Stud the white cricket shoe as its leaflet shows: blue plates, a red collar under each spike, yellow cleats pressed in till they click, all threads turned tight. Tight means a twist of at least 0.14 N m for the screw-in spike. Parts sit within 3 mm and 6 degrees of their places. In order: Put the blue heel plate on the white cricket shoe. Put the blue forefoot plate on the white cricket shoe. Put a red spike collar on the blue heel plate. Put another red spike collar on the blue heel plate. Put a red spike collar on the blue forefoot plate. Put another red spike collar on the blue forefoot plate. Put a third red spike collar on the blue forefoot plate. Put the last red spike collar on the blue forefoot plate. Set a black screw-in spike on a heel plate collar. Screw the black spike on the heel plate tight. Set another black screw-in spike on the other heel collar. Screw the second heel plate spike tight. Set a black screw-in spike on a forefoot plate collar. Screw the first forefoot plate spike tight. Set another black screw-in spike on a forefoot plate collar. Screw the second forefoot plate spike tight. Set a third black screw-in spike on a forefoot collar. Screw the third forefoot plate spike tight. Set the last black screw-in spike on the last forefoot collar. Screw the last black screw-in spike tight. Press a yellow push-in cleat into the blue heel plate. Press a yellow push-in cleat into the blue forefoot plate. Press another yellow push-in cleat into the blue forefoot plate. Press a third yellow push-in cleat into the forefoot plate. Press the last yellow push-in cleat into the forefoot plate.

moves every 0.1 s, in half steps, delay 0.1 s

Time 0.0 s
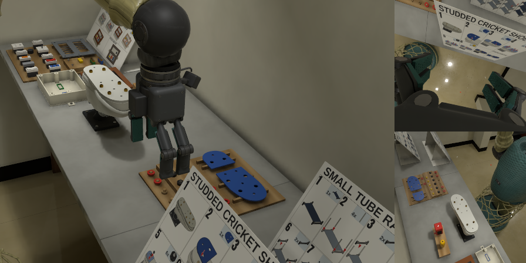C531 R489621433501600500547499412112e405541516

hold
R501502513
R508508530
R515514552
R519518570e483504523
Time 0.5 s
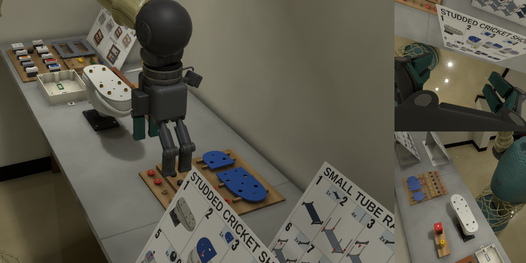C531 R491622439501600500547499412112e404542520

R522524585e463488500
R524526595e453478481
R527526602e462484488
R530528605e475490492
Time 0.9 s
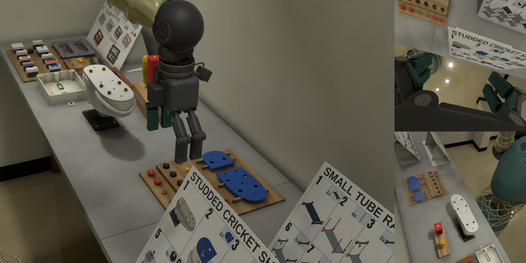C531 R496628459501600499547499412112e397540520

R530528605e482490488
R529526603e491496496
R529528603e498500498
R530528605e504502501
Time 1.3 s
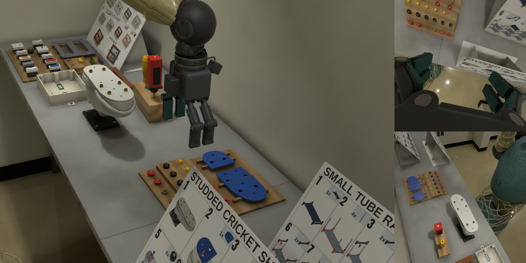C531 R502635482501600499547499412112e395539520

R529528603e509500496
R529528603e514504501
R529528603e520510513
R530530605e523510505
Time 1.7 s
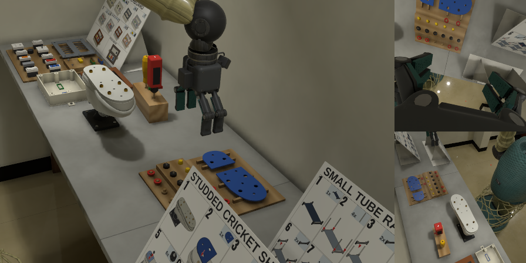C531 R509641504500600499547499412112e398541522

R530528605e526514512
R529528601e528520522
R529530603500500500500e534516512
R528528604e537516508
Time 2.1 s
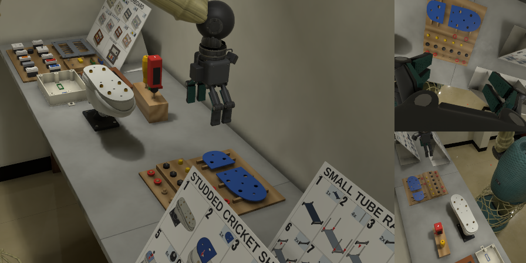C531 R515648527500600499547499412112e404545526

R529528601e540514503
R528530598e541522511
R527532592e543522507
R526536588e545524508
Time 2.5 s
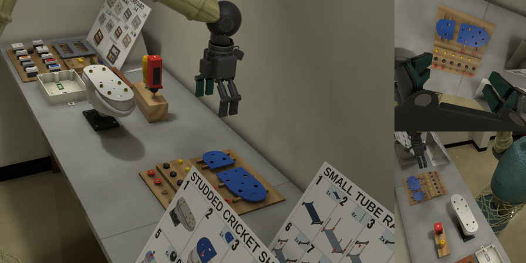C531 R521654549500600499547499412112e413549528

R524540577e541528517
R521546570e543528509
R519548564e544526504
R517552553
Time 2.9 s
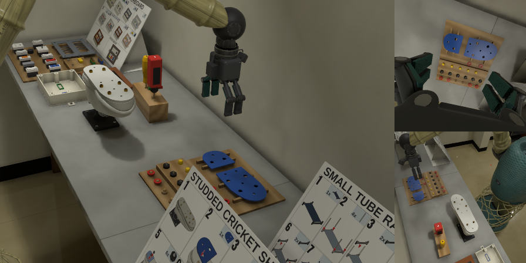C531 R525664565500600499547499412112e422555531

R513558544
R510566539
R510568531
R506572520
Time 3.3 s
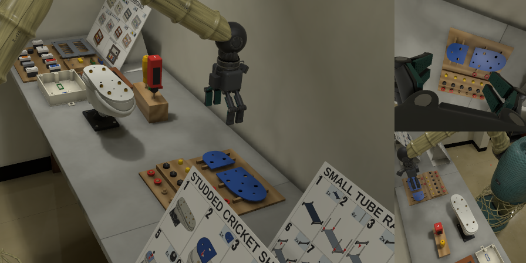C531 R528676573500600499547499412112e427561536

R503574513
R501576506
R500564502e519526514
R498548500e513520513
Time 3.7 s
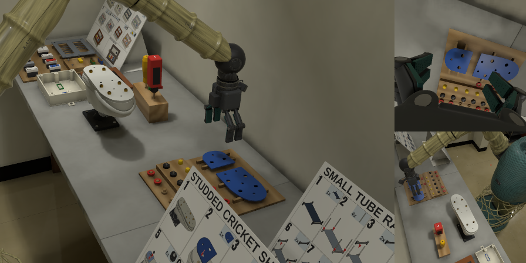C531 R528694575500600500547500412112e435570540

R498528500
R500516500
R500508500
hold
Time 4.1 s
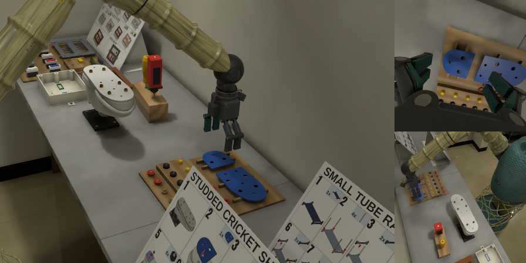C531 R528699575500600500547500412112e436572541

hold
hold
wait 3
R494510501500500500486
R490520500
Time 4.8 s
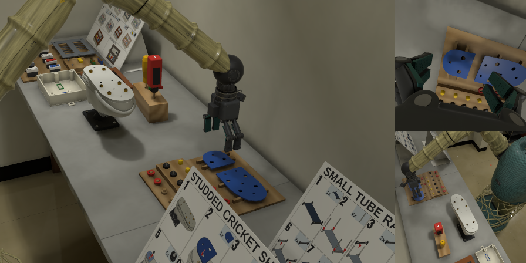C531 R528699575500600500547500412112e436572542

R488528497
R488532497
R492534498
R496536501
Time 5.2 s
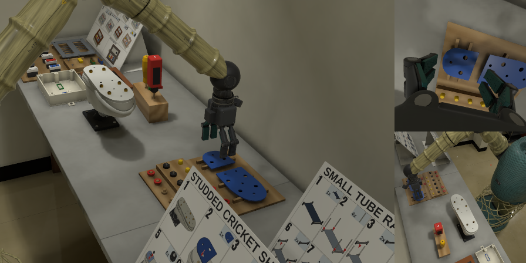C531 R526705575500600500547500412098e437574543

R498534500
R500530500
R500520500
R498514500
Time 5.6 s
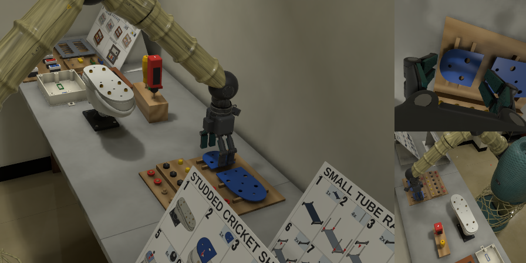C531 R526712575500600500547500412098e440577544

hold
hold
R500498500500498500478
R500500500
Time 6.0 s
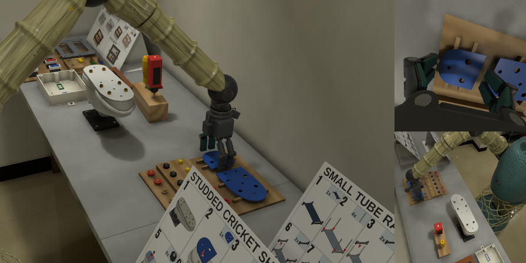C531 R525713575500600500547500412098e440577544

R500500500500500500500
hold
hold
hold
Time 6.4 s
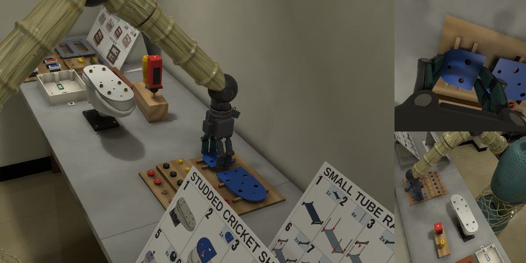C531 R526713575500600500548500412077e440577543

R500502500500500500521
hold
R503504505
R504504509
R503504507
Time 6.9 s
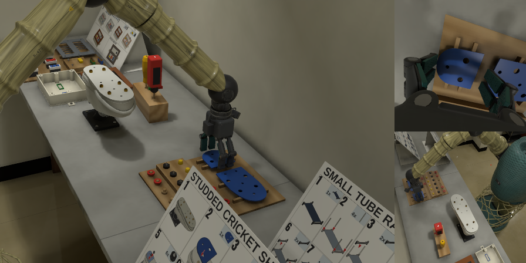C531 R526714576500600500548500412098e441578544

R502504502
R500504500
R500504500
hold
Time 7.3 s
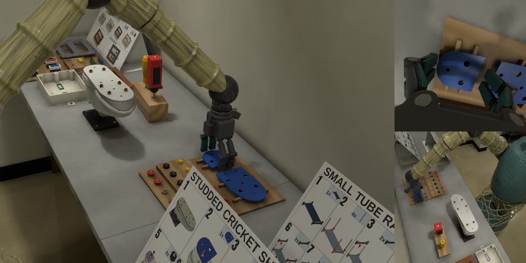C531 R526715576500600500548500412098e441579544

R500500500500500500478
hold
hold
hold
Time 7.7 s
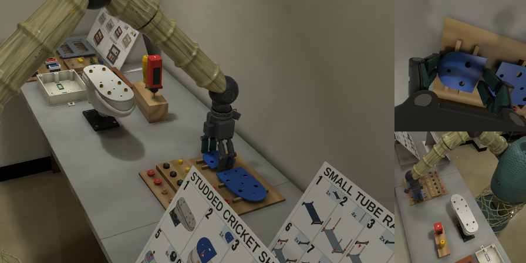C531 R526715576500600500548500412084e441579544

hold
hold
R500486500
R500470500
R498452502
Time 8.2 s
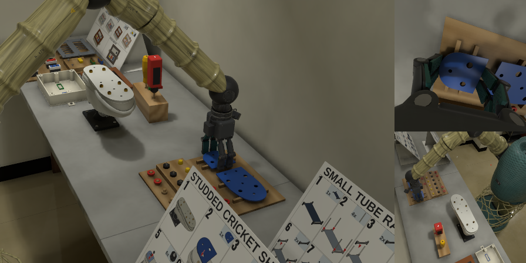C531 R526713576500600500548500412084e440577543

R493444505
R481440512e475464484
R468436524e467460483
R451432534e459454481
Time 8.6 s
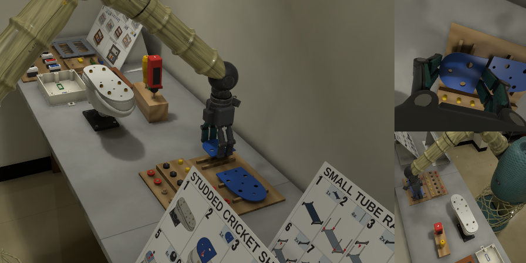C531 R524701578500600500548500412084e434569540

R440428542e453452479
R437426545e454452476
R437428545e456456476
R437432545e461460473
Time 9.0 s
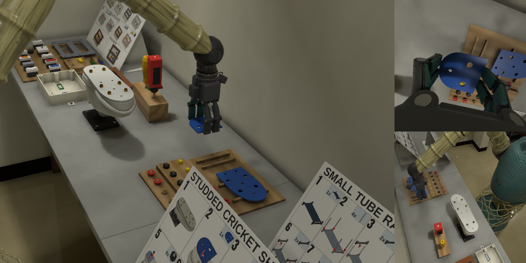C531 R511685587501600500547500412084e423559536

R435436545e465464474
R437442545e469470475
R437448545e472474478
R432456549e476478478
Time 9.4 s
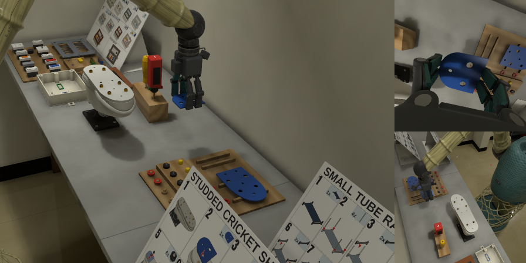C531 R497672597501600500547500412084e415552531

R430460550e477480483
R430468550e483484486
R427474552e486488491
R427482552e490492492
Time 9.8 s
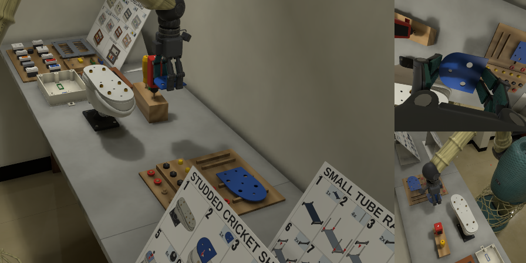C531 R481664608500600500547500412084e410548529

R425488553e495496495
R420494556e503500497
R415496561e506502499
R413498563e505504505
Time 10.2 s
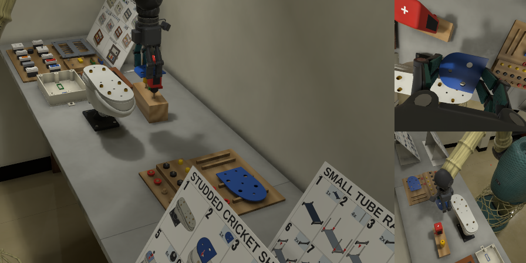C531 R464661620500600500547500412084e410548528

R413498563e506508510
R415498561e512510511
R418498558e506512518
R427502552e500512520
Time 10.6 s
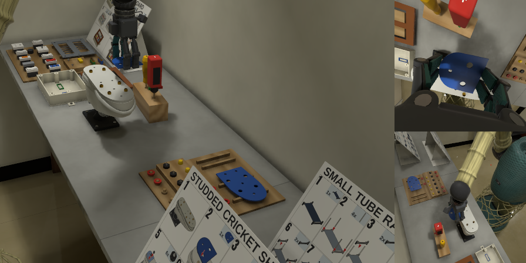C531 R445661633500600500547500412084e410550532

R439508544e510516519
R461514528e513514513
R481520514e506510511
R491518504e502506509
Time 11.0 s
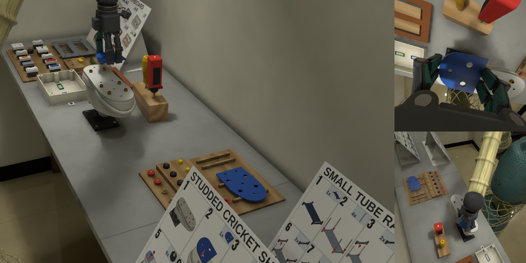C531 R434663641500600500547500412084e411553536

R496512501e501502504
R500506500e502500500
hold
hold
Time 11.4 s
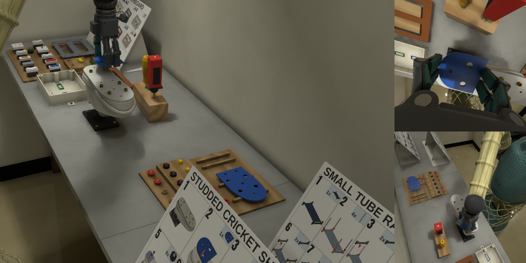C531 R433666642499600500547500412084e412553536

hold
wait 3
R488504499
R476508499
R466510499500502498500e500498498
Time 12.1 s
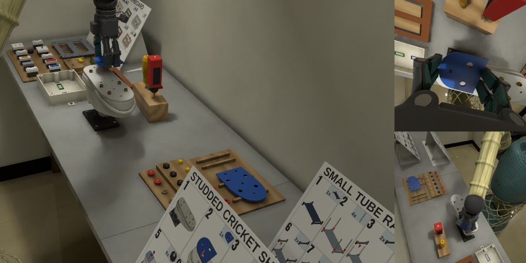C531 R431667641499600500547500412084e410553537

R462512498e514502493
R472514496e511504496
R480514498e502502500
R488516499500500502500
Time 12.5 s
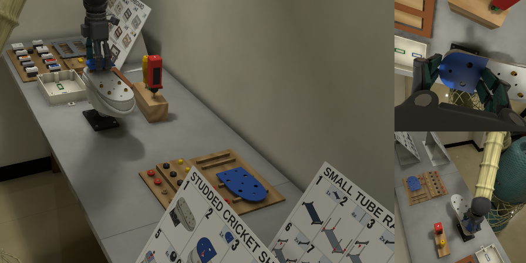C531 R425669641500600500547500412084e412553536

R494520501
R500518500
R500512500
hold
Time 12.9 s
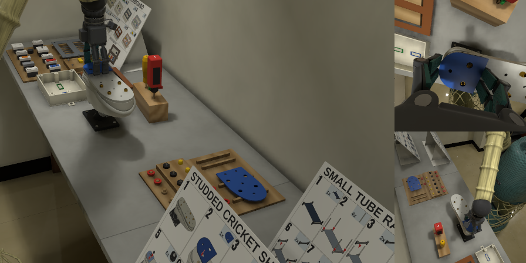C531 R423673641500600500547500412084e412554538

hold
hold
R500502500500500500518
hold
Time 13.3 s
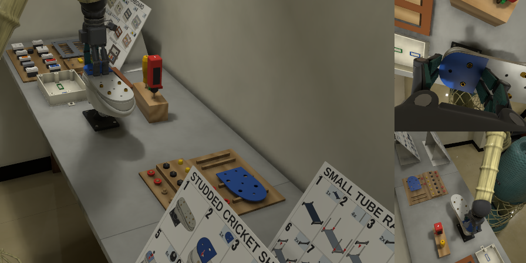C531 R423673641500600500547500412084e412554538

hold
hold
R500492500
R500478500
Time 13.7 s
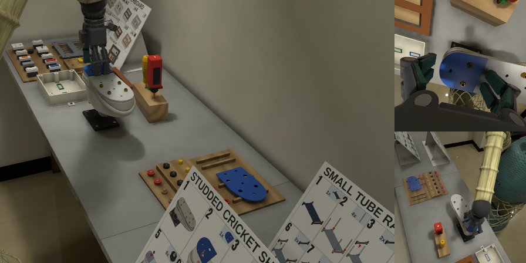C531 R423673641500600500547500412102e412554538

R500466500502500500510
R500460498502498500500
R512464490500496500500
R527474479498494500500
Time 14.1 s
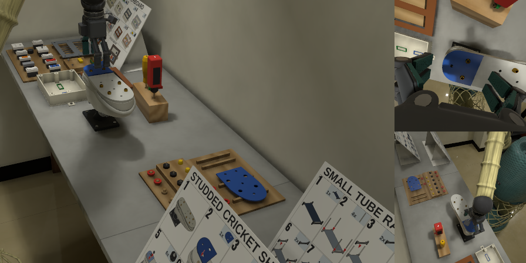C531 R424666640500600500548500412112e411552535

R545488465500488500500
R560498450500480500500e552498450
R574500441500476500500e564504442
R582502436500472500500e565506436
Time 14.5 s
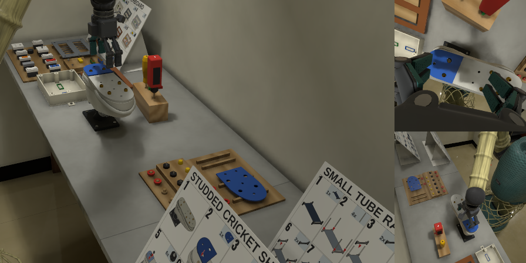C531 R437664630500600500559500419112e422551523

R582502434500470500500e566508435
R580502434498468500500e564510434
R582502434498468500500e560514433
R582502434498468500500e558518433
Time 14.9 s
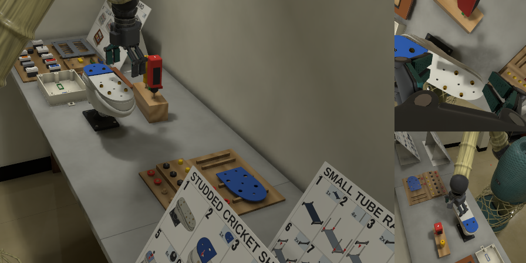C531 R455664615500600500577501436112e436554509

R582504434500470500500e556520432
R582504434500470500500e552520432
R580508434498468500500e551526435
R580512434498468498500e549528437
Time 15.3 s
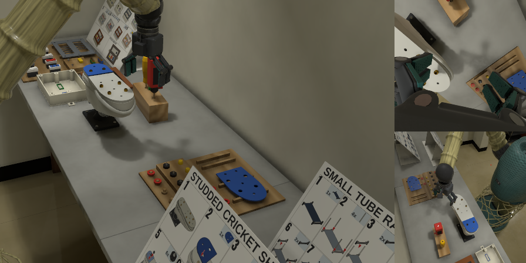C531 R473665601499600500590501457112e448559493

R582516436500470498500e547532437
R580520436500470500500e546536440
R579526438498470500500e545538444
R577530437498470500500
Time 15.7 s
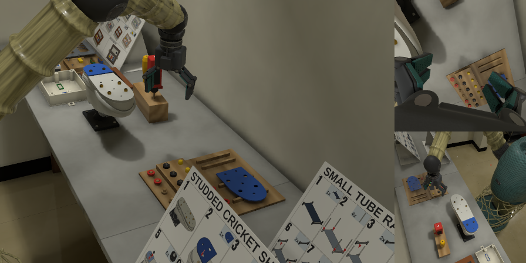C531 R491670586500600500598500479112e459567479

R575534437500468500500
R575538439500468498500
R575540439500470498500e537546451
R574542441500470500500e537550453
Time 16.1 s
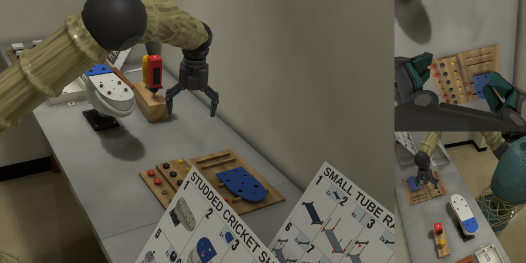C531 R506677574500600500600500501112e465574471

R574542441500470500500e534550456
R574542441498470498500e529550459
R574542441498468498500
R573544440500468500500
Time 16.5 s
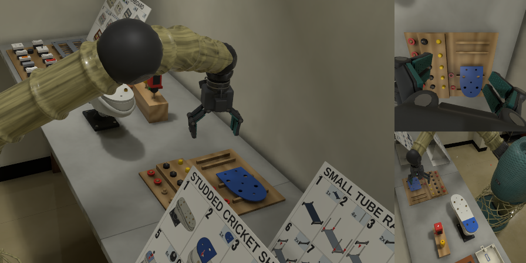C531 R525687559500600500596500527112e474588458

R574544441500470500500
R573544440500472498500e523548468
R562548450500478498500e522546474
R547550461498484498500e518540483
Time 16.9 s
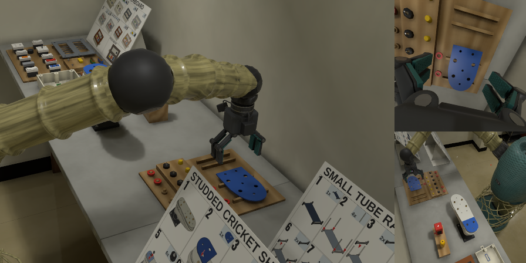C531 R541697547499600501588500547112e480599451

R530546476498490498500
R513538488
R503526497
R498516502
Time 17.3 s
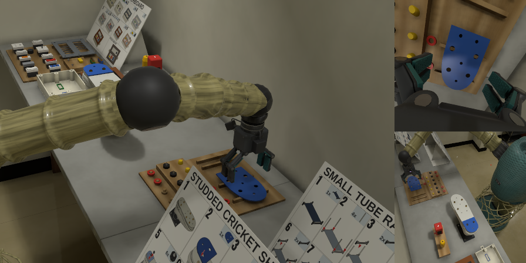C531 R545705543500600500586500551112e482603451

R500508502
hold
hold
hold
hold
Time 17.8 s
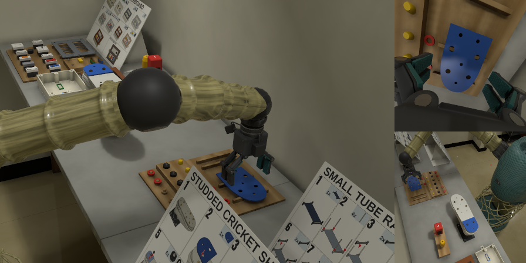C531 R545707543500600500586500551112e482604451

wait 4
R500512500
R500524500
R500532500
R500530500
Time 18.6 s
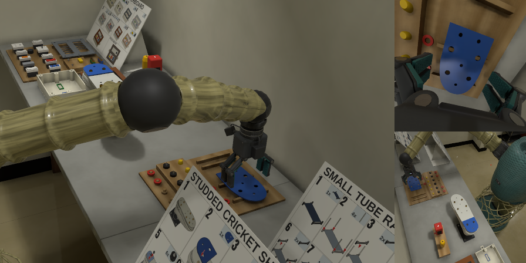C531 R545710543500600500586500551112e483605452

R498524500
R498516500
hold
R500500500
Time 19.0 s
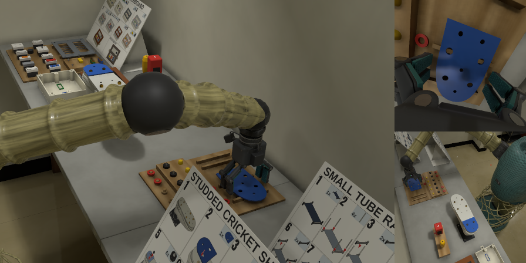C531 R545716543500600500586500551112e484607453

R500498500500502500477
hold
R500500500500500500500
hold
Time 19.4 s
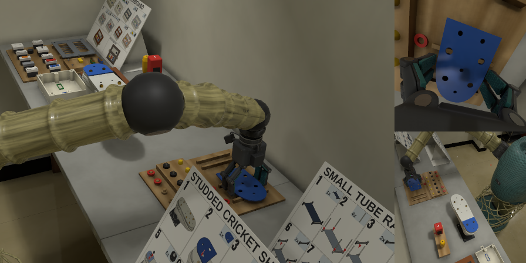C531 R545715543500600500587500550096e484607453

hold
hold
R500486500500500500490
R498470502e495492493
R498454502e492488488
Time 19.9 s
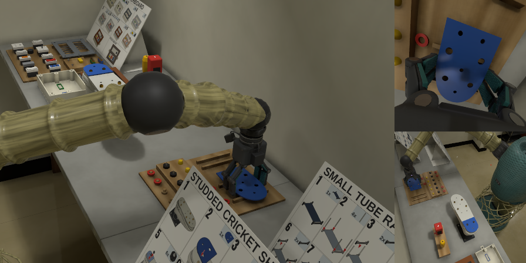C531 R545713543500600500587500550096e483606452

R495448503
R479446510
R461446520
R441446528
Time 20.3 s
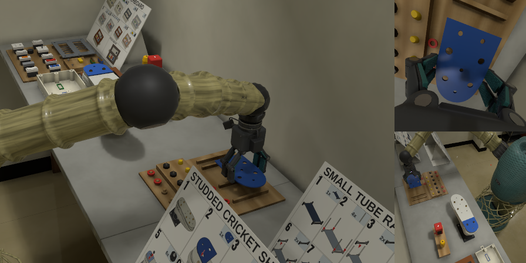C531 R541701545500600500587500550096e480600450

R429444534e480462498
R422444536
R418444537
R415444541
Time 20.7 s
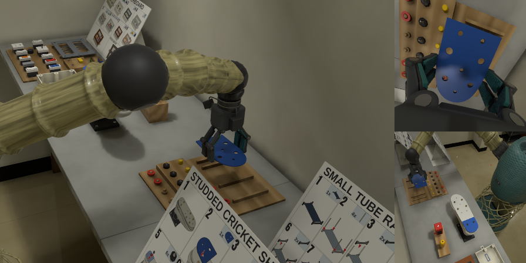C531 R524689552501600500587499550096e475590450

R417444541e477462509
R418446539
R420450538
R426452539
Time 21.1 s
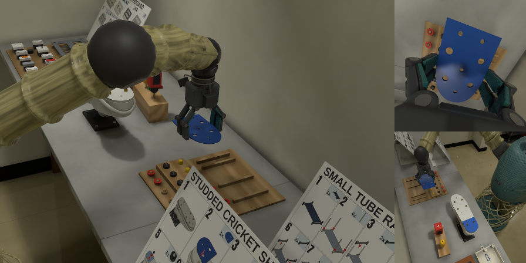C531 R506678561501600500587499550096e469581453

R429456542e481470520
R433462545e484474525
R434466549e483474533
R435470555e483474541
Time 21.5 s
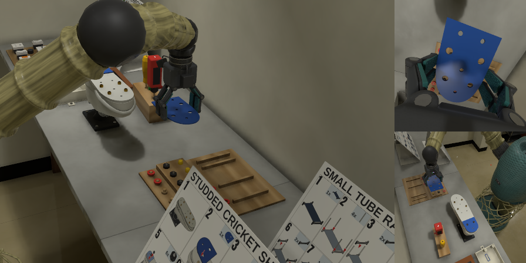C531 R491669570500600500587500550096e465574459

R436474560e483476548
R441480563e486478552
R443484565e488482557
R446488570e486484563
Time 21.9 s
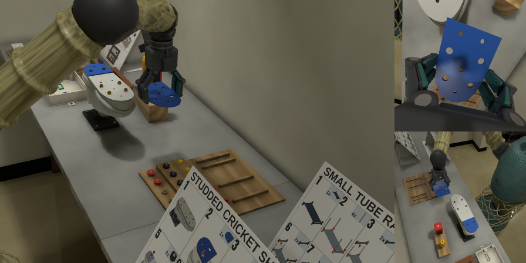C531 R479665582500600499587500550096e462570468

R447492574e487488567
R447494581e486490575
R444496586e484494581
R444498586e482496582
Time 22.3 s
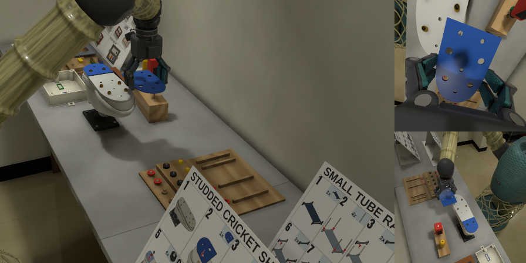C531 R466663602500600499587501550096e458567488

R445498584e481498578
R453502574e483500568
R462508559e486504556
R475516538e492506537
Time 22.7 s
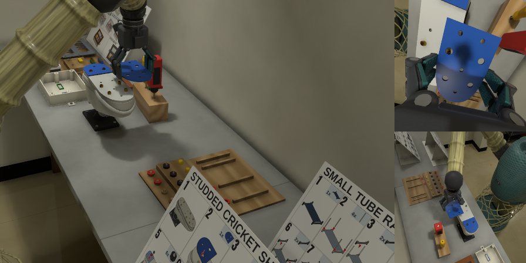C531 R456664616500600499586500550096e454566501

R488520518e500508520
R496516507
R500510502
hold
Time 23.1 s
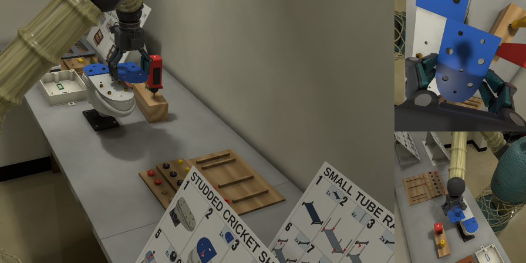C531 R454668620500600500586500550096e454568507

hold
hold
R500500500
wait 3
R492500488
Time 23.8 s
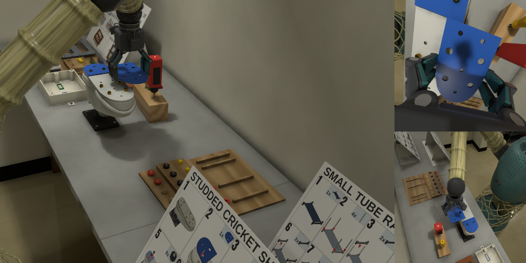C531 R454668620500600500586500550096e454568507

R485502476
R477502464
R471504457
R470506452
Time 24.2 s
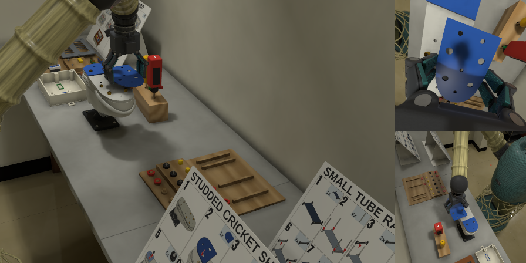C531 R449669613500600500586500550096e452565502

R471504453e498486463
R477506464e502492474
R484510478e501496486
R490516490e501502496
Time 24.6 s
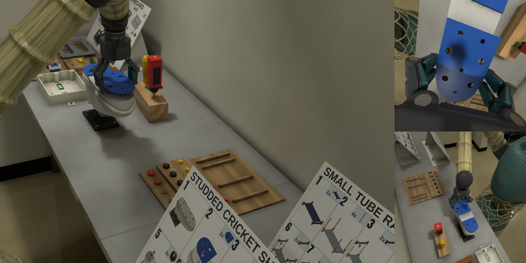C531 R444671605500600500586500550096e452562496

R497518495e502504502
R498516498e503504505
R498512500e503504503
R498510502500500500500
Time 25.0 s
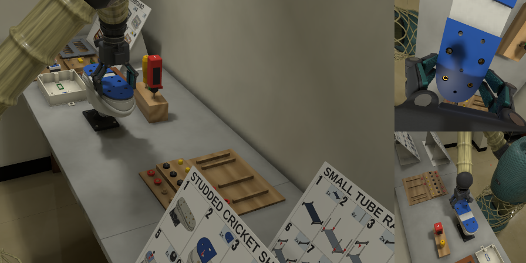C531 R444674604500600500587500550096e452563496

hold
hold
R500500500
hold
R500500500500500500500
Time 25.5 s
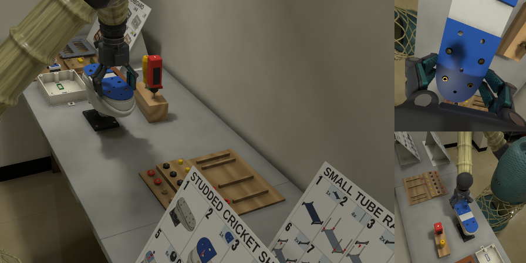C531 R444674604500600500587500550096e452563496

hold
R500500502500500500516
hold
hold
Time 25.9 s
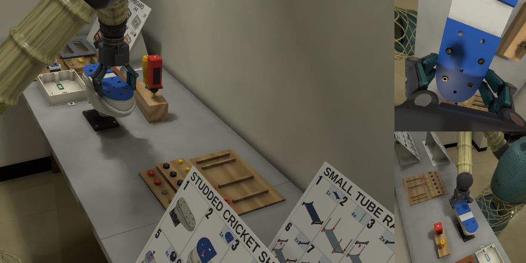C531 R444674605500600500587500550106e452563497

hold
R498494500
R498484500
R498470500500500500460
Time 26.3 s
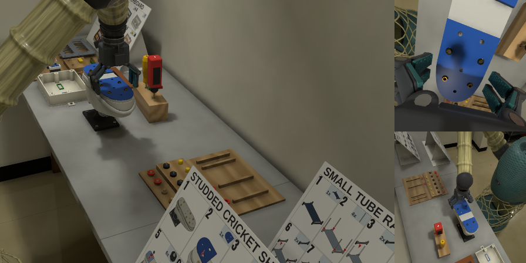C531 R444674605500600500587500550112e452563496

R498460498500498500460
R504460493500496500460
R513470476500494500460
R525482459500490500469e517506449
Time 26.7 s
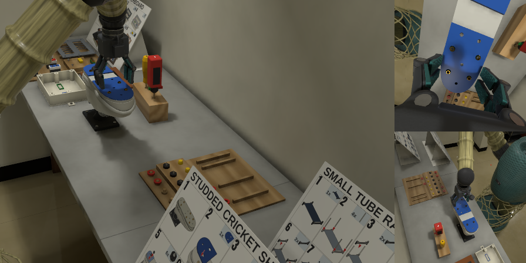C531 R445665603500600500586500552065e451561491

R536494438500482500500e528516430
R543502424500476502500e530520419
R547504416498474502500e530524410
R546506414498474500500e528528408
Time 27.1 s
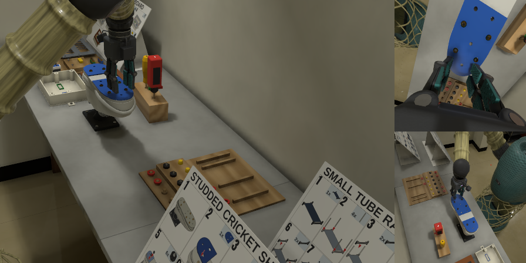C531 R453664589500600501577500563042e457565473

R548514414500472500500e526534408
R548520414500472500500e524538409
R548526412498472500500e522542411
R548530414498470500500e521546414
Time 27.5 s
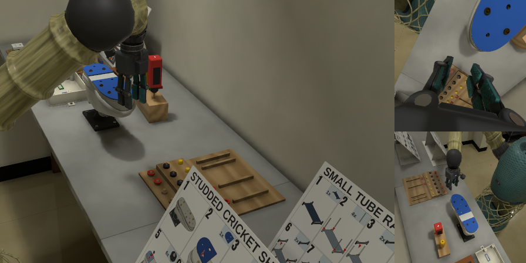C531 R464668570500600501562500578042e463573452

R547536416498470500500e518548416
R547542416498470500500e514550417
R547544418498470500500e512554419
R545546418498470500500e507556420
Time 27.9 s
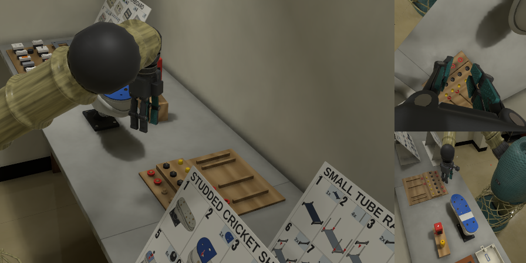C531 R474676551500600500543500590042e466585433

R545548418500472500500e503556421
R547548418500472498500e501558422
R544548420498470498500e498558426
R541548423498470500500e495560431
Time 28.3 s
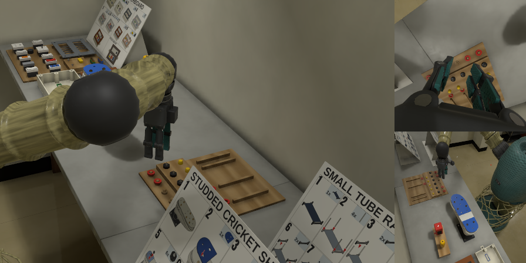C531 R485687532500600501522499598042e466598415

R540548429498474500500
R536548438498480500500
R524548454500484500500
R515544470500490498500
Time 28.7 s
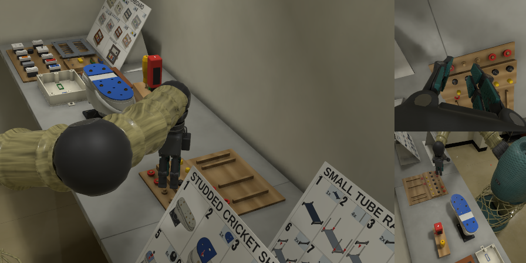C531 R493697518499600500503500600042e464609404

R507536485498496498500
R503528497
R500518502
R500508502
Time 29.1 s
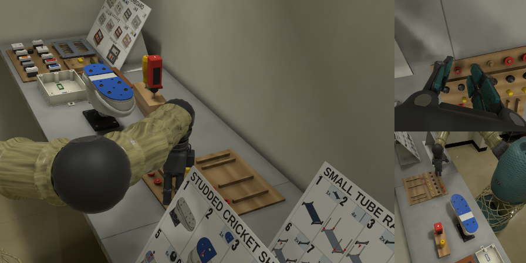C531 R495705515500600500500500600042e465611404

hold
hold
R498500500
hold
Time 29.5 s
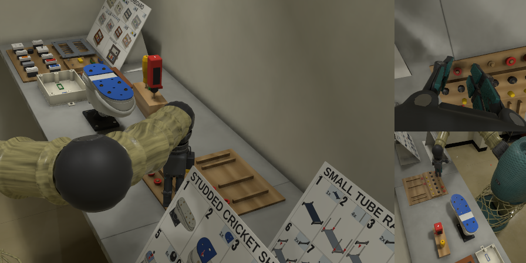C531 R495706515500600500500500600042e465611404

hold
R500500502
hold
hold
R502510498500500500491e503512497
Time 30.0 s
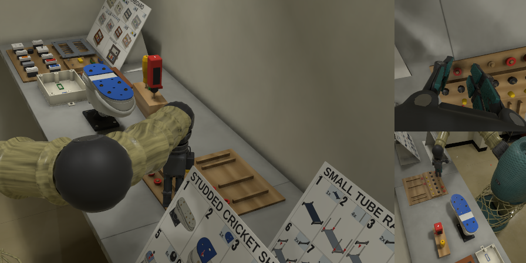C531 R495706515500600500500500600042e465611404

R507522497
R507528497
R502526500
R498522502
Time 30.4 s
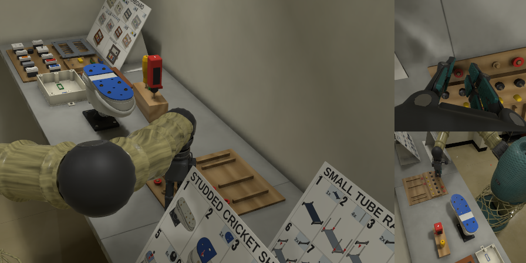C531 R496711514500600500500500600033e467614404

R498516500
R500508500
hold
hold
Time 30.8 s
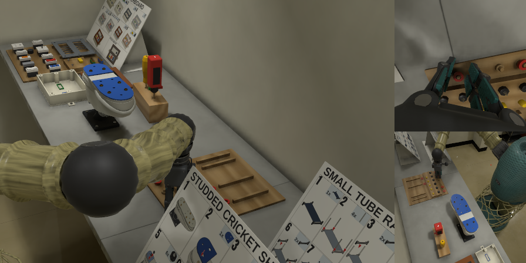C531 R496714514500600500500500600033e467614405

R500498502500500500484
hold
hold
hold
hold
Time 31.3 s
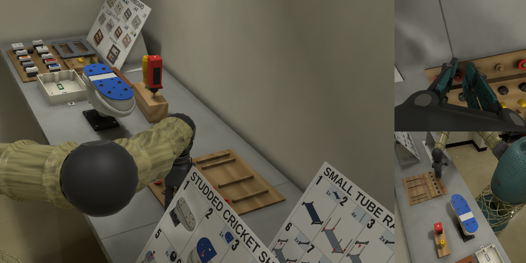C531 R496714514500600500500500600021e467614405

R498498500500500500494
hold
hold
R500500502
hold
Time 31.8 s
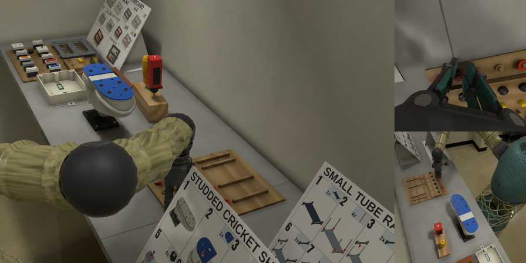C531 R496714514500600500500500600021e467614405

hold
R500486500
R500470500
R498456502
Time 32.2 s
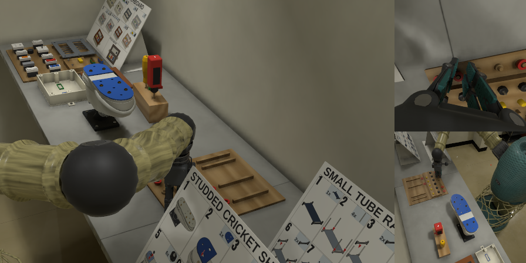C531 R496713514500600500500500600021e467614405

R495448505e491488494
R487446520
R478450536
R465450556
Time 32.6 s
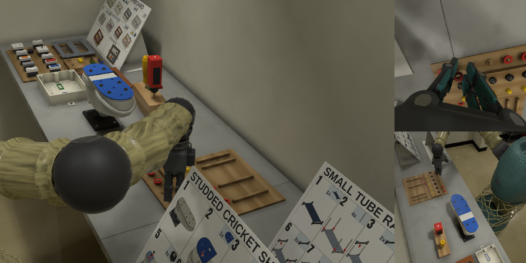C531 R494701517500600500500500600021e465608406

R456446568e511454554
R451446575e511454560
R450448577e509452563
R450448577e506450567
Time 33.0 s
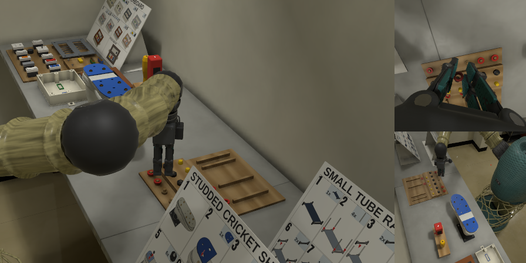C531 R486691530500600500500500600021e467600415

R450448577e503452568
R450448579e501454570
R450448579e497454571
R448450579e496456573
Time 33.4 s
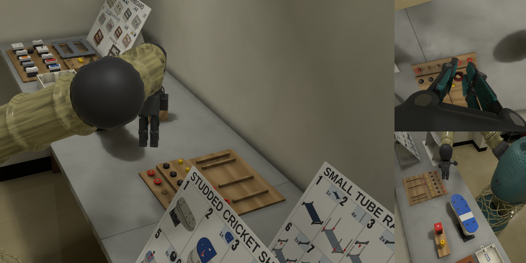C531 R473678549500600499500501600021e468586435

R447454581e496458575
R449460583e493460578
R447466585e490464582
R445472584e489468586
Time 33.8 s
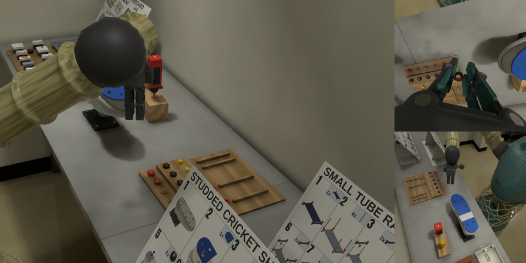C531 R461668567500600499500501600021e466577453

R444476586e489470588
R444482588e489476590
R442488588e486480591
R444494588e484484593
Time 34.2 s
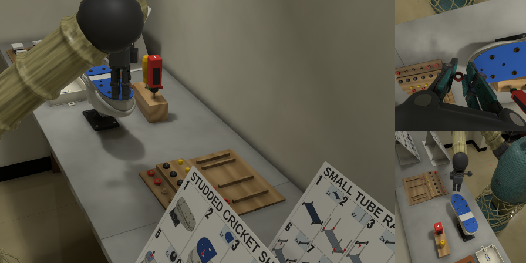C531 R449664586500600499500501600021e463571474

R444496588e481486594
R444498588e479490594
R441498590e477494593
R442498588e474496592
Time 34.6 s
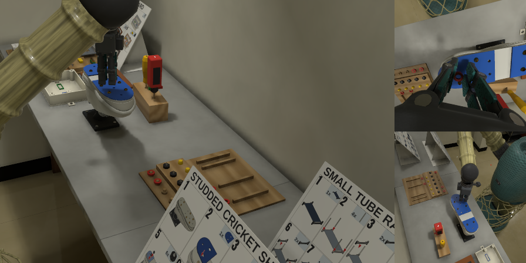C531 R436663605500600499500501600021e458569495

R444498588e470498590
R444498586e469502587
R447500583502500498500e469504583
R454504572e472506572
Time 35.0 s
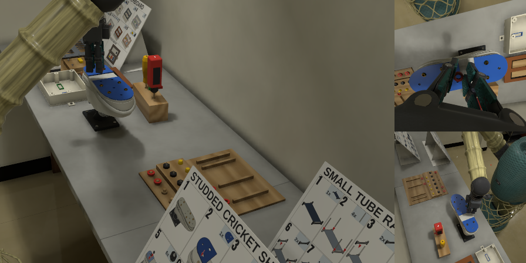C531 R424662624500600499500501600021e451569515

R463510557
R478516536
R490520518
R497518505
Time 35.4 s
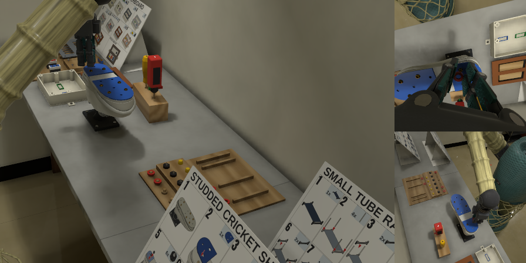C531 R417665635500600500500500600021e447570524

R500512502
hold
hold
hold
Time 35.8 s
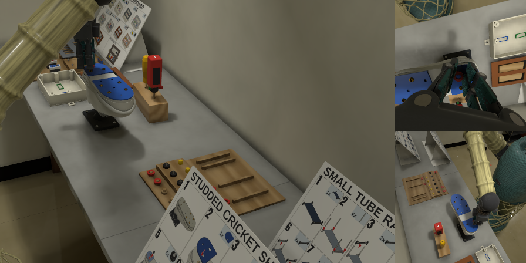C531 R416667636500600500500500600021e447571526

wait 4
R500508498
R499518496
R498518498
R500510500
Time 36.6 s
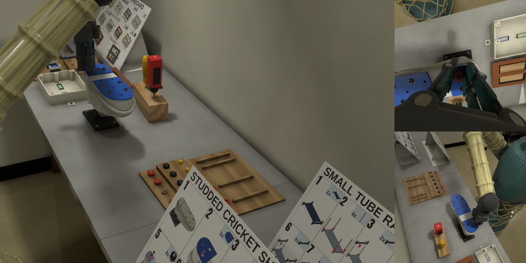C531 R416670635500600500500500600021e448571526

R500504500
hold
hold
R500500500
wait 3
R500500500500500500510
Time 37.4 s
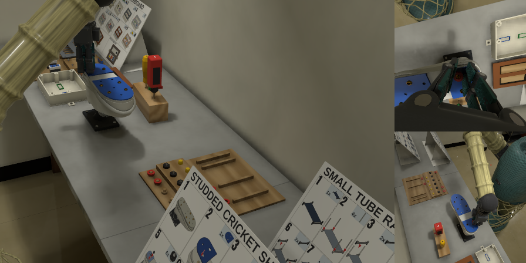C531 R416670635500600500500500600021e448572526

hold
hold
hold
R500496502
R500488502
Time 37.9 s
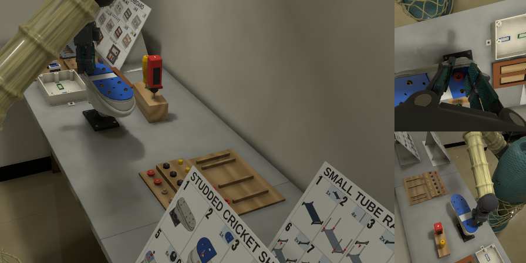C531 R416670635500600500500500600031e448571526

R500478500
R498472498
R498472500
R500478500
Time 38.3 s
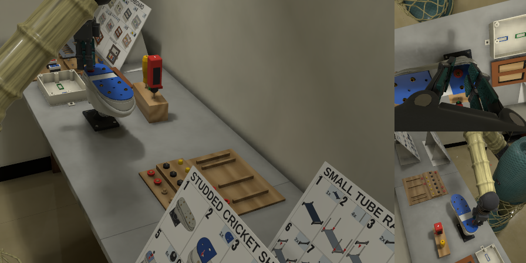C531 R416665635500600500500500600031e447570524

R502486500
hold
R500498500
hold
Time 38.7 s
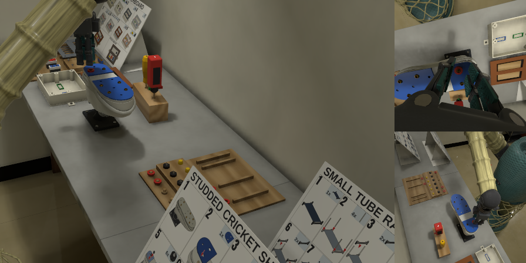C531 R416663635500600500500500600031e447569524

hold
Re491494502
Re467472503
Re442454504
Re431448507
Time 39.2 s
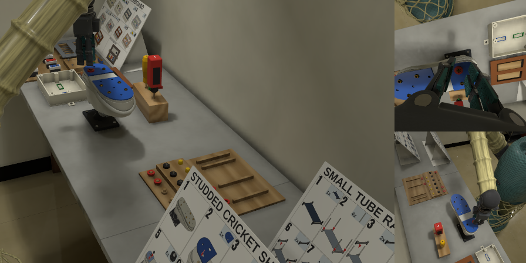C531 R416663635500600500500500600031e440563524

R498498500e428452509
Re426456508
Re426462510
Re426464512
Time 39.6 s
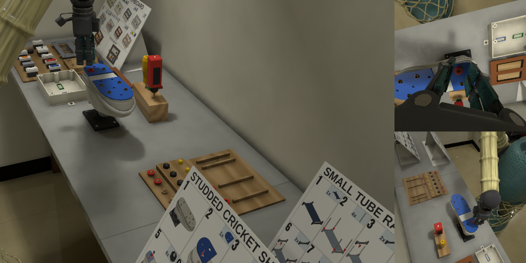C531 R416663635500600500500500600031e424554526

R500498500e425468514
Re425474516
Re425478516
Re424480518
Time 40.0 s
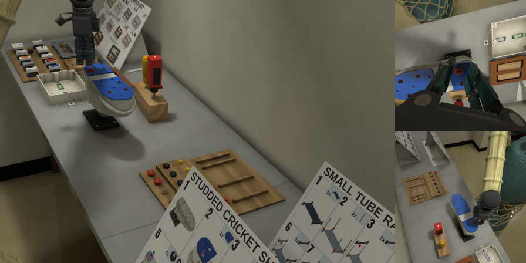C531 R416663635500600500500500600031e412549528

Re424484520
Re441490516
R500498500
hold
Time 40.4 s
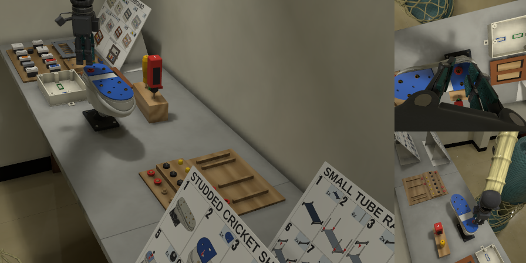C531 R416663635500600500500500600031e396545532

hold
hold
R498488500e514500493
R500476498500500500511e531500482
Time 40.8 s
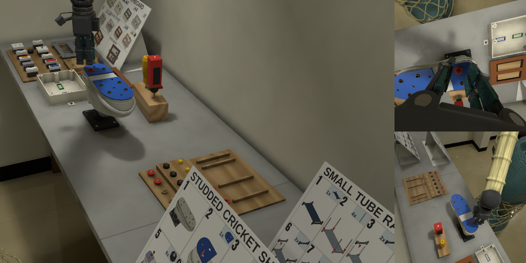C531 R416662635500600500500500600031e397545531

R506476493e534500477
R510484484e534498475
R519492471e540496466
R531498453e536494457
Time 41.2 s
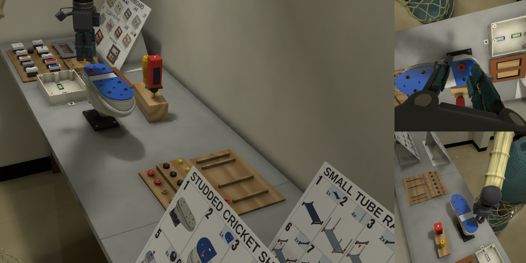C531 R418658632500600500500500600042e405545525

R543502434e530488445
R548500422e526484436
R551500415e527484432
R556502412e526488428
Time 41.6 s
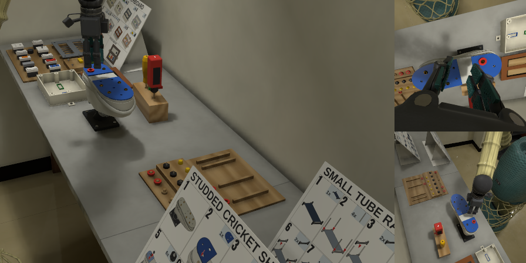C531 R429658615500600501500499600042e412542511

R556500412e526490428
R556500412e524492427
R556500412e522494429
R556502412498500502500e522498429
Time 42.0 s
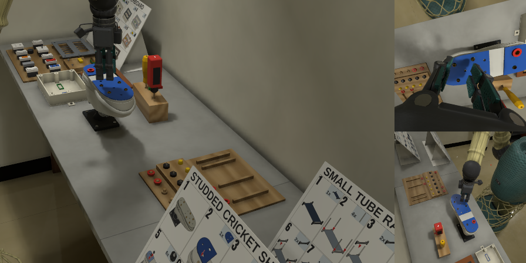C531 R441658596500600501500499600042e417540494

R556504412e520500429
R556508412e520502429
R554512412
R554516412
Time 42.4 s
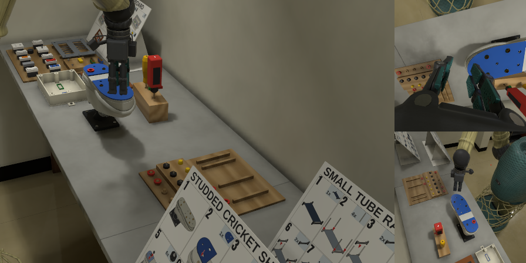C531 R454660576499600501500499600042e422540478

R556522414
R555526416
R553532417
R553536419
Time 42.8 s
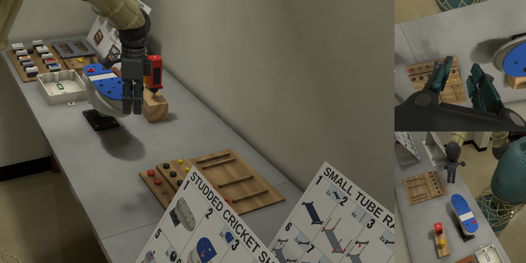C531 R466666558499600501500499600042e428544463

R553540419
R550542421
R550544421
R550546421
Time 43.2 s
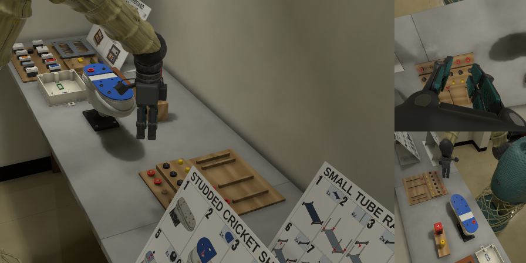C531 R477675540499600501500499600042e433548452

R550546421
R552546421
R552544421
R552546421
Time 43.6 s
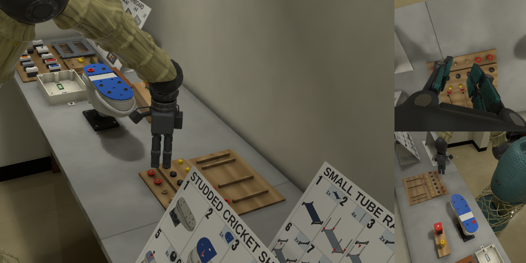C531 R489686522499600501500499600042e439555441

R550548423
R546550428
R537550443
R527550459
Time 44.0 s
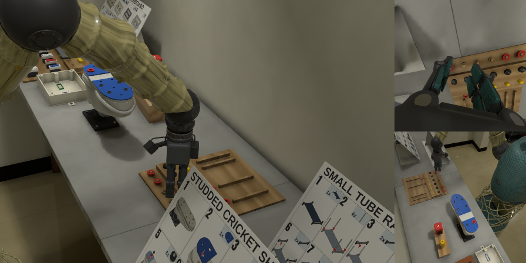C531 R498697507499600501500499600042e444562433

R515542477
R506534491
R502520500
R500512500
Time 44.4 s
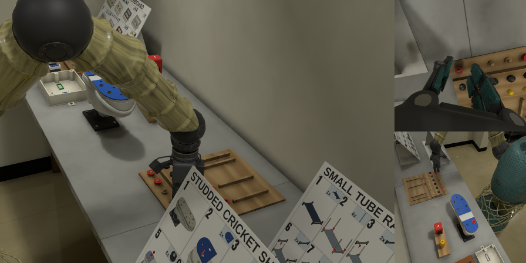C531 R501704504500600500500500600042e447564433

hold
hold
hold
hold
hold
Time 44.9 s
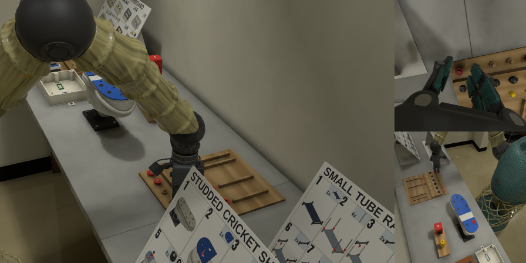C531 R501705503500600500500500600042e448565434

R502512502500500500491
R503524505
R503530505
R502530502
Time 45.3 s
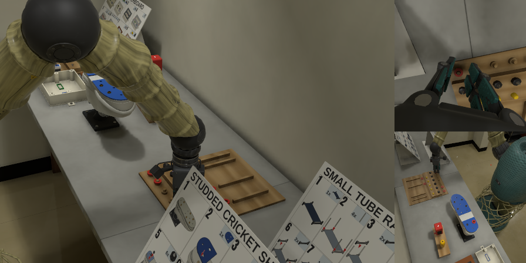C531 R501710504500600500500500600033e451566437

R500524500
R500516500
hold
hold
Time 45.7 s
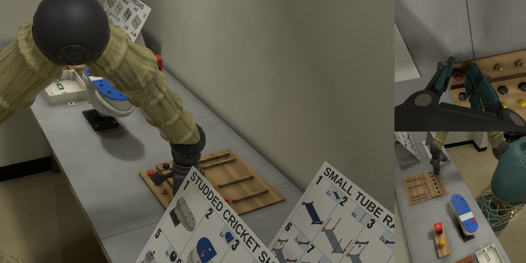C531 R502713504500600500500500600033e453568438

R498500500500500500483
hold
hold
R500498502
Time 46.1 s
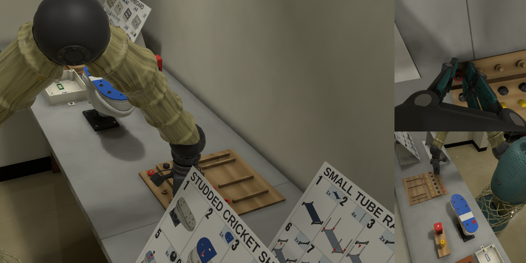C531 R501714504500600500500500600021e453568438

hold
R500498500500500500494
R500500500
hold
hold
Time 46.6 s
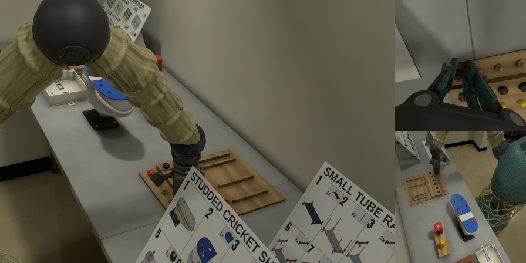C531 R501713504500600500500500600021e453568438

R500484502
R500470502
R498456502
R495450505500502500500
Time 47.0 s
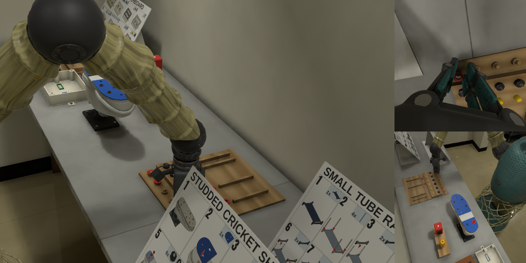C531 R501709504500600500500500600021e451567437

R489450520498506500500
R482452537498508500500
R471452559500510500500
R461452573500516500500
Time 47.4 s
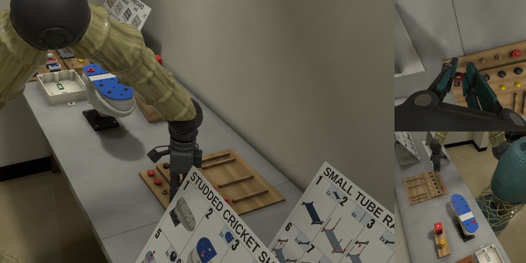C531 R497697512500600500506500600021e444559440

R458452581500518500500
R457454585500518500500
R455454584502518502500
R455454584502520502500
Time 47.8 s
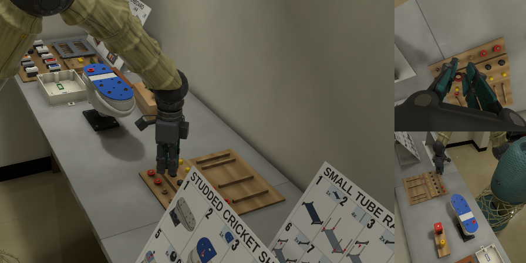C531 R488687530500600499520501598021e438551454

R457454585502520500500
R457454585502520500500
R457454585500520500500
R457456585500518500500
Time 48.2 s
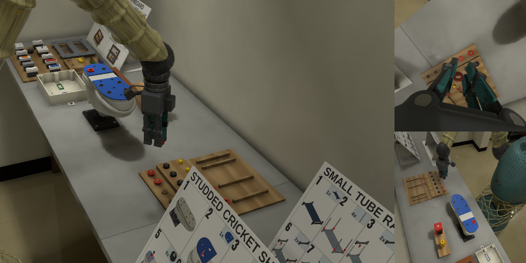C531 R479678546500600500533500594021e432546464

R454458586502518500500
R454460586502518500500
R454466588502520500500
R454472590500520500500e462488571
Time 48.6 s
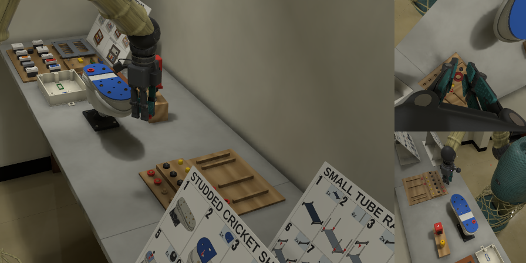C531 R468668568501600500548500588021e422540482

R451476592500518502500e461490575
R451480592502518500500
R453486592502520500500
R453490592502520500500
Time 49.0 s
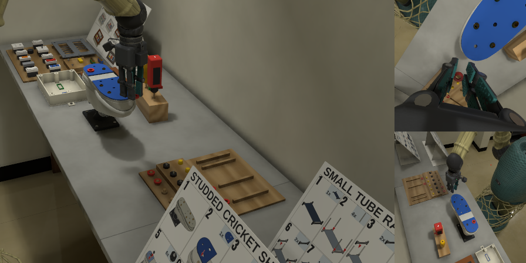C531 R457664588500600499560500580021e413539499

R453494594500518500500
R451496594500518500500
R451498594502520500500
R451498592502520500500e480516565
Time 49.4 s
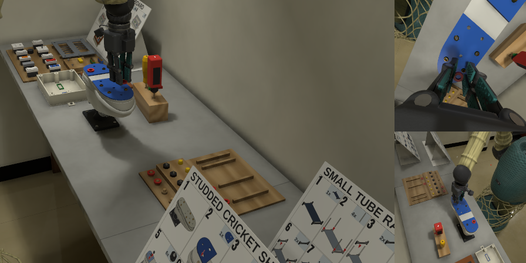C531 R447663606500600499570501572021e407540512

R453498592502518500500e498522557
R453500594502518500500e520528547
R453500592502518500500e533532544
R454500588502516500500e531534546
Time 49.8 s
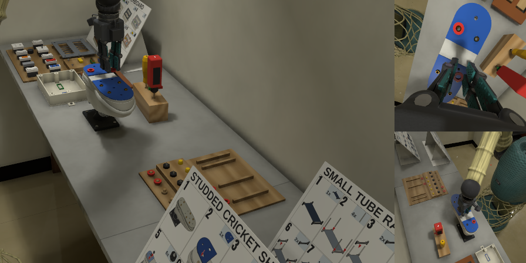C531 R435663629500600499580501559021e408547528

R461502575500512500500e524532542
R468508563500508498500e509528541
R479516540e514522528
R489522520502500500500e528520512
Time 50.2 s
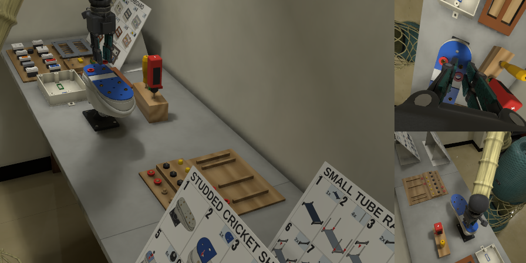C531 R428665643501600499584500554021e411553537

R496518507e524514503
R500512500e512506501
hold
hold
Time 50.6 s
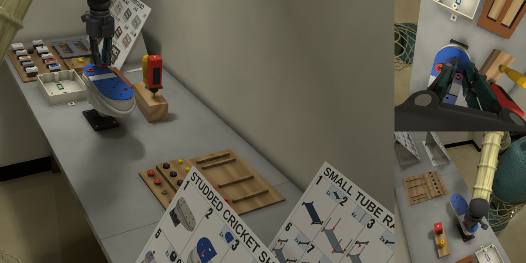C531 R427668644500600500584500554021e415555537

hold
R500500500
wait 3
R500508500
R500516502
R500516502
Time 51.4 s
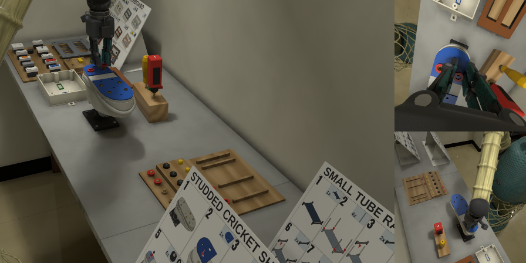C531 R427669644500600500584500554021e415556538

R500512500
hold
hold
R500500500
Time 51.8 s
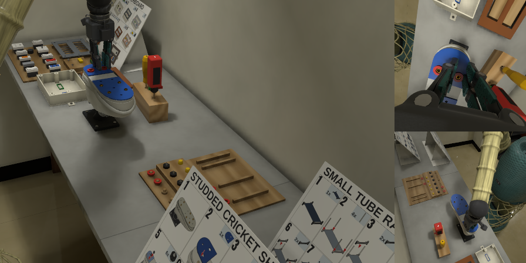C531 R427671644500600500584500554021e415556538

hold
hold
hold
R500500500500500500510
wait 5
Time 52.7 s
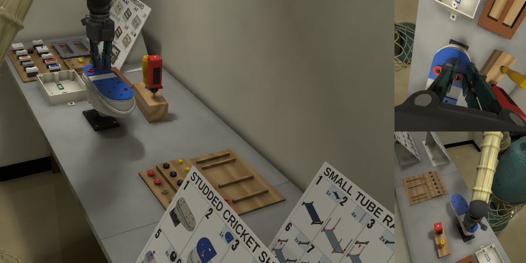C531 R428670644500600500584500554029e415556538

hold
hold
R500496500
R500484500
R500472498500500500511
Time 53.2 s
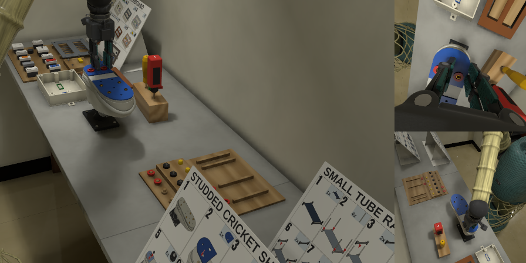C531 R428669644500600500584500554031e415555538

R503470495
R507476485
R517486467500496500500
R528494447500488500500
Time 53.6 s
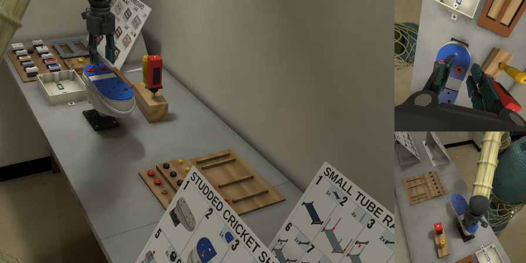C531 R430664640500600500583500555042e415553533

R539498427500482500500
R546500414500476500500
R547502406500472500500
R550502404500472500500
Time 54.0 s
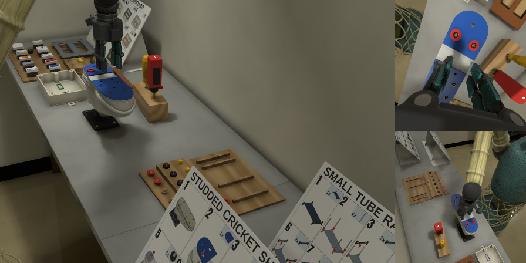C531 R438664625500600500574499567042e422550521

R550500402498472502500
R550500402498470502500
R550502402498470500500
R550504402498472500500
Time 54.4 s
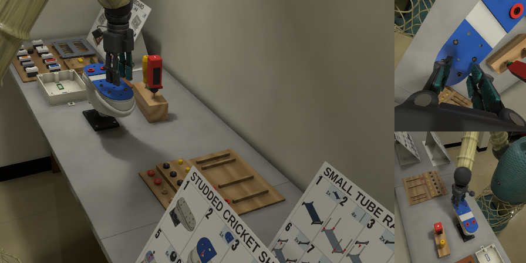C531 R450664601500600500555500583042e434549496

R550504404498472500500
R549508408498472500500
R546514412500474500500e540522411
R542520419500476500500e538526418
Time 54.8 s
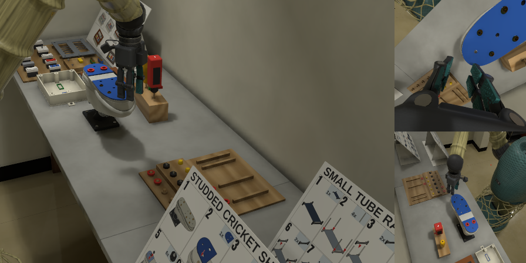C531 R461666580500600501537499593042e443552475

R539526427498476500500e531526433
R535532436498478500500
R529536445498480500500
R525546452498480500500
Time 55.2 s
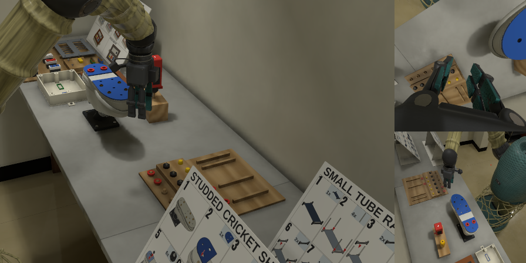C531 R469673565500600500520500598042e449558461

R522556458498480500500
R521568462500480500500
R516576467500478500500
R511578476500478500500
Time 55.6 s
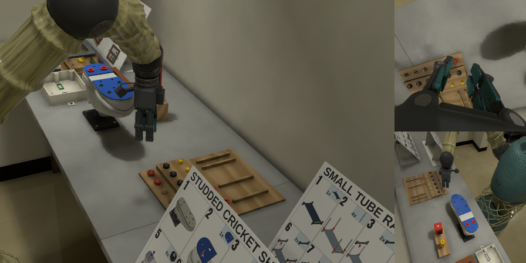C531 R473685558500600500507500600042e454563457

R507576487500484500500e534534512
R503566495500490498500e529528519
R501550496500494498500e518518518
R498532500e511510517
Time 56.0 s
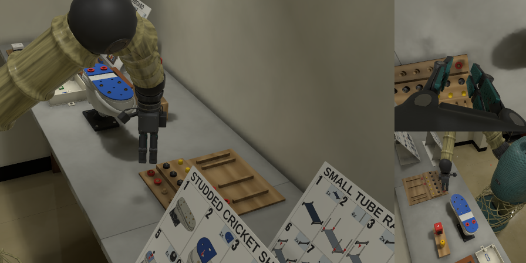C531 R475702555500600500495500600042e463571460

R498518502e506506511
R500510500
hold
hold
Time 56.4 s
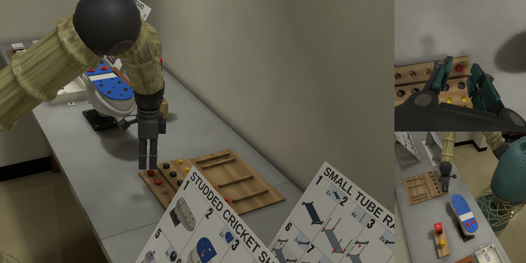C531 R475705555500600500495500600042e463572461

hold
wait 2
R502506500500486500491
R506510499500470500500
R508512500500464500500
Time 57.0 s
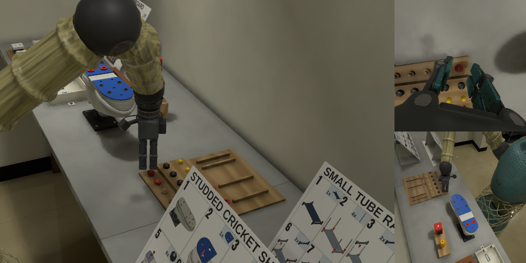C531 R475705555500600500491500600040e464573461

R508510500500464500500
R504512501500464500500
R504514501500466500500
R504518501500476500500e517524498
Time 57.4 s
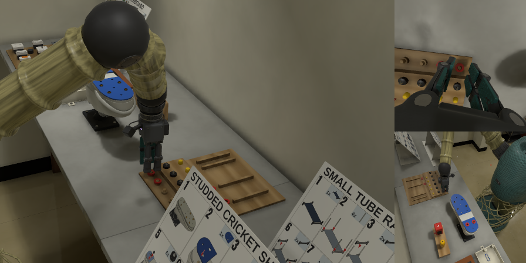C531 R476708555500600500461500592033e468579459

R502522500500488500500
R500522500
R498516500
R498508502
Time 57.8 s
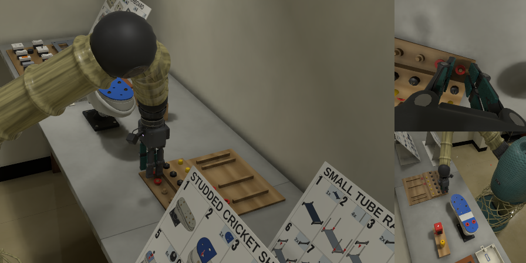C531 R477713555500600500453500588033e471582460

hold
hold
R500498500500500500484
hold
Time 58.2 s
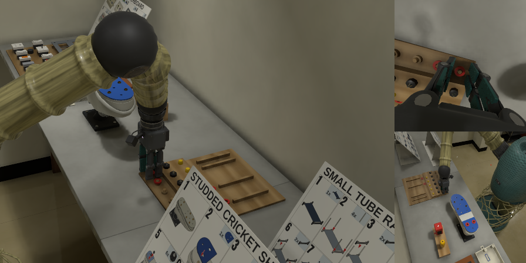C531 R477714555500600500453500589033e471582460

hold
hold
R500500500500500500497
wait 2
R500486500
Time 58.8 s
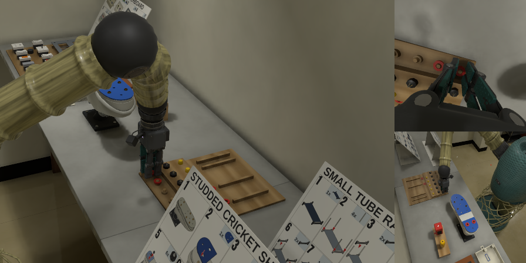C531 R477714555500600500453500589019e471582460

R500468502
R498450502
R497440505
R491430514e479476483
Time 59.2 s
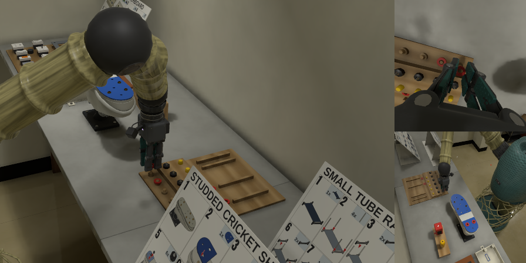C531 R477704555500600500453500589019e467578456

R481420522e475474491
R475412531e471466500
R471412537e472466506
R472422535e475470511
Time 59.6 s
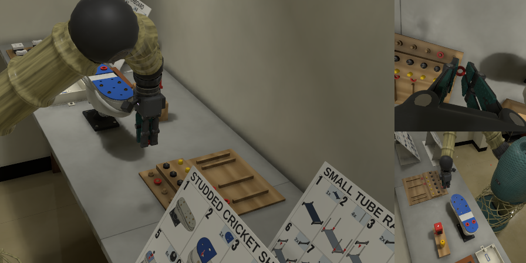C531 R472685561500600500453500588019e461571455

R474436533e479474514
R472446533e482478518
R470452536e483480521
R469458540e484480527
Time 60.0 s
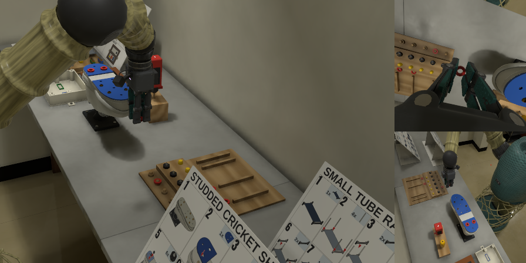C531 R465672569500600500453500588019e457565459

R466464542500500500500e484482533
R463470545e486482538
R461474549e487484542
R460480553
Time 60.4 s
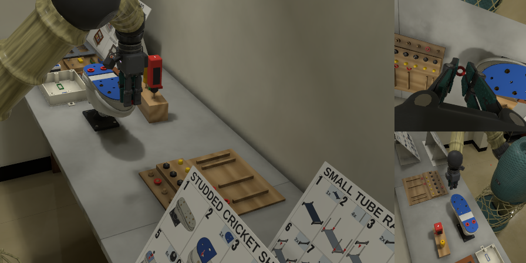C531 R457665578500600500453500588019e453561467

R455486554
R453490557
R447494564
R441496571
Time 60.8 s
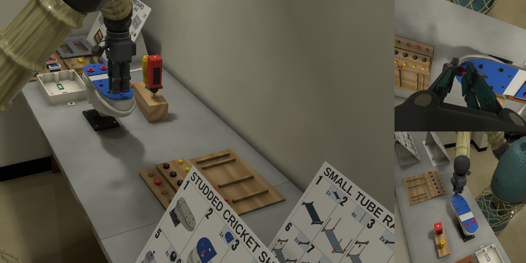C531 R447663591500600500453500588019e449558481

R438498577
R444502570
R453508557
R470514536
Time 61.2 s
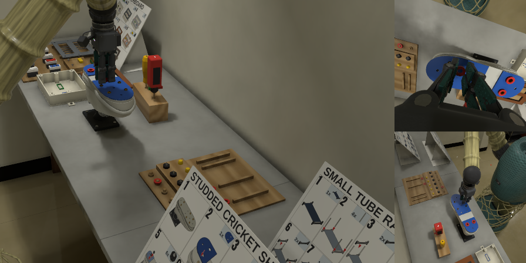C531 R435664606500600499453501588019e444556497

R484520519
R494518507
R500512502
hold
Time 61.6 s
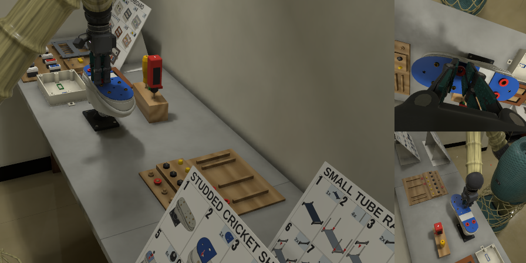C531 R433667609500600500453500588019e444557501

hold
hold
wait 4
R500510500
R500518500
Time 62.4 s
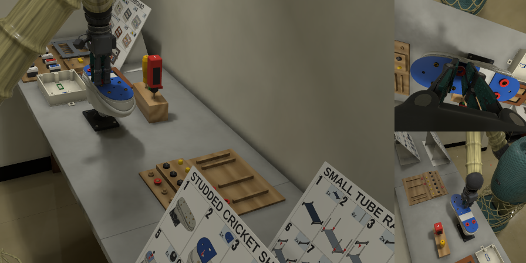C531 R433668609500600500453500588018e444558501

R500516500
R500510500e505506503
Re506504501
hold
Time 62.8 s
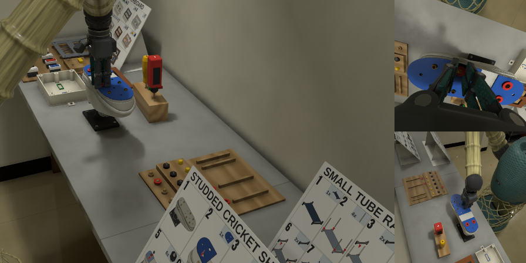C531 R433670609500600500453500588019e445558502

hold
hold
R500500500
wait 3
R500500500500500500512
hold
hold
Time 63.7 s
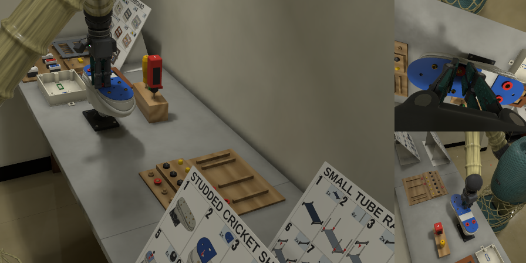C531 R433670609500600500453500588019e445558502

hold
R500496500
R500484502
R500474500500500500511
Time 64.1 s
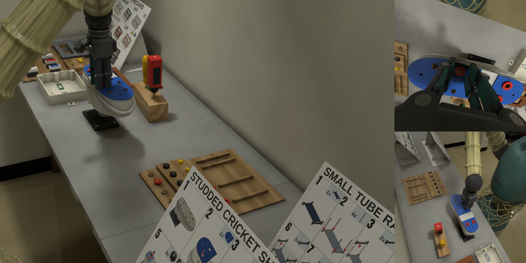C531 R433670609500600500453500588031e445558501

R501470494
R509476486
R523486470
R537496453
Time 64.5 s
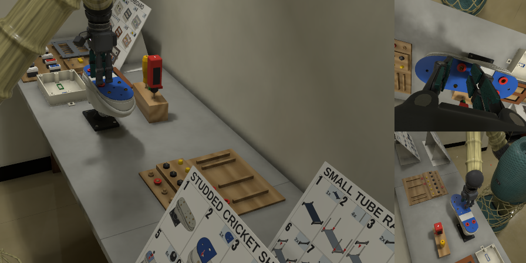C531 R434664607500600500453500588042e445557495

R549500435
R558502425
R560502421
R560506423
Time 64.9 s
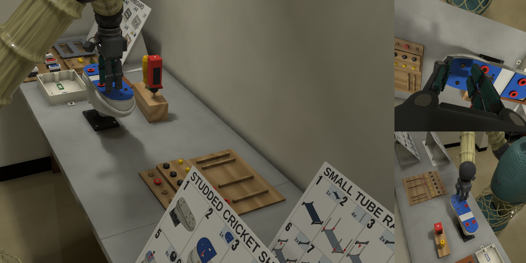C531 R446664592500600501453499588042e450558479

R555510428
R550514433e519518434
R546518439e519520441
R545524442
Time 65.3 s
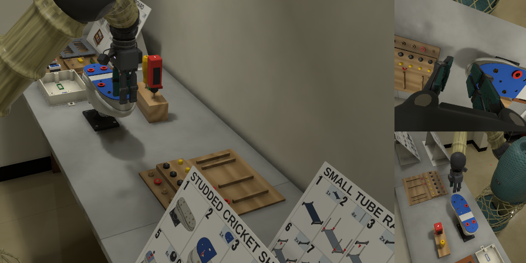C531 R458667576500600501453499588042e454562463

R543532444
R541536445
R540540447
R540548449
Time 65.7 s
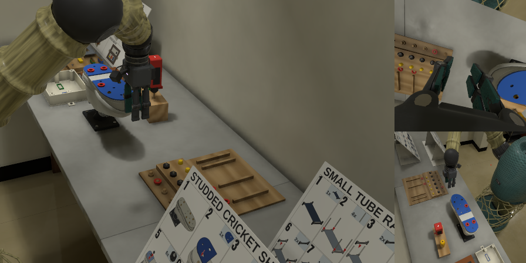C531 R467674564500600501453499588042e457567453

R540556449
R540566447e524536464
R541572445e526540467
R538574449e522536474
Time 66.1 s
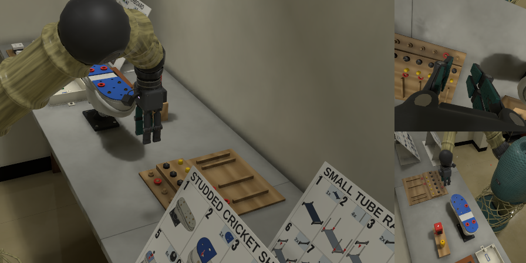C531 R475685554500600500453500588042e461573447

R527568461e519530486
R518558475e517524498
R509546488e515518505
R503532497
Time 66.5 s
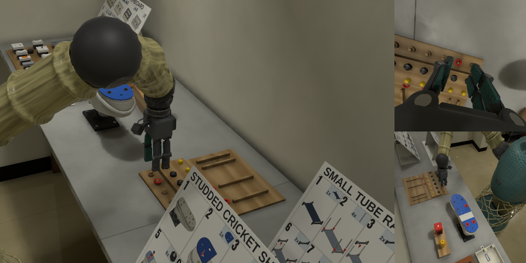C531 R482702545500600500453500588042e467581444

R500518500
R500510500
hold
hold
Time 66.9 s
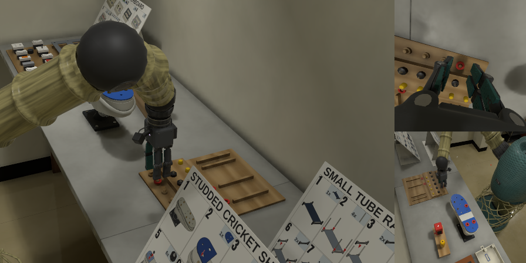C531 R483705544500600500453500588042e468581445

hold
hold
hold
R498512502500500500491
R498524502
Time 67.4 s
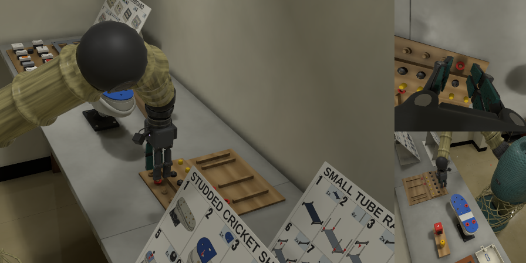C531 R482706544500600500453500588038e468582445

R500530502
R500530500
R500524500
R498516500
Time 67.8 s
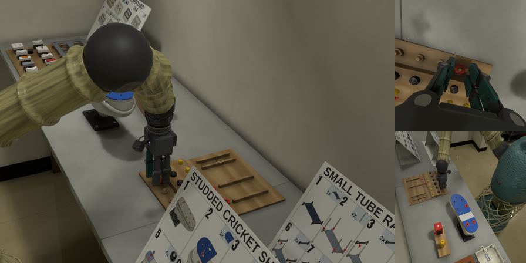C531 R482713545500600500453500588033e470584448

hold
R500500500
R500500500500500500484
R500500500
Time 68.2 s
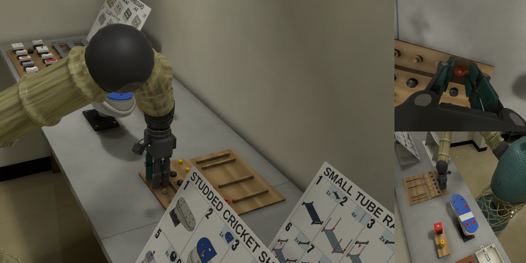C531 R482714544500600500453500588031e470584449

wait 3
R500500500500500500497
hold
hold
R500484502
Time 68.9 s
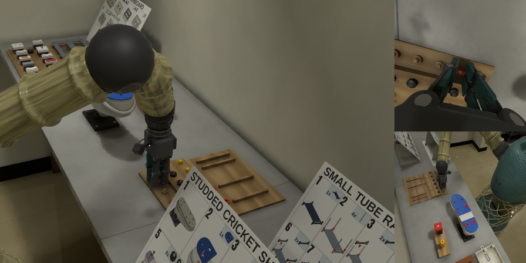C531 R482714544500600500453500588019e470584449

R500468502
R498454502e486488481
R497446505e484486480
R492436519500502500500e481476494
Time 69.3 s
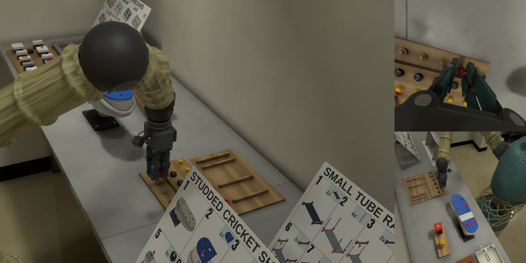C531 R482704545500600500453500589019e467581445

R484430533e479470510
R476424546498502500500e478466524
R471420555498504500500
R471422559500504500500
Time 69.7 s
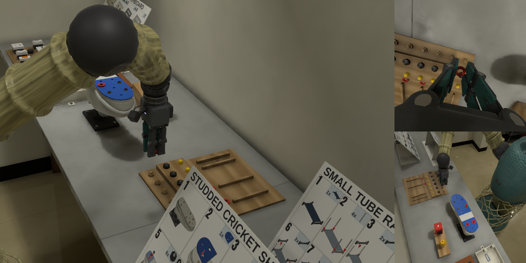C531 R477688554500600500455500590019e462573449

R471428557
R474440554500502502500
R474448552500504502500
R473454556
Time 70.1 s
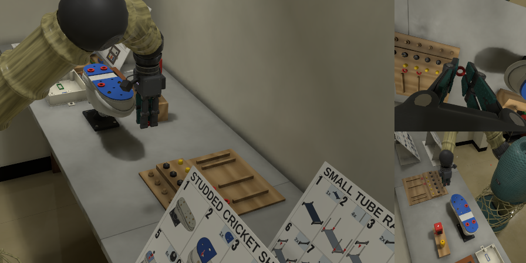C531 R471674566500600500457500590019e458567457

R471460557500502500500e489484543
R468466561e490486547
R468470563502504500500e488484553
R467476566e487484559
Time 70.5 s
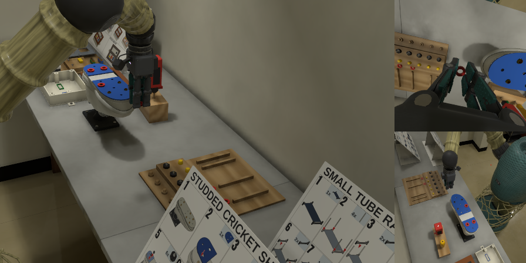C531 R465666579500600500459500591019e455563468

R464482570500502500500e488488565
R463488574500502500500e489492569
R460492579502504500500
R457494585
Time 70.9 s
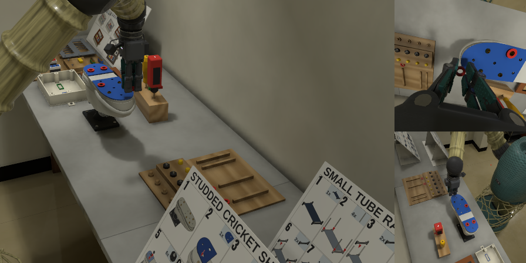C531 R456663595500600500461500592019e452560484

R454496590500502500500
R458502581500502500500
R465508566
R478514542502502500500
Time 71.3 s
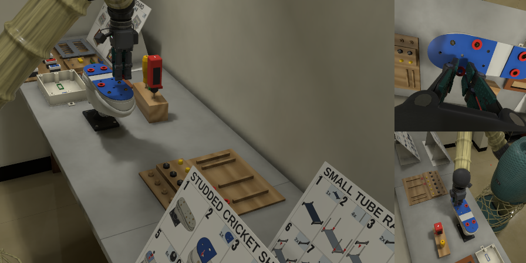C531 R447664613500600499462501593019e448560502

R489520522
R496520509
R500512502
hold
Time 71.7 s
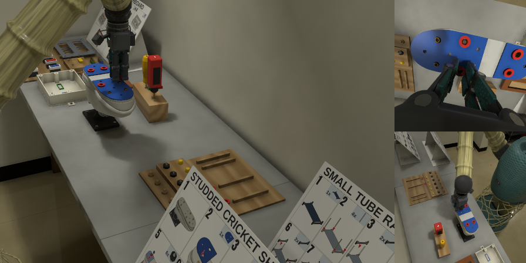C531 R446667616500600500463500593019e448561506

hold
R500500500
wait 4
R500508500
R500518498
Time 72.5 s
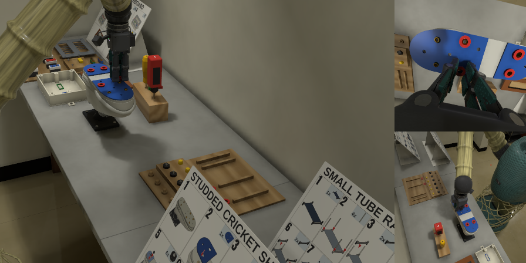C531 R446668616500600500463500593019e448562506

R498518498
R498510500
hold
R500504502
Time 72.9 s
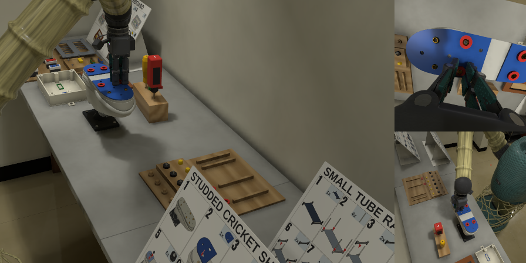C531 R446670616500600500463500593019e448562506

hold
hold
R500500500
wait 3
R500500502500500500512
hold
hold
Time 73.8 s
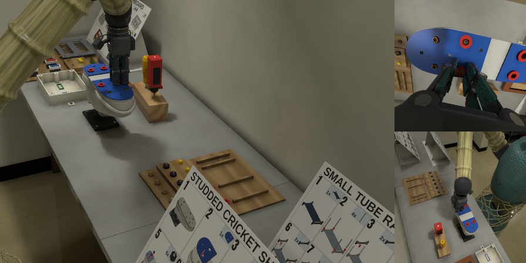C531 R446670616500600500463500593031e448562506

hold
R498496500
R498484500
R500474498500500500511
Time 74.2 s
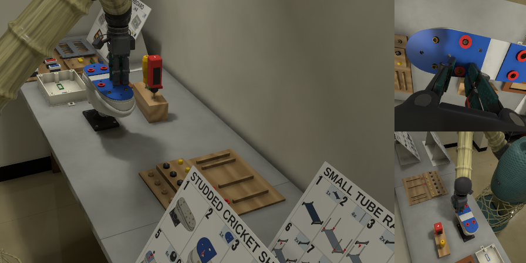C531 R446669616500600500463500593031e448562506

R505472495
R513476488
R526486477
R542494460
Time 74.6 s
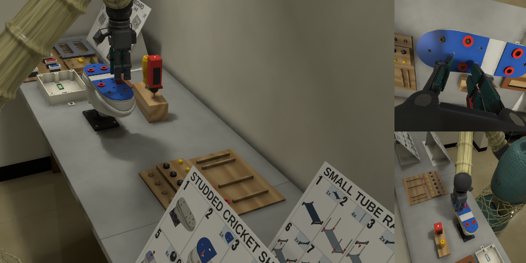C531 R449664613500600500463500593042e448560501

R557500445500498500500
R569502437
R574504432500498500500
R577506429498496500500
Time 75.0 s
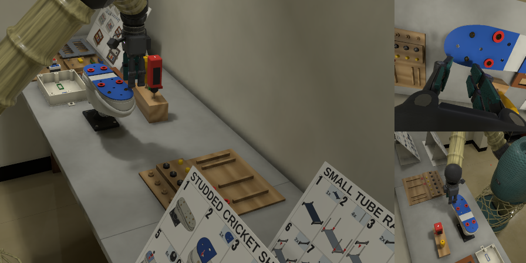C531 R461664602500600501462499593042e452562492

R575510428e529520433
R575516430e529524435
R575522430500498500500
R575528430
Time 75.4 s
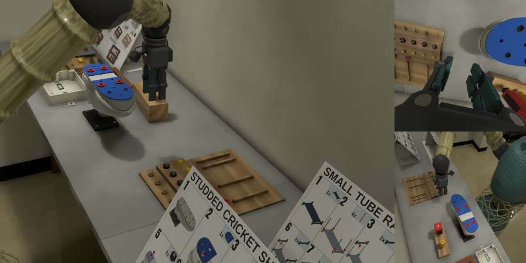C531 R478667586499600500460500592042e458566477

R572532432498498498500
R572536434498496498500
R569542435
R570548433500498500500e527538453
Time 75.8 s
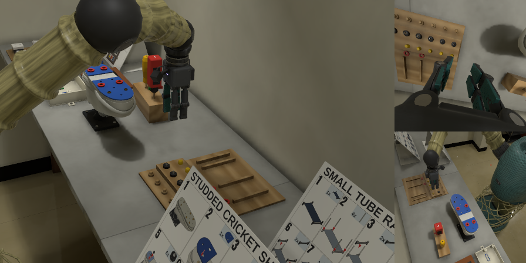C531 R494674571500600500458500591042e464572464

R569550435500498500500e527542453
R569550435498498500500e524540458
R569548437498498498500
R567548439500498498500
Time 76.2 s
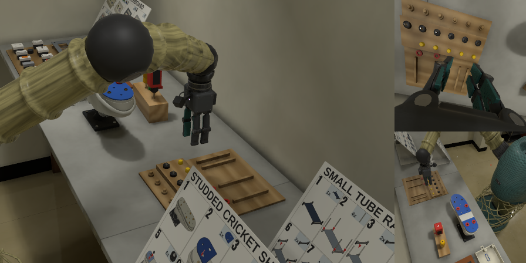C531 R512687555500600500457500590042e470583452

R562550442
R554552448498498500500
R541550462
R526548475
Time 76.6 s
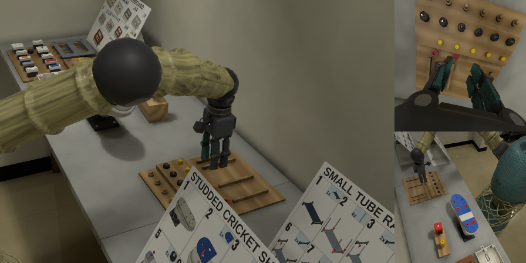C531 R524698544499600500455500590042e474590446

R513538487500498498500e513524495
R505528495
R500518500
R500508502
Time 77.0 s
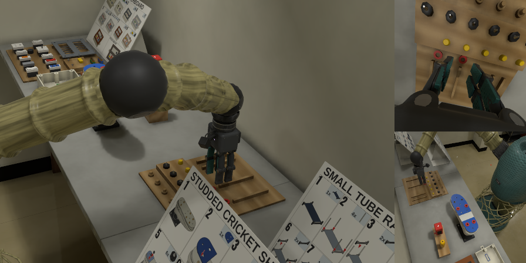C531 R526705542500600500455500589042e476594446

hold
hold
R500500502
hold
hold
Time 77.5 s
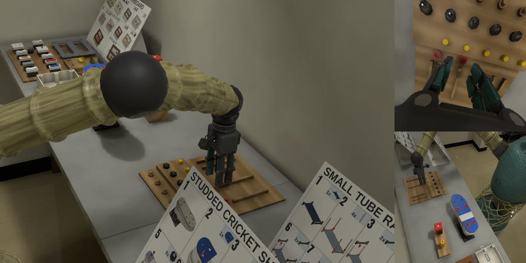C531 R526706542500600500455500589042e476594446

hold
R498508502500500500491
R499520504
R499528504
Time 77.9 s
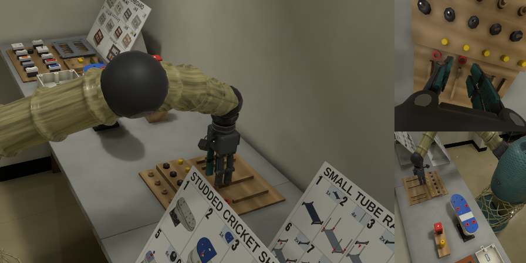C531 R526708542500600500455500589033e477595447

R499532504
R498530502
R498524500
R498516500
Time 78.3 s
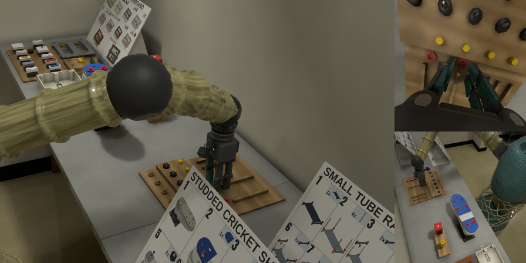C531 R526714543500600500455500589033e479597449

R500510500
hold
R500504500500502500484
hold
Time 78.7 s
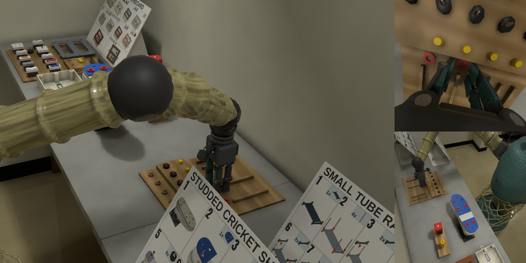C531 R526715543500600500455500589033e479598449

R500504500500500500500
hold
hold
R500502500500500500494
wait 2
R500488500
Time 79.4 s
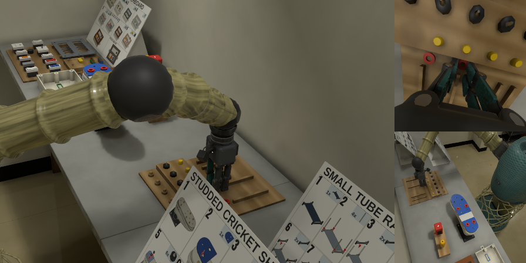C531 R526715543500600500455500589021e479598449

R500472500
R498454502e490486490
R493446505e488482489
R481444514e486476499
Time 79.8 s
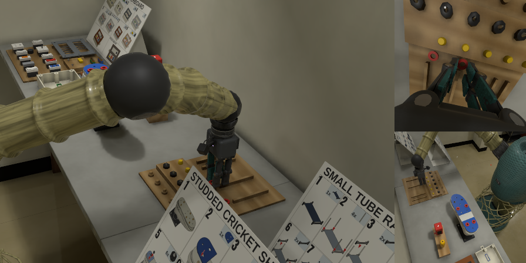C531 R525707543500600501455500589021e477594447

R465444527e484470507
R446442539e480462516
R432440549e477458522
R425438551e476458523
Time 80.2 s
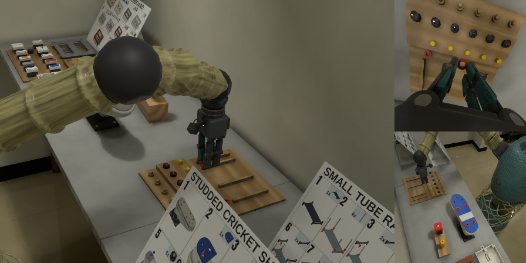C531 R514694551501600500455500589021e472586449

R425438553e476458525
R423438553e476458527
R425438553e475460529
R423440553e474460533
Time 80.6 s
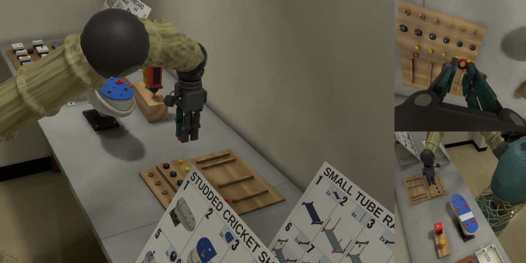C531 R498681562501600500455500589021e466577455

R422442555e474462535
R420448556e473464539
R420452556e473466541
R420460556e474468543
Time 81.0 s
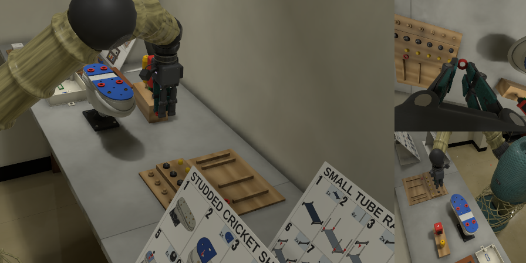C531 R480669574500600500455500589021e460568464

R422466555e476470546
R423474553e476474546
R423484553e477478548
R422490555e476480554
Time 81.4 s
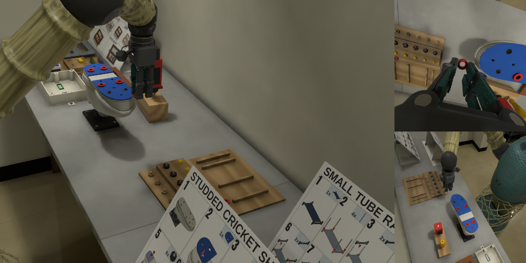C531 R463663586500600500455500589021e454562474

R420494556e475482558
R425500553e477486556
R437504544e483490550
R459514528
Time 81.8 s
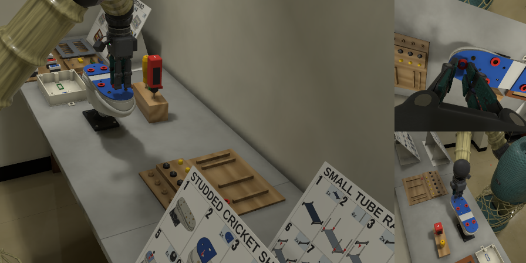C531 R447663597500600500455501589021e449558486

R478522516
R492520507
R498512502
hold
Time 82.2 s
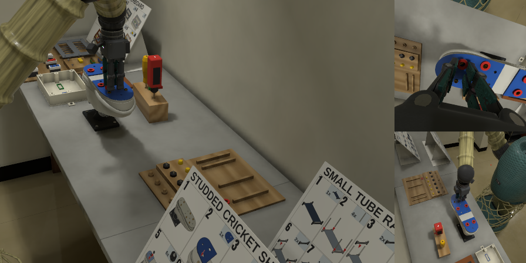C531 R444667599500600500455500589021e449558490

hold
R500500500
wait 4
R500510500
R502518500
R502516500
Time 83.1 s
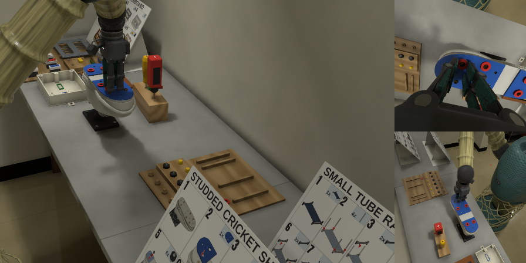C531 R444669599500600500455500589021e449559491

R500510500
hold
hold
R500502500500500500510
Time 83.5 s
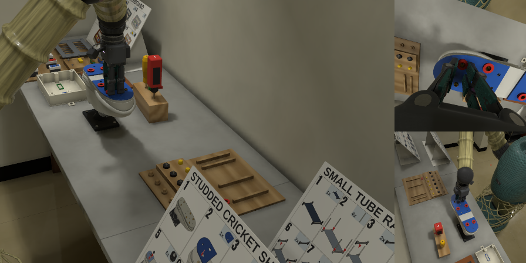C531 R444670599500600500455500589021e449559491

hold
hold
hold
R500500500
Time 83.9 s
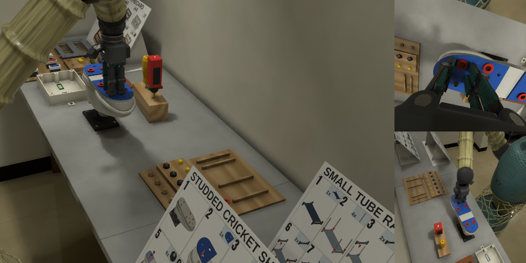C531 R444670599500600500455500589031e449559491

R500488500
R500474500500500500511
R503468497
R510474492
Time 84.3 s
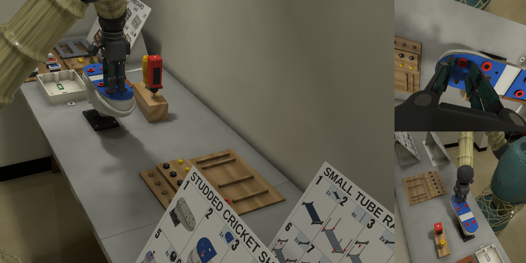C531 R444666599500600500455500589042e449558489

R527484481500502500500
R544494467
R562500452500504500500
R574504441500506500500
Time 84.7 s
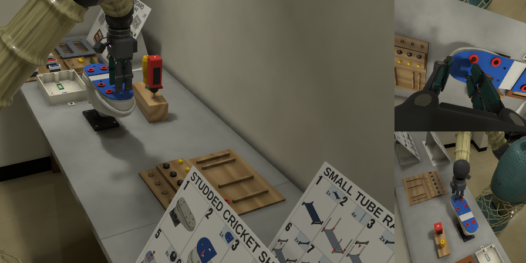C531 R454664592500600500456500590042e451559481

R582506436498508500500
R584512433498508500500e526524436
R586518435500506500500
R586524435500506500500
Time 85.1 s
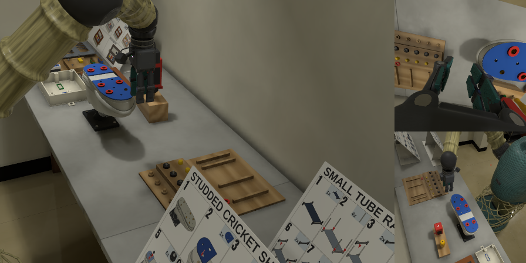C531 R472666578499600501461499592042e457564466

R584528435498508500500
R582532436498508498500
R579538438498508498500
R579540438498506498500
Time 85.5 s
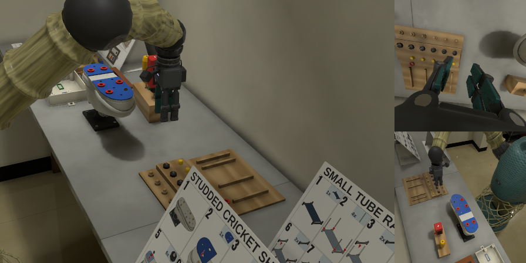C531 R491674563500600500467500594042e461570456

R581540438500506500500e524538456
R581540438500508500500e524540458
R580544436498508498500e520536464
R579542438498508498500
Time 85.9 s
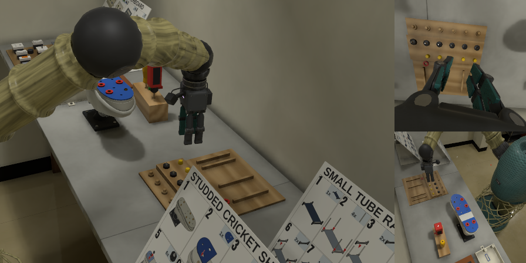C531 R509683549499600500472500596042e466579446

R579540439500508498500
R579542440500506498500
R577544439498506500500
R569544446498506500500
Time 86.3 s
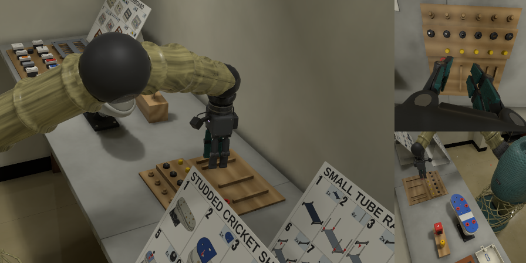C531 R526692535499600500477500597042e470587440

R555546457e518536485
R539544470500504498500e517534489
R522540482
R507532495
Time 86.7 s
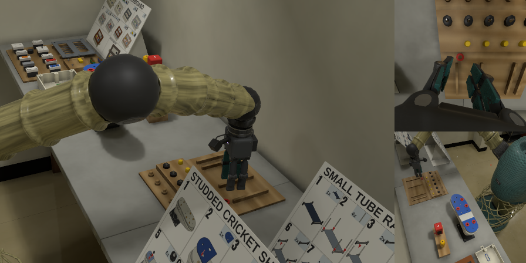C531 R536702528499600500480500598042e474594438

R500522500
R500512500
hold
R500500502
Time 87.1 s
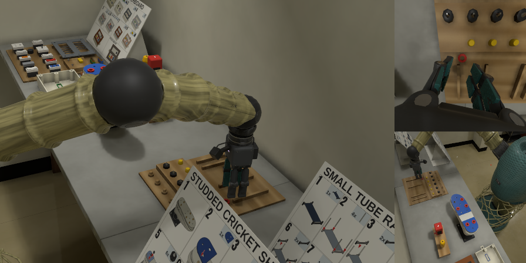C531 R536705528500600500480500598042e474595439

hold
hold
hold
R498514502500500500491
R498528502
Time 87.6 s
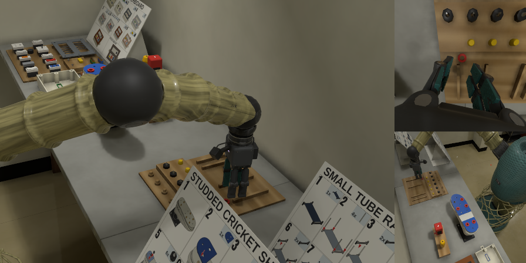C531 R536706528500600500480500598042e475595439

R500538500
R500538500
R498528502
R498516502
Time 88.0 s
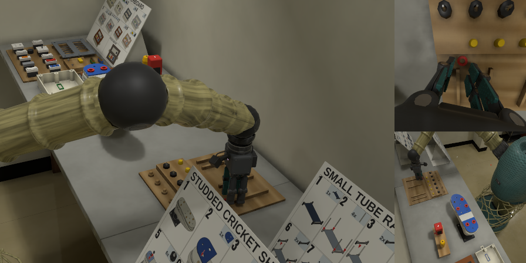C531 R536714528500600500480500598033e477598441

hold
R500502500
R500502500500500500483
hold
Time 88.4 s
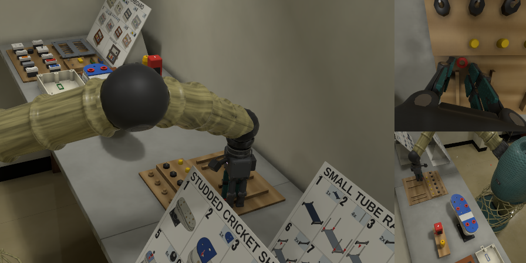C531 R536715528500600500480500598033e477598441

hold
hold
hold
R500502500500500500493
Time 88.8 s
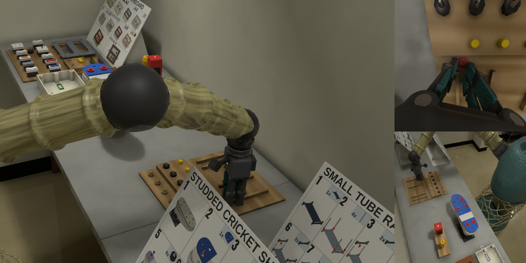C531 R536715528500600500480500598022e477598441

R500502500500500500504
hold
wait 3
R500486500
R500472500
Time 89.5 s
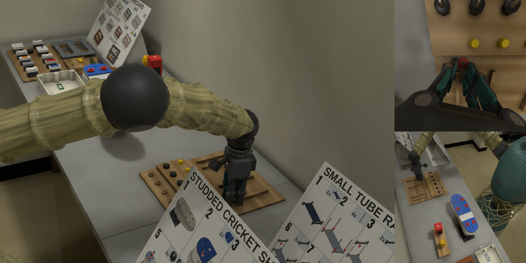C531 R536714528500600500480500598021e477598441

R498456502e490486490
R495448505e488484489
R484448517e486478499
R469452530e486472509
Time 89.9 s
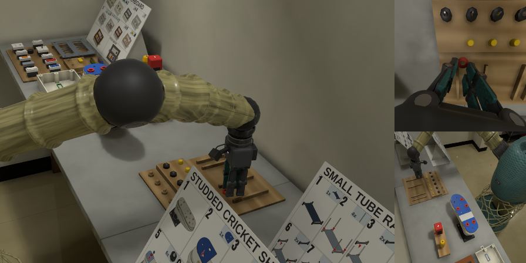C531 R534704529500600501480499598021e474594439

R455450547498498500500e486466519
R442448559
R434448565
R432450567500498500500
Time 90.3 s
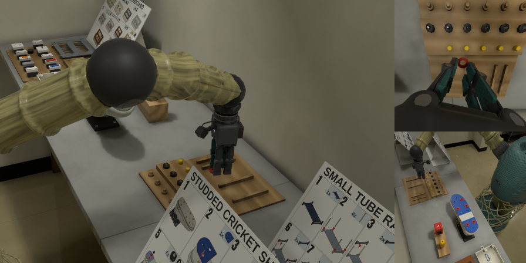C531 R523693541500600500479500598021e470585445

R432450567
R432450567e484468533
R432450567
R434452567502498502500
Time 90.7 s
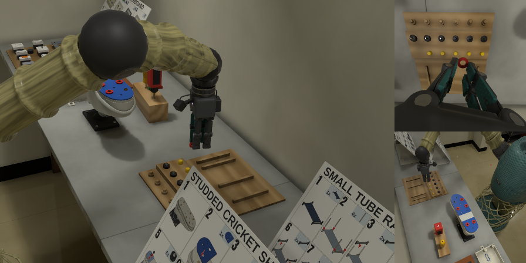C531 R508682556501600500478501598021e466577453

R432452567
R432452567
R432452567500498500500
R432456569
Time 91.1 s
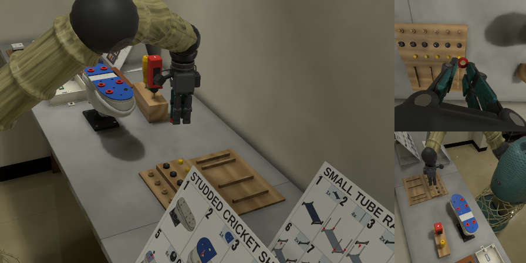C531 R494673569500600500477500597021e462571461

R429462570e481476549
R429466570500498500500
R429472570
R429478570
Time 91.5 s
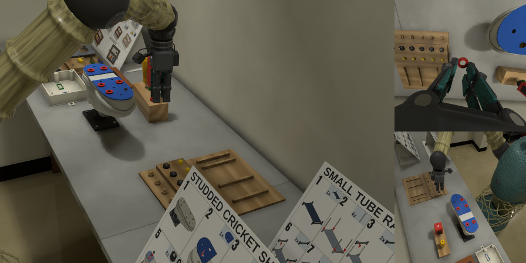C531 R477664586501600499476501597021e456563476

R427486570502498502500
R430494569
R440502560
R450508548
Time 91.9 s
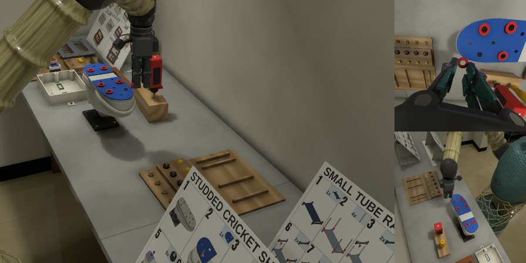C531 R462663601500600499475501597021e451560490

R466514532
R484520515
R495518505
R500512502
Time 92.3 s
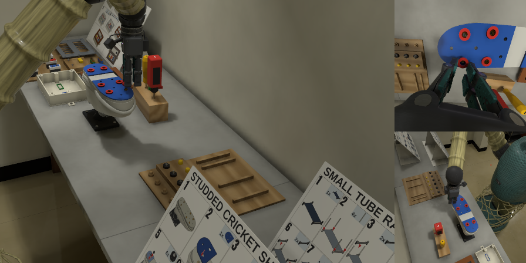C531 R457666605500600500475500597021e450560495

hold
hold
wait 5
R498508500
R496518499
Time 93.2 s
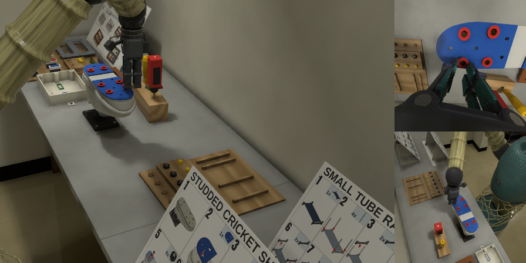C531 R457667605500600500475500597021e450561495

R498518500
R500510500
R498506500
Re504504499
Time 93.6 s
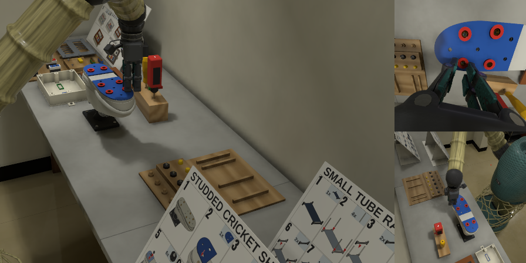C531 R457670605500600500475500597021e451561496

hold
hold
R500500500
hold
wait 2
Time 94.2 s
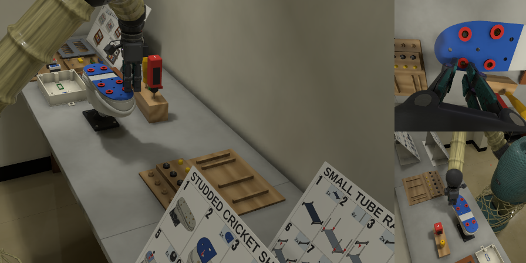C531 R457670605500600500475500597021e451562496

R500500500500500500510
hold
hold
hold
R500496502
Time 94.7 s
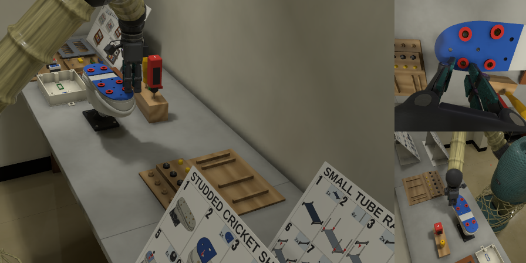C531 R457670605499600500475500597031e451562496

R498482502
R498472500500500498506
R501472494
R509478486
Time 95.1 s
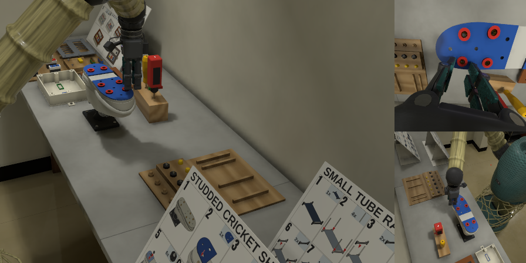C531 R457667605500600500475500597031e450561495

R521488472500498500500
R532496456500494502500
R542500440500492502500
R548502433500492500500
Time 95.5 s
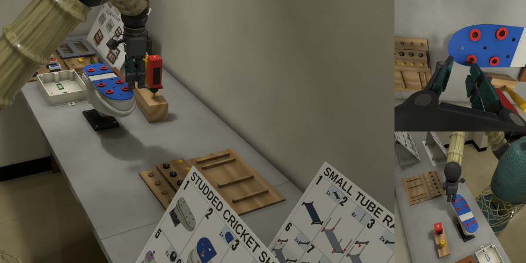C531 R461664599500600500473500596037e451560488

R544506438500492500500
R536510447498494500500
R535516452498494500500
R533522454498494500500
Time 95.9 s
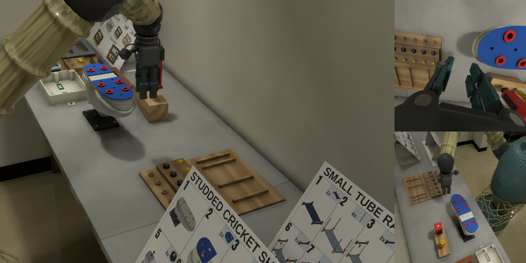C531 R472666584500600500467500594037e456563472

R530528455500494500500
R527534461500494500500
R525540462498494500500e521524472
R524546466498492498500
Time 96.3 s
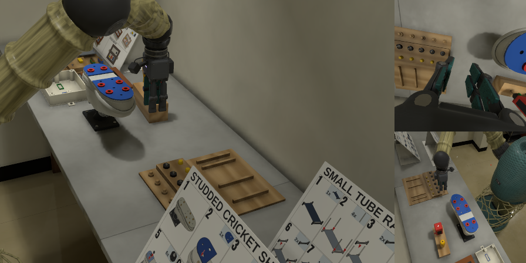C531 R479672575499600500463500593037e460568465

R524554466500492498500
R524564466500492500500
R525578462500492500500
R526582465500492500500
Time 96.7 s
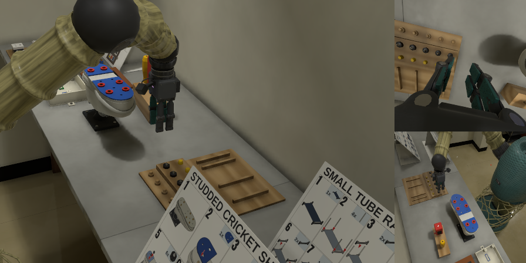C531 R483683568500600500458500591037e464572462

R518576473500492500500
R512564482e525530499
R504548491
R501532496
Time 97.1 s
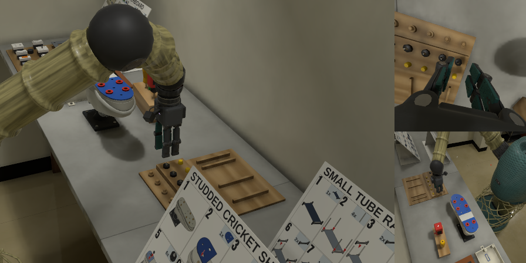C531 R488701562500600500453500588037e470581461

R500518500
R500508502
R500504500500498500500
hold
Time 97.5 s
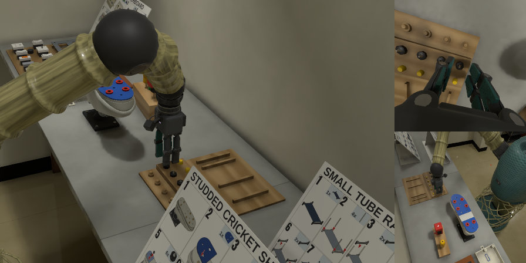C531 R488705562500600500453500588037e471582462

hold
hold
hold
R498508498500500500494
R497516497
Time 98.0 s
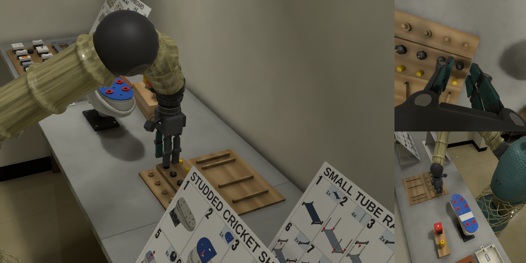C531 R488706561500600500452500588034e471582462

R497520497
R498520500
R500516500
R500512500
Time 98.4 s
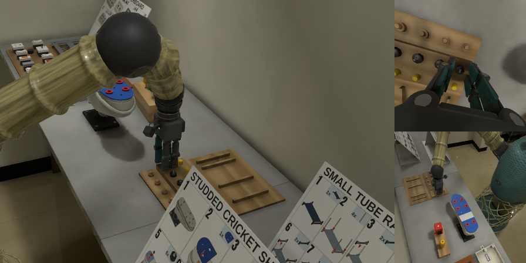C531 R488710561500600500452500588031e472583463

hold
hold
R500498500500500498480
hold
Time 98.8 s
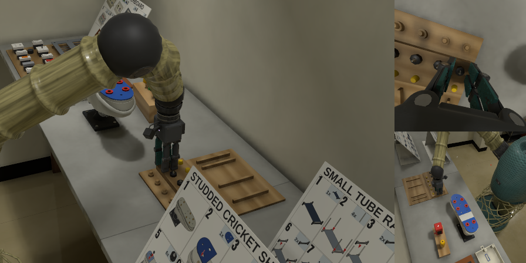C531 R488711561500600500452500588028e473583464

R500500500500500500500
hold
hold
R500500500500500500494
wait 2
R498486502
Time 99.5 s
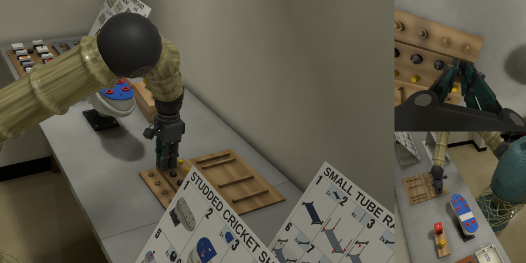C531 R488711561500600500452500588016e473584464

R498468502
R498450502
R497438503e484482478
R489426514500502500500e479476485
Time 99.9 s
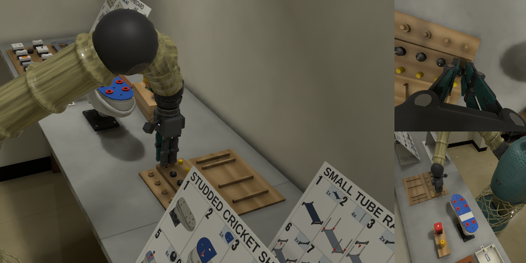C531 R488705561500600500452500588016e470581461

R478418524e474468496
R472410533498504500500e470462506
R470410536
R470422534500504502500
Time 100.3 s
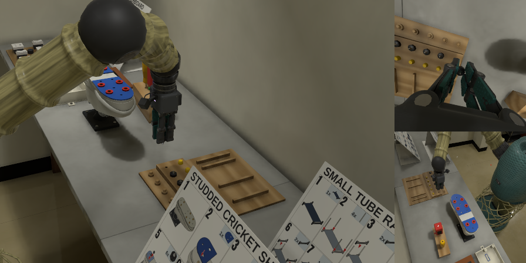C531 R483684566501600500454500589016e463572460

R470434532
R468442534500504500500
R465448539
R460456544500502500500
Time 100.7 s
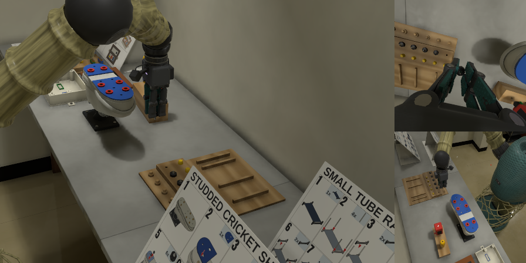C531 R477671573500600500457500590016e459567463

R459464546500504502500
R456468550
R452474553500502500500
R446482558500504500500e485486550
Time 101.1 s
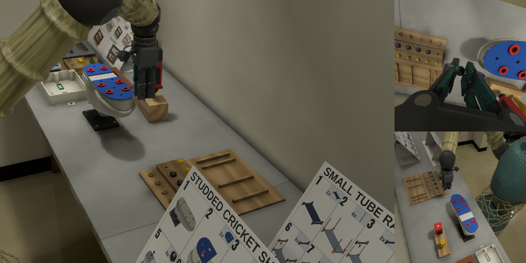C531 R466662584500600499458500591016e453561474

R444488561502504500500
R440492569502504500500
R433494573
R428496578500504500500
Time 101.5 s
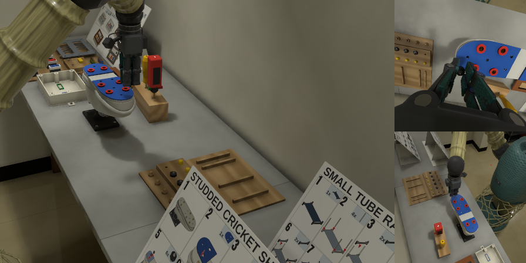C531 R453660598500600500461500592016e448558489

R429498581
R429498581502504500500
R427498580502504500500
R428498578502504500500
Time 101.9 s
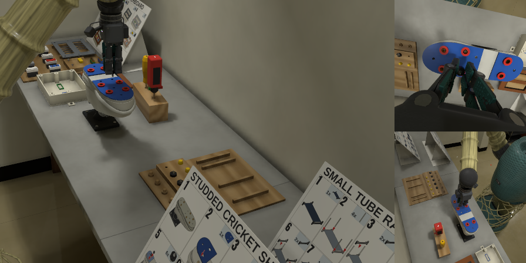C531 R438659616500600499464501593016e440556507

R430500577502504500500
R438502568502504500500
R451508555
R468516534
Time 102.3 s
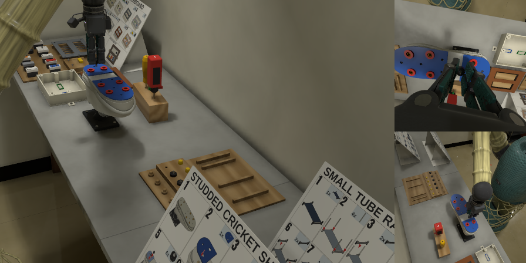C531 R424659630500600500467500594016e434556519

R484520517
R494518507
R500512502500500500500
hold
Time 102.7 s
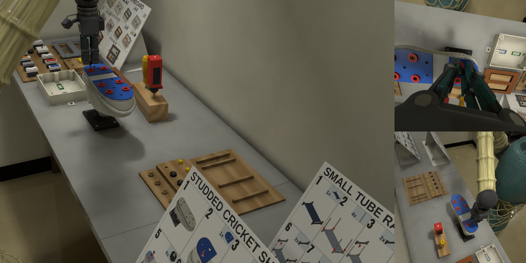C531 R420664636500600500467500594016e432558525

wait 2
R498500500
hold
R500500500
hold
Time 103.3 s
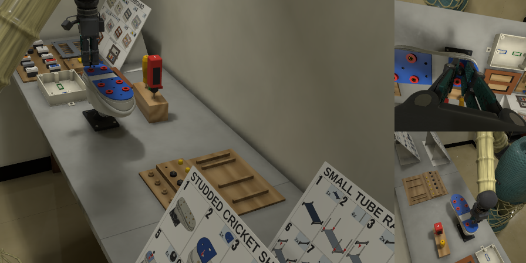C531 R420664636500600500467500594016e432558526

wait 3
R500502498
R500506498
R500508500
R500510500
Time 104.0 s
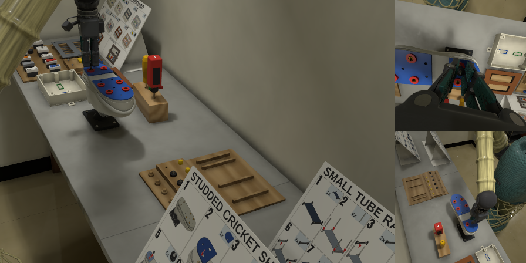C531 R420665635500600500467500594016e432558526

R500510500
R500510500
R500510500
R498510502
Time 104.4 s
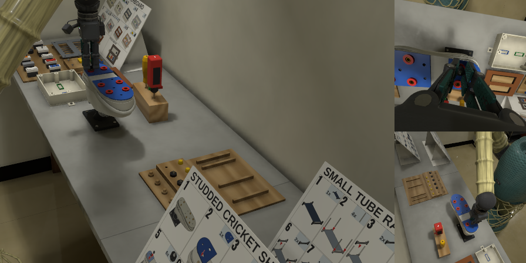C531 R420668635500600500467500594016e432559527

R498510502
R500500500
hold
hold
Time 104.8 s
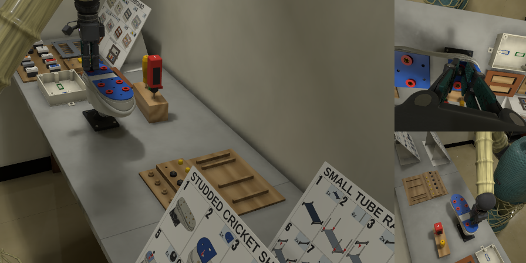C531 R420668635500600500467500594016e432559527

hold
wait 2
R500500502500530500500
R500500502500562500500
R500500500500584500500
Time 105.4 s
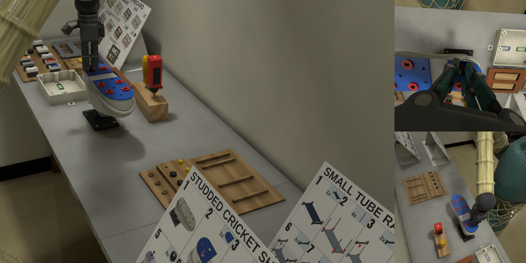C531 R420668635500600500489500599016e428556528

R500500500500598498500
R500500500500606498500
R498498500498606498500
R498498500498598498500
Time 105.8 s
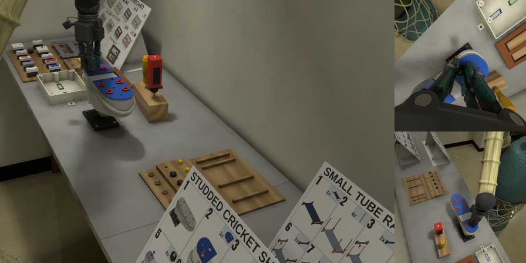C531 R420668635499600500561500579016e410549532

R500498500498594498500
R500498500500592498500e454492514
R500498500500590498500e496500501
R500498500500590500500e509502498
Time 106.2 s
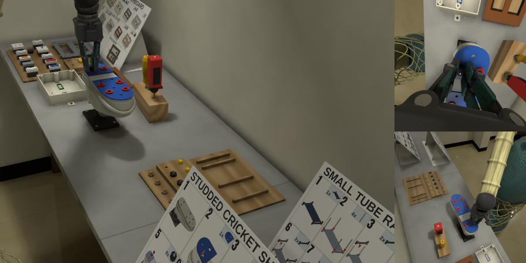C531 R420668635500600500598500520016e400547534

R500498500500592500500e502500500
R500498500500592500500e498498502
R500498500500592500500e498500502
R500498500500592500500e500500500
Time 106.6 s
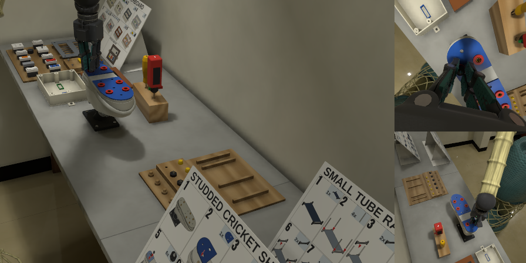C531 R420668635500600500592500460016e400547534

R500498500500592500500e507502497
R500498500500590500500e505500497
R500498500500590498500e500500498
R500498500500592498500e498498502
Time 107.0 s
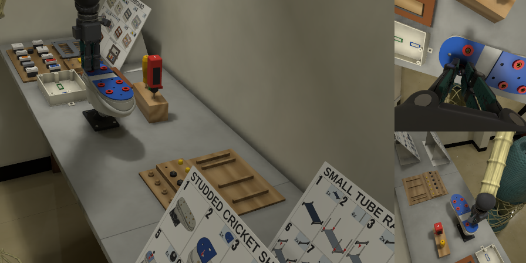C531 R420668635500600500537500407016e400547534

R500498500500592500500e496498501
R500498500500592500500e504500499
R500498500500592500500e507502497
R500500500502592500500e500500498
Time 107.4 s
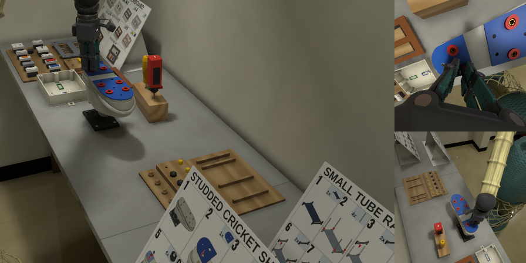C531 R420668635500600500468500405016e401548534

R500500500500592498500e494498501
R500500500500582498500e500500500
R500500500500566500510e509502496
R500500500502544500500e515502495
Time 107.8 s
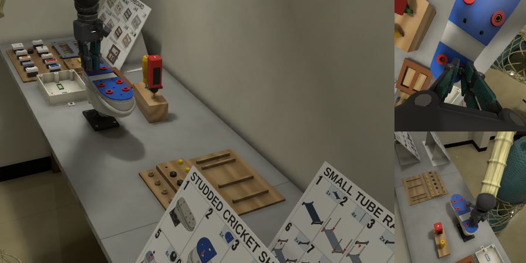C531 R420668635500600500420500440016e401548534

Re520502494
R498500500500486500500e546510488
R498500500500456500500
R502500500500428500500e574522481
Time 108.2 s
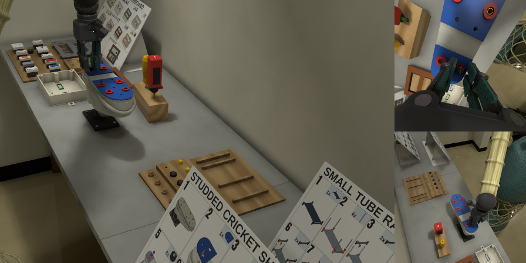C531 R420668635500600500424500435026e409549532

R500500500500408500500
R500500500500404502500
R500500500498408502500
R500500502500410500500
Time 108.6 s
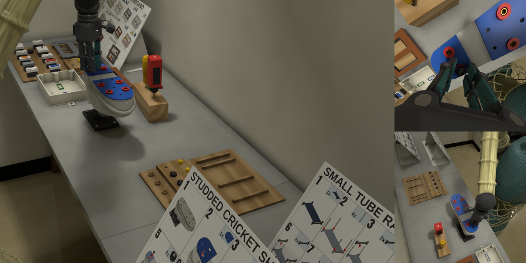C531 R420668635500600500484500401026e426555528

R500500502500404500500
R500500500500400500500e568540488
R500502500500400500500
R500502500500400500500e567550492
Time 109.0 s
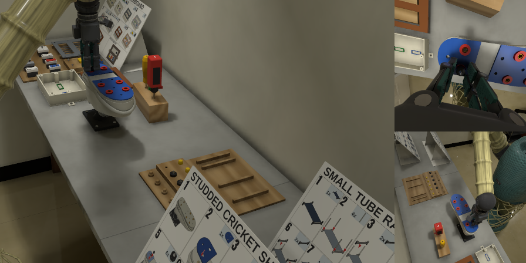C531 R420668635500600500555500417026e440564526

R498500500500398500500
R500500500500398500500e559554494
R500500500498398500500
R500500500498398500500e551554501
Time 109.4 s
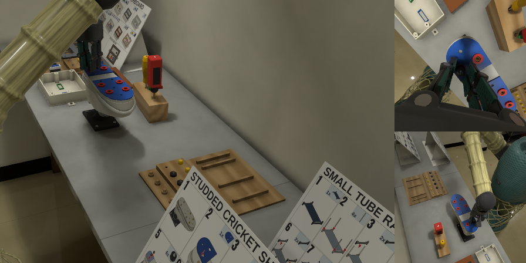C531 R420668635500600500598500480026e453575524

R498500500500398500500
R500502500500400500500e543554501
R500500500500400500500
R498502502498398502500e536552504
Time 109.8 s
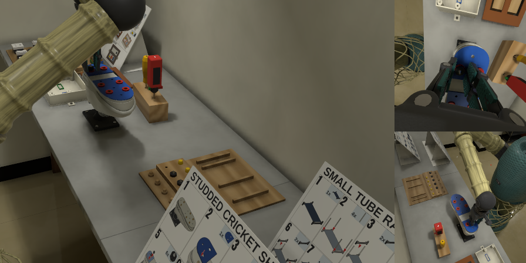C531 R420668635500600500584500554026e462586524

R498500500498398500500e534552505
R500502500500398500500
R500500500500398500500e526548504
R500500500500398500500
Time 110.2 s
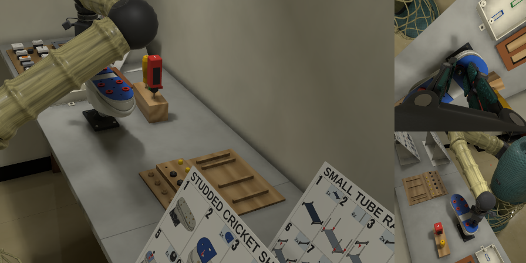C531 R420668635500600500522500598026e469597525

R500502502500398500500e521544507
R498500502500398500500e521546509
R498500500498398500500e519544508
R500500500498398500500
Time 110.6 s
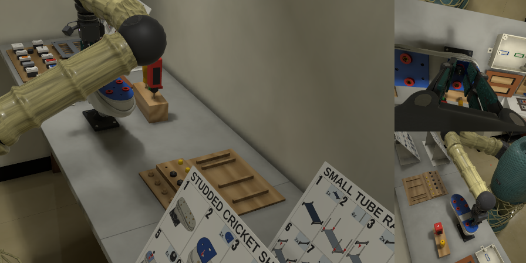C531 R420668635500600500447500585026e473607527

R500500500500398500500e513540507
R498500500500406500500
R500502500500426500500e509530506
R498500500500450500485
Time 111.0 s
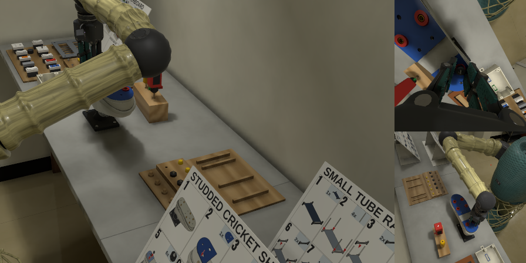C531 R420668635500600500405500532026e476614528

R498500500500476500500
R500500500
hold
hold
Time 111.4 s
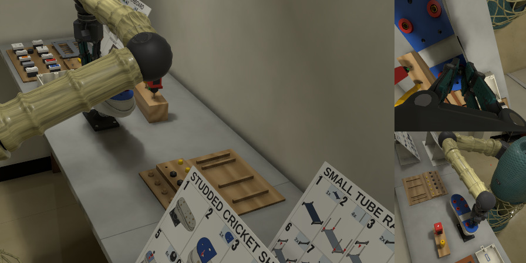C531 R420668635500600500402500522016e476615528

R500500502500502500493
R500500502500502500504
hold
R500500502500500500500
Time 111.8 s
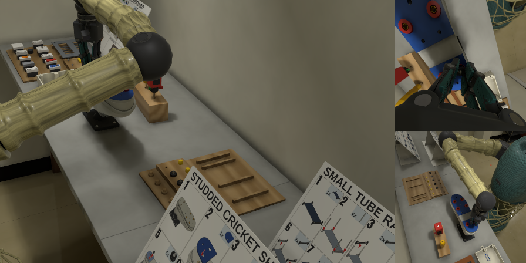C531 R420668635500600500403500522016e476615528

hold
R500500502500510500500
R500500502500536500500e496490499
R500500502500564500500e495482497
R500500502500586500500e491470494
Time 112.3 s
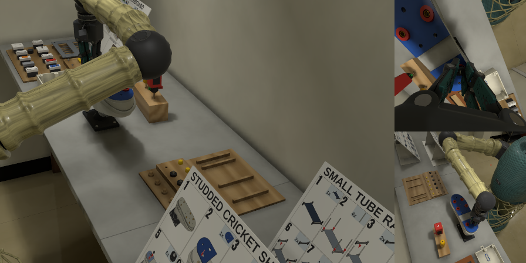C531 R420668635500600500411500547016e475613528

R500500502500598498500e487462493
R500500502500602498500
R500500502500604498500e483458492
R500500502500604500500
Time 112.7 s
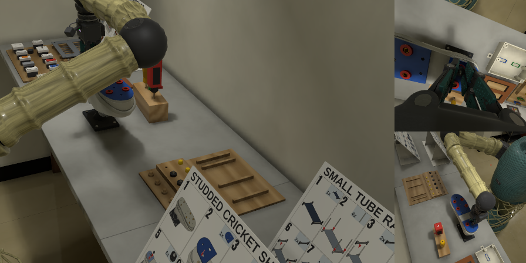C531 R420668635500600500458500591016e473607527

R500500502500602500500e481456494
R500498502500602498500e479456495
R500498502500602498500
R500498502500602498500e472450496
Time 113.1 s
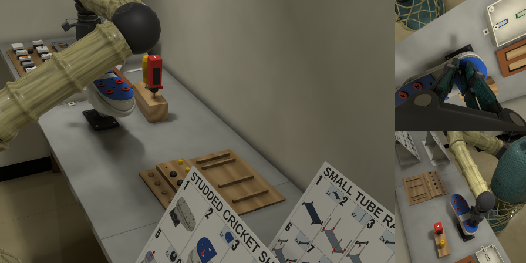C531 R420668635500600500543501590016e467595525

R500498502500602498500
R500498502502602498500e468450495
R500498502502602498500
R500498502500602500500e461450500
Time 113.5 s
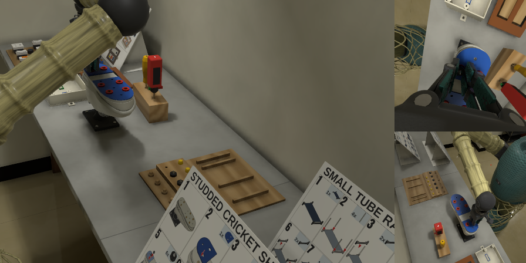C531 R420668635500600500594500534016e460584524

R500498502500602500500
R500498502500602498500e452448502
R500498502500602498500
R500498502500600500500e446448504
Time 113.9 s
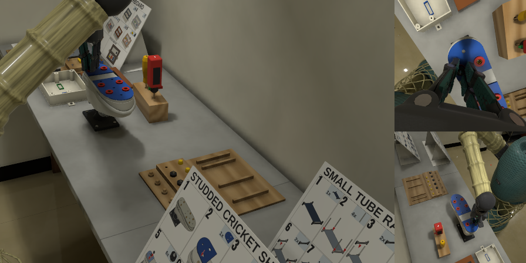C531 R420668635500600500591500458016e450573525

R500498502500600500500
R500498502500602498500e437448507
R500498502498602498500
R500498502500602498500e428452511
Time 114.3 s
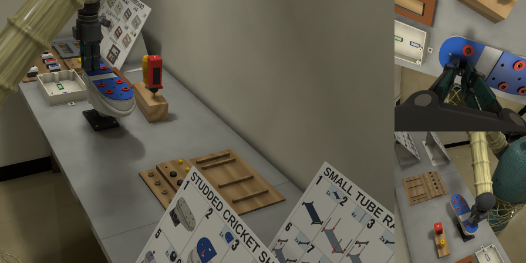C531 R420668635499600500536500407016e437562526

R500498500500602498500
R500496500500602498500e419458513
R500496500500594498500
R500496500500574500500
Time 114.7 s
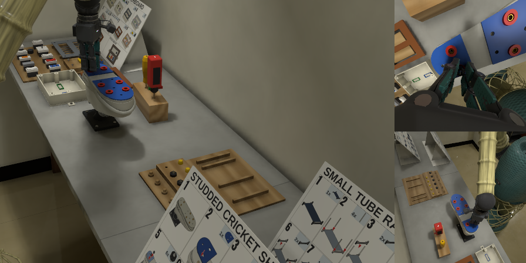C531 R420669635500600500462500407016e421553529

R500496502500550500510
R500496500498524498500
R500498500498496498500e504500501
R498500500500464500500e536512494
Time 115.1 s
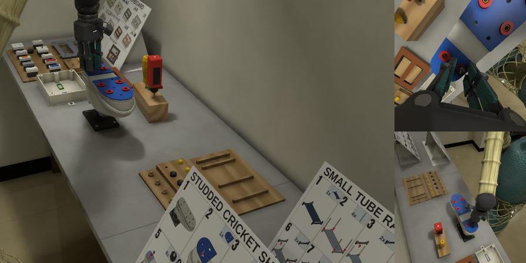C531 R420668635500600500444500417026e416551530

R502502500500436500500
R500502500500414500500e569532484
R498500500500402500500
R502500498500398500500e579544485
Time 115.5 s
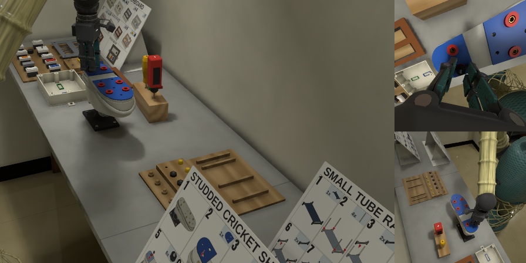C531 R420668635500600500502500400026e429557527

R500500500500398500500
R500502502500398500500e571550493
R500500502498400500500
R500500500498400500500e562554495
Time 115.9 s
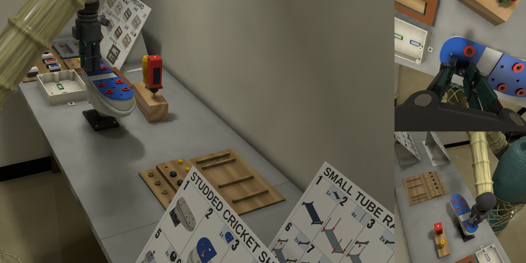C531 R420668635500600500571500430026e444567525

R498500500500398500500
R500502500500398502500e554554497
R500502500500398502500e549554501
R500502500500398500500e545554502
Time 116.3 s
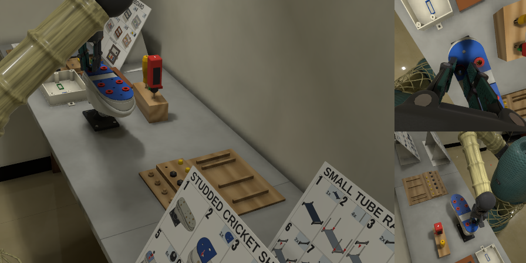C531 R420668635500600500600500500026e457579524

R500500500500400500500
R498500500500400500500e536552504
R498500502500398500500
R500502500500398500500e532550505
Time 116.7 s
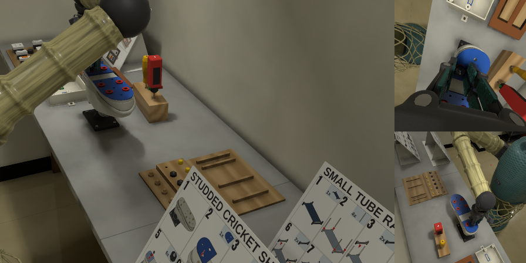C531 R420668635500600500572500570026e465590525

R500500500500398500500e529550506
R500502500500398500500e525550508
R500502500500398500500e521546507
R498500500500398500500e519544508
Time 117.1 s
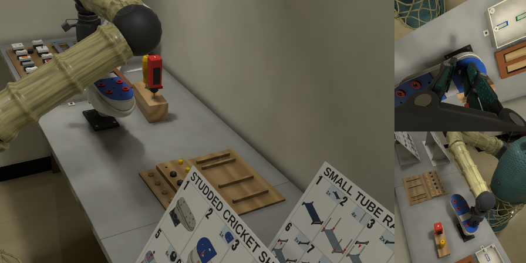C531 R420668635500600500512500599026e469599525

R498500500500398500500e517542508
R500500500500398498500e516544510
R500500500500398500500
R498500502498400500500e512538509
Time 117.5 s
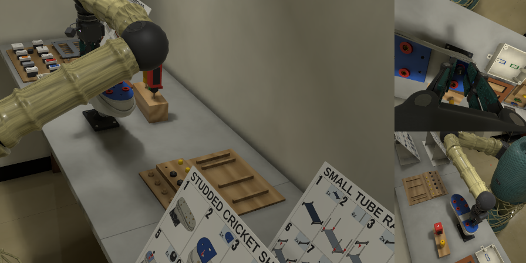C531 R420668635500600500438500579026e474608527

R498502502498400500500
R500502500500398500500e511536506
R500500500500406500500e511536505
R500500500500424500500
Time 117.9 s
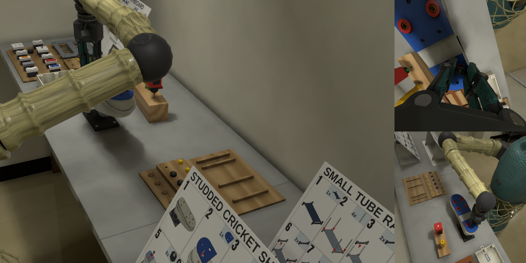C531 R420668635500600500400500506026e477618529

R500500502500448500485
hold
R498500498500496500500
R500500500e502508500
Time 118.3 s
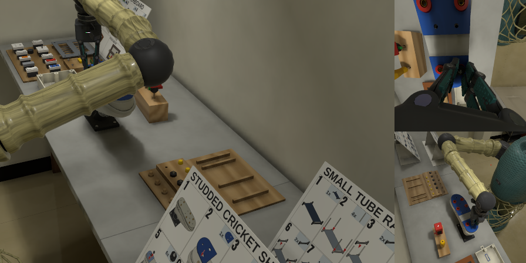C531 R420668635500600500401500483017e477619529

hold
R500500500500500500493
hold
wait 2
R500500500500530500500
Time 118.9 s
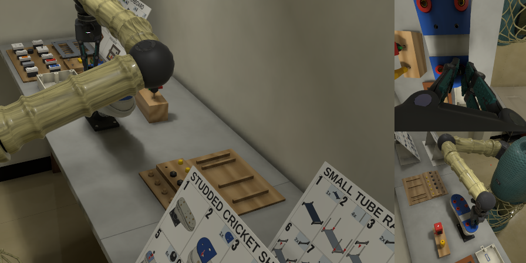C531 R420668635500600500401500483017e477620529

R500500500500564500500e495478497
R500500500500586500500
R500500500500598500500e489466495
R500500500500602498500e489466495
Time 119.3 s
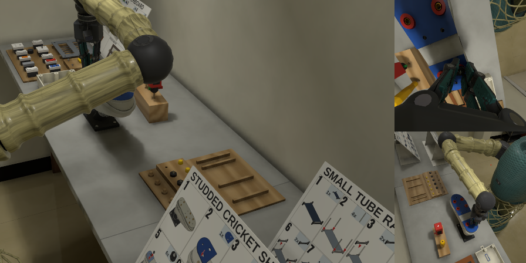C531 R420668635500600500403500524016e476616528

R500500502500604498500
R500500502500604500500e485460495
R500500502500604500500e485464495
R500500502500604500500e483460494
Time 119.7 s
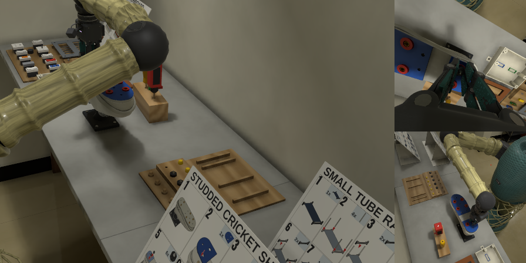C531 R420668635500600500457500590016e473606526

R500500502500604498500e480456496
R500500502500604498500
R500500502500608500500e474450496
R500498502500610498500e472452496
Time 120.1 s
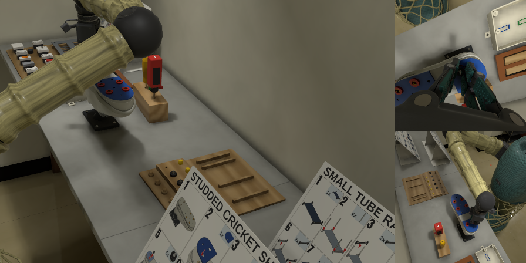C531 R420668635500600500525500597016e469598525

R500498502500608498500
R500498502500608498500e466446497
R500498502500610498500
R500498502500610500500e457444499
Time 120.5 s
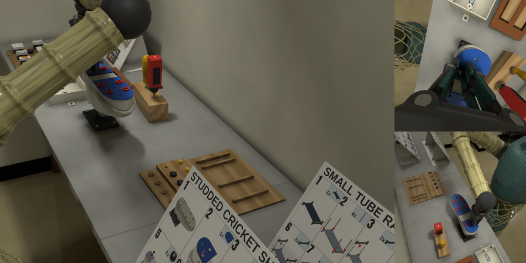C531 R420669635500600500588500547016e463588525

R500498502500610498500e455446498
R500498502500610498500
R500498502500610498500e444442502
R500498502500608498500
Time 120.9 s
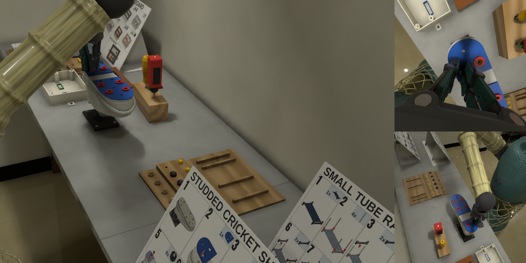C531 R420669635500600500590500456016e450572525

R500498502500608500500e435444506
R500498502500610498500e431446507
R500498502500610498500
R500498500500608498500e419450513
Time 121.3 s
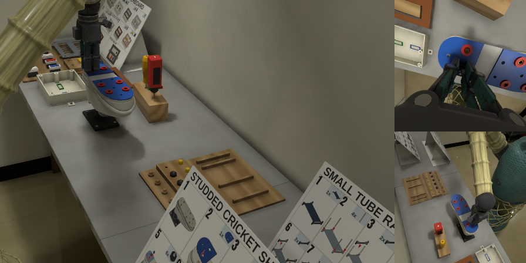C531 R420669635499600500528500404016e435561526

R500498500498608498500
R500496500498596498500e423462516
R500496500500574498510
R500496500500546500500
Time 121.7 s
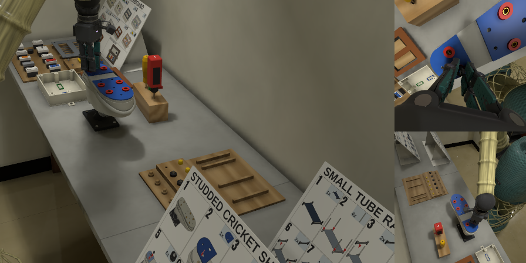C531 R420669635500600500455500411016e420553529

R500496500500518500500
R500500500500486498500
R500502500500454498500
R500500500500428500500e560526489
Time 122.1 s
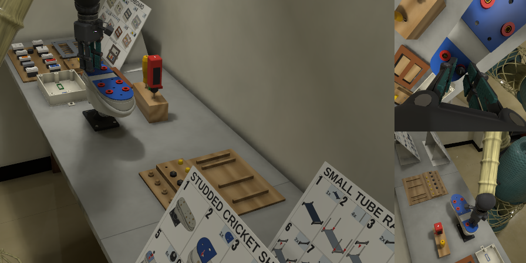C531 R420668635500600500451500413026e420553529

R500500500498410500500
R502502500500402500500e579544487
R500502500500398500500
R500500500500398500500e574550490
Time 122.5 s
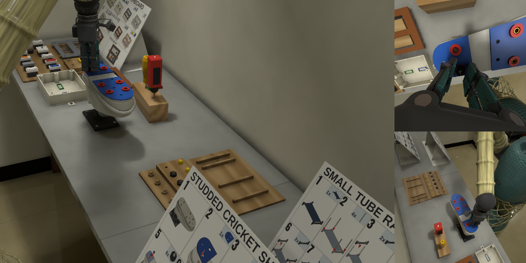C531 R420668635500600500508500400026e433559527

R500500500500398500500
R500502500498398500500e562552495
R498500500498398500500
R500502502500400502500e554554497
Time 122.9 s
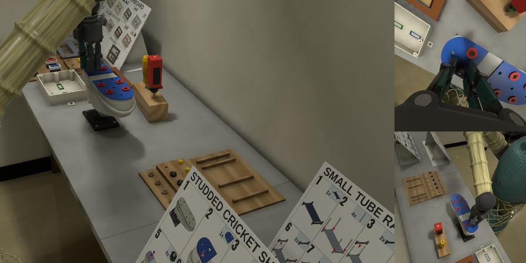C531 R420668635500600500582500443026e450573525

R500500502500400502500e551556499
R500502500500398500500e547554500
R498500500500398500500e541552501
R498500500500398500500e536550502
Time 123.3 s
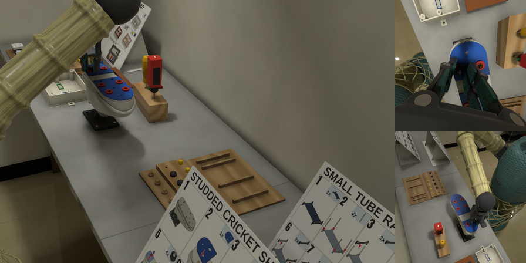C531 R420669635500600500600500507026e459582524

R500500500500398500500e534550505
R500500500500398500500e532550505
R498502500500398500500e527550506
R498502500500400500500e525548508
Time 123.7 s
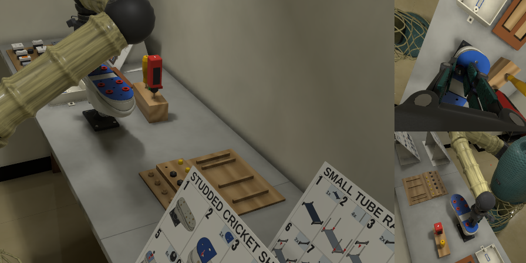C531 R420668635500600500559500581026e468596525

R500500500498400500500
R500500502500398500500e519544508
R498502502500398500500e521548507
R500502500500398500500e517544508
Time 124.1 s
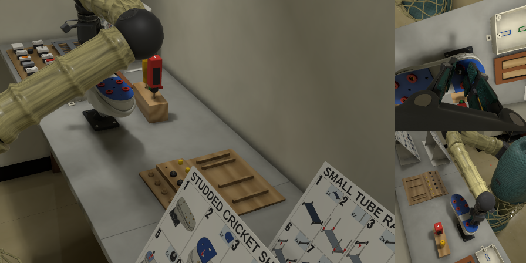C531 R420668635500600500495500600026e471603526

R500500500500398500500e515540507
R498500500500398500500e513538507
R500500500500398500500e512540509
R500502500500398500500
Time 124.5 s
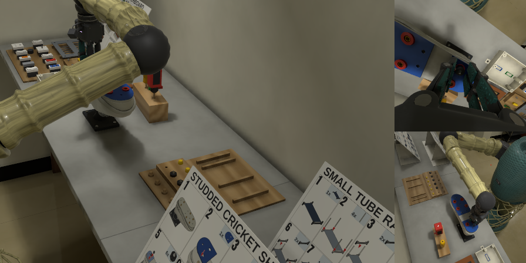C531 R420668635500600500420500560026e476614528

R500500500500398500500e508534508
R498500500498412500500
R498500500498432500483e505524507
R500500502500458500500
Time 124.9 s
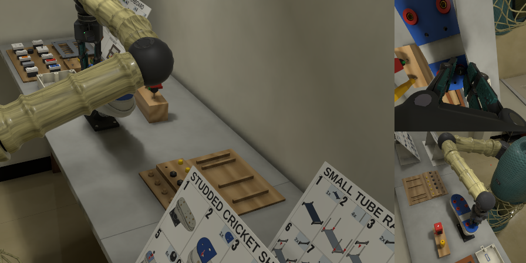C531 R420668635500600500400500494026e477620529

hold
R500500500
hold
hold
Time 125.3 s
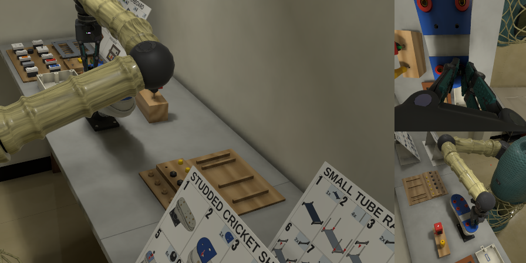C531 R420669635500600500402500482016e477621529

hold
hold
R500500500500530498500
R500500500500562498500e495480497
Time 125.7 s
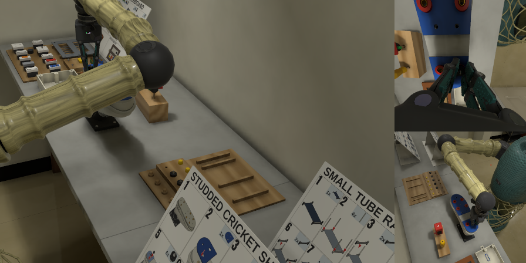C531 R420669635500600500401500485016e477620529

R500500502500584500500
R500500502500596500500e491468494
R500500502500602498500e491466494
R500500502500604498500e489464494
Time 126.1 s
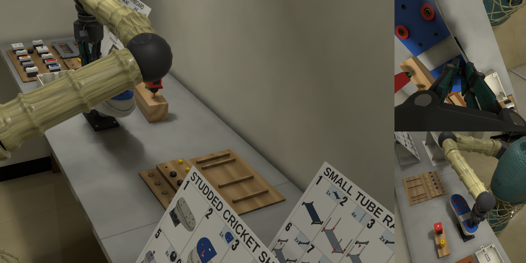C531 R420669635500600500413500549016e475614528

R500498502502604498500
R500498502500604498500e485458493
R500498502500604500500
R500498502500602500500e483458494
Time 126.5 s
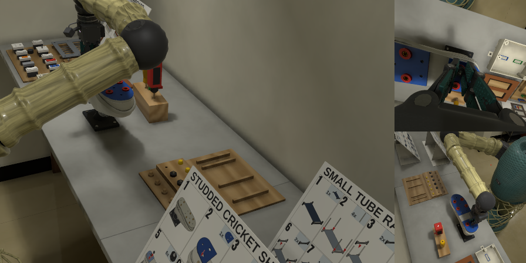C531 R420669635500600500473500596016e472604526

R500498502500604498500e481458494
R500498502500606498500
R500498502500608498500e473448494
R500498502500608498500
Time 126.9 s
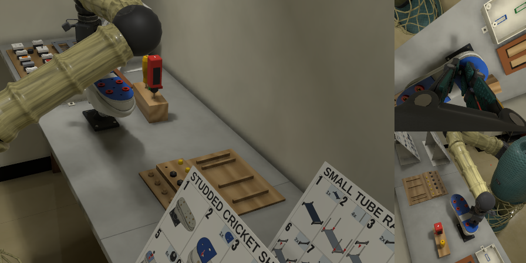C531 R420669635500600500551501586016e467595525

R500498502500608498500e468448495
R500498502500610498500
R500498502500610498500e460444497
R500498502500608498500
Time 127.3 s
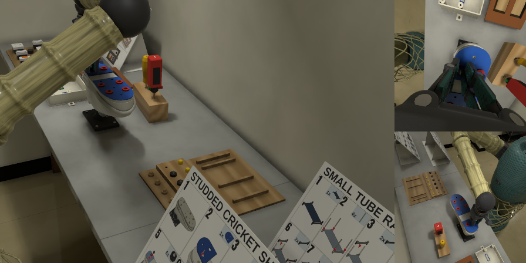C531 R420669635500600500598501521016e460583525

R500496502500608498500e453444500
R500496502500608498500
R500496502500594498500e451450501
R500496502500574498500
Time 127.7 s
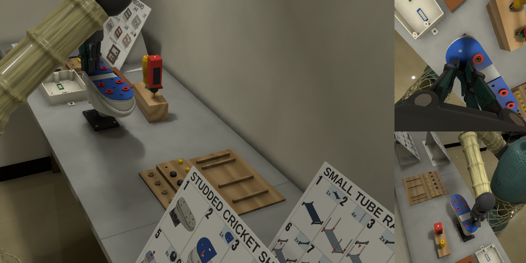C531 R420669635500600500583500444016e449572525

R500496502500548500500
hold
hold
R500496502502502498511
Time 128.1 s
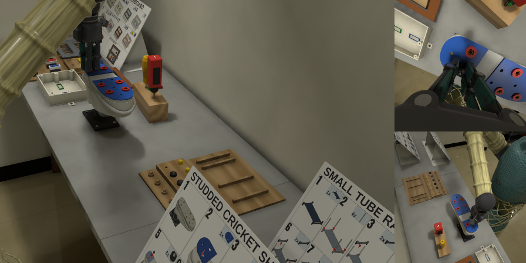C531 R420669635500600499564500423016e446569525

hold
R500498500500500500500
hold
hold
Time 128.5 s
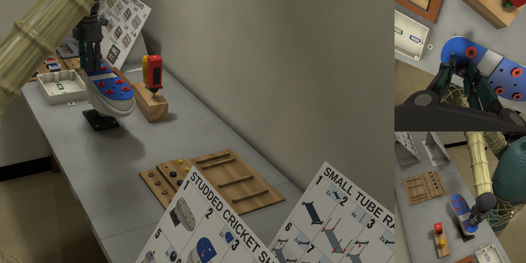C531 R420669635500600500564500423028e445568525

R498492500
R498482500
R500474500
R500470500e500496492
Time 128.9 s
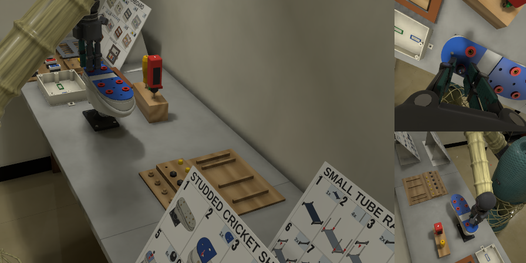C531 R420666635500600500564500423028e445567524

R500472500e502496492
R500480500e499496494
R500488500
hold
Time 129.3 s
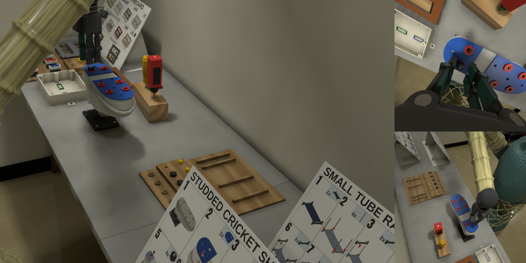C531 R420661635500600500564500423028e445566523

hold
hold
Re483486502
Re454464504
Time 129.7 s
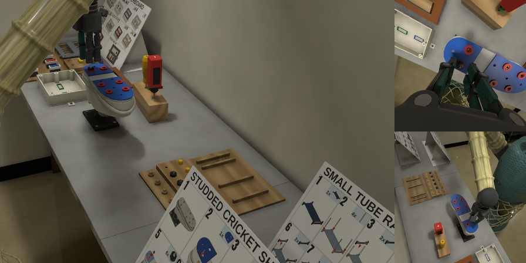C531 R420661635500600500564500423028e443565523

Re435452506
Re428452509
R500498500e426456510
Re426462510
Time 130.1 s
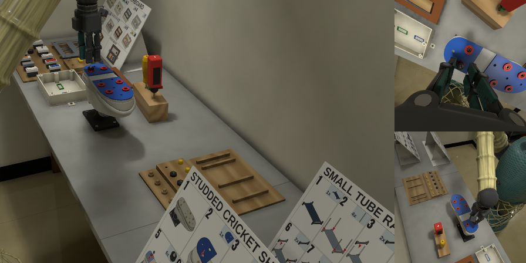C531 R420661635500600500564500423028e428555525

R498498500e426466512
Re425468514
Re425472516
Re424478518
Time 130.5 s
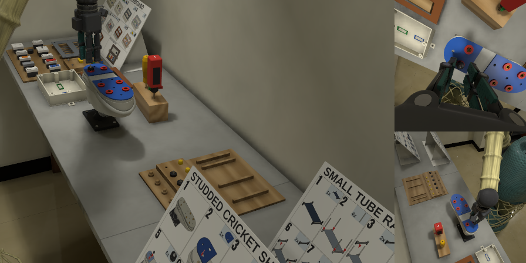C531 R420661635500600500564500423028e412548528

Re424482518
R500498500e428484519
Re452490514
hold
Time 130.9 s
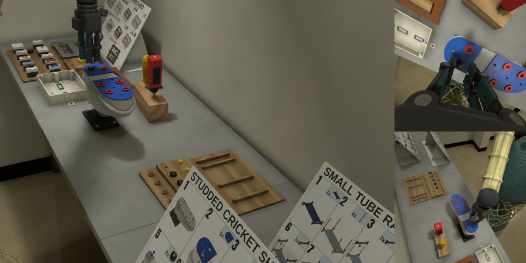C531 R420660635500600500564500423028e398545532

hold
hold
hold
R498486500e517500489
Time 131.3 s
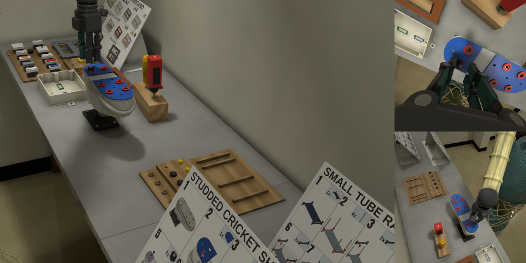C531 R420661635500600500564500423028e398545532

R500474498500500500509e533500479
R508476493e534500477
R511484488e536500477
R522494476500496500500e546502467
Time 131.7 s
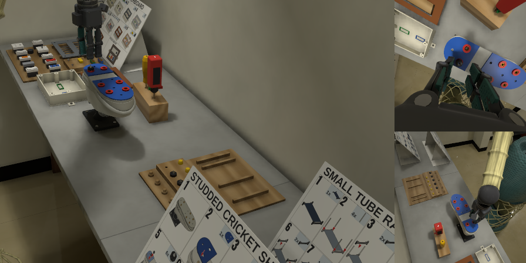C531 R421656634500600500564500423037e403545528

R536498459500490500500e548500457
R550500441500482502500
R558500431500474500500
R564504424500468500500
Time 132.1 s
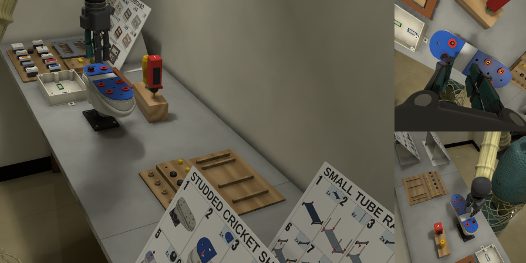C531 R431656622500600501573500432037e416544515

R567502420498466500500
R571502419498466500500e565510420
R569502421500466500500
R569502419500466500500
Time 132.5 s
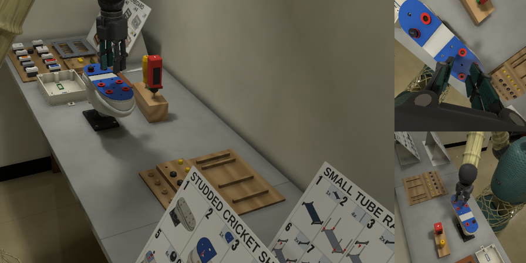C531 R446656605500600501588501453037e430546497

R567502420498466500500
R563504426498468500500e549522425
R560510433498470500500e548526431
R555516436498472500500e542526438
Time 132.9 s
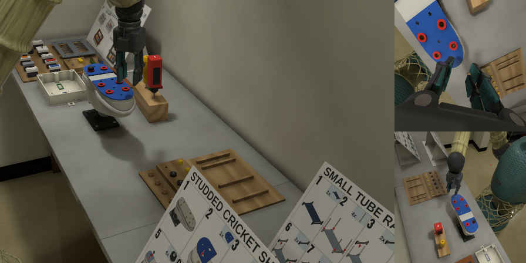C531 R459657590500600501596501474037e438550483

R550520439498474500500e537526443
R547526443498474500500e534528446
R549532445500474500500e534530450
R546538449500474500500e535532452
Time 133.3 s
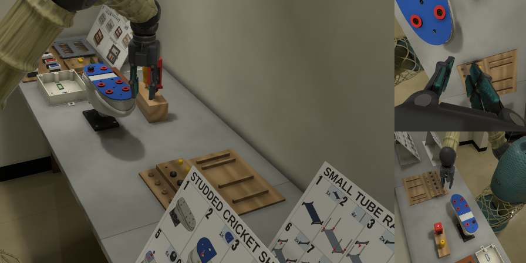C531 R472663575499600500600501497037e449558467

R542544450500474498500e536534457
R539552451498474498500e530532464
R539558453498472500500e524526475
R540568456500470500500
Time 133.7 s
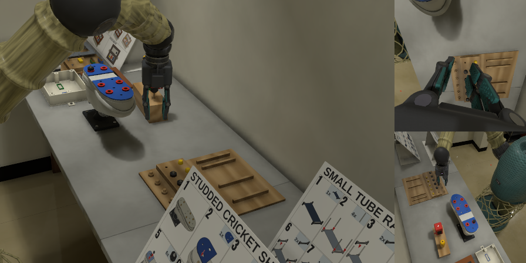C531 R481674564500600500598500517037e456565459

R541576454500468500500
R539582451500468500500
R539582455500468498500
R528574465500476498500e533546481
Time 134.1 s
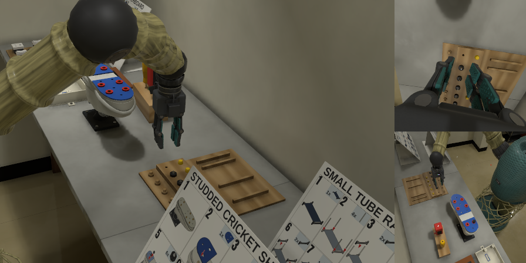C531 R490692554500600500591500541037e464575452

R518566475500484500500e529540490
R511550486e518524502
R505536495e510514508
R498520500e507508508
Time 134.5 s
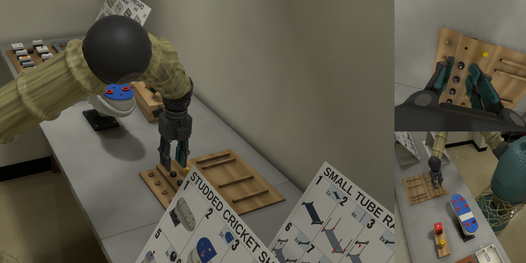C531 R493703550499600500588501547037e469581451

R498512500
hold
hold
hold
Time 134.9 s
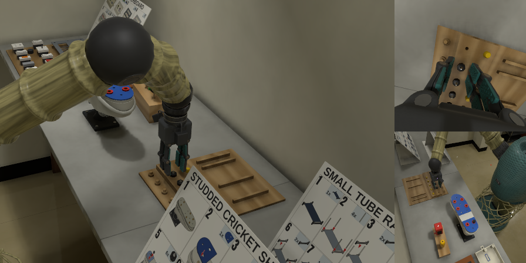C531 R493705550500600500588500547037e470582452

hold
hold
R502508502500498500494
R501516504
R501520504
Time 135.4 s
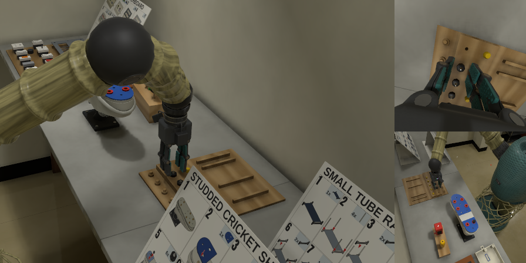C531 R493707551500600500588500548031e470583453

R500518502
R500514500
R500510500
R500506500
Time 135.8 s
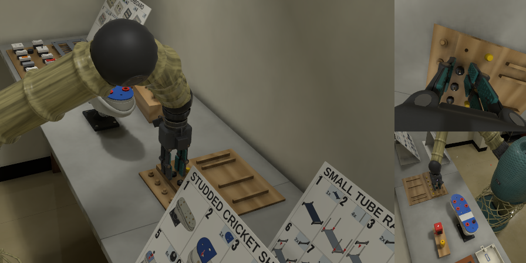C531 R494711551500600500588500548031e471584455

hold
hold
R500500500500500498480
hold
hold
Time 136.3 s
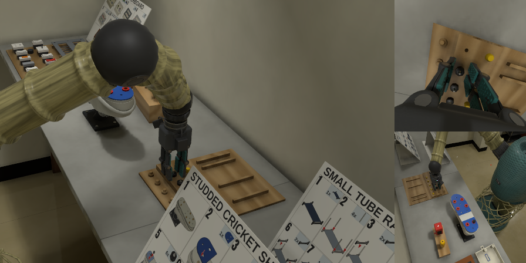C531 R494711551500600500588500548021e471583455

hold
hold
R498498502500500500494
hold
hold
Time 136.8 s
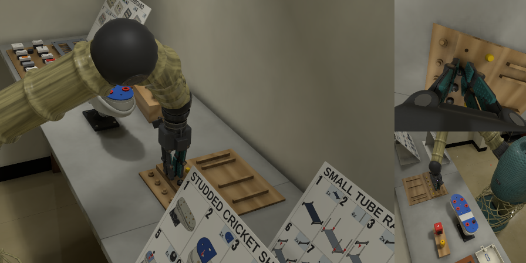C531 R493711551500600500588500548016e471583455

R500500500
R500498500
R500486500
R500470500e493494486
R498454502e490490481
R497444505500496500500
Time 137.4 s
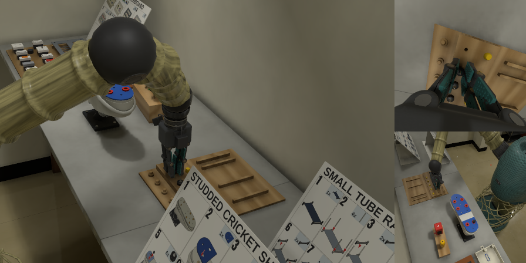C531 R493708551500600500588499548016e470582453

R488434518500488502500
R479428530498482502500
R472420543498476500500e484478509
R466416550500470500500
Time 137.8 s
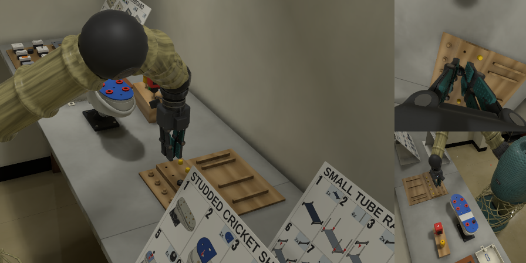C531 R490691555500600500582500557016e466577452

R465420550500468500500
R464424551500470500500
R464432551500472502500
R464440552500474502500e496490526
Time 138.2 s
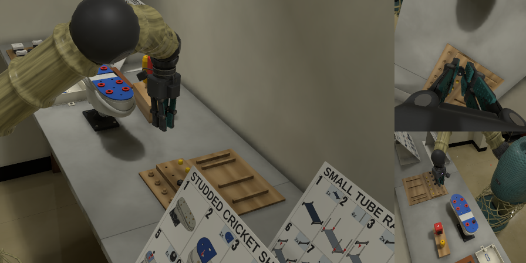C531 R482674567501600500567500574016e462572457

R464450552500474500500
R464456553502476500500
R461462557502476500500
R459468558500476500500
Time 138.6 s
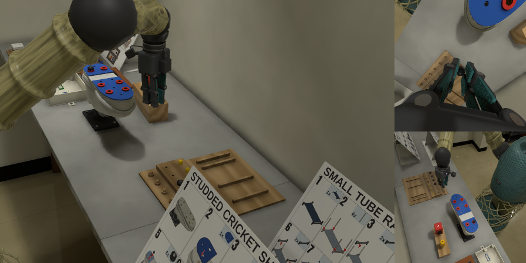C531 R474663578500600500552500586016e461569465

R456474562500474500500e501496553
R452478567500474502500e502500556
R452486569500474502500e498500563
R449492573500474500500e498502567
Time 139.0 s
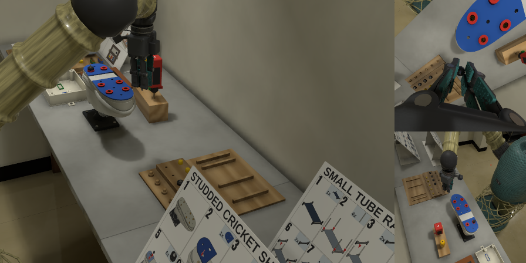C531 R465658590500600500536500593016e461568474

R444496580502470500500
R441496583502468500500
R440498587502468500500
R440498587502468500500e492514584
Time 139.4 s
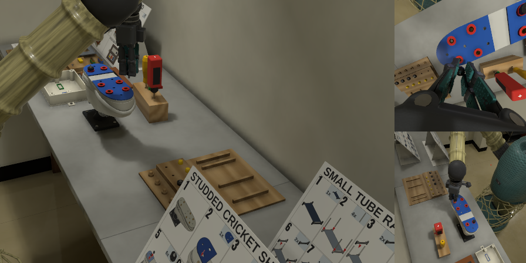C531 R452657610500600499511501599016e459569496

R438500587500468500500e492518584
R440500585500468500500e485518585
R441500581502470500500e482518580
R447502574502474500500e482518572
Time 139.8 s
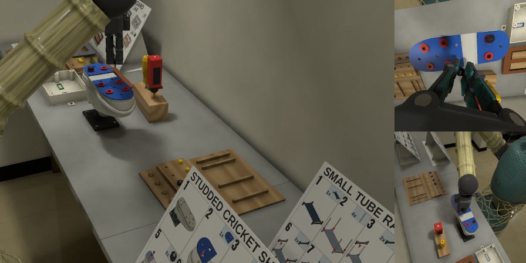C531 R438657629500600499487501599016e456573515

R459512558502482500500e485516560
R470524543502490500500e492516545
R483528523502494500500e498514526
R494528507e503512513
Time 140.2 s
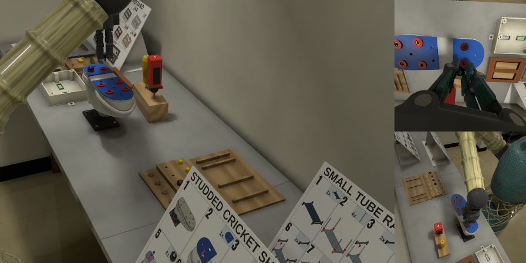C531 R430660640500600500475500597016e453576525

R498522502e503508505
R500514500e502504502
Re502502502
hold
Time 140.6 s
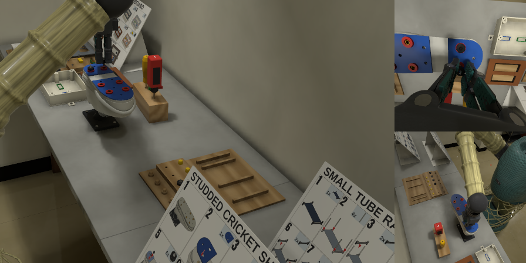C531 R430664641500600500474500597016e454578526

hold
hold
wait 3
R498500500
R498502500
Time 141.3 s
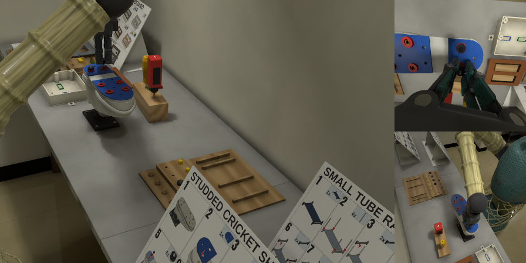C531 R430664641500600500474500597016e454577526

R498504500
R500508500
R500510500
R500510500
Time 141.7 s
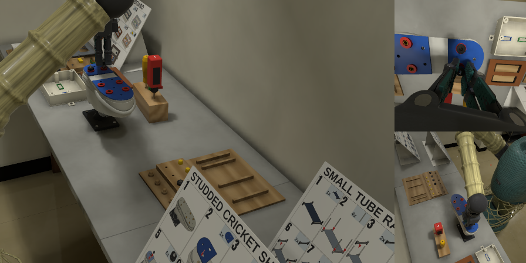C531 R430666641500600500474500597016e454578526

R500510500
R500512500
R500512500
R500510502
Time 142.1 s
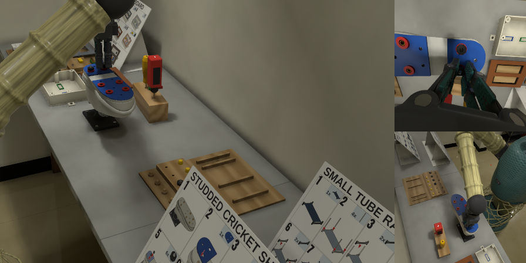C531 R430668641500600500474500597016e454578527

R500500500
hold
hold
hold
hold
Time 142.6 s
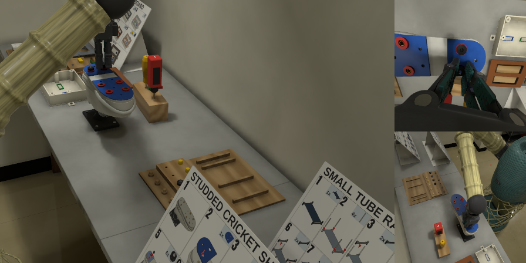C531 R430668640500600500474500597016e454578527

hold
R500500502500528498500
R500500502500560500500
R500500502500582500500
R500500502500594498500e451456508
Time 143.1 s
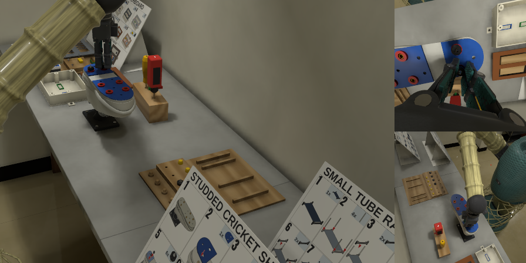C531 R430668641499600500513500599016e449573527

R498500502498600498500
R498500502498600500500
R498500502500600500500
R498498500500602498500e431458514
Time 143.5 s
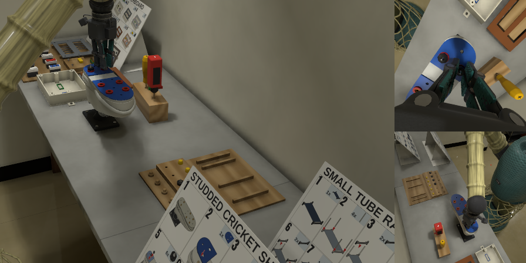C531 R430668641499600500571501570016e440565529

R498498500498602498500
R498498500498600500500
R498498502500600498500
R498498500500600498500
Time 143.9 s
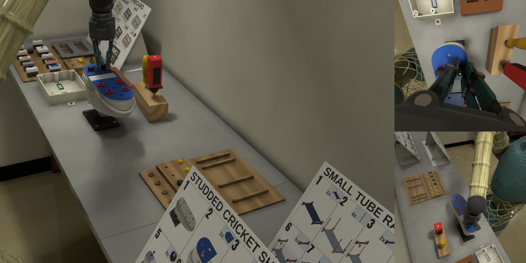C531 R430668641500600500600500491016e420555534

R498498500498594500500
R498498500498590500500e451488516
R498498500500588498500e483496504
R498498500500588500500e498500502
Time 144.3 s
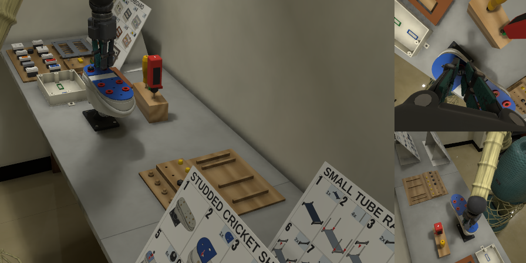C531 R430668641500600500570500429016e409552537

R498498500500588500500e500500500
R498498502500586500500e502500500
R498498502500586500500e504502499
R498498500500588500500e504502499
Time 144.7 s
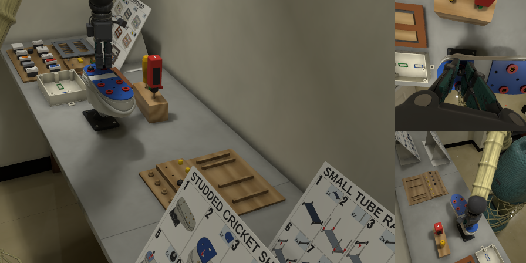C531 R430668641500600500511500401016e409552537

R498498500500588500500e496498501
R498498500500588500500e493498503
R498498502500588500500e498500502
R498498502500580500500e507502497
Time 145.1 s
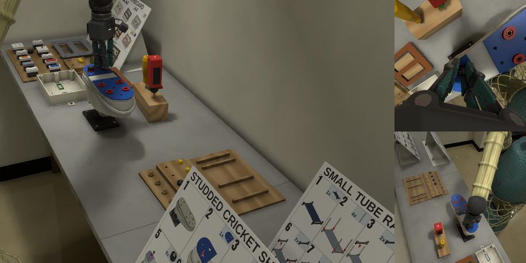C531 R430668641500600500447500415016e408552537

R498498500500566500500e516502493
R498498500502544500510e516502493
R498498500502520500508
R498494502500500500500
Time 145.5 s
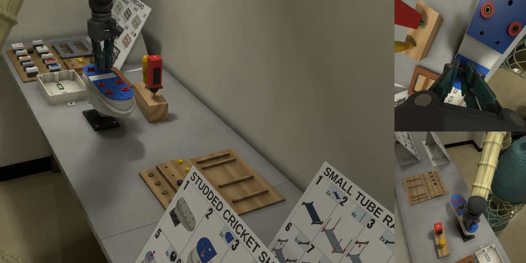C531 R430668641500600500421500438021e410552537

R500488502500490500500
R502488500500474500500
R502494498500450500500e545512483
R500500500500426500500
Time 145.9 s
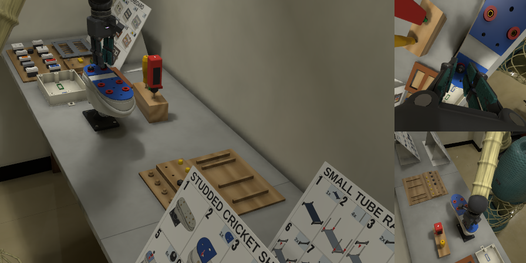C531 R429666641500600500436500423024e415553534

R500502500500406502500e576528480
R500500500500396502500
R500500500500392500500e580540481
R500500500500392500500
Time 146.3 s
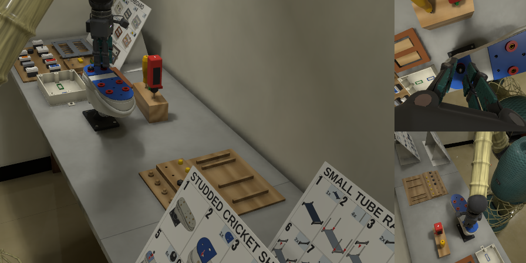C531 R429666641500600500507500400024e432560530

R500500500500394500500e573546485
R500500500500394500500
R500502500500392500500e563550491
R500500502500392500500
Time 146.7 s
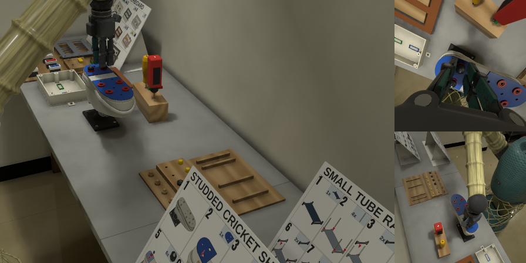C531 R429666641500600500577500437024e446570527

R500500500500394500500e556552496
R498500500498394500500
R500502500498392500500e548554498
R500502502500392500500
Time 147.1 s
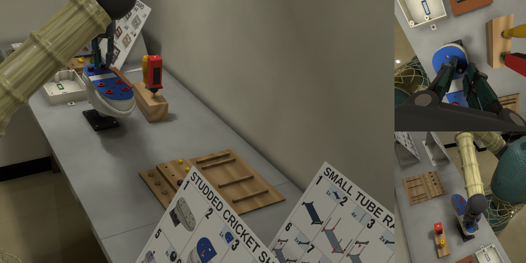C531 R429666641500600500599500513024e458582526

R500502500500394502500e539552498
R498500500500394500500e537552500
R500500500500392500500
R500500500500392500500e528548504
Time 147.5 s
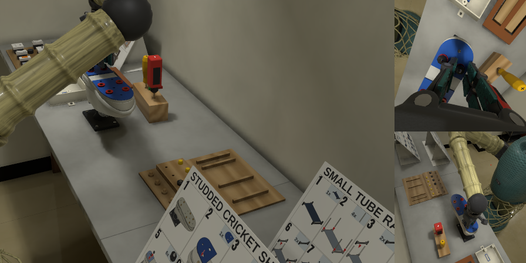C531 R430666641500600500558500581024e465592526

R498502500500392500500
R500502500500392500500e523546505
R500500500498394500500e523546507
R500500502498394500500e519544508
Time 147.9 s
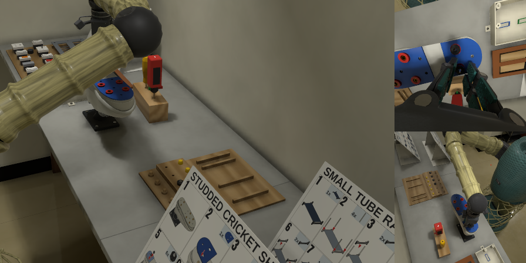C531 R430666641500600500480500598024e471603527

R498500502500396500500
R498500500500398500500e515538505
R500500500500398500500
R500502500500404500500e511534506
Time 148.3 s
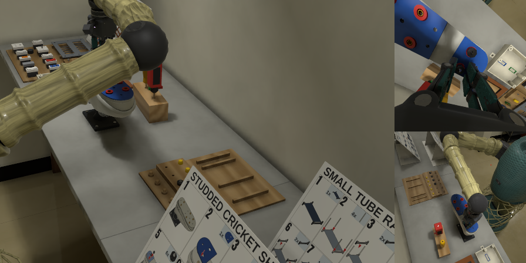C531 R430666641500600500417500555024e474611528

R500500500500422500500
R498502500500444500500e507524506
R500508500498468500500
R498512500498484500487
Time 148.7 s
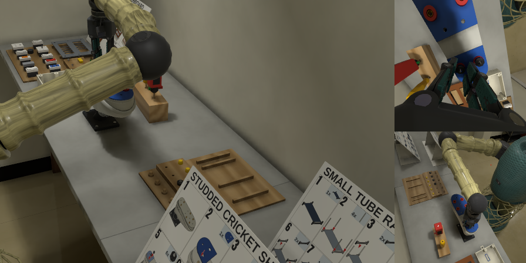C531 R430667641500600500401500514024e476616529

R498508502
hold
hold
hold
R498500500502502500493
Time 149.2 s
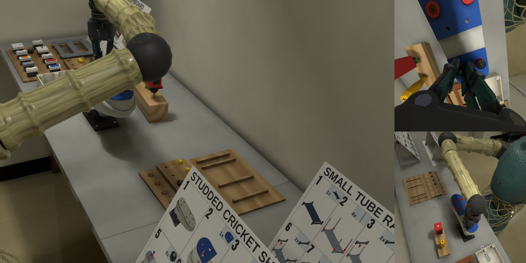C531 R430668641500600500401500511017e476616529

hold
R498500500500500500504
hold
R498500502500512500500
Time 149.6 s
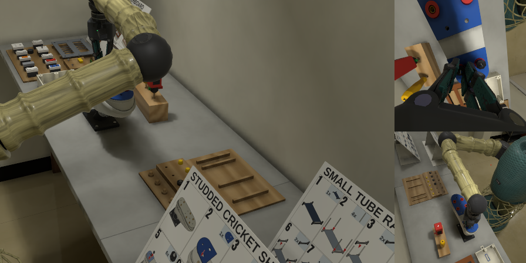C531 R430668641500600500401500511016e476616529

R498500502500538500500e496492499
R498500502500566500500
R498500502500588500500e491472494
R498500502502602500500
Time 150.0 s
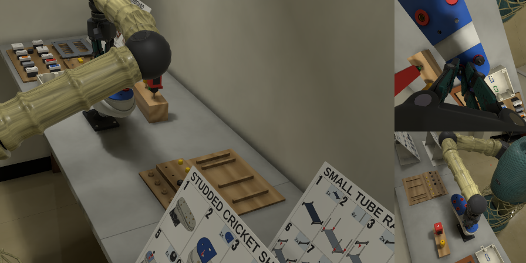C531 R430668641500600500411500546016e474612528

R498500502502606500500e489464494
R498500502500606500500e487466495
R498500502500606500500e484464497
R498500502500606500500
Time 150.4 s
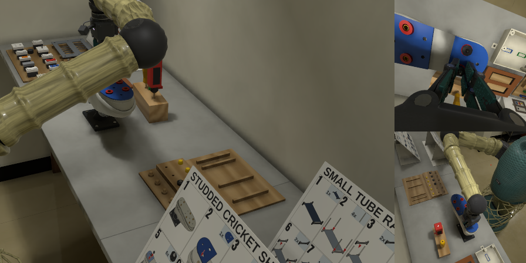C531 R430668640500600500461500592016e472606528

R498500502500606500500e478456497
R498498502500608500500e478458497
R498498502500608498500
R498498502500606498500e472452498
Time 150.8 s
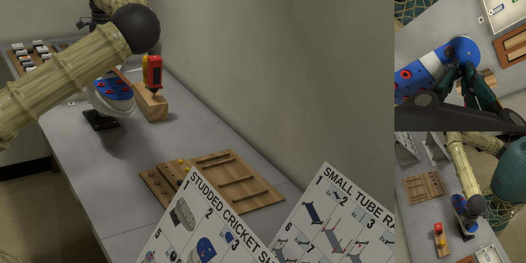C531 R430668640500600500539500592016e468597527

R498498502500606500500
R500498502500606500500e467452499
R498498502500606498500
R498498502500606498500e459450501
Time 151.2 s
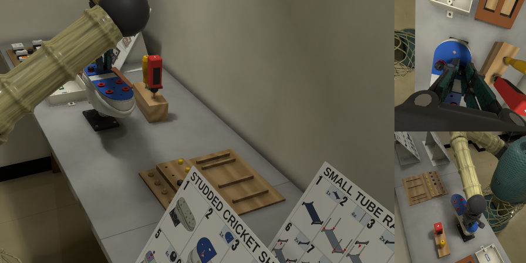C531 R430668640500600500597500526016e459584527

R498498502500606498500
R500498502500604500500e454452504
R498498502500604500500
R500498502500606498500e445450506
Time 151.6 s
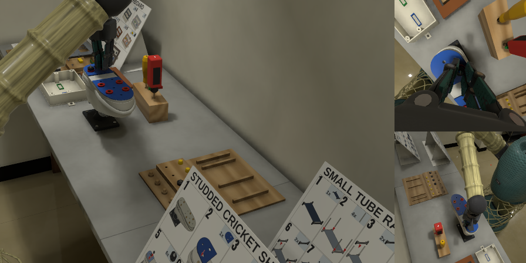C531 R430668641500600500590500457016e452576527

R498498502500606498500
R498498502500606500500e436452511
R498498502500606500500
R498498502500604498500e429458515
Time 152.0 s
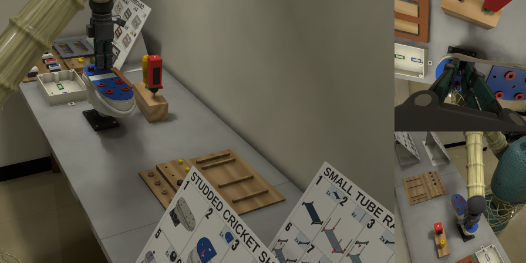C531 R430669641499600500522500402016e435563530

R498498502498604498500
R498496502498598500500
R498496502500578500500e441474516
R498496500500552498510
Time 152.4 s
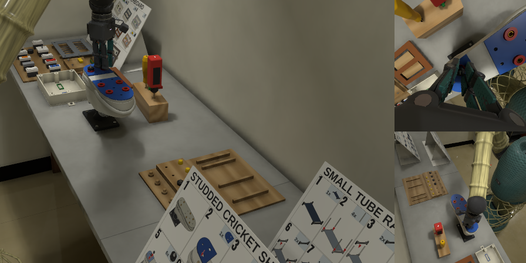C531 R430669641499600500456500410016e423557533

R498496500500526498508
R498494500500506500500
R502490500500492500500
R502488500500476500500
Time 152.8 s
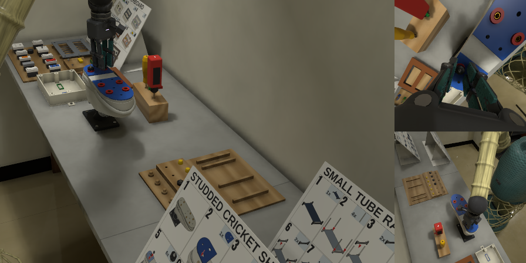C531 R429668641500600500436500423024e418554534

R498492500500454500500e540514486
R500498500500430500500e559524484
R502502500500410500500
R500500500500398500500e575540484
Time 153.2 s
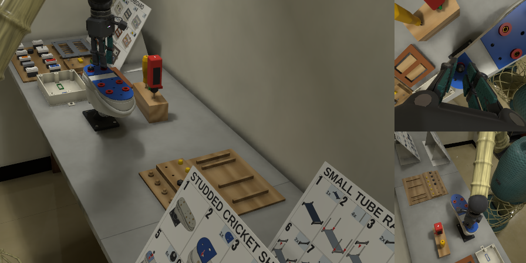C531 R429666641500600500464500407024e425557532

R498500500500394500500
R502502500500392500500e572548487
R500502500500392500500
R500500500500394500500e563552491
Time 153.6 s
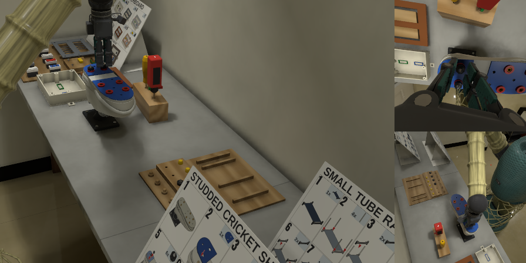C531 R430666641500600500551500414024e444568527

R498500500498394500500
R500502500498392500500e554554497
R500502502500392502500
R500500502500394502500e546552498
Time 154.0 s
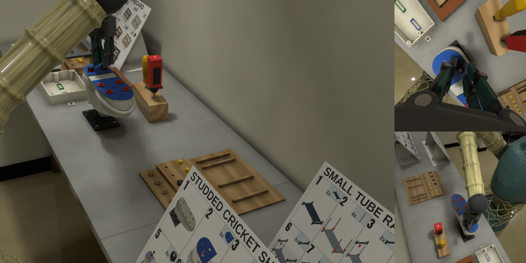C531 R429666641501600500595499469024e453577526

R500500500500394500500e541552501
R498500500500392500500
R500502500500392500500e533550501
R500500500500392500500e532552503
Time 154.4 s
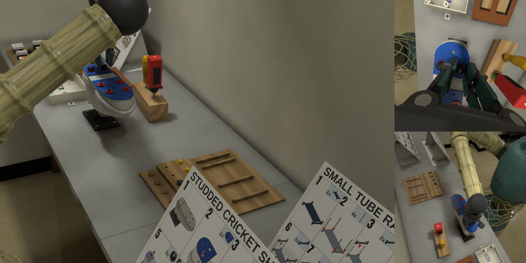C531 R430666641500600500583500556024e464591526

R500502500500392500500e528548504
R500500502500394500500e523544505
R498500502500394500500e523546507
R498500500500394500500e521544507
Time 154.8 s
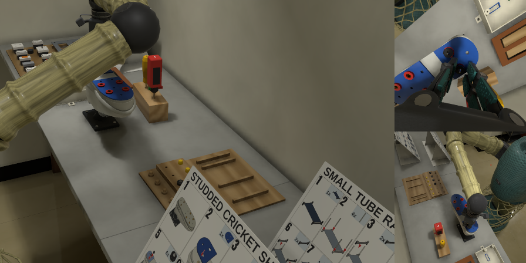C531 R430666641500600500515500599024e470601527

R500502498500394500500
R500502500500396500500e515538505
R498500502500398500500e515540507
R500500500498398498500e512540509
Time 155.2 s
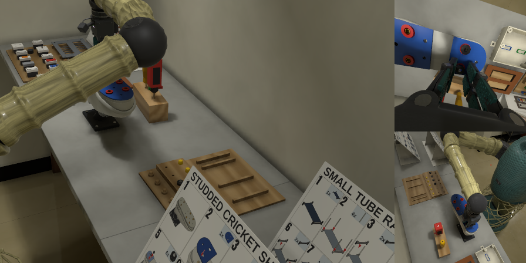C531 R430666641500600500440500580024e474610528

R500500500498398500500
R498500500500402500500e509532506
R498500500500418500500
R500502500500438500500e505520503
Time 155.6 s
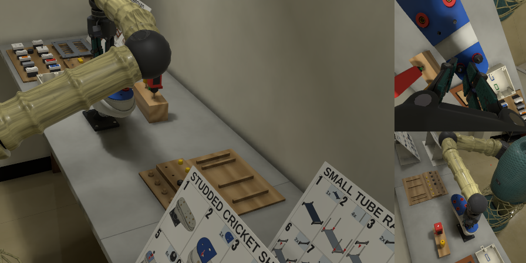C531 R430666641500600500403500525024e475615529

R500508502500460500500
R500514500500480500487
R500510500500492500500
hold
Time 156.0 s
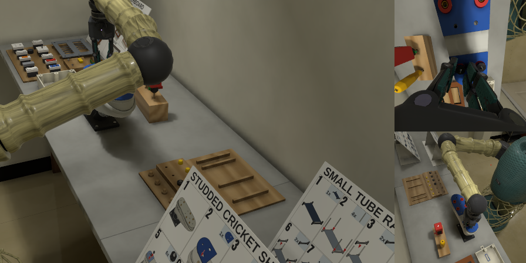C531 R430668641500600500400500492024e476619529

hold
hold
R498500500500502500493
hold
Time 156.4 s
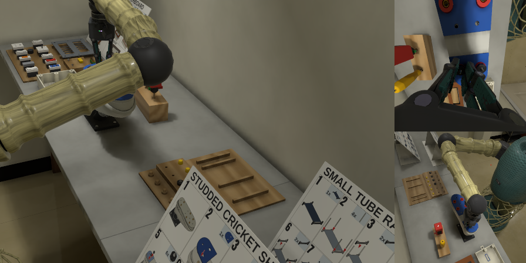C531 R430668641500600500400500492017e477619529

hold
R500500502500528500500e498494502
R500500502500558500500
R498500502500580500500e495480497
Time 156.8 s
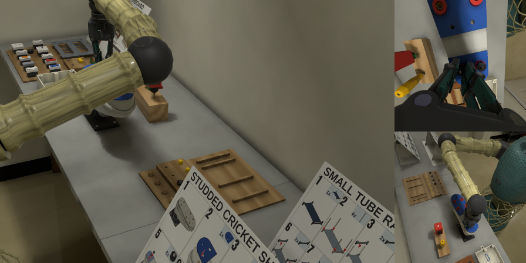C531 R430668641500600500401500513016e476617529

R498500502500596500500
R498500502500602500500e491470494
R498500502500602498500
R498500502500600500500e487466495
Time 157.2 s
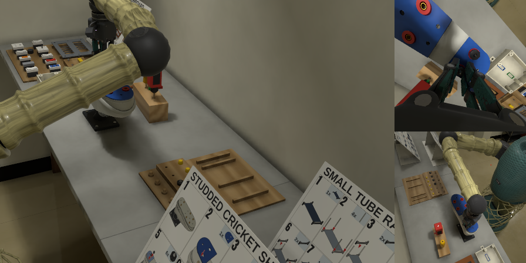C531 R430668641500600500436500577016e474610528

R498500502502602500500e486466497
R498500502502602500500e487464495
R498500502500602498500e482460496
R498500502500602500500
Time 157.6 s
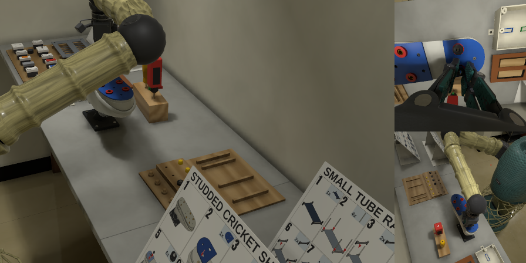C531 R430668640500600500508500600016e471602527

R498500502500602500500e478460497
R498500502500602500500
R498500502500600500500e476458499
R498500502500600498500e473458500
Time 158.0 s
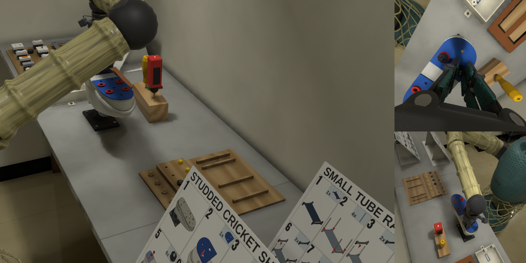C531 R430668640500600500575500566016e466593526

R498500502500602498500
R498500502500602500500e465452501
R498500502500602500500e465454502
R500500502500602498500e460454504
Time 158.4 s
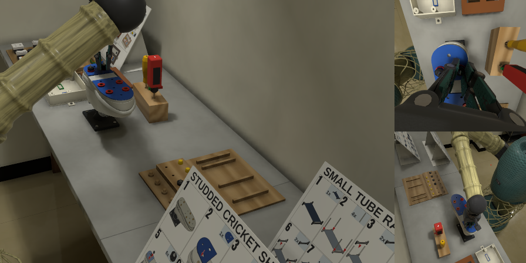C531 R430669640499600500600501494016e458583527

R500500502500602498500
R500498502500602500500e452450506
R498498502500600500500e451452508
R498498502500600498500e447452509
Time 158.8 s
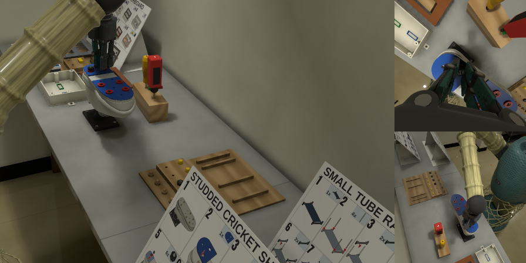C531 R430669641499600500567501426016e449573527

R498498502498602498500
R498498502500602500500e436454513
R498498502500602500500
R498498502500602498500e431460516
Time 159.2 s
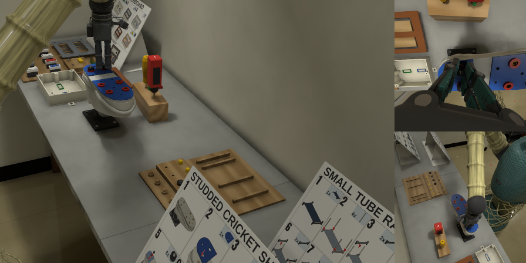C531 R430669641499600500506500400016e439565529

R498498502498598498500
R498498502500580500500
R498498500500558500510e457480511
R498498500500532498508
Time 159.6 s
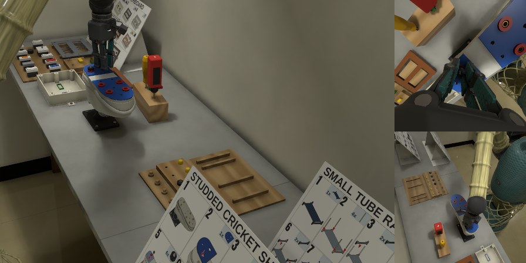C531 R429669641499600500439500420022e423557533

R500496500
R500490500500494500500
R500486500500484500500
R500490500500462500500e531512488
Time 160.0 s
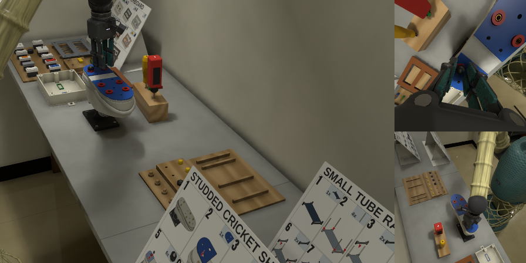C531 R429667641500600500440500420024e422556533

R500496500500436500500e552522487
R502502500500414500500
R502502500500400500500e570540487
R500500500498394500500
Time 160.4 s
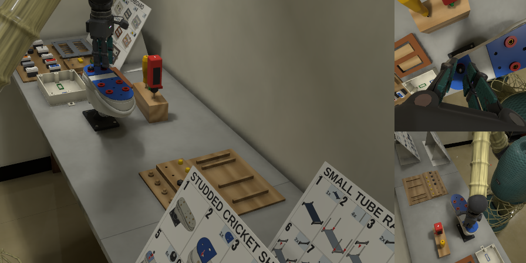C531 R429667641500600500497500400024e435562529

R500500500500394500500e570550487
R498502500500394502500
R500502500498392500500e561552493
R500500500500392500500
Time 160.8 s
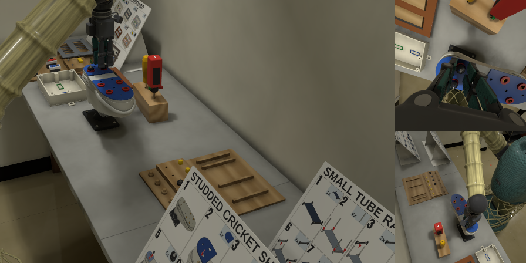C531 R430667641500600500571500429024e449573527

R500500500500394500500e552552495
R500500500500394500500
R500502502500392500500e543554501
R498502502498392500500
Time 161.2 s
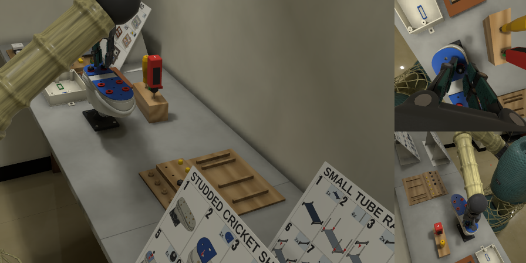C531 R429666641500600501600500503024e459584526

R500502500498394500500e536552502
R500500500500394500500
R500502500500392502500e530550503
R498500500500392500500e528550504
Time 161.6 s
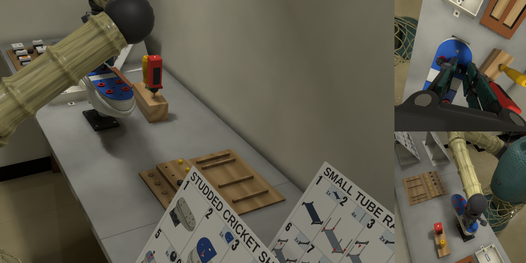C531 R430666641500600500573500568024e465592526

R500500500500392500500
R500500500498394500500e521542505
R498500500500394500500e521546507
R500502500500394500500e517542506
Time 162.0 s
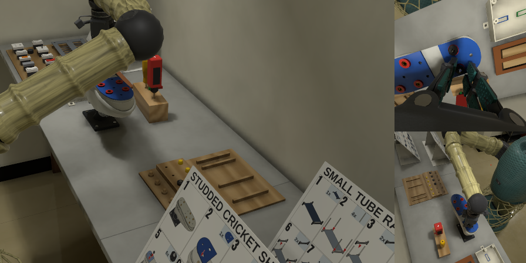C531 R429666641500600500490500600024e472605527

R500502500500396500500e515538505
R498500502500398500500e513536507
R498500502498398500500e511534506
R500502500498398500500e511536506
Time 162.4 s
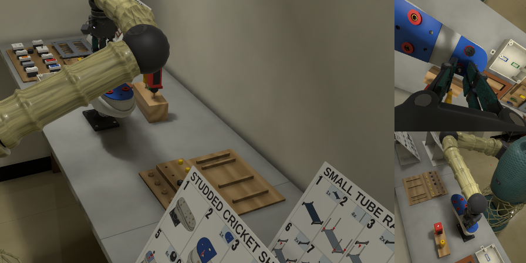C531 R430667641500600500423500563024e475613529

R500500500500398500500e511536506
R500500500500412500500
R498500500500432500500e505520503
R498504500500454500500
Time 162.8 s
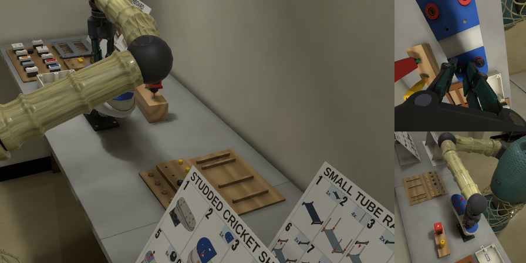C531 R430667641500600500400500508024e476618529

R500514500500474500485
R500514500500490500500
hold
hold
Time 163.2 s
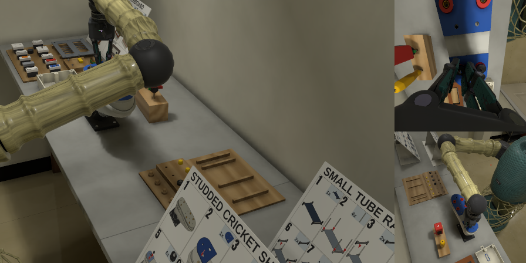C531 R430668640500600500400500491016e477620530

R500504502500530500500e498496500
R500504502500564500500
R500504502500586500500e495478497
R500504502500598500500
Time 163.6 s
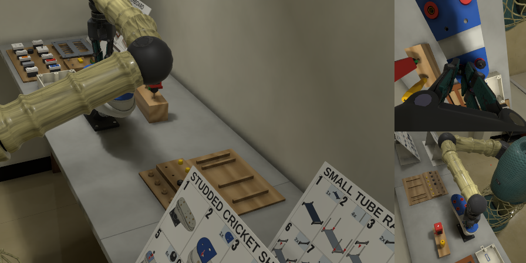C531 R430668640500600500405500530016e476617529

R498504502500604500500e491470496
R498504502500606500500e491472496
R498504502500604500500e489468495
R498504502500604498500e487464495
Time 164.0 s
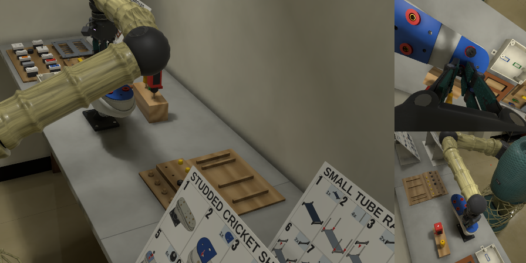C531 R430668640500600500453500588016e474610528

R498504502500604498500
R498502502500604500500e482460496
R498502502500606500500e482464496
R498502502500608500500
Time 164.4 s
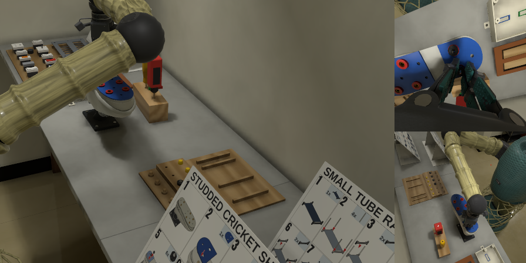C531 R430668640500600500520500598016e471604527

R498502502500610500500e476454497
R498502502500610498500e476456499
R500502502500610498500
R500502502500610500500e467452499
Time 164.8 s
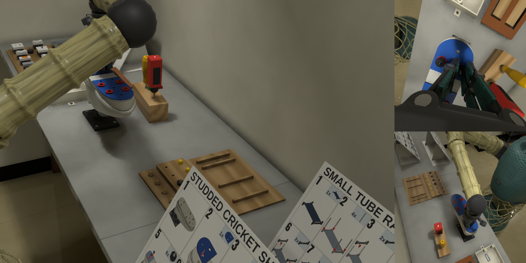C531 R430668640500600500590500543016e464591526

R498502502500608500500e467454501
R498502502500608498500e461450502
R498502502500608498500
R500500502500608500500e454448504
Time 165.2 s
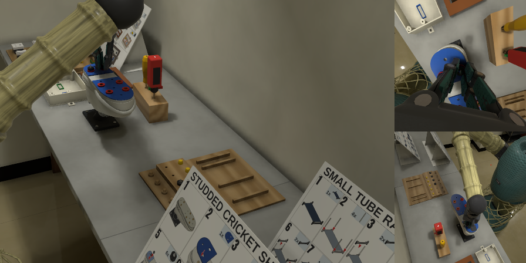C531 R430668640500600500593500463016e456580527

R500500502500596500500
R500500502500574498500e464466506
R498500502500546498500
R500500502500520500500
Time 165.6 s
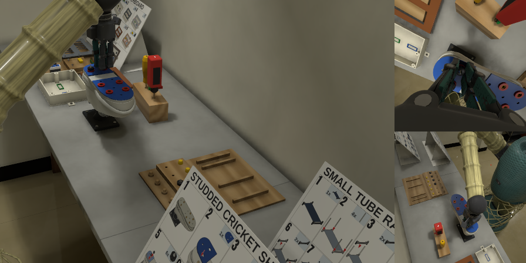C531 R430669641500600500559500419016e449573527

hold
hold
R500500502500500500510
R500500502500500500507
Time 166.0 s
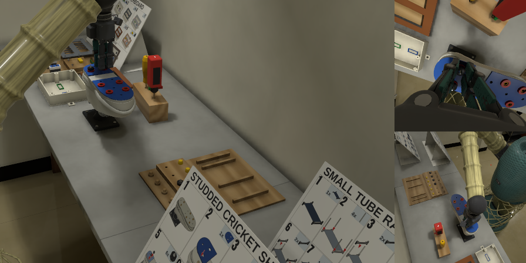C531 R430669641500600500557500418017e449573528

hold
hold
R498496500
R498488500
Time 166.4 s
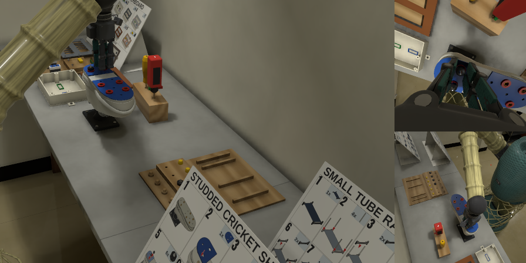C531 R430669641500600500557500418024e449573528

R500478500
R500470500
R500468500
R500476500
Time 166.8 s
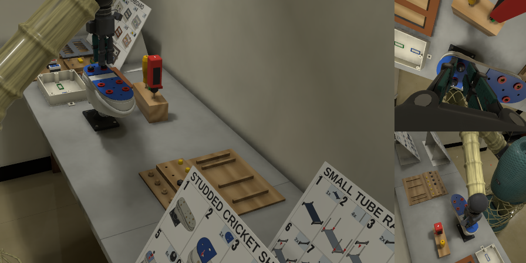C531 R429663641500600500557500418024e447571526

R500486500
R500494500
hold
hold
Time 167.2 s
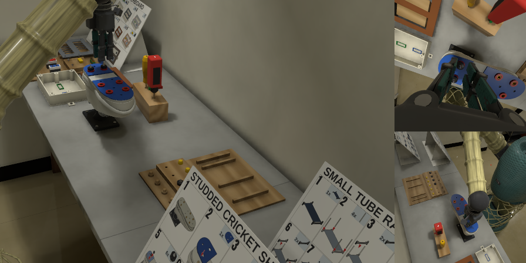C531 R430661641500600500557500418024e447570526

hold
Re477480503
Re452460506
Re439454509
R498498500e436456511
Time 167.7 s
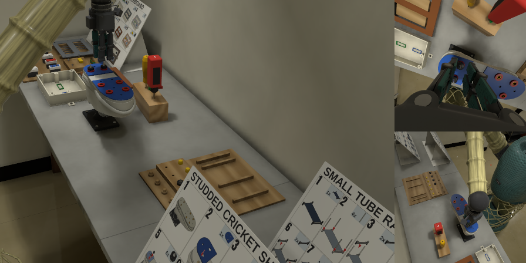C531 R429661641500600500557500418024e438563527

Re434460510
Re434464512
Re433468514
R500498500e433470516
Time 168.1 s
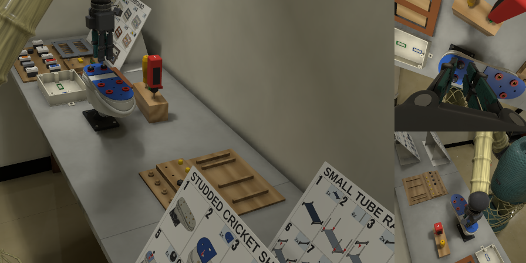C531 R429661641500600500557500418024e424555530

Re437476515
R500498500
hold
hold
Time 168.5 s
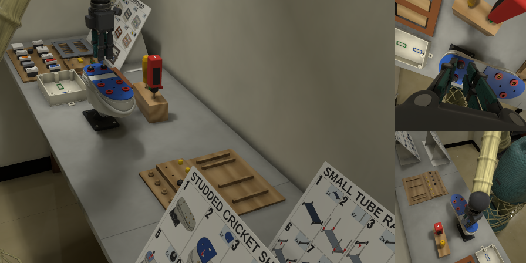C531 R429661641500600500557500418024e416552532

hold
hold
R500486500
R500474498500500500513
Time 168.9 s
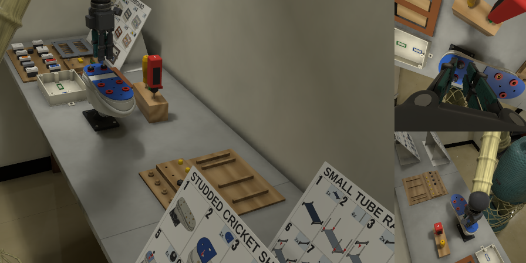C531 R430660641500600500557500418024e416552532

R504474493
R509484486
R521494470500496500500
R533498452500490500500
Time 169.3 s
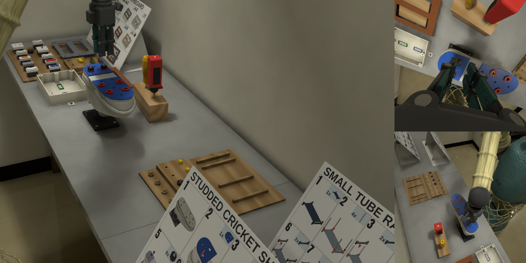C531 R432656637500600500558500419036e416550527

R545500434500482500500
R552502421500474500500
R557502416500468502500
R560500413498466502500e560502415
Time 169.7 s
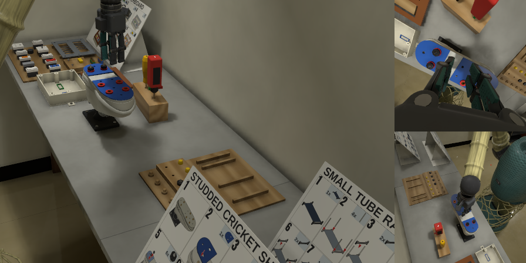C531 R443656621500600501572501431037e426548512

R561502411498464500500e558506412
R560502413500464500500e552510411
R558502414500466500500e548514412
R558502414498466500500e546516414
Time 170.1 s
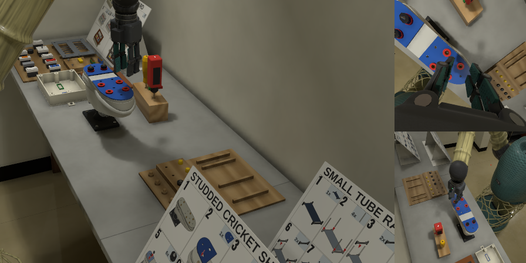C531 R455656604500600501587501450037e435550497

R554506420498468500500e542518419
R551512425498470500500e539522425
R549520427498470500500e538526429
R551524427498470500500e536528430
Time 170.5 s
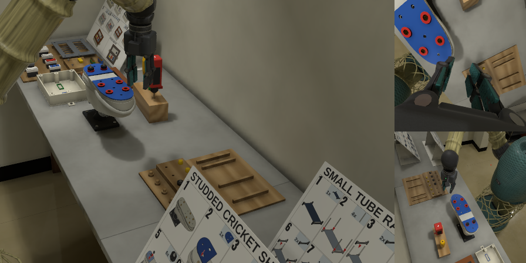C531 R468659584500600500597500475037e447556475

R548530429500470500500e535530432
R546536432500470500500e535534436
R543542434498472500500e534538440
R543548436498472500500
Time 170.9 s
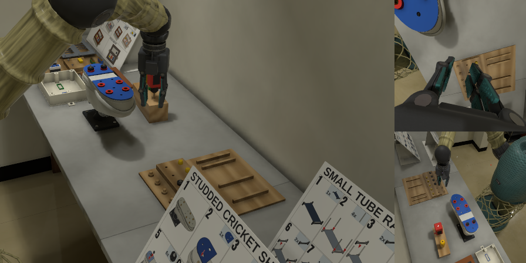C531 R479667569500600500600500498037e455563460

R542554438500470500500
R542560440500468498500
R542566440498466498500e534550450
R542570438498466500500
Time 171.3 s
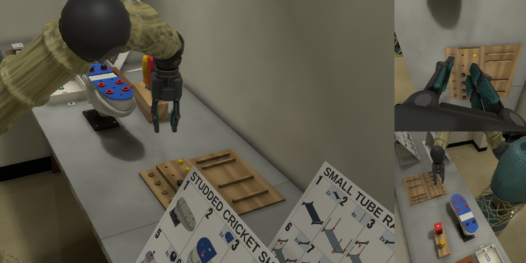C531 R488680555500600500597500523037e462574448

R542574438500468500500
R540572441500468500500
R529570453500476500500e524546466
R521562470500484498500e521538480
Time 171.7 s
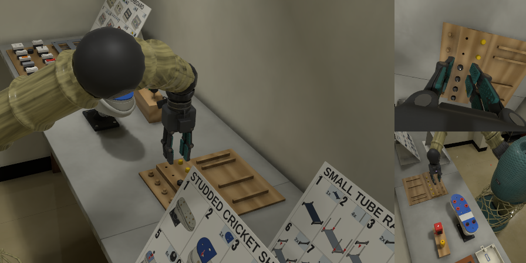C531 R497696543499600500590500544037e468585438

R512550482
R504536493498498500500
R498520500
R498510502
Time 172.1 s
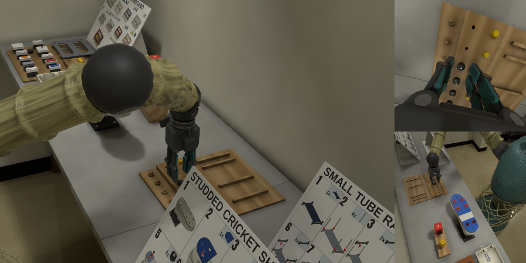C531 R498705540500600500588500547037e471589439

R498504500
R500502500
hold
hold
hold
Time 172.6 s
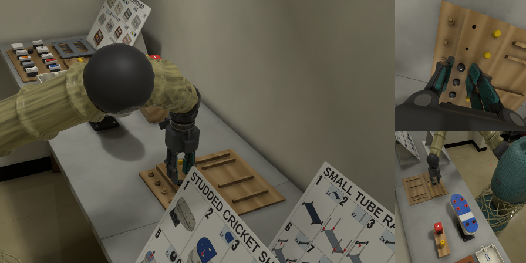C531 R498705540500600500588500547037e471589439

R502508502500500500495
R503516503
R504520501
R502520500
R500516502
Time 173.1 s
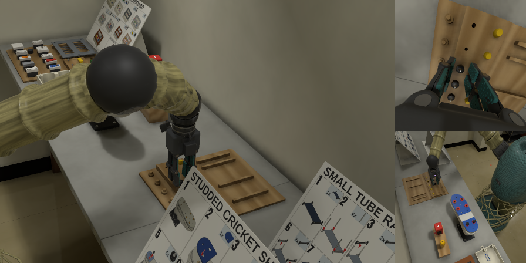C531 R499709540500600500588500547032e472590441

R500510502
hold
R498500500
R498500500500500500479
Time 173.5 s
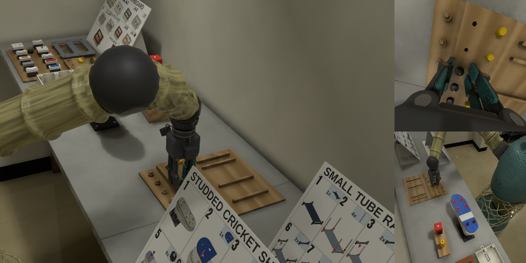C531 R499711541500600500588500547032e473590441

Re502506492
hold
hold
hold
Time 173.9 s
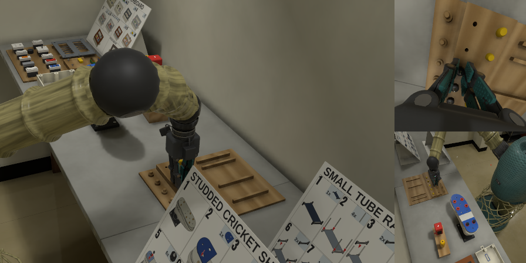C531 R499711540500600500588500547016e473591441

R500500502500500500494
hold
hold
R500484500
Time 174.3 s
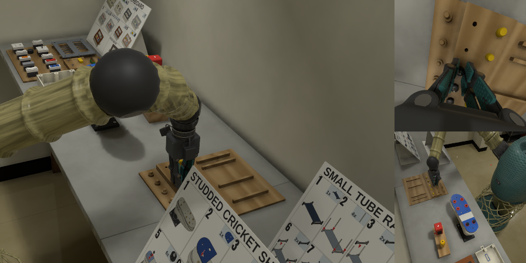C531 R499711541500600500588500547016e473591441

R500468500
R498454502500498498500
R495448505500494498500
R487444513500488500500e488484491
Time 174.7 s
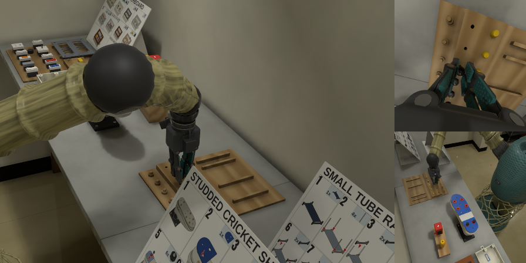C531 R499702541501600500587499549016e470587438

R476440525500482502500e490484500
R465438537500474502500e489480512
R455436545500468500500e490478518
R452436549500464500500e491478523
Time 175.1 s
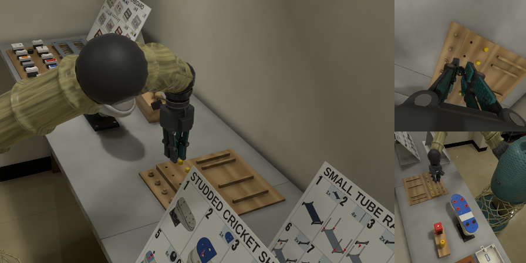C531 R492689548500600500577500564016e467583440

R452438549500464500500e492478525
R454440549500466500500e492480527
R452440549500466502500e494482529
R452442551500466502500e494482529
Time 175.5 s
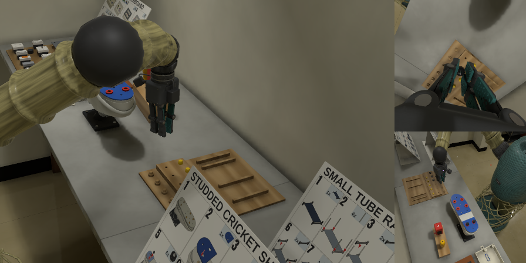C531 R481675559501600500557500582016e465578446

R452446551500468500500e495482534
R450450552500468500500
R447454556500466502500
R444462557500466502500
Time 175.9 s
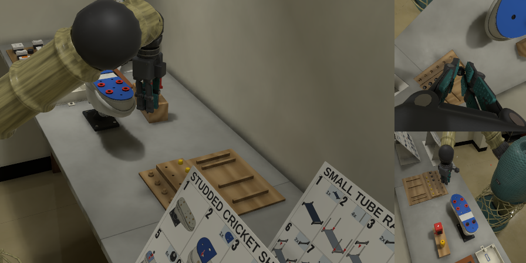C531 R470664571501600500534500594016e464574455

R442468559502468500500e499490549
R442474559502468500500e501494551
R444480559500468500500e500494555
R444486561500468500500
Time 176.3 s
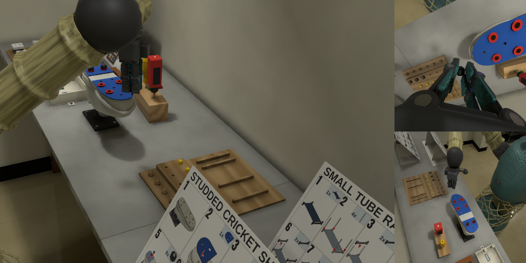C531 R457658583501600500510500600016e463571467

R442490561502468502500
R437494562502468502500
R437498564500468500500e497502569
R439500564500468500500e497506569
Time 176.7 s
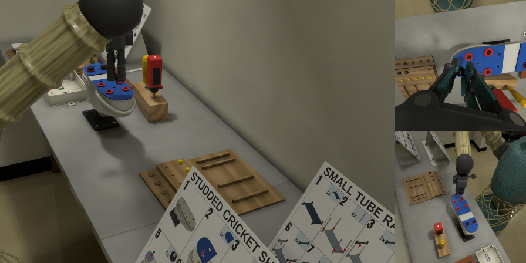C531 R444656597500600500485501599016e463571482

R444502559502472500500e496506565
R455512545502480500500
R468522534502486500500
R481528520
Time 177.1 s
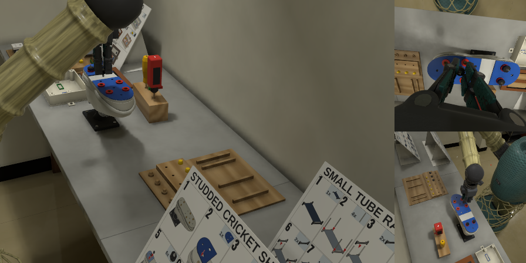C531 R434659608500600500469500595016e462572494

R492530507
R498522500500500500500
R500512500
hold
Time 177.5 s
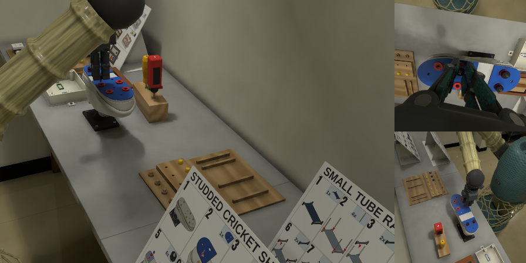C531 R433664609500600500468500595016e462573496

hold
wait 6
R500502500
R500506500
R500508500
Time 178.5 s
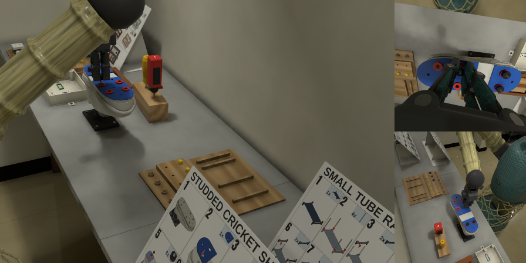C531 R433664609500600500468500595016e462573497

R500510500
R498510500
R498512500
R500512500
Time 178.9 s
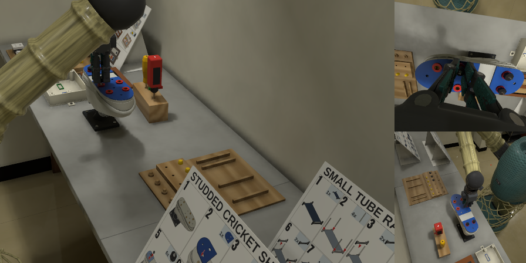C531 R433667609500600500468500595016e463574497

R500510502
R500510502
R500500500
hold
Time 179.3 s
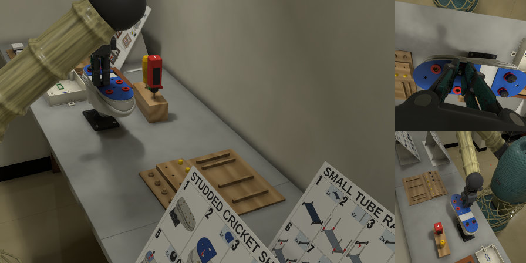C531 R433668609500600500468500595016e463574498

hold
hold
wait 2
R498500502500528500500
R498500502500558500500
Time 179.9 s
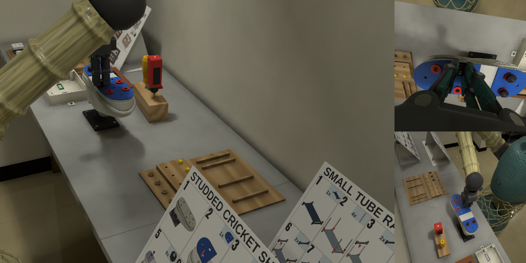C531 R433668609500600500470500596016e461572498

R498500502500580500500e460458506
R498500502500594500500
R498500500500602500500
R498500502500602498500e436446513
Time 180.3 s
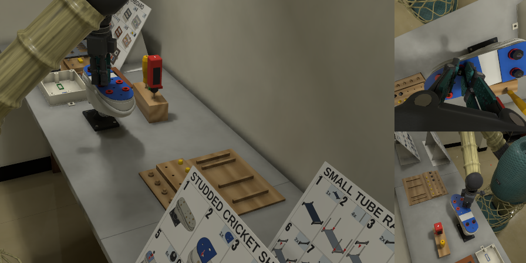C531 R433668609500600500533500594016e451562500

R498500502500600498500
R498500502500600500500
R498498502500602500500
R498498500500602500500
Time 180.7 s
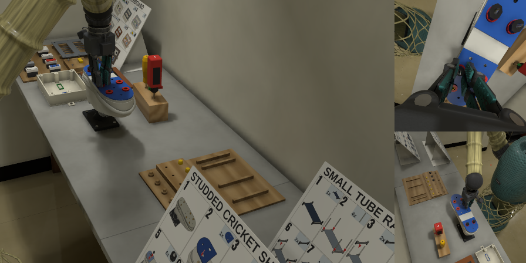C531 R433668609500600500590500544016e435551504

R498498500498600500500e418460529
R498498502498600500500
R498498502498600498500
R496498501498602498500
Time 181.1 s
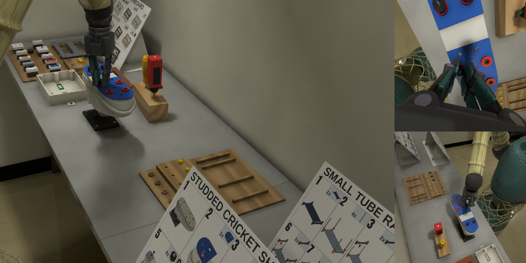C531 R433668609499600500595501469016e416543510

R496498499500602500500e410478536
R496498499500600500500
R496498499498600500500
R496498499498600500500
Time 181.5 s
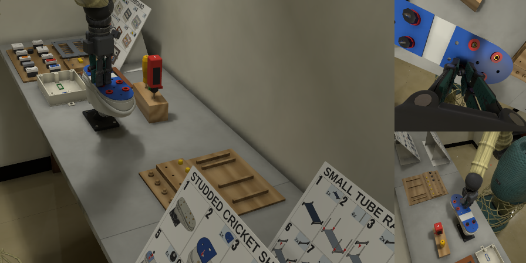C531 R433668609500600501547501412016e396539519

R496498499498596500500e413498542
R496498501498594500500e443500528
R496498501498592500500e477500511
R496498499500590500500e494500501
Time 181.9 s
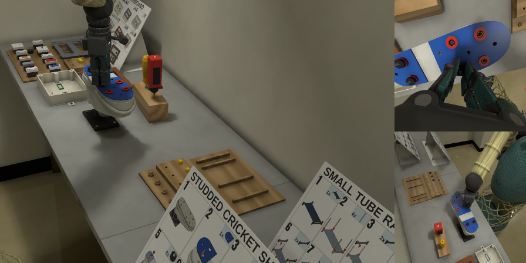C531 R433669609500600500475500403016e384539525

R496498499500580500500e498500500
R496498499500564500510e505500497
R496498501500542500500e514498493
Re521498490
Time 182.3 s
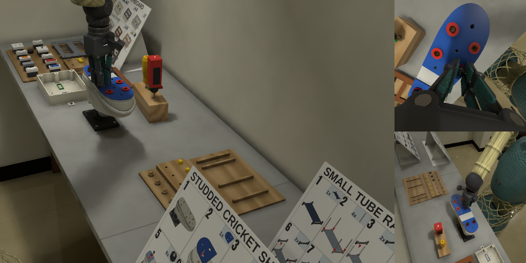C531 R433669609500600500428500431021e385539525

R500500500500486500500e555500473
R500500498500456502500e596504454
R502500498500428502500e605510451
R502500500500408500500
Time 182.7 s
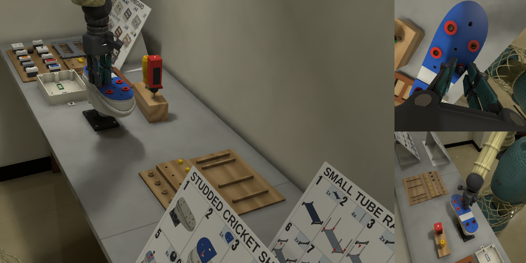C531 R433668609500600500442500419026e401540517

R498500502500400500500e594520461
R498500502500398500500
R502500498500398500500e594530463
R500500498500400500500
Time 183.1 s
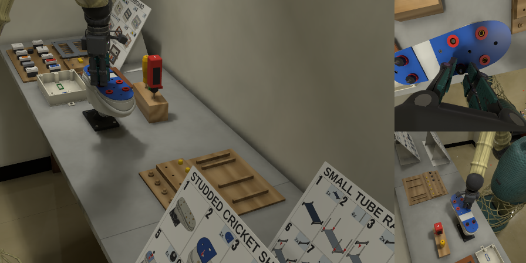C531 R433668609500600500514500401026e421545508

R500500502500400500500
R500502502500398500500e586546474
R500502500500402502500e570540481
R500500498500408502500
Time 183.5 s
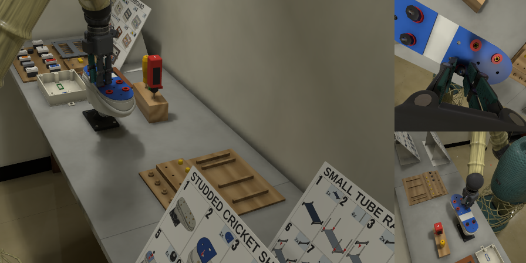C531 R432668609501600500573500432026e435551504

R498498502500410500500
R500502502500406500500e565550486
R502502500500400500500
R500500500500398500500e564556487
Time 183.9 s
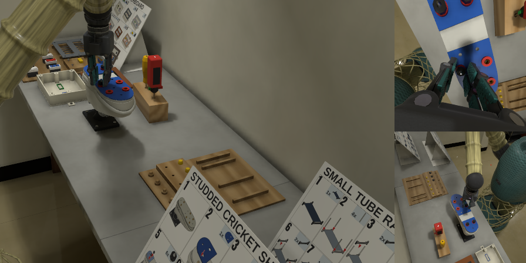C531 R433668609500600500600500506026e451563499

R498498500500398500500
R500502500500400500500e557556492
R500502500500400500500
R500500502500398500500e546556498
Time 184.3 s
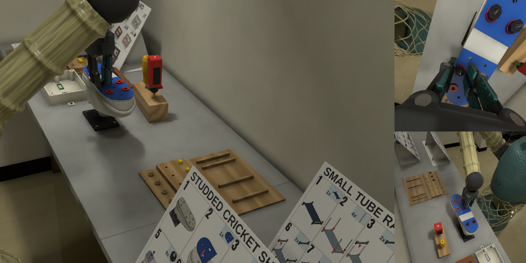C531 R433668609500600500567500574026e464575497

R498500502500398500500
R500502500500398500500e539556498
R500500500498398500500
R498500500498398500500e534552503
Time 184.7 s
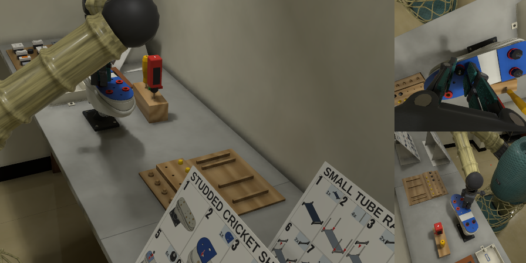C531 R433668609500600500495500600026e472587497

R498500502500398500500
R500502500500398500500e530552503
R500500500500400500500
R498500502500400502500e523548505
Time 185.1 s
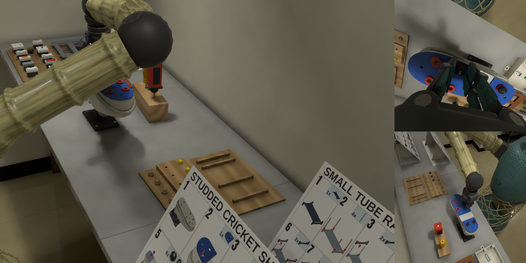C531 R433668609500600500427500568026e479597497

R498500502498406500500
R500502500498424500500e521548507
R500500500500448500485e519546506
hold
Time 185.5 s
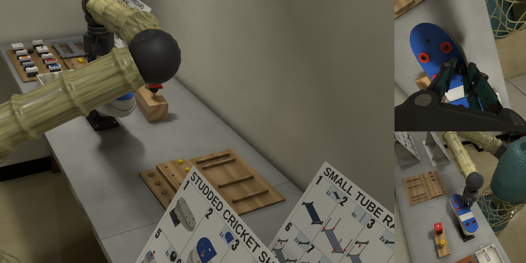C531 R432668609500600500401500511026e483607499

R500500500500496500500
hold
hold
R498500500500500500493
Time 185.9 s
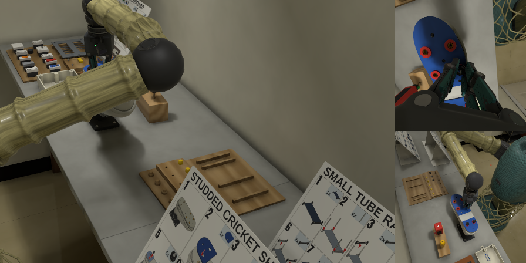C531 R433668609500600500400500505016e483608499

hold
R498500500500500500504
hold
hold
R498500502500530500500
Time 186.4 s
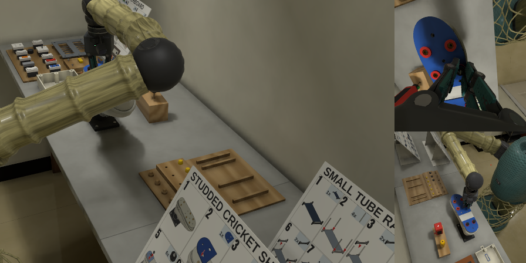C531 R433668609500600500400500505016e483608499

R498500502500562500500e490478498
R498500502500586500500
R498500500500600500500e483460494
R498500500500604500500
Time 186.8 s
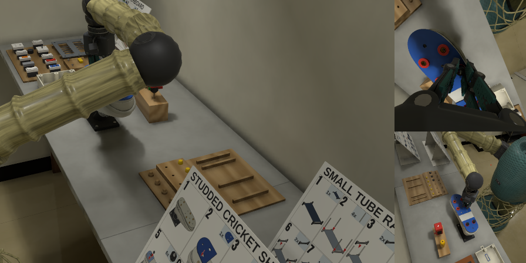C531 R433668609500600500415500553016e480601498

R498500502500606500500e476454497
R498500502500606500500
R498500502500606500500e472450498
R498500502500606498500e469450499
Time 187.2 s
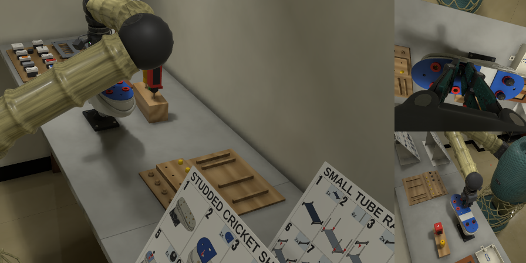C531 R433668609500600500479500598016e474590497

R498498502500606498500
R498498502500606500500e463446500
R498498502500606500500
R498498502500606500500e456444505
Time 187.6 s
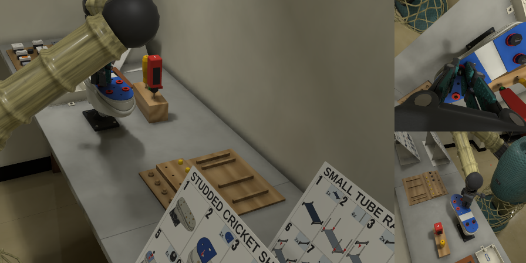C531 R433668609500600500556500583016e466578497

R498498502500606500500
R498498502500606500500e447444507
R498498502500606498500
R498498502498606498500e438444513
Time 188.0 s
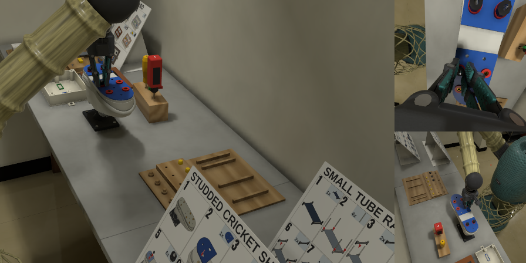C531 R433668609499600500599501516016e455566499

R498498502498606500500
R498498502500606500500
R498498502500606498500e422444520
R498498502498606498500
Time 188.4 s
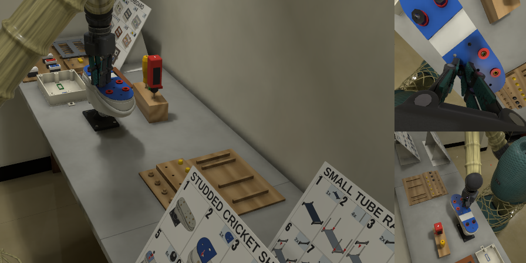C531 R433668609500600500580501440016e440554502

R498498502500606500500e416452527
R498498500500606500500
R498498500498604498500e407460531
R496496501498604498500
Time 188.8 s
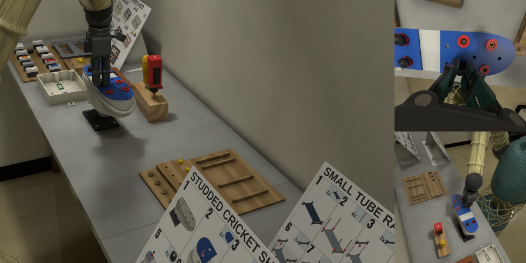C531 R433669609499600501521501402016e426546507

R496496501498602500500
R498496502500584500500e424480530
R498496500500562498510
R498496500500534500500
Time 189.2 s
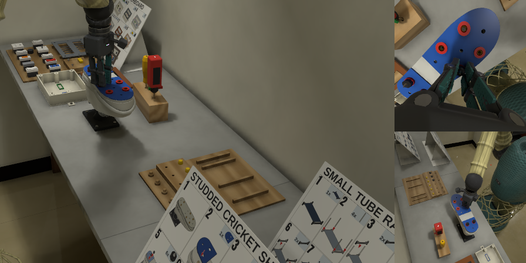C531 R433669609500600500445500416016e404540515

R498496502498506500500
R500500500500472500500
R500502498500444500500e555510475
R500502498500420500500
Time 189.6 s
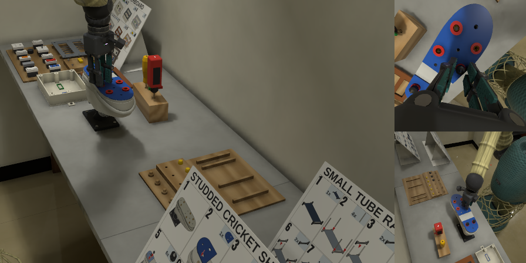C531 R433668609500600500450500414026e408541513

R500500500500404500500e587526466
R500500502500398500500
R500500500500398500500e591538469
R500500500500400500500
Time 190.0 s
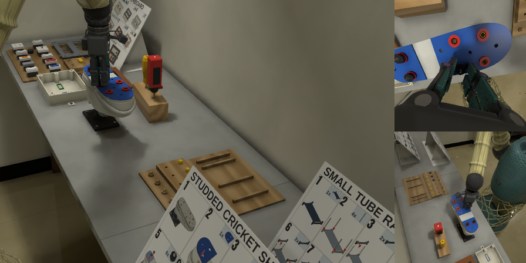C531 R433668609500600500520500402026e427547506

R500502500500400500500e583546475
R500502502500398500500
R500502500500398500500e578552480
R500500500500400500500
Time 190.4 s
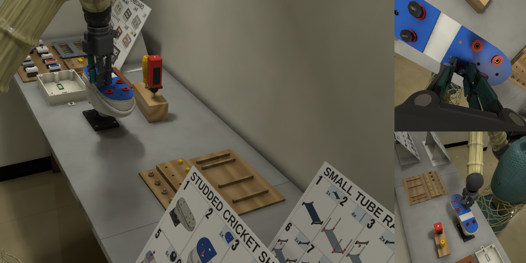C531 R433668609500600500583500444026e445558501

R500500500500400502500e569556486
R500500502500398500500
R500502502500398500500e559556492
R498500500498398500500
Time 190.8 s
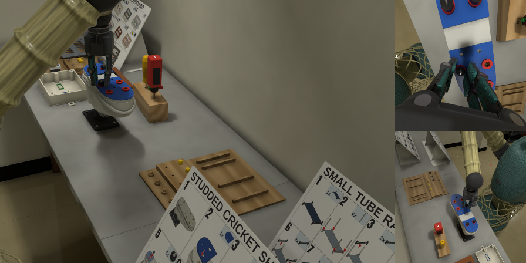C531 R433668609500600500600500508026e455566498

R500500500500398500500e550558495
R500500500500398500500
R500502500500400500500e543556499
R498502502500400500500
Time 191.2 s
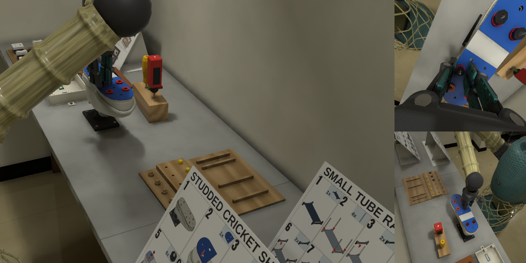C531 R433668609500600500558500582026e469581497

R498502500498398500500e536554502
R498500500498398500500
R500500502500398502500e530552503
R500500502500398502500
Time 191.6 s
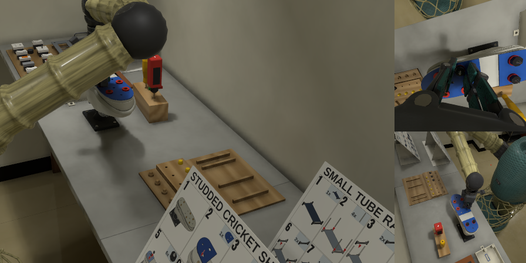C531 R433668609500600500484500599026e476593497

R500502500500398500500e526548504
R498500500500398500500e525550506
R500502500500398500500
R500502500500400500500e519544506
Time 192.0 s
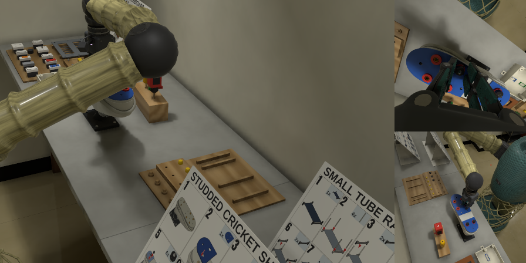C531 R433668609500600500425500567026e480601498

R498500500500402500500
R500500500500418500500e511532506
R500500500500442500485
R500500502500470500500
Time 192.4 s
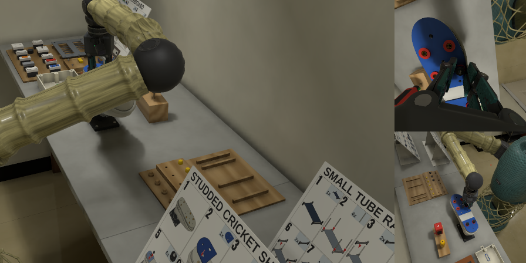C531 R433668609500600500400500497026e484610499

hold
hold
hold
R498500500500500500493
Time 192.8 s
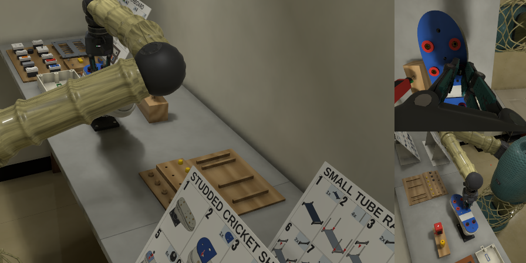C531 R433668609500600500401500488016e484610499

hold
R498500502500500500504
Re501506504
R498500502500502500500
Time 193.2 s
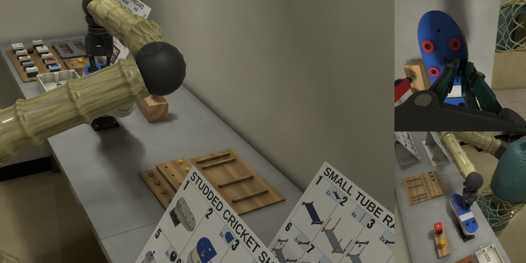C531 R433668609500600500401500488016e484610499

hold
hold
R498500502500530500500
R498500502500564500500e490476498
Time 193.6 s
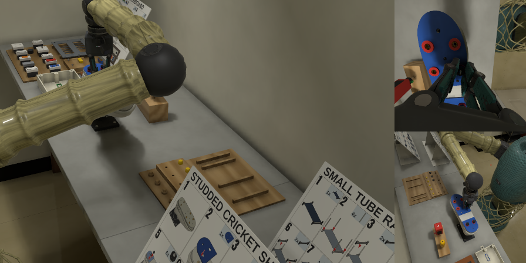C531 R433668609500600500400500497016e484609499

R498500502500586500500
R498500502500598500500e485460495
R498500502500604500500
R498500502500604500500e479456495
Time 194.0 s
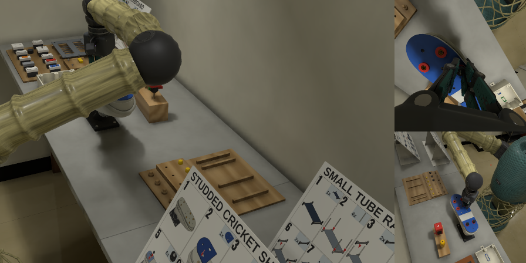C531 R433668609500600500422500563016e480601498

R498500502500606498500e479456495
R498500502500608498500
R498500502500610500500e470448497
R498500502500610500500
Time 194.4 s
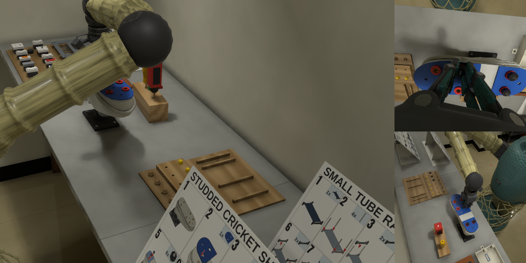C531 R433668609500600500493500600016e475590497

R498500502500610500500e466448499
R498500502500608498500
R498498502500608498500e458444503
R498498502500610500500
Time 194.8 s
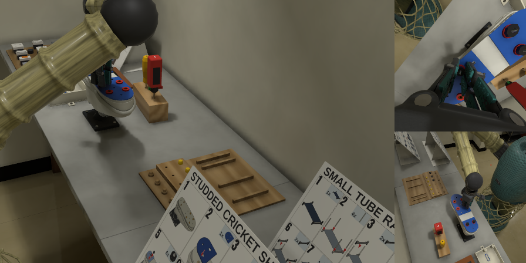C531 R433669609500600500569500572016e466579497

R498498502500610500500e452442506
R498498502500608500500
R498498502500608500500e441440509
R498498502500610498500e436442513
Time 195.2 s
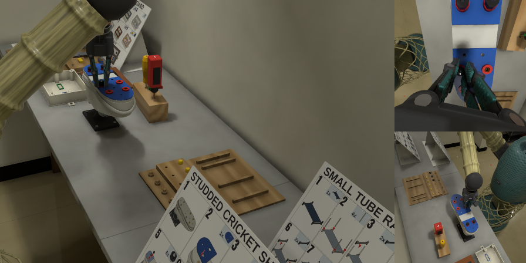C531 R433669609499600500600501498016e455566499

R498498502498610498500
R498498502498608500500
R498498502500608500500e420446519
R498498500500610498500e417450523
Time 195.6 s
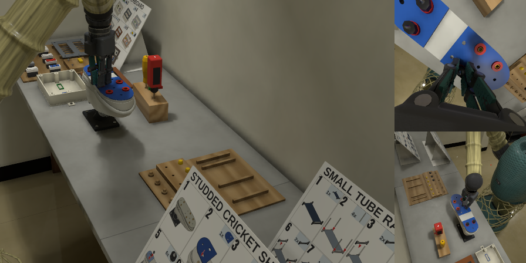C531 R433669609499600500573500432016e443556502

R498498500498610498500
R498498502498608500500e407454533
R496498501498608500500e406460535
R496498499500608498500
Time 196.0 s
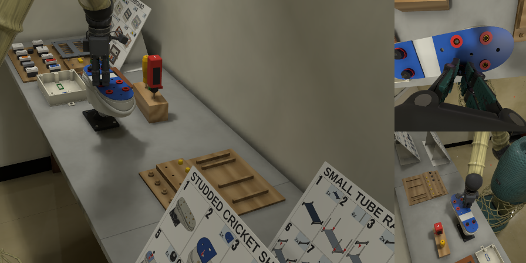C531 R433669609499600500488500401016e420544509

R496496499498592498500e415474533
R498496500498568498510
R498496500500540500500
R498498500
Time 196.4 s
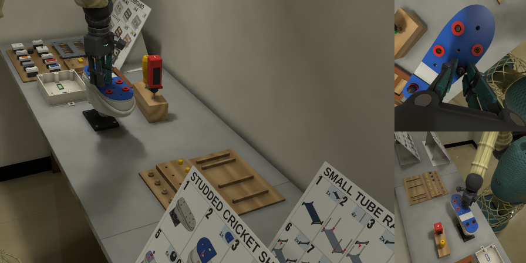C531 R433669609500600500441500419026e407540514

R500500500500478500500
R500502500500448500500
R500500500500424500500e572520473
R500500500500406500500
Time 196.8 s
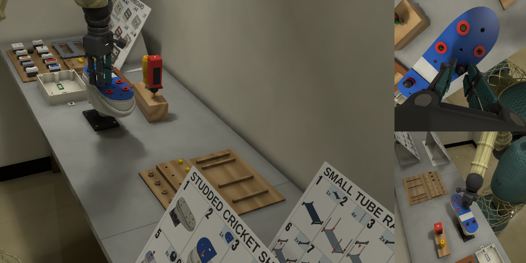C531 R432669609500600500469500405026e414542511

R502500500500398500500e591534467
R500500500500398500500
R500500500500400500500e588544472
R500502500500400500500
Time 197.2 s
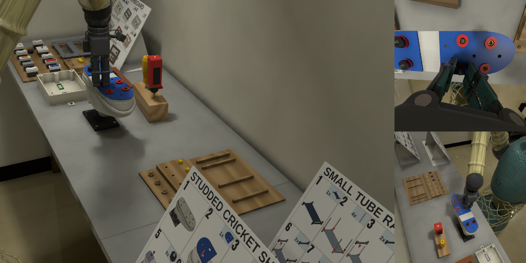C531 R433668609500600500536500407026e428548506

R500502500500398500500e580550479
R500500502498398500500
R500500502498400500500e571554485
R500502500500400500500
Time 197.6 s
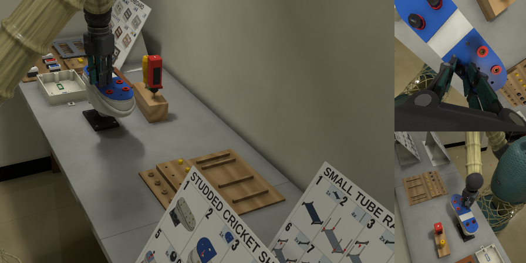C531 R433668609501600500594499467026e450561500

R500502498500398502500e562556487
R498500500500398502500e559558491
R500500502500398500500
R500502502500398500500e548556496
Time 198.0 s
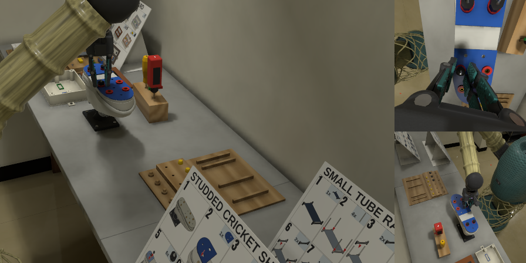C531 R433668609500600500590500543026e462573498

R498502500500398500500
R500502500500400500500e541554499
R500500500500400500500
R500500500498398500500e536554502
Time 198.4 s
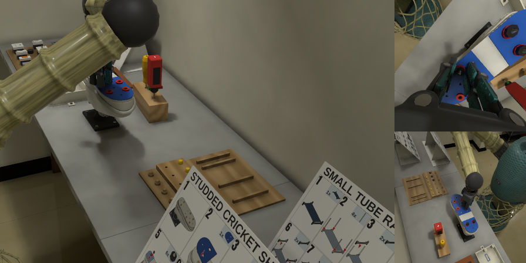C531 R433668609500600500535500594026e471585497

R498500500498398500500
R500502502500398500500e530550503
R500502500500398500500
R500502500500398500500e524548503
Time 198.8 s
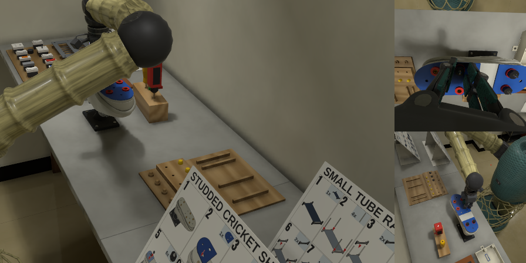C531 R433669609500600500459500591026e478596497

R498500502500398500500e523550505
R498500502498398500500
R500500500498398500500e519544506
R498500500500400500500
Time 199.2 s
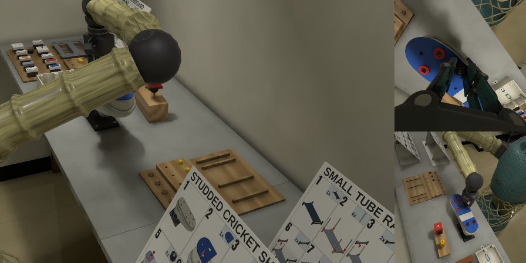C531 R433668609501600500407501536026e482606499

R500502500500416502500e515538505
R500500500500436500483
R500500500500464500500
hold
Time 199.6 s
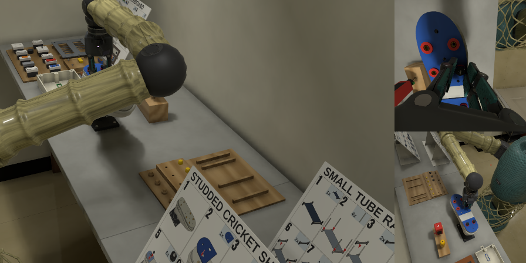C531 R433669609500600500401500488017e485611499

hold
hold
hold
R498500502500530500500e496492501
R498500502500562500500
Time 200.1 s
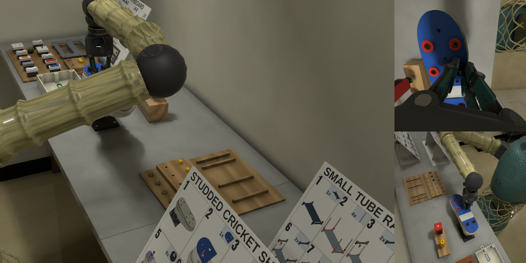C531 R433669609500600500400500490016e484610499

R498500502500586500500e486466497
R498500502500600500500e484462497
R498500502500606500500e482458496
R498498502500608500500
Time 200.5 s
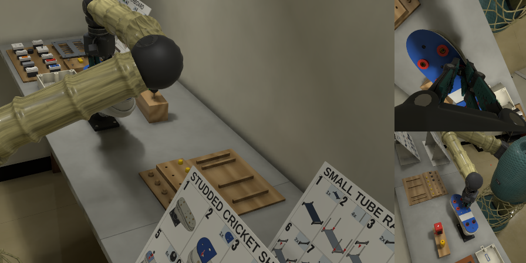C531 R433669609500600500416500555016e481602498

R498498502500608500500e476452497
R498498502500606500500
R498498502500606500500e472450498
R498498502500608498500e469450499
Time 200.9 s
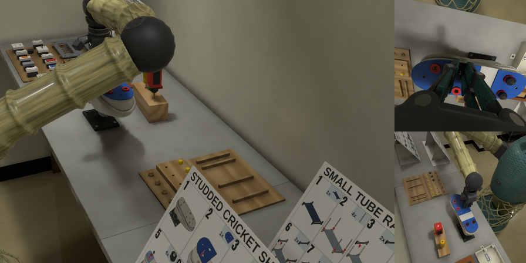C531 R433669609500600500473500596016e477594497

R498498502500608498500
R498498502500608500500e463446502
R498498502500606500500
R498498502500606500500e456444505
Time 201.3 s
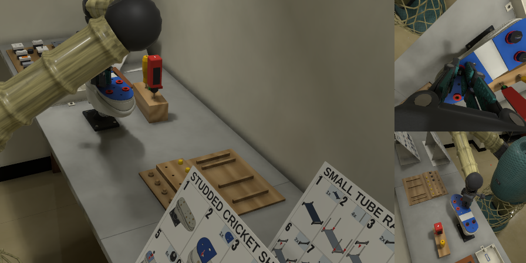C531 R433669609500600500560500580016e467580497

R498498502500608500500
R498498502500608500500e449442507
R498498502500606500500
R498496502498606500500e440442511
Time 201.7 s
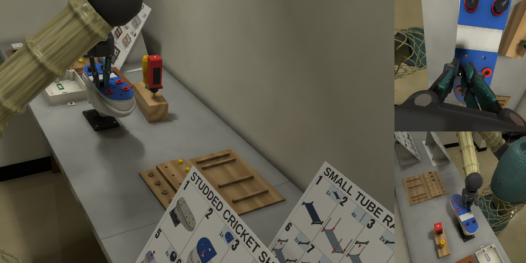C531 R433669609500600500599500511016e456567498

R498496502498608498500
R498496502500604498500e431446516
R498496502500586498500
R498496502500562500500
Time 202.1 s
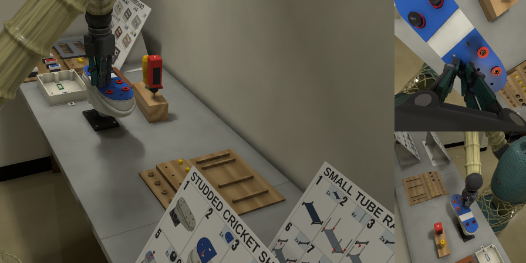C531 R433669609500600500578500438016e443556502

R498496502500534500500
R498496502500512500500
hold
hold
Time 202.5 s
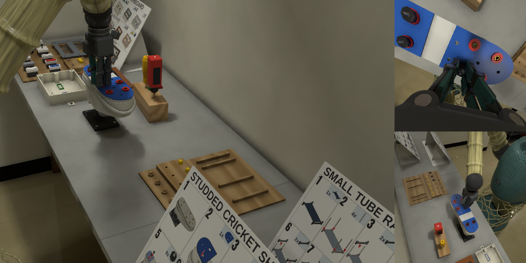C531 R433669609500600500563500422017e439554503

R498496502500500500511
hold
hold
hold
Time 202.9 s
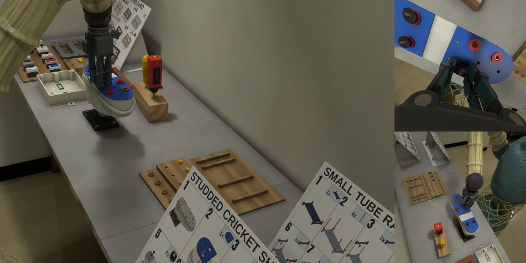C531 R433668609500600500563500422028e439554503

R500494498
R500480500
R500466500500500500509e500496484
R500462498e502496482
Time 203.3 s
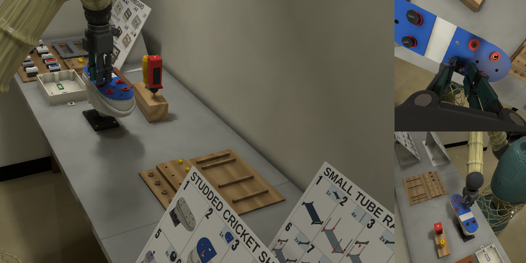C531 R433664609500600500563500422030e439553501

R511468488500496500500
R524478475500492500500
R538490459500486500500
R551498446500476500500e538518437
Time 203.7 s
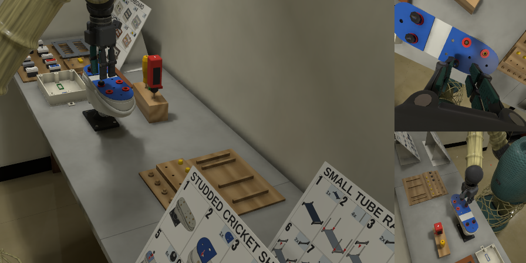C531 R438659603500600500567500426037e441553493

R559502435500470500500e549526427
R564504430500468500500e548530422
R563504430498466500500e544532422
R563506430498466500500e541536423
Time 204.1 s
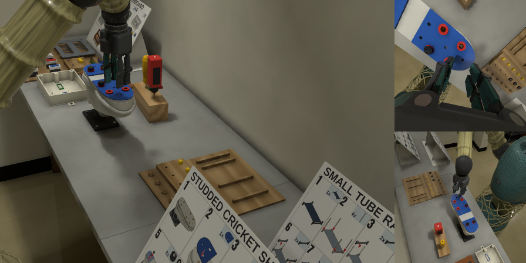C531 R449660591500600501581500442037e449557480

R564512430498466500500e538538422
R564518430498466500500e535540426
R562522434500466500500e534542430
R559528435500466500500e532544431
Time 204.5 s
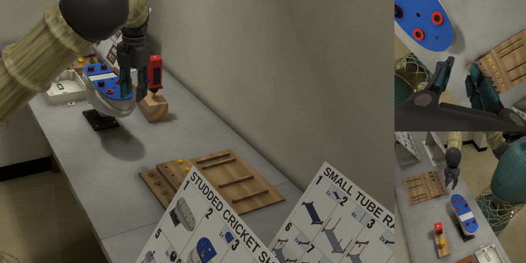C531 R465663573500600501595500468037e460569458

R560534433498466500500e529548435
R559540435498466500500e526550436
R556544439498466500500e525550440
R556546441500466498500e523550444
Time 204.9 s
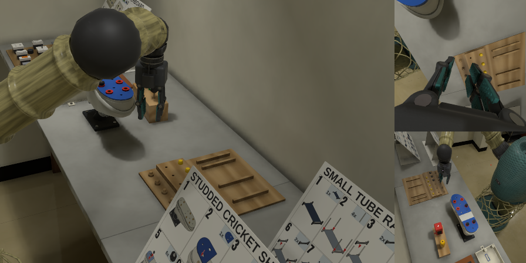C531 R478672559499600500600501494037e466580444

R554550440500466498500e520550445
R554552440498466500500e518552447
R554552440498466500500e515552450
R554552442500466498500e511552449
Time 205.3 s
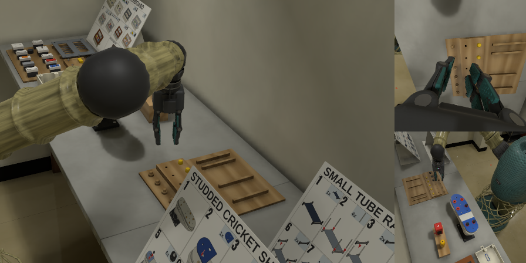C531 R491683546499600500598501520037e470592432

R551552444500466498500e510550455
R549556445500468500500e509550459
R543556452498474500500e507542467
R533556462498482498500e507536477
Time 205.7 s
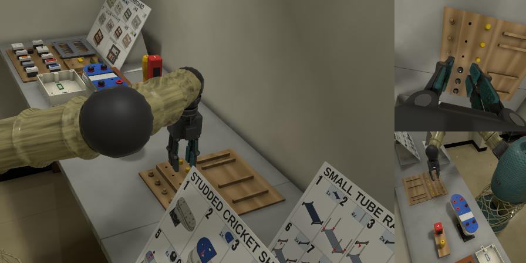C531 R502696534499600500590501543037e472602422

R521548478500488498500
R508538492
R502524498
R498514500
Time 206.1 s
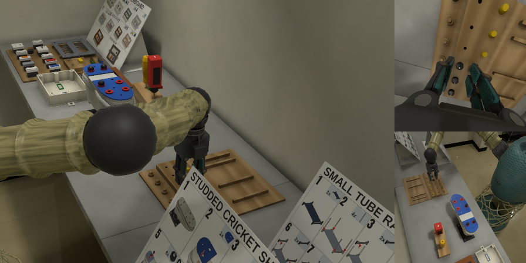C531 R505704531500600500588500548037e473607421

R498508502
hold
hold
hold
R500498500
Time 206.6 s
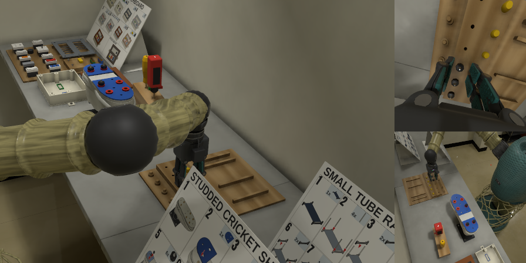C531 R505705531500600500588500547037e474607421

hold
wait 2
R500508500500500500494
R500516500
R498520500
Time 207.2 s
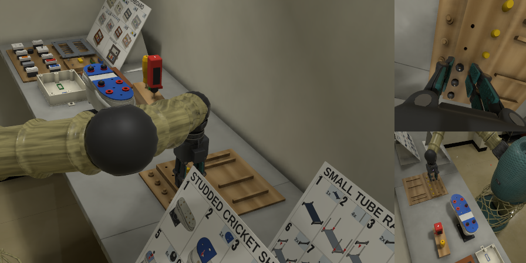C531 R505707530500600500588500547031e474607422

R498518500
R500514500
R500510502
hold
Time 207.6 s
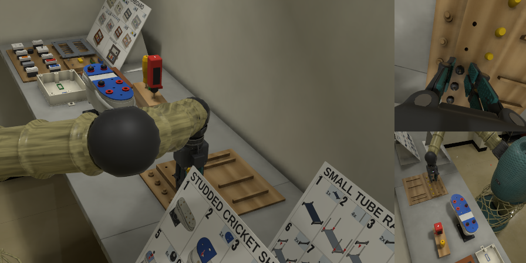C531 R505711530500600500588500547031e475608422

hold
R498500500500500500480
hold
hold
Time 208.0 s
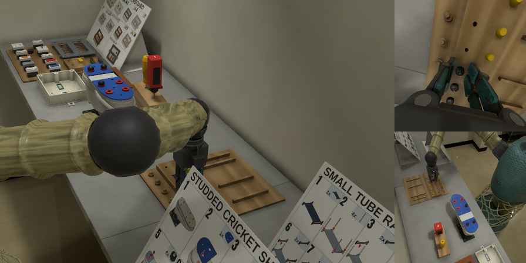C531 R505711530500600500588500547016e475608422

hold
R500498502
R500498502500500500494
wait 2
R500486500e499502496
R500470500e495496493
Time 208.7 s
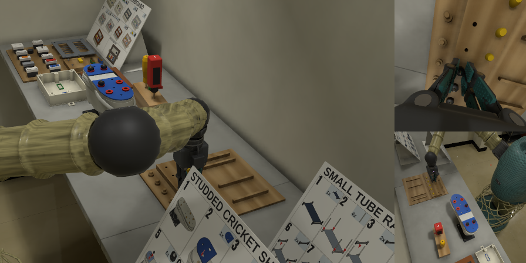C531 R505711530500600500588500547016e475608422

R498456502500498500500e492488492
R497446505500496500500e489482495
R488442518500490500500e490478506
R479444532498482500500e496474520
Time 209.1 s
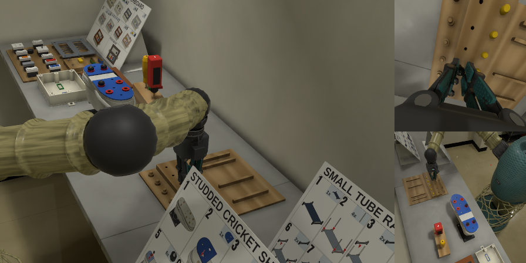C531 R504700531500600501587499550016e473605421

R469442548498474500500e501470533
R460438559500468502500e503468542
R455440564500466500500e503468544
R455442564500466500500e502470548
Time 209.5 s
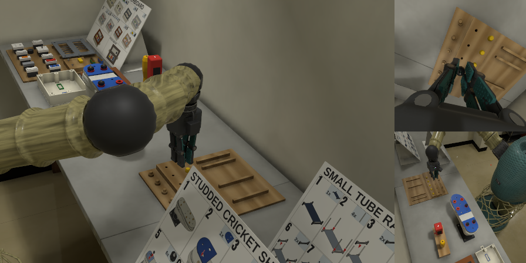C531 R497687542500600500575500567016e473598429

R455442564500466502500e501472549
R457440566502466502500e501472549
R457442566502466500500e499472551
R455444566500466500500e499472553
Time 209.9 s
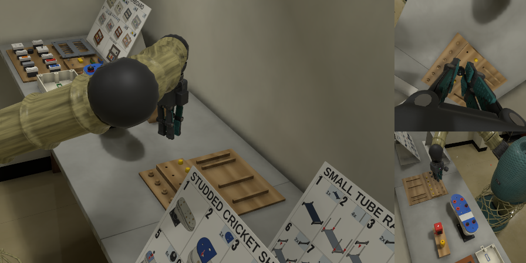C531 R488676555500600500557500582016e473593438

R452448567500466500500e500476557
R452452569500466500500e501478562
R452460571500466500500e500480564
R451466573502466500500e500484566
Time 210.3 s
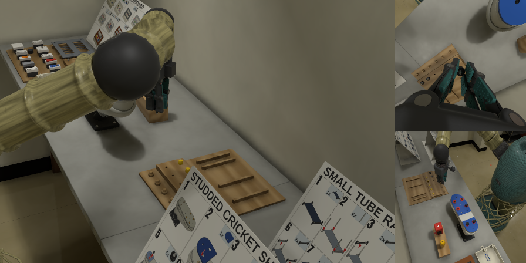C531 R477663571501600500531500595016e473586454

R451472573502468502500e500486567
R449478573500468502500e501490572
R449484575500468500500e500494574
R448488577502468500500e498496575
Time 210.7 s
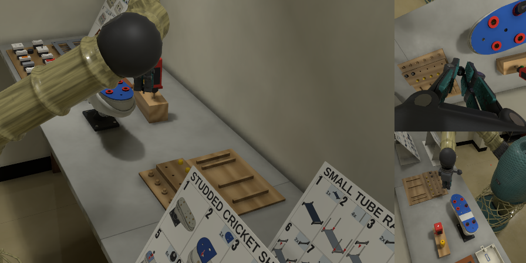C531 R465658587500600499506501600016e473583471

R446492578502466500500e497498579
R446496578500466500500e497502581
R448500577500470500500e493504578
R452502569502474500500e492506572
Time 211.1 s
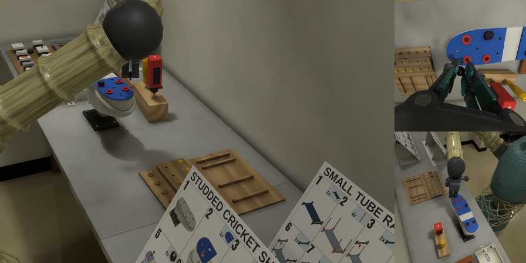C531 R454656605500600499481501598016e471583489

R461512555502480500500e496508556
R471522539502488500500e499510543
R485530521502494500500e503512525
R494530509e506512511
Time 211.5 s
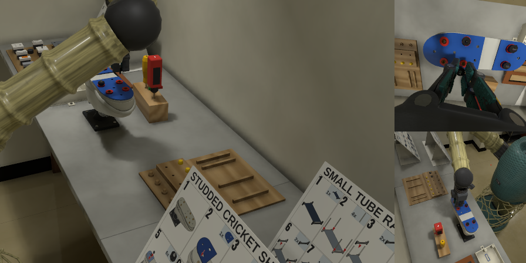C531 R446660615500600500469500595016e471585499

R498520502
R500512500
hold
hold
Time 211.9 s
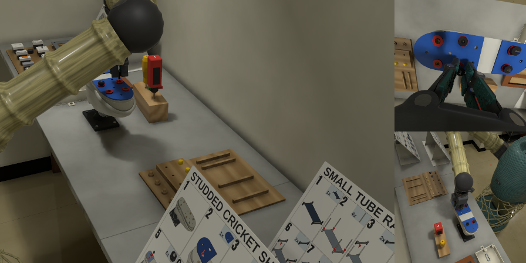C531 R446664616500600500468500595016e472586500

hold
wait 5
R500502500
R500506500
R500508500
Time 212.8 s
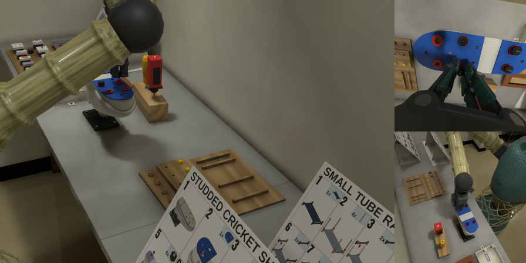C531 R446664616500600500468500595016e472586500

R500510500
R498510500
R498510500
R500512500
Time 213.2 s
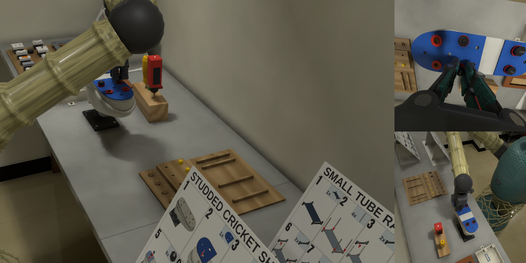C531 R446666616500600500468500595016e472587500

R500512500
R500512500
R500500500
hold
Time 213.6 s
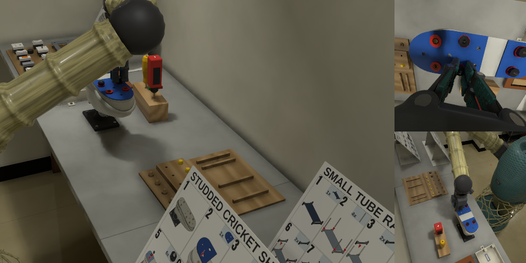C531 R446668616500600500468500595016e472587500

hold
hold
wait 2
R498500502500528500500
R498500502500560500500
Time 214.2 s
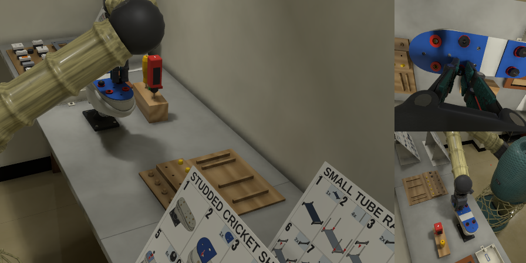C531 R446668616500600500471500596016e471586500

R498500502500582500500e472462506
R498500502498594500500
R498500502500600500500e459452509
R498500502500602498500
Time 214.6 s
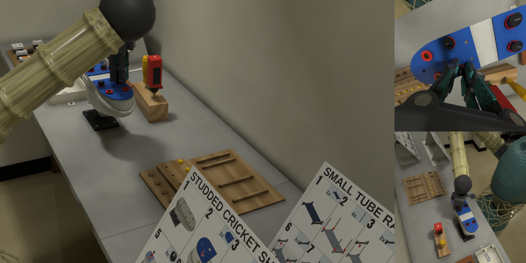C531 R446668616500600500525500597016e466579501

R498500502500602500500e452450512
R498500502498602500500
R498500502498602500500e445450517
R498500502500602498500
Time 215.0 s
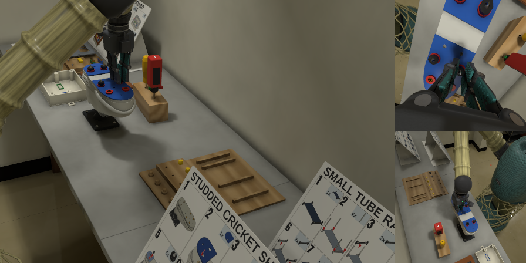C531 R446668616500600500590500543016e453565504

R498498502500602498500e436452519
R498498502498602500500
R498498502500602500500
R498498502500602498500
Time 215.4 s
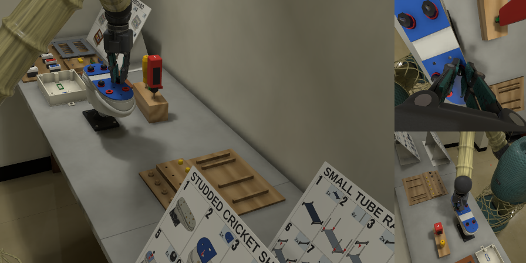C531 R446668616499600500594501467016e438555509

R498498502498602498500e423460532
R498498502498602500500
R498498502500602500500
R498498502500602498500
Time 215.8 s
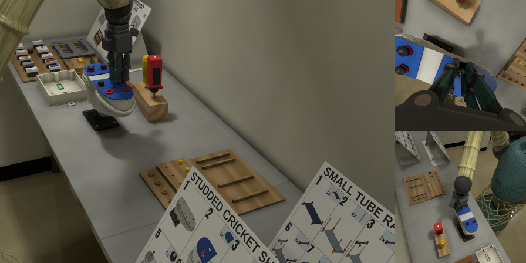C531 R446668616500600500552500415016e426549514

R498498502498600498500e415478541
R498498500498602500500
R498498500500602500500
R498498502500598498500e417494543
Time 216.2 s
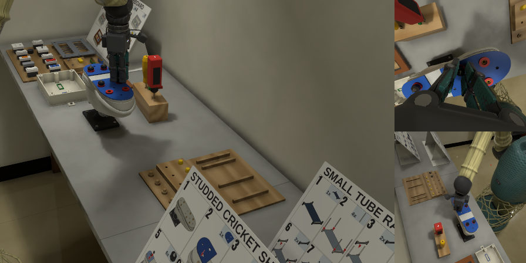C531 R446668616499600500468500405016e403544526

R498498502498580498500e454498525
R498498502498558500510e493500503
R498498500500532500500e512500490
R498498500500506500500e526500483
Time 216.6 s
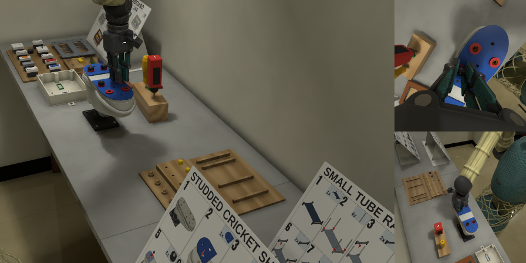C531 R446668616500600500424500436026e398544528

R500500500500474500500e551502472
R500500500500444500500
R502502498500418500500e574512461
R500500500500404500500
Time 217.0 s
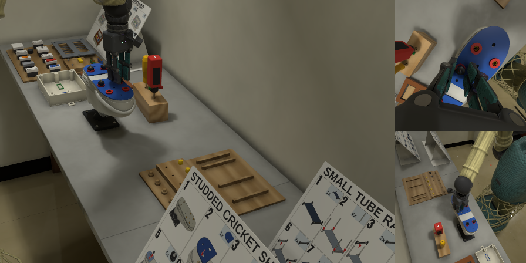C531 R446668616500600500444500417026e411545521

R500500500500400502500
R500500500500398502500e587528460
R500500500500398500500
R500500500500400500500
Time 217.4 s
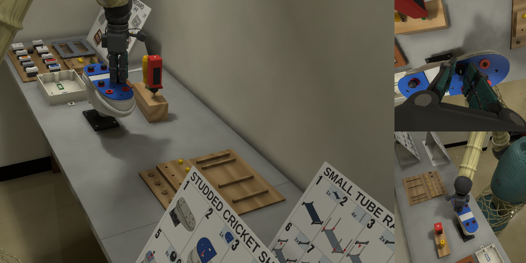C531 R446668616500600500508500400026e425549515

R500500502500404500500
R500500500500408500500
R500500500500408502500
R498500500500404502500
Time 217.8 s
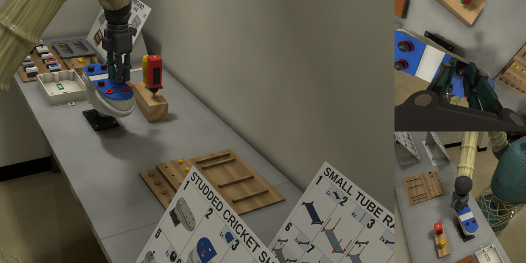C531 R446668616500600500579500438026e443558507

R500502500500400500500e566546480
R500502500500398500500
R500500500500398500500e559552484
R500500502500398500500
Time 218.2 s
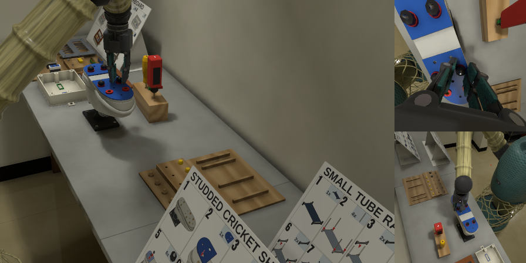C531 R446668616500600500599500510026e456568503

R500500502500400500500e552552489
R500500500500400500500
R500502500500398500500e543552491
R498500500500398500500
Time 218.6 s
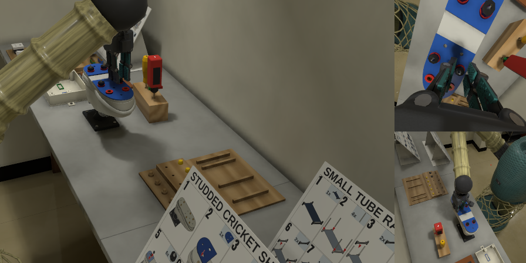C531 R446668616500600500564500577026e466580501

R500500500498398500500e538550496
R498500500498398500500
R500502502500400502500e533550499
R500500500500400502500
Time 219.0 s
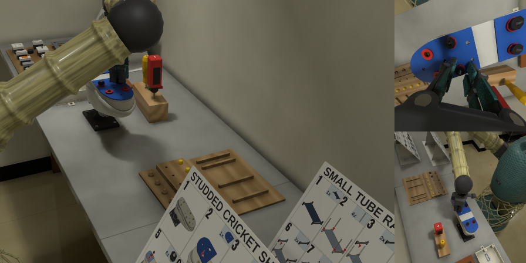C531 R446668616500600500492500600026e474590500

R500500500500398500500e527546500
R498500502500398500500
R498502502500398500500e522544503
R500500500500398500500e522546503
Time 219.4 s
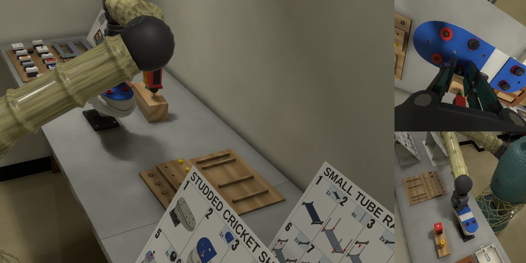C531 R446668616500600500425500566026e479600500

R500500498500412500500e524554503
R500500500500434500485e520546504
R500502500498462500500
hold
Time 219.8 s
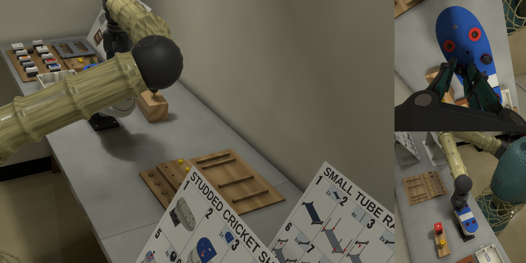C531 R446668616500600500401500516026e483608500

hold
hold
R498500502500500500493
hold
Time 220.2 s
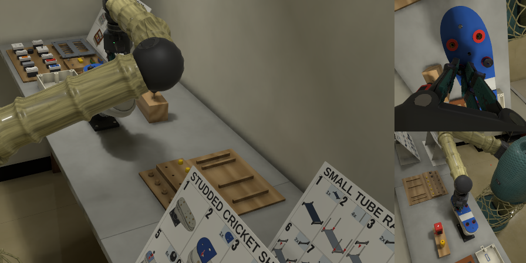C531 R446668616500600500401500510016e483608501

R500500502500500500504
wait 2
R500500502500522500500
R498500502500552500500e495484497
R498500502502578500500
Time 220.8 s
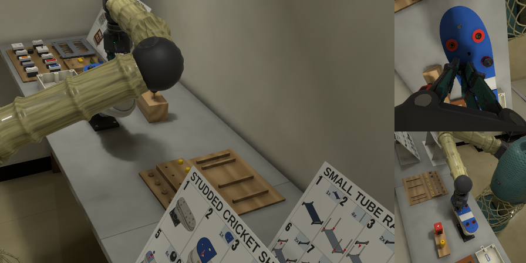C531 R446668616500600500401500516016e482607501

R498500502502598500500e484464497
R498500502500606500500
R498500502500608500500e478458499
R498500502500608498500
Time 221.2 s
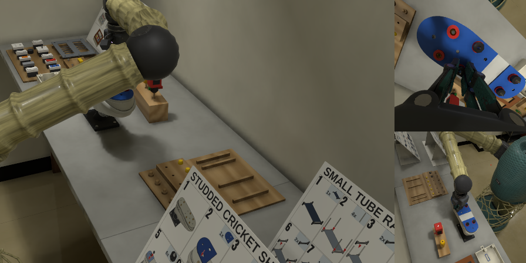C531 R446668616500600500442500581016e478598500

R498500502500608498500e475454501
R498500502500608500500
R498500502500608500500e471452504
R498498502500608500500
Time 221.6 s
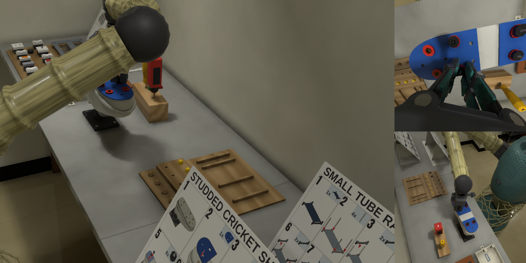C531 R446668616500600500520500598016e472587500

R498498502500606500500e462450504
R498498502500606500500
R498498502500608500500e457448509
R498498502500608500500
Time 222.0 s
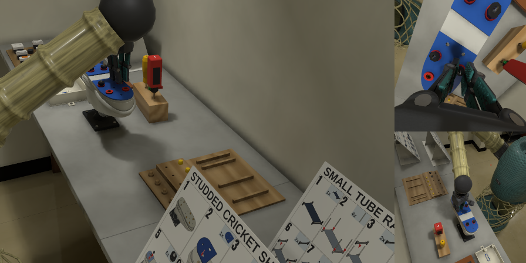C531 R446668616499600500585500552016e464576501

R498498502498608500500e448446513
R498498502498608498500
R498498502500608498500e441446518
R498498502500606498500
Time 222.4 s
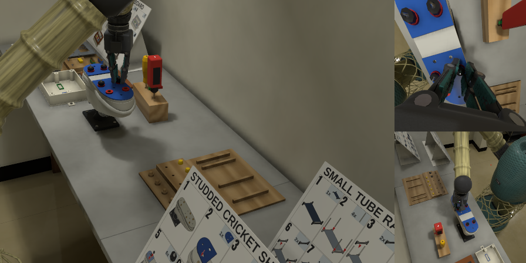C531 R446668616500600500596500473016e452564504

R498498502500606500500e432450522
R498498502498608500500
R498498502498608500500e422454530
R498498502500608500500
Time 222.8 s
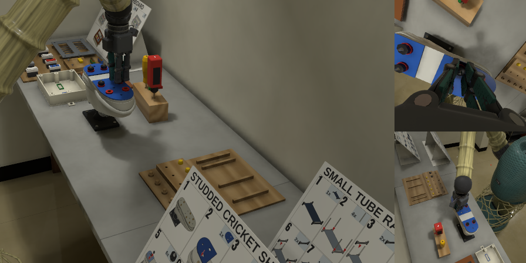C531 R446668616500600500555500416016e440556508

R498498502500608498500e417460533
R498498502498606498500
R498498502498606500500
R498496502500592500500e422478536
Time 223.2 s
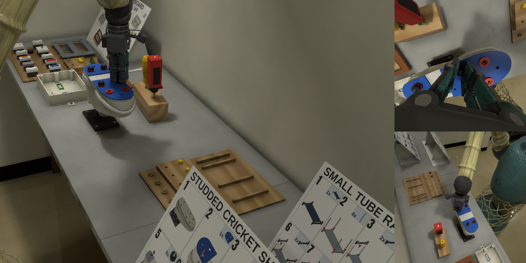C531 R446668616500600500476500403016e423548516

R498496502498570498510
R498496500498542498500
hold
R500500500500482500500e521504488
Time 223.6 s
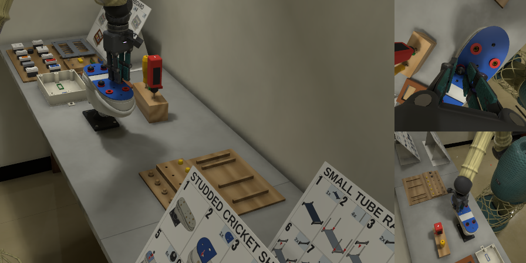C531 R446668616500600500429500430026e408544522

R502502500500452500500
R502502500500426500500
R498500500500408502500e578522462
R498500500500400502500
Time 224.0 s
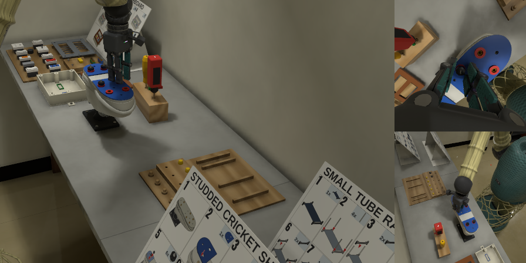C531 R446668616500600500464500407026e421548516

R502502498500398500500e584532463
R500500500500398500500
R500500502500398500500e578542470
R500502500500400500500
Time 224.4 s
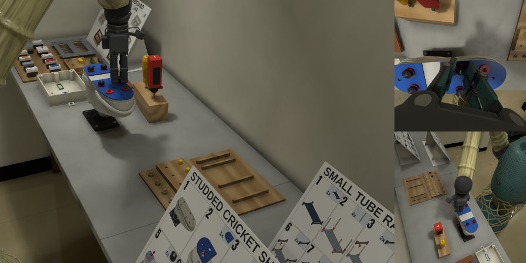C531 R446668616500600500540500408026e439555509

R500502500500400502500e571548475
R498500500500398502500
R500500500500398500500e564550481
R500500502500398500500
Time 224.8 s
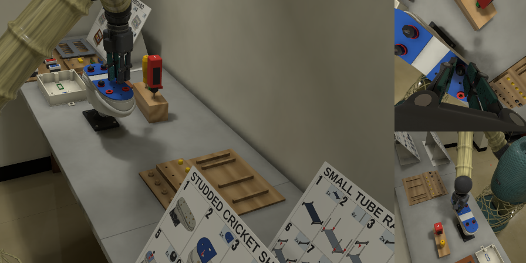C531 R446668616500600500593500462026e453566504

R500500502500400500500e554552487
R500502500500400500500
R498502500500398500500e547552490
R498500500500398500500
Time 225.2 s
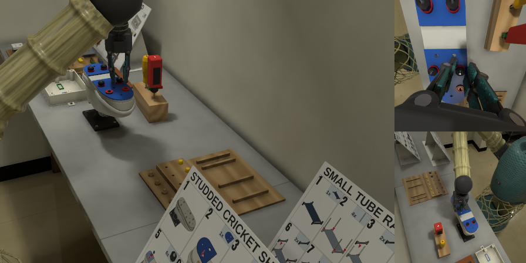C531 R446668616500600500593500538026e464577501

R500500500500398500500e540552494
R500500500500398500500
R500502500498398500500e535550499
R500502502498400500500
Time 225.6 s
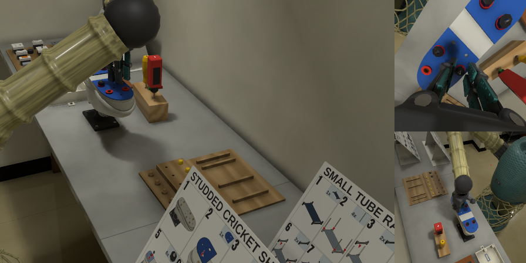C531 R446668616500600500539500592026e472588500

R500502502500400502500e529548500
R498500500500398502500e527548500
R500500500500398500500e524546501
R500500500500398500500
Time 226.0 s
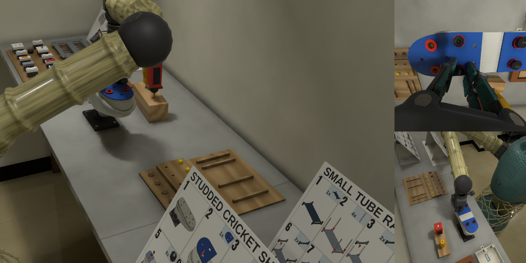C531 R446668616500600500473500596026e477596500

R498500500500398500500e520542502
R498500500500398500500
R500502500500400500500e517540506
R500500502500414500500
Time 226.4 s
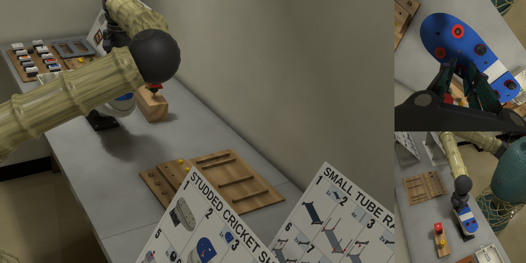C531 R446668616500600500409500541026e482607500

R500500502500432500485e509526504
R498500500500460500500
hold
hold
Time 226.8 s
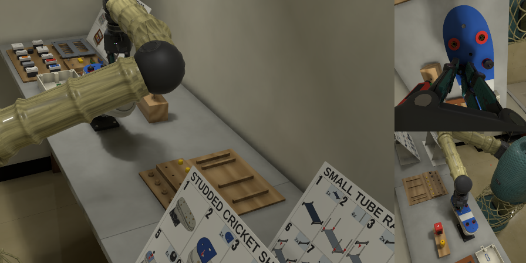C531 R446668616500600500400500501017e484610501

R500500502500528500500
R500500502500560500493e492480500
R500500502500582500504
R500500502500596500500e484462499
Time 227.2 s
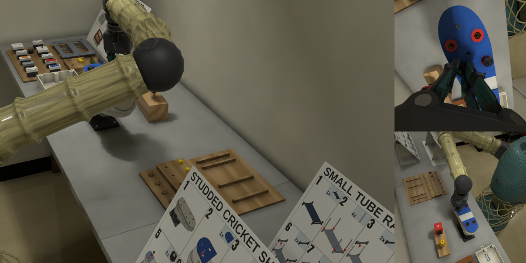C531 R446668616500600500404500529016e482606500

R498500502500602500500e484464500
R498500502500602500500
R498500502500602500500e479460502
R498500502498604498500
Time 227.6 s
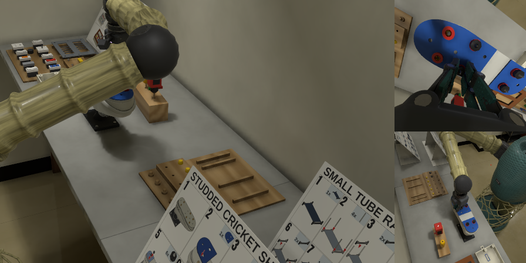C531 R446668616500600500451499587016e478598500

R498500502500602500500e475456503
R498500502500602500500e475458501
R498500502500602500500
R498500502500602500500e469452503
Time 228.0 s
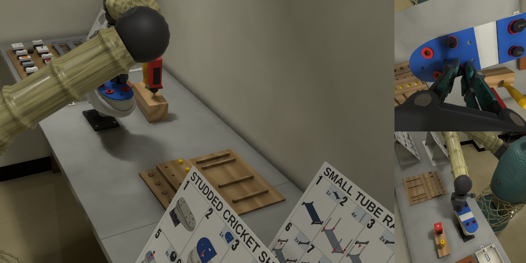C531 R446668616500600500526500597016e472587500

R498500502500602498500e466454505
R498500502500602500500
R498500502500602500500e459450509
R498500502498600500500
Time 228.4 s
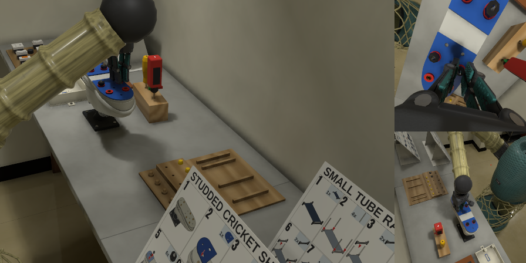C531 R446668616500600500586500550016e464577501

R498500502498600500500e452450512
R498498502500602498500
R498498502500602498500e446450515
R498498502498602500500
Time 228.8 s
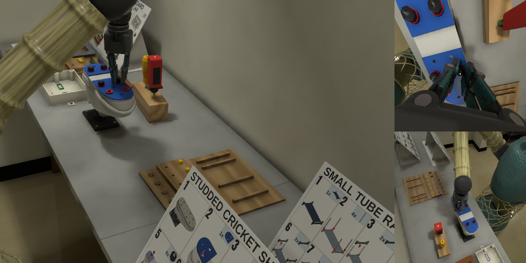C531 R446668616500600500597500476016e453566504

R498498502500602500500e438450521
R498498502500602498500
R498498502498600498500e429454525
R498498502498600500500
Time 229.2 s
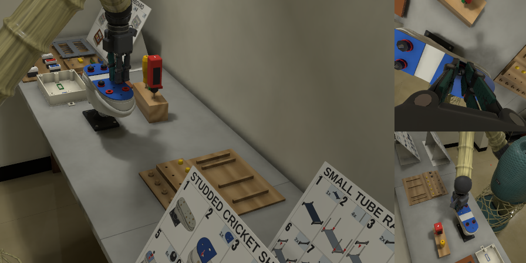C531 R446669616500600500552500415016e439556509

R498498502500602500500
R498498502500602498500e421462532
R498498502498600498500
R498498502500598500500
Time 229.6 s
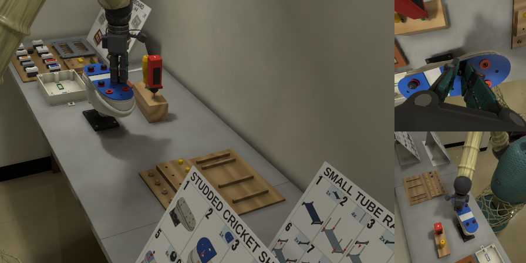C531 R446669616500600500487500401016e427550514

R498498502500582500500e432480530
R498498502498558498510
R498496500498532500500
R498498500500506500500
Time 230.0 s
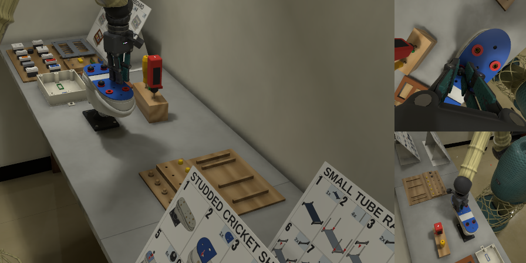C531 R446669616500600500430500428026e411545521

R502500498500472500500
R502500498500442500500e550512476
R500500500500420500500
R500502500500406500500e580526464
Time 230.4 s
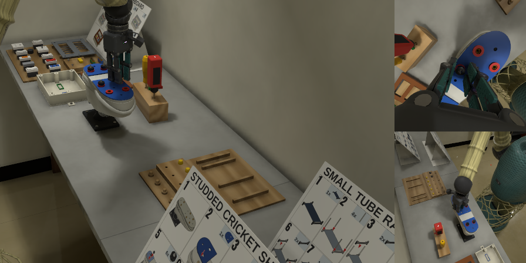C531 R446668616500600500453500412026e420547517

R500502500500400500500
R500500500500398500500e581538465
R500500500500398500500
R500500500500398500500
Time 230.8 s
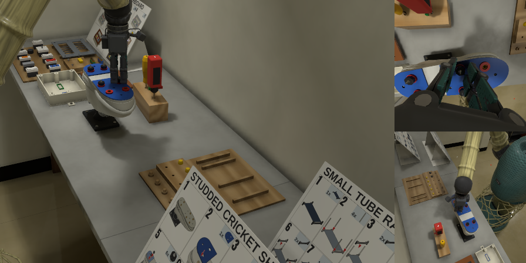C531 R446668616500600500527500404026e437555509

R500500502500398502500e573546475
R500500502500398502500
R502502500500400500500e566552480
R498502500500400500500
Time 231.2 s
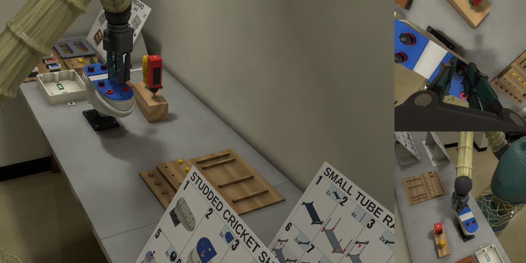C531 R446668616500600500587500451026e452565504

R498500500500398500500e556552486
R500500500500398500500
R500502500500398500500e549552490
R498502502500398500500
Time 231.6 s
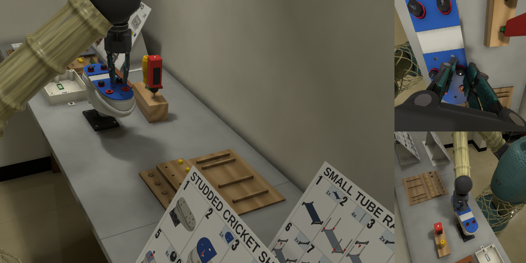C531 R446668616500600500597500526026e464576501

R498502502500398500500e540552494
R500500500500400500500
R500500500498400500500e535550498
R500500500498398500500
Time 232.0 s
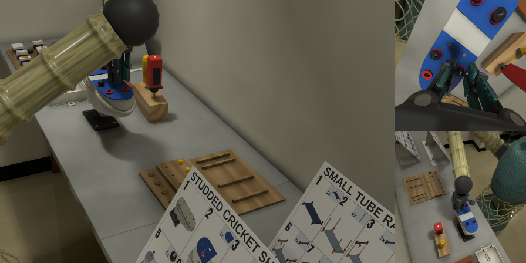C531 R446668616500600500551499586026e472587500

R500502502500398502500e531550499
R500500500500398502500
R498500500500398500500e524546501
R498500502500398500500
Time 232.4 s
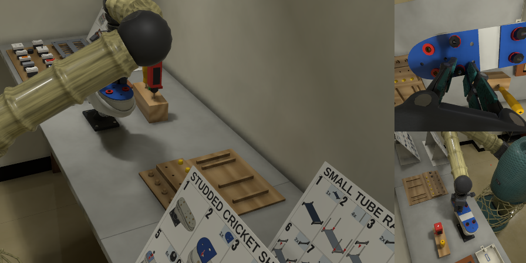C531 R446668616500600500476500597026e478597500

R500502500500398500500e522544503
R500500500500398500500
R500500500500400500500e518540504
R498500502500402500500
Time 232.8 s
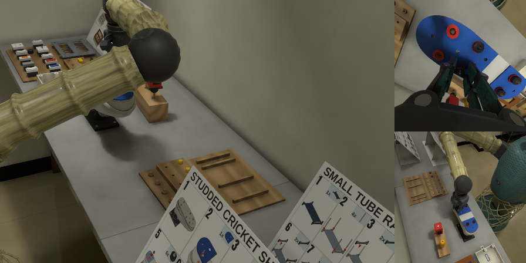C531 R446668616500600500415500552026e482606501

R500502500500418500500e511532505
R500500500498442500483
R500500500500470500500
R498500502500490500500
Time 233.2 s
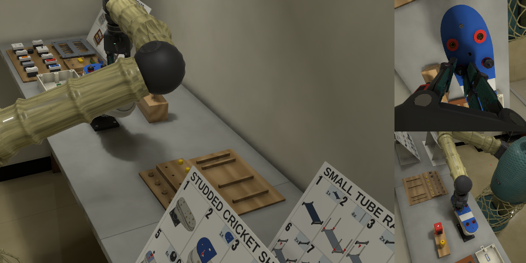C531 R446668616500600500400500501023e484610501

hold
hold
hold
hold
R500500502500530500500e498496500
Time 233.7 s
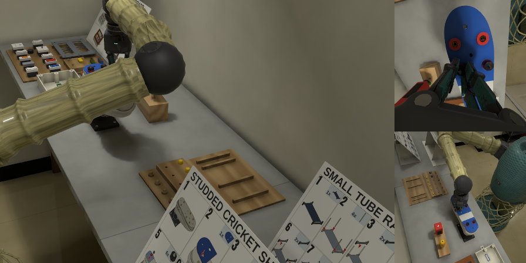C531 R446668616500600500400500499016e484610501

R500500502500562500500
R498500502500584500500e491474496
R498500502500598500500
R498500502500604500500e482458496
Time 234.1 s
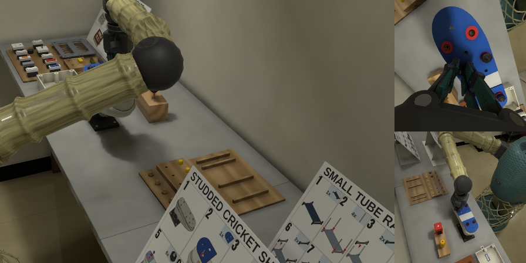C531 R446668616500600500407500538016e482607501

R498500502500604498500e482460496
R498500502500604498500
R498500502500606500500e478456499
R498500502500606500500
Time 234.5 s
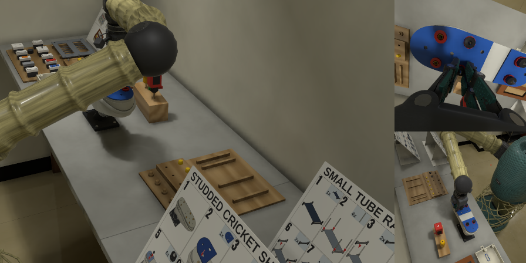C531 R446668616500600500461500592016e478598500

R498500502500604500500e473454500
R498500502500604498500e471456502
R498500502500604498500
R498500502500604500500e464450504
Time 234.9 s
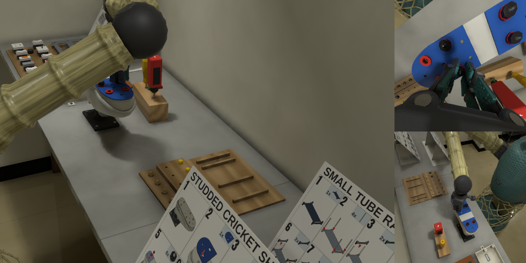C531 R446669616500600500548500588016e471585500

R498498502500604500500e464452506
R498498502500604500500
R498498502500604498500e455448511
R498498502498604498500
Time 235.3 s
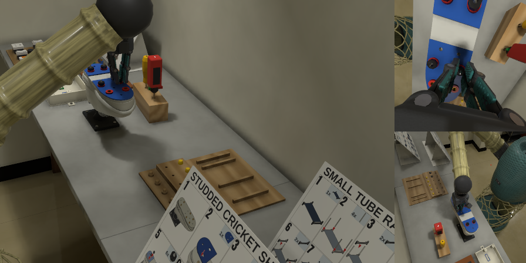C531 R446669616500600500596500527016e462575502

R498498502500604500500e448446515
R498498502500604500500
R498498502500600500500e441450518
R498498502500584498500
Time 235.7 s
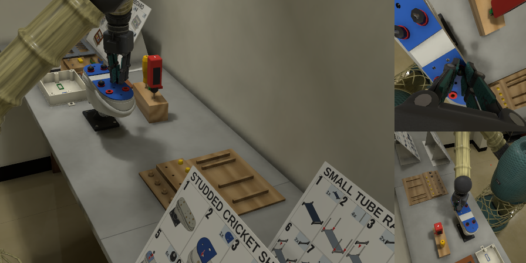C531 R446669616499600500587501451016e450563505

R498498502498562498500e460472514
R498498502500534500500
hold
hold
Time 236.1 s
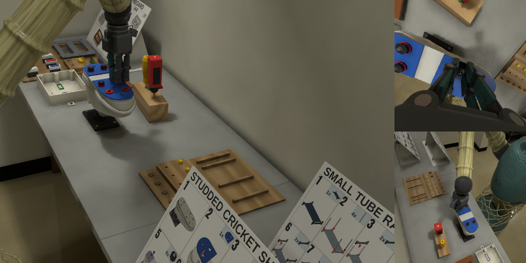C531 R446669616500600500563500422016e445560507

R498498502500502500511
hold
R500498500500500500500
hold
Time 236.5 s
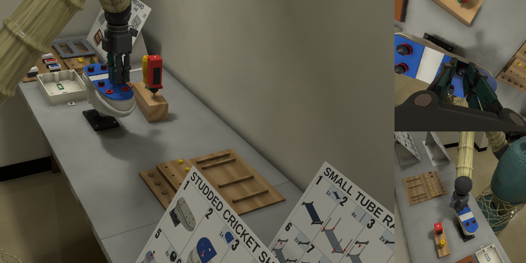C531 R446669616500600500562500422028e445560507

R500496500
R498486502
R500472500500500500509
R502464498
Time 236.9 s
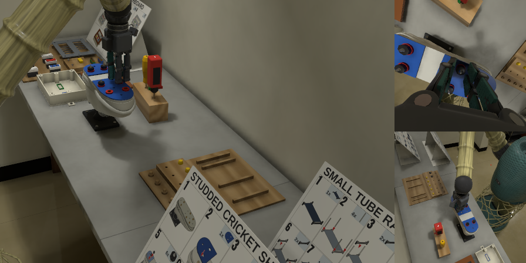C531 R446666616500600500562500422028e444559506

R504462493500498500500
R513472480500494500500
R525484462500488500500e520502455
R540494441500480500500e534510438
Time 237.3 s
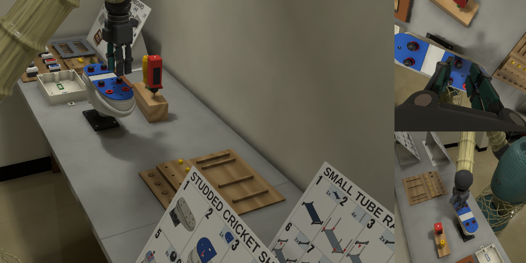C531 R447660614500600500564500423037e444557502

R549500427500474500500e539516425
R554502420500470500500e541522415
R555504416498466500500e540526412
R558508414498464500500e538528412
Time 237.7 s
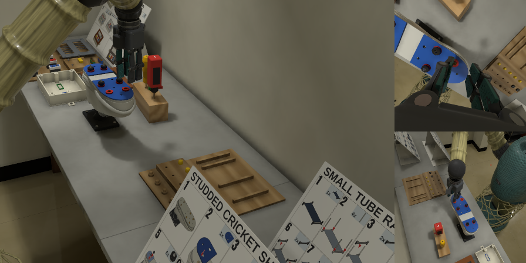C531 R457659599500600501577500436037e452560485

R558512414498466500500e536532412
R555518416498466500500
R555524418498466500500
R555530418500466500500e528544418
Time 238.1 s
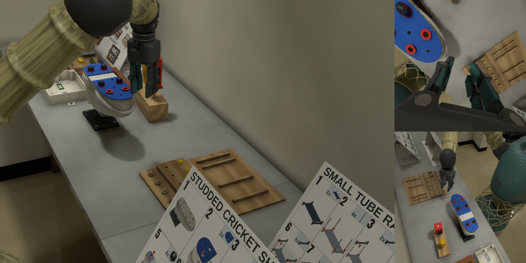C531 R472663578500600500593500462037e461569461

R554534420500466500500e528550418
R553540419498464500500e525552424
R550542423498464500500e520550429
R549546425498466500500e517550430
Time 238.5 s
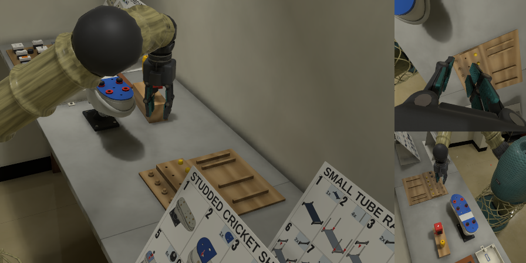C531 R484671560500600501599500488037e467581443

R549548425498466500500e515552432
R551550425500466500500e513554433
R551550425500466500500e508554434
R549548425498466500500e505552438
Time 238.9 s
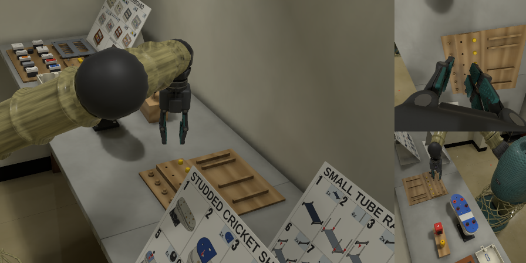C531 R495681543500600501599500515037e469593428

R549548427498466500500e501552439
R548550431500468498500e500550445
R543552436500470498500e499546451
R532552450498478500500e501538466
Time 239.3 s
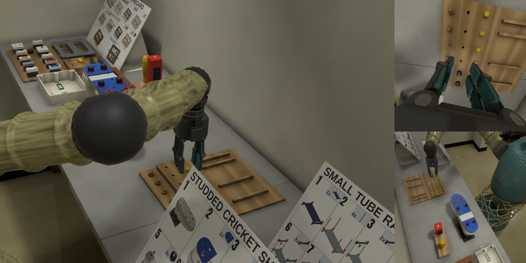C531 R506693527500600501592500539037e469604415

R522550466498486500500
R512542482
R504530493
R500520500
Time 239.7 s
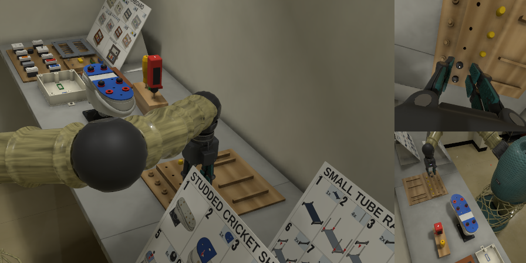C531 R510703520500600500588500547037e470609413

R500512502
hold
hold
hold
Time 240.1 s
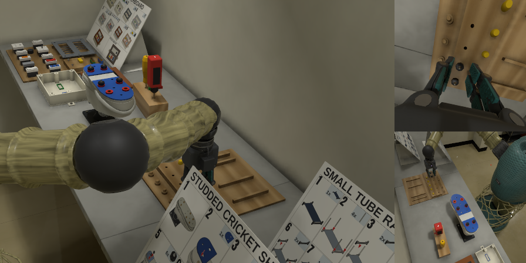C531 R511705520500600500588500547037e471609413

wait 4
R498498502
hold
R500500502500498500500
R500500502
hold
R498500500500500500494
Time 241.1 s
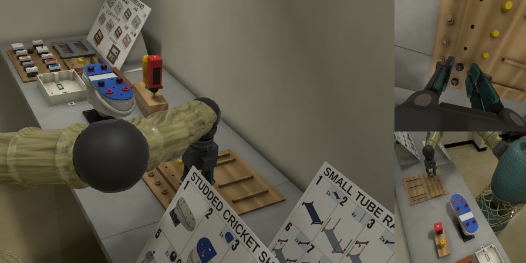C531 R510705521500600500588500548037e471609413

R498508500
R498516500
R500522500
R500520502
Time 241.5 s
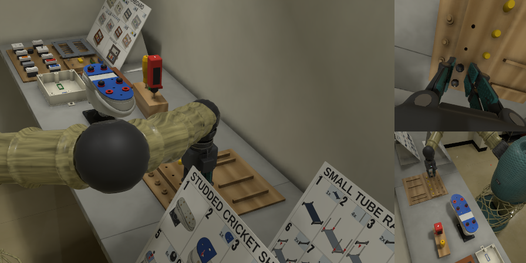C531 R510708520500600500588500548031e471610414

R500516502e504512499
R498510500
hold
R500500502
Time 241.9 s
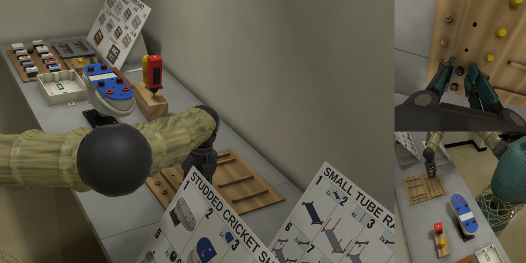C531 R510711520500600500588500548031e472612414

R500500502500500500480
hold
hold
hold
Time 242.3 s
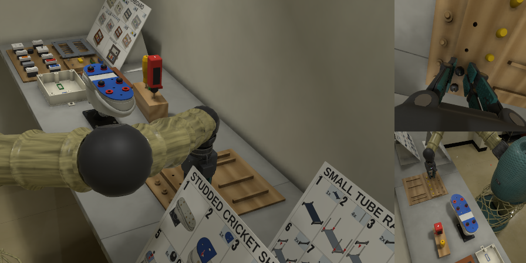C531 R510711520500600500588500548017e472612414

hold
R500498502500500500494
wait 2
R498486500
R498470500
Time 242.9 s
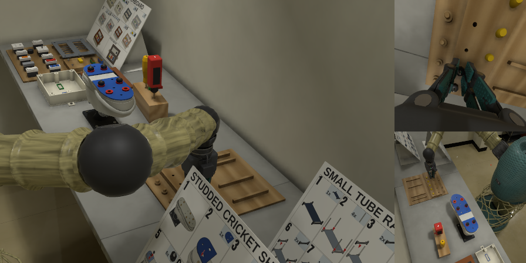C531 R510711521500600500588500548016e472612414

R498454502500498500500
R497448505500494500500
R486446517500488500500e493482503
R473448531500482500500e497480512
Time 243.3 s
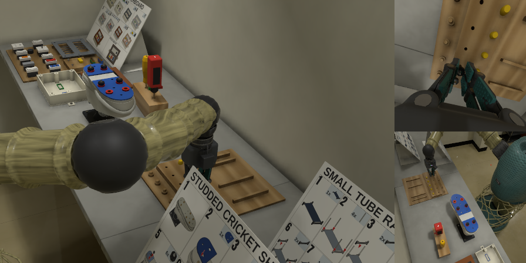C531 R510701521500600500586500551016e470608413

R459448546500474500500e501474525
R451448557500468500500e503470533
R446450560498466500500e506470540
R446450560500466502500
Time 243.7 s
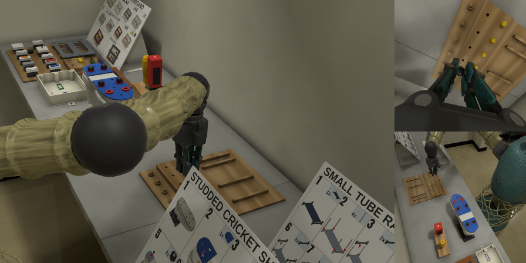C531 R500689532501600500574500568016e470601420

R446452560502466502500
R446452560500466500500
R446450560500466500500e504472546
R445450562500464500500e505476544
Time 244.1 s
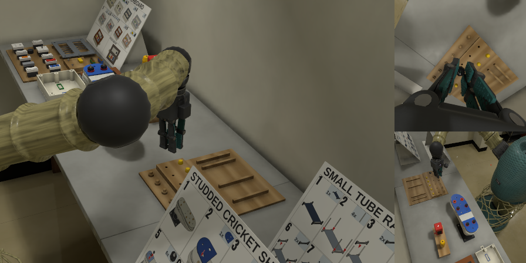C531 R488679545501600500554500584016e471594430

R446452560502464502500e502476548
R446452560502466502500e501474549
R444454561500466500500e501474553
R443458563500466500500e500474557
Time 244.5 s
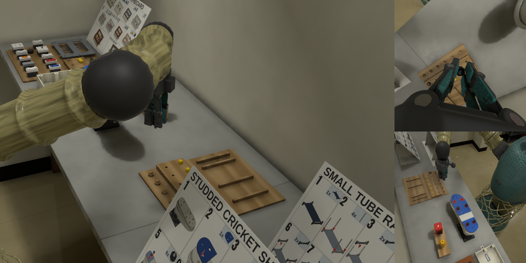C531 R476668558500600500529500596016e471588441

R443462563500466502500e501478560
R443464565502464502500e501480562
R442470567502464500500e500482564
R440476567500466500500e501484568
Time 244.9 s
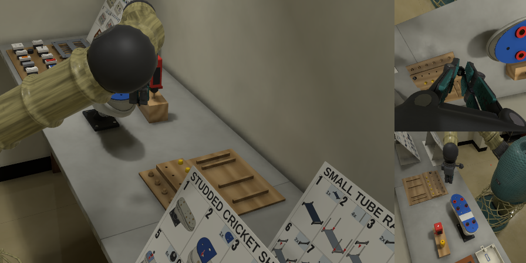C531 R463660572500600500502500600016e471583455

R438482566500466500500e501488572
R440488569502466500500e501492572
R440494567502468500500e498494573
R443500563500472502500e499496571
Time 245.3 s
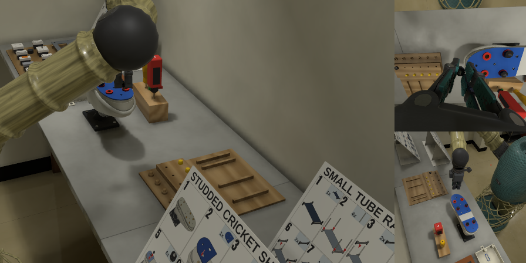C531 R450656587501600500477500597016e471580471

R454512551500478502500e499502561
R465522537502486500500e502506546
R481530520
R492530508
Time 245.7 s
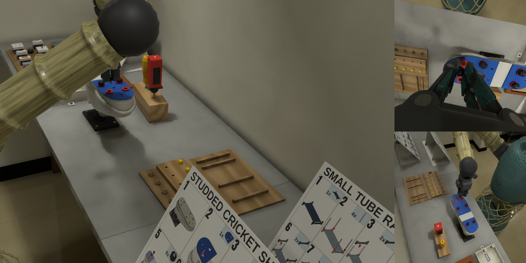C531 R441659597500600500463500593016e471581482

R498522502
R500512500
hold
hold
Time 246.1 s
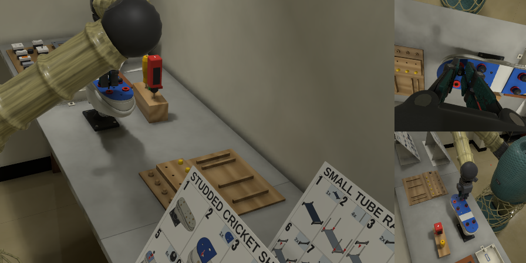C531 R440664597500600500463500593016e471582483

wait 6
R500502500
R500506500
R500508500
R500510500
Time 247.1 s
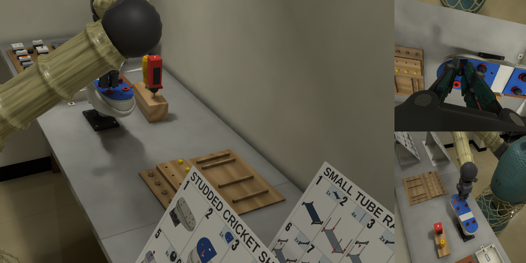C531 R441665597500600500463500593016e472582483

R500510500
R498510500
R498510500
R500512500
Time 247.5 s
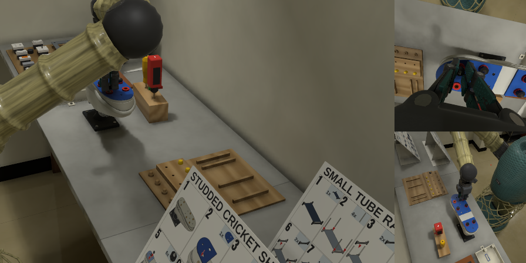C531 R441667597500600500463500593016e472583484

R500512500
R500508502
R500500500
hold
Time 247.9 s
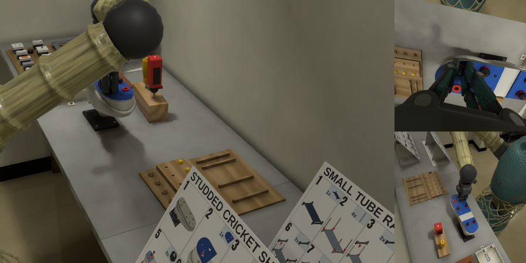C531 R441668597500600500463500593016e472583484

hold
hold
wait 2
R498500502500528500500
R498500502500558500500
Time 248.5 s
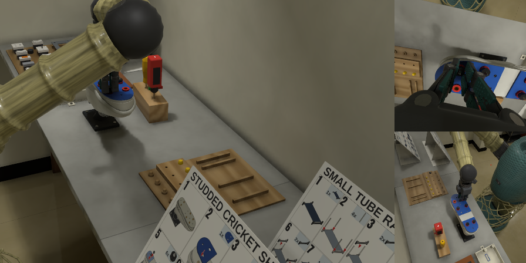C531 R441668597500600500466500594016e471582484

R498500502500580500500e470460506
R498500502500594500500
R498500502500602500500e455448509
R498500502500602500500
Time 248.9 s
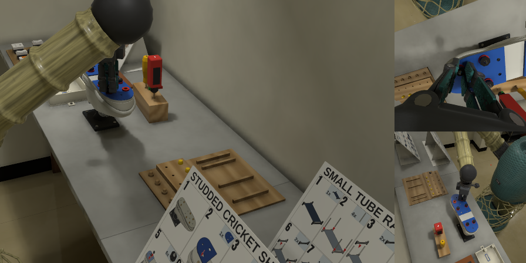C531 R441668597500600500529500596016e463571485

R498500500500602500500e446446513
R498500500498602500500
R498500500498602500500e438446519
R498500502500602500500
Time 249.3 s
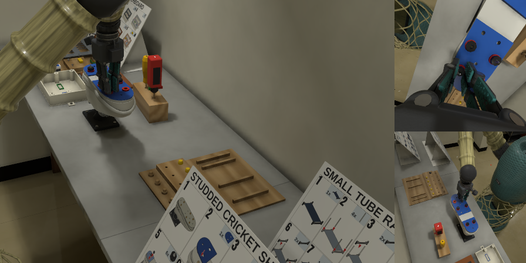C531 R441668597500600500588500548016e451560488

R498500500500602500500
R498500500498602500500e426448529
R498498500498602500500
R498498500498602500500e419456535
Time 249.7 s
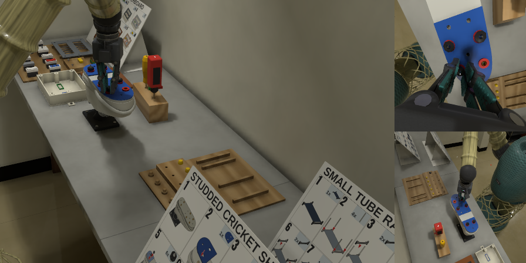C531 R441668597500600500596501472016e435548494

R496498499498602500500
R496498499498602500500
R496498499498602500500e411468544
R496498499498602500500
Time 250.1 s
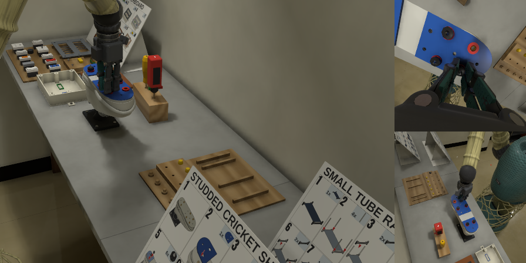C531 R441668597499600500549501413016e416541502

R496498499498602500500
R496498499498600498500e407484551
R496498501498600498500
R496498499498598500500e415494551
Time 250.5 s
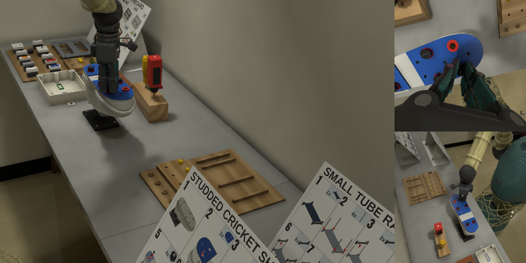C531 R441668597500600501483501401016e402537510

R496498501498582500500e453498529
R496498499498560500510e490500506
R496498499500532502500e510500492
R498498500500506502500e526500483
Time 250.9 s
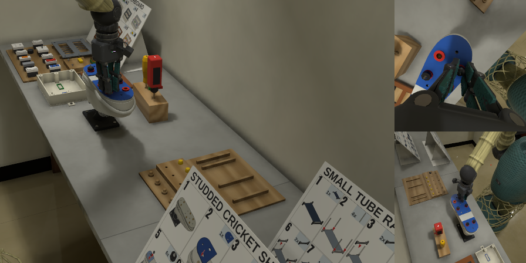C531 R441668597500600500427500432024e391537516

R500500502500472500500e554502469
R500500500500442500500
R500500498500420500500
R500500500500404500500e588516452
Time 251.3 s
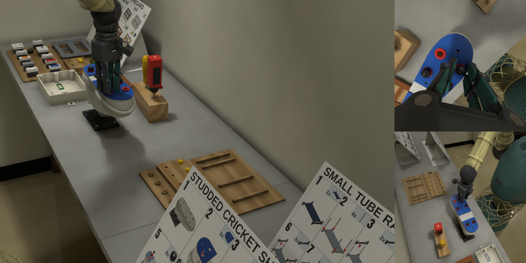C531 R441668597500600500449500414026e404537509

R500500502500398500500
R502500500500398502500
R500500500500400502500e591534457
R500500502500400500500
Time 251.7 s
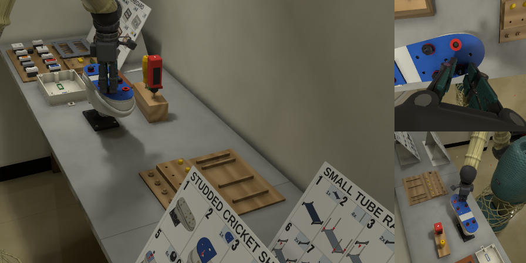C531 R441668597500600500523500403026e424543499

R500500500500398500500e586542462
R498500500500400500500
R500500500500406500500
R500500502500410500500
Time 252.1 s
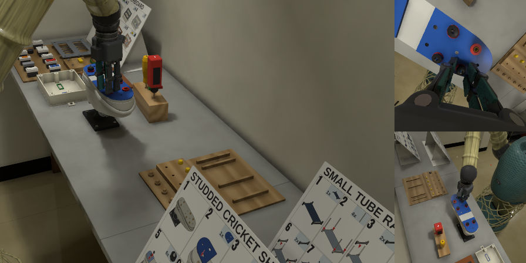C531 R441668597500600500584500446026e441552491

R500500502500406502500
R500502500500402502500
R500502500500400500500
R498500500500398500500
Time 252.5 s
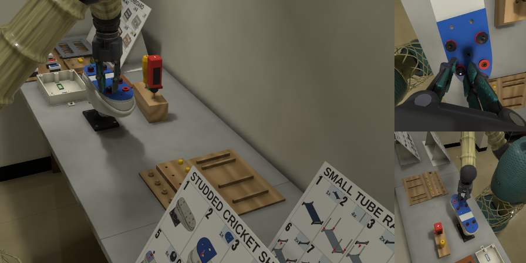C531 R441668597500600500599500515026e454562487

R498498502500398500500e559556484
R500500500500400500500
R500502500500400502500e551556491
R498500502500398502500
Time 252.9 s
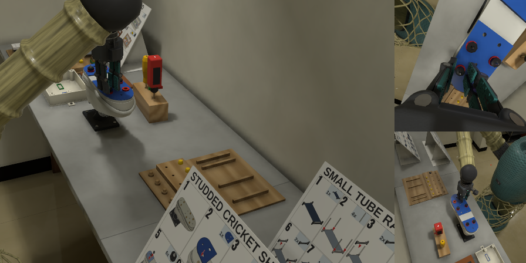C531 R441668597500600500560500580026e466574485

R500500500500398500500e542554495
R500500500500398500500
R500500500500398500500e535552498
R500500502500398500500
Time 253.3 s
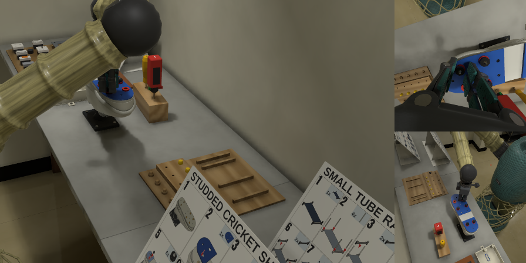C531 R441668597500600500486500599026e474586484

R500502500500398500500e531550501
R500500500500400500500
R498500500500398500500e526548504
R498500502500398500500
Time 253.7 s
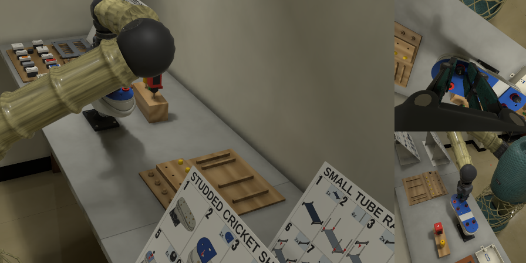C531 R441667597500600500421500561026e480596484

R500502500500414500500e528558504
R500500500498434500485
R500502500498460500500e511526505
R498498502500486500500
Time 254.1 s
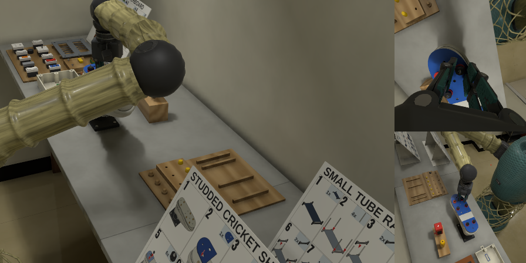C531 R441668597500600500400500507023e484605485

hold
hold
R498500500500502500493
R498500500500500500504
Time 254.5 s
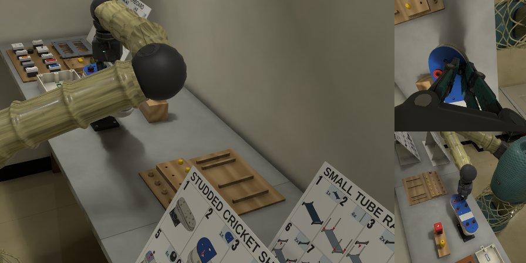C531 R441668597500600500400500504016e484605485

hold
hold
R498500502500532500500
R498500502500564500500e490476498
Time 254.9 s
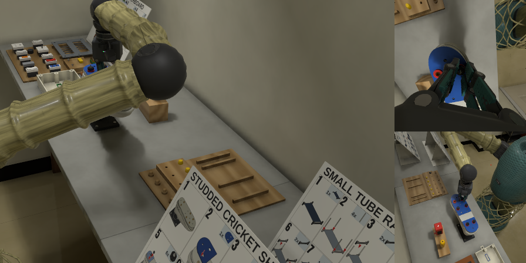C531 R441668597500600500400500504016e484605485

R498500502500586500500
R498500500500600500500e480460496
R498500500500606500500
R498500502500606500500e476454499
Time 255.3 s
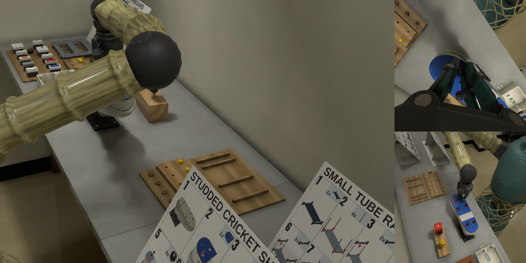C531 R441668597500600500421500561016e481598484

R498500502500608500500
R498500502500608500500e469450499
R498500502500608500500
R498500502500608500500e464448504
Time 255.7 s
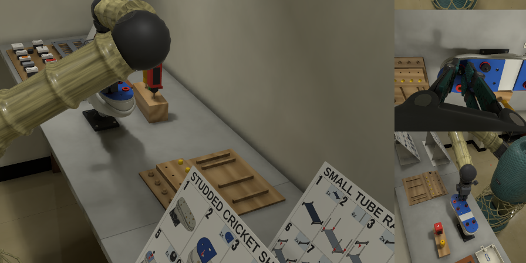C531 R441668597500600500500500600016e473584484

R498498502500608500500
R498498502498606500500e457446507
R498498502498606500500
R498498502500608500500e451444510
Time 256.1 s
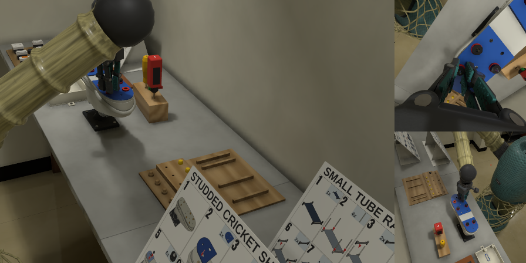C531 R441668597500600500573500568016e464573485

R498498502500608498500
R498498502498606498500e441442516
R498498502498606500500
R498498502500608500500e432442520
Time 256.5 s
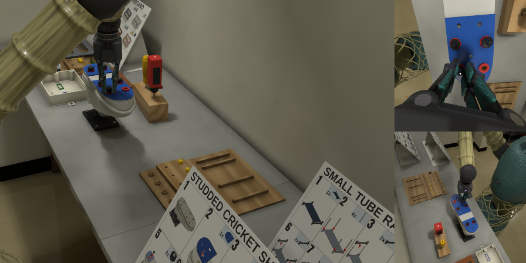C531 R441668597500600500600500493016e451560488

R498498502500608498500
R498498502498608498500e420446528
R498498502498606500500
R498498500500606500500
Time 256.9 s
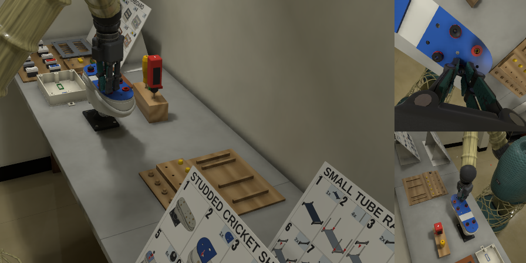C531 R441668597500600500570500429016e439551492

R496498499500608500500e407454539
R496498501498608500500
R496498501498606500500e404466546
R496496501498602500500
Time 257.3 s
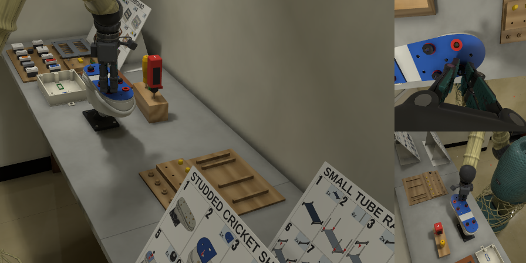C531 R441668597499600501486501401016e415540503

R496496499498586500500e422482540
R496496499498562498510
R496496499498534500500
R498496500498506500500
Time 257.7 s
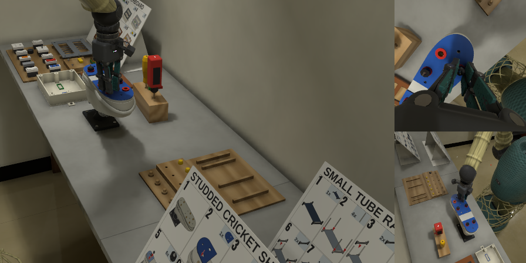C531 R441668597500600501434500425022e402537509

R500500500500472500500
R500502500500444500500e555510471
R500502500500420500500
R502500500500404500500
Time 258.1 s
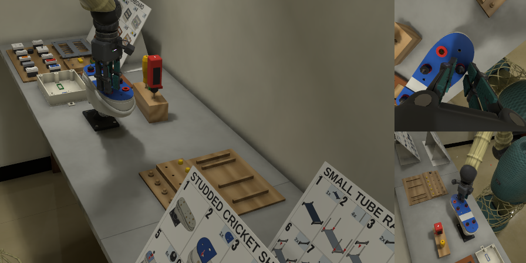C531 R440668597500600500450500413026e407538506

R500500500500398500500e591530457
R500500502500398500500
R500502500500400500500e588540464
R500502500500400500500
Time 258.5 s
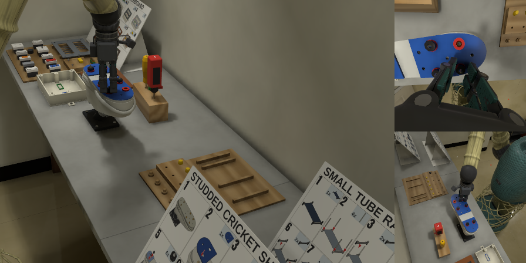C531 R441668597500600500532500405026e431546495

R500500500500398500500e583548469
R500500500500398502500
R500502500500398502500e573554475
R500502502500400500500e568556480
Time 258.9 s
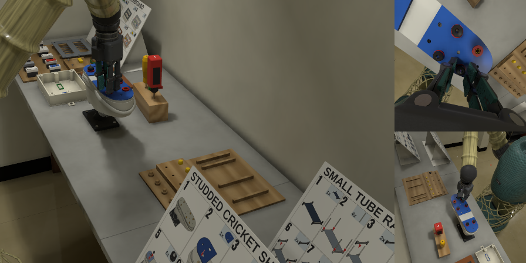C531 R441668597500600500589500455026e448557489

R498500502500400500500
R498500500500398500500e561554485
R500500500500398500500
R500502500500400500500e552556489
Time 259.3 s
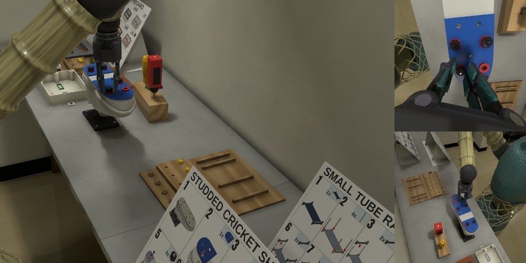C531 R441668597500600500595500531026e461569486

R500502502500398500500
R500500500500398500500e544556493
R500500500500398500500
R498502500500398500500e537552498
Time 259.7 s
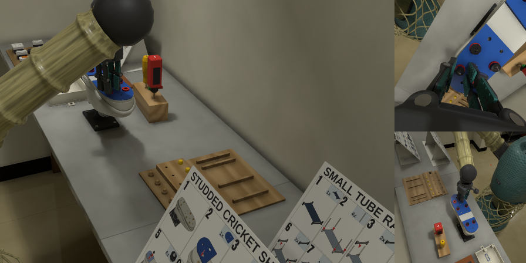C531 R441668597500600500546500589026e471581484

R498502502500398500500
R500500502500400500500e533550501
R500500500500400500500
R500500500498398500500e528550502
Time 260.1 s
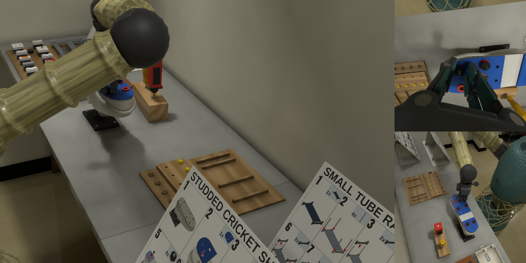C531 R441668597500600500471500596026e478592484

R498500500498398500500
R500502502500398500500e524546503
R500500500500398500500
R500500500500402502500e520544504
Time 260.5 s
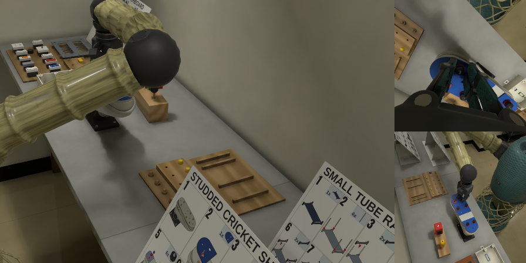C531 R441668597500600500412500548026e483601484

R500500502500420500500
R500502500500442500485
R498500500498468500500e505514503
hold
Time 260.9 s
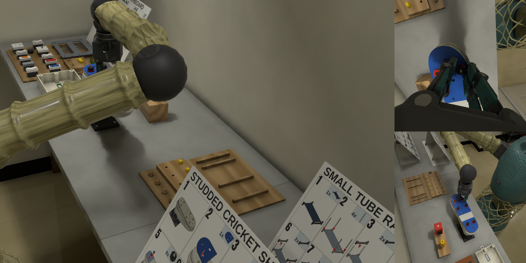C531 R441668597500600500400500496018e485607485

hold
hold
R498500502500500500493
R498500502500500500504
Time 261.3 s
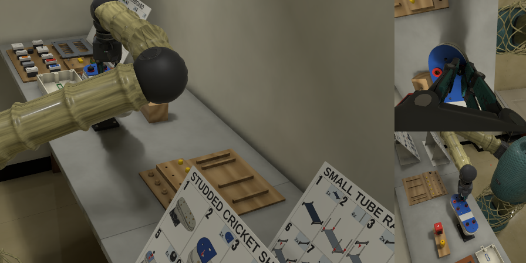C531 R441668597500600500400500494016e485607485

hold
hold
R498500502502530500500
R498500502502560500500e491476496
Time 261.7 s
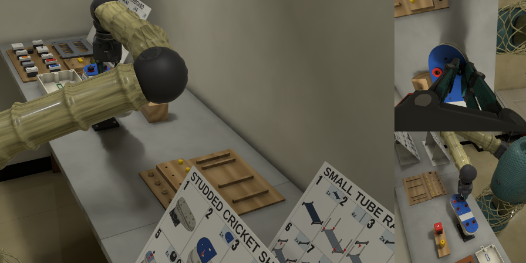C531 R441668597500600500400500497016e485606485

R498500502500582500500
R498500502500596500500e482462498
R498500502500600500500
R498500502500602500500e478458497
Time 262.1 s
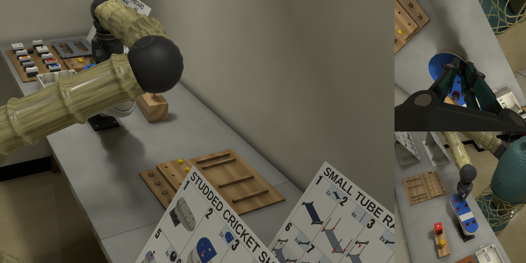C531 R441668597500600500413500549016e482600484

R498500502500604500500
R498500502500602500500e476454499
R498500502500602500500
R498500502500602500500e471452502
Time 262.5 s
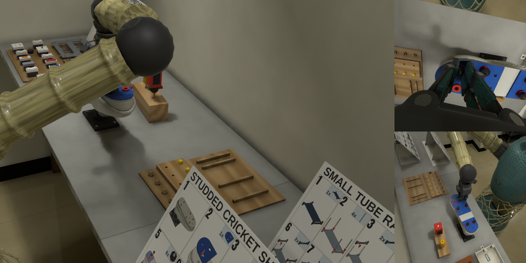C531 R441668597500600500482500598016e475588484

R498500502500602500500
R498500502500602500500e464452504
R498500502498602500500
R498500502498600500500e457448509
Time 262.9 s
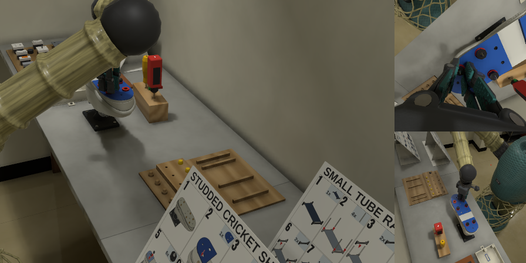C531 R441668597500600500556500583016e468577484

R498500502500600500500e457448509
R498500502500602498500e453446510
R498500502498602498500
R498500502498602500500e441446516
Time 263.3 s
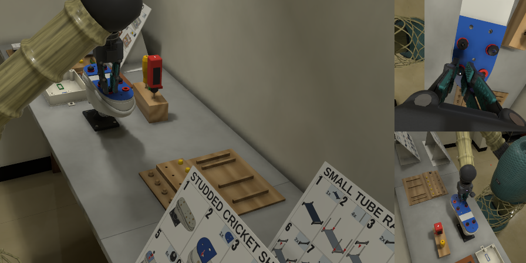C531 R441668597500600500598500520016e457565487

R498498502500602500500
R498498500500602500500e435446518
R498498500500600498500
R498498502498600498500e425448526
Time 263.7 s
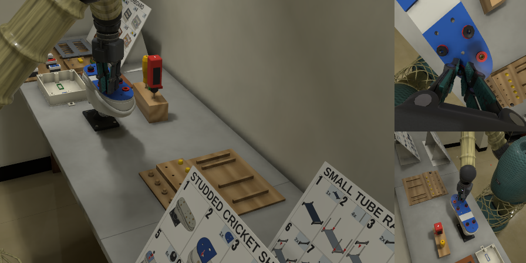C531 R441668597499600500584501445016e443554491

R498498502498602500500
R498498502500602500500
R496498499498600500500e414458536
R496498499498600500500
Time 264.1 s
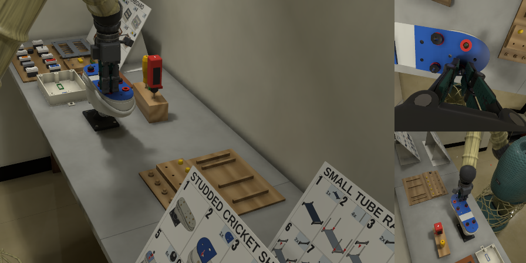C531 R441668597500600501522501402016e426544498

R496498499498602500500e411466542
R496498499498598498500
R496498501498580500500e426480537
R496498499498558500510
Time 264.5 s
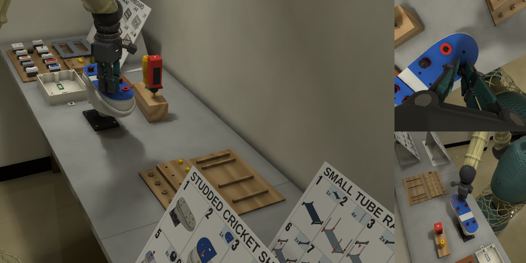C531 R441668597500600500450500413016e408538507

R498498500500532500500
R498498500500506500500
R498498500500474500500
R498498500498442500500e551510472
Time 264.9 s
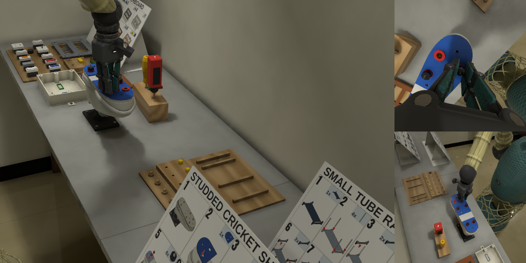C531 R441669597500600500436500423016e406538508

R498498500500418500500
R500500502500404500500e587526458
R500502500500398500500
R500500500500398500500
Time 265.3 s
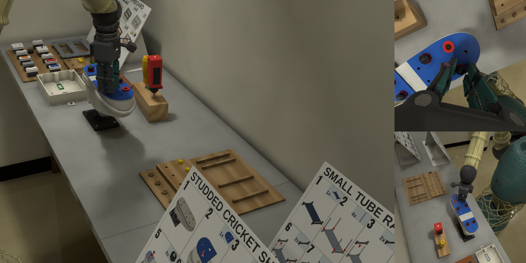C531 R441668597500600500494500400026e423543499

R500500500500398500500e588542464
R500500502500398500500
R500502500500400502500e582550471
R498502500500400502500
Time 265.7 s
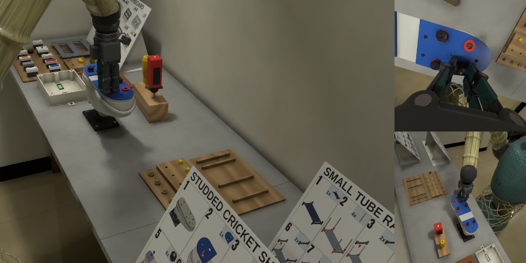C531 R441668597500600500566500425026e441553491

R500500500500398500500e573556477
R500500500500398500500
R500502500500400500500e563556483
R500502502500400500500
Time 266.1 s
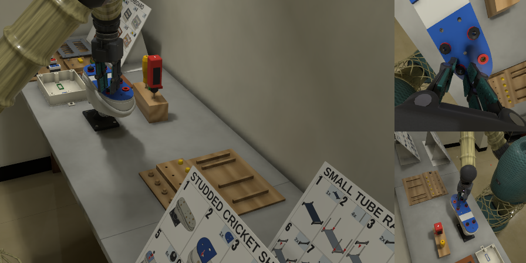C531 R441668597500600500600500493026e456565487

R500500502500398500500e554556489
R498500500500398500500
R500500500500398500500e547556492
R500500500500398500500
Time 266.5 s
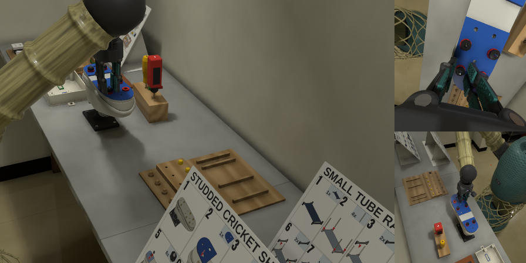C531 R441668597500600500576500565026e467576484

R500502502500398500500e540554496
R498500502500398500500
R498500500500400500500e535552499
R500500500500400500500
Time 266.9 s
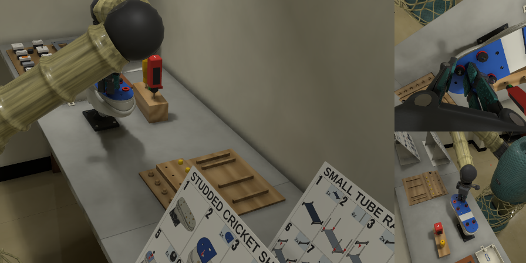C531 R441668597500600500509500600026e475588484

R502502500500398500500e528548502
R500502500498398500500e526548504
R498502500498398500500
R498500502500398500500e522544503
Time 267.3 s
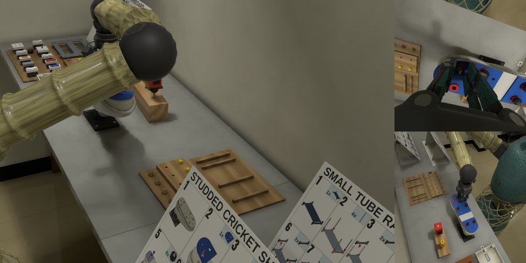C531 R441668597500600500445500583026e480596484

R500500502500398500500
R500502500500402500500e520544504
R500500500500420500500
R500500500500442500483
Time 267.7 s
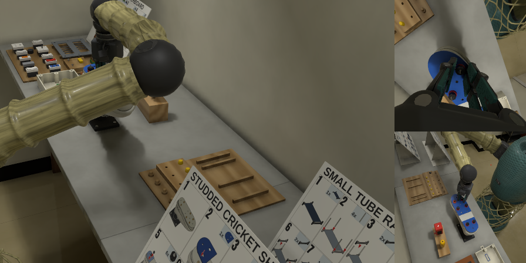C531 R441668597500600501401500514026e485606485

R500500500498468500500
hold
hold
R498498502502530500500e498496498
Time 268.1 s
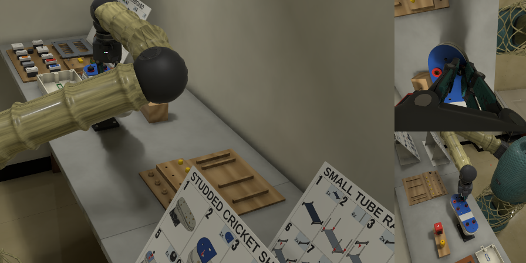C531 R441668597500600500400500493016e485607485

R498498502502562500500
R498498502500584500500e486468497
R498498502500598500500
R498498502500604500500e480458498
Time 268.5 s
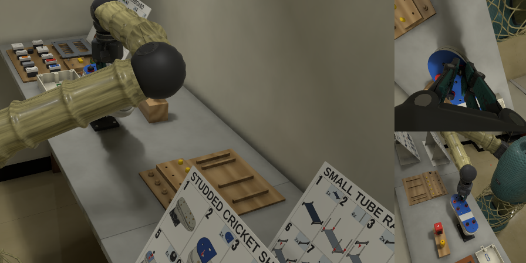C531 R441668597500600500409500542016e482601484

R498498502500604500500
R498498502500604500500e476454497
R498498502500604500500
R498498502500604500500e473452500
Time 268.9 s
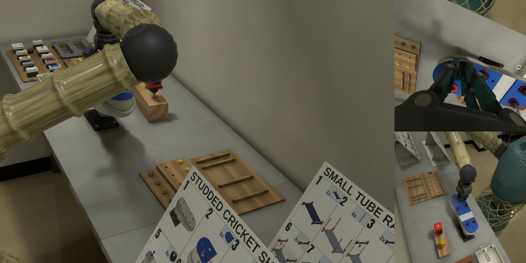C531 R441668597500600500466500594016e477591484

R498498502500604498500
R498498502500604500500e467450503
R498498502500604500500
R498498502500604500500e462450506
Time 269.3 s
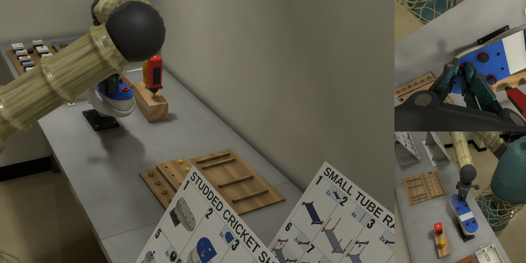C531 R441668597500600500543500590016e470580484

R498498502498604500500
R498498502498604500500e453446510
R498498502500604498500
R498498502500604498500e446444513
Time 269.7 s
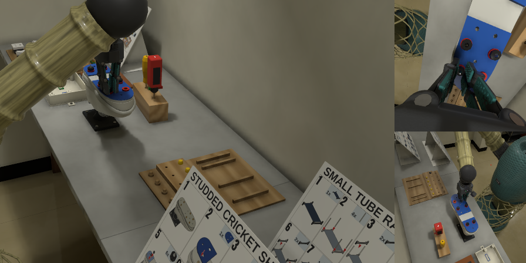C531 R441669597500600500595500532016e460568486

R498496502500604500500
R498496502500602500500
R498496502498600500500e434446520
R498496502498584500500
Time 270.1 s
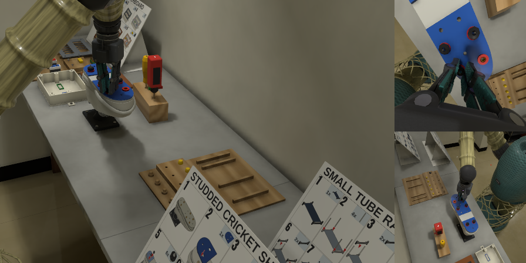C531 R441669597500600501594501465016e450559488

R498496502500560500500
R498496500500534498500
hold
hold
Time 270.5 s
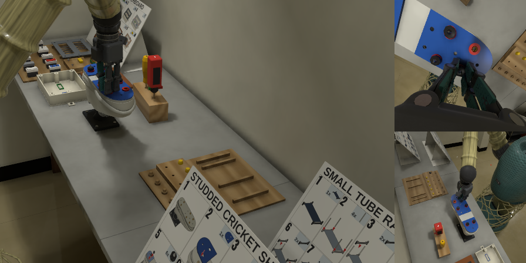C531 R441669597500600500567500426016e440552492

R498496502500500502511
hold
R498496500500500500500
hold
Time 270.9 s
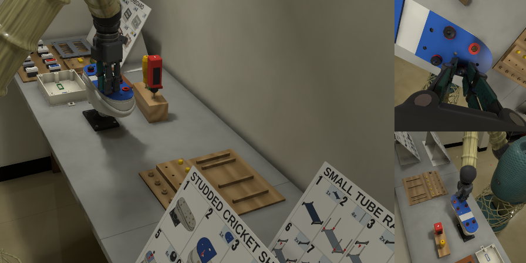C531 R441668597500600500567500426028e440552492

R500498500
R500490500e505502495
R500480500e502500490
R500472500e497496487
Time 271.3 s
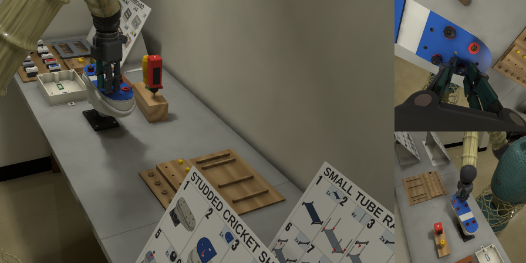C531 R441667597500600500567500426028e441552491

R500468500e494494489
R500474502e496494491
R500484502
hold
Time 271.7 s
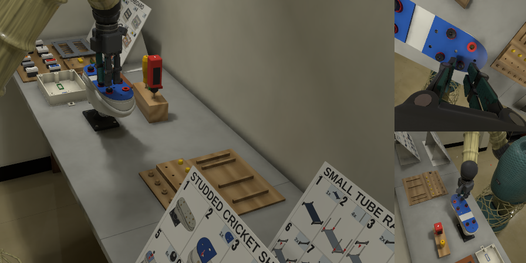C531 R441661597500600500567500426028e440551489

hold
hold
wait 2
Re469482510
R498498500e438464521
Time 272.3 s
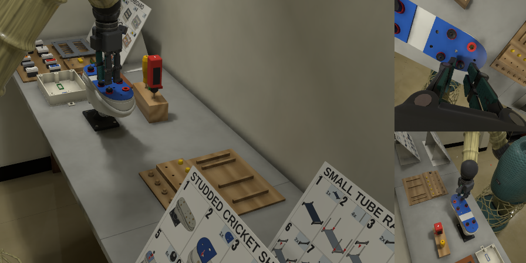C531 R441661597500600500567500426028e437549489

Re427460525
Re426464529
Re428468531
Re428472531
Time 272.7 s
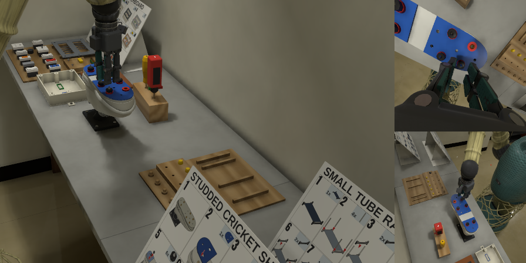C531 R441660597500600500567500426028e421541495

Re427476533
Re427478533
Re443484528
hold
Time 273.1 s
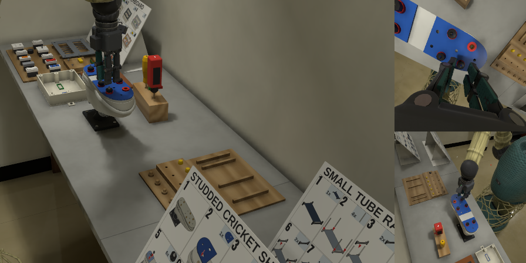C531 R441660597500600500567500426028e407537502

hold
hold
R500486500
R500474500500500500509
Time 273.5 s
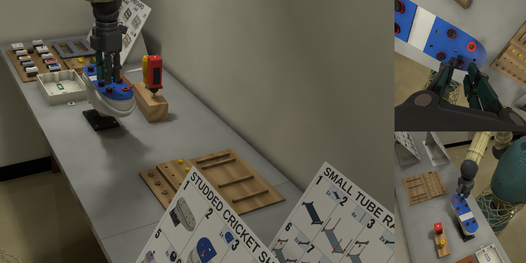C531 R441659597500600500567500426028e406536502

R503476495
R511484488
R522492476500496500500
R533498460500490500500
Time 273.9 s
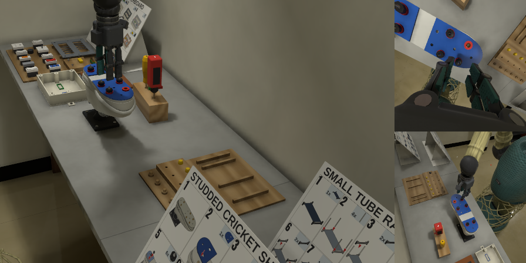C531 R443655595500600500568500427037e406536498

R547504443500482500500
R558506433500476500500
R563508430500472500500
R563512428498468500500
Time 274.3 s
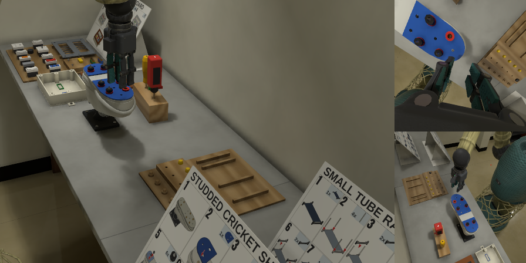C531 R455656581500600501579501439037e416537485

R563520426498466500500
R563526426500466500500
R563532426500466500500e559532429
R561536425498466500500e558536433
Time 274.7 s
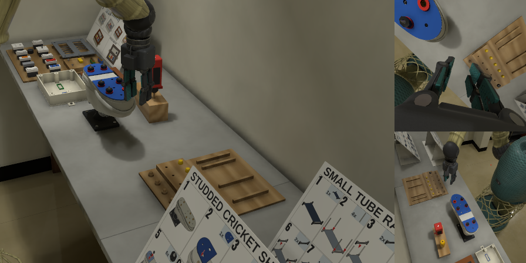C531 R469662564499600501592501462037e428543469

R561542427498466500500
R560544431500466498500
R560546431500466498500
R560546431498466500500
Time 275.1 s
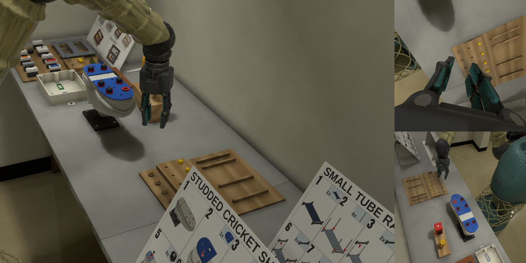C531 R483671549500600501599501487037e440552454

R560546431498466500500e546548438
R558546431500466498500
R561546429500466498500
R560546431498466500500
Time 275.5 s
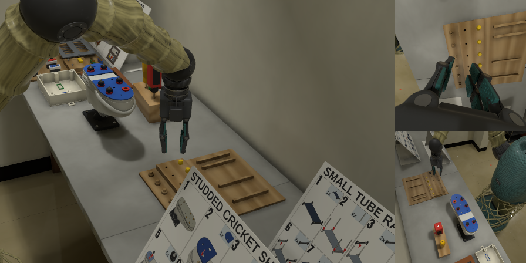C531 R496682533499600501599500513037e449563440

R560546433498466500500e533554444
R558546433500466498500e529556441
R555548434500470498500e526552448
R552548442498472498500e523548460
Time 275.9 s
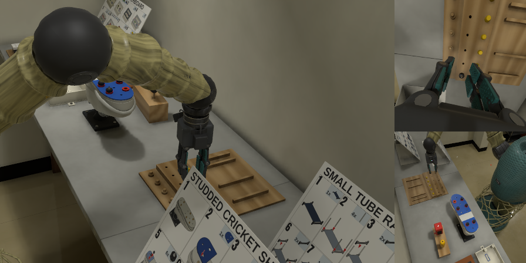C531 R509692518499600501593500537037e456575428

R540550456498478500500
R527548469500486500500
R514540483
R503530495
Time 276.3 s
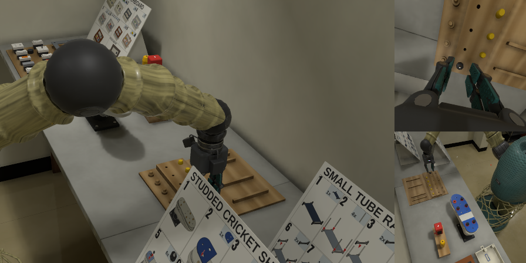C531 R516703510499600500588501548037e460583424

R500518500
R500510502
hold
hold
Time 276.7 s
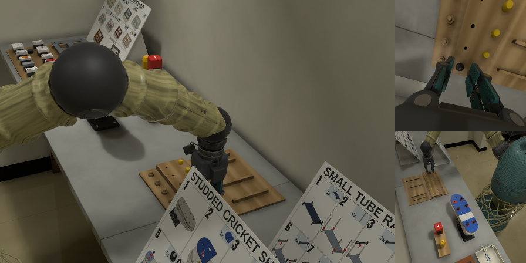C531 R516706510499600500588500548037e461583425

hold
hold
hold
R498508502500500500494
R496518501
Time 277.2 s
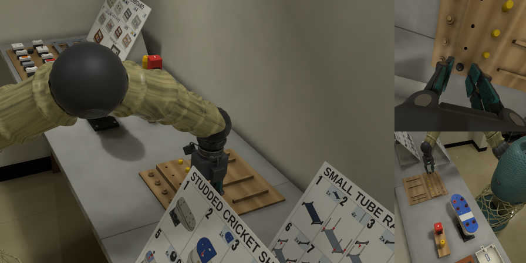C531 R516706510500600500588500548036e461583425

R498522502
R500518502
R500514500
R498508500
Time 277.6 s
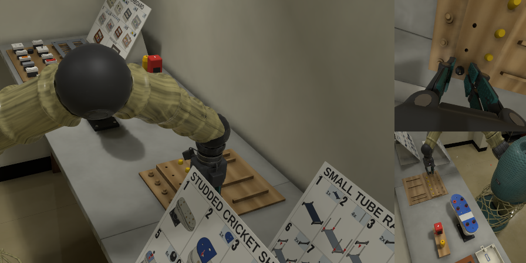C531 R516710510499600500588500548031e463585426

R498504500
hold
hold
R500500502500500498480
hold
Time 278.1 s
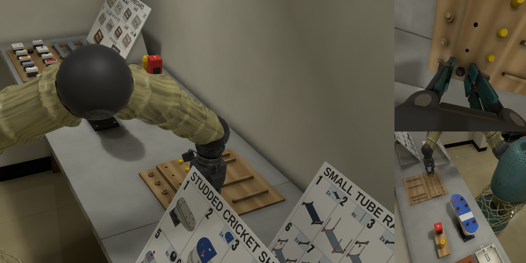C531 R516711510500600500588500548030e463584427

hold
R500498500
hold
R500498500500500500494
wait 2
R500486502e497500493
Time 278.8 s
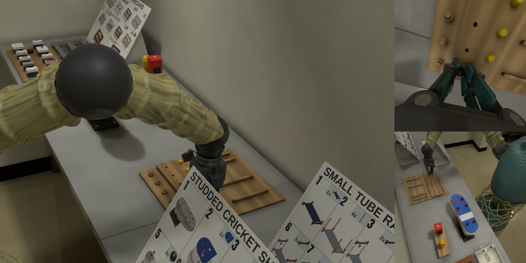C531 R516711510500600500588500548016e463584427

R500470502e492496488
R498456502
R495450503500498502500
R488450518498492502500
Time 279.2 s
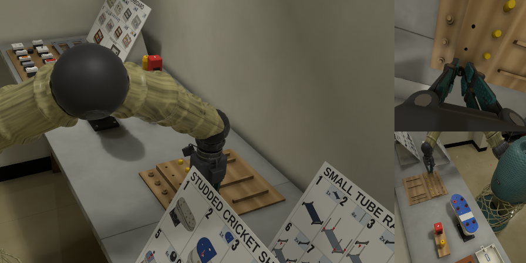C531 R516704510500600501588500548016e460582424

R478452534498486500500
R466452552500480500500e492480517
R457448566500474500500e495482521
R451450573500472500500
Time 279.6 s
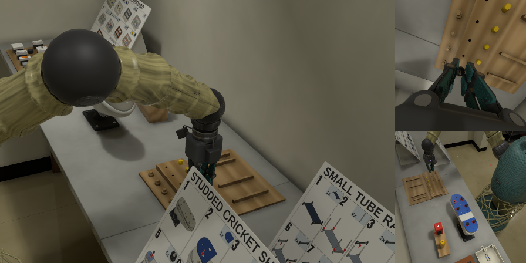C531 R510693519500600500581500559016e458577428

R448452579500470502500
R446450578502468502500
R448450577502468500500e498482536
R448452577502468500500e500484539
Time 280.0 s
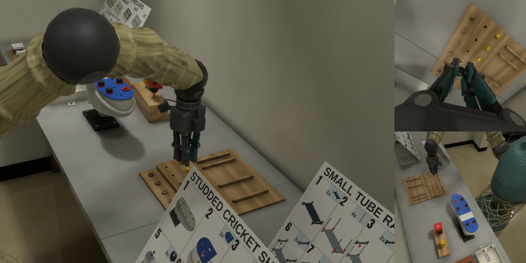C531 R498682536500600500565500576016e457572437

R448452579500470502500e501484543
R448450579500470502500
R448450579502470500500
R448454577502468500500
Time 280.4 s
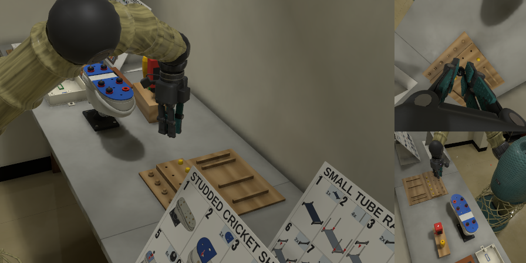C531 R487671553500600499546501589016e456567448

R448456579502468500500
R447460581500470502500e502490556
R445462582500470502500e503492560
R445468582502470500500e500492564
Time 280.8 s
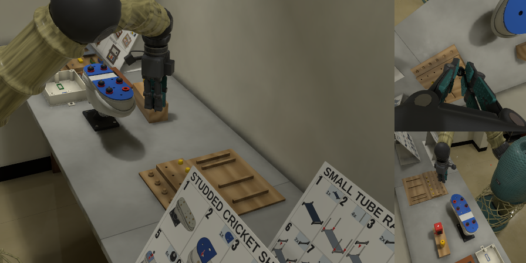C531 R477663568500600499526501597016e456565457

R445474582502470500500e500494566
R445482582502470500500e501498570
R447490581500472500500e501500572
R451496575500474500500
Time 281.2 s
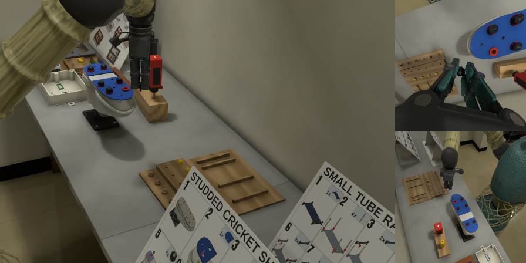C531 R463657589500600499500501600016e456563476

R454502570502478500500
R461512555502484500500
R473524537502490500500
R487528522
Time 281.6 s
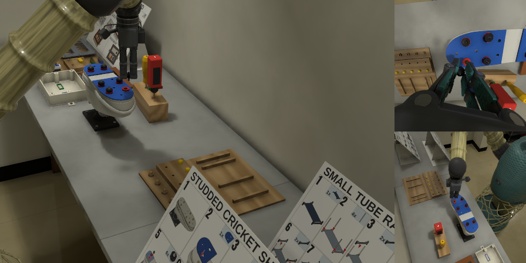C531 R454659602500600499485501599016e455564489

R494528509
R498520502
R500512500500500500500
hold
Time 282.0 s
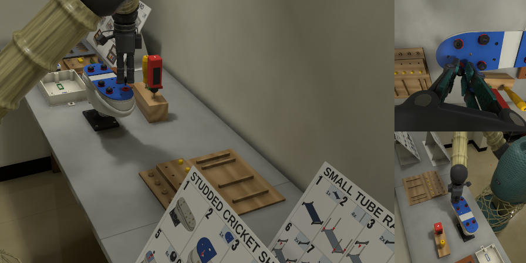C531 R452664604500600500485500599016e456565491

hold
hold
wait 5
R500502498
R498504498
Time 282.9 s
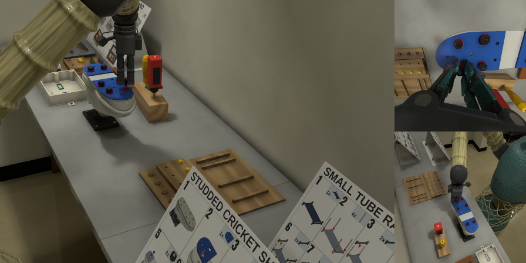C531 R453664604500600500485500599016e456565491

R498508500
R500510500
R500512500
R500510500
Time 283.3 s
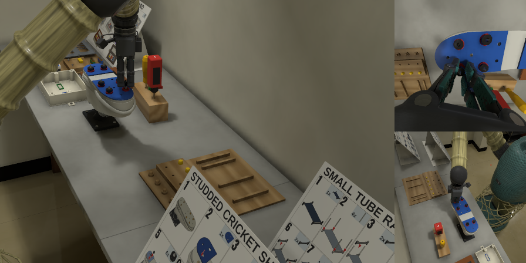C531 R453666604500600500485500599016e457566491

R500510500
R498510500
R498512500
R500508500
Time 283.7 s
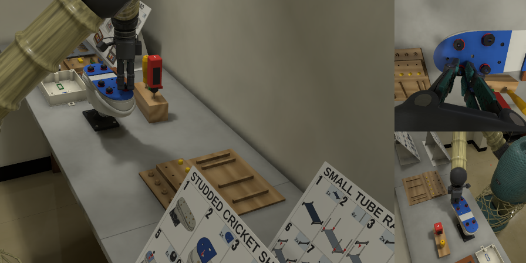C531 R453668604500600500485500599016e457566492

R500500500
hold
hold
hold
hold
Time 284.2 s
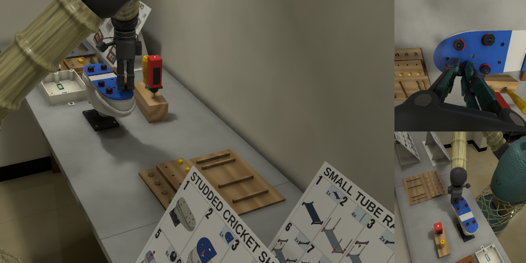C531 R453668604500600500485500599016e457566492

hold
R500500502500528500500
R500500502500560500500
R498500502500582500500
R498500500498596500500
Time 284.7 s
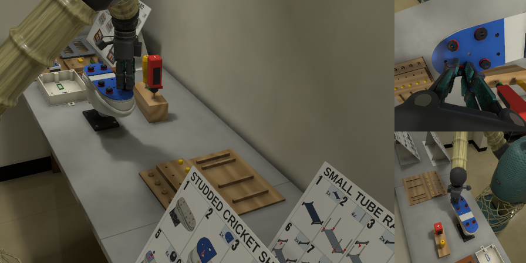C531 R453668604499600500523500597016e450560494

R498500500498602500500e434454529
R498500500498602500500
R498500500498602500500
R498500500498602498500
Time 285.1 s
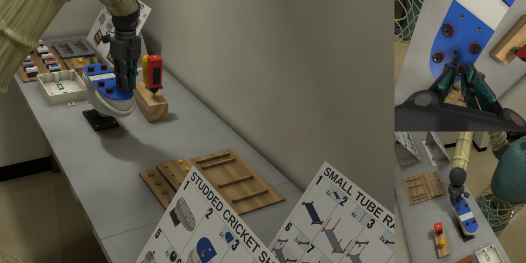C531 R453668604499600501579500561016e440553499

R498498500498602498500
R498498500498602500500
R498498500498602500500
R498498500498602500500
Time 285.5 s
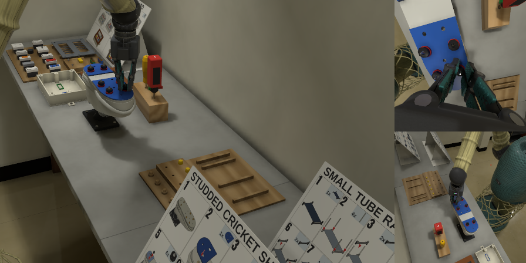C531 R453668604499600501598501478016e417543510

R498498500498602500500
R498498500498602500500e417488553
R498498500498602500500
R496498499498602500500
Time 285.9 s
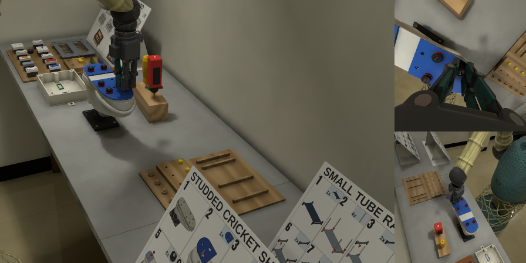C531 R453669604499600501554501416016e400541521

R496498499496596499500e432504547
R498498500496590499500e463504527
R498498500498590500500e483502513
R498498500500590500500e500500500
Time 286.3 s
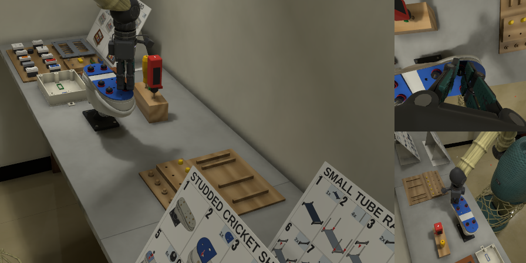C531 R453669604500600500485500401016e390541528

R498498500500588500500e503498497
R498498500500588500500e498500500
R498498500500586500500e502500498
R498498500500572500500e510498492
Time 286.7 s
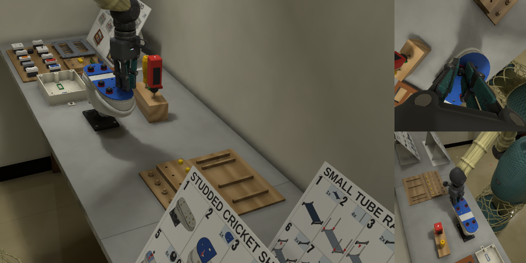C531 R453669604500600500432500426016e390541528

R498498500500554500510e515498489
R498498500500530500500e517498487
R498498500500502500500e529498480
R498500500500470500500e572500452
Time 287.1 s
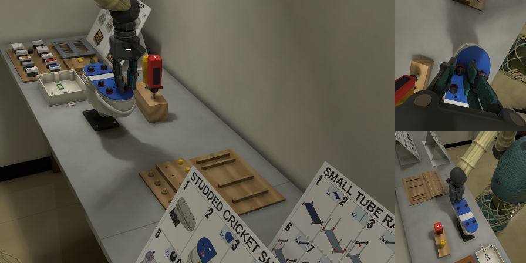C531 R452668604500600500413500451026e394541525

R500502500500440500500e595504439
R504500501500418500500
R500500502500404500500e587514448
R498500502500400502500
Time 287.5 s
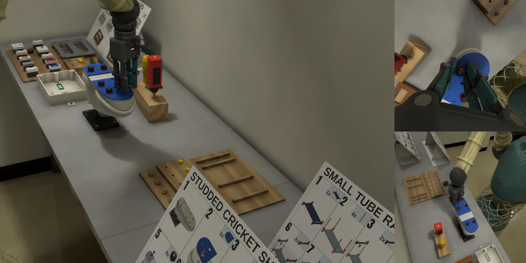C531 R452668604500600500454500411026e414542513

R502500498500398502500
R502500500502398500500e582530454
R498500502502398500500
R498500500500400500500e580540460
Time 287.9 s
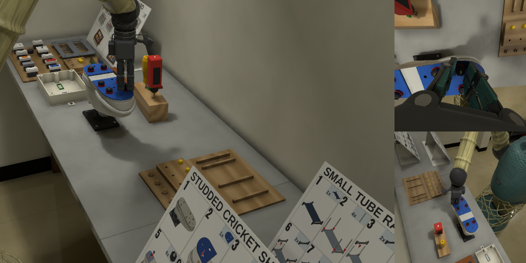C531 R452668604500600500520500402026e428547505

R500500500500400500500e568538468
R500500500500404500500
R498500500500410500500
R500500500500408502500
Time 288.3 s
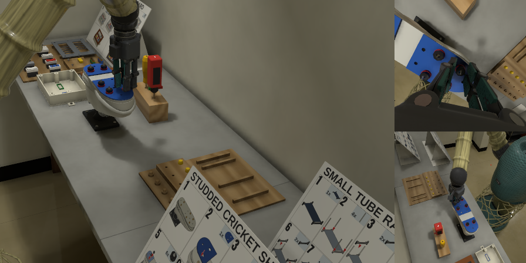C531 R452668604500600500586500449026e445557496

R502500500500402502500
R500500502500400500500e560550478
R498500502500398500500
R500500500500398500500e555552483
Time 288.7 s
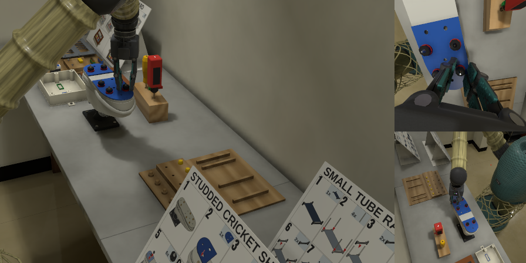C531 R452668604500600500598500522026e458567491

R500500500500400500500
R500502500500398500500e546552488
R498500502500398500500
R500500500500398500500e541552493
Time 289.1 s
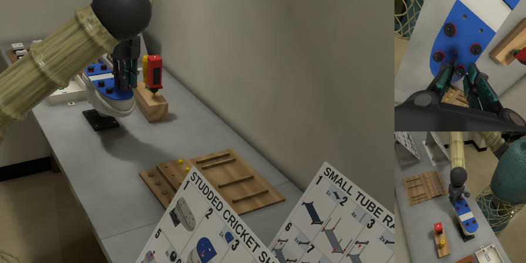C531 R452668604500600500554500584026e468578489

R500500500500398500500
R500502500500398502500e534550495
R498500502500400502500e531550497
R500500502500400500500
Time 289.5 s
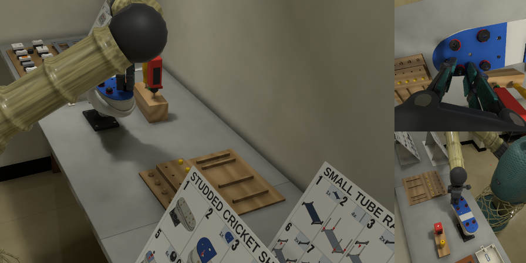C531 R453668604500600500480500598026e476589487

R500500500500398500500e527546498
R498500500500398500500
R500500500500400500500e522544501
R500500500500414500500
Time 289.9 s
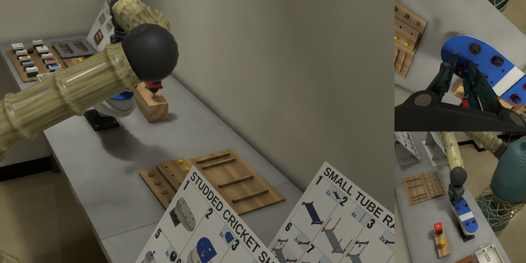C531 R453668604500600500423500564026e480596487

R500500500500436500485
R498500502500464500500
hold
hold
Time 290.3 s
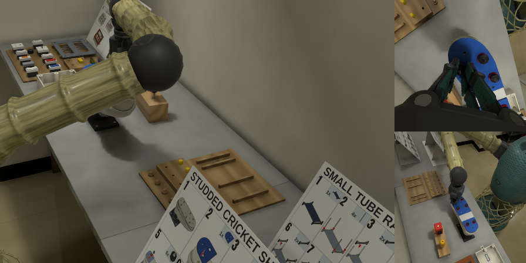C531 R453668604500600500404500528016e482601487

R500500502500530500500e498494502
R500500502500562500493
R500500502500584500504e484468499
R500500502500598500500
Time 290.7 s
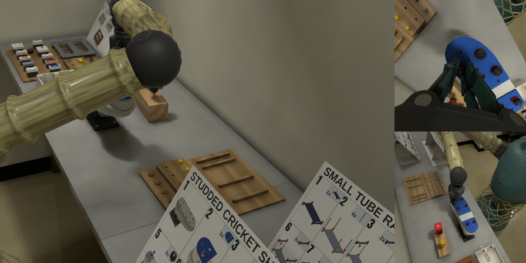C531 R453668604500600500422500563016e481597487

R498500502500604500500e477458501
R498500502500606500500
R498500502500606500500e471454504
R498500502498606498500
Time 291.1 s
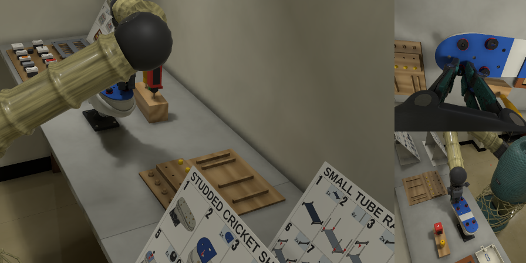C531 R453668604499600500491500600016e475588487

R498500502498606500500e468452507
R498500502500606500500
R498500502500604500500e461450508
R498500502500604498500
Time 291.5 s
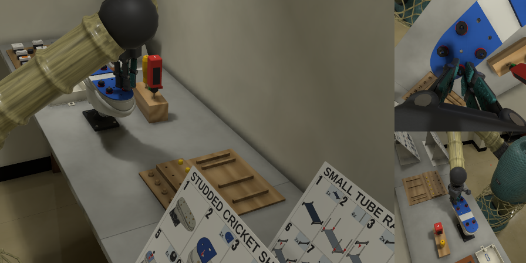C531 R453668604499600500565500576016e467577489

R498500502498606498500e454448512
R498500502498606500500
R498500502500604500500
R498498502500604500500e442446520
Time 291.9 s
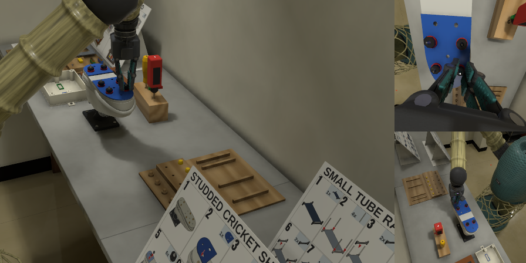C531 R453668604499600500600501506016e456565492

R498498502498606500500
R498498502498606500500e432448528
R498498502498604498500
R498498500498604498500e425454533
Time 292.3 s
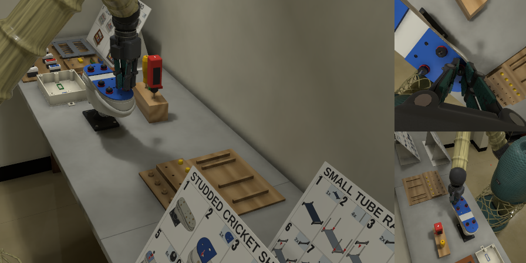C531 R453668604499600500580501440016e446557496

R498498500498606498500
R498498500498606500500
R498498502498604500500e419464544
R498498502498604498500
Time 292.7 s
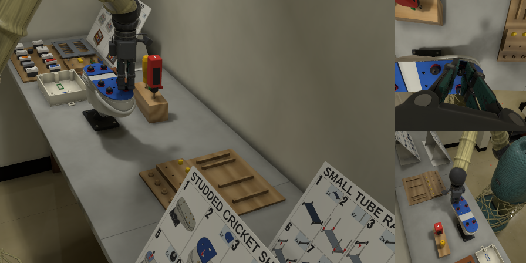C531 R453668604499600500503500400016e425546506

R498498500498604498500e414474549
R498498500498602500500
R498498500498584500500
R498498500498560498510
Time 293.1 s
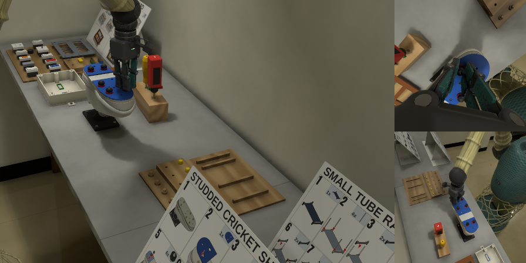C531 R453668604499600500435500424016e408541516

R498498500498532498500
R498498500500506500500
R500500500500472500500e529502482
R502500500500442500500
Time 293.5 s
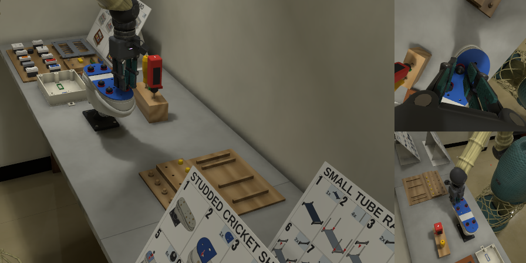C531 R452668604500600500431500428026e406541517

R500500500500420500500
R500500500500406500500e578518454
R500500500500400500500
R502502500500398500500
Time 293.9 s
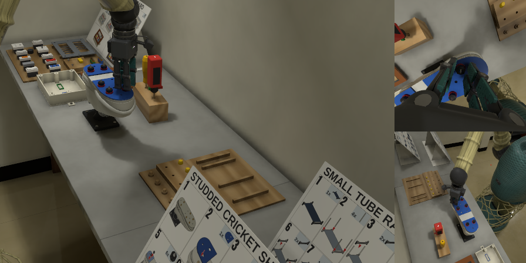C531 R452668604500600500491500400026e422545508

R500502500500398500500e585534457
R498500500500398502500
R500500500500398502500
R500500502500400500500e573546467
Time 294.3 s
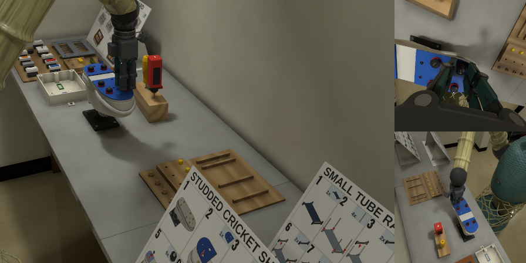C531 R453668604500600500564500423026e439552499

R500500502500400500500
R500502500500398500500
R500500500500398502500e565552475
R498500500500398502500
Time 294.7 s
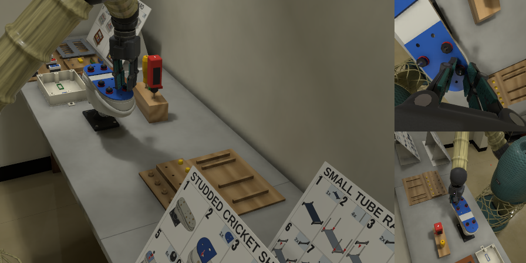C531 R453668604500600500598500481026e450560494

R500502500500400500500e556554479
R500502500500400500500
R500500502500398500500
R500500502500398502500e546552488
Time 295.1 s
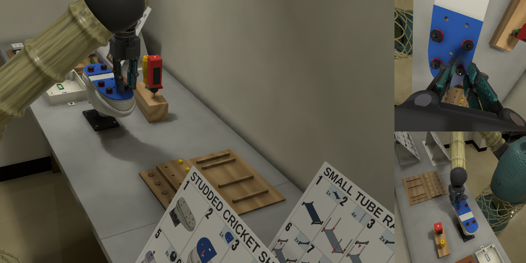C531 R453668604500600500578500563026e465574489

R498502500500398502500
R500502500500398500500e541552491
R498500500500400500500
R500500500500400500500e532548495
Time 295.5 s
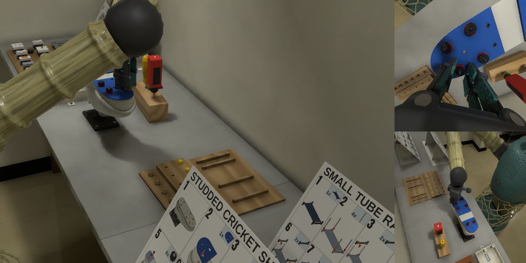C531 R452668604500600500512500599026e473585488

R500500500500398500500
R500502500500398502500e527546498
R498500502500398502500
R500500502500398500500e524544501
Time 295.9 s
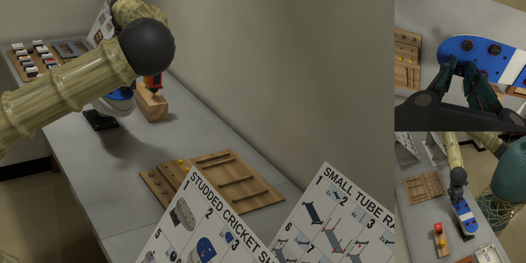C531 R453668604500600500439500579026e479595487

R500500500500398500500
R500502500500402500500e520542500
R498500500500420500500
R500500500500442500485
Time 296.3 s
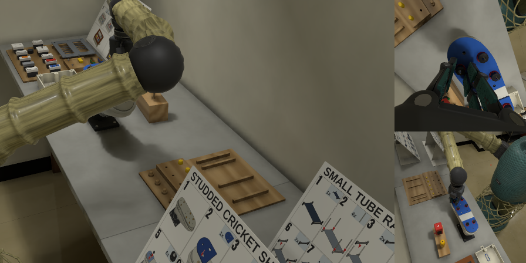C531 R453668604500600500402500520026e484604487

R500500502500468500500
hold
hold
R500500502500532500500e498496500
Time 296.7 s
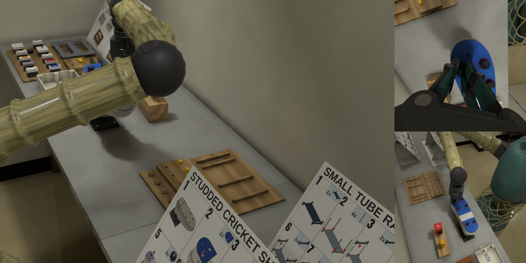C531 R453668604500600500400500506016e484605487

R500500502500564500493
R500500502500586500504e486468499
R500500502500600500500
R500500502500604500500e480460500
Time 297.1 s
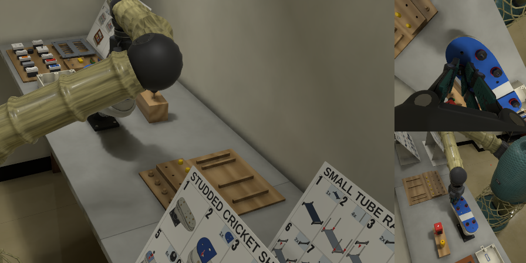C531 R453668604499600500421500562016e481598487

R498500502500604498500
R498500502500606498500e473454502
R498500502500610500500
R500500502500610500500e470452506
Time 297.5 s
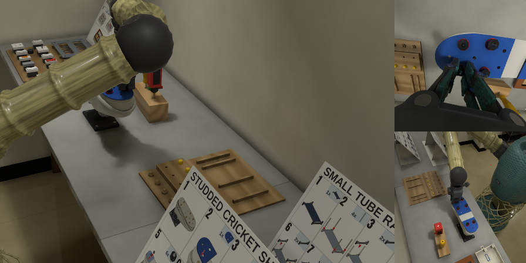C531 R453668604500600500480500598016e477591487

R498500502498610500500
R498500502498610500500e463448508
R498500502500610500500
R498500502500608498500e457448511
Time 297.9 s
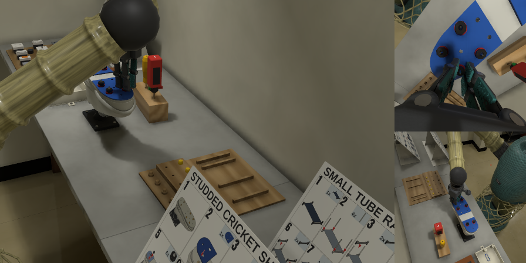C531 R453668604499600500567500574016e468577488

R498500502498608498500
R498500502498610500500
R498500502500610500500e445446519
R498500502500608500500
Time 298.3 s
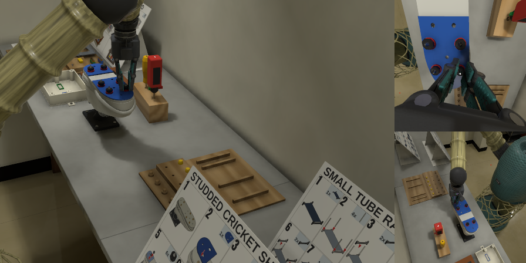C531 R453668604500600500600500500016e457566492

R498500502500608500500e435446525
R498500502498610498500e432446528
R498500502498610498500
R498498502498610500500
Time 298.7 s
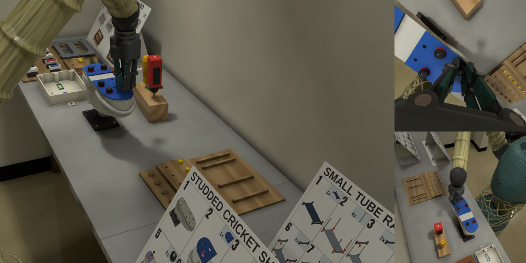C531 R453668604500600500567500426016e442554498

R498498500498608500500e418456539
R498498500498608500500
R498498500498608500500e414464547
R498498502498610498500
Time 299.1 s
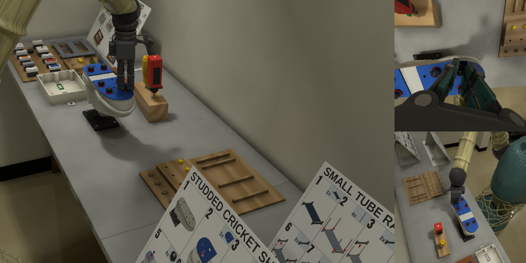C531 R453669604499600500491500400016e424545507

R498498502498608498500e409474552
R498498502498590500500
R498498500498568500510
R498498500500540500500
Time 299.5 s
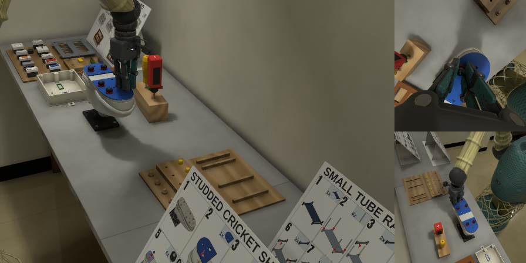C531 R453669604499600500430500429023e408541516

hold
R500500500500480500500
R500500500498448500500e542506475
R500500500500424500500
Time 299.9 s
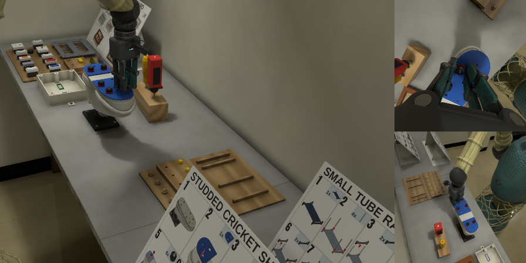C531 R452668604500600500439500421026e411542515

R502500500500406500500
R500500500500400500500e582524453
R500500500500398500500
R500502500500398500500
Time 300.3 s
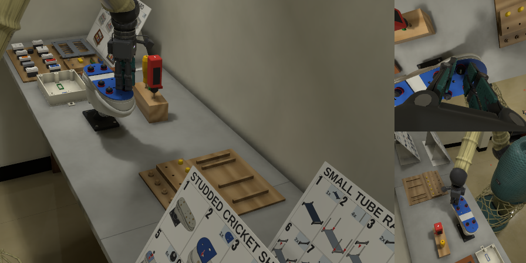C531 R452668604500600500508500400026e428547505

R500502500500398500500e580540460
R500500500500400502500
R502500500500400502500
R500500502502398500500e570548470
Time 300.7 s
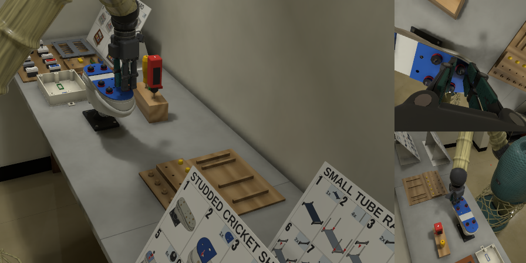C531 R453668604500600500575500434026e444556497

R498500502502398500500
R500502500500400500500e564552477
R500502500500398500500
R500502500500398500500e555554483
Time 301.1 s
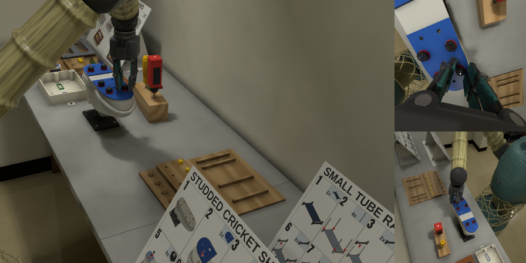C531 R453668604500600500600500506026e458567491

R498500500500398500500
R500500500500400500500e545554489
R500500502500400500500
R500502502500398500500e541552493
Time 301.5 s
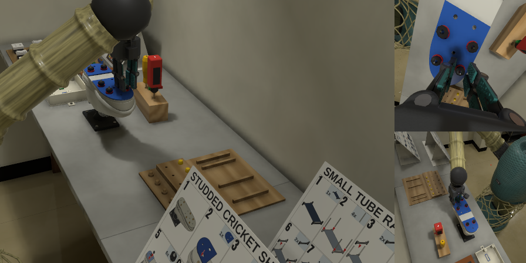C531 R453668604500600500567500574026e468578488

R500500500500398500500
R498500500498398502500e536550496
R498500500500398500500
R500502502500398500500e529548496
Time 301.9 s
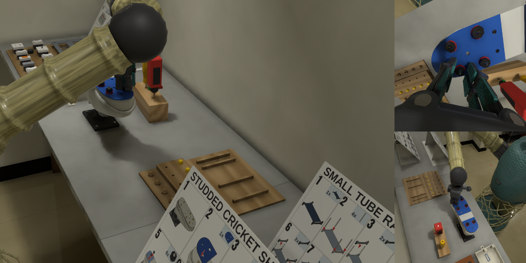C531 R453668604500600500495500600026e476589487

R500500500500398500500
R500502502500398500500e524544501
R500500502500398500500
R498500500500400500500e522544503
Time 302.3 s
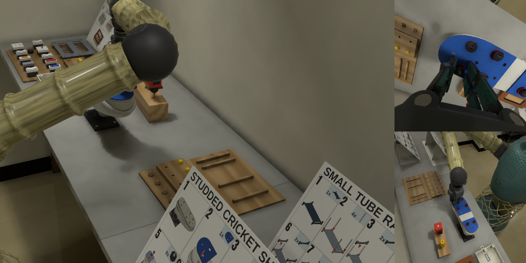C531 R453668604500600500433500575026e480596487

R498500500500400500500
R500502500500414500500e514532503
R500500500498436500483
R500500500498464500500
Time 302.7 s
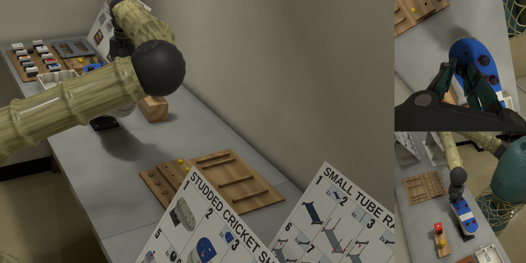C531 R453668604500600500401500511023e484605487

hold
hold
R500500502500530500500e498496500
R500500502500562500500
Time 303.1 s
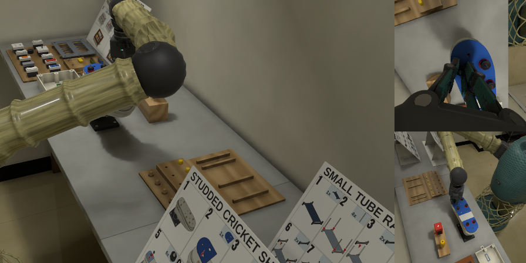C531 R453668604500600500401500514016e484605487

R500500502500586500500e486470497
R500500502500602500500
R500500502500606500500e480458498
R498500502500608498500e480460500
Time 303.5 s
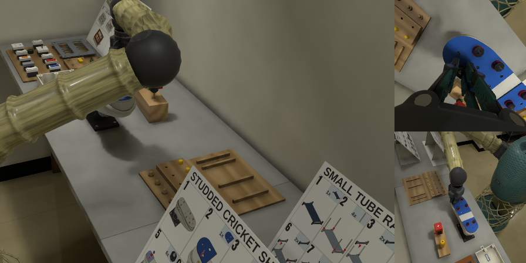C531 R453668604499600500435500576016e480597487

R498500502500608498500
R498500502500608500500e473452502
R500500502500606500500
R500500502500606500500e468452505
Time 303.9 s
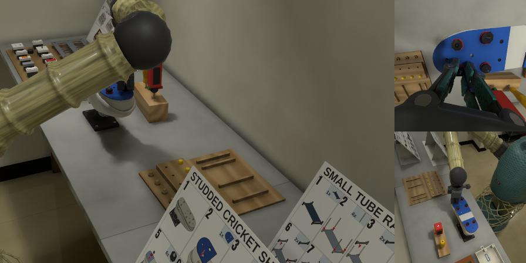C531 R453668604499600500511500599016e475587487

R500500502500608498500
R498498502498608498500e461448508
R498498502498606500500
R498498502500606500500
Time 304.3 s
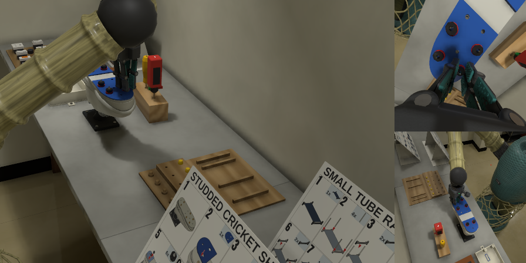C531 R453669604499600500580501561016e466576489

R498498502500608498500e452446514
R498498502498606498500
R498498502500606500500
R498498502500608500500e438446521
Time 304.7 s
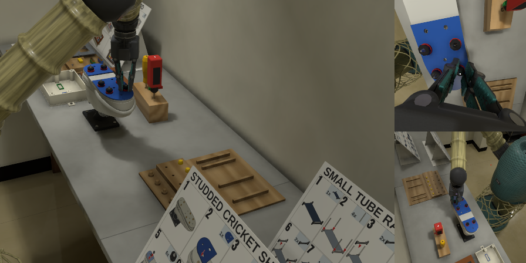C531 R453669604499600500599501484016e455564492

R498498500498606500500
R498498500498602500500e432450528
R498498502498586498500
R498496502498562498500
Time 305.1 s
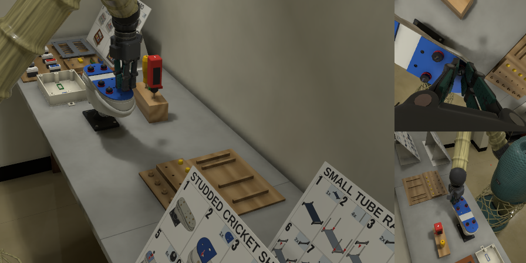C531 R453669604500600500561500421016e441554498

R498496502498534500500e477486509
R498496500500512500500
hold
hold
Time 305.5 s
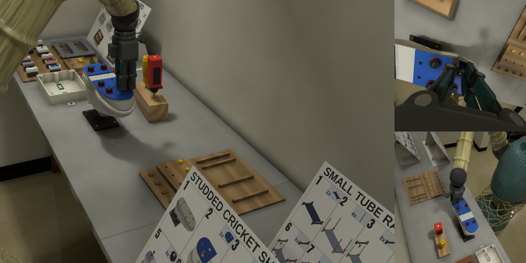C531 R453669604500600500549500413016e439552499

R498496502500514500500
R498496502500526500500
R498498502500520500500
hold
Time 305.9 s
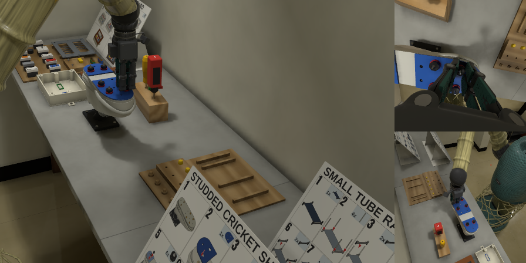C531 R453669604500600500538500408017e436551501

hold
R500498500500500500511
hold
hold
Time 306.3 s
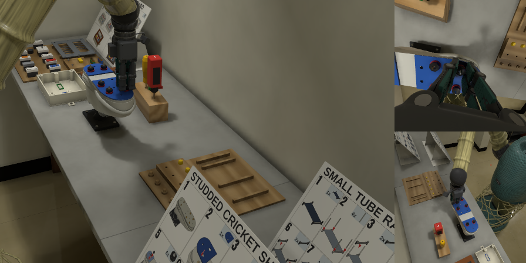C531 R453668604500600500538500408028e436551501

R500500500
R500498500
R498486500
R500472500500500500505
R500464498
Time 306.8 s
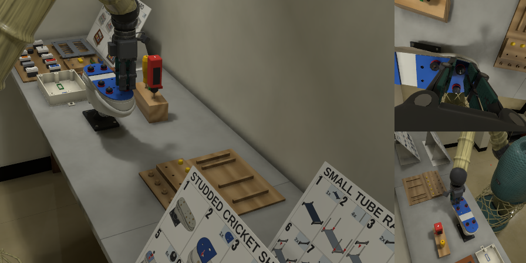C531 R453666604500600500538500408028e435550500

R505464497
R518474485e508500473
R533484472500498500500
R552494458500496502500
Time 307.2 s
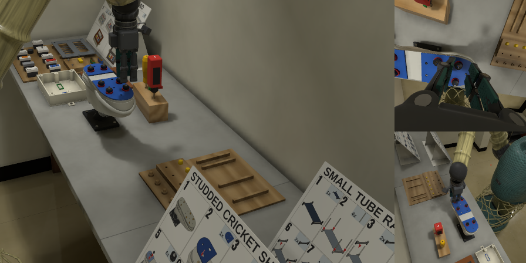C531 R454660602500600500538500407033e435549496

R562500450500494500500
R562506452500494500500
R555506455500494500500e530516457
R552512460500494500500e529516463
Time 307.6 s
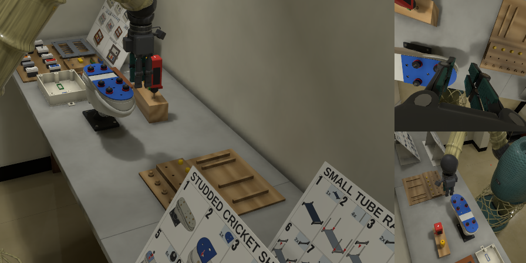C531 R468660591499600500542500409033e442552484

R547516463500496500500e525514471
R543522464498496500500e524516477
R540530466498496498500e523518478
R540536468500494498500e525520481
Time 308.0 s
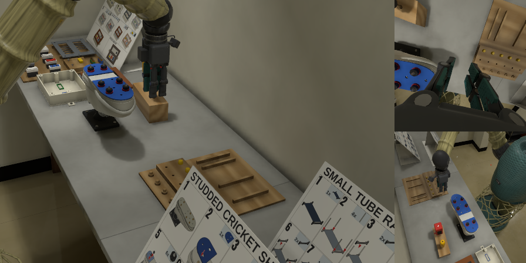C531 R478664583499600500545500411033e448556478

R539542470500494500500
R537550469
R535556473500496500500
R533562470500494498500e530530492
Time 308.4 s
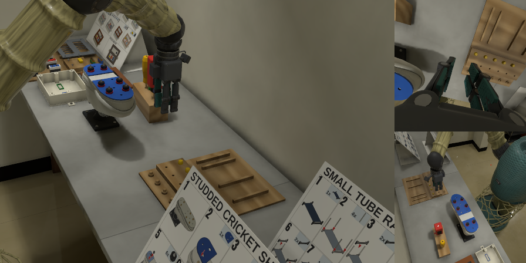C531 R486673577499600500548500412033e452560476

R535572471500492498500e536534494
R537582469500492500500e537538498
R535586471500494500500e538540502
R526578477500494500500e532536505
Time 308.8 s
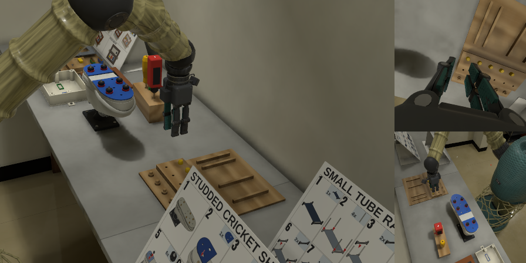C531 R495691570499600500553500415033e462570474

R518564485e525528508
R510548492500498498500e516520510
R503534497e510512510
R498520500e507508508
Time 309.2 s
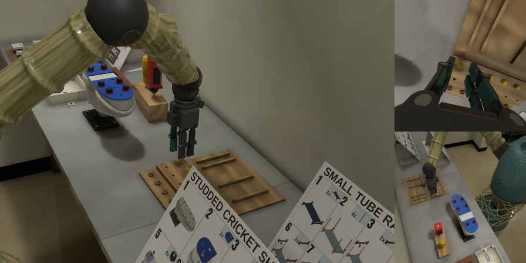C531 R499704567500600500556500417033e466575476

R500510500
hold
hold
hold
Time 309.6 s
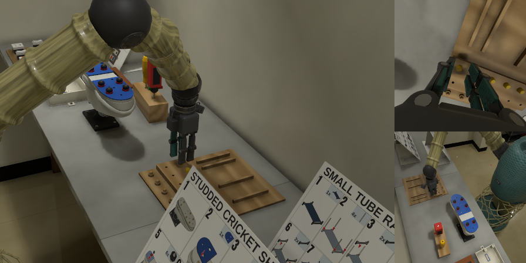C531 R499706567500600500555500417033e467575477

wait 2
R498506502500500500494
R496514501
R496516501
R498516500
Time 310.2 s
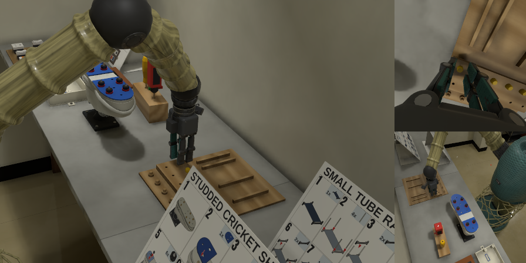C531 R499708567500600500556500417027e467576477

R498512500
R500508500
R500504500
hold
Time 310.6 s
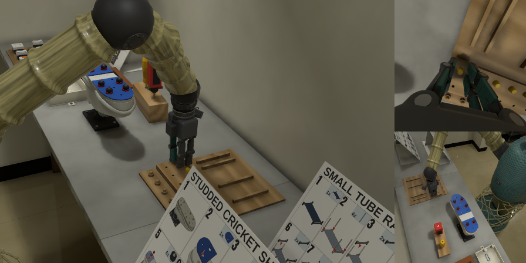C531 R498711567500600500556500417027e468577479

R500500500500502500480
hold
hold
hold
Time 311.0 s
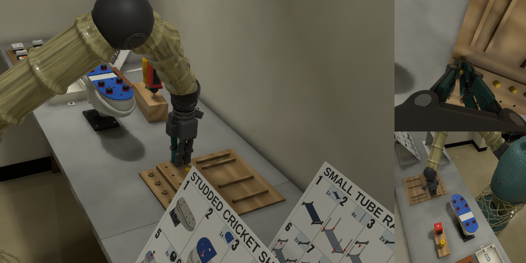C531 R499711567500600500555500416010e468576479

hold
R500498502500500500496
hold
hold
R498500500500498500504
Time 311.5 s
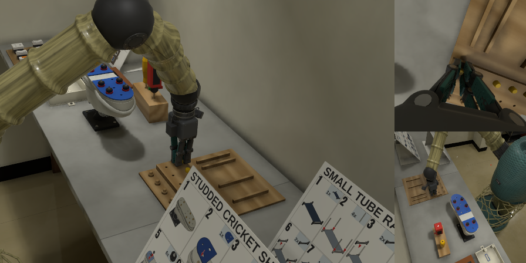C531 R499711567500600500555500416009e468576479

hold
R500500500
hold
hold
R500484500
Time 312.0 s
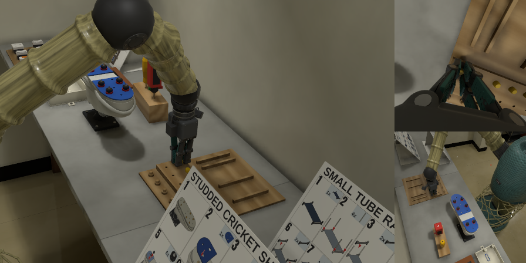C531 R498711567500600500556500417009e468577479

R500468500
R498448502e486482481
R495436505500496500500e483480476
R484422515500490500500e478474481
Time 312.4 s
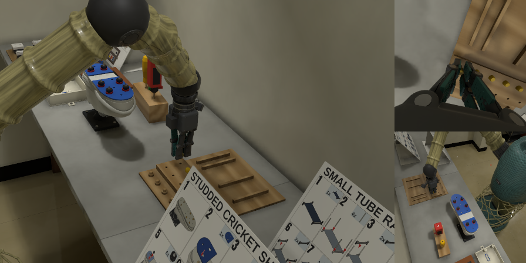C531 R498701567500600500556500417009e465573475

R474412525498486500500e474472486
R468406534498482500500e473472492
R465408537500480502500e477474495
R468418536500480502500e480476500
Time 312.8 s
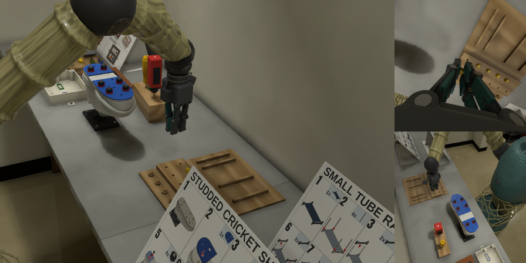C531 R491681574500600500567500425009e459566473

R468430534500482500500e481480504
R465440537500484500500e484484509
R460446540500484500500
R458456544500486500500
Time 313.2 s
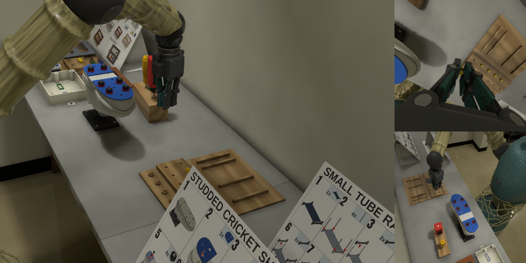C531 R484667582500600500576500435009e455562475

R455462547500486502500
R450468550500484502500e490494528
R448474552502484500500e491496533
R444480557502484500500e489494541
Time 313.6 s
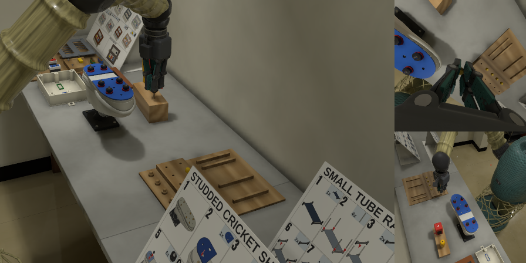C531 R473660592500600500583500444009e452560482

R439484562500482500500e489494551
R434494569500480500500e487498559
R428498574500480500500e486502564
R424498577502480500500e485504568
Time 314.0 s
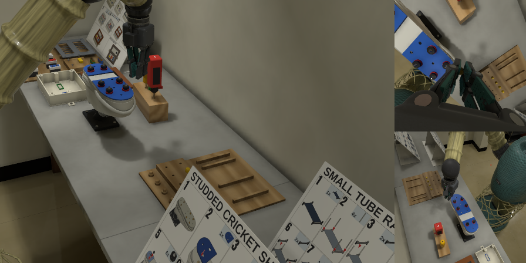C531 R461658605500600499589500455009e449559491

R421498579502478500500e485504570
R422498577502478500500e482506572
R424498577500478500500e480508571
R424498577500478500500
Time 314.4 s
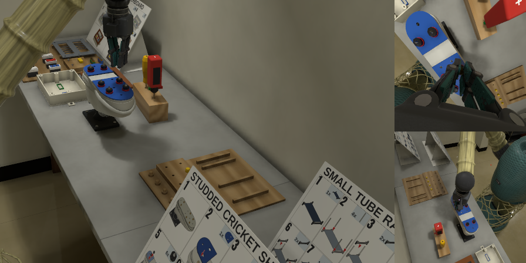C531 R441657624500600499596499472009e444560511

R426498578502478502500
R429500572502482500500e477516567
R437504564502484500500
R450516550502488500500
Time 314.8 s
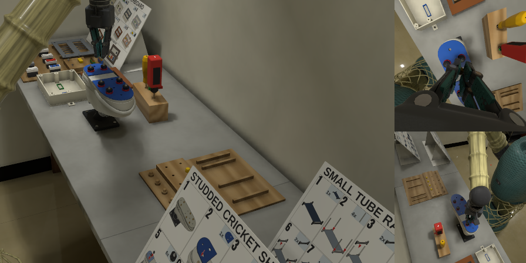C531 R426657640500600499599500487009e439563526

R466526535502492500500
R482532518
R492532507
R498524500
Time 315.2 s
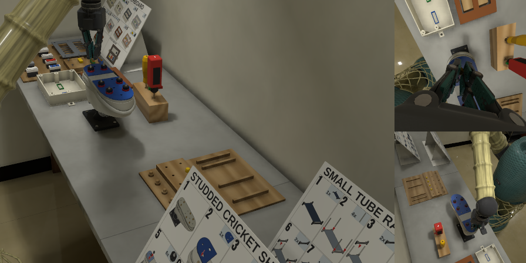C531 R421664645500600500600500490009e437566533

R500514500
hold
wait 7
R500502500
R500506498
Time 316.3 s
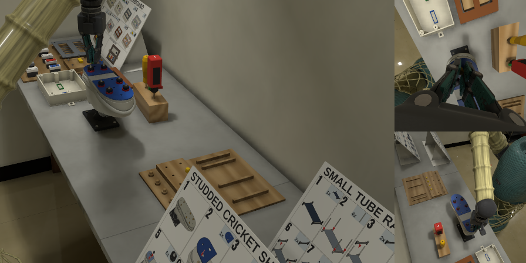C531 R421666645500600500600500490009e437566533

R500510498
R500510500
R500510502
R500510500e507508504
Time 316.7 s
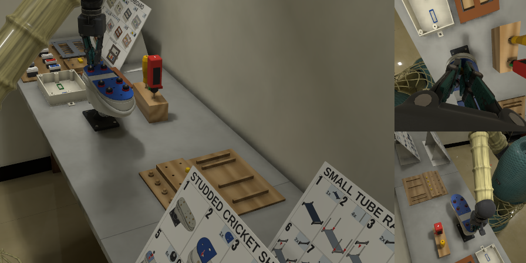C531 R421667645500600500600500490009e437566533

R498510500
R500510500
R500510500
R500508500
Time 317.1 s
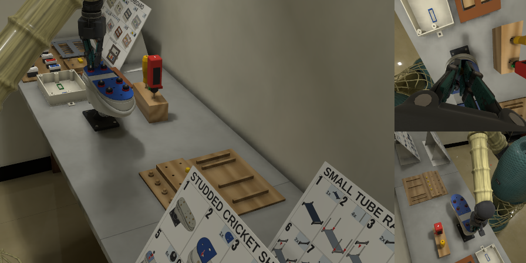C531 R421670645500600500600500490009e438568534

R500500500
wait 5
R500506500
R500512500
R500518500
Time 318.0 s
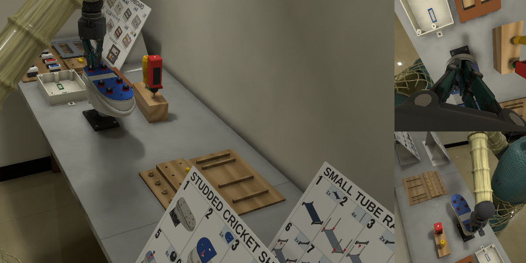C531 R421670645500600501599500490009e438568534

R500522500
hold
hold
R500514500
R500506500
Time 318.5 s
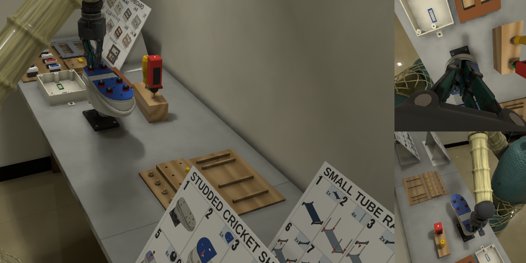C531 R421670645500600501599500490009e438568534

R500500500
R500498500
R500496500
hold
hold
R500500500
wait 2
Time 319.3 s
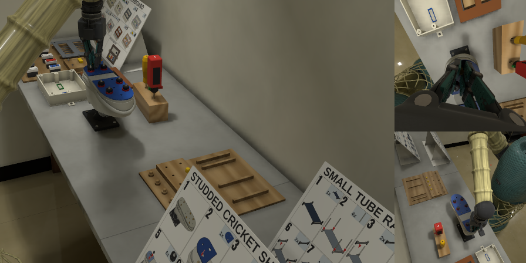C531 R421670645500600500599500490009e438567534

hold
R500500500500500500510
R500500500500500500505
hold
hold
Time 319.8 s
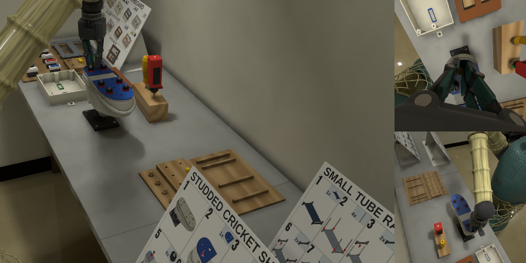C531 R421670645500600500599500490015e438567534

R498494500
R500478500
R500464500500500500518
R502456498
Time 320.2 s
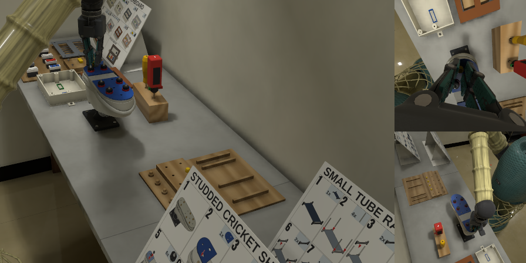C531 R421666645500600500599500490015e437566533

R508462490
R524474475e515492469
R540484456e526496455
R556494439e534494440
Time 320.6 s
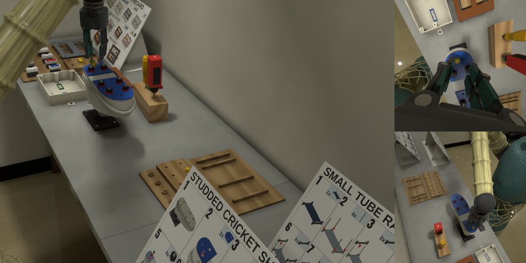C531 R426660640500600500599500490033e439564526

R567498427e538494430
R572502422e539496425
R575502420e538500422
R575502418498500500500e536502422
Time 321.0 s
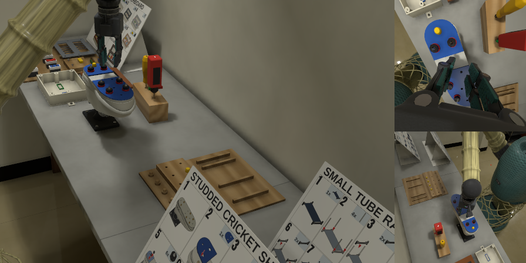C531 R442660623500600501600500490033e448563509

R575502418e534504421
R575502420e532506421
R575502420e528508420
R575502418e525510422
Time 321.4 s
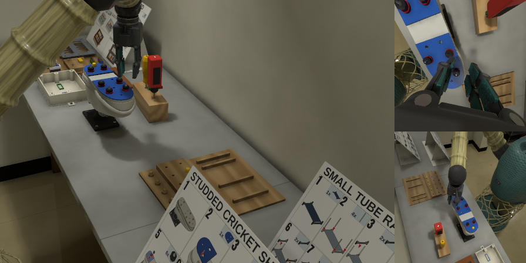C531 R458660605500600501599500490033e455564490

R575506418e523514423
R574512422e522516427
R572518424498502500500e523520431
R567524427e522522437
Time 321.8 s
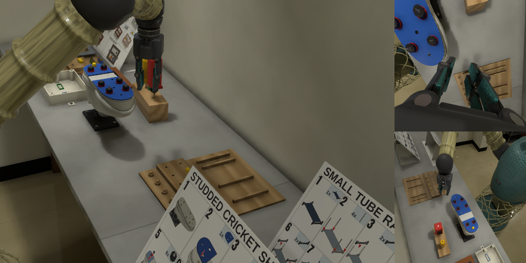C531 R475663588500600500599500489033e460568473

R564532430e519524441
R562540434e520526447
R559546437e521528451
R556554439e520532455
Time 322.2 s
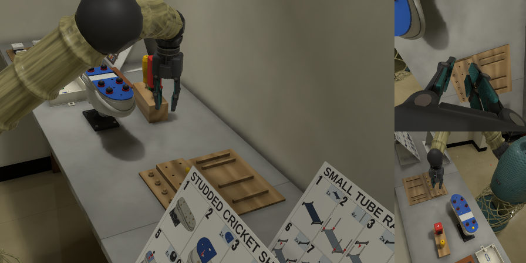C531 R489671573500600500599500489033e465574461

R554562442e521534462
R548566447e521534468
R543570454e522534474
R532572464e520534484
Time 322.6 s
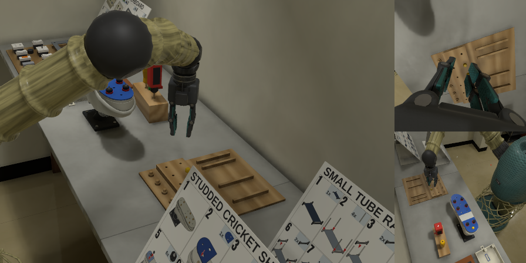C531 R500686561500600500599500489033e470582454

R524572475
R514572483500502500500
R508564492
R503550497e515520507
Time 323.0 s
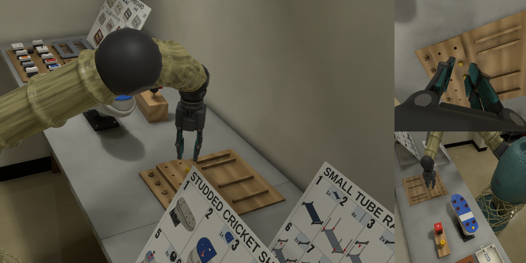C531 R504700557499600500599501488033e473587453

R500532500e511516506
R498520500
R498510502
hold
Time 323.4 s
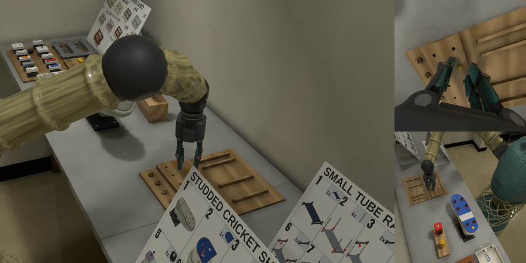C531 R504707556500600500599500488033e476591455

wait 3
R500500500
hold
hold
R500510500500500500494
R498520500
R498522500
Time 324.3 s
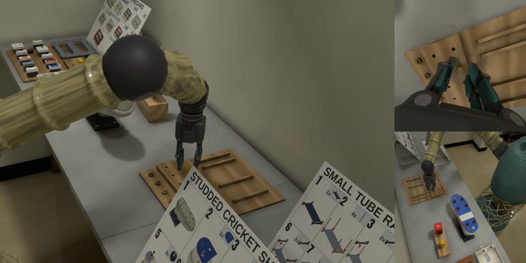C531 R504708556500600500599500488028e476591456

R500516502
hold
R500502500
R500500498500500500480
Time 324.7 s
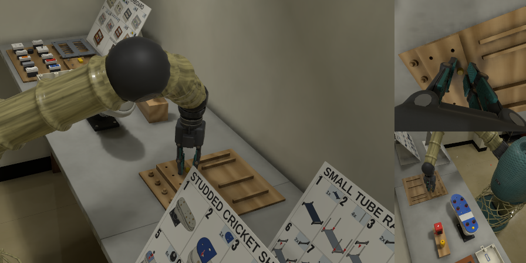C531 R504711557500600500599500488027e477592457

hold
hold
R498498502
hold
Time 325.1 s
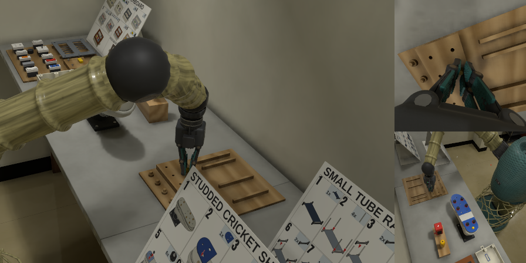C531 R504711556500600500599500488010e477592456

R500500500500500500496
R500500500
hold
hold
R500486502
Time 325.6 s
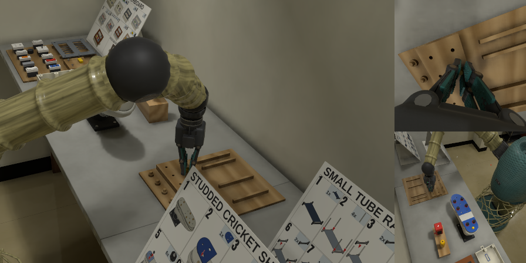C531 R504711556500600500599500488010e477592456

R500470502e494490490
R498452502500502500500e489484485
R495442503500504500500e484476488
R485434513498512500500e478466497
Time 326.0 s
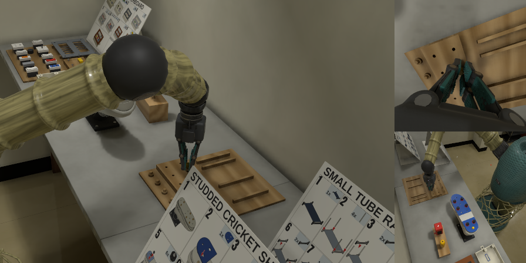C531 R504704557500600500599500487010e474588454

R472430525498520500500e476460509
R460424534500526500500e469450520
R452420541500532500500e464446525
R450420542500534500500e461446528
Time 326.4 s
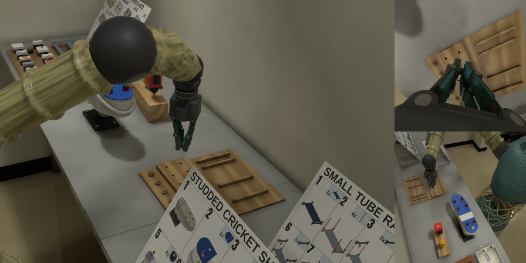C531 R497688562500600500596500471010e468578457

R450424542500532500500e461450528
R450432542500530502500
R452442541500528502500
R452450541500528500500
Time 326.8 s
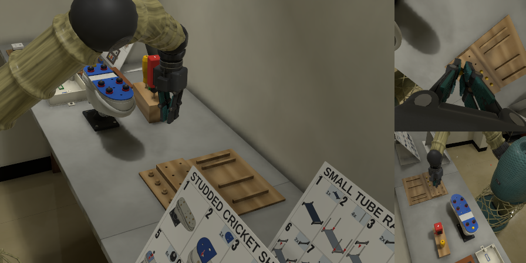C531 R486672571500600500586500449010e459567464

R450454542500526500500e466464533
R445460545500526500500e469468538
R445468547500526500500
R444474549500526500500
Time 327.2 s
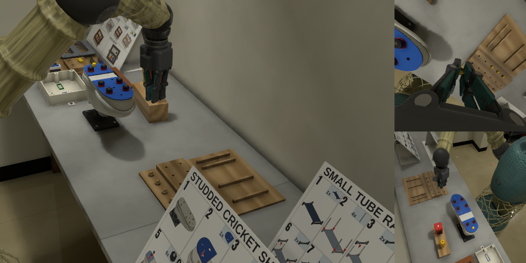C531 R475663581500600500574499432010e451559473

R442476549500526500500
R440482550502526502500e465474548
R435488553502526502500e465478550
R430494558500530500500e456476560
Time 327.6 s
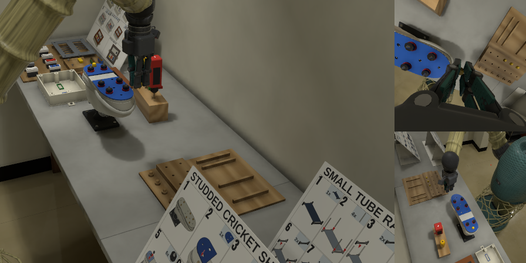C531 R463658590500600500561500420010e444553481

R425496563500532500500e448474568
R420496566500534500500e442474569
R420496564502534500500e442480569
R430500558502528500500e447484562
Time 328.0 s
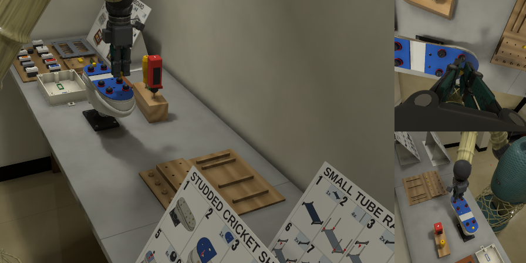C531 R444657606500600499537499407009e429547500

R440504550502522500500e455490554
R455516539502518500504e470498545
R468528526500512500500
R483532513
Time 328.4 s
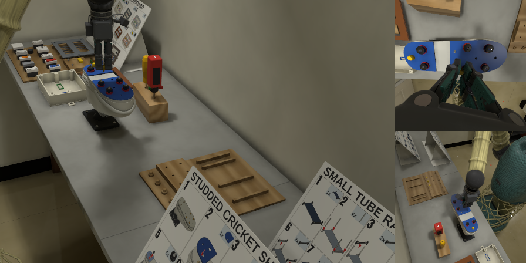C531 R432660616500600500521500402010e421546511

R493530505
R500522502
R500512500
R500506500
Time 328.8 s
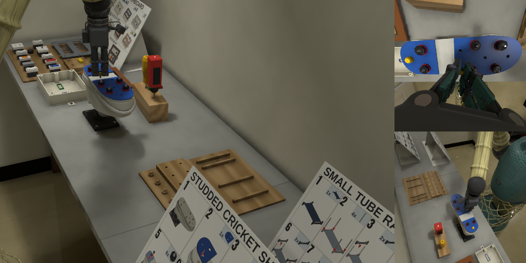C531 R431666617500600500520500402010e422547514

hold
hold
hold
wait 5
R500504500
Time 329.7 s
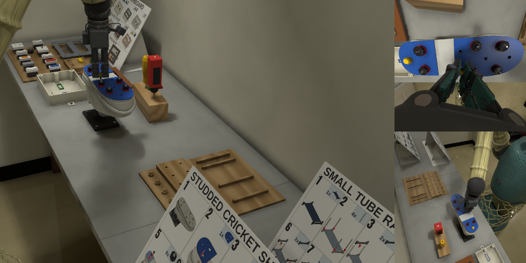C531 R431666617500600500520500402010e422547514

R500508500
R498512500
R498512500
R500510500
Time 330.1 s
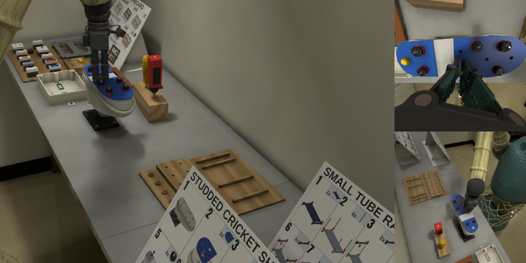C531 R431668617500600500520500402010e422547515

R500510500
R500512500
R500512500
R500508500
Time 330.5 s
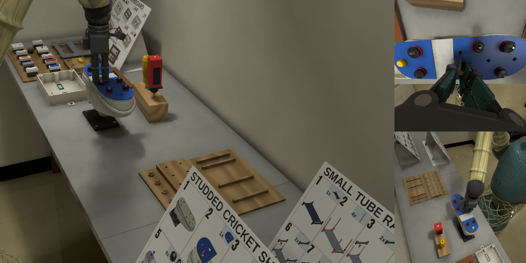C531 R431670617500600500520500402010e422548516

R500500500
hold
hold
hold
hold
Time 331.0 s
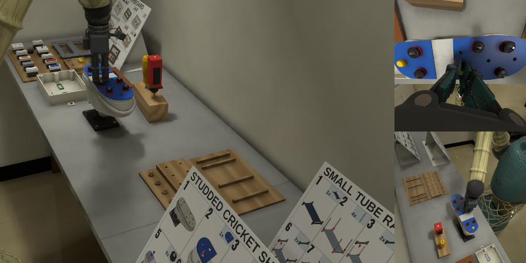C531 R431670617500600500520500402010e422548516

hold
R498506500
R498512500
R500518500
R500522500
hold
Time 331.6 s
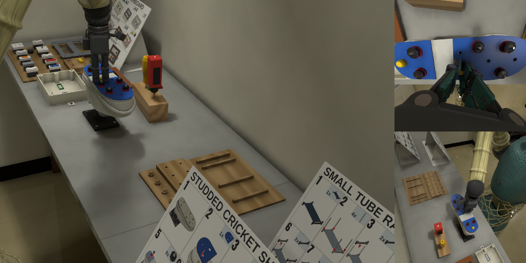C531 R431670617500600500520500402010e422548516

hold
R498512500
R498506500
R498500500
R498498500
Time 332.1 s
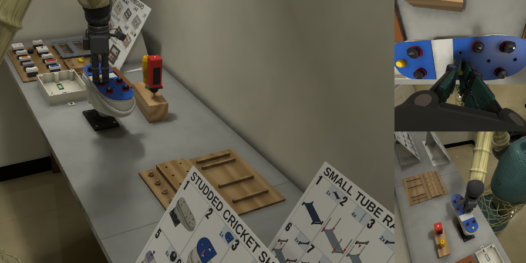C531 R431670617500600500520500402010e421548516

R498496500
hold
hold
R500500500
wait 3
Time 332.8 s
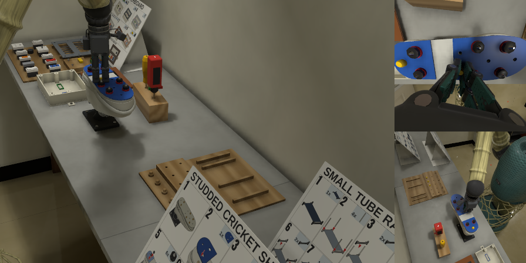C531 R431670617500600500520500402010e422548516

R498500500500500500510
R498500500500500500505
hold
hold
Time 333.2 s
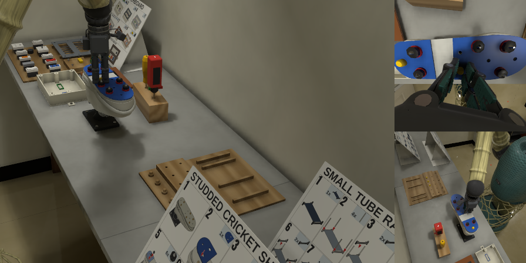C531 R431670617500600500520500402015e422548516

R500494500
R500478500
R500464500500500500518
R500458500
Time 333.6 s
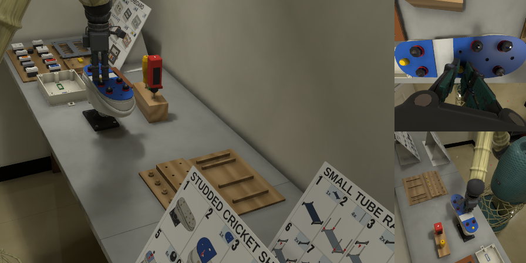C531 R431666617500600500520500402015e421546514

R508462493
R522472482
R538482467500498500500e524500458
R554492450500496500500
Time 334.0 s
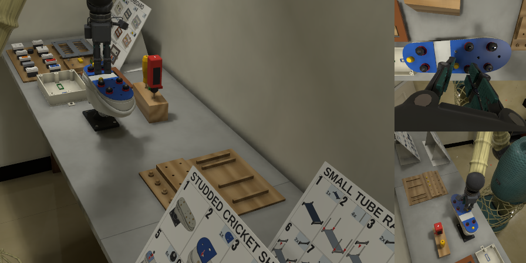C531 R435660613500600500521500402033e422545508

R567500439500496500500
R574502432500496500500
R577502431500494500500e543508436
R577504431500494500500e543512434
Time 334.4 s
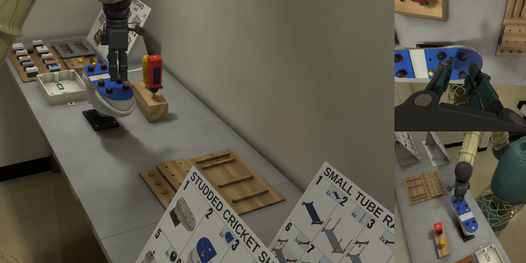C531 R449660601500600500524500403033e428545498

R576508433498494500500e538514441
R569510435498496500500e532514446
R564514440498496500500e529514451
R564520442498494498500e528516455
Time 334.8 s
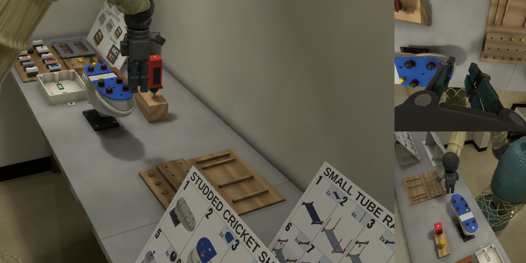C531 R467662584499600500528500404033e438549481

R561526444
R561530446500496500500
R559536447500494500500
R559542447e534526467
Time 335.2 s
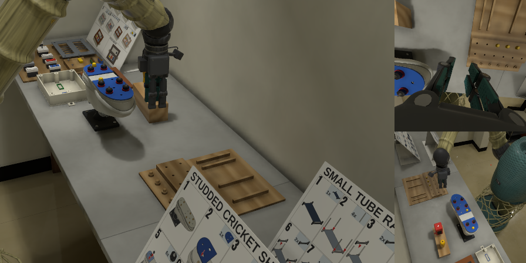C531 R481668572499600500532501405033e445554472

R557548447498496500500e536530469
R556554449500494500500e535530473
R556562449500494498500e536532475
R559566445498496498500e536536475
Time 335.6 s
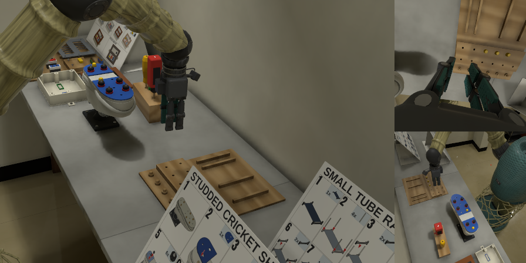C531 R492679562499600500535501406033e451559467

R557568447498494500500
R556570449500494500500
R549568455500496498500
R536564467e530532492
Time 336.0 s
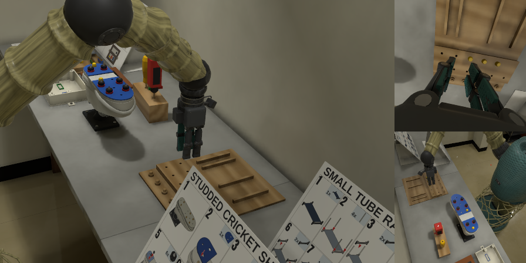C531 R506696549499600500539500408033e461570461

R523556480500498498500
R510542490
R503528497
R498516500
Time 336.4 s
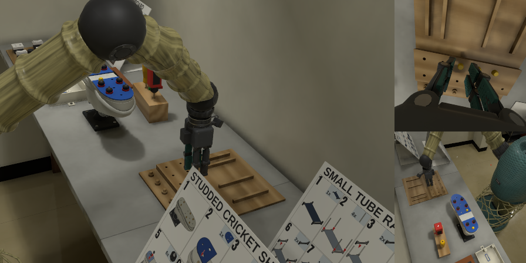C531 R510706546500600500540500408033e466575461

R498510500
R500504500
hold
hold
hold
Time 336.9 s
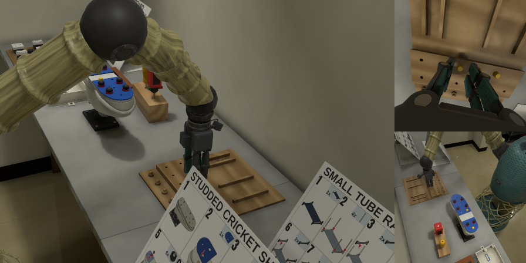C531 R509707546500600500540500408033e466575462

hold
R500508502500500500494
R500516502
R502518502
R500512500
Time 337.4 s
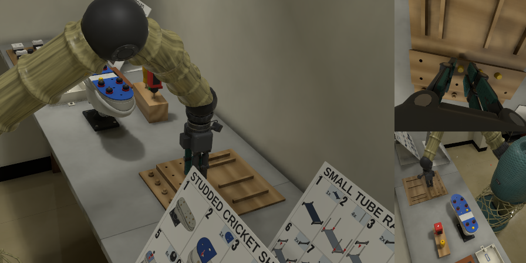C531 R510709547500600500540500408027e467576463

R498506500
hold
hold
R500498502500500500480
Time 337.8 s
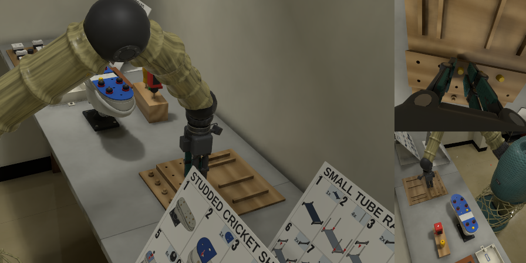C531 R510711546500600500540500408027e467576464

hold
R500500500
hold
R500500500
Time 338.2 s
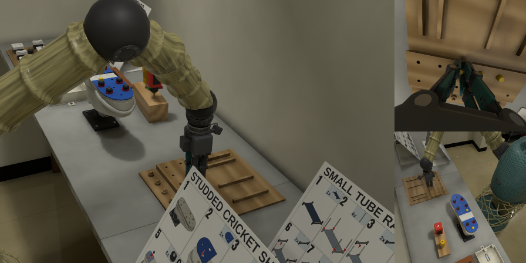C531 R510711546500600500540500408010e467576464

R500500500500500500497
R500500500500500500497
R500500500500500500497
R500500502500500500497
R500500502498500500497
R498500500498500500497
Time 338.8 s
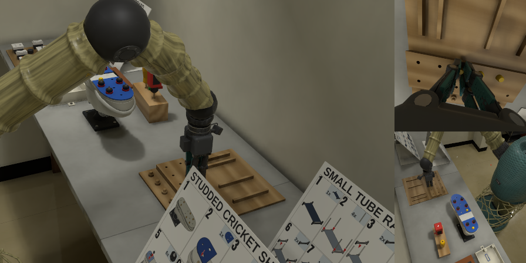C531 R510711547500600500540500408009e467576464

R498500500500500500497
R500500500500500500497
R500500500500500500497
R500498502500500500497
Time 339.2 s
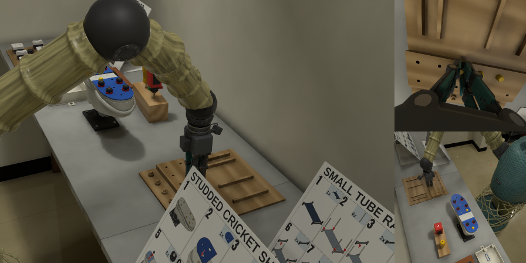C531 R510711546500600500540500408009e467576464

R500486502500500500497e499500487
R500470500500500500497
R498456500500500500497
R495446505500500500497
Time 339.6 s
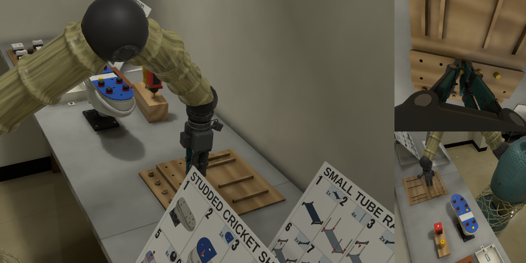C531 R510705547500600500540500408009e465574462

R486442515500496500497
R476440527500494500497e479478495
R462436541500492502497
R453430553500490500497
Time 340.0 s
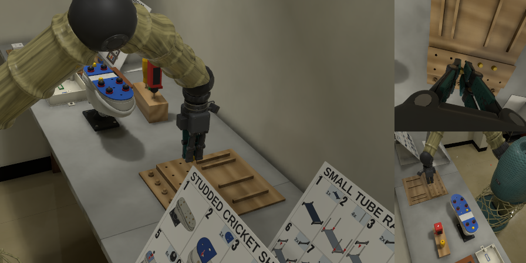C531 R504692552500600500543500410009e460569461

R446428558500490500497
R444430557500490500497e475472519
R449434556500490502497e479478520
R451438555500490502497e478478524
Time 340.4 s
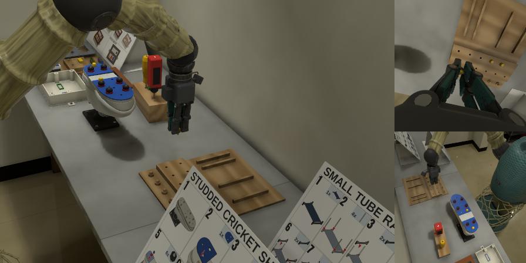C531 R493676564500600500550500414009e454562466

R449442556500490500497e478478526
R446448558500490500497e479480530
R444456559500490502497e480484535
R444462561502490502497e479484538
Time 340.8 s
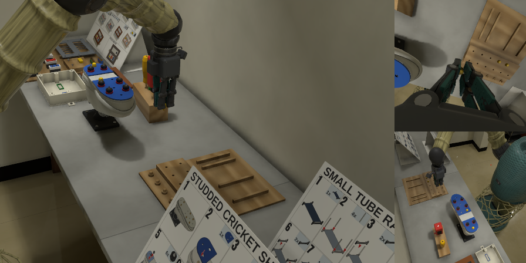C531 R481665577500600499557499418009e449557473

R443466563502490500497e481486541
R441472563500490500497e484488544
R441480565500490500497e485492548
R440486567500490500500e485492552
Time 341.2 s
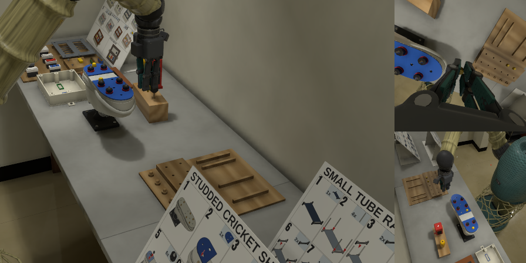C531 R468659591500600500563500422009e445554483

R436490570502490500497e481494557
R431494573502490500497e481496559
R430496575500490500497e482500564
R433498573500490500497
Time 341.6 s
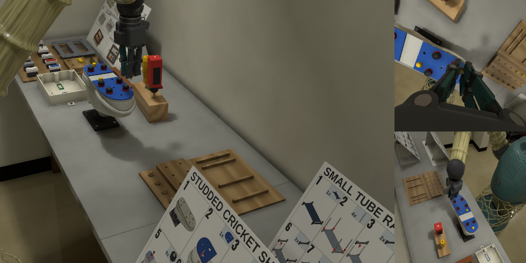C531 R453657607501600499569499427009e440553497

R438500566502490502497
R445504555502492502500
R460518542502496500497
R473530531500496500497
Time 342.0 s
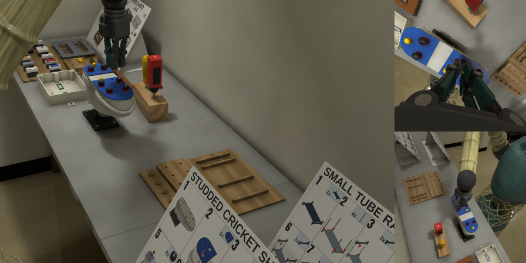C531 R441659619500600500573500431009e436553509

R486532517e507512522
R495530505502500500497e510510510
R500522498502500500497e507506504
R500512498e503504503
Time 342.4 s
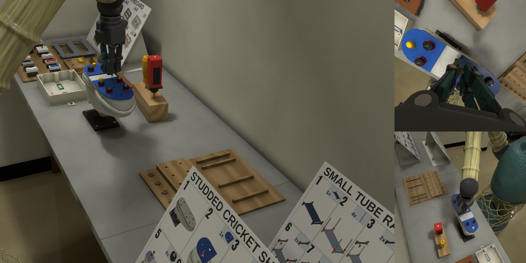C531 R439665622500600500573500432009e437555513

R500504500500500500497e500502500
R500500500500500500497
R498498500500500500497
R498500500500500500497
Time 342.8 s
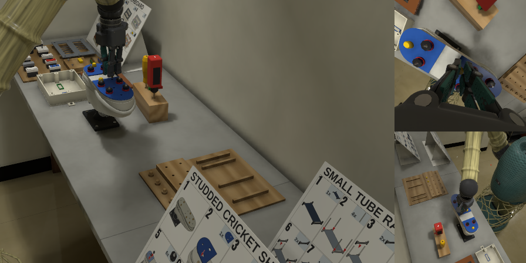C531 R439666622500600500574500432009e437556513

R500500500500500500497
R500500500500500500497
R500500500500500500497
hold
R500500500500500500497
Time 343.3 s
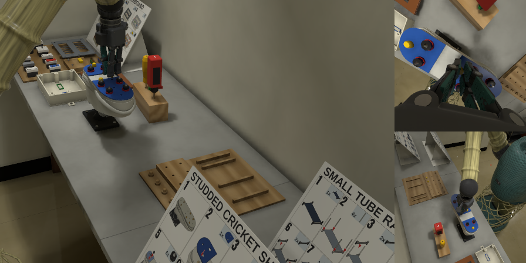C531 R439666621500600500574500432009e437556513

R500500500500500500497
R500500500500500500497
R500500500500500500497
R500502500500500500497
R498506500500500500497
R498510500500500500497
R500510502
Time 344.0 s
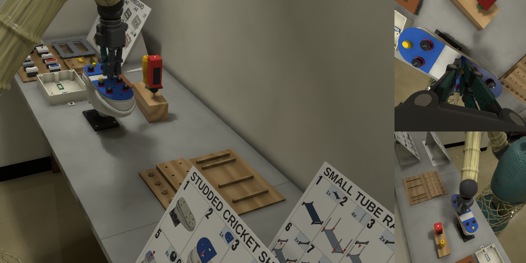C531 R439667621500600500574500432009e437556513

R500510502500500500497
R500510500500500500497
R500510500
R500510500500500500497
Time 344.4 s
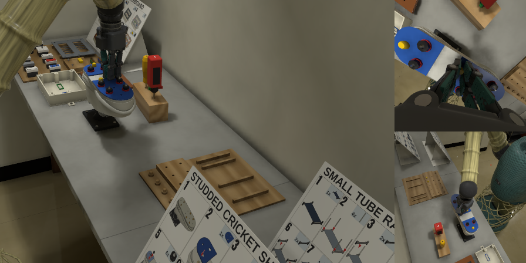C531 R440669622500600500574500432009e437557514

R498510500500500500497
R500500500500500500497
R500500500500500500497
R500500500500500500497
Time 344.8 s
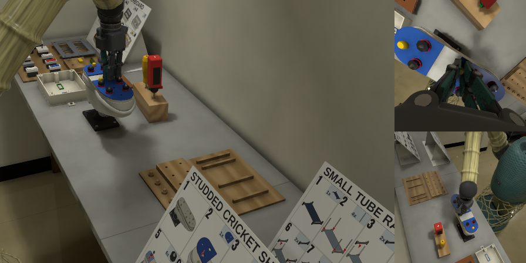C531 R440669621500600500574500432009e437557514

R498500500500500500497
hold
R500500500500500500497
R500504500500500500497
R500510500500500500497
R500516500498500500497
R500520500498500500497
R500522500500500500497
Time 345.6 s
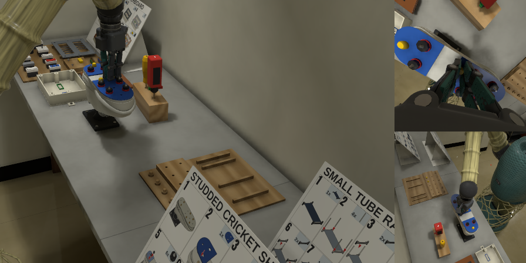C531 R440670621500600500574500432009e437556515

R500520500500500500497
R500516500
R500510500
R500504500
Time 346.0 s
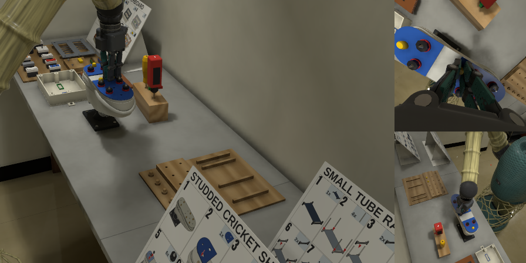C531 R439670621500600500574500432009e437556514

R500498500
R500496500
hold
hold
R500500500
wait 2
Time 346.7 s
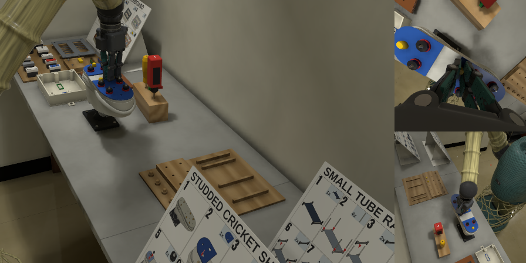C531 R440670621500600500574500432009e436556514

hold
R500500500500500500506
hold
hold
hold
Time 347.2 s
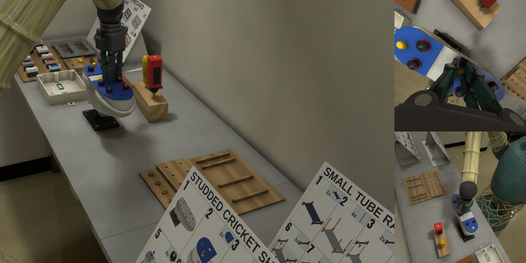C531 R440670621500600500574500432015e437556514

R498494500
R500478500
R500466500500500500518
R500460500
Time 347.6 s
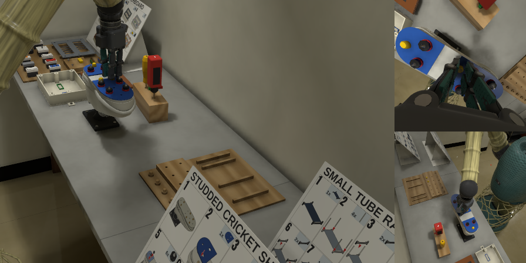C531 R440665621500600500574500432017e435555513

R506464493
R519474478e509496467
R536484459e520500455
R552494442500498500500e527500444
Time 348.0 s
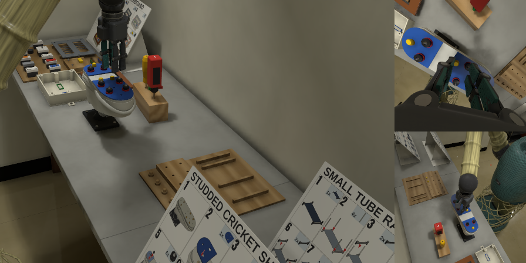C531 R444660617500600500574500432033e437554506

R560500431e529502435
R566502424500498500500
R568504423
R568504423498498500500e530510431
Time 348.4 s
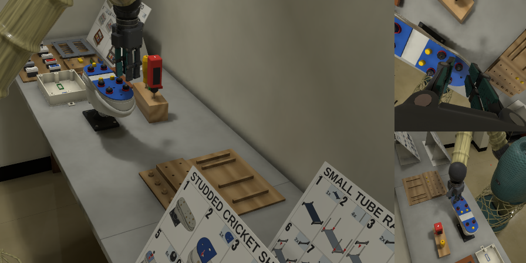C531 R456660603500600501575500433033e442554494

R566508424498496500500
R568514425
R565518426498498500500
R563522428498498500500e527522440
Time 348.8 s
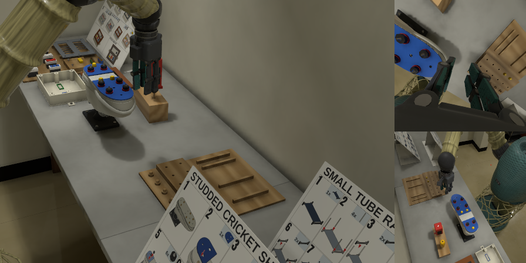C531 R473663584500600500576500435033e449557476

R563530430500498500500e530526439
R563538430500496500500e527526444
R560542431e525528450
R558546433498498500500e524530454
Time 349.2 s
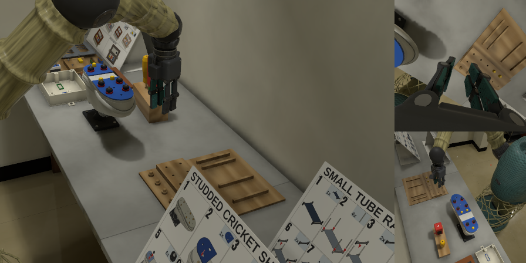C531 R487670568500600501578501437033e455564463

R558552433498498500500e526530457
R560556433e526534459
R559558435500498498500e525536459
R557558437500496498500e523536460
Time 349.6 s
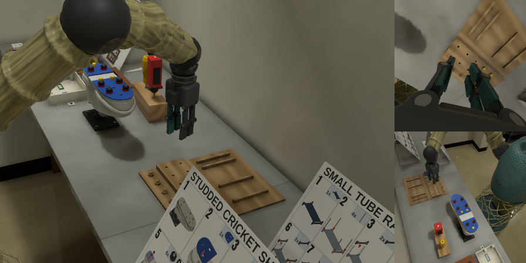C531 R500683554500600500578501438033e461571453

R555558436e522536464
R555560438498498500500e524538466
R549560445
R536560459500498500500
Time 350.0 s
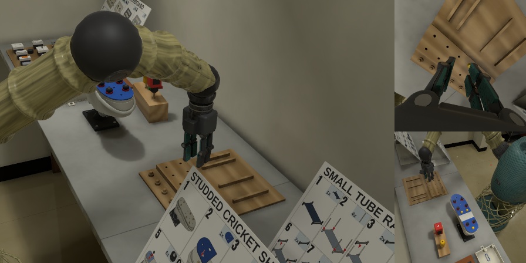C531 R511694541499600500580500439033e465578446

R522552474
R509540488
R501526496
R500516500
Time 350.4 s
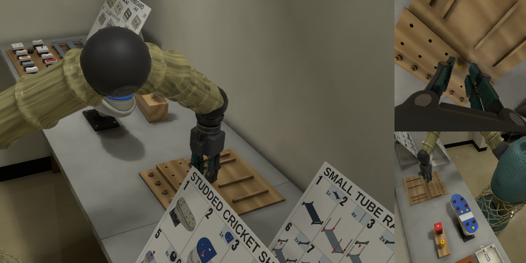C531 R515705536499600500580501440033e469584445

R500508500
R500504500
hold
hold
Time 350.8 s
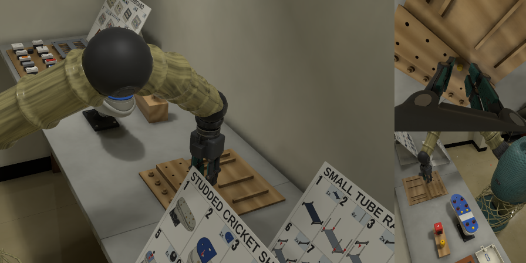C531 R515707536500600500580500440033e470584445

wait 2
R498510502500500500494e504508501
R498520502e507512504
R500520502e507508506
R500512502e505504505
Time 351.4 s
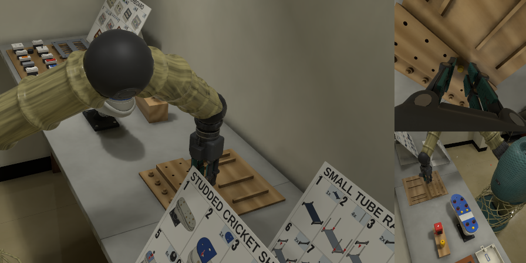C531 R515709536499600500580500440027e471586446

R500506502e504502501
Re502502500
R500500500
R498500500500498500480
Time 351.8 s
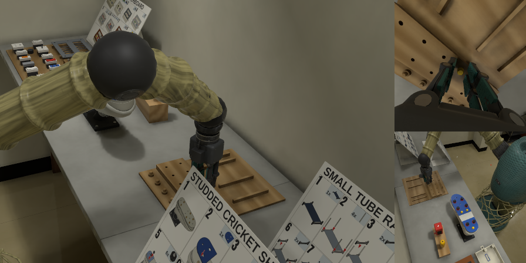C531 R515711537499600500580501440027e471586447

hold
R500498500
hold
hold
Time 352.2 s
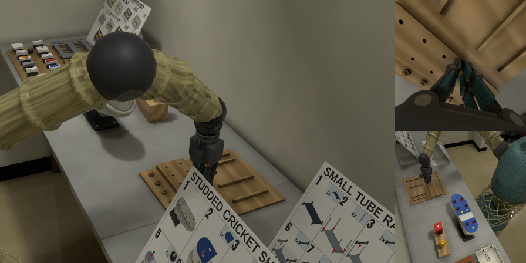C531 R515711536499600500581501441010e471586446

R500500502500502500496
hold
hold
hold
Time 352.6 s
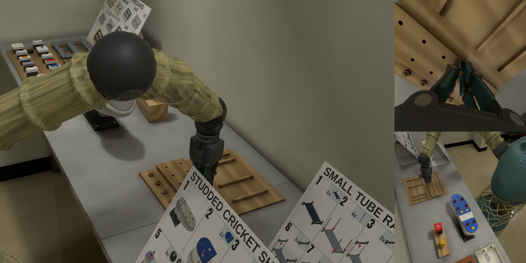C531 R515711537499600500580501440009e471586447

R498484500500498498504
R498468500
R498452502500502500500
R495446505498506502500e484482490
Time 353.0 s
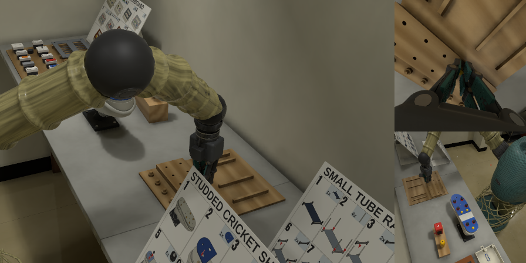C531 R515707536500600500581500441009e470584445

R484446517498510502500
R471444530500516500500
R455440545500524500500
R442434557500530500500e467448538
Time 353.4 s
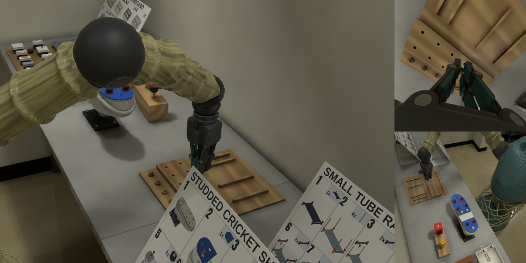C531 R511694541500600500574500433009e463576448

R437434562500534500500e464446543
R437436562500534500500e459446546
R435436563500534500500e457448548
R435436564500534502500
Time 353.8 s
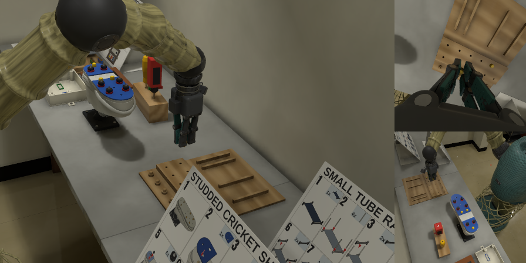C531 R499682553500600500557500418009e457566455

R435440562500534502500
R437444564500534500500
R435448564500532500500e452460551
R435454564500530500500e455466547
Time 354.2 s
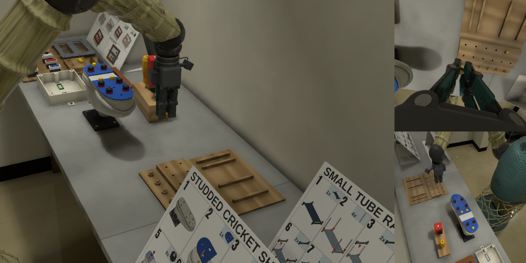C531 R484668567500600500534499406009e445555467

R437464562502530502500
R437470562502530502500
R435476564500528500500
R432482565500528500500e452476561
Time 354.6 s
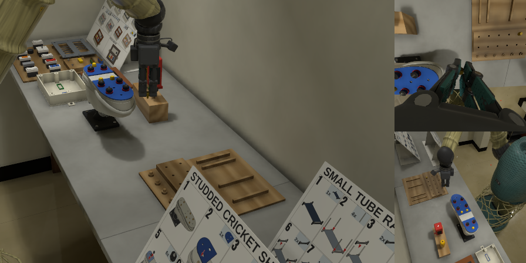C531 R468659582500600500509500400009e431545483

R430488569500530500500e453482563
R429494570502532500500e449484567
R432498567502530500500e449486565
R438502560502524500500e454492560
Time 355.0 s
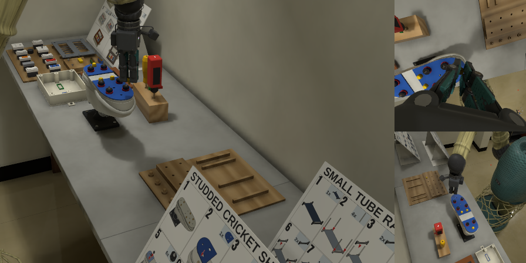C531 R453657597500600500485500401009e420542498

R453514545502518500500e468498550
R468526532500512500500e483504541
R482532518
R492532507
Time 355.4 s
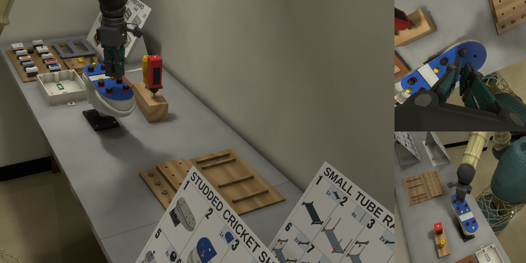C531 R443661606500600499473499404009e415542508

R498522500
R500514498
hold
R500502500
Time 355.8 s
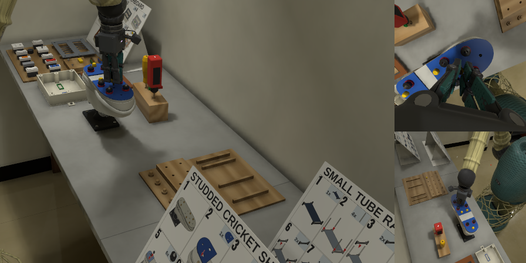C531 R443666606500600500473500404009e416543509

hold
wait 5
R500502500500502500500
R500504500
R500508500
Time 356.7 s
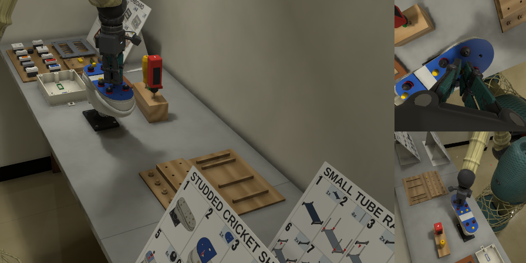C531 R443666606500600500473500404009e416543509

R500510502
R500512502
R500510500
R500510500
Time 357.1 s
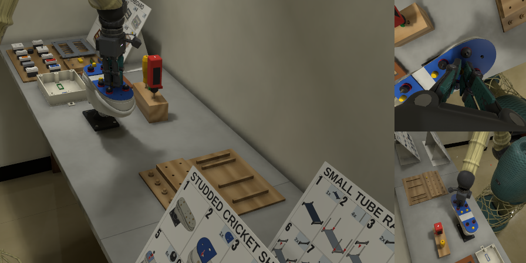C531 R443669607500600500473500404009e416543511

R498510500
R498512500
hold
R500500500
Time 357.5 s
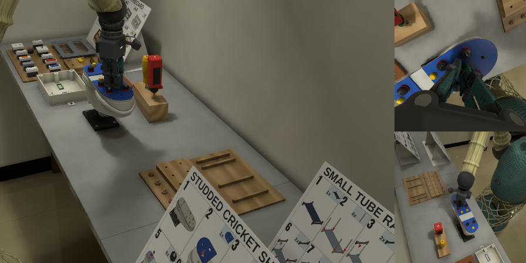C531 R443670607500600500473500404009e416544511

hold
hold
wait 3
R498506502
R498512502
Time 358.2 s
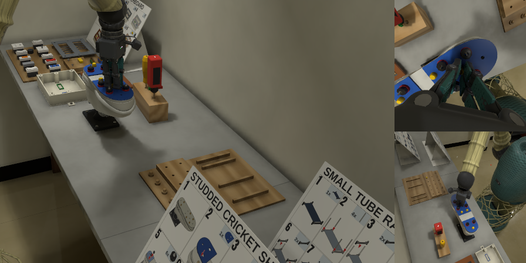C531 R443670607500600500473500404009e416544511

R498518502
R500520502
R498520502
hold
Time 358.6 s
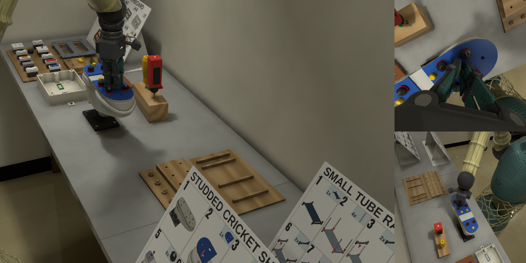C531 R443670606501600500473500404009e416544512

R498512502
R498506502
R498500502
R498496502
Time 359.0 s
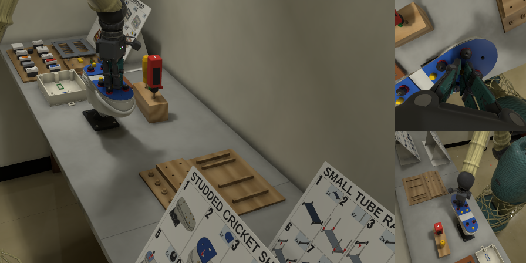C531 R443670606500600499473500404009e415544512

hold
hold
R498500500500500500500
hold
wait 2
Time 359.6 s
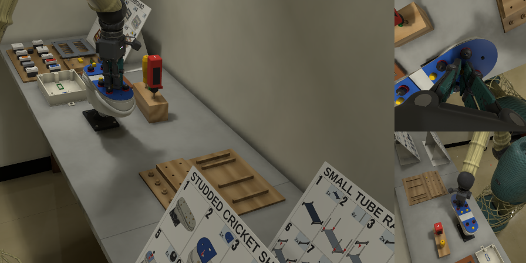C531 R443670606501600500473500404009e415543512

R500500500500500500500
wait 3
R500500500500500500510
R500500500500500500505
hold
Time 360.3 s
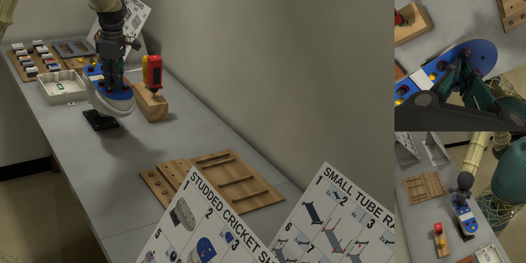C531 R443670606500600500473500404017e416543511

hold
R500496500
R498480502
R498466502500500502518
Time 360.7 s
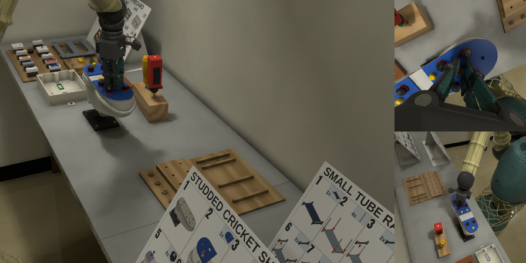C531 R443669606501600500473500404015e415543511

R500458498
R508460493
R521470480500498500500
R537484463500496500500e522498458
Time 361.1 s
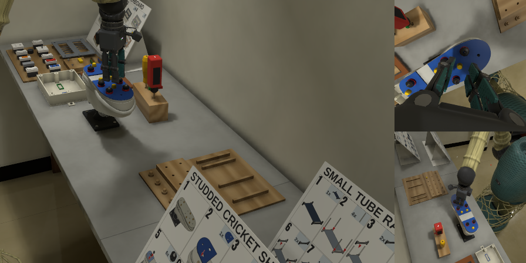C531 R444661605500600500473500404033e414541506

R554496442500494500500e534502446
R566502431500492500500e538504439
R572504426500492500500e538506437
R574508422500492500500e538508437
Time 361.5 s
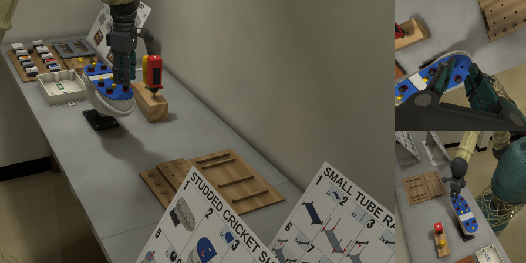C531 R455660595500600500477500403033e420542496

R574516422500492500500e540512439
R572522422498490500500e541516443
R572528424498490500500e540520447
R572534426498492498500e542522450
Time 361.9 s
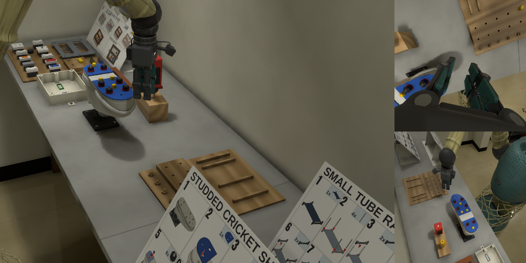C531 R473663575499600500485500401033e432546479

R571542428498492498500
R569546429500490500500
R567550429500490500500
R567552429498492498500e542532460
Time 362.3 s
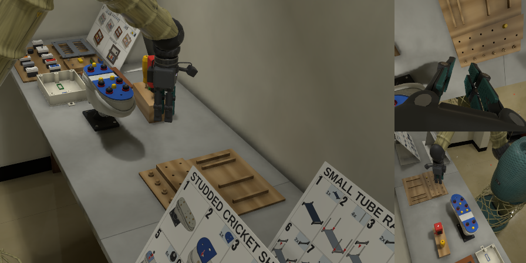C531 R487671561499600500491500400033e439550471

R566552431498492498500
R566554433500490500500
R566554431500490500500
R566554431498492498500e539540462
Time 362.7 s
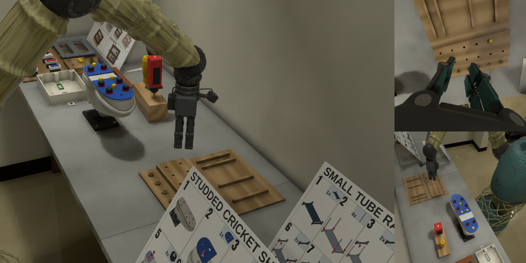C531 R502683546499600500498500400033e449558461

R563552436498492498500
R558554441500492500500
R545554453500494500500
R532552466498496498500
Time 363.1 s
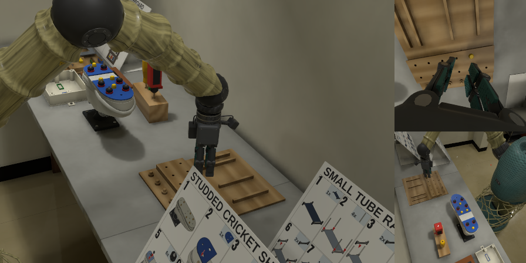C531 R517697530499600500505500400033e459569452

R516542483e518522500
R503534495
R500520498
R500510500
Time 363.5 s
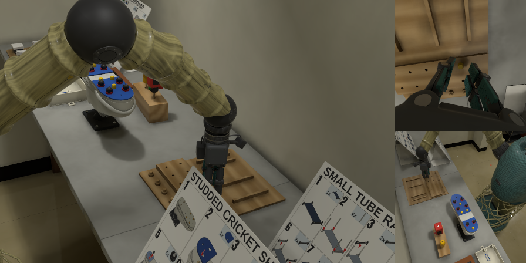C531 R520705526500600500506500400033e462573452

R500504502
hold
hold
hold
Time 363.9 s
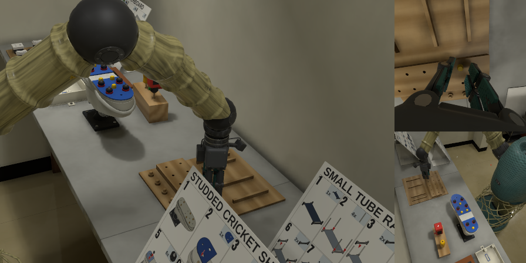C531 R521707526500600500506500400033e463573453

hold
R500510500500500500494
R500520500
R500520500
R500512502
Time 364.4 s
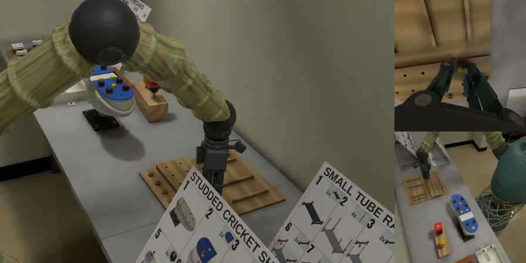C531 R521710526500600500506500400027e464574454

hold
hold
R500500500500500500480
hold
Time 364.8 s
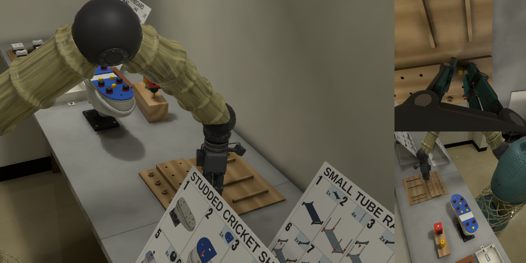C531 R521710526500600500506500400027e464575455

hold
hold
hold
hold
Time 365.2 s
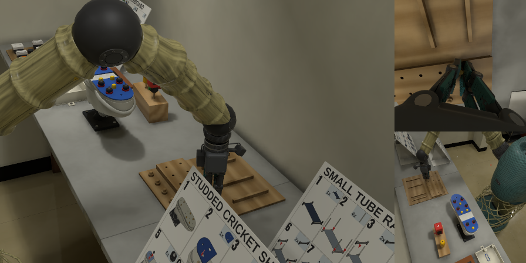C531 R521711526500600500506500400010e464575455

R500486500500500500497
R498470500500500500497
R498456502500500500497
R497448505500502500497e481482484
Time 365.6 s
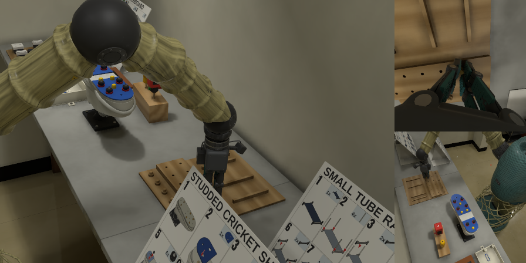C531 R521706526500600500506500400010e462572453

R486448515500504500497e479478491
R471450528500504500497e474470505
R454448543500506500497e469464520
R444444557500508500497e463460529
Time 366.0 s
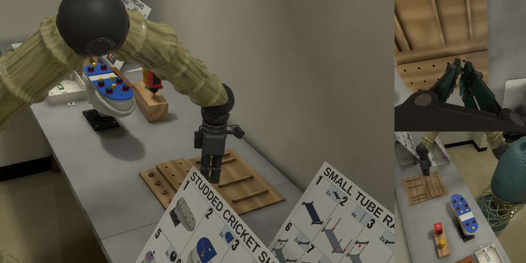C531 R516695531500600500503500400009e456566454

R437444562500508500497e462458535
R435446563500508500497e461460537
R434446565500508502497e461462537
R435446564500510502497e461464537
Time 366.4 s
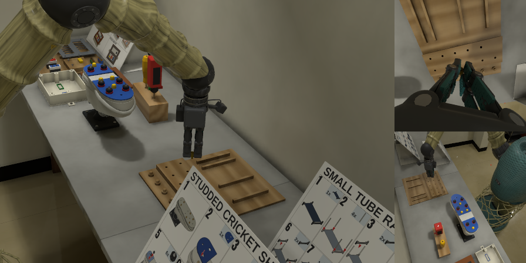C531 R504685542501600500498500400009e449559460

R435444564500510500497e458464534
R434444565500508500497
R434446565500508502497
R432450567502510502497e459472536
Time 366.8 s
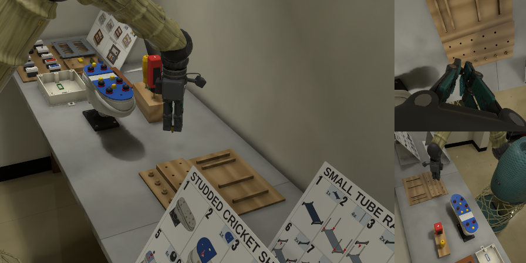C531 R490673556501600500491500400009e439550468

R432452567502510500497e460476534
R432456567500508500497e459478538
R432464567500508502497e462480543
R434470565502508502497e463482545
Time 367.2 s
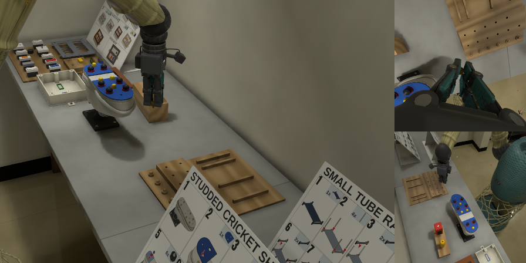C531 R473661573501600499483500401009e427543480

R437478564502508500497e465484546
R437488562500508500497e469490546
R440496558500506500497
R448502552502506502497
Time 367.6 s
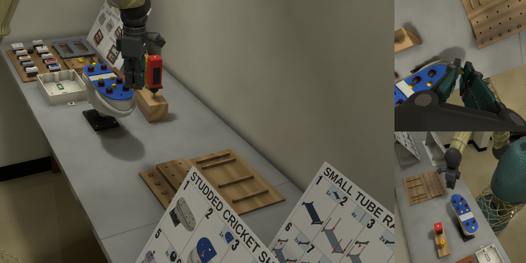C531 R459658587501600499477499403009e420540491

R458514540502504502497
R471528528502502500497
R484532515
R495530505500500500497
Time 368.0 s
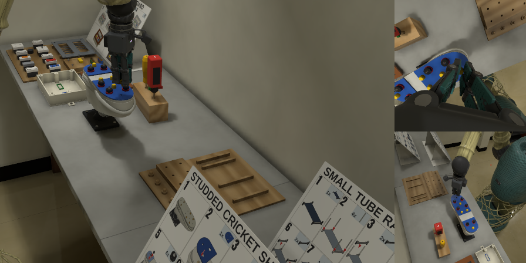C531 R450662595500600500475500403009e417541498

R500522500500500500497
R500512500500500500497
R500504500502500500497
R500500500502500500497
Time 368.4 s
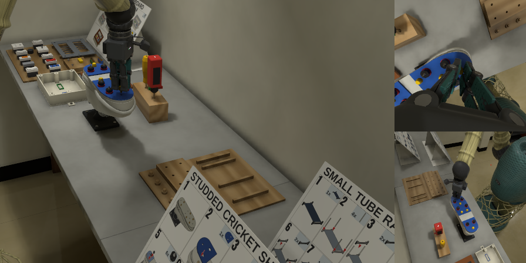C531 R450666595500600500475500403009e418541500

R500500500500500500497
R500500500500500500497
R500500500500500500497
R500498500500500500497
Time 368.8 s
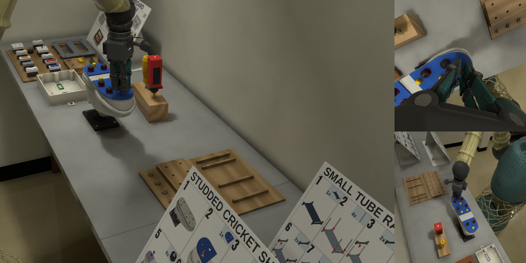C531 R450666595500600500475500403009e418541500

R500500500500500500497
R498500502500500500497
hold
R500498500500500500497
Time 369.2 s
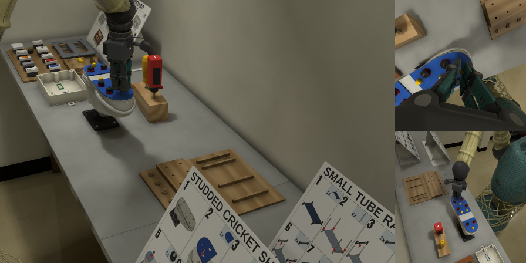C531 R450666595500600500475500403009e418541500

R500500500500500500497
R500500500500500500497
hold
R500502500500500500497
R500504500500500500497
R500508500e508504502
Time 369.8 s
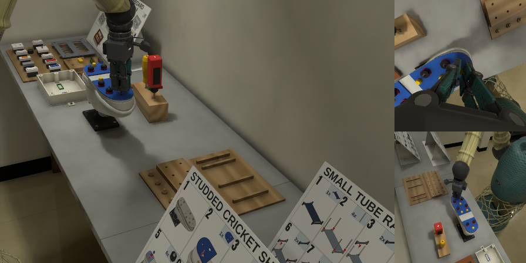C531 R450666595500600500475500403009e418541500

R500510500500500500497e507504504
R500510500e505502505
R498510500e503502505
R498512500500500500497e503504507
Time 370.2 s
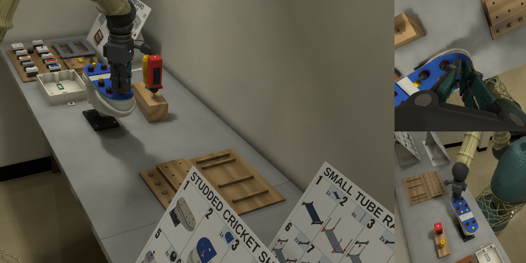C531 R450668595500600500475500403009e419542501

R500512500e503504507
R500510500500500500497e503504505
R500500500500500500497
R500500500500500500497
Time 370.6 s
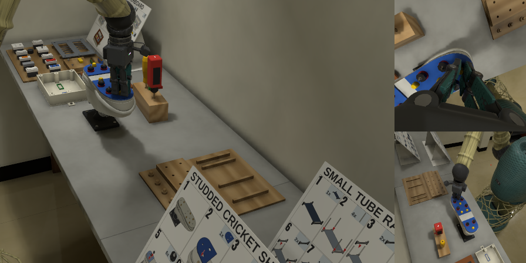C531 R450669595500600500475500403009e419542501

R500500502500500500497
hold
R500500500500500500497
R500500500500500500497
hold
R500506500500500500497
R500512500500500500497
R500518500500500500497
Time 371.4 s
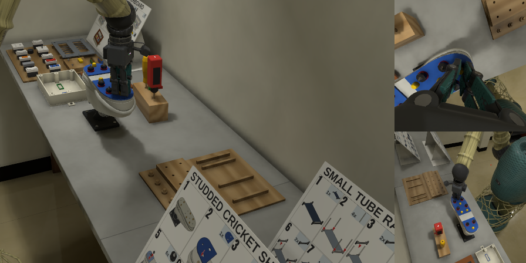C531 R450670595500600500475500403009e419542502

R500522500500500500497
R500520502500500500497
R500520502498500500497
R500514502498500502497
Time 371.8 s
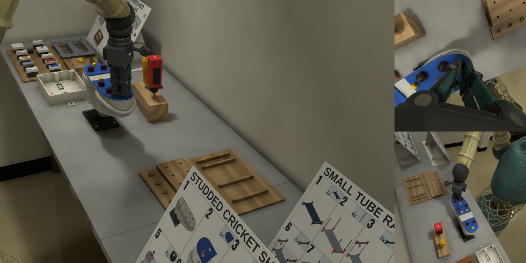C531 R450670595500600501474501403009e419542502

R500506502
R500502500
R500498500
R500496502
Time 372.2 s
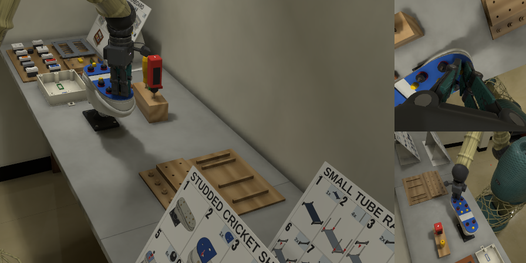C531 R450670595500600499474499403009e419542502

hold
hold
R500500500
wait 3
R500500500500500500506
hold
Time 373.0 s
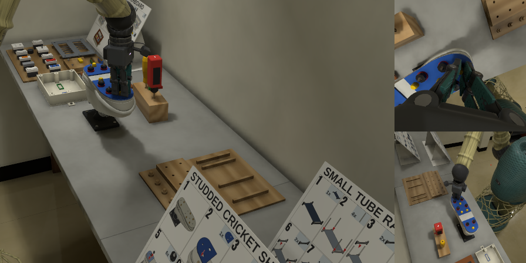C531 R450670595500600500474500403009e419542502

hold
hold
R498496500
R498482502
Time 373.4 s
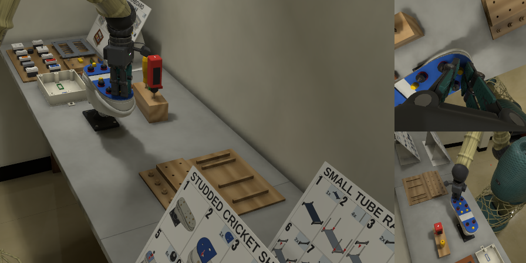C531 R451670595500600500474500403015e419542502

R500468502500500500540
R500454500500500500540
R500450500500500500540
R498454498500500500540e491492476
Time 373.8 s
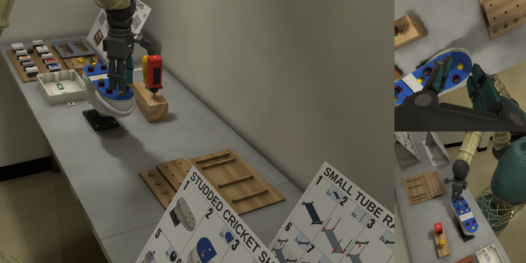C531 R450662595500600500474500403057e417541499

R495460497500500500528e491492477
R493464494e488492481
R489466494e486490481
R485470493e486490481
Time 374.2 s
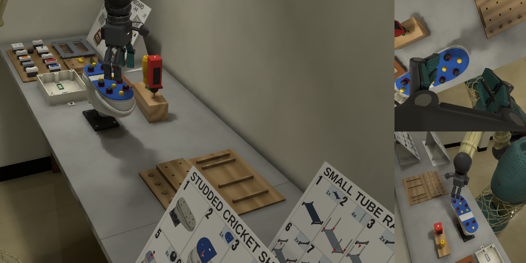C531 R449652594500600500474500403090e413538493

R482472490e484490480
R478476487e482490480
R477478485e480490477
R473480484e485492474
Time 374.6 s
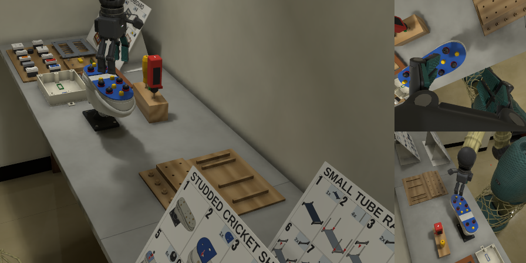C531 R444647591500600500474500403090e409536489

R469482481e502498464
R468482479e516502454
R470484479e522504456
R476486487e519504467
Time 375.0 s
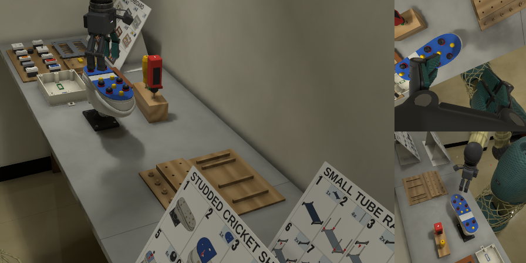C531 R438643586500600500474500403090e411536480

R485492493e516506481
Re510504490
hold
hold
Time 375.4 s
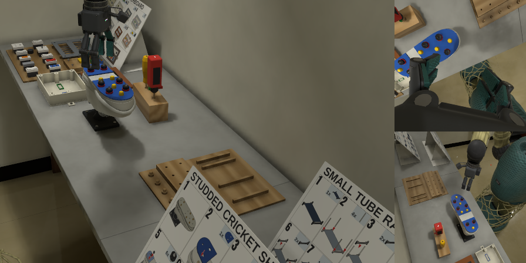C531 R436642585500600500474500403090e413536477

hold
hold
hold
hold
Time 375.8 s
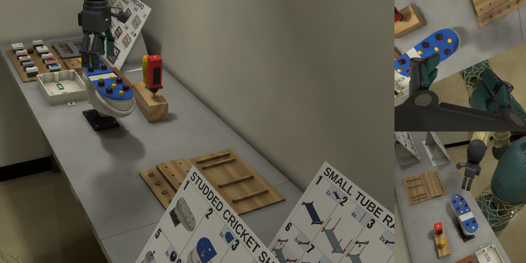C531 R436642585500600500474500403090e413537477

hold
hold
hold
hold
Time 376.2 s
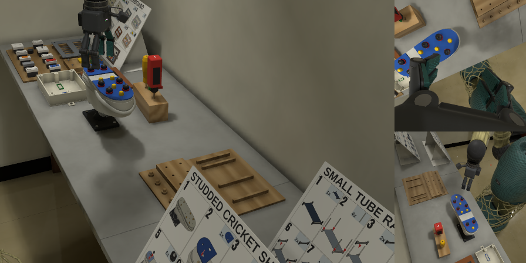C531 R436642585500600500474500403090e413537477

done
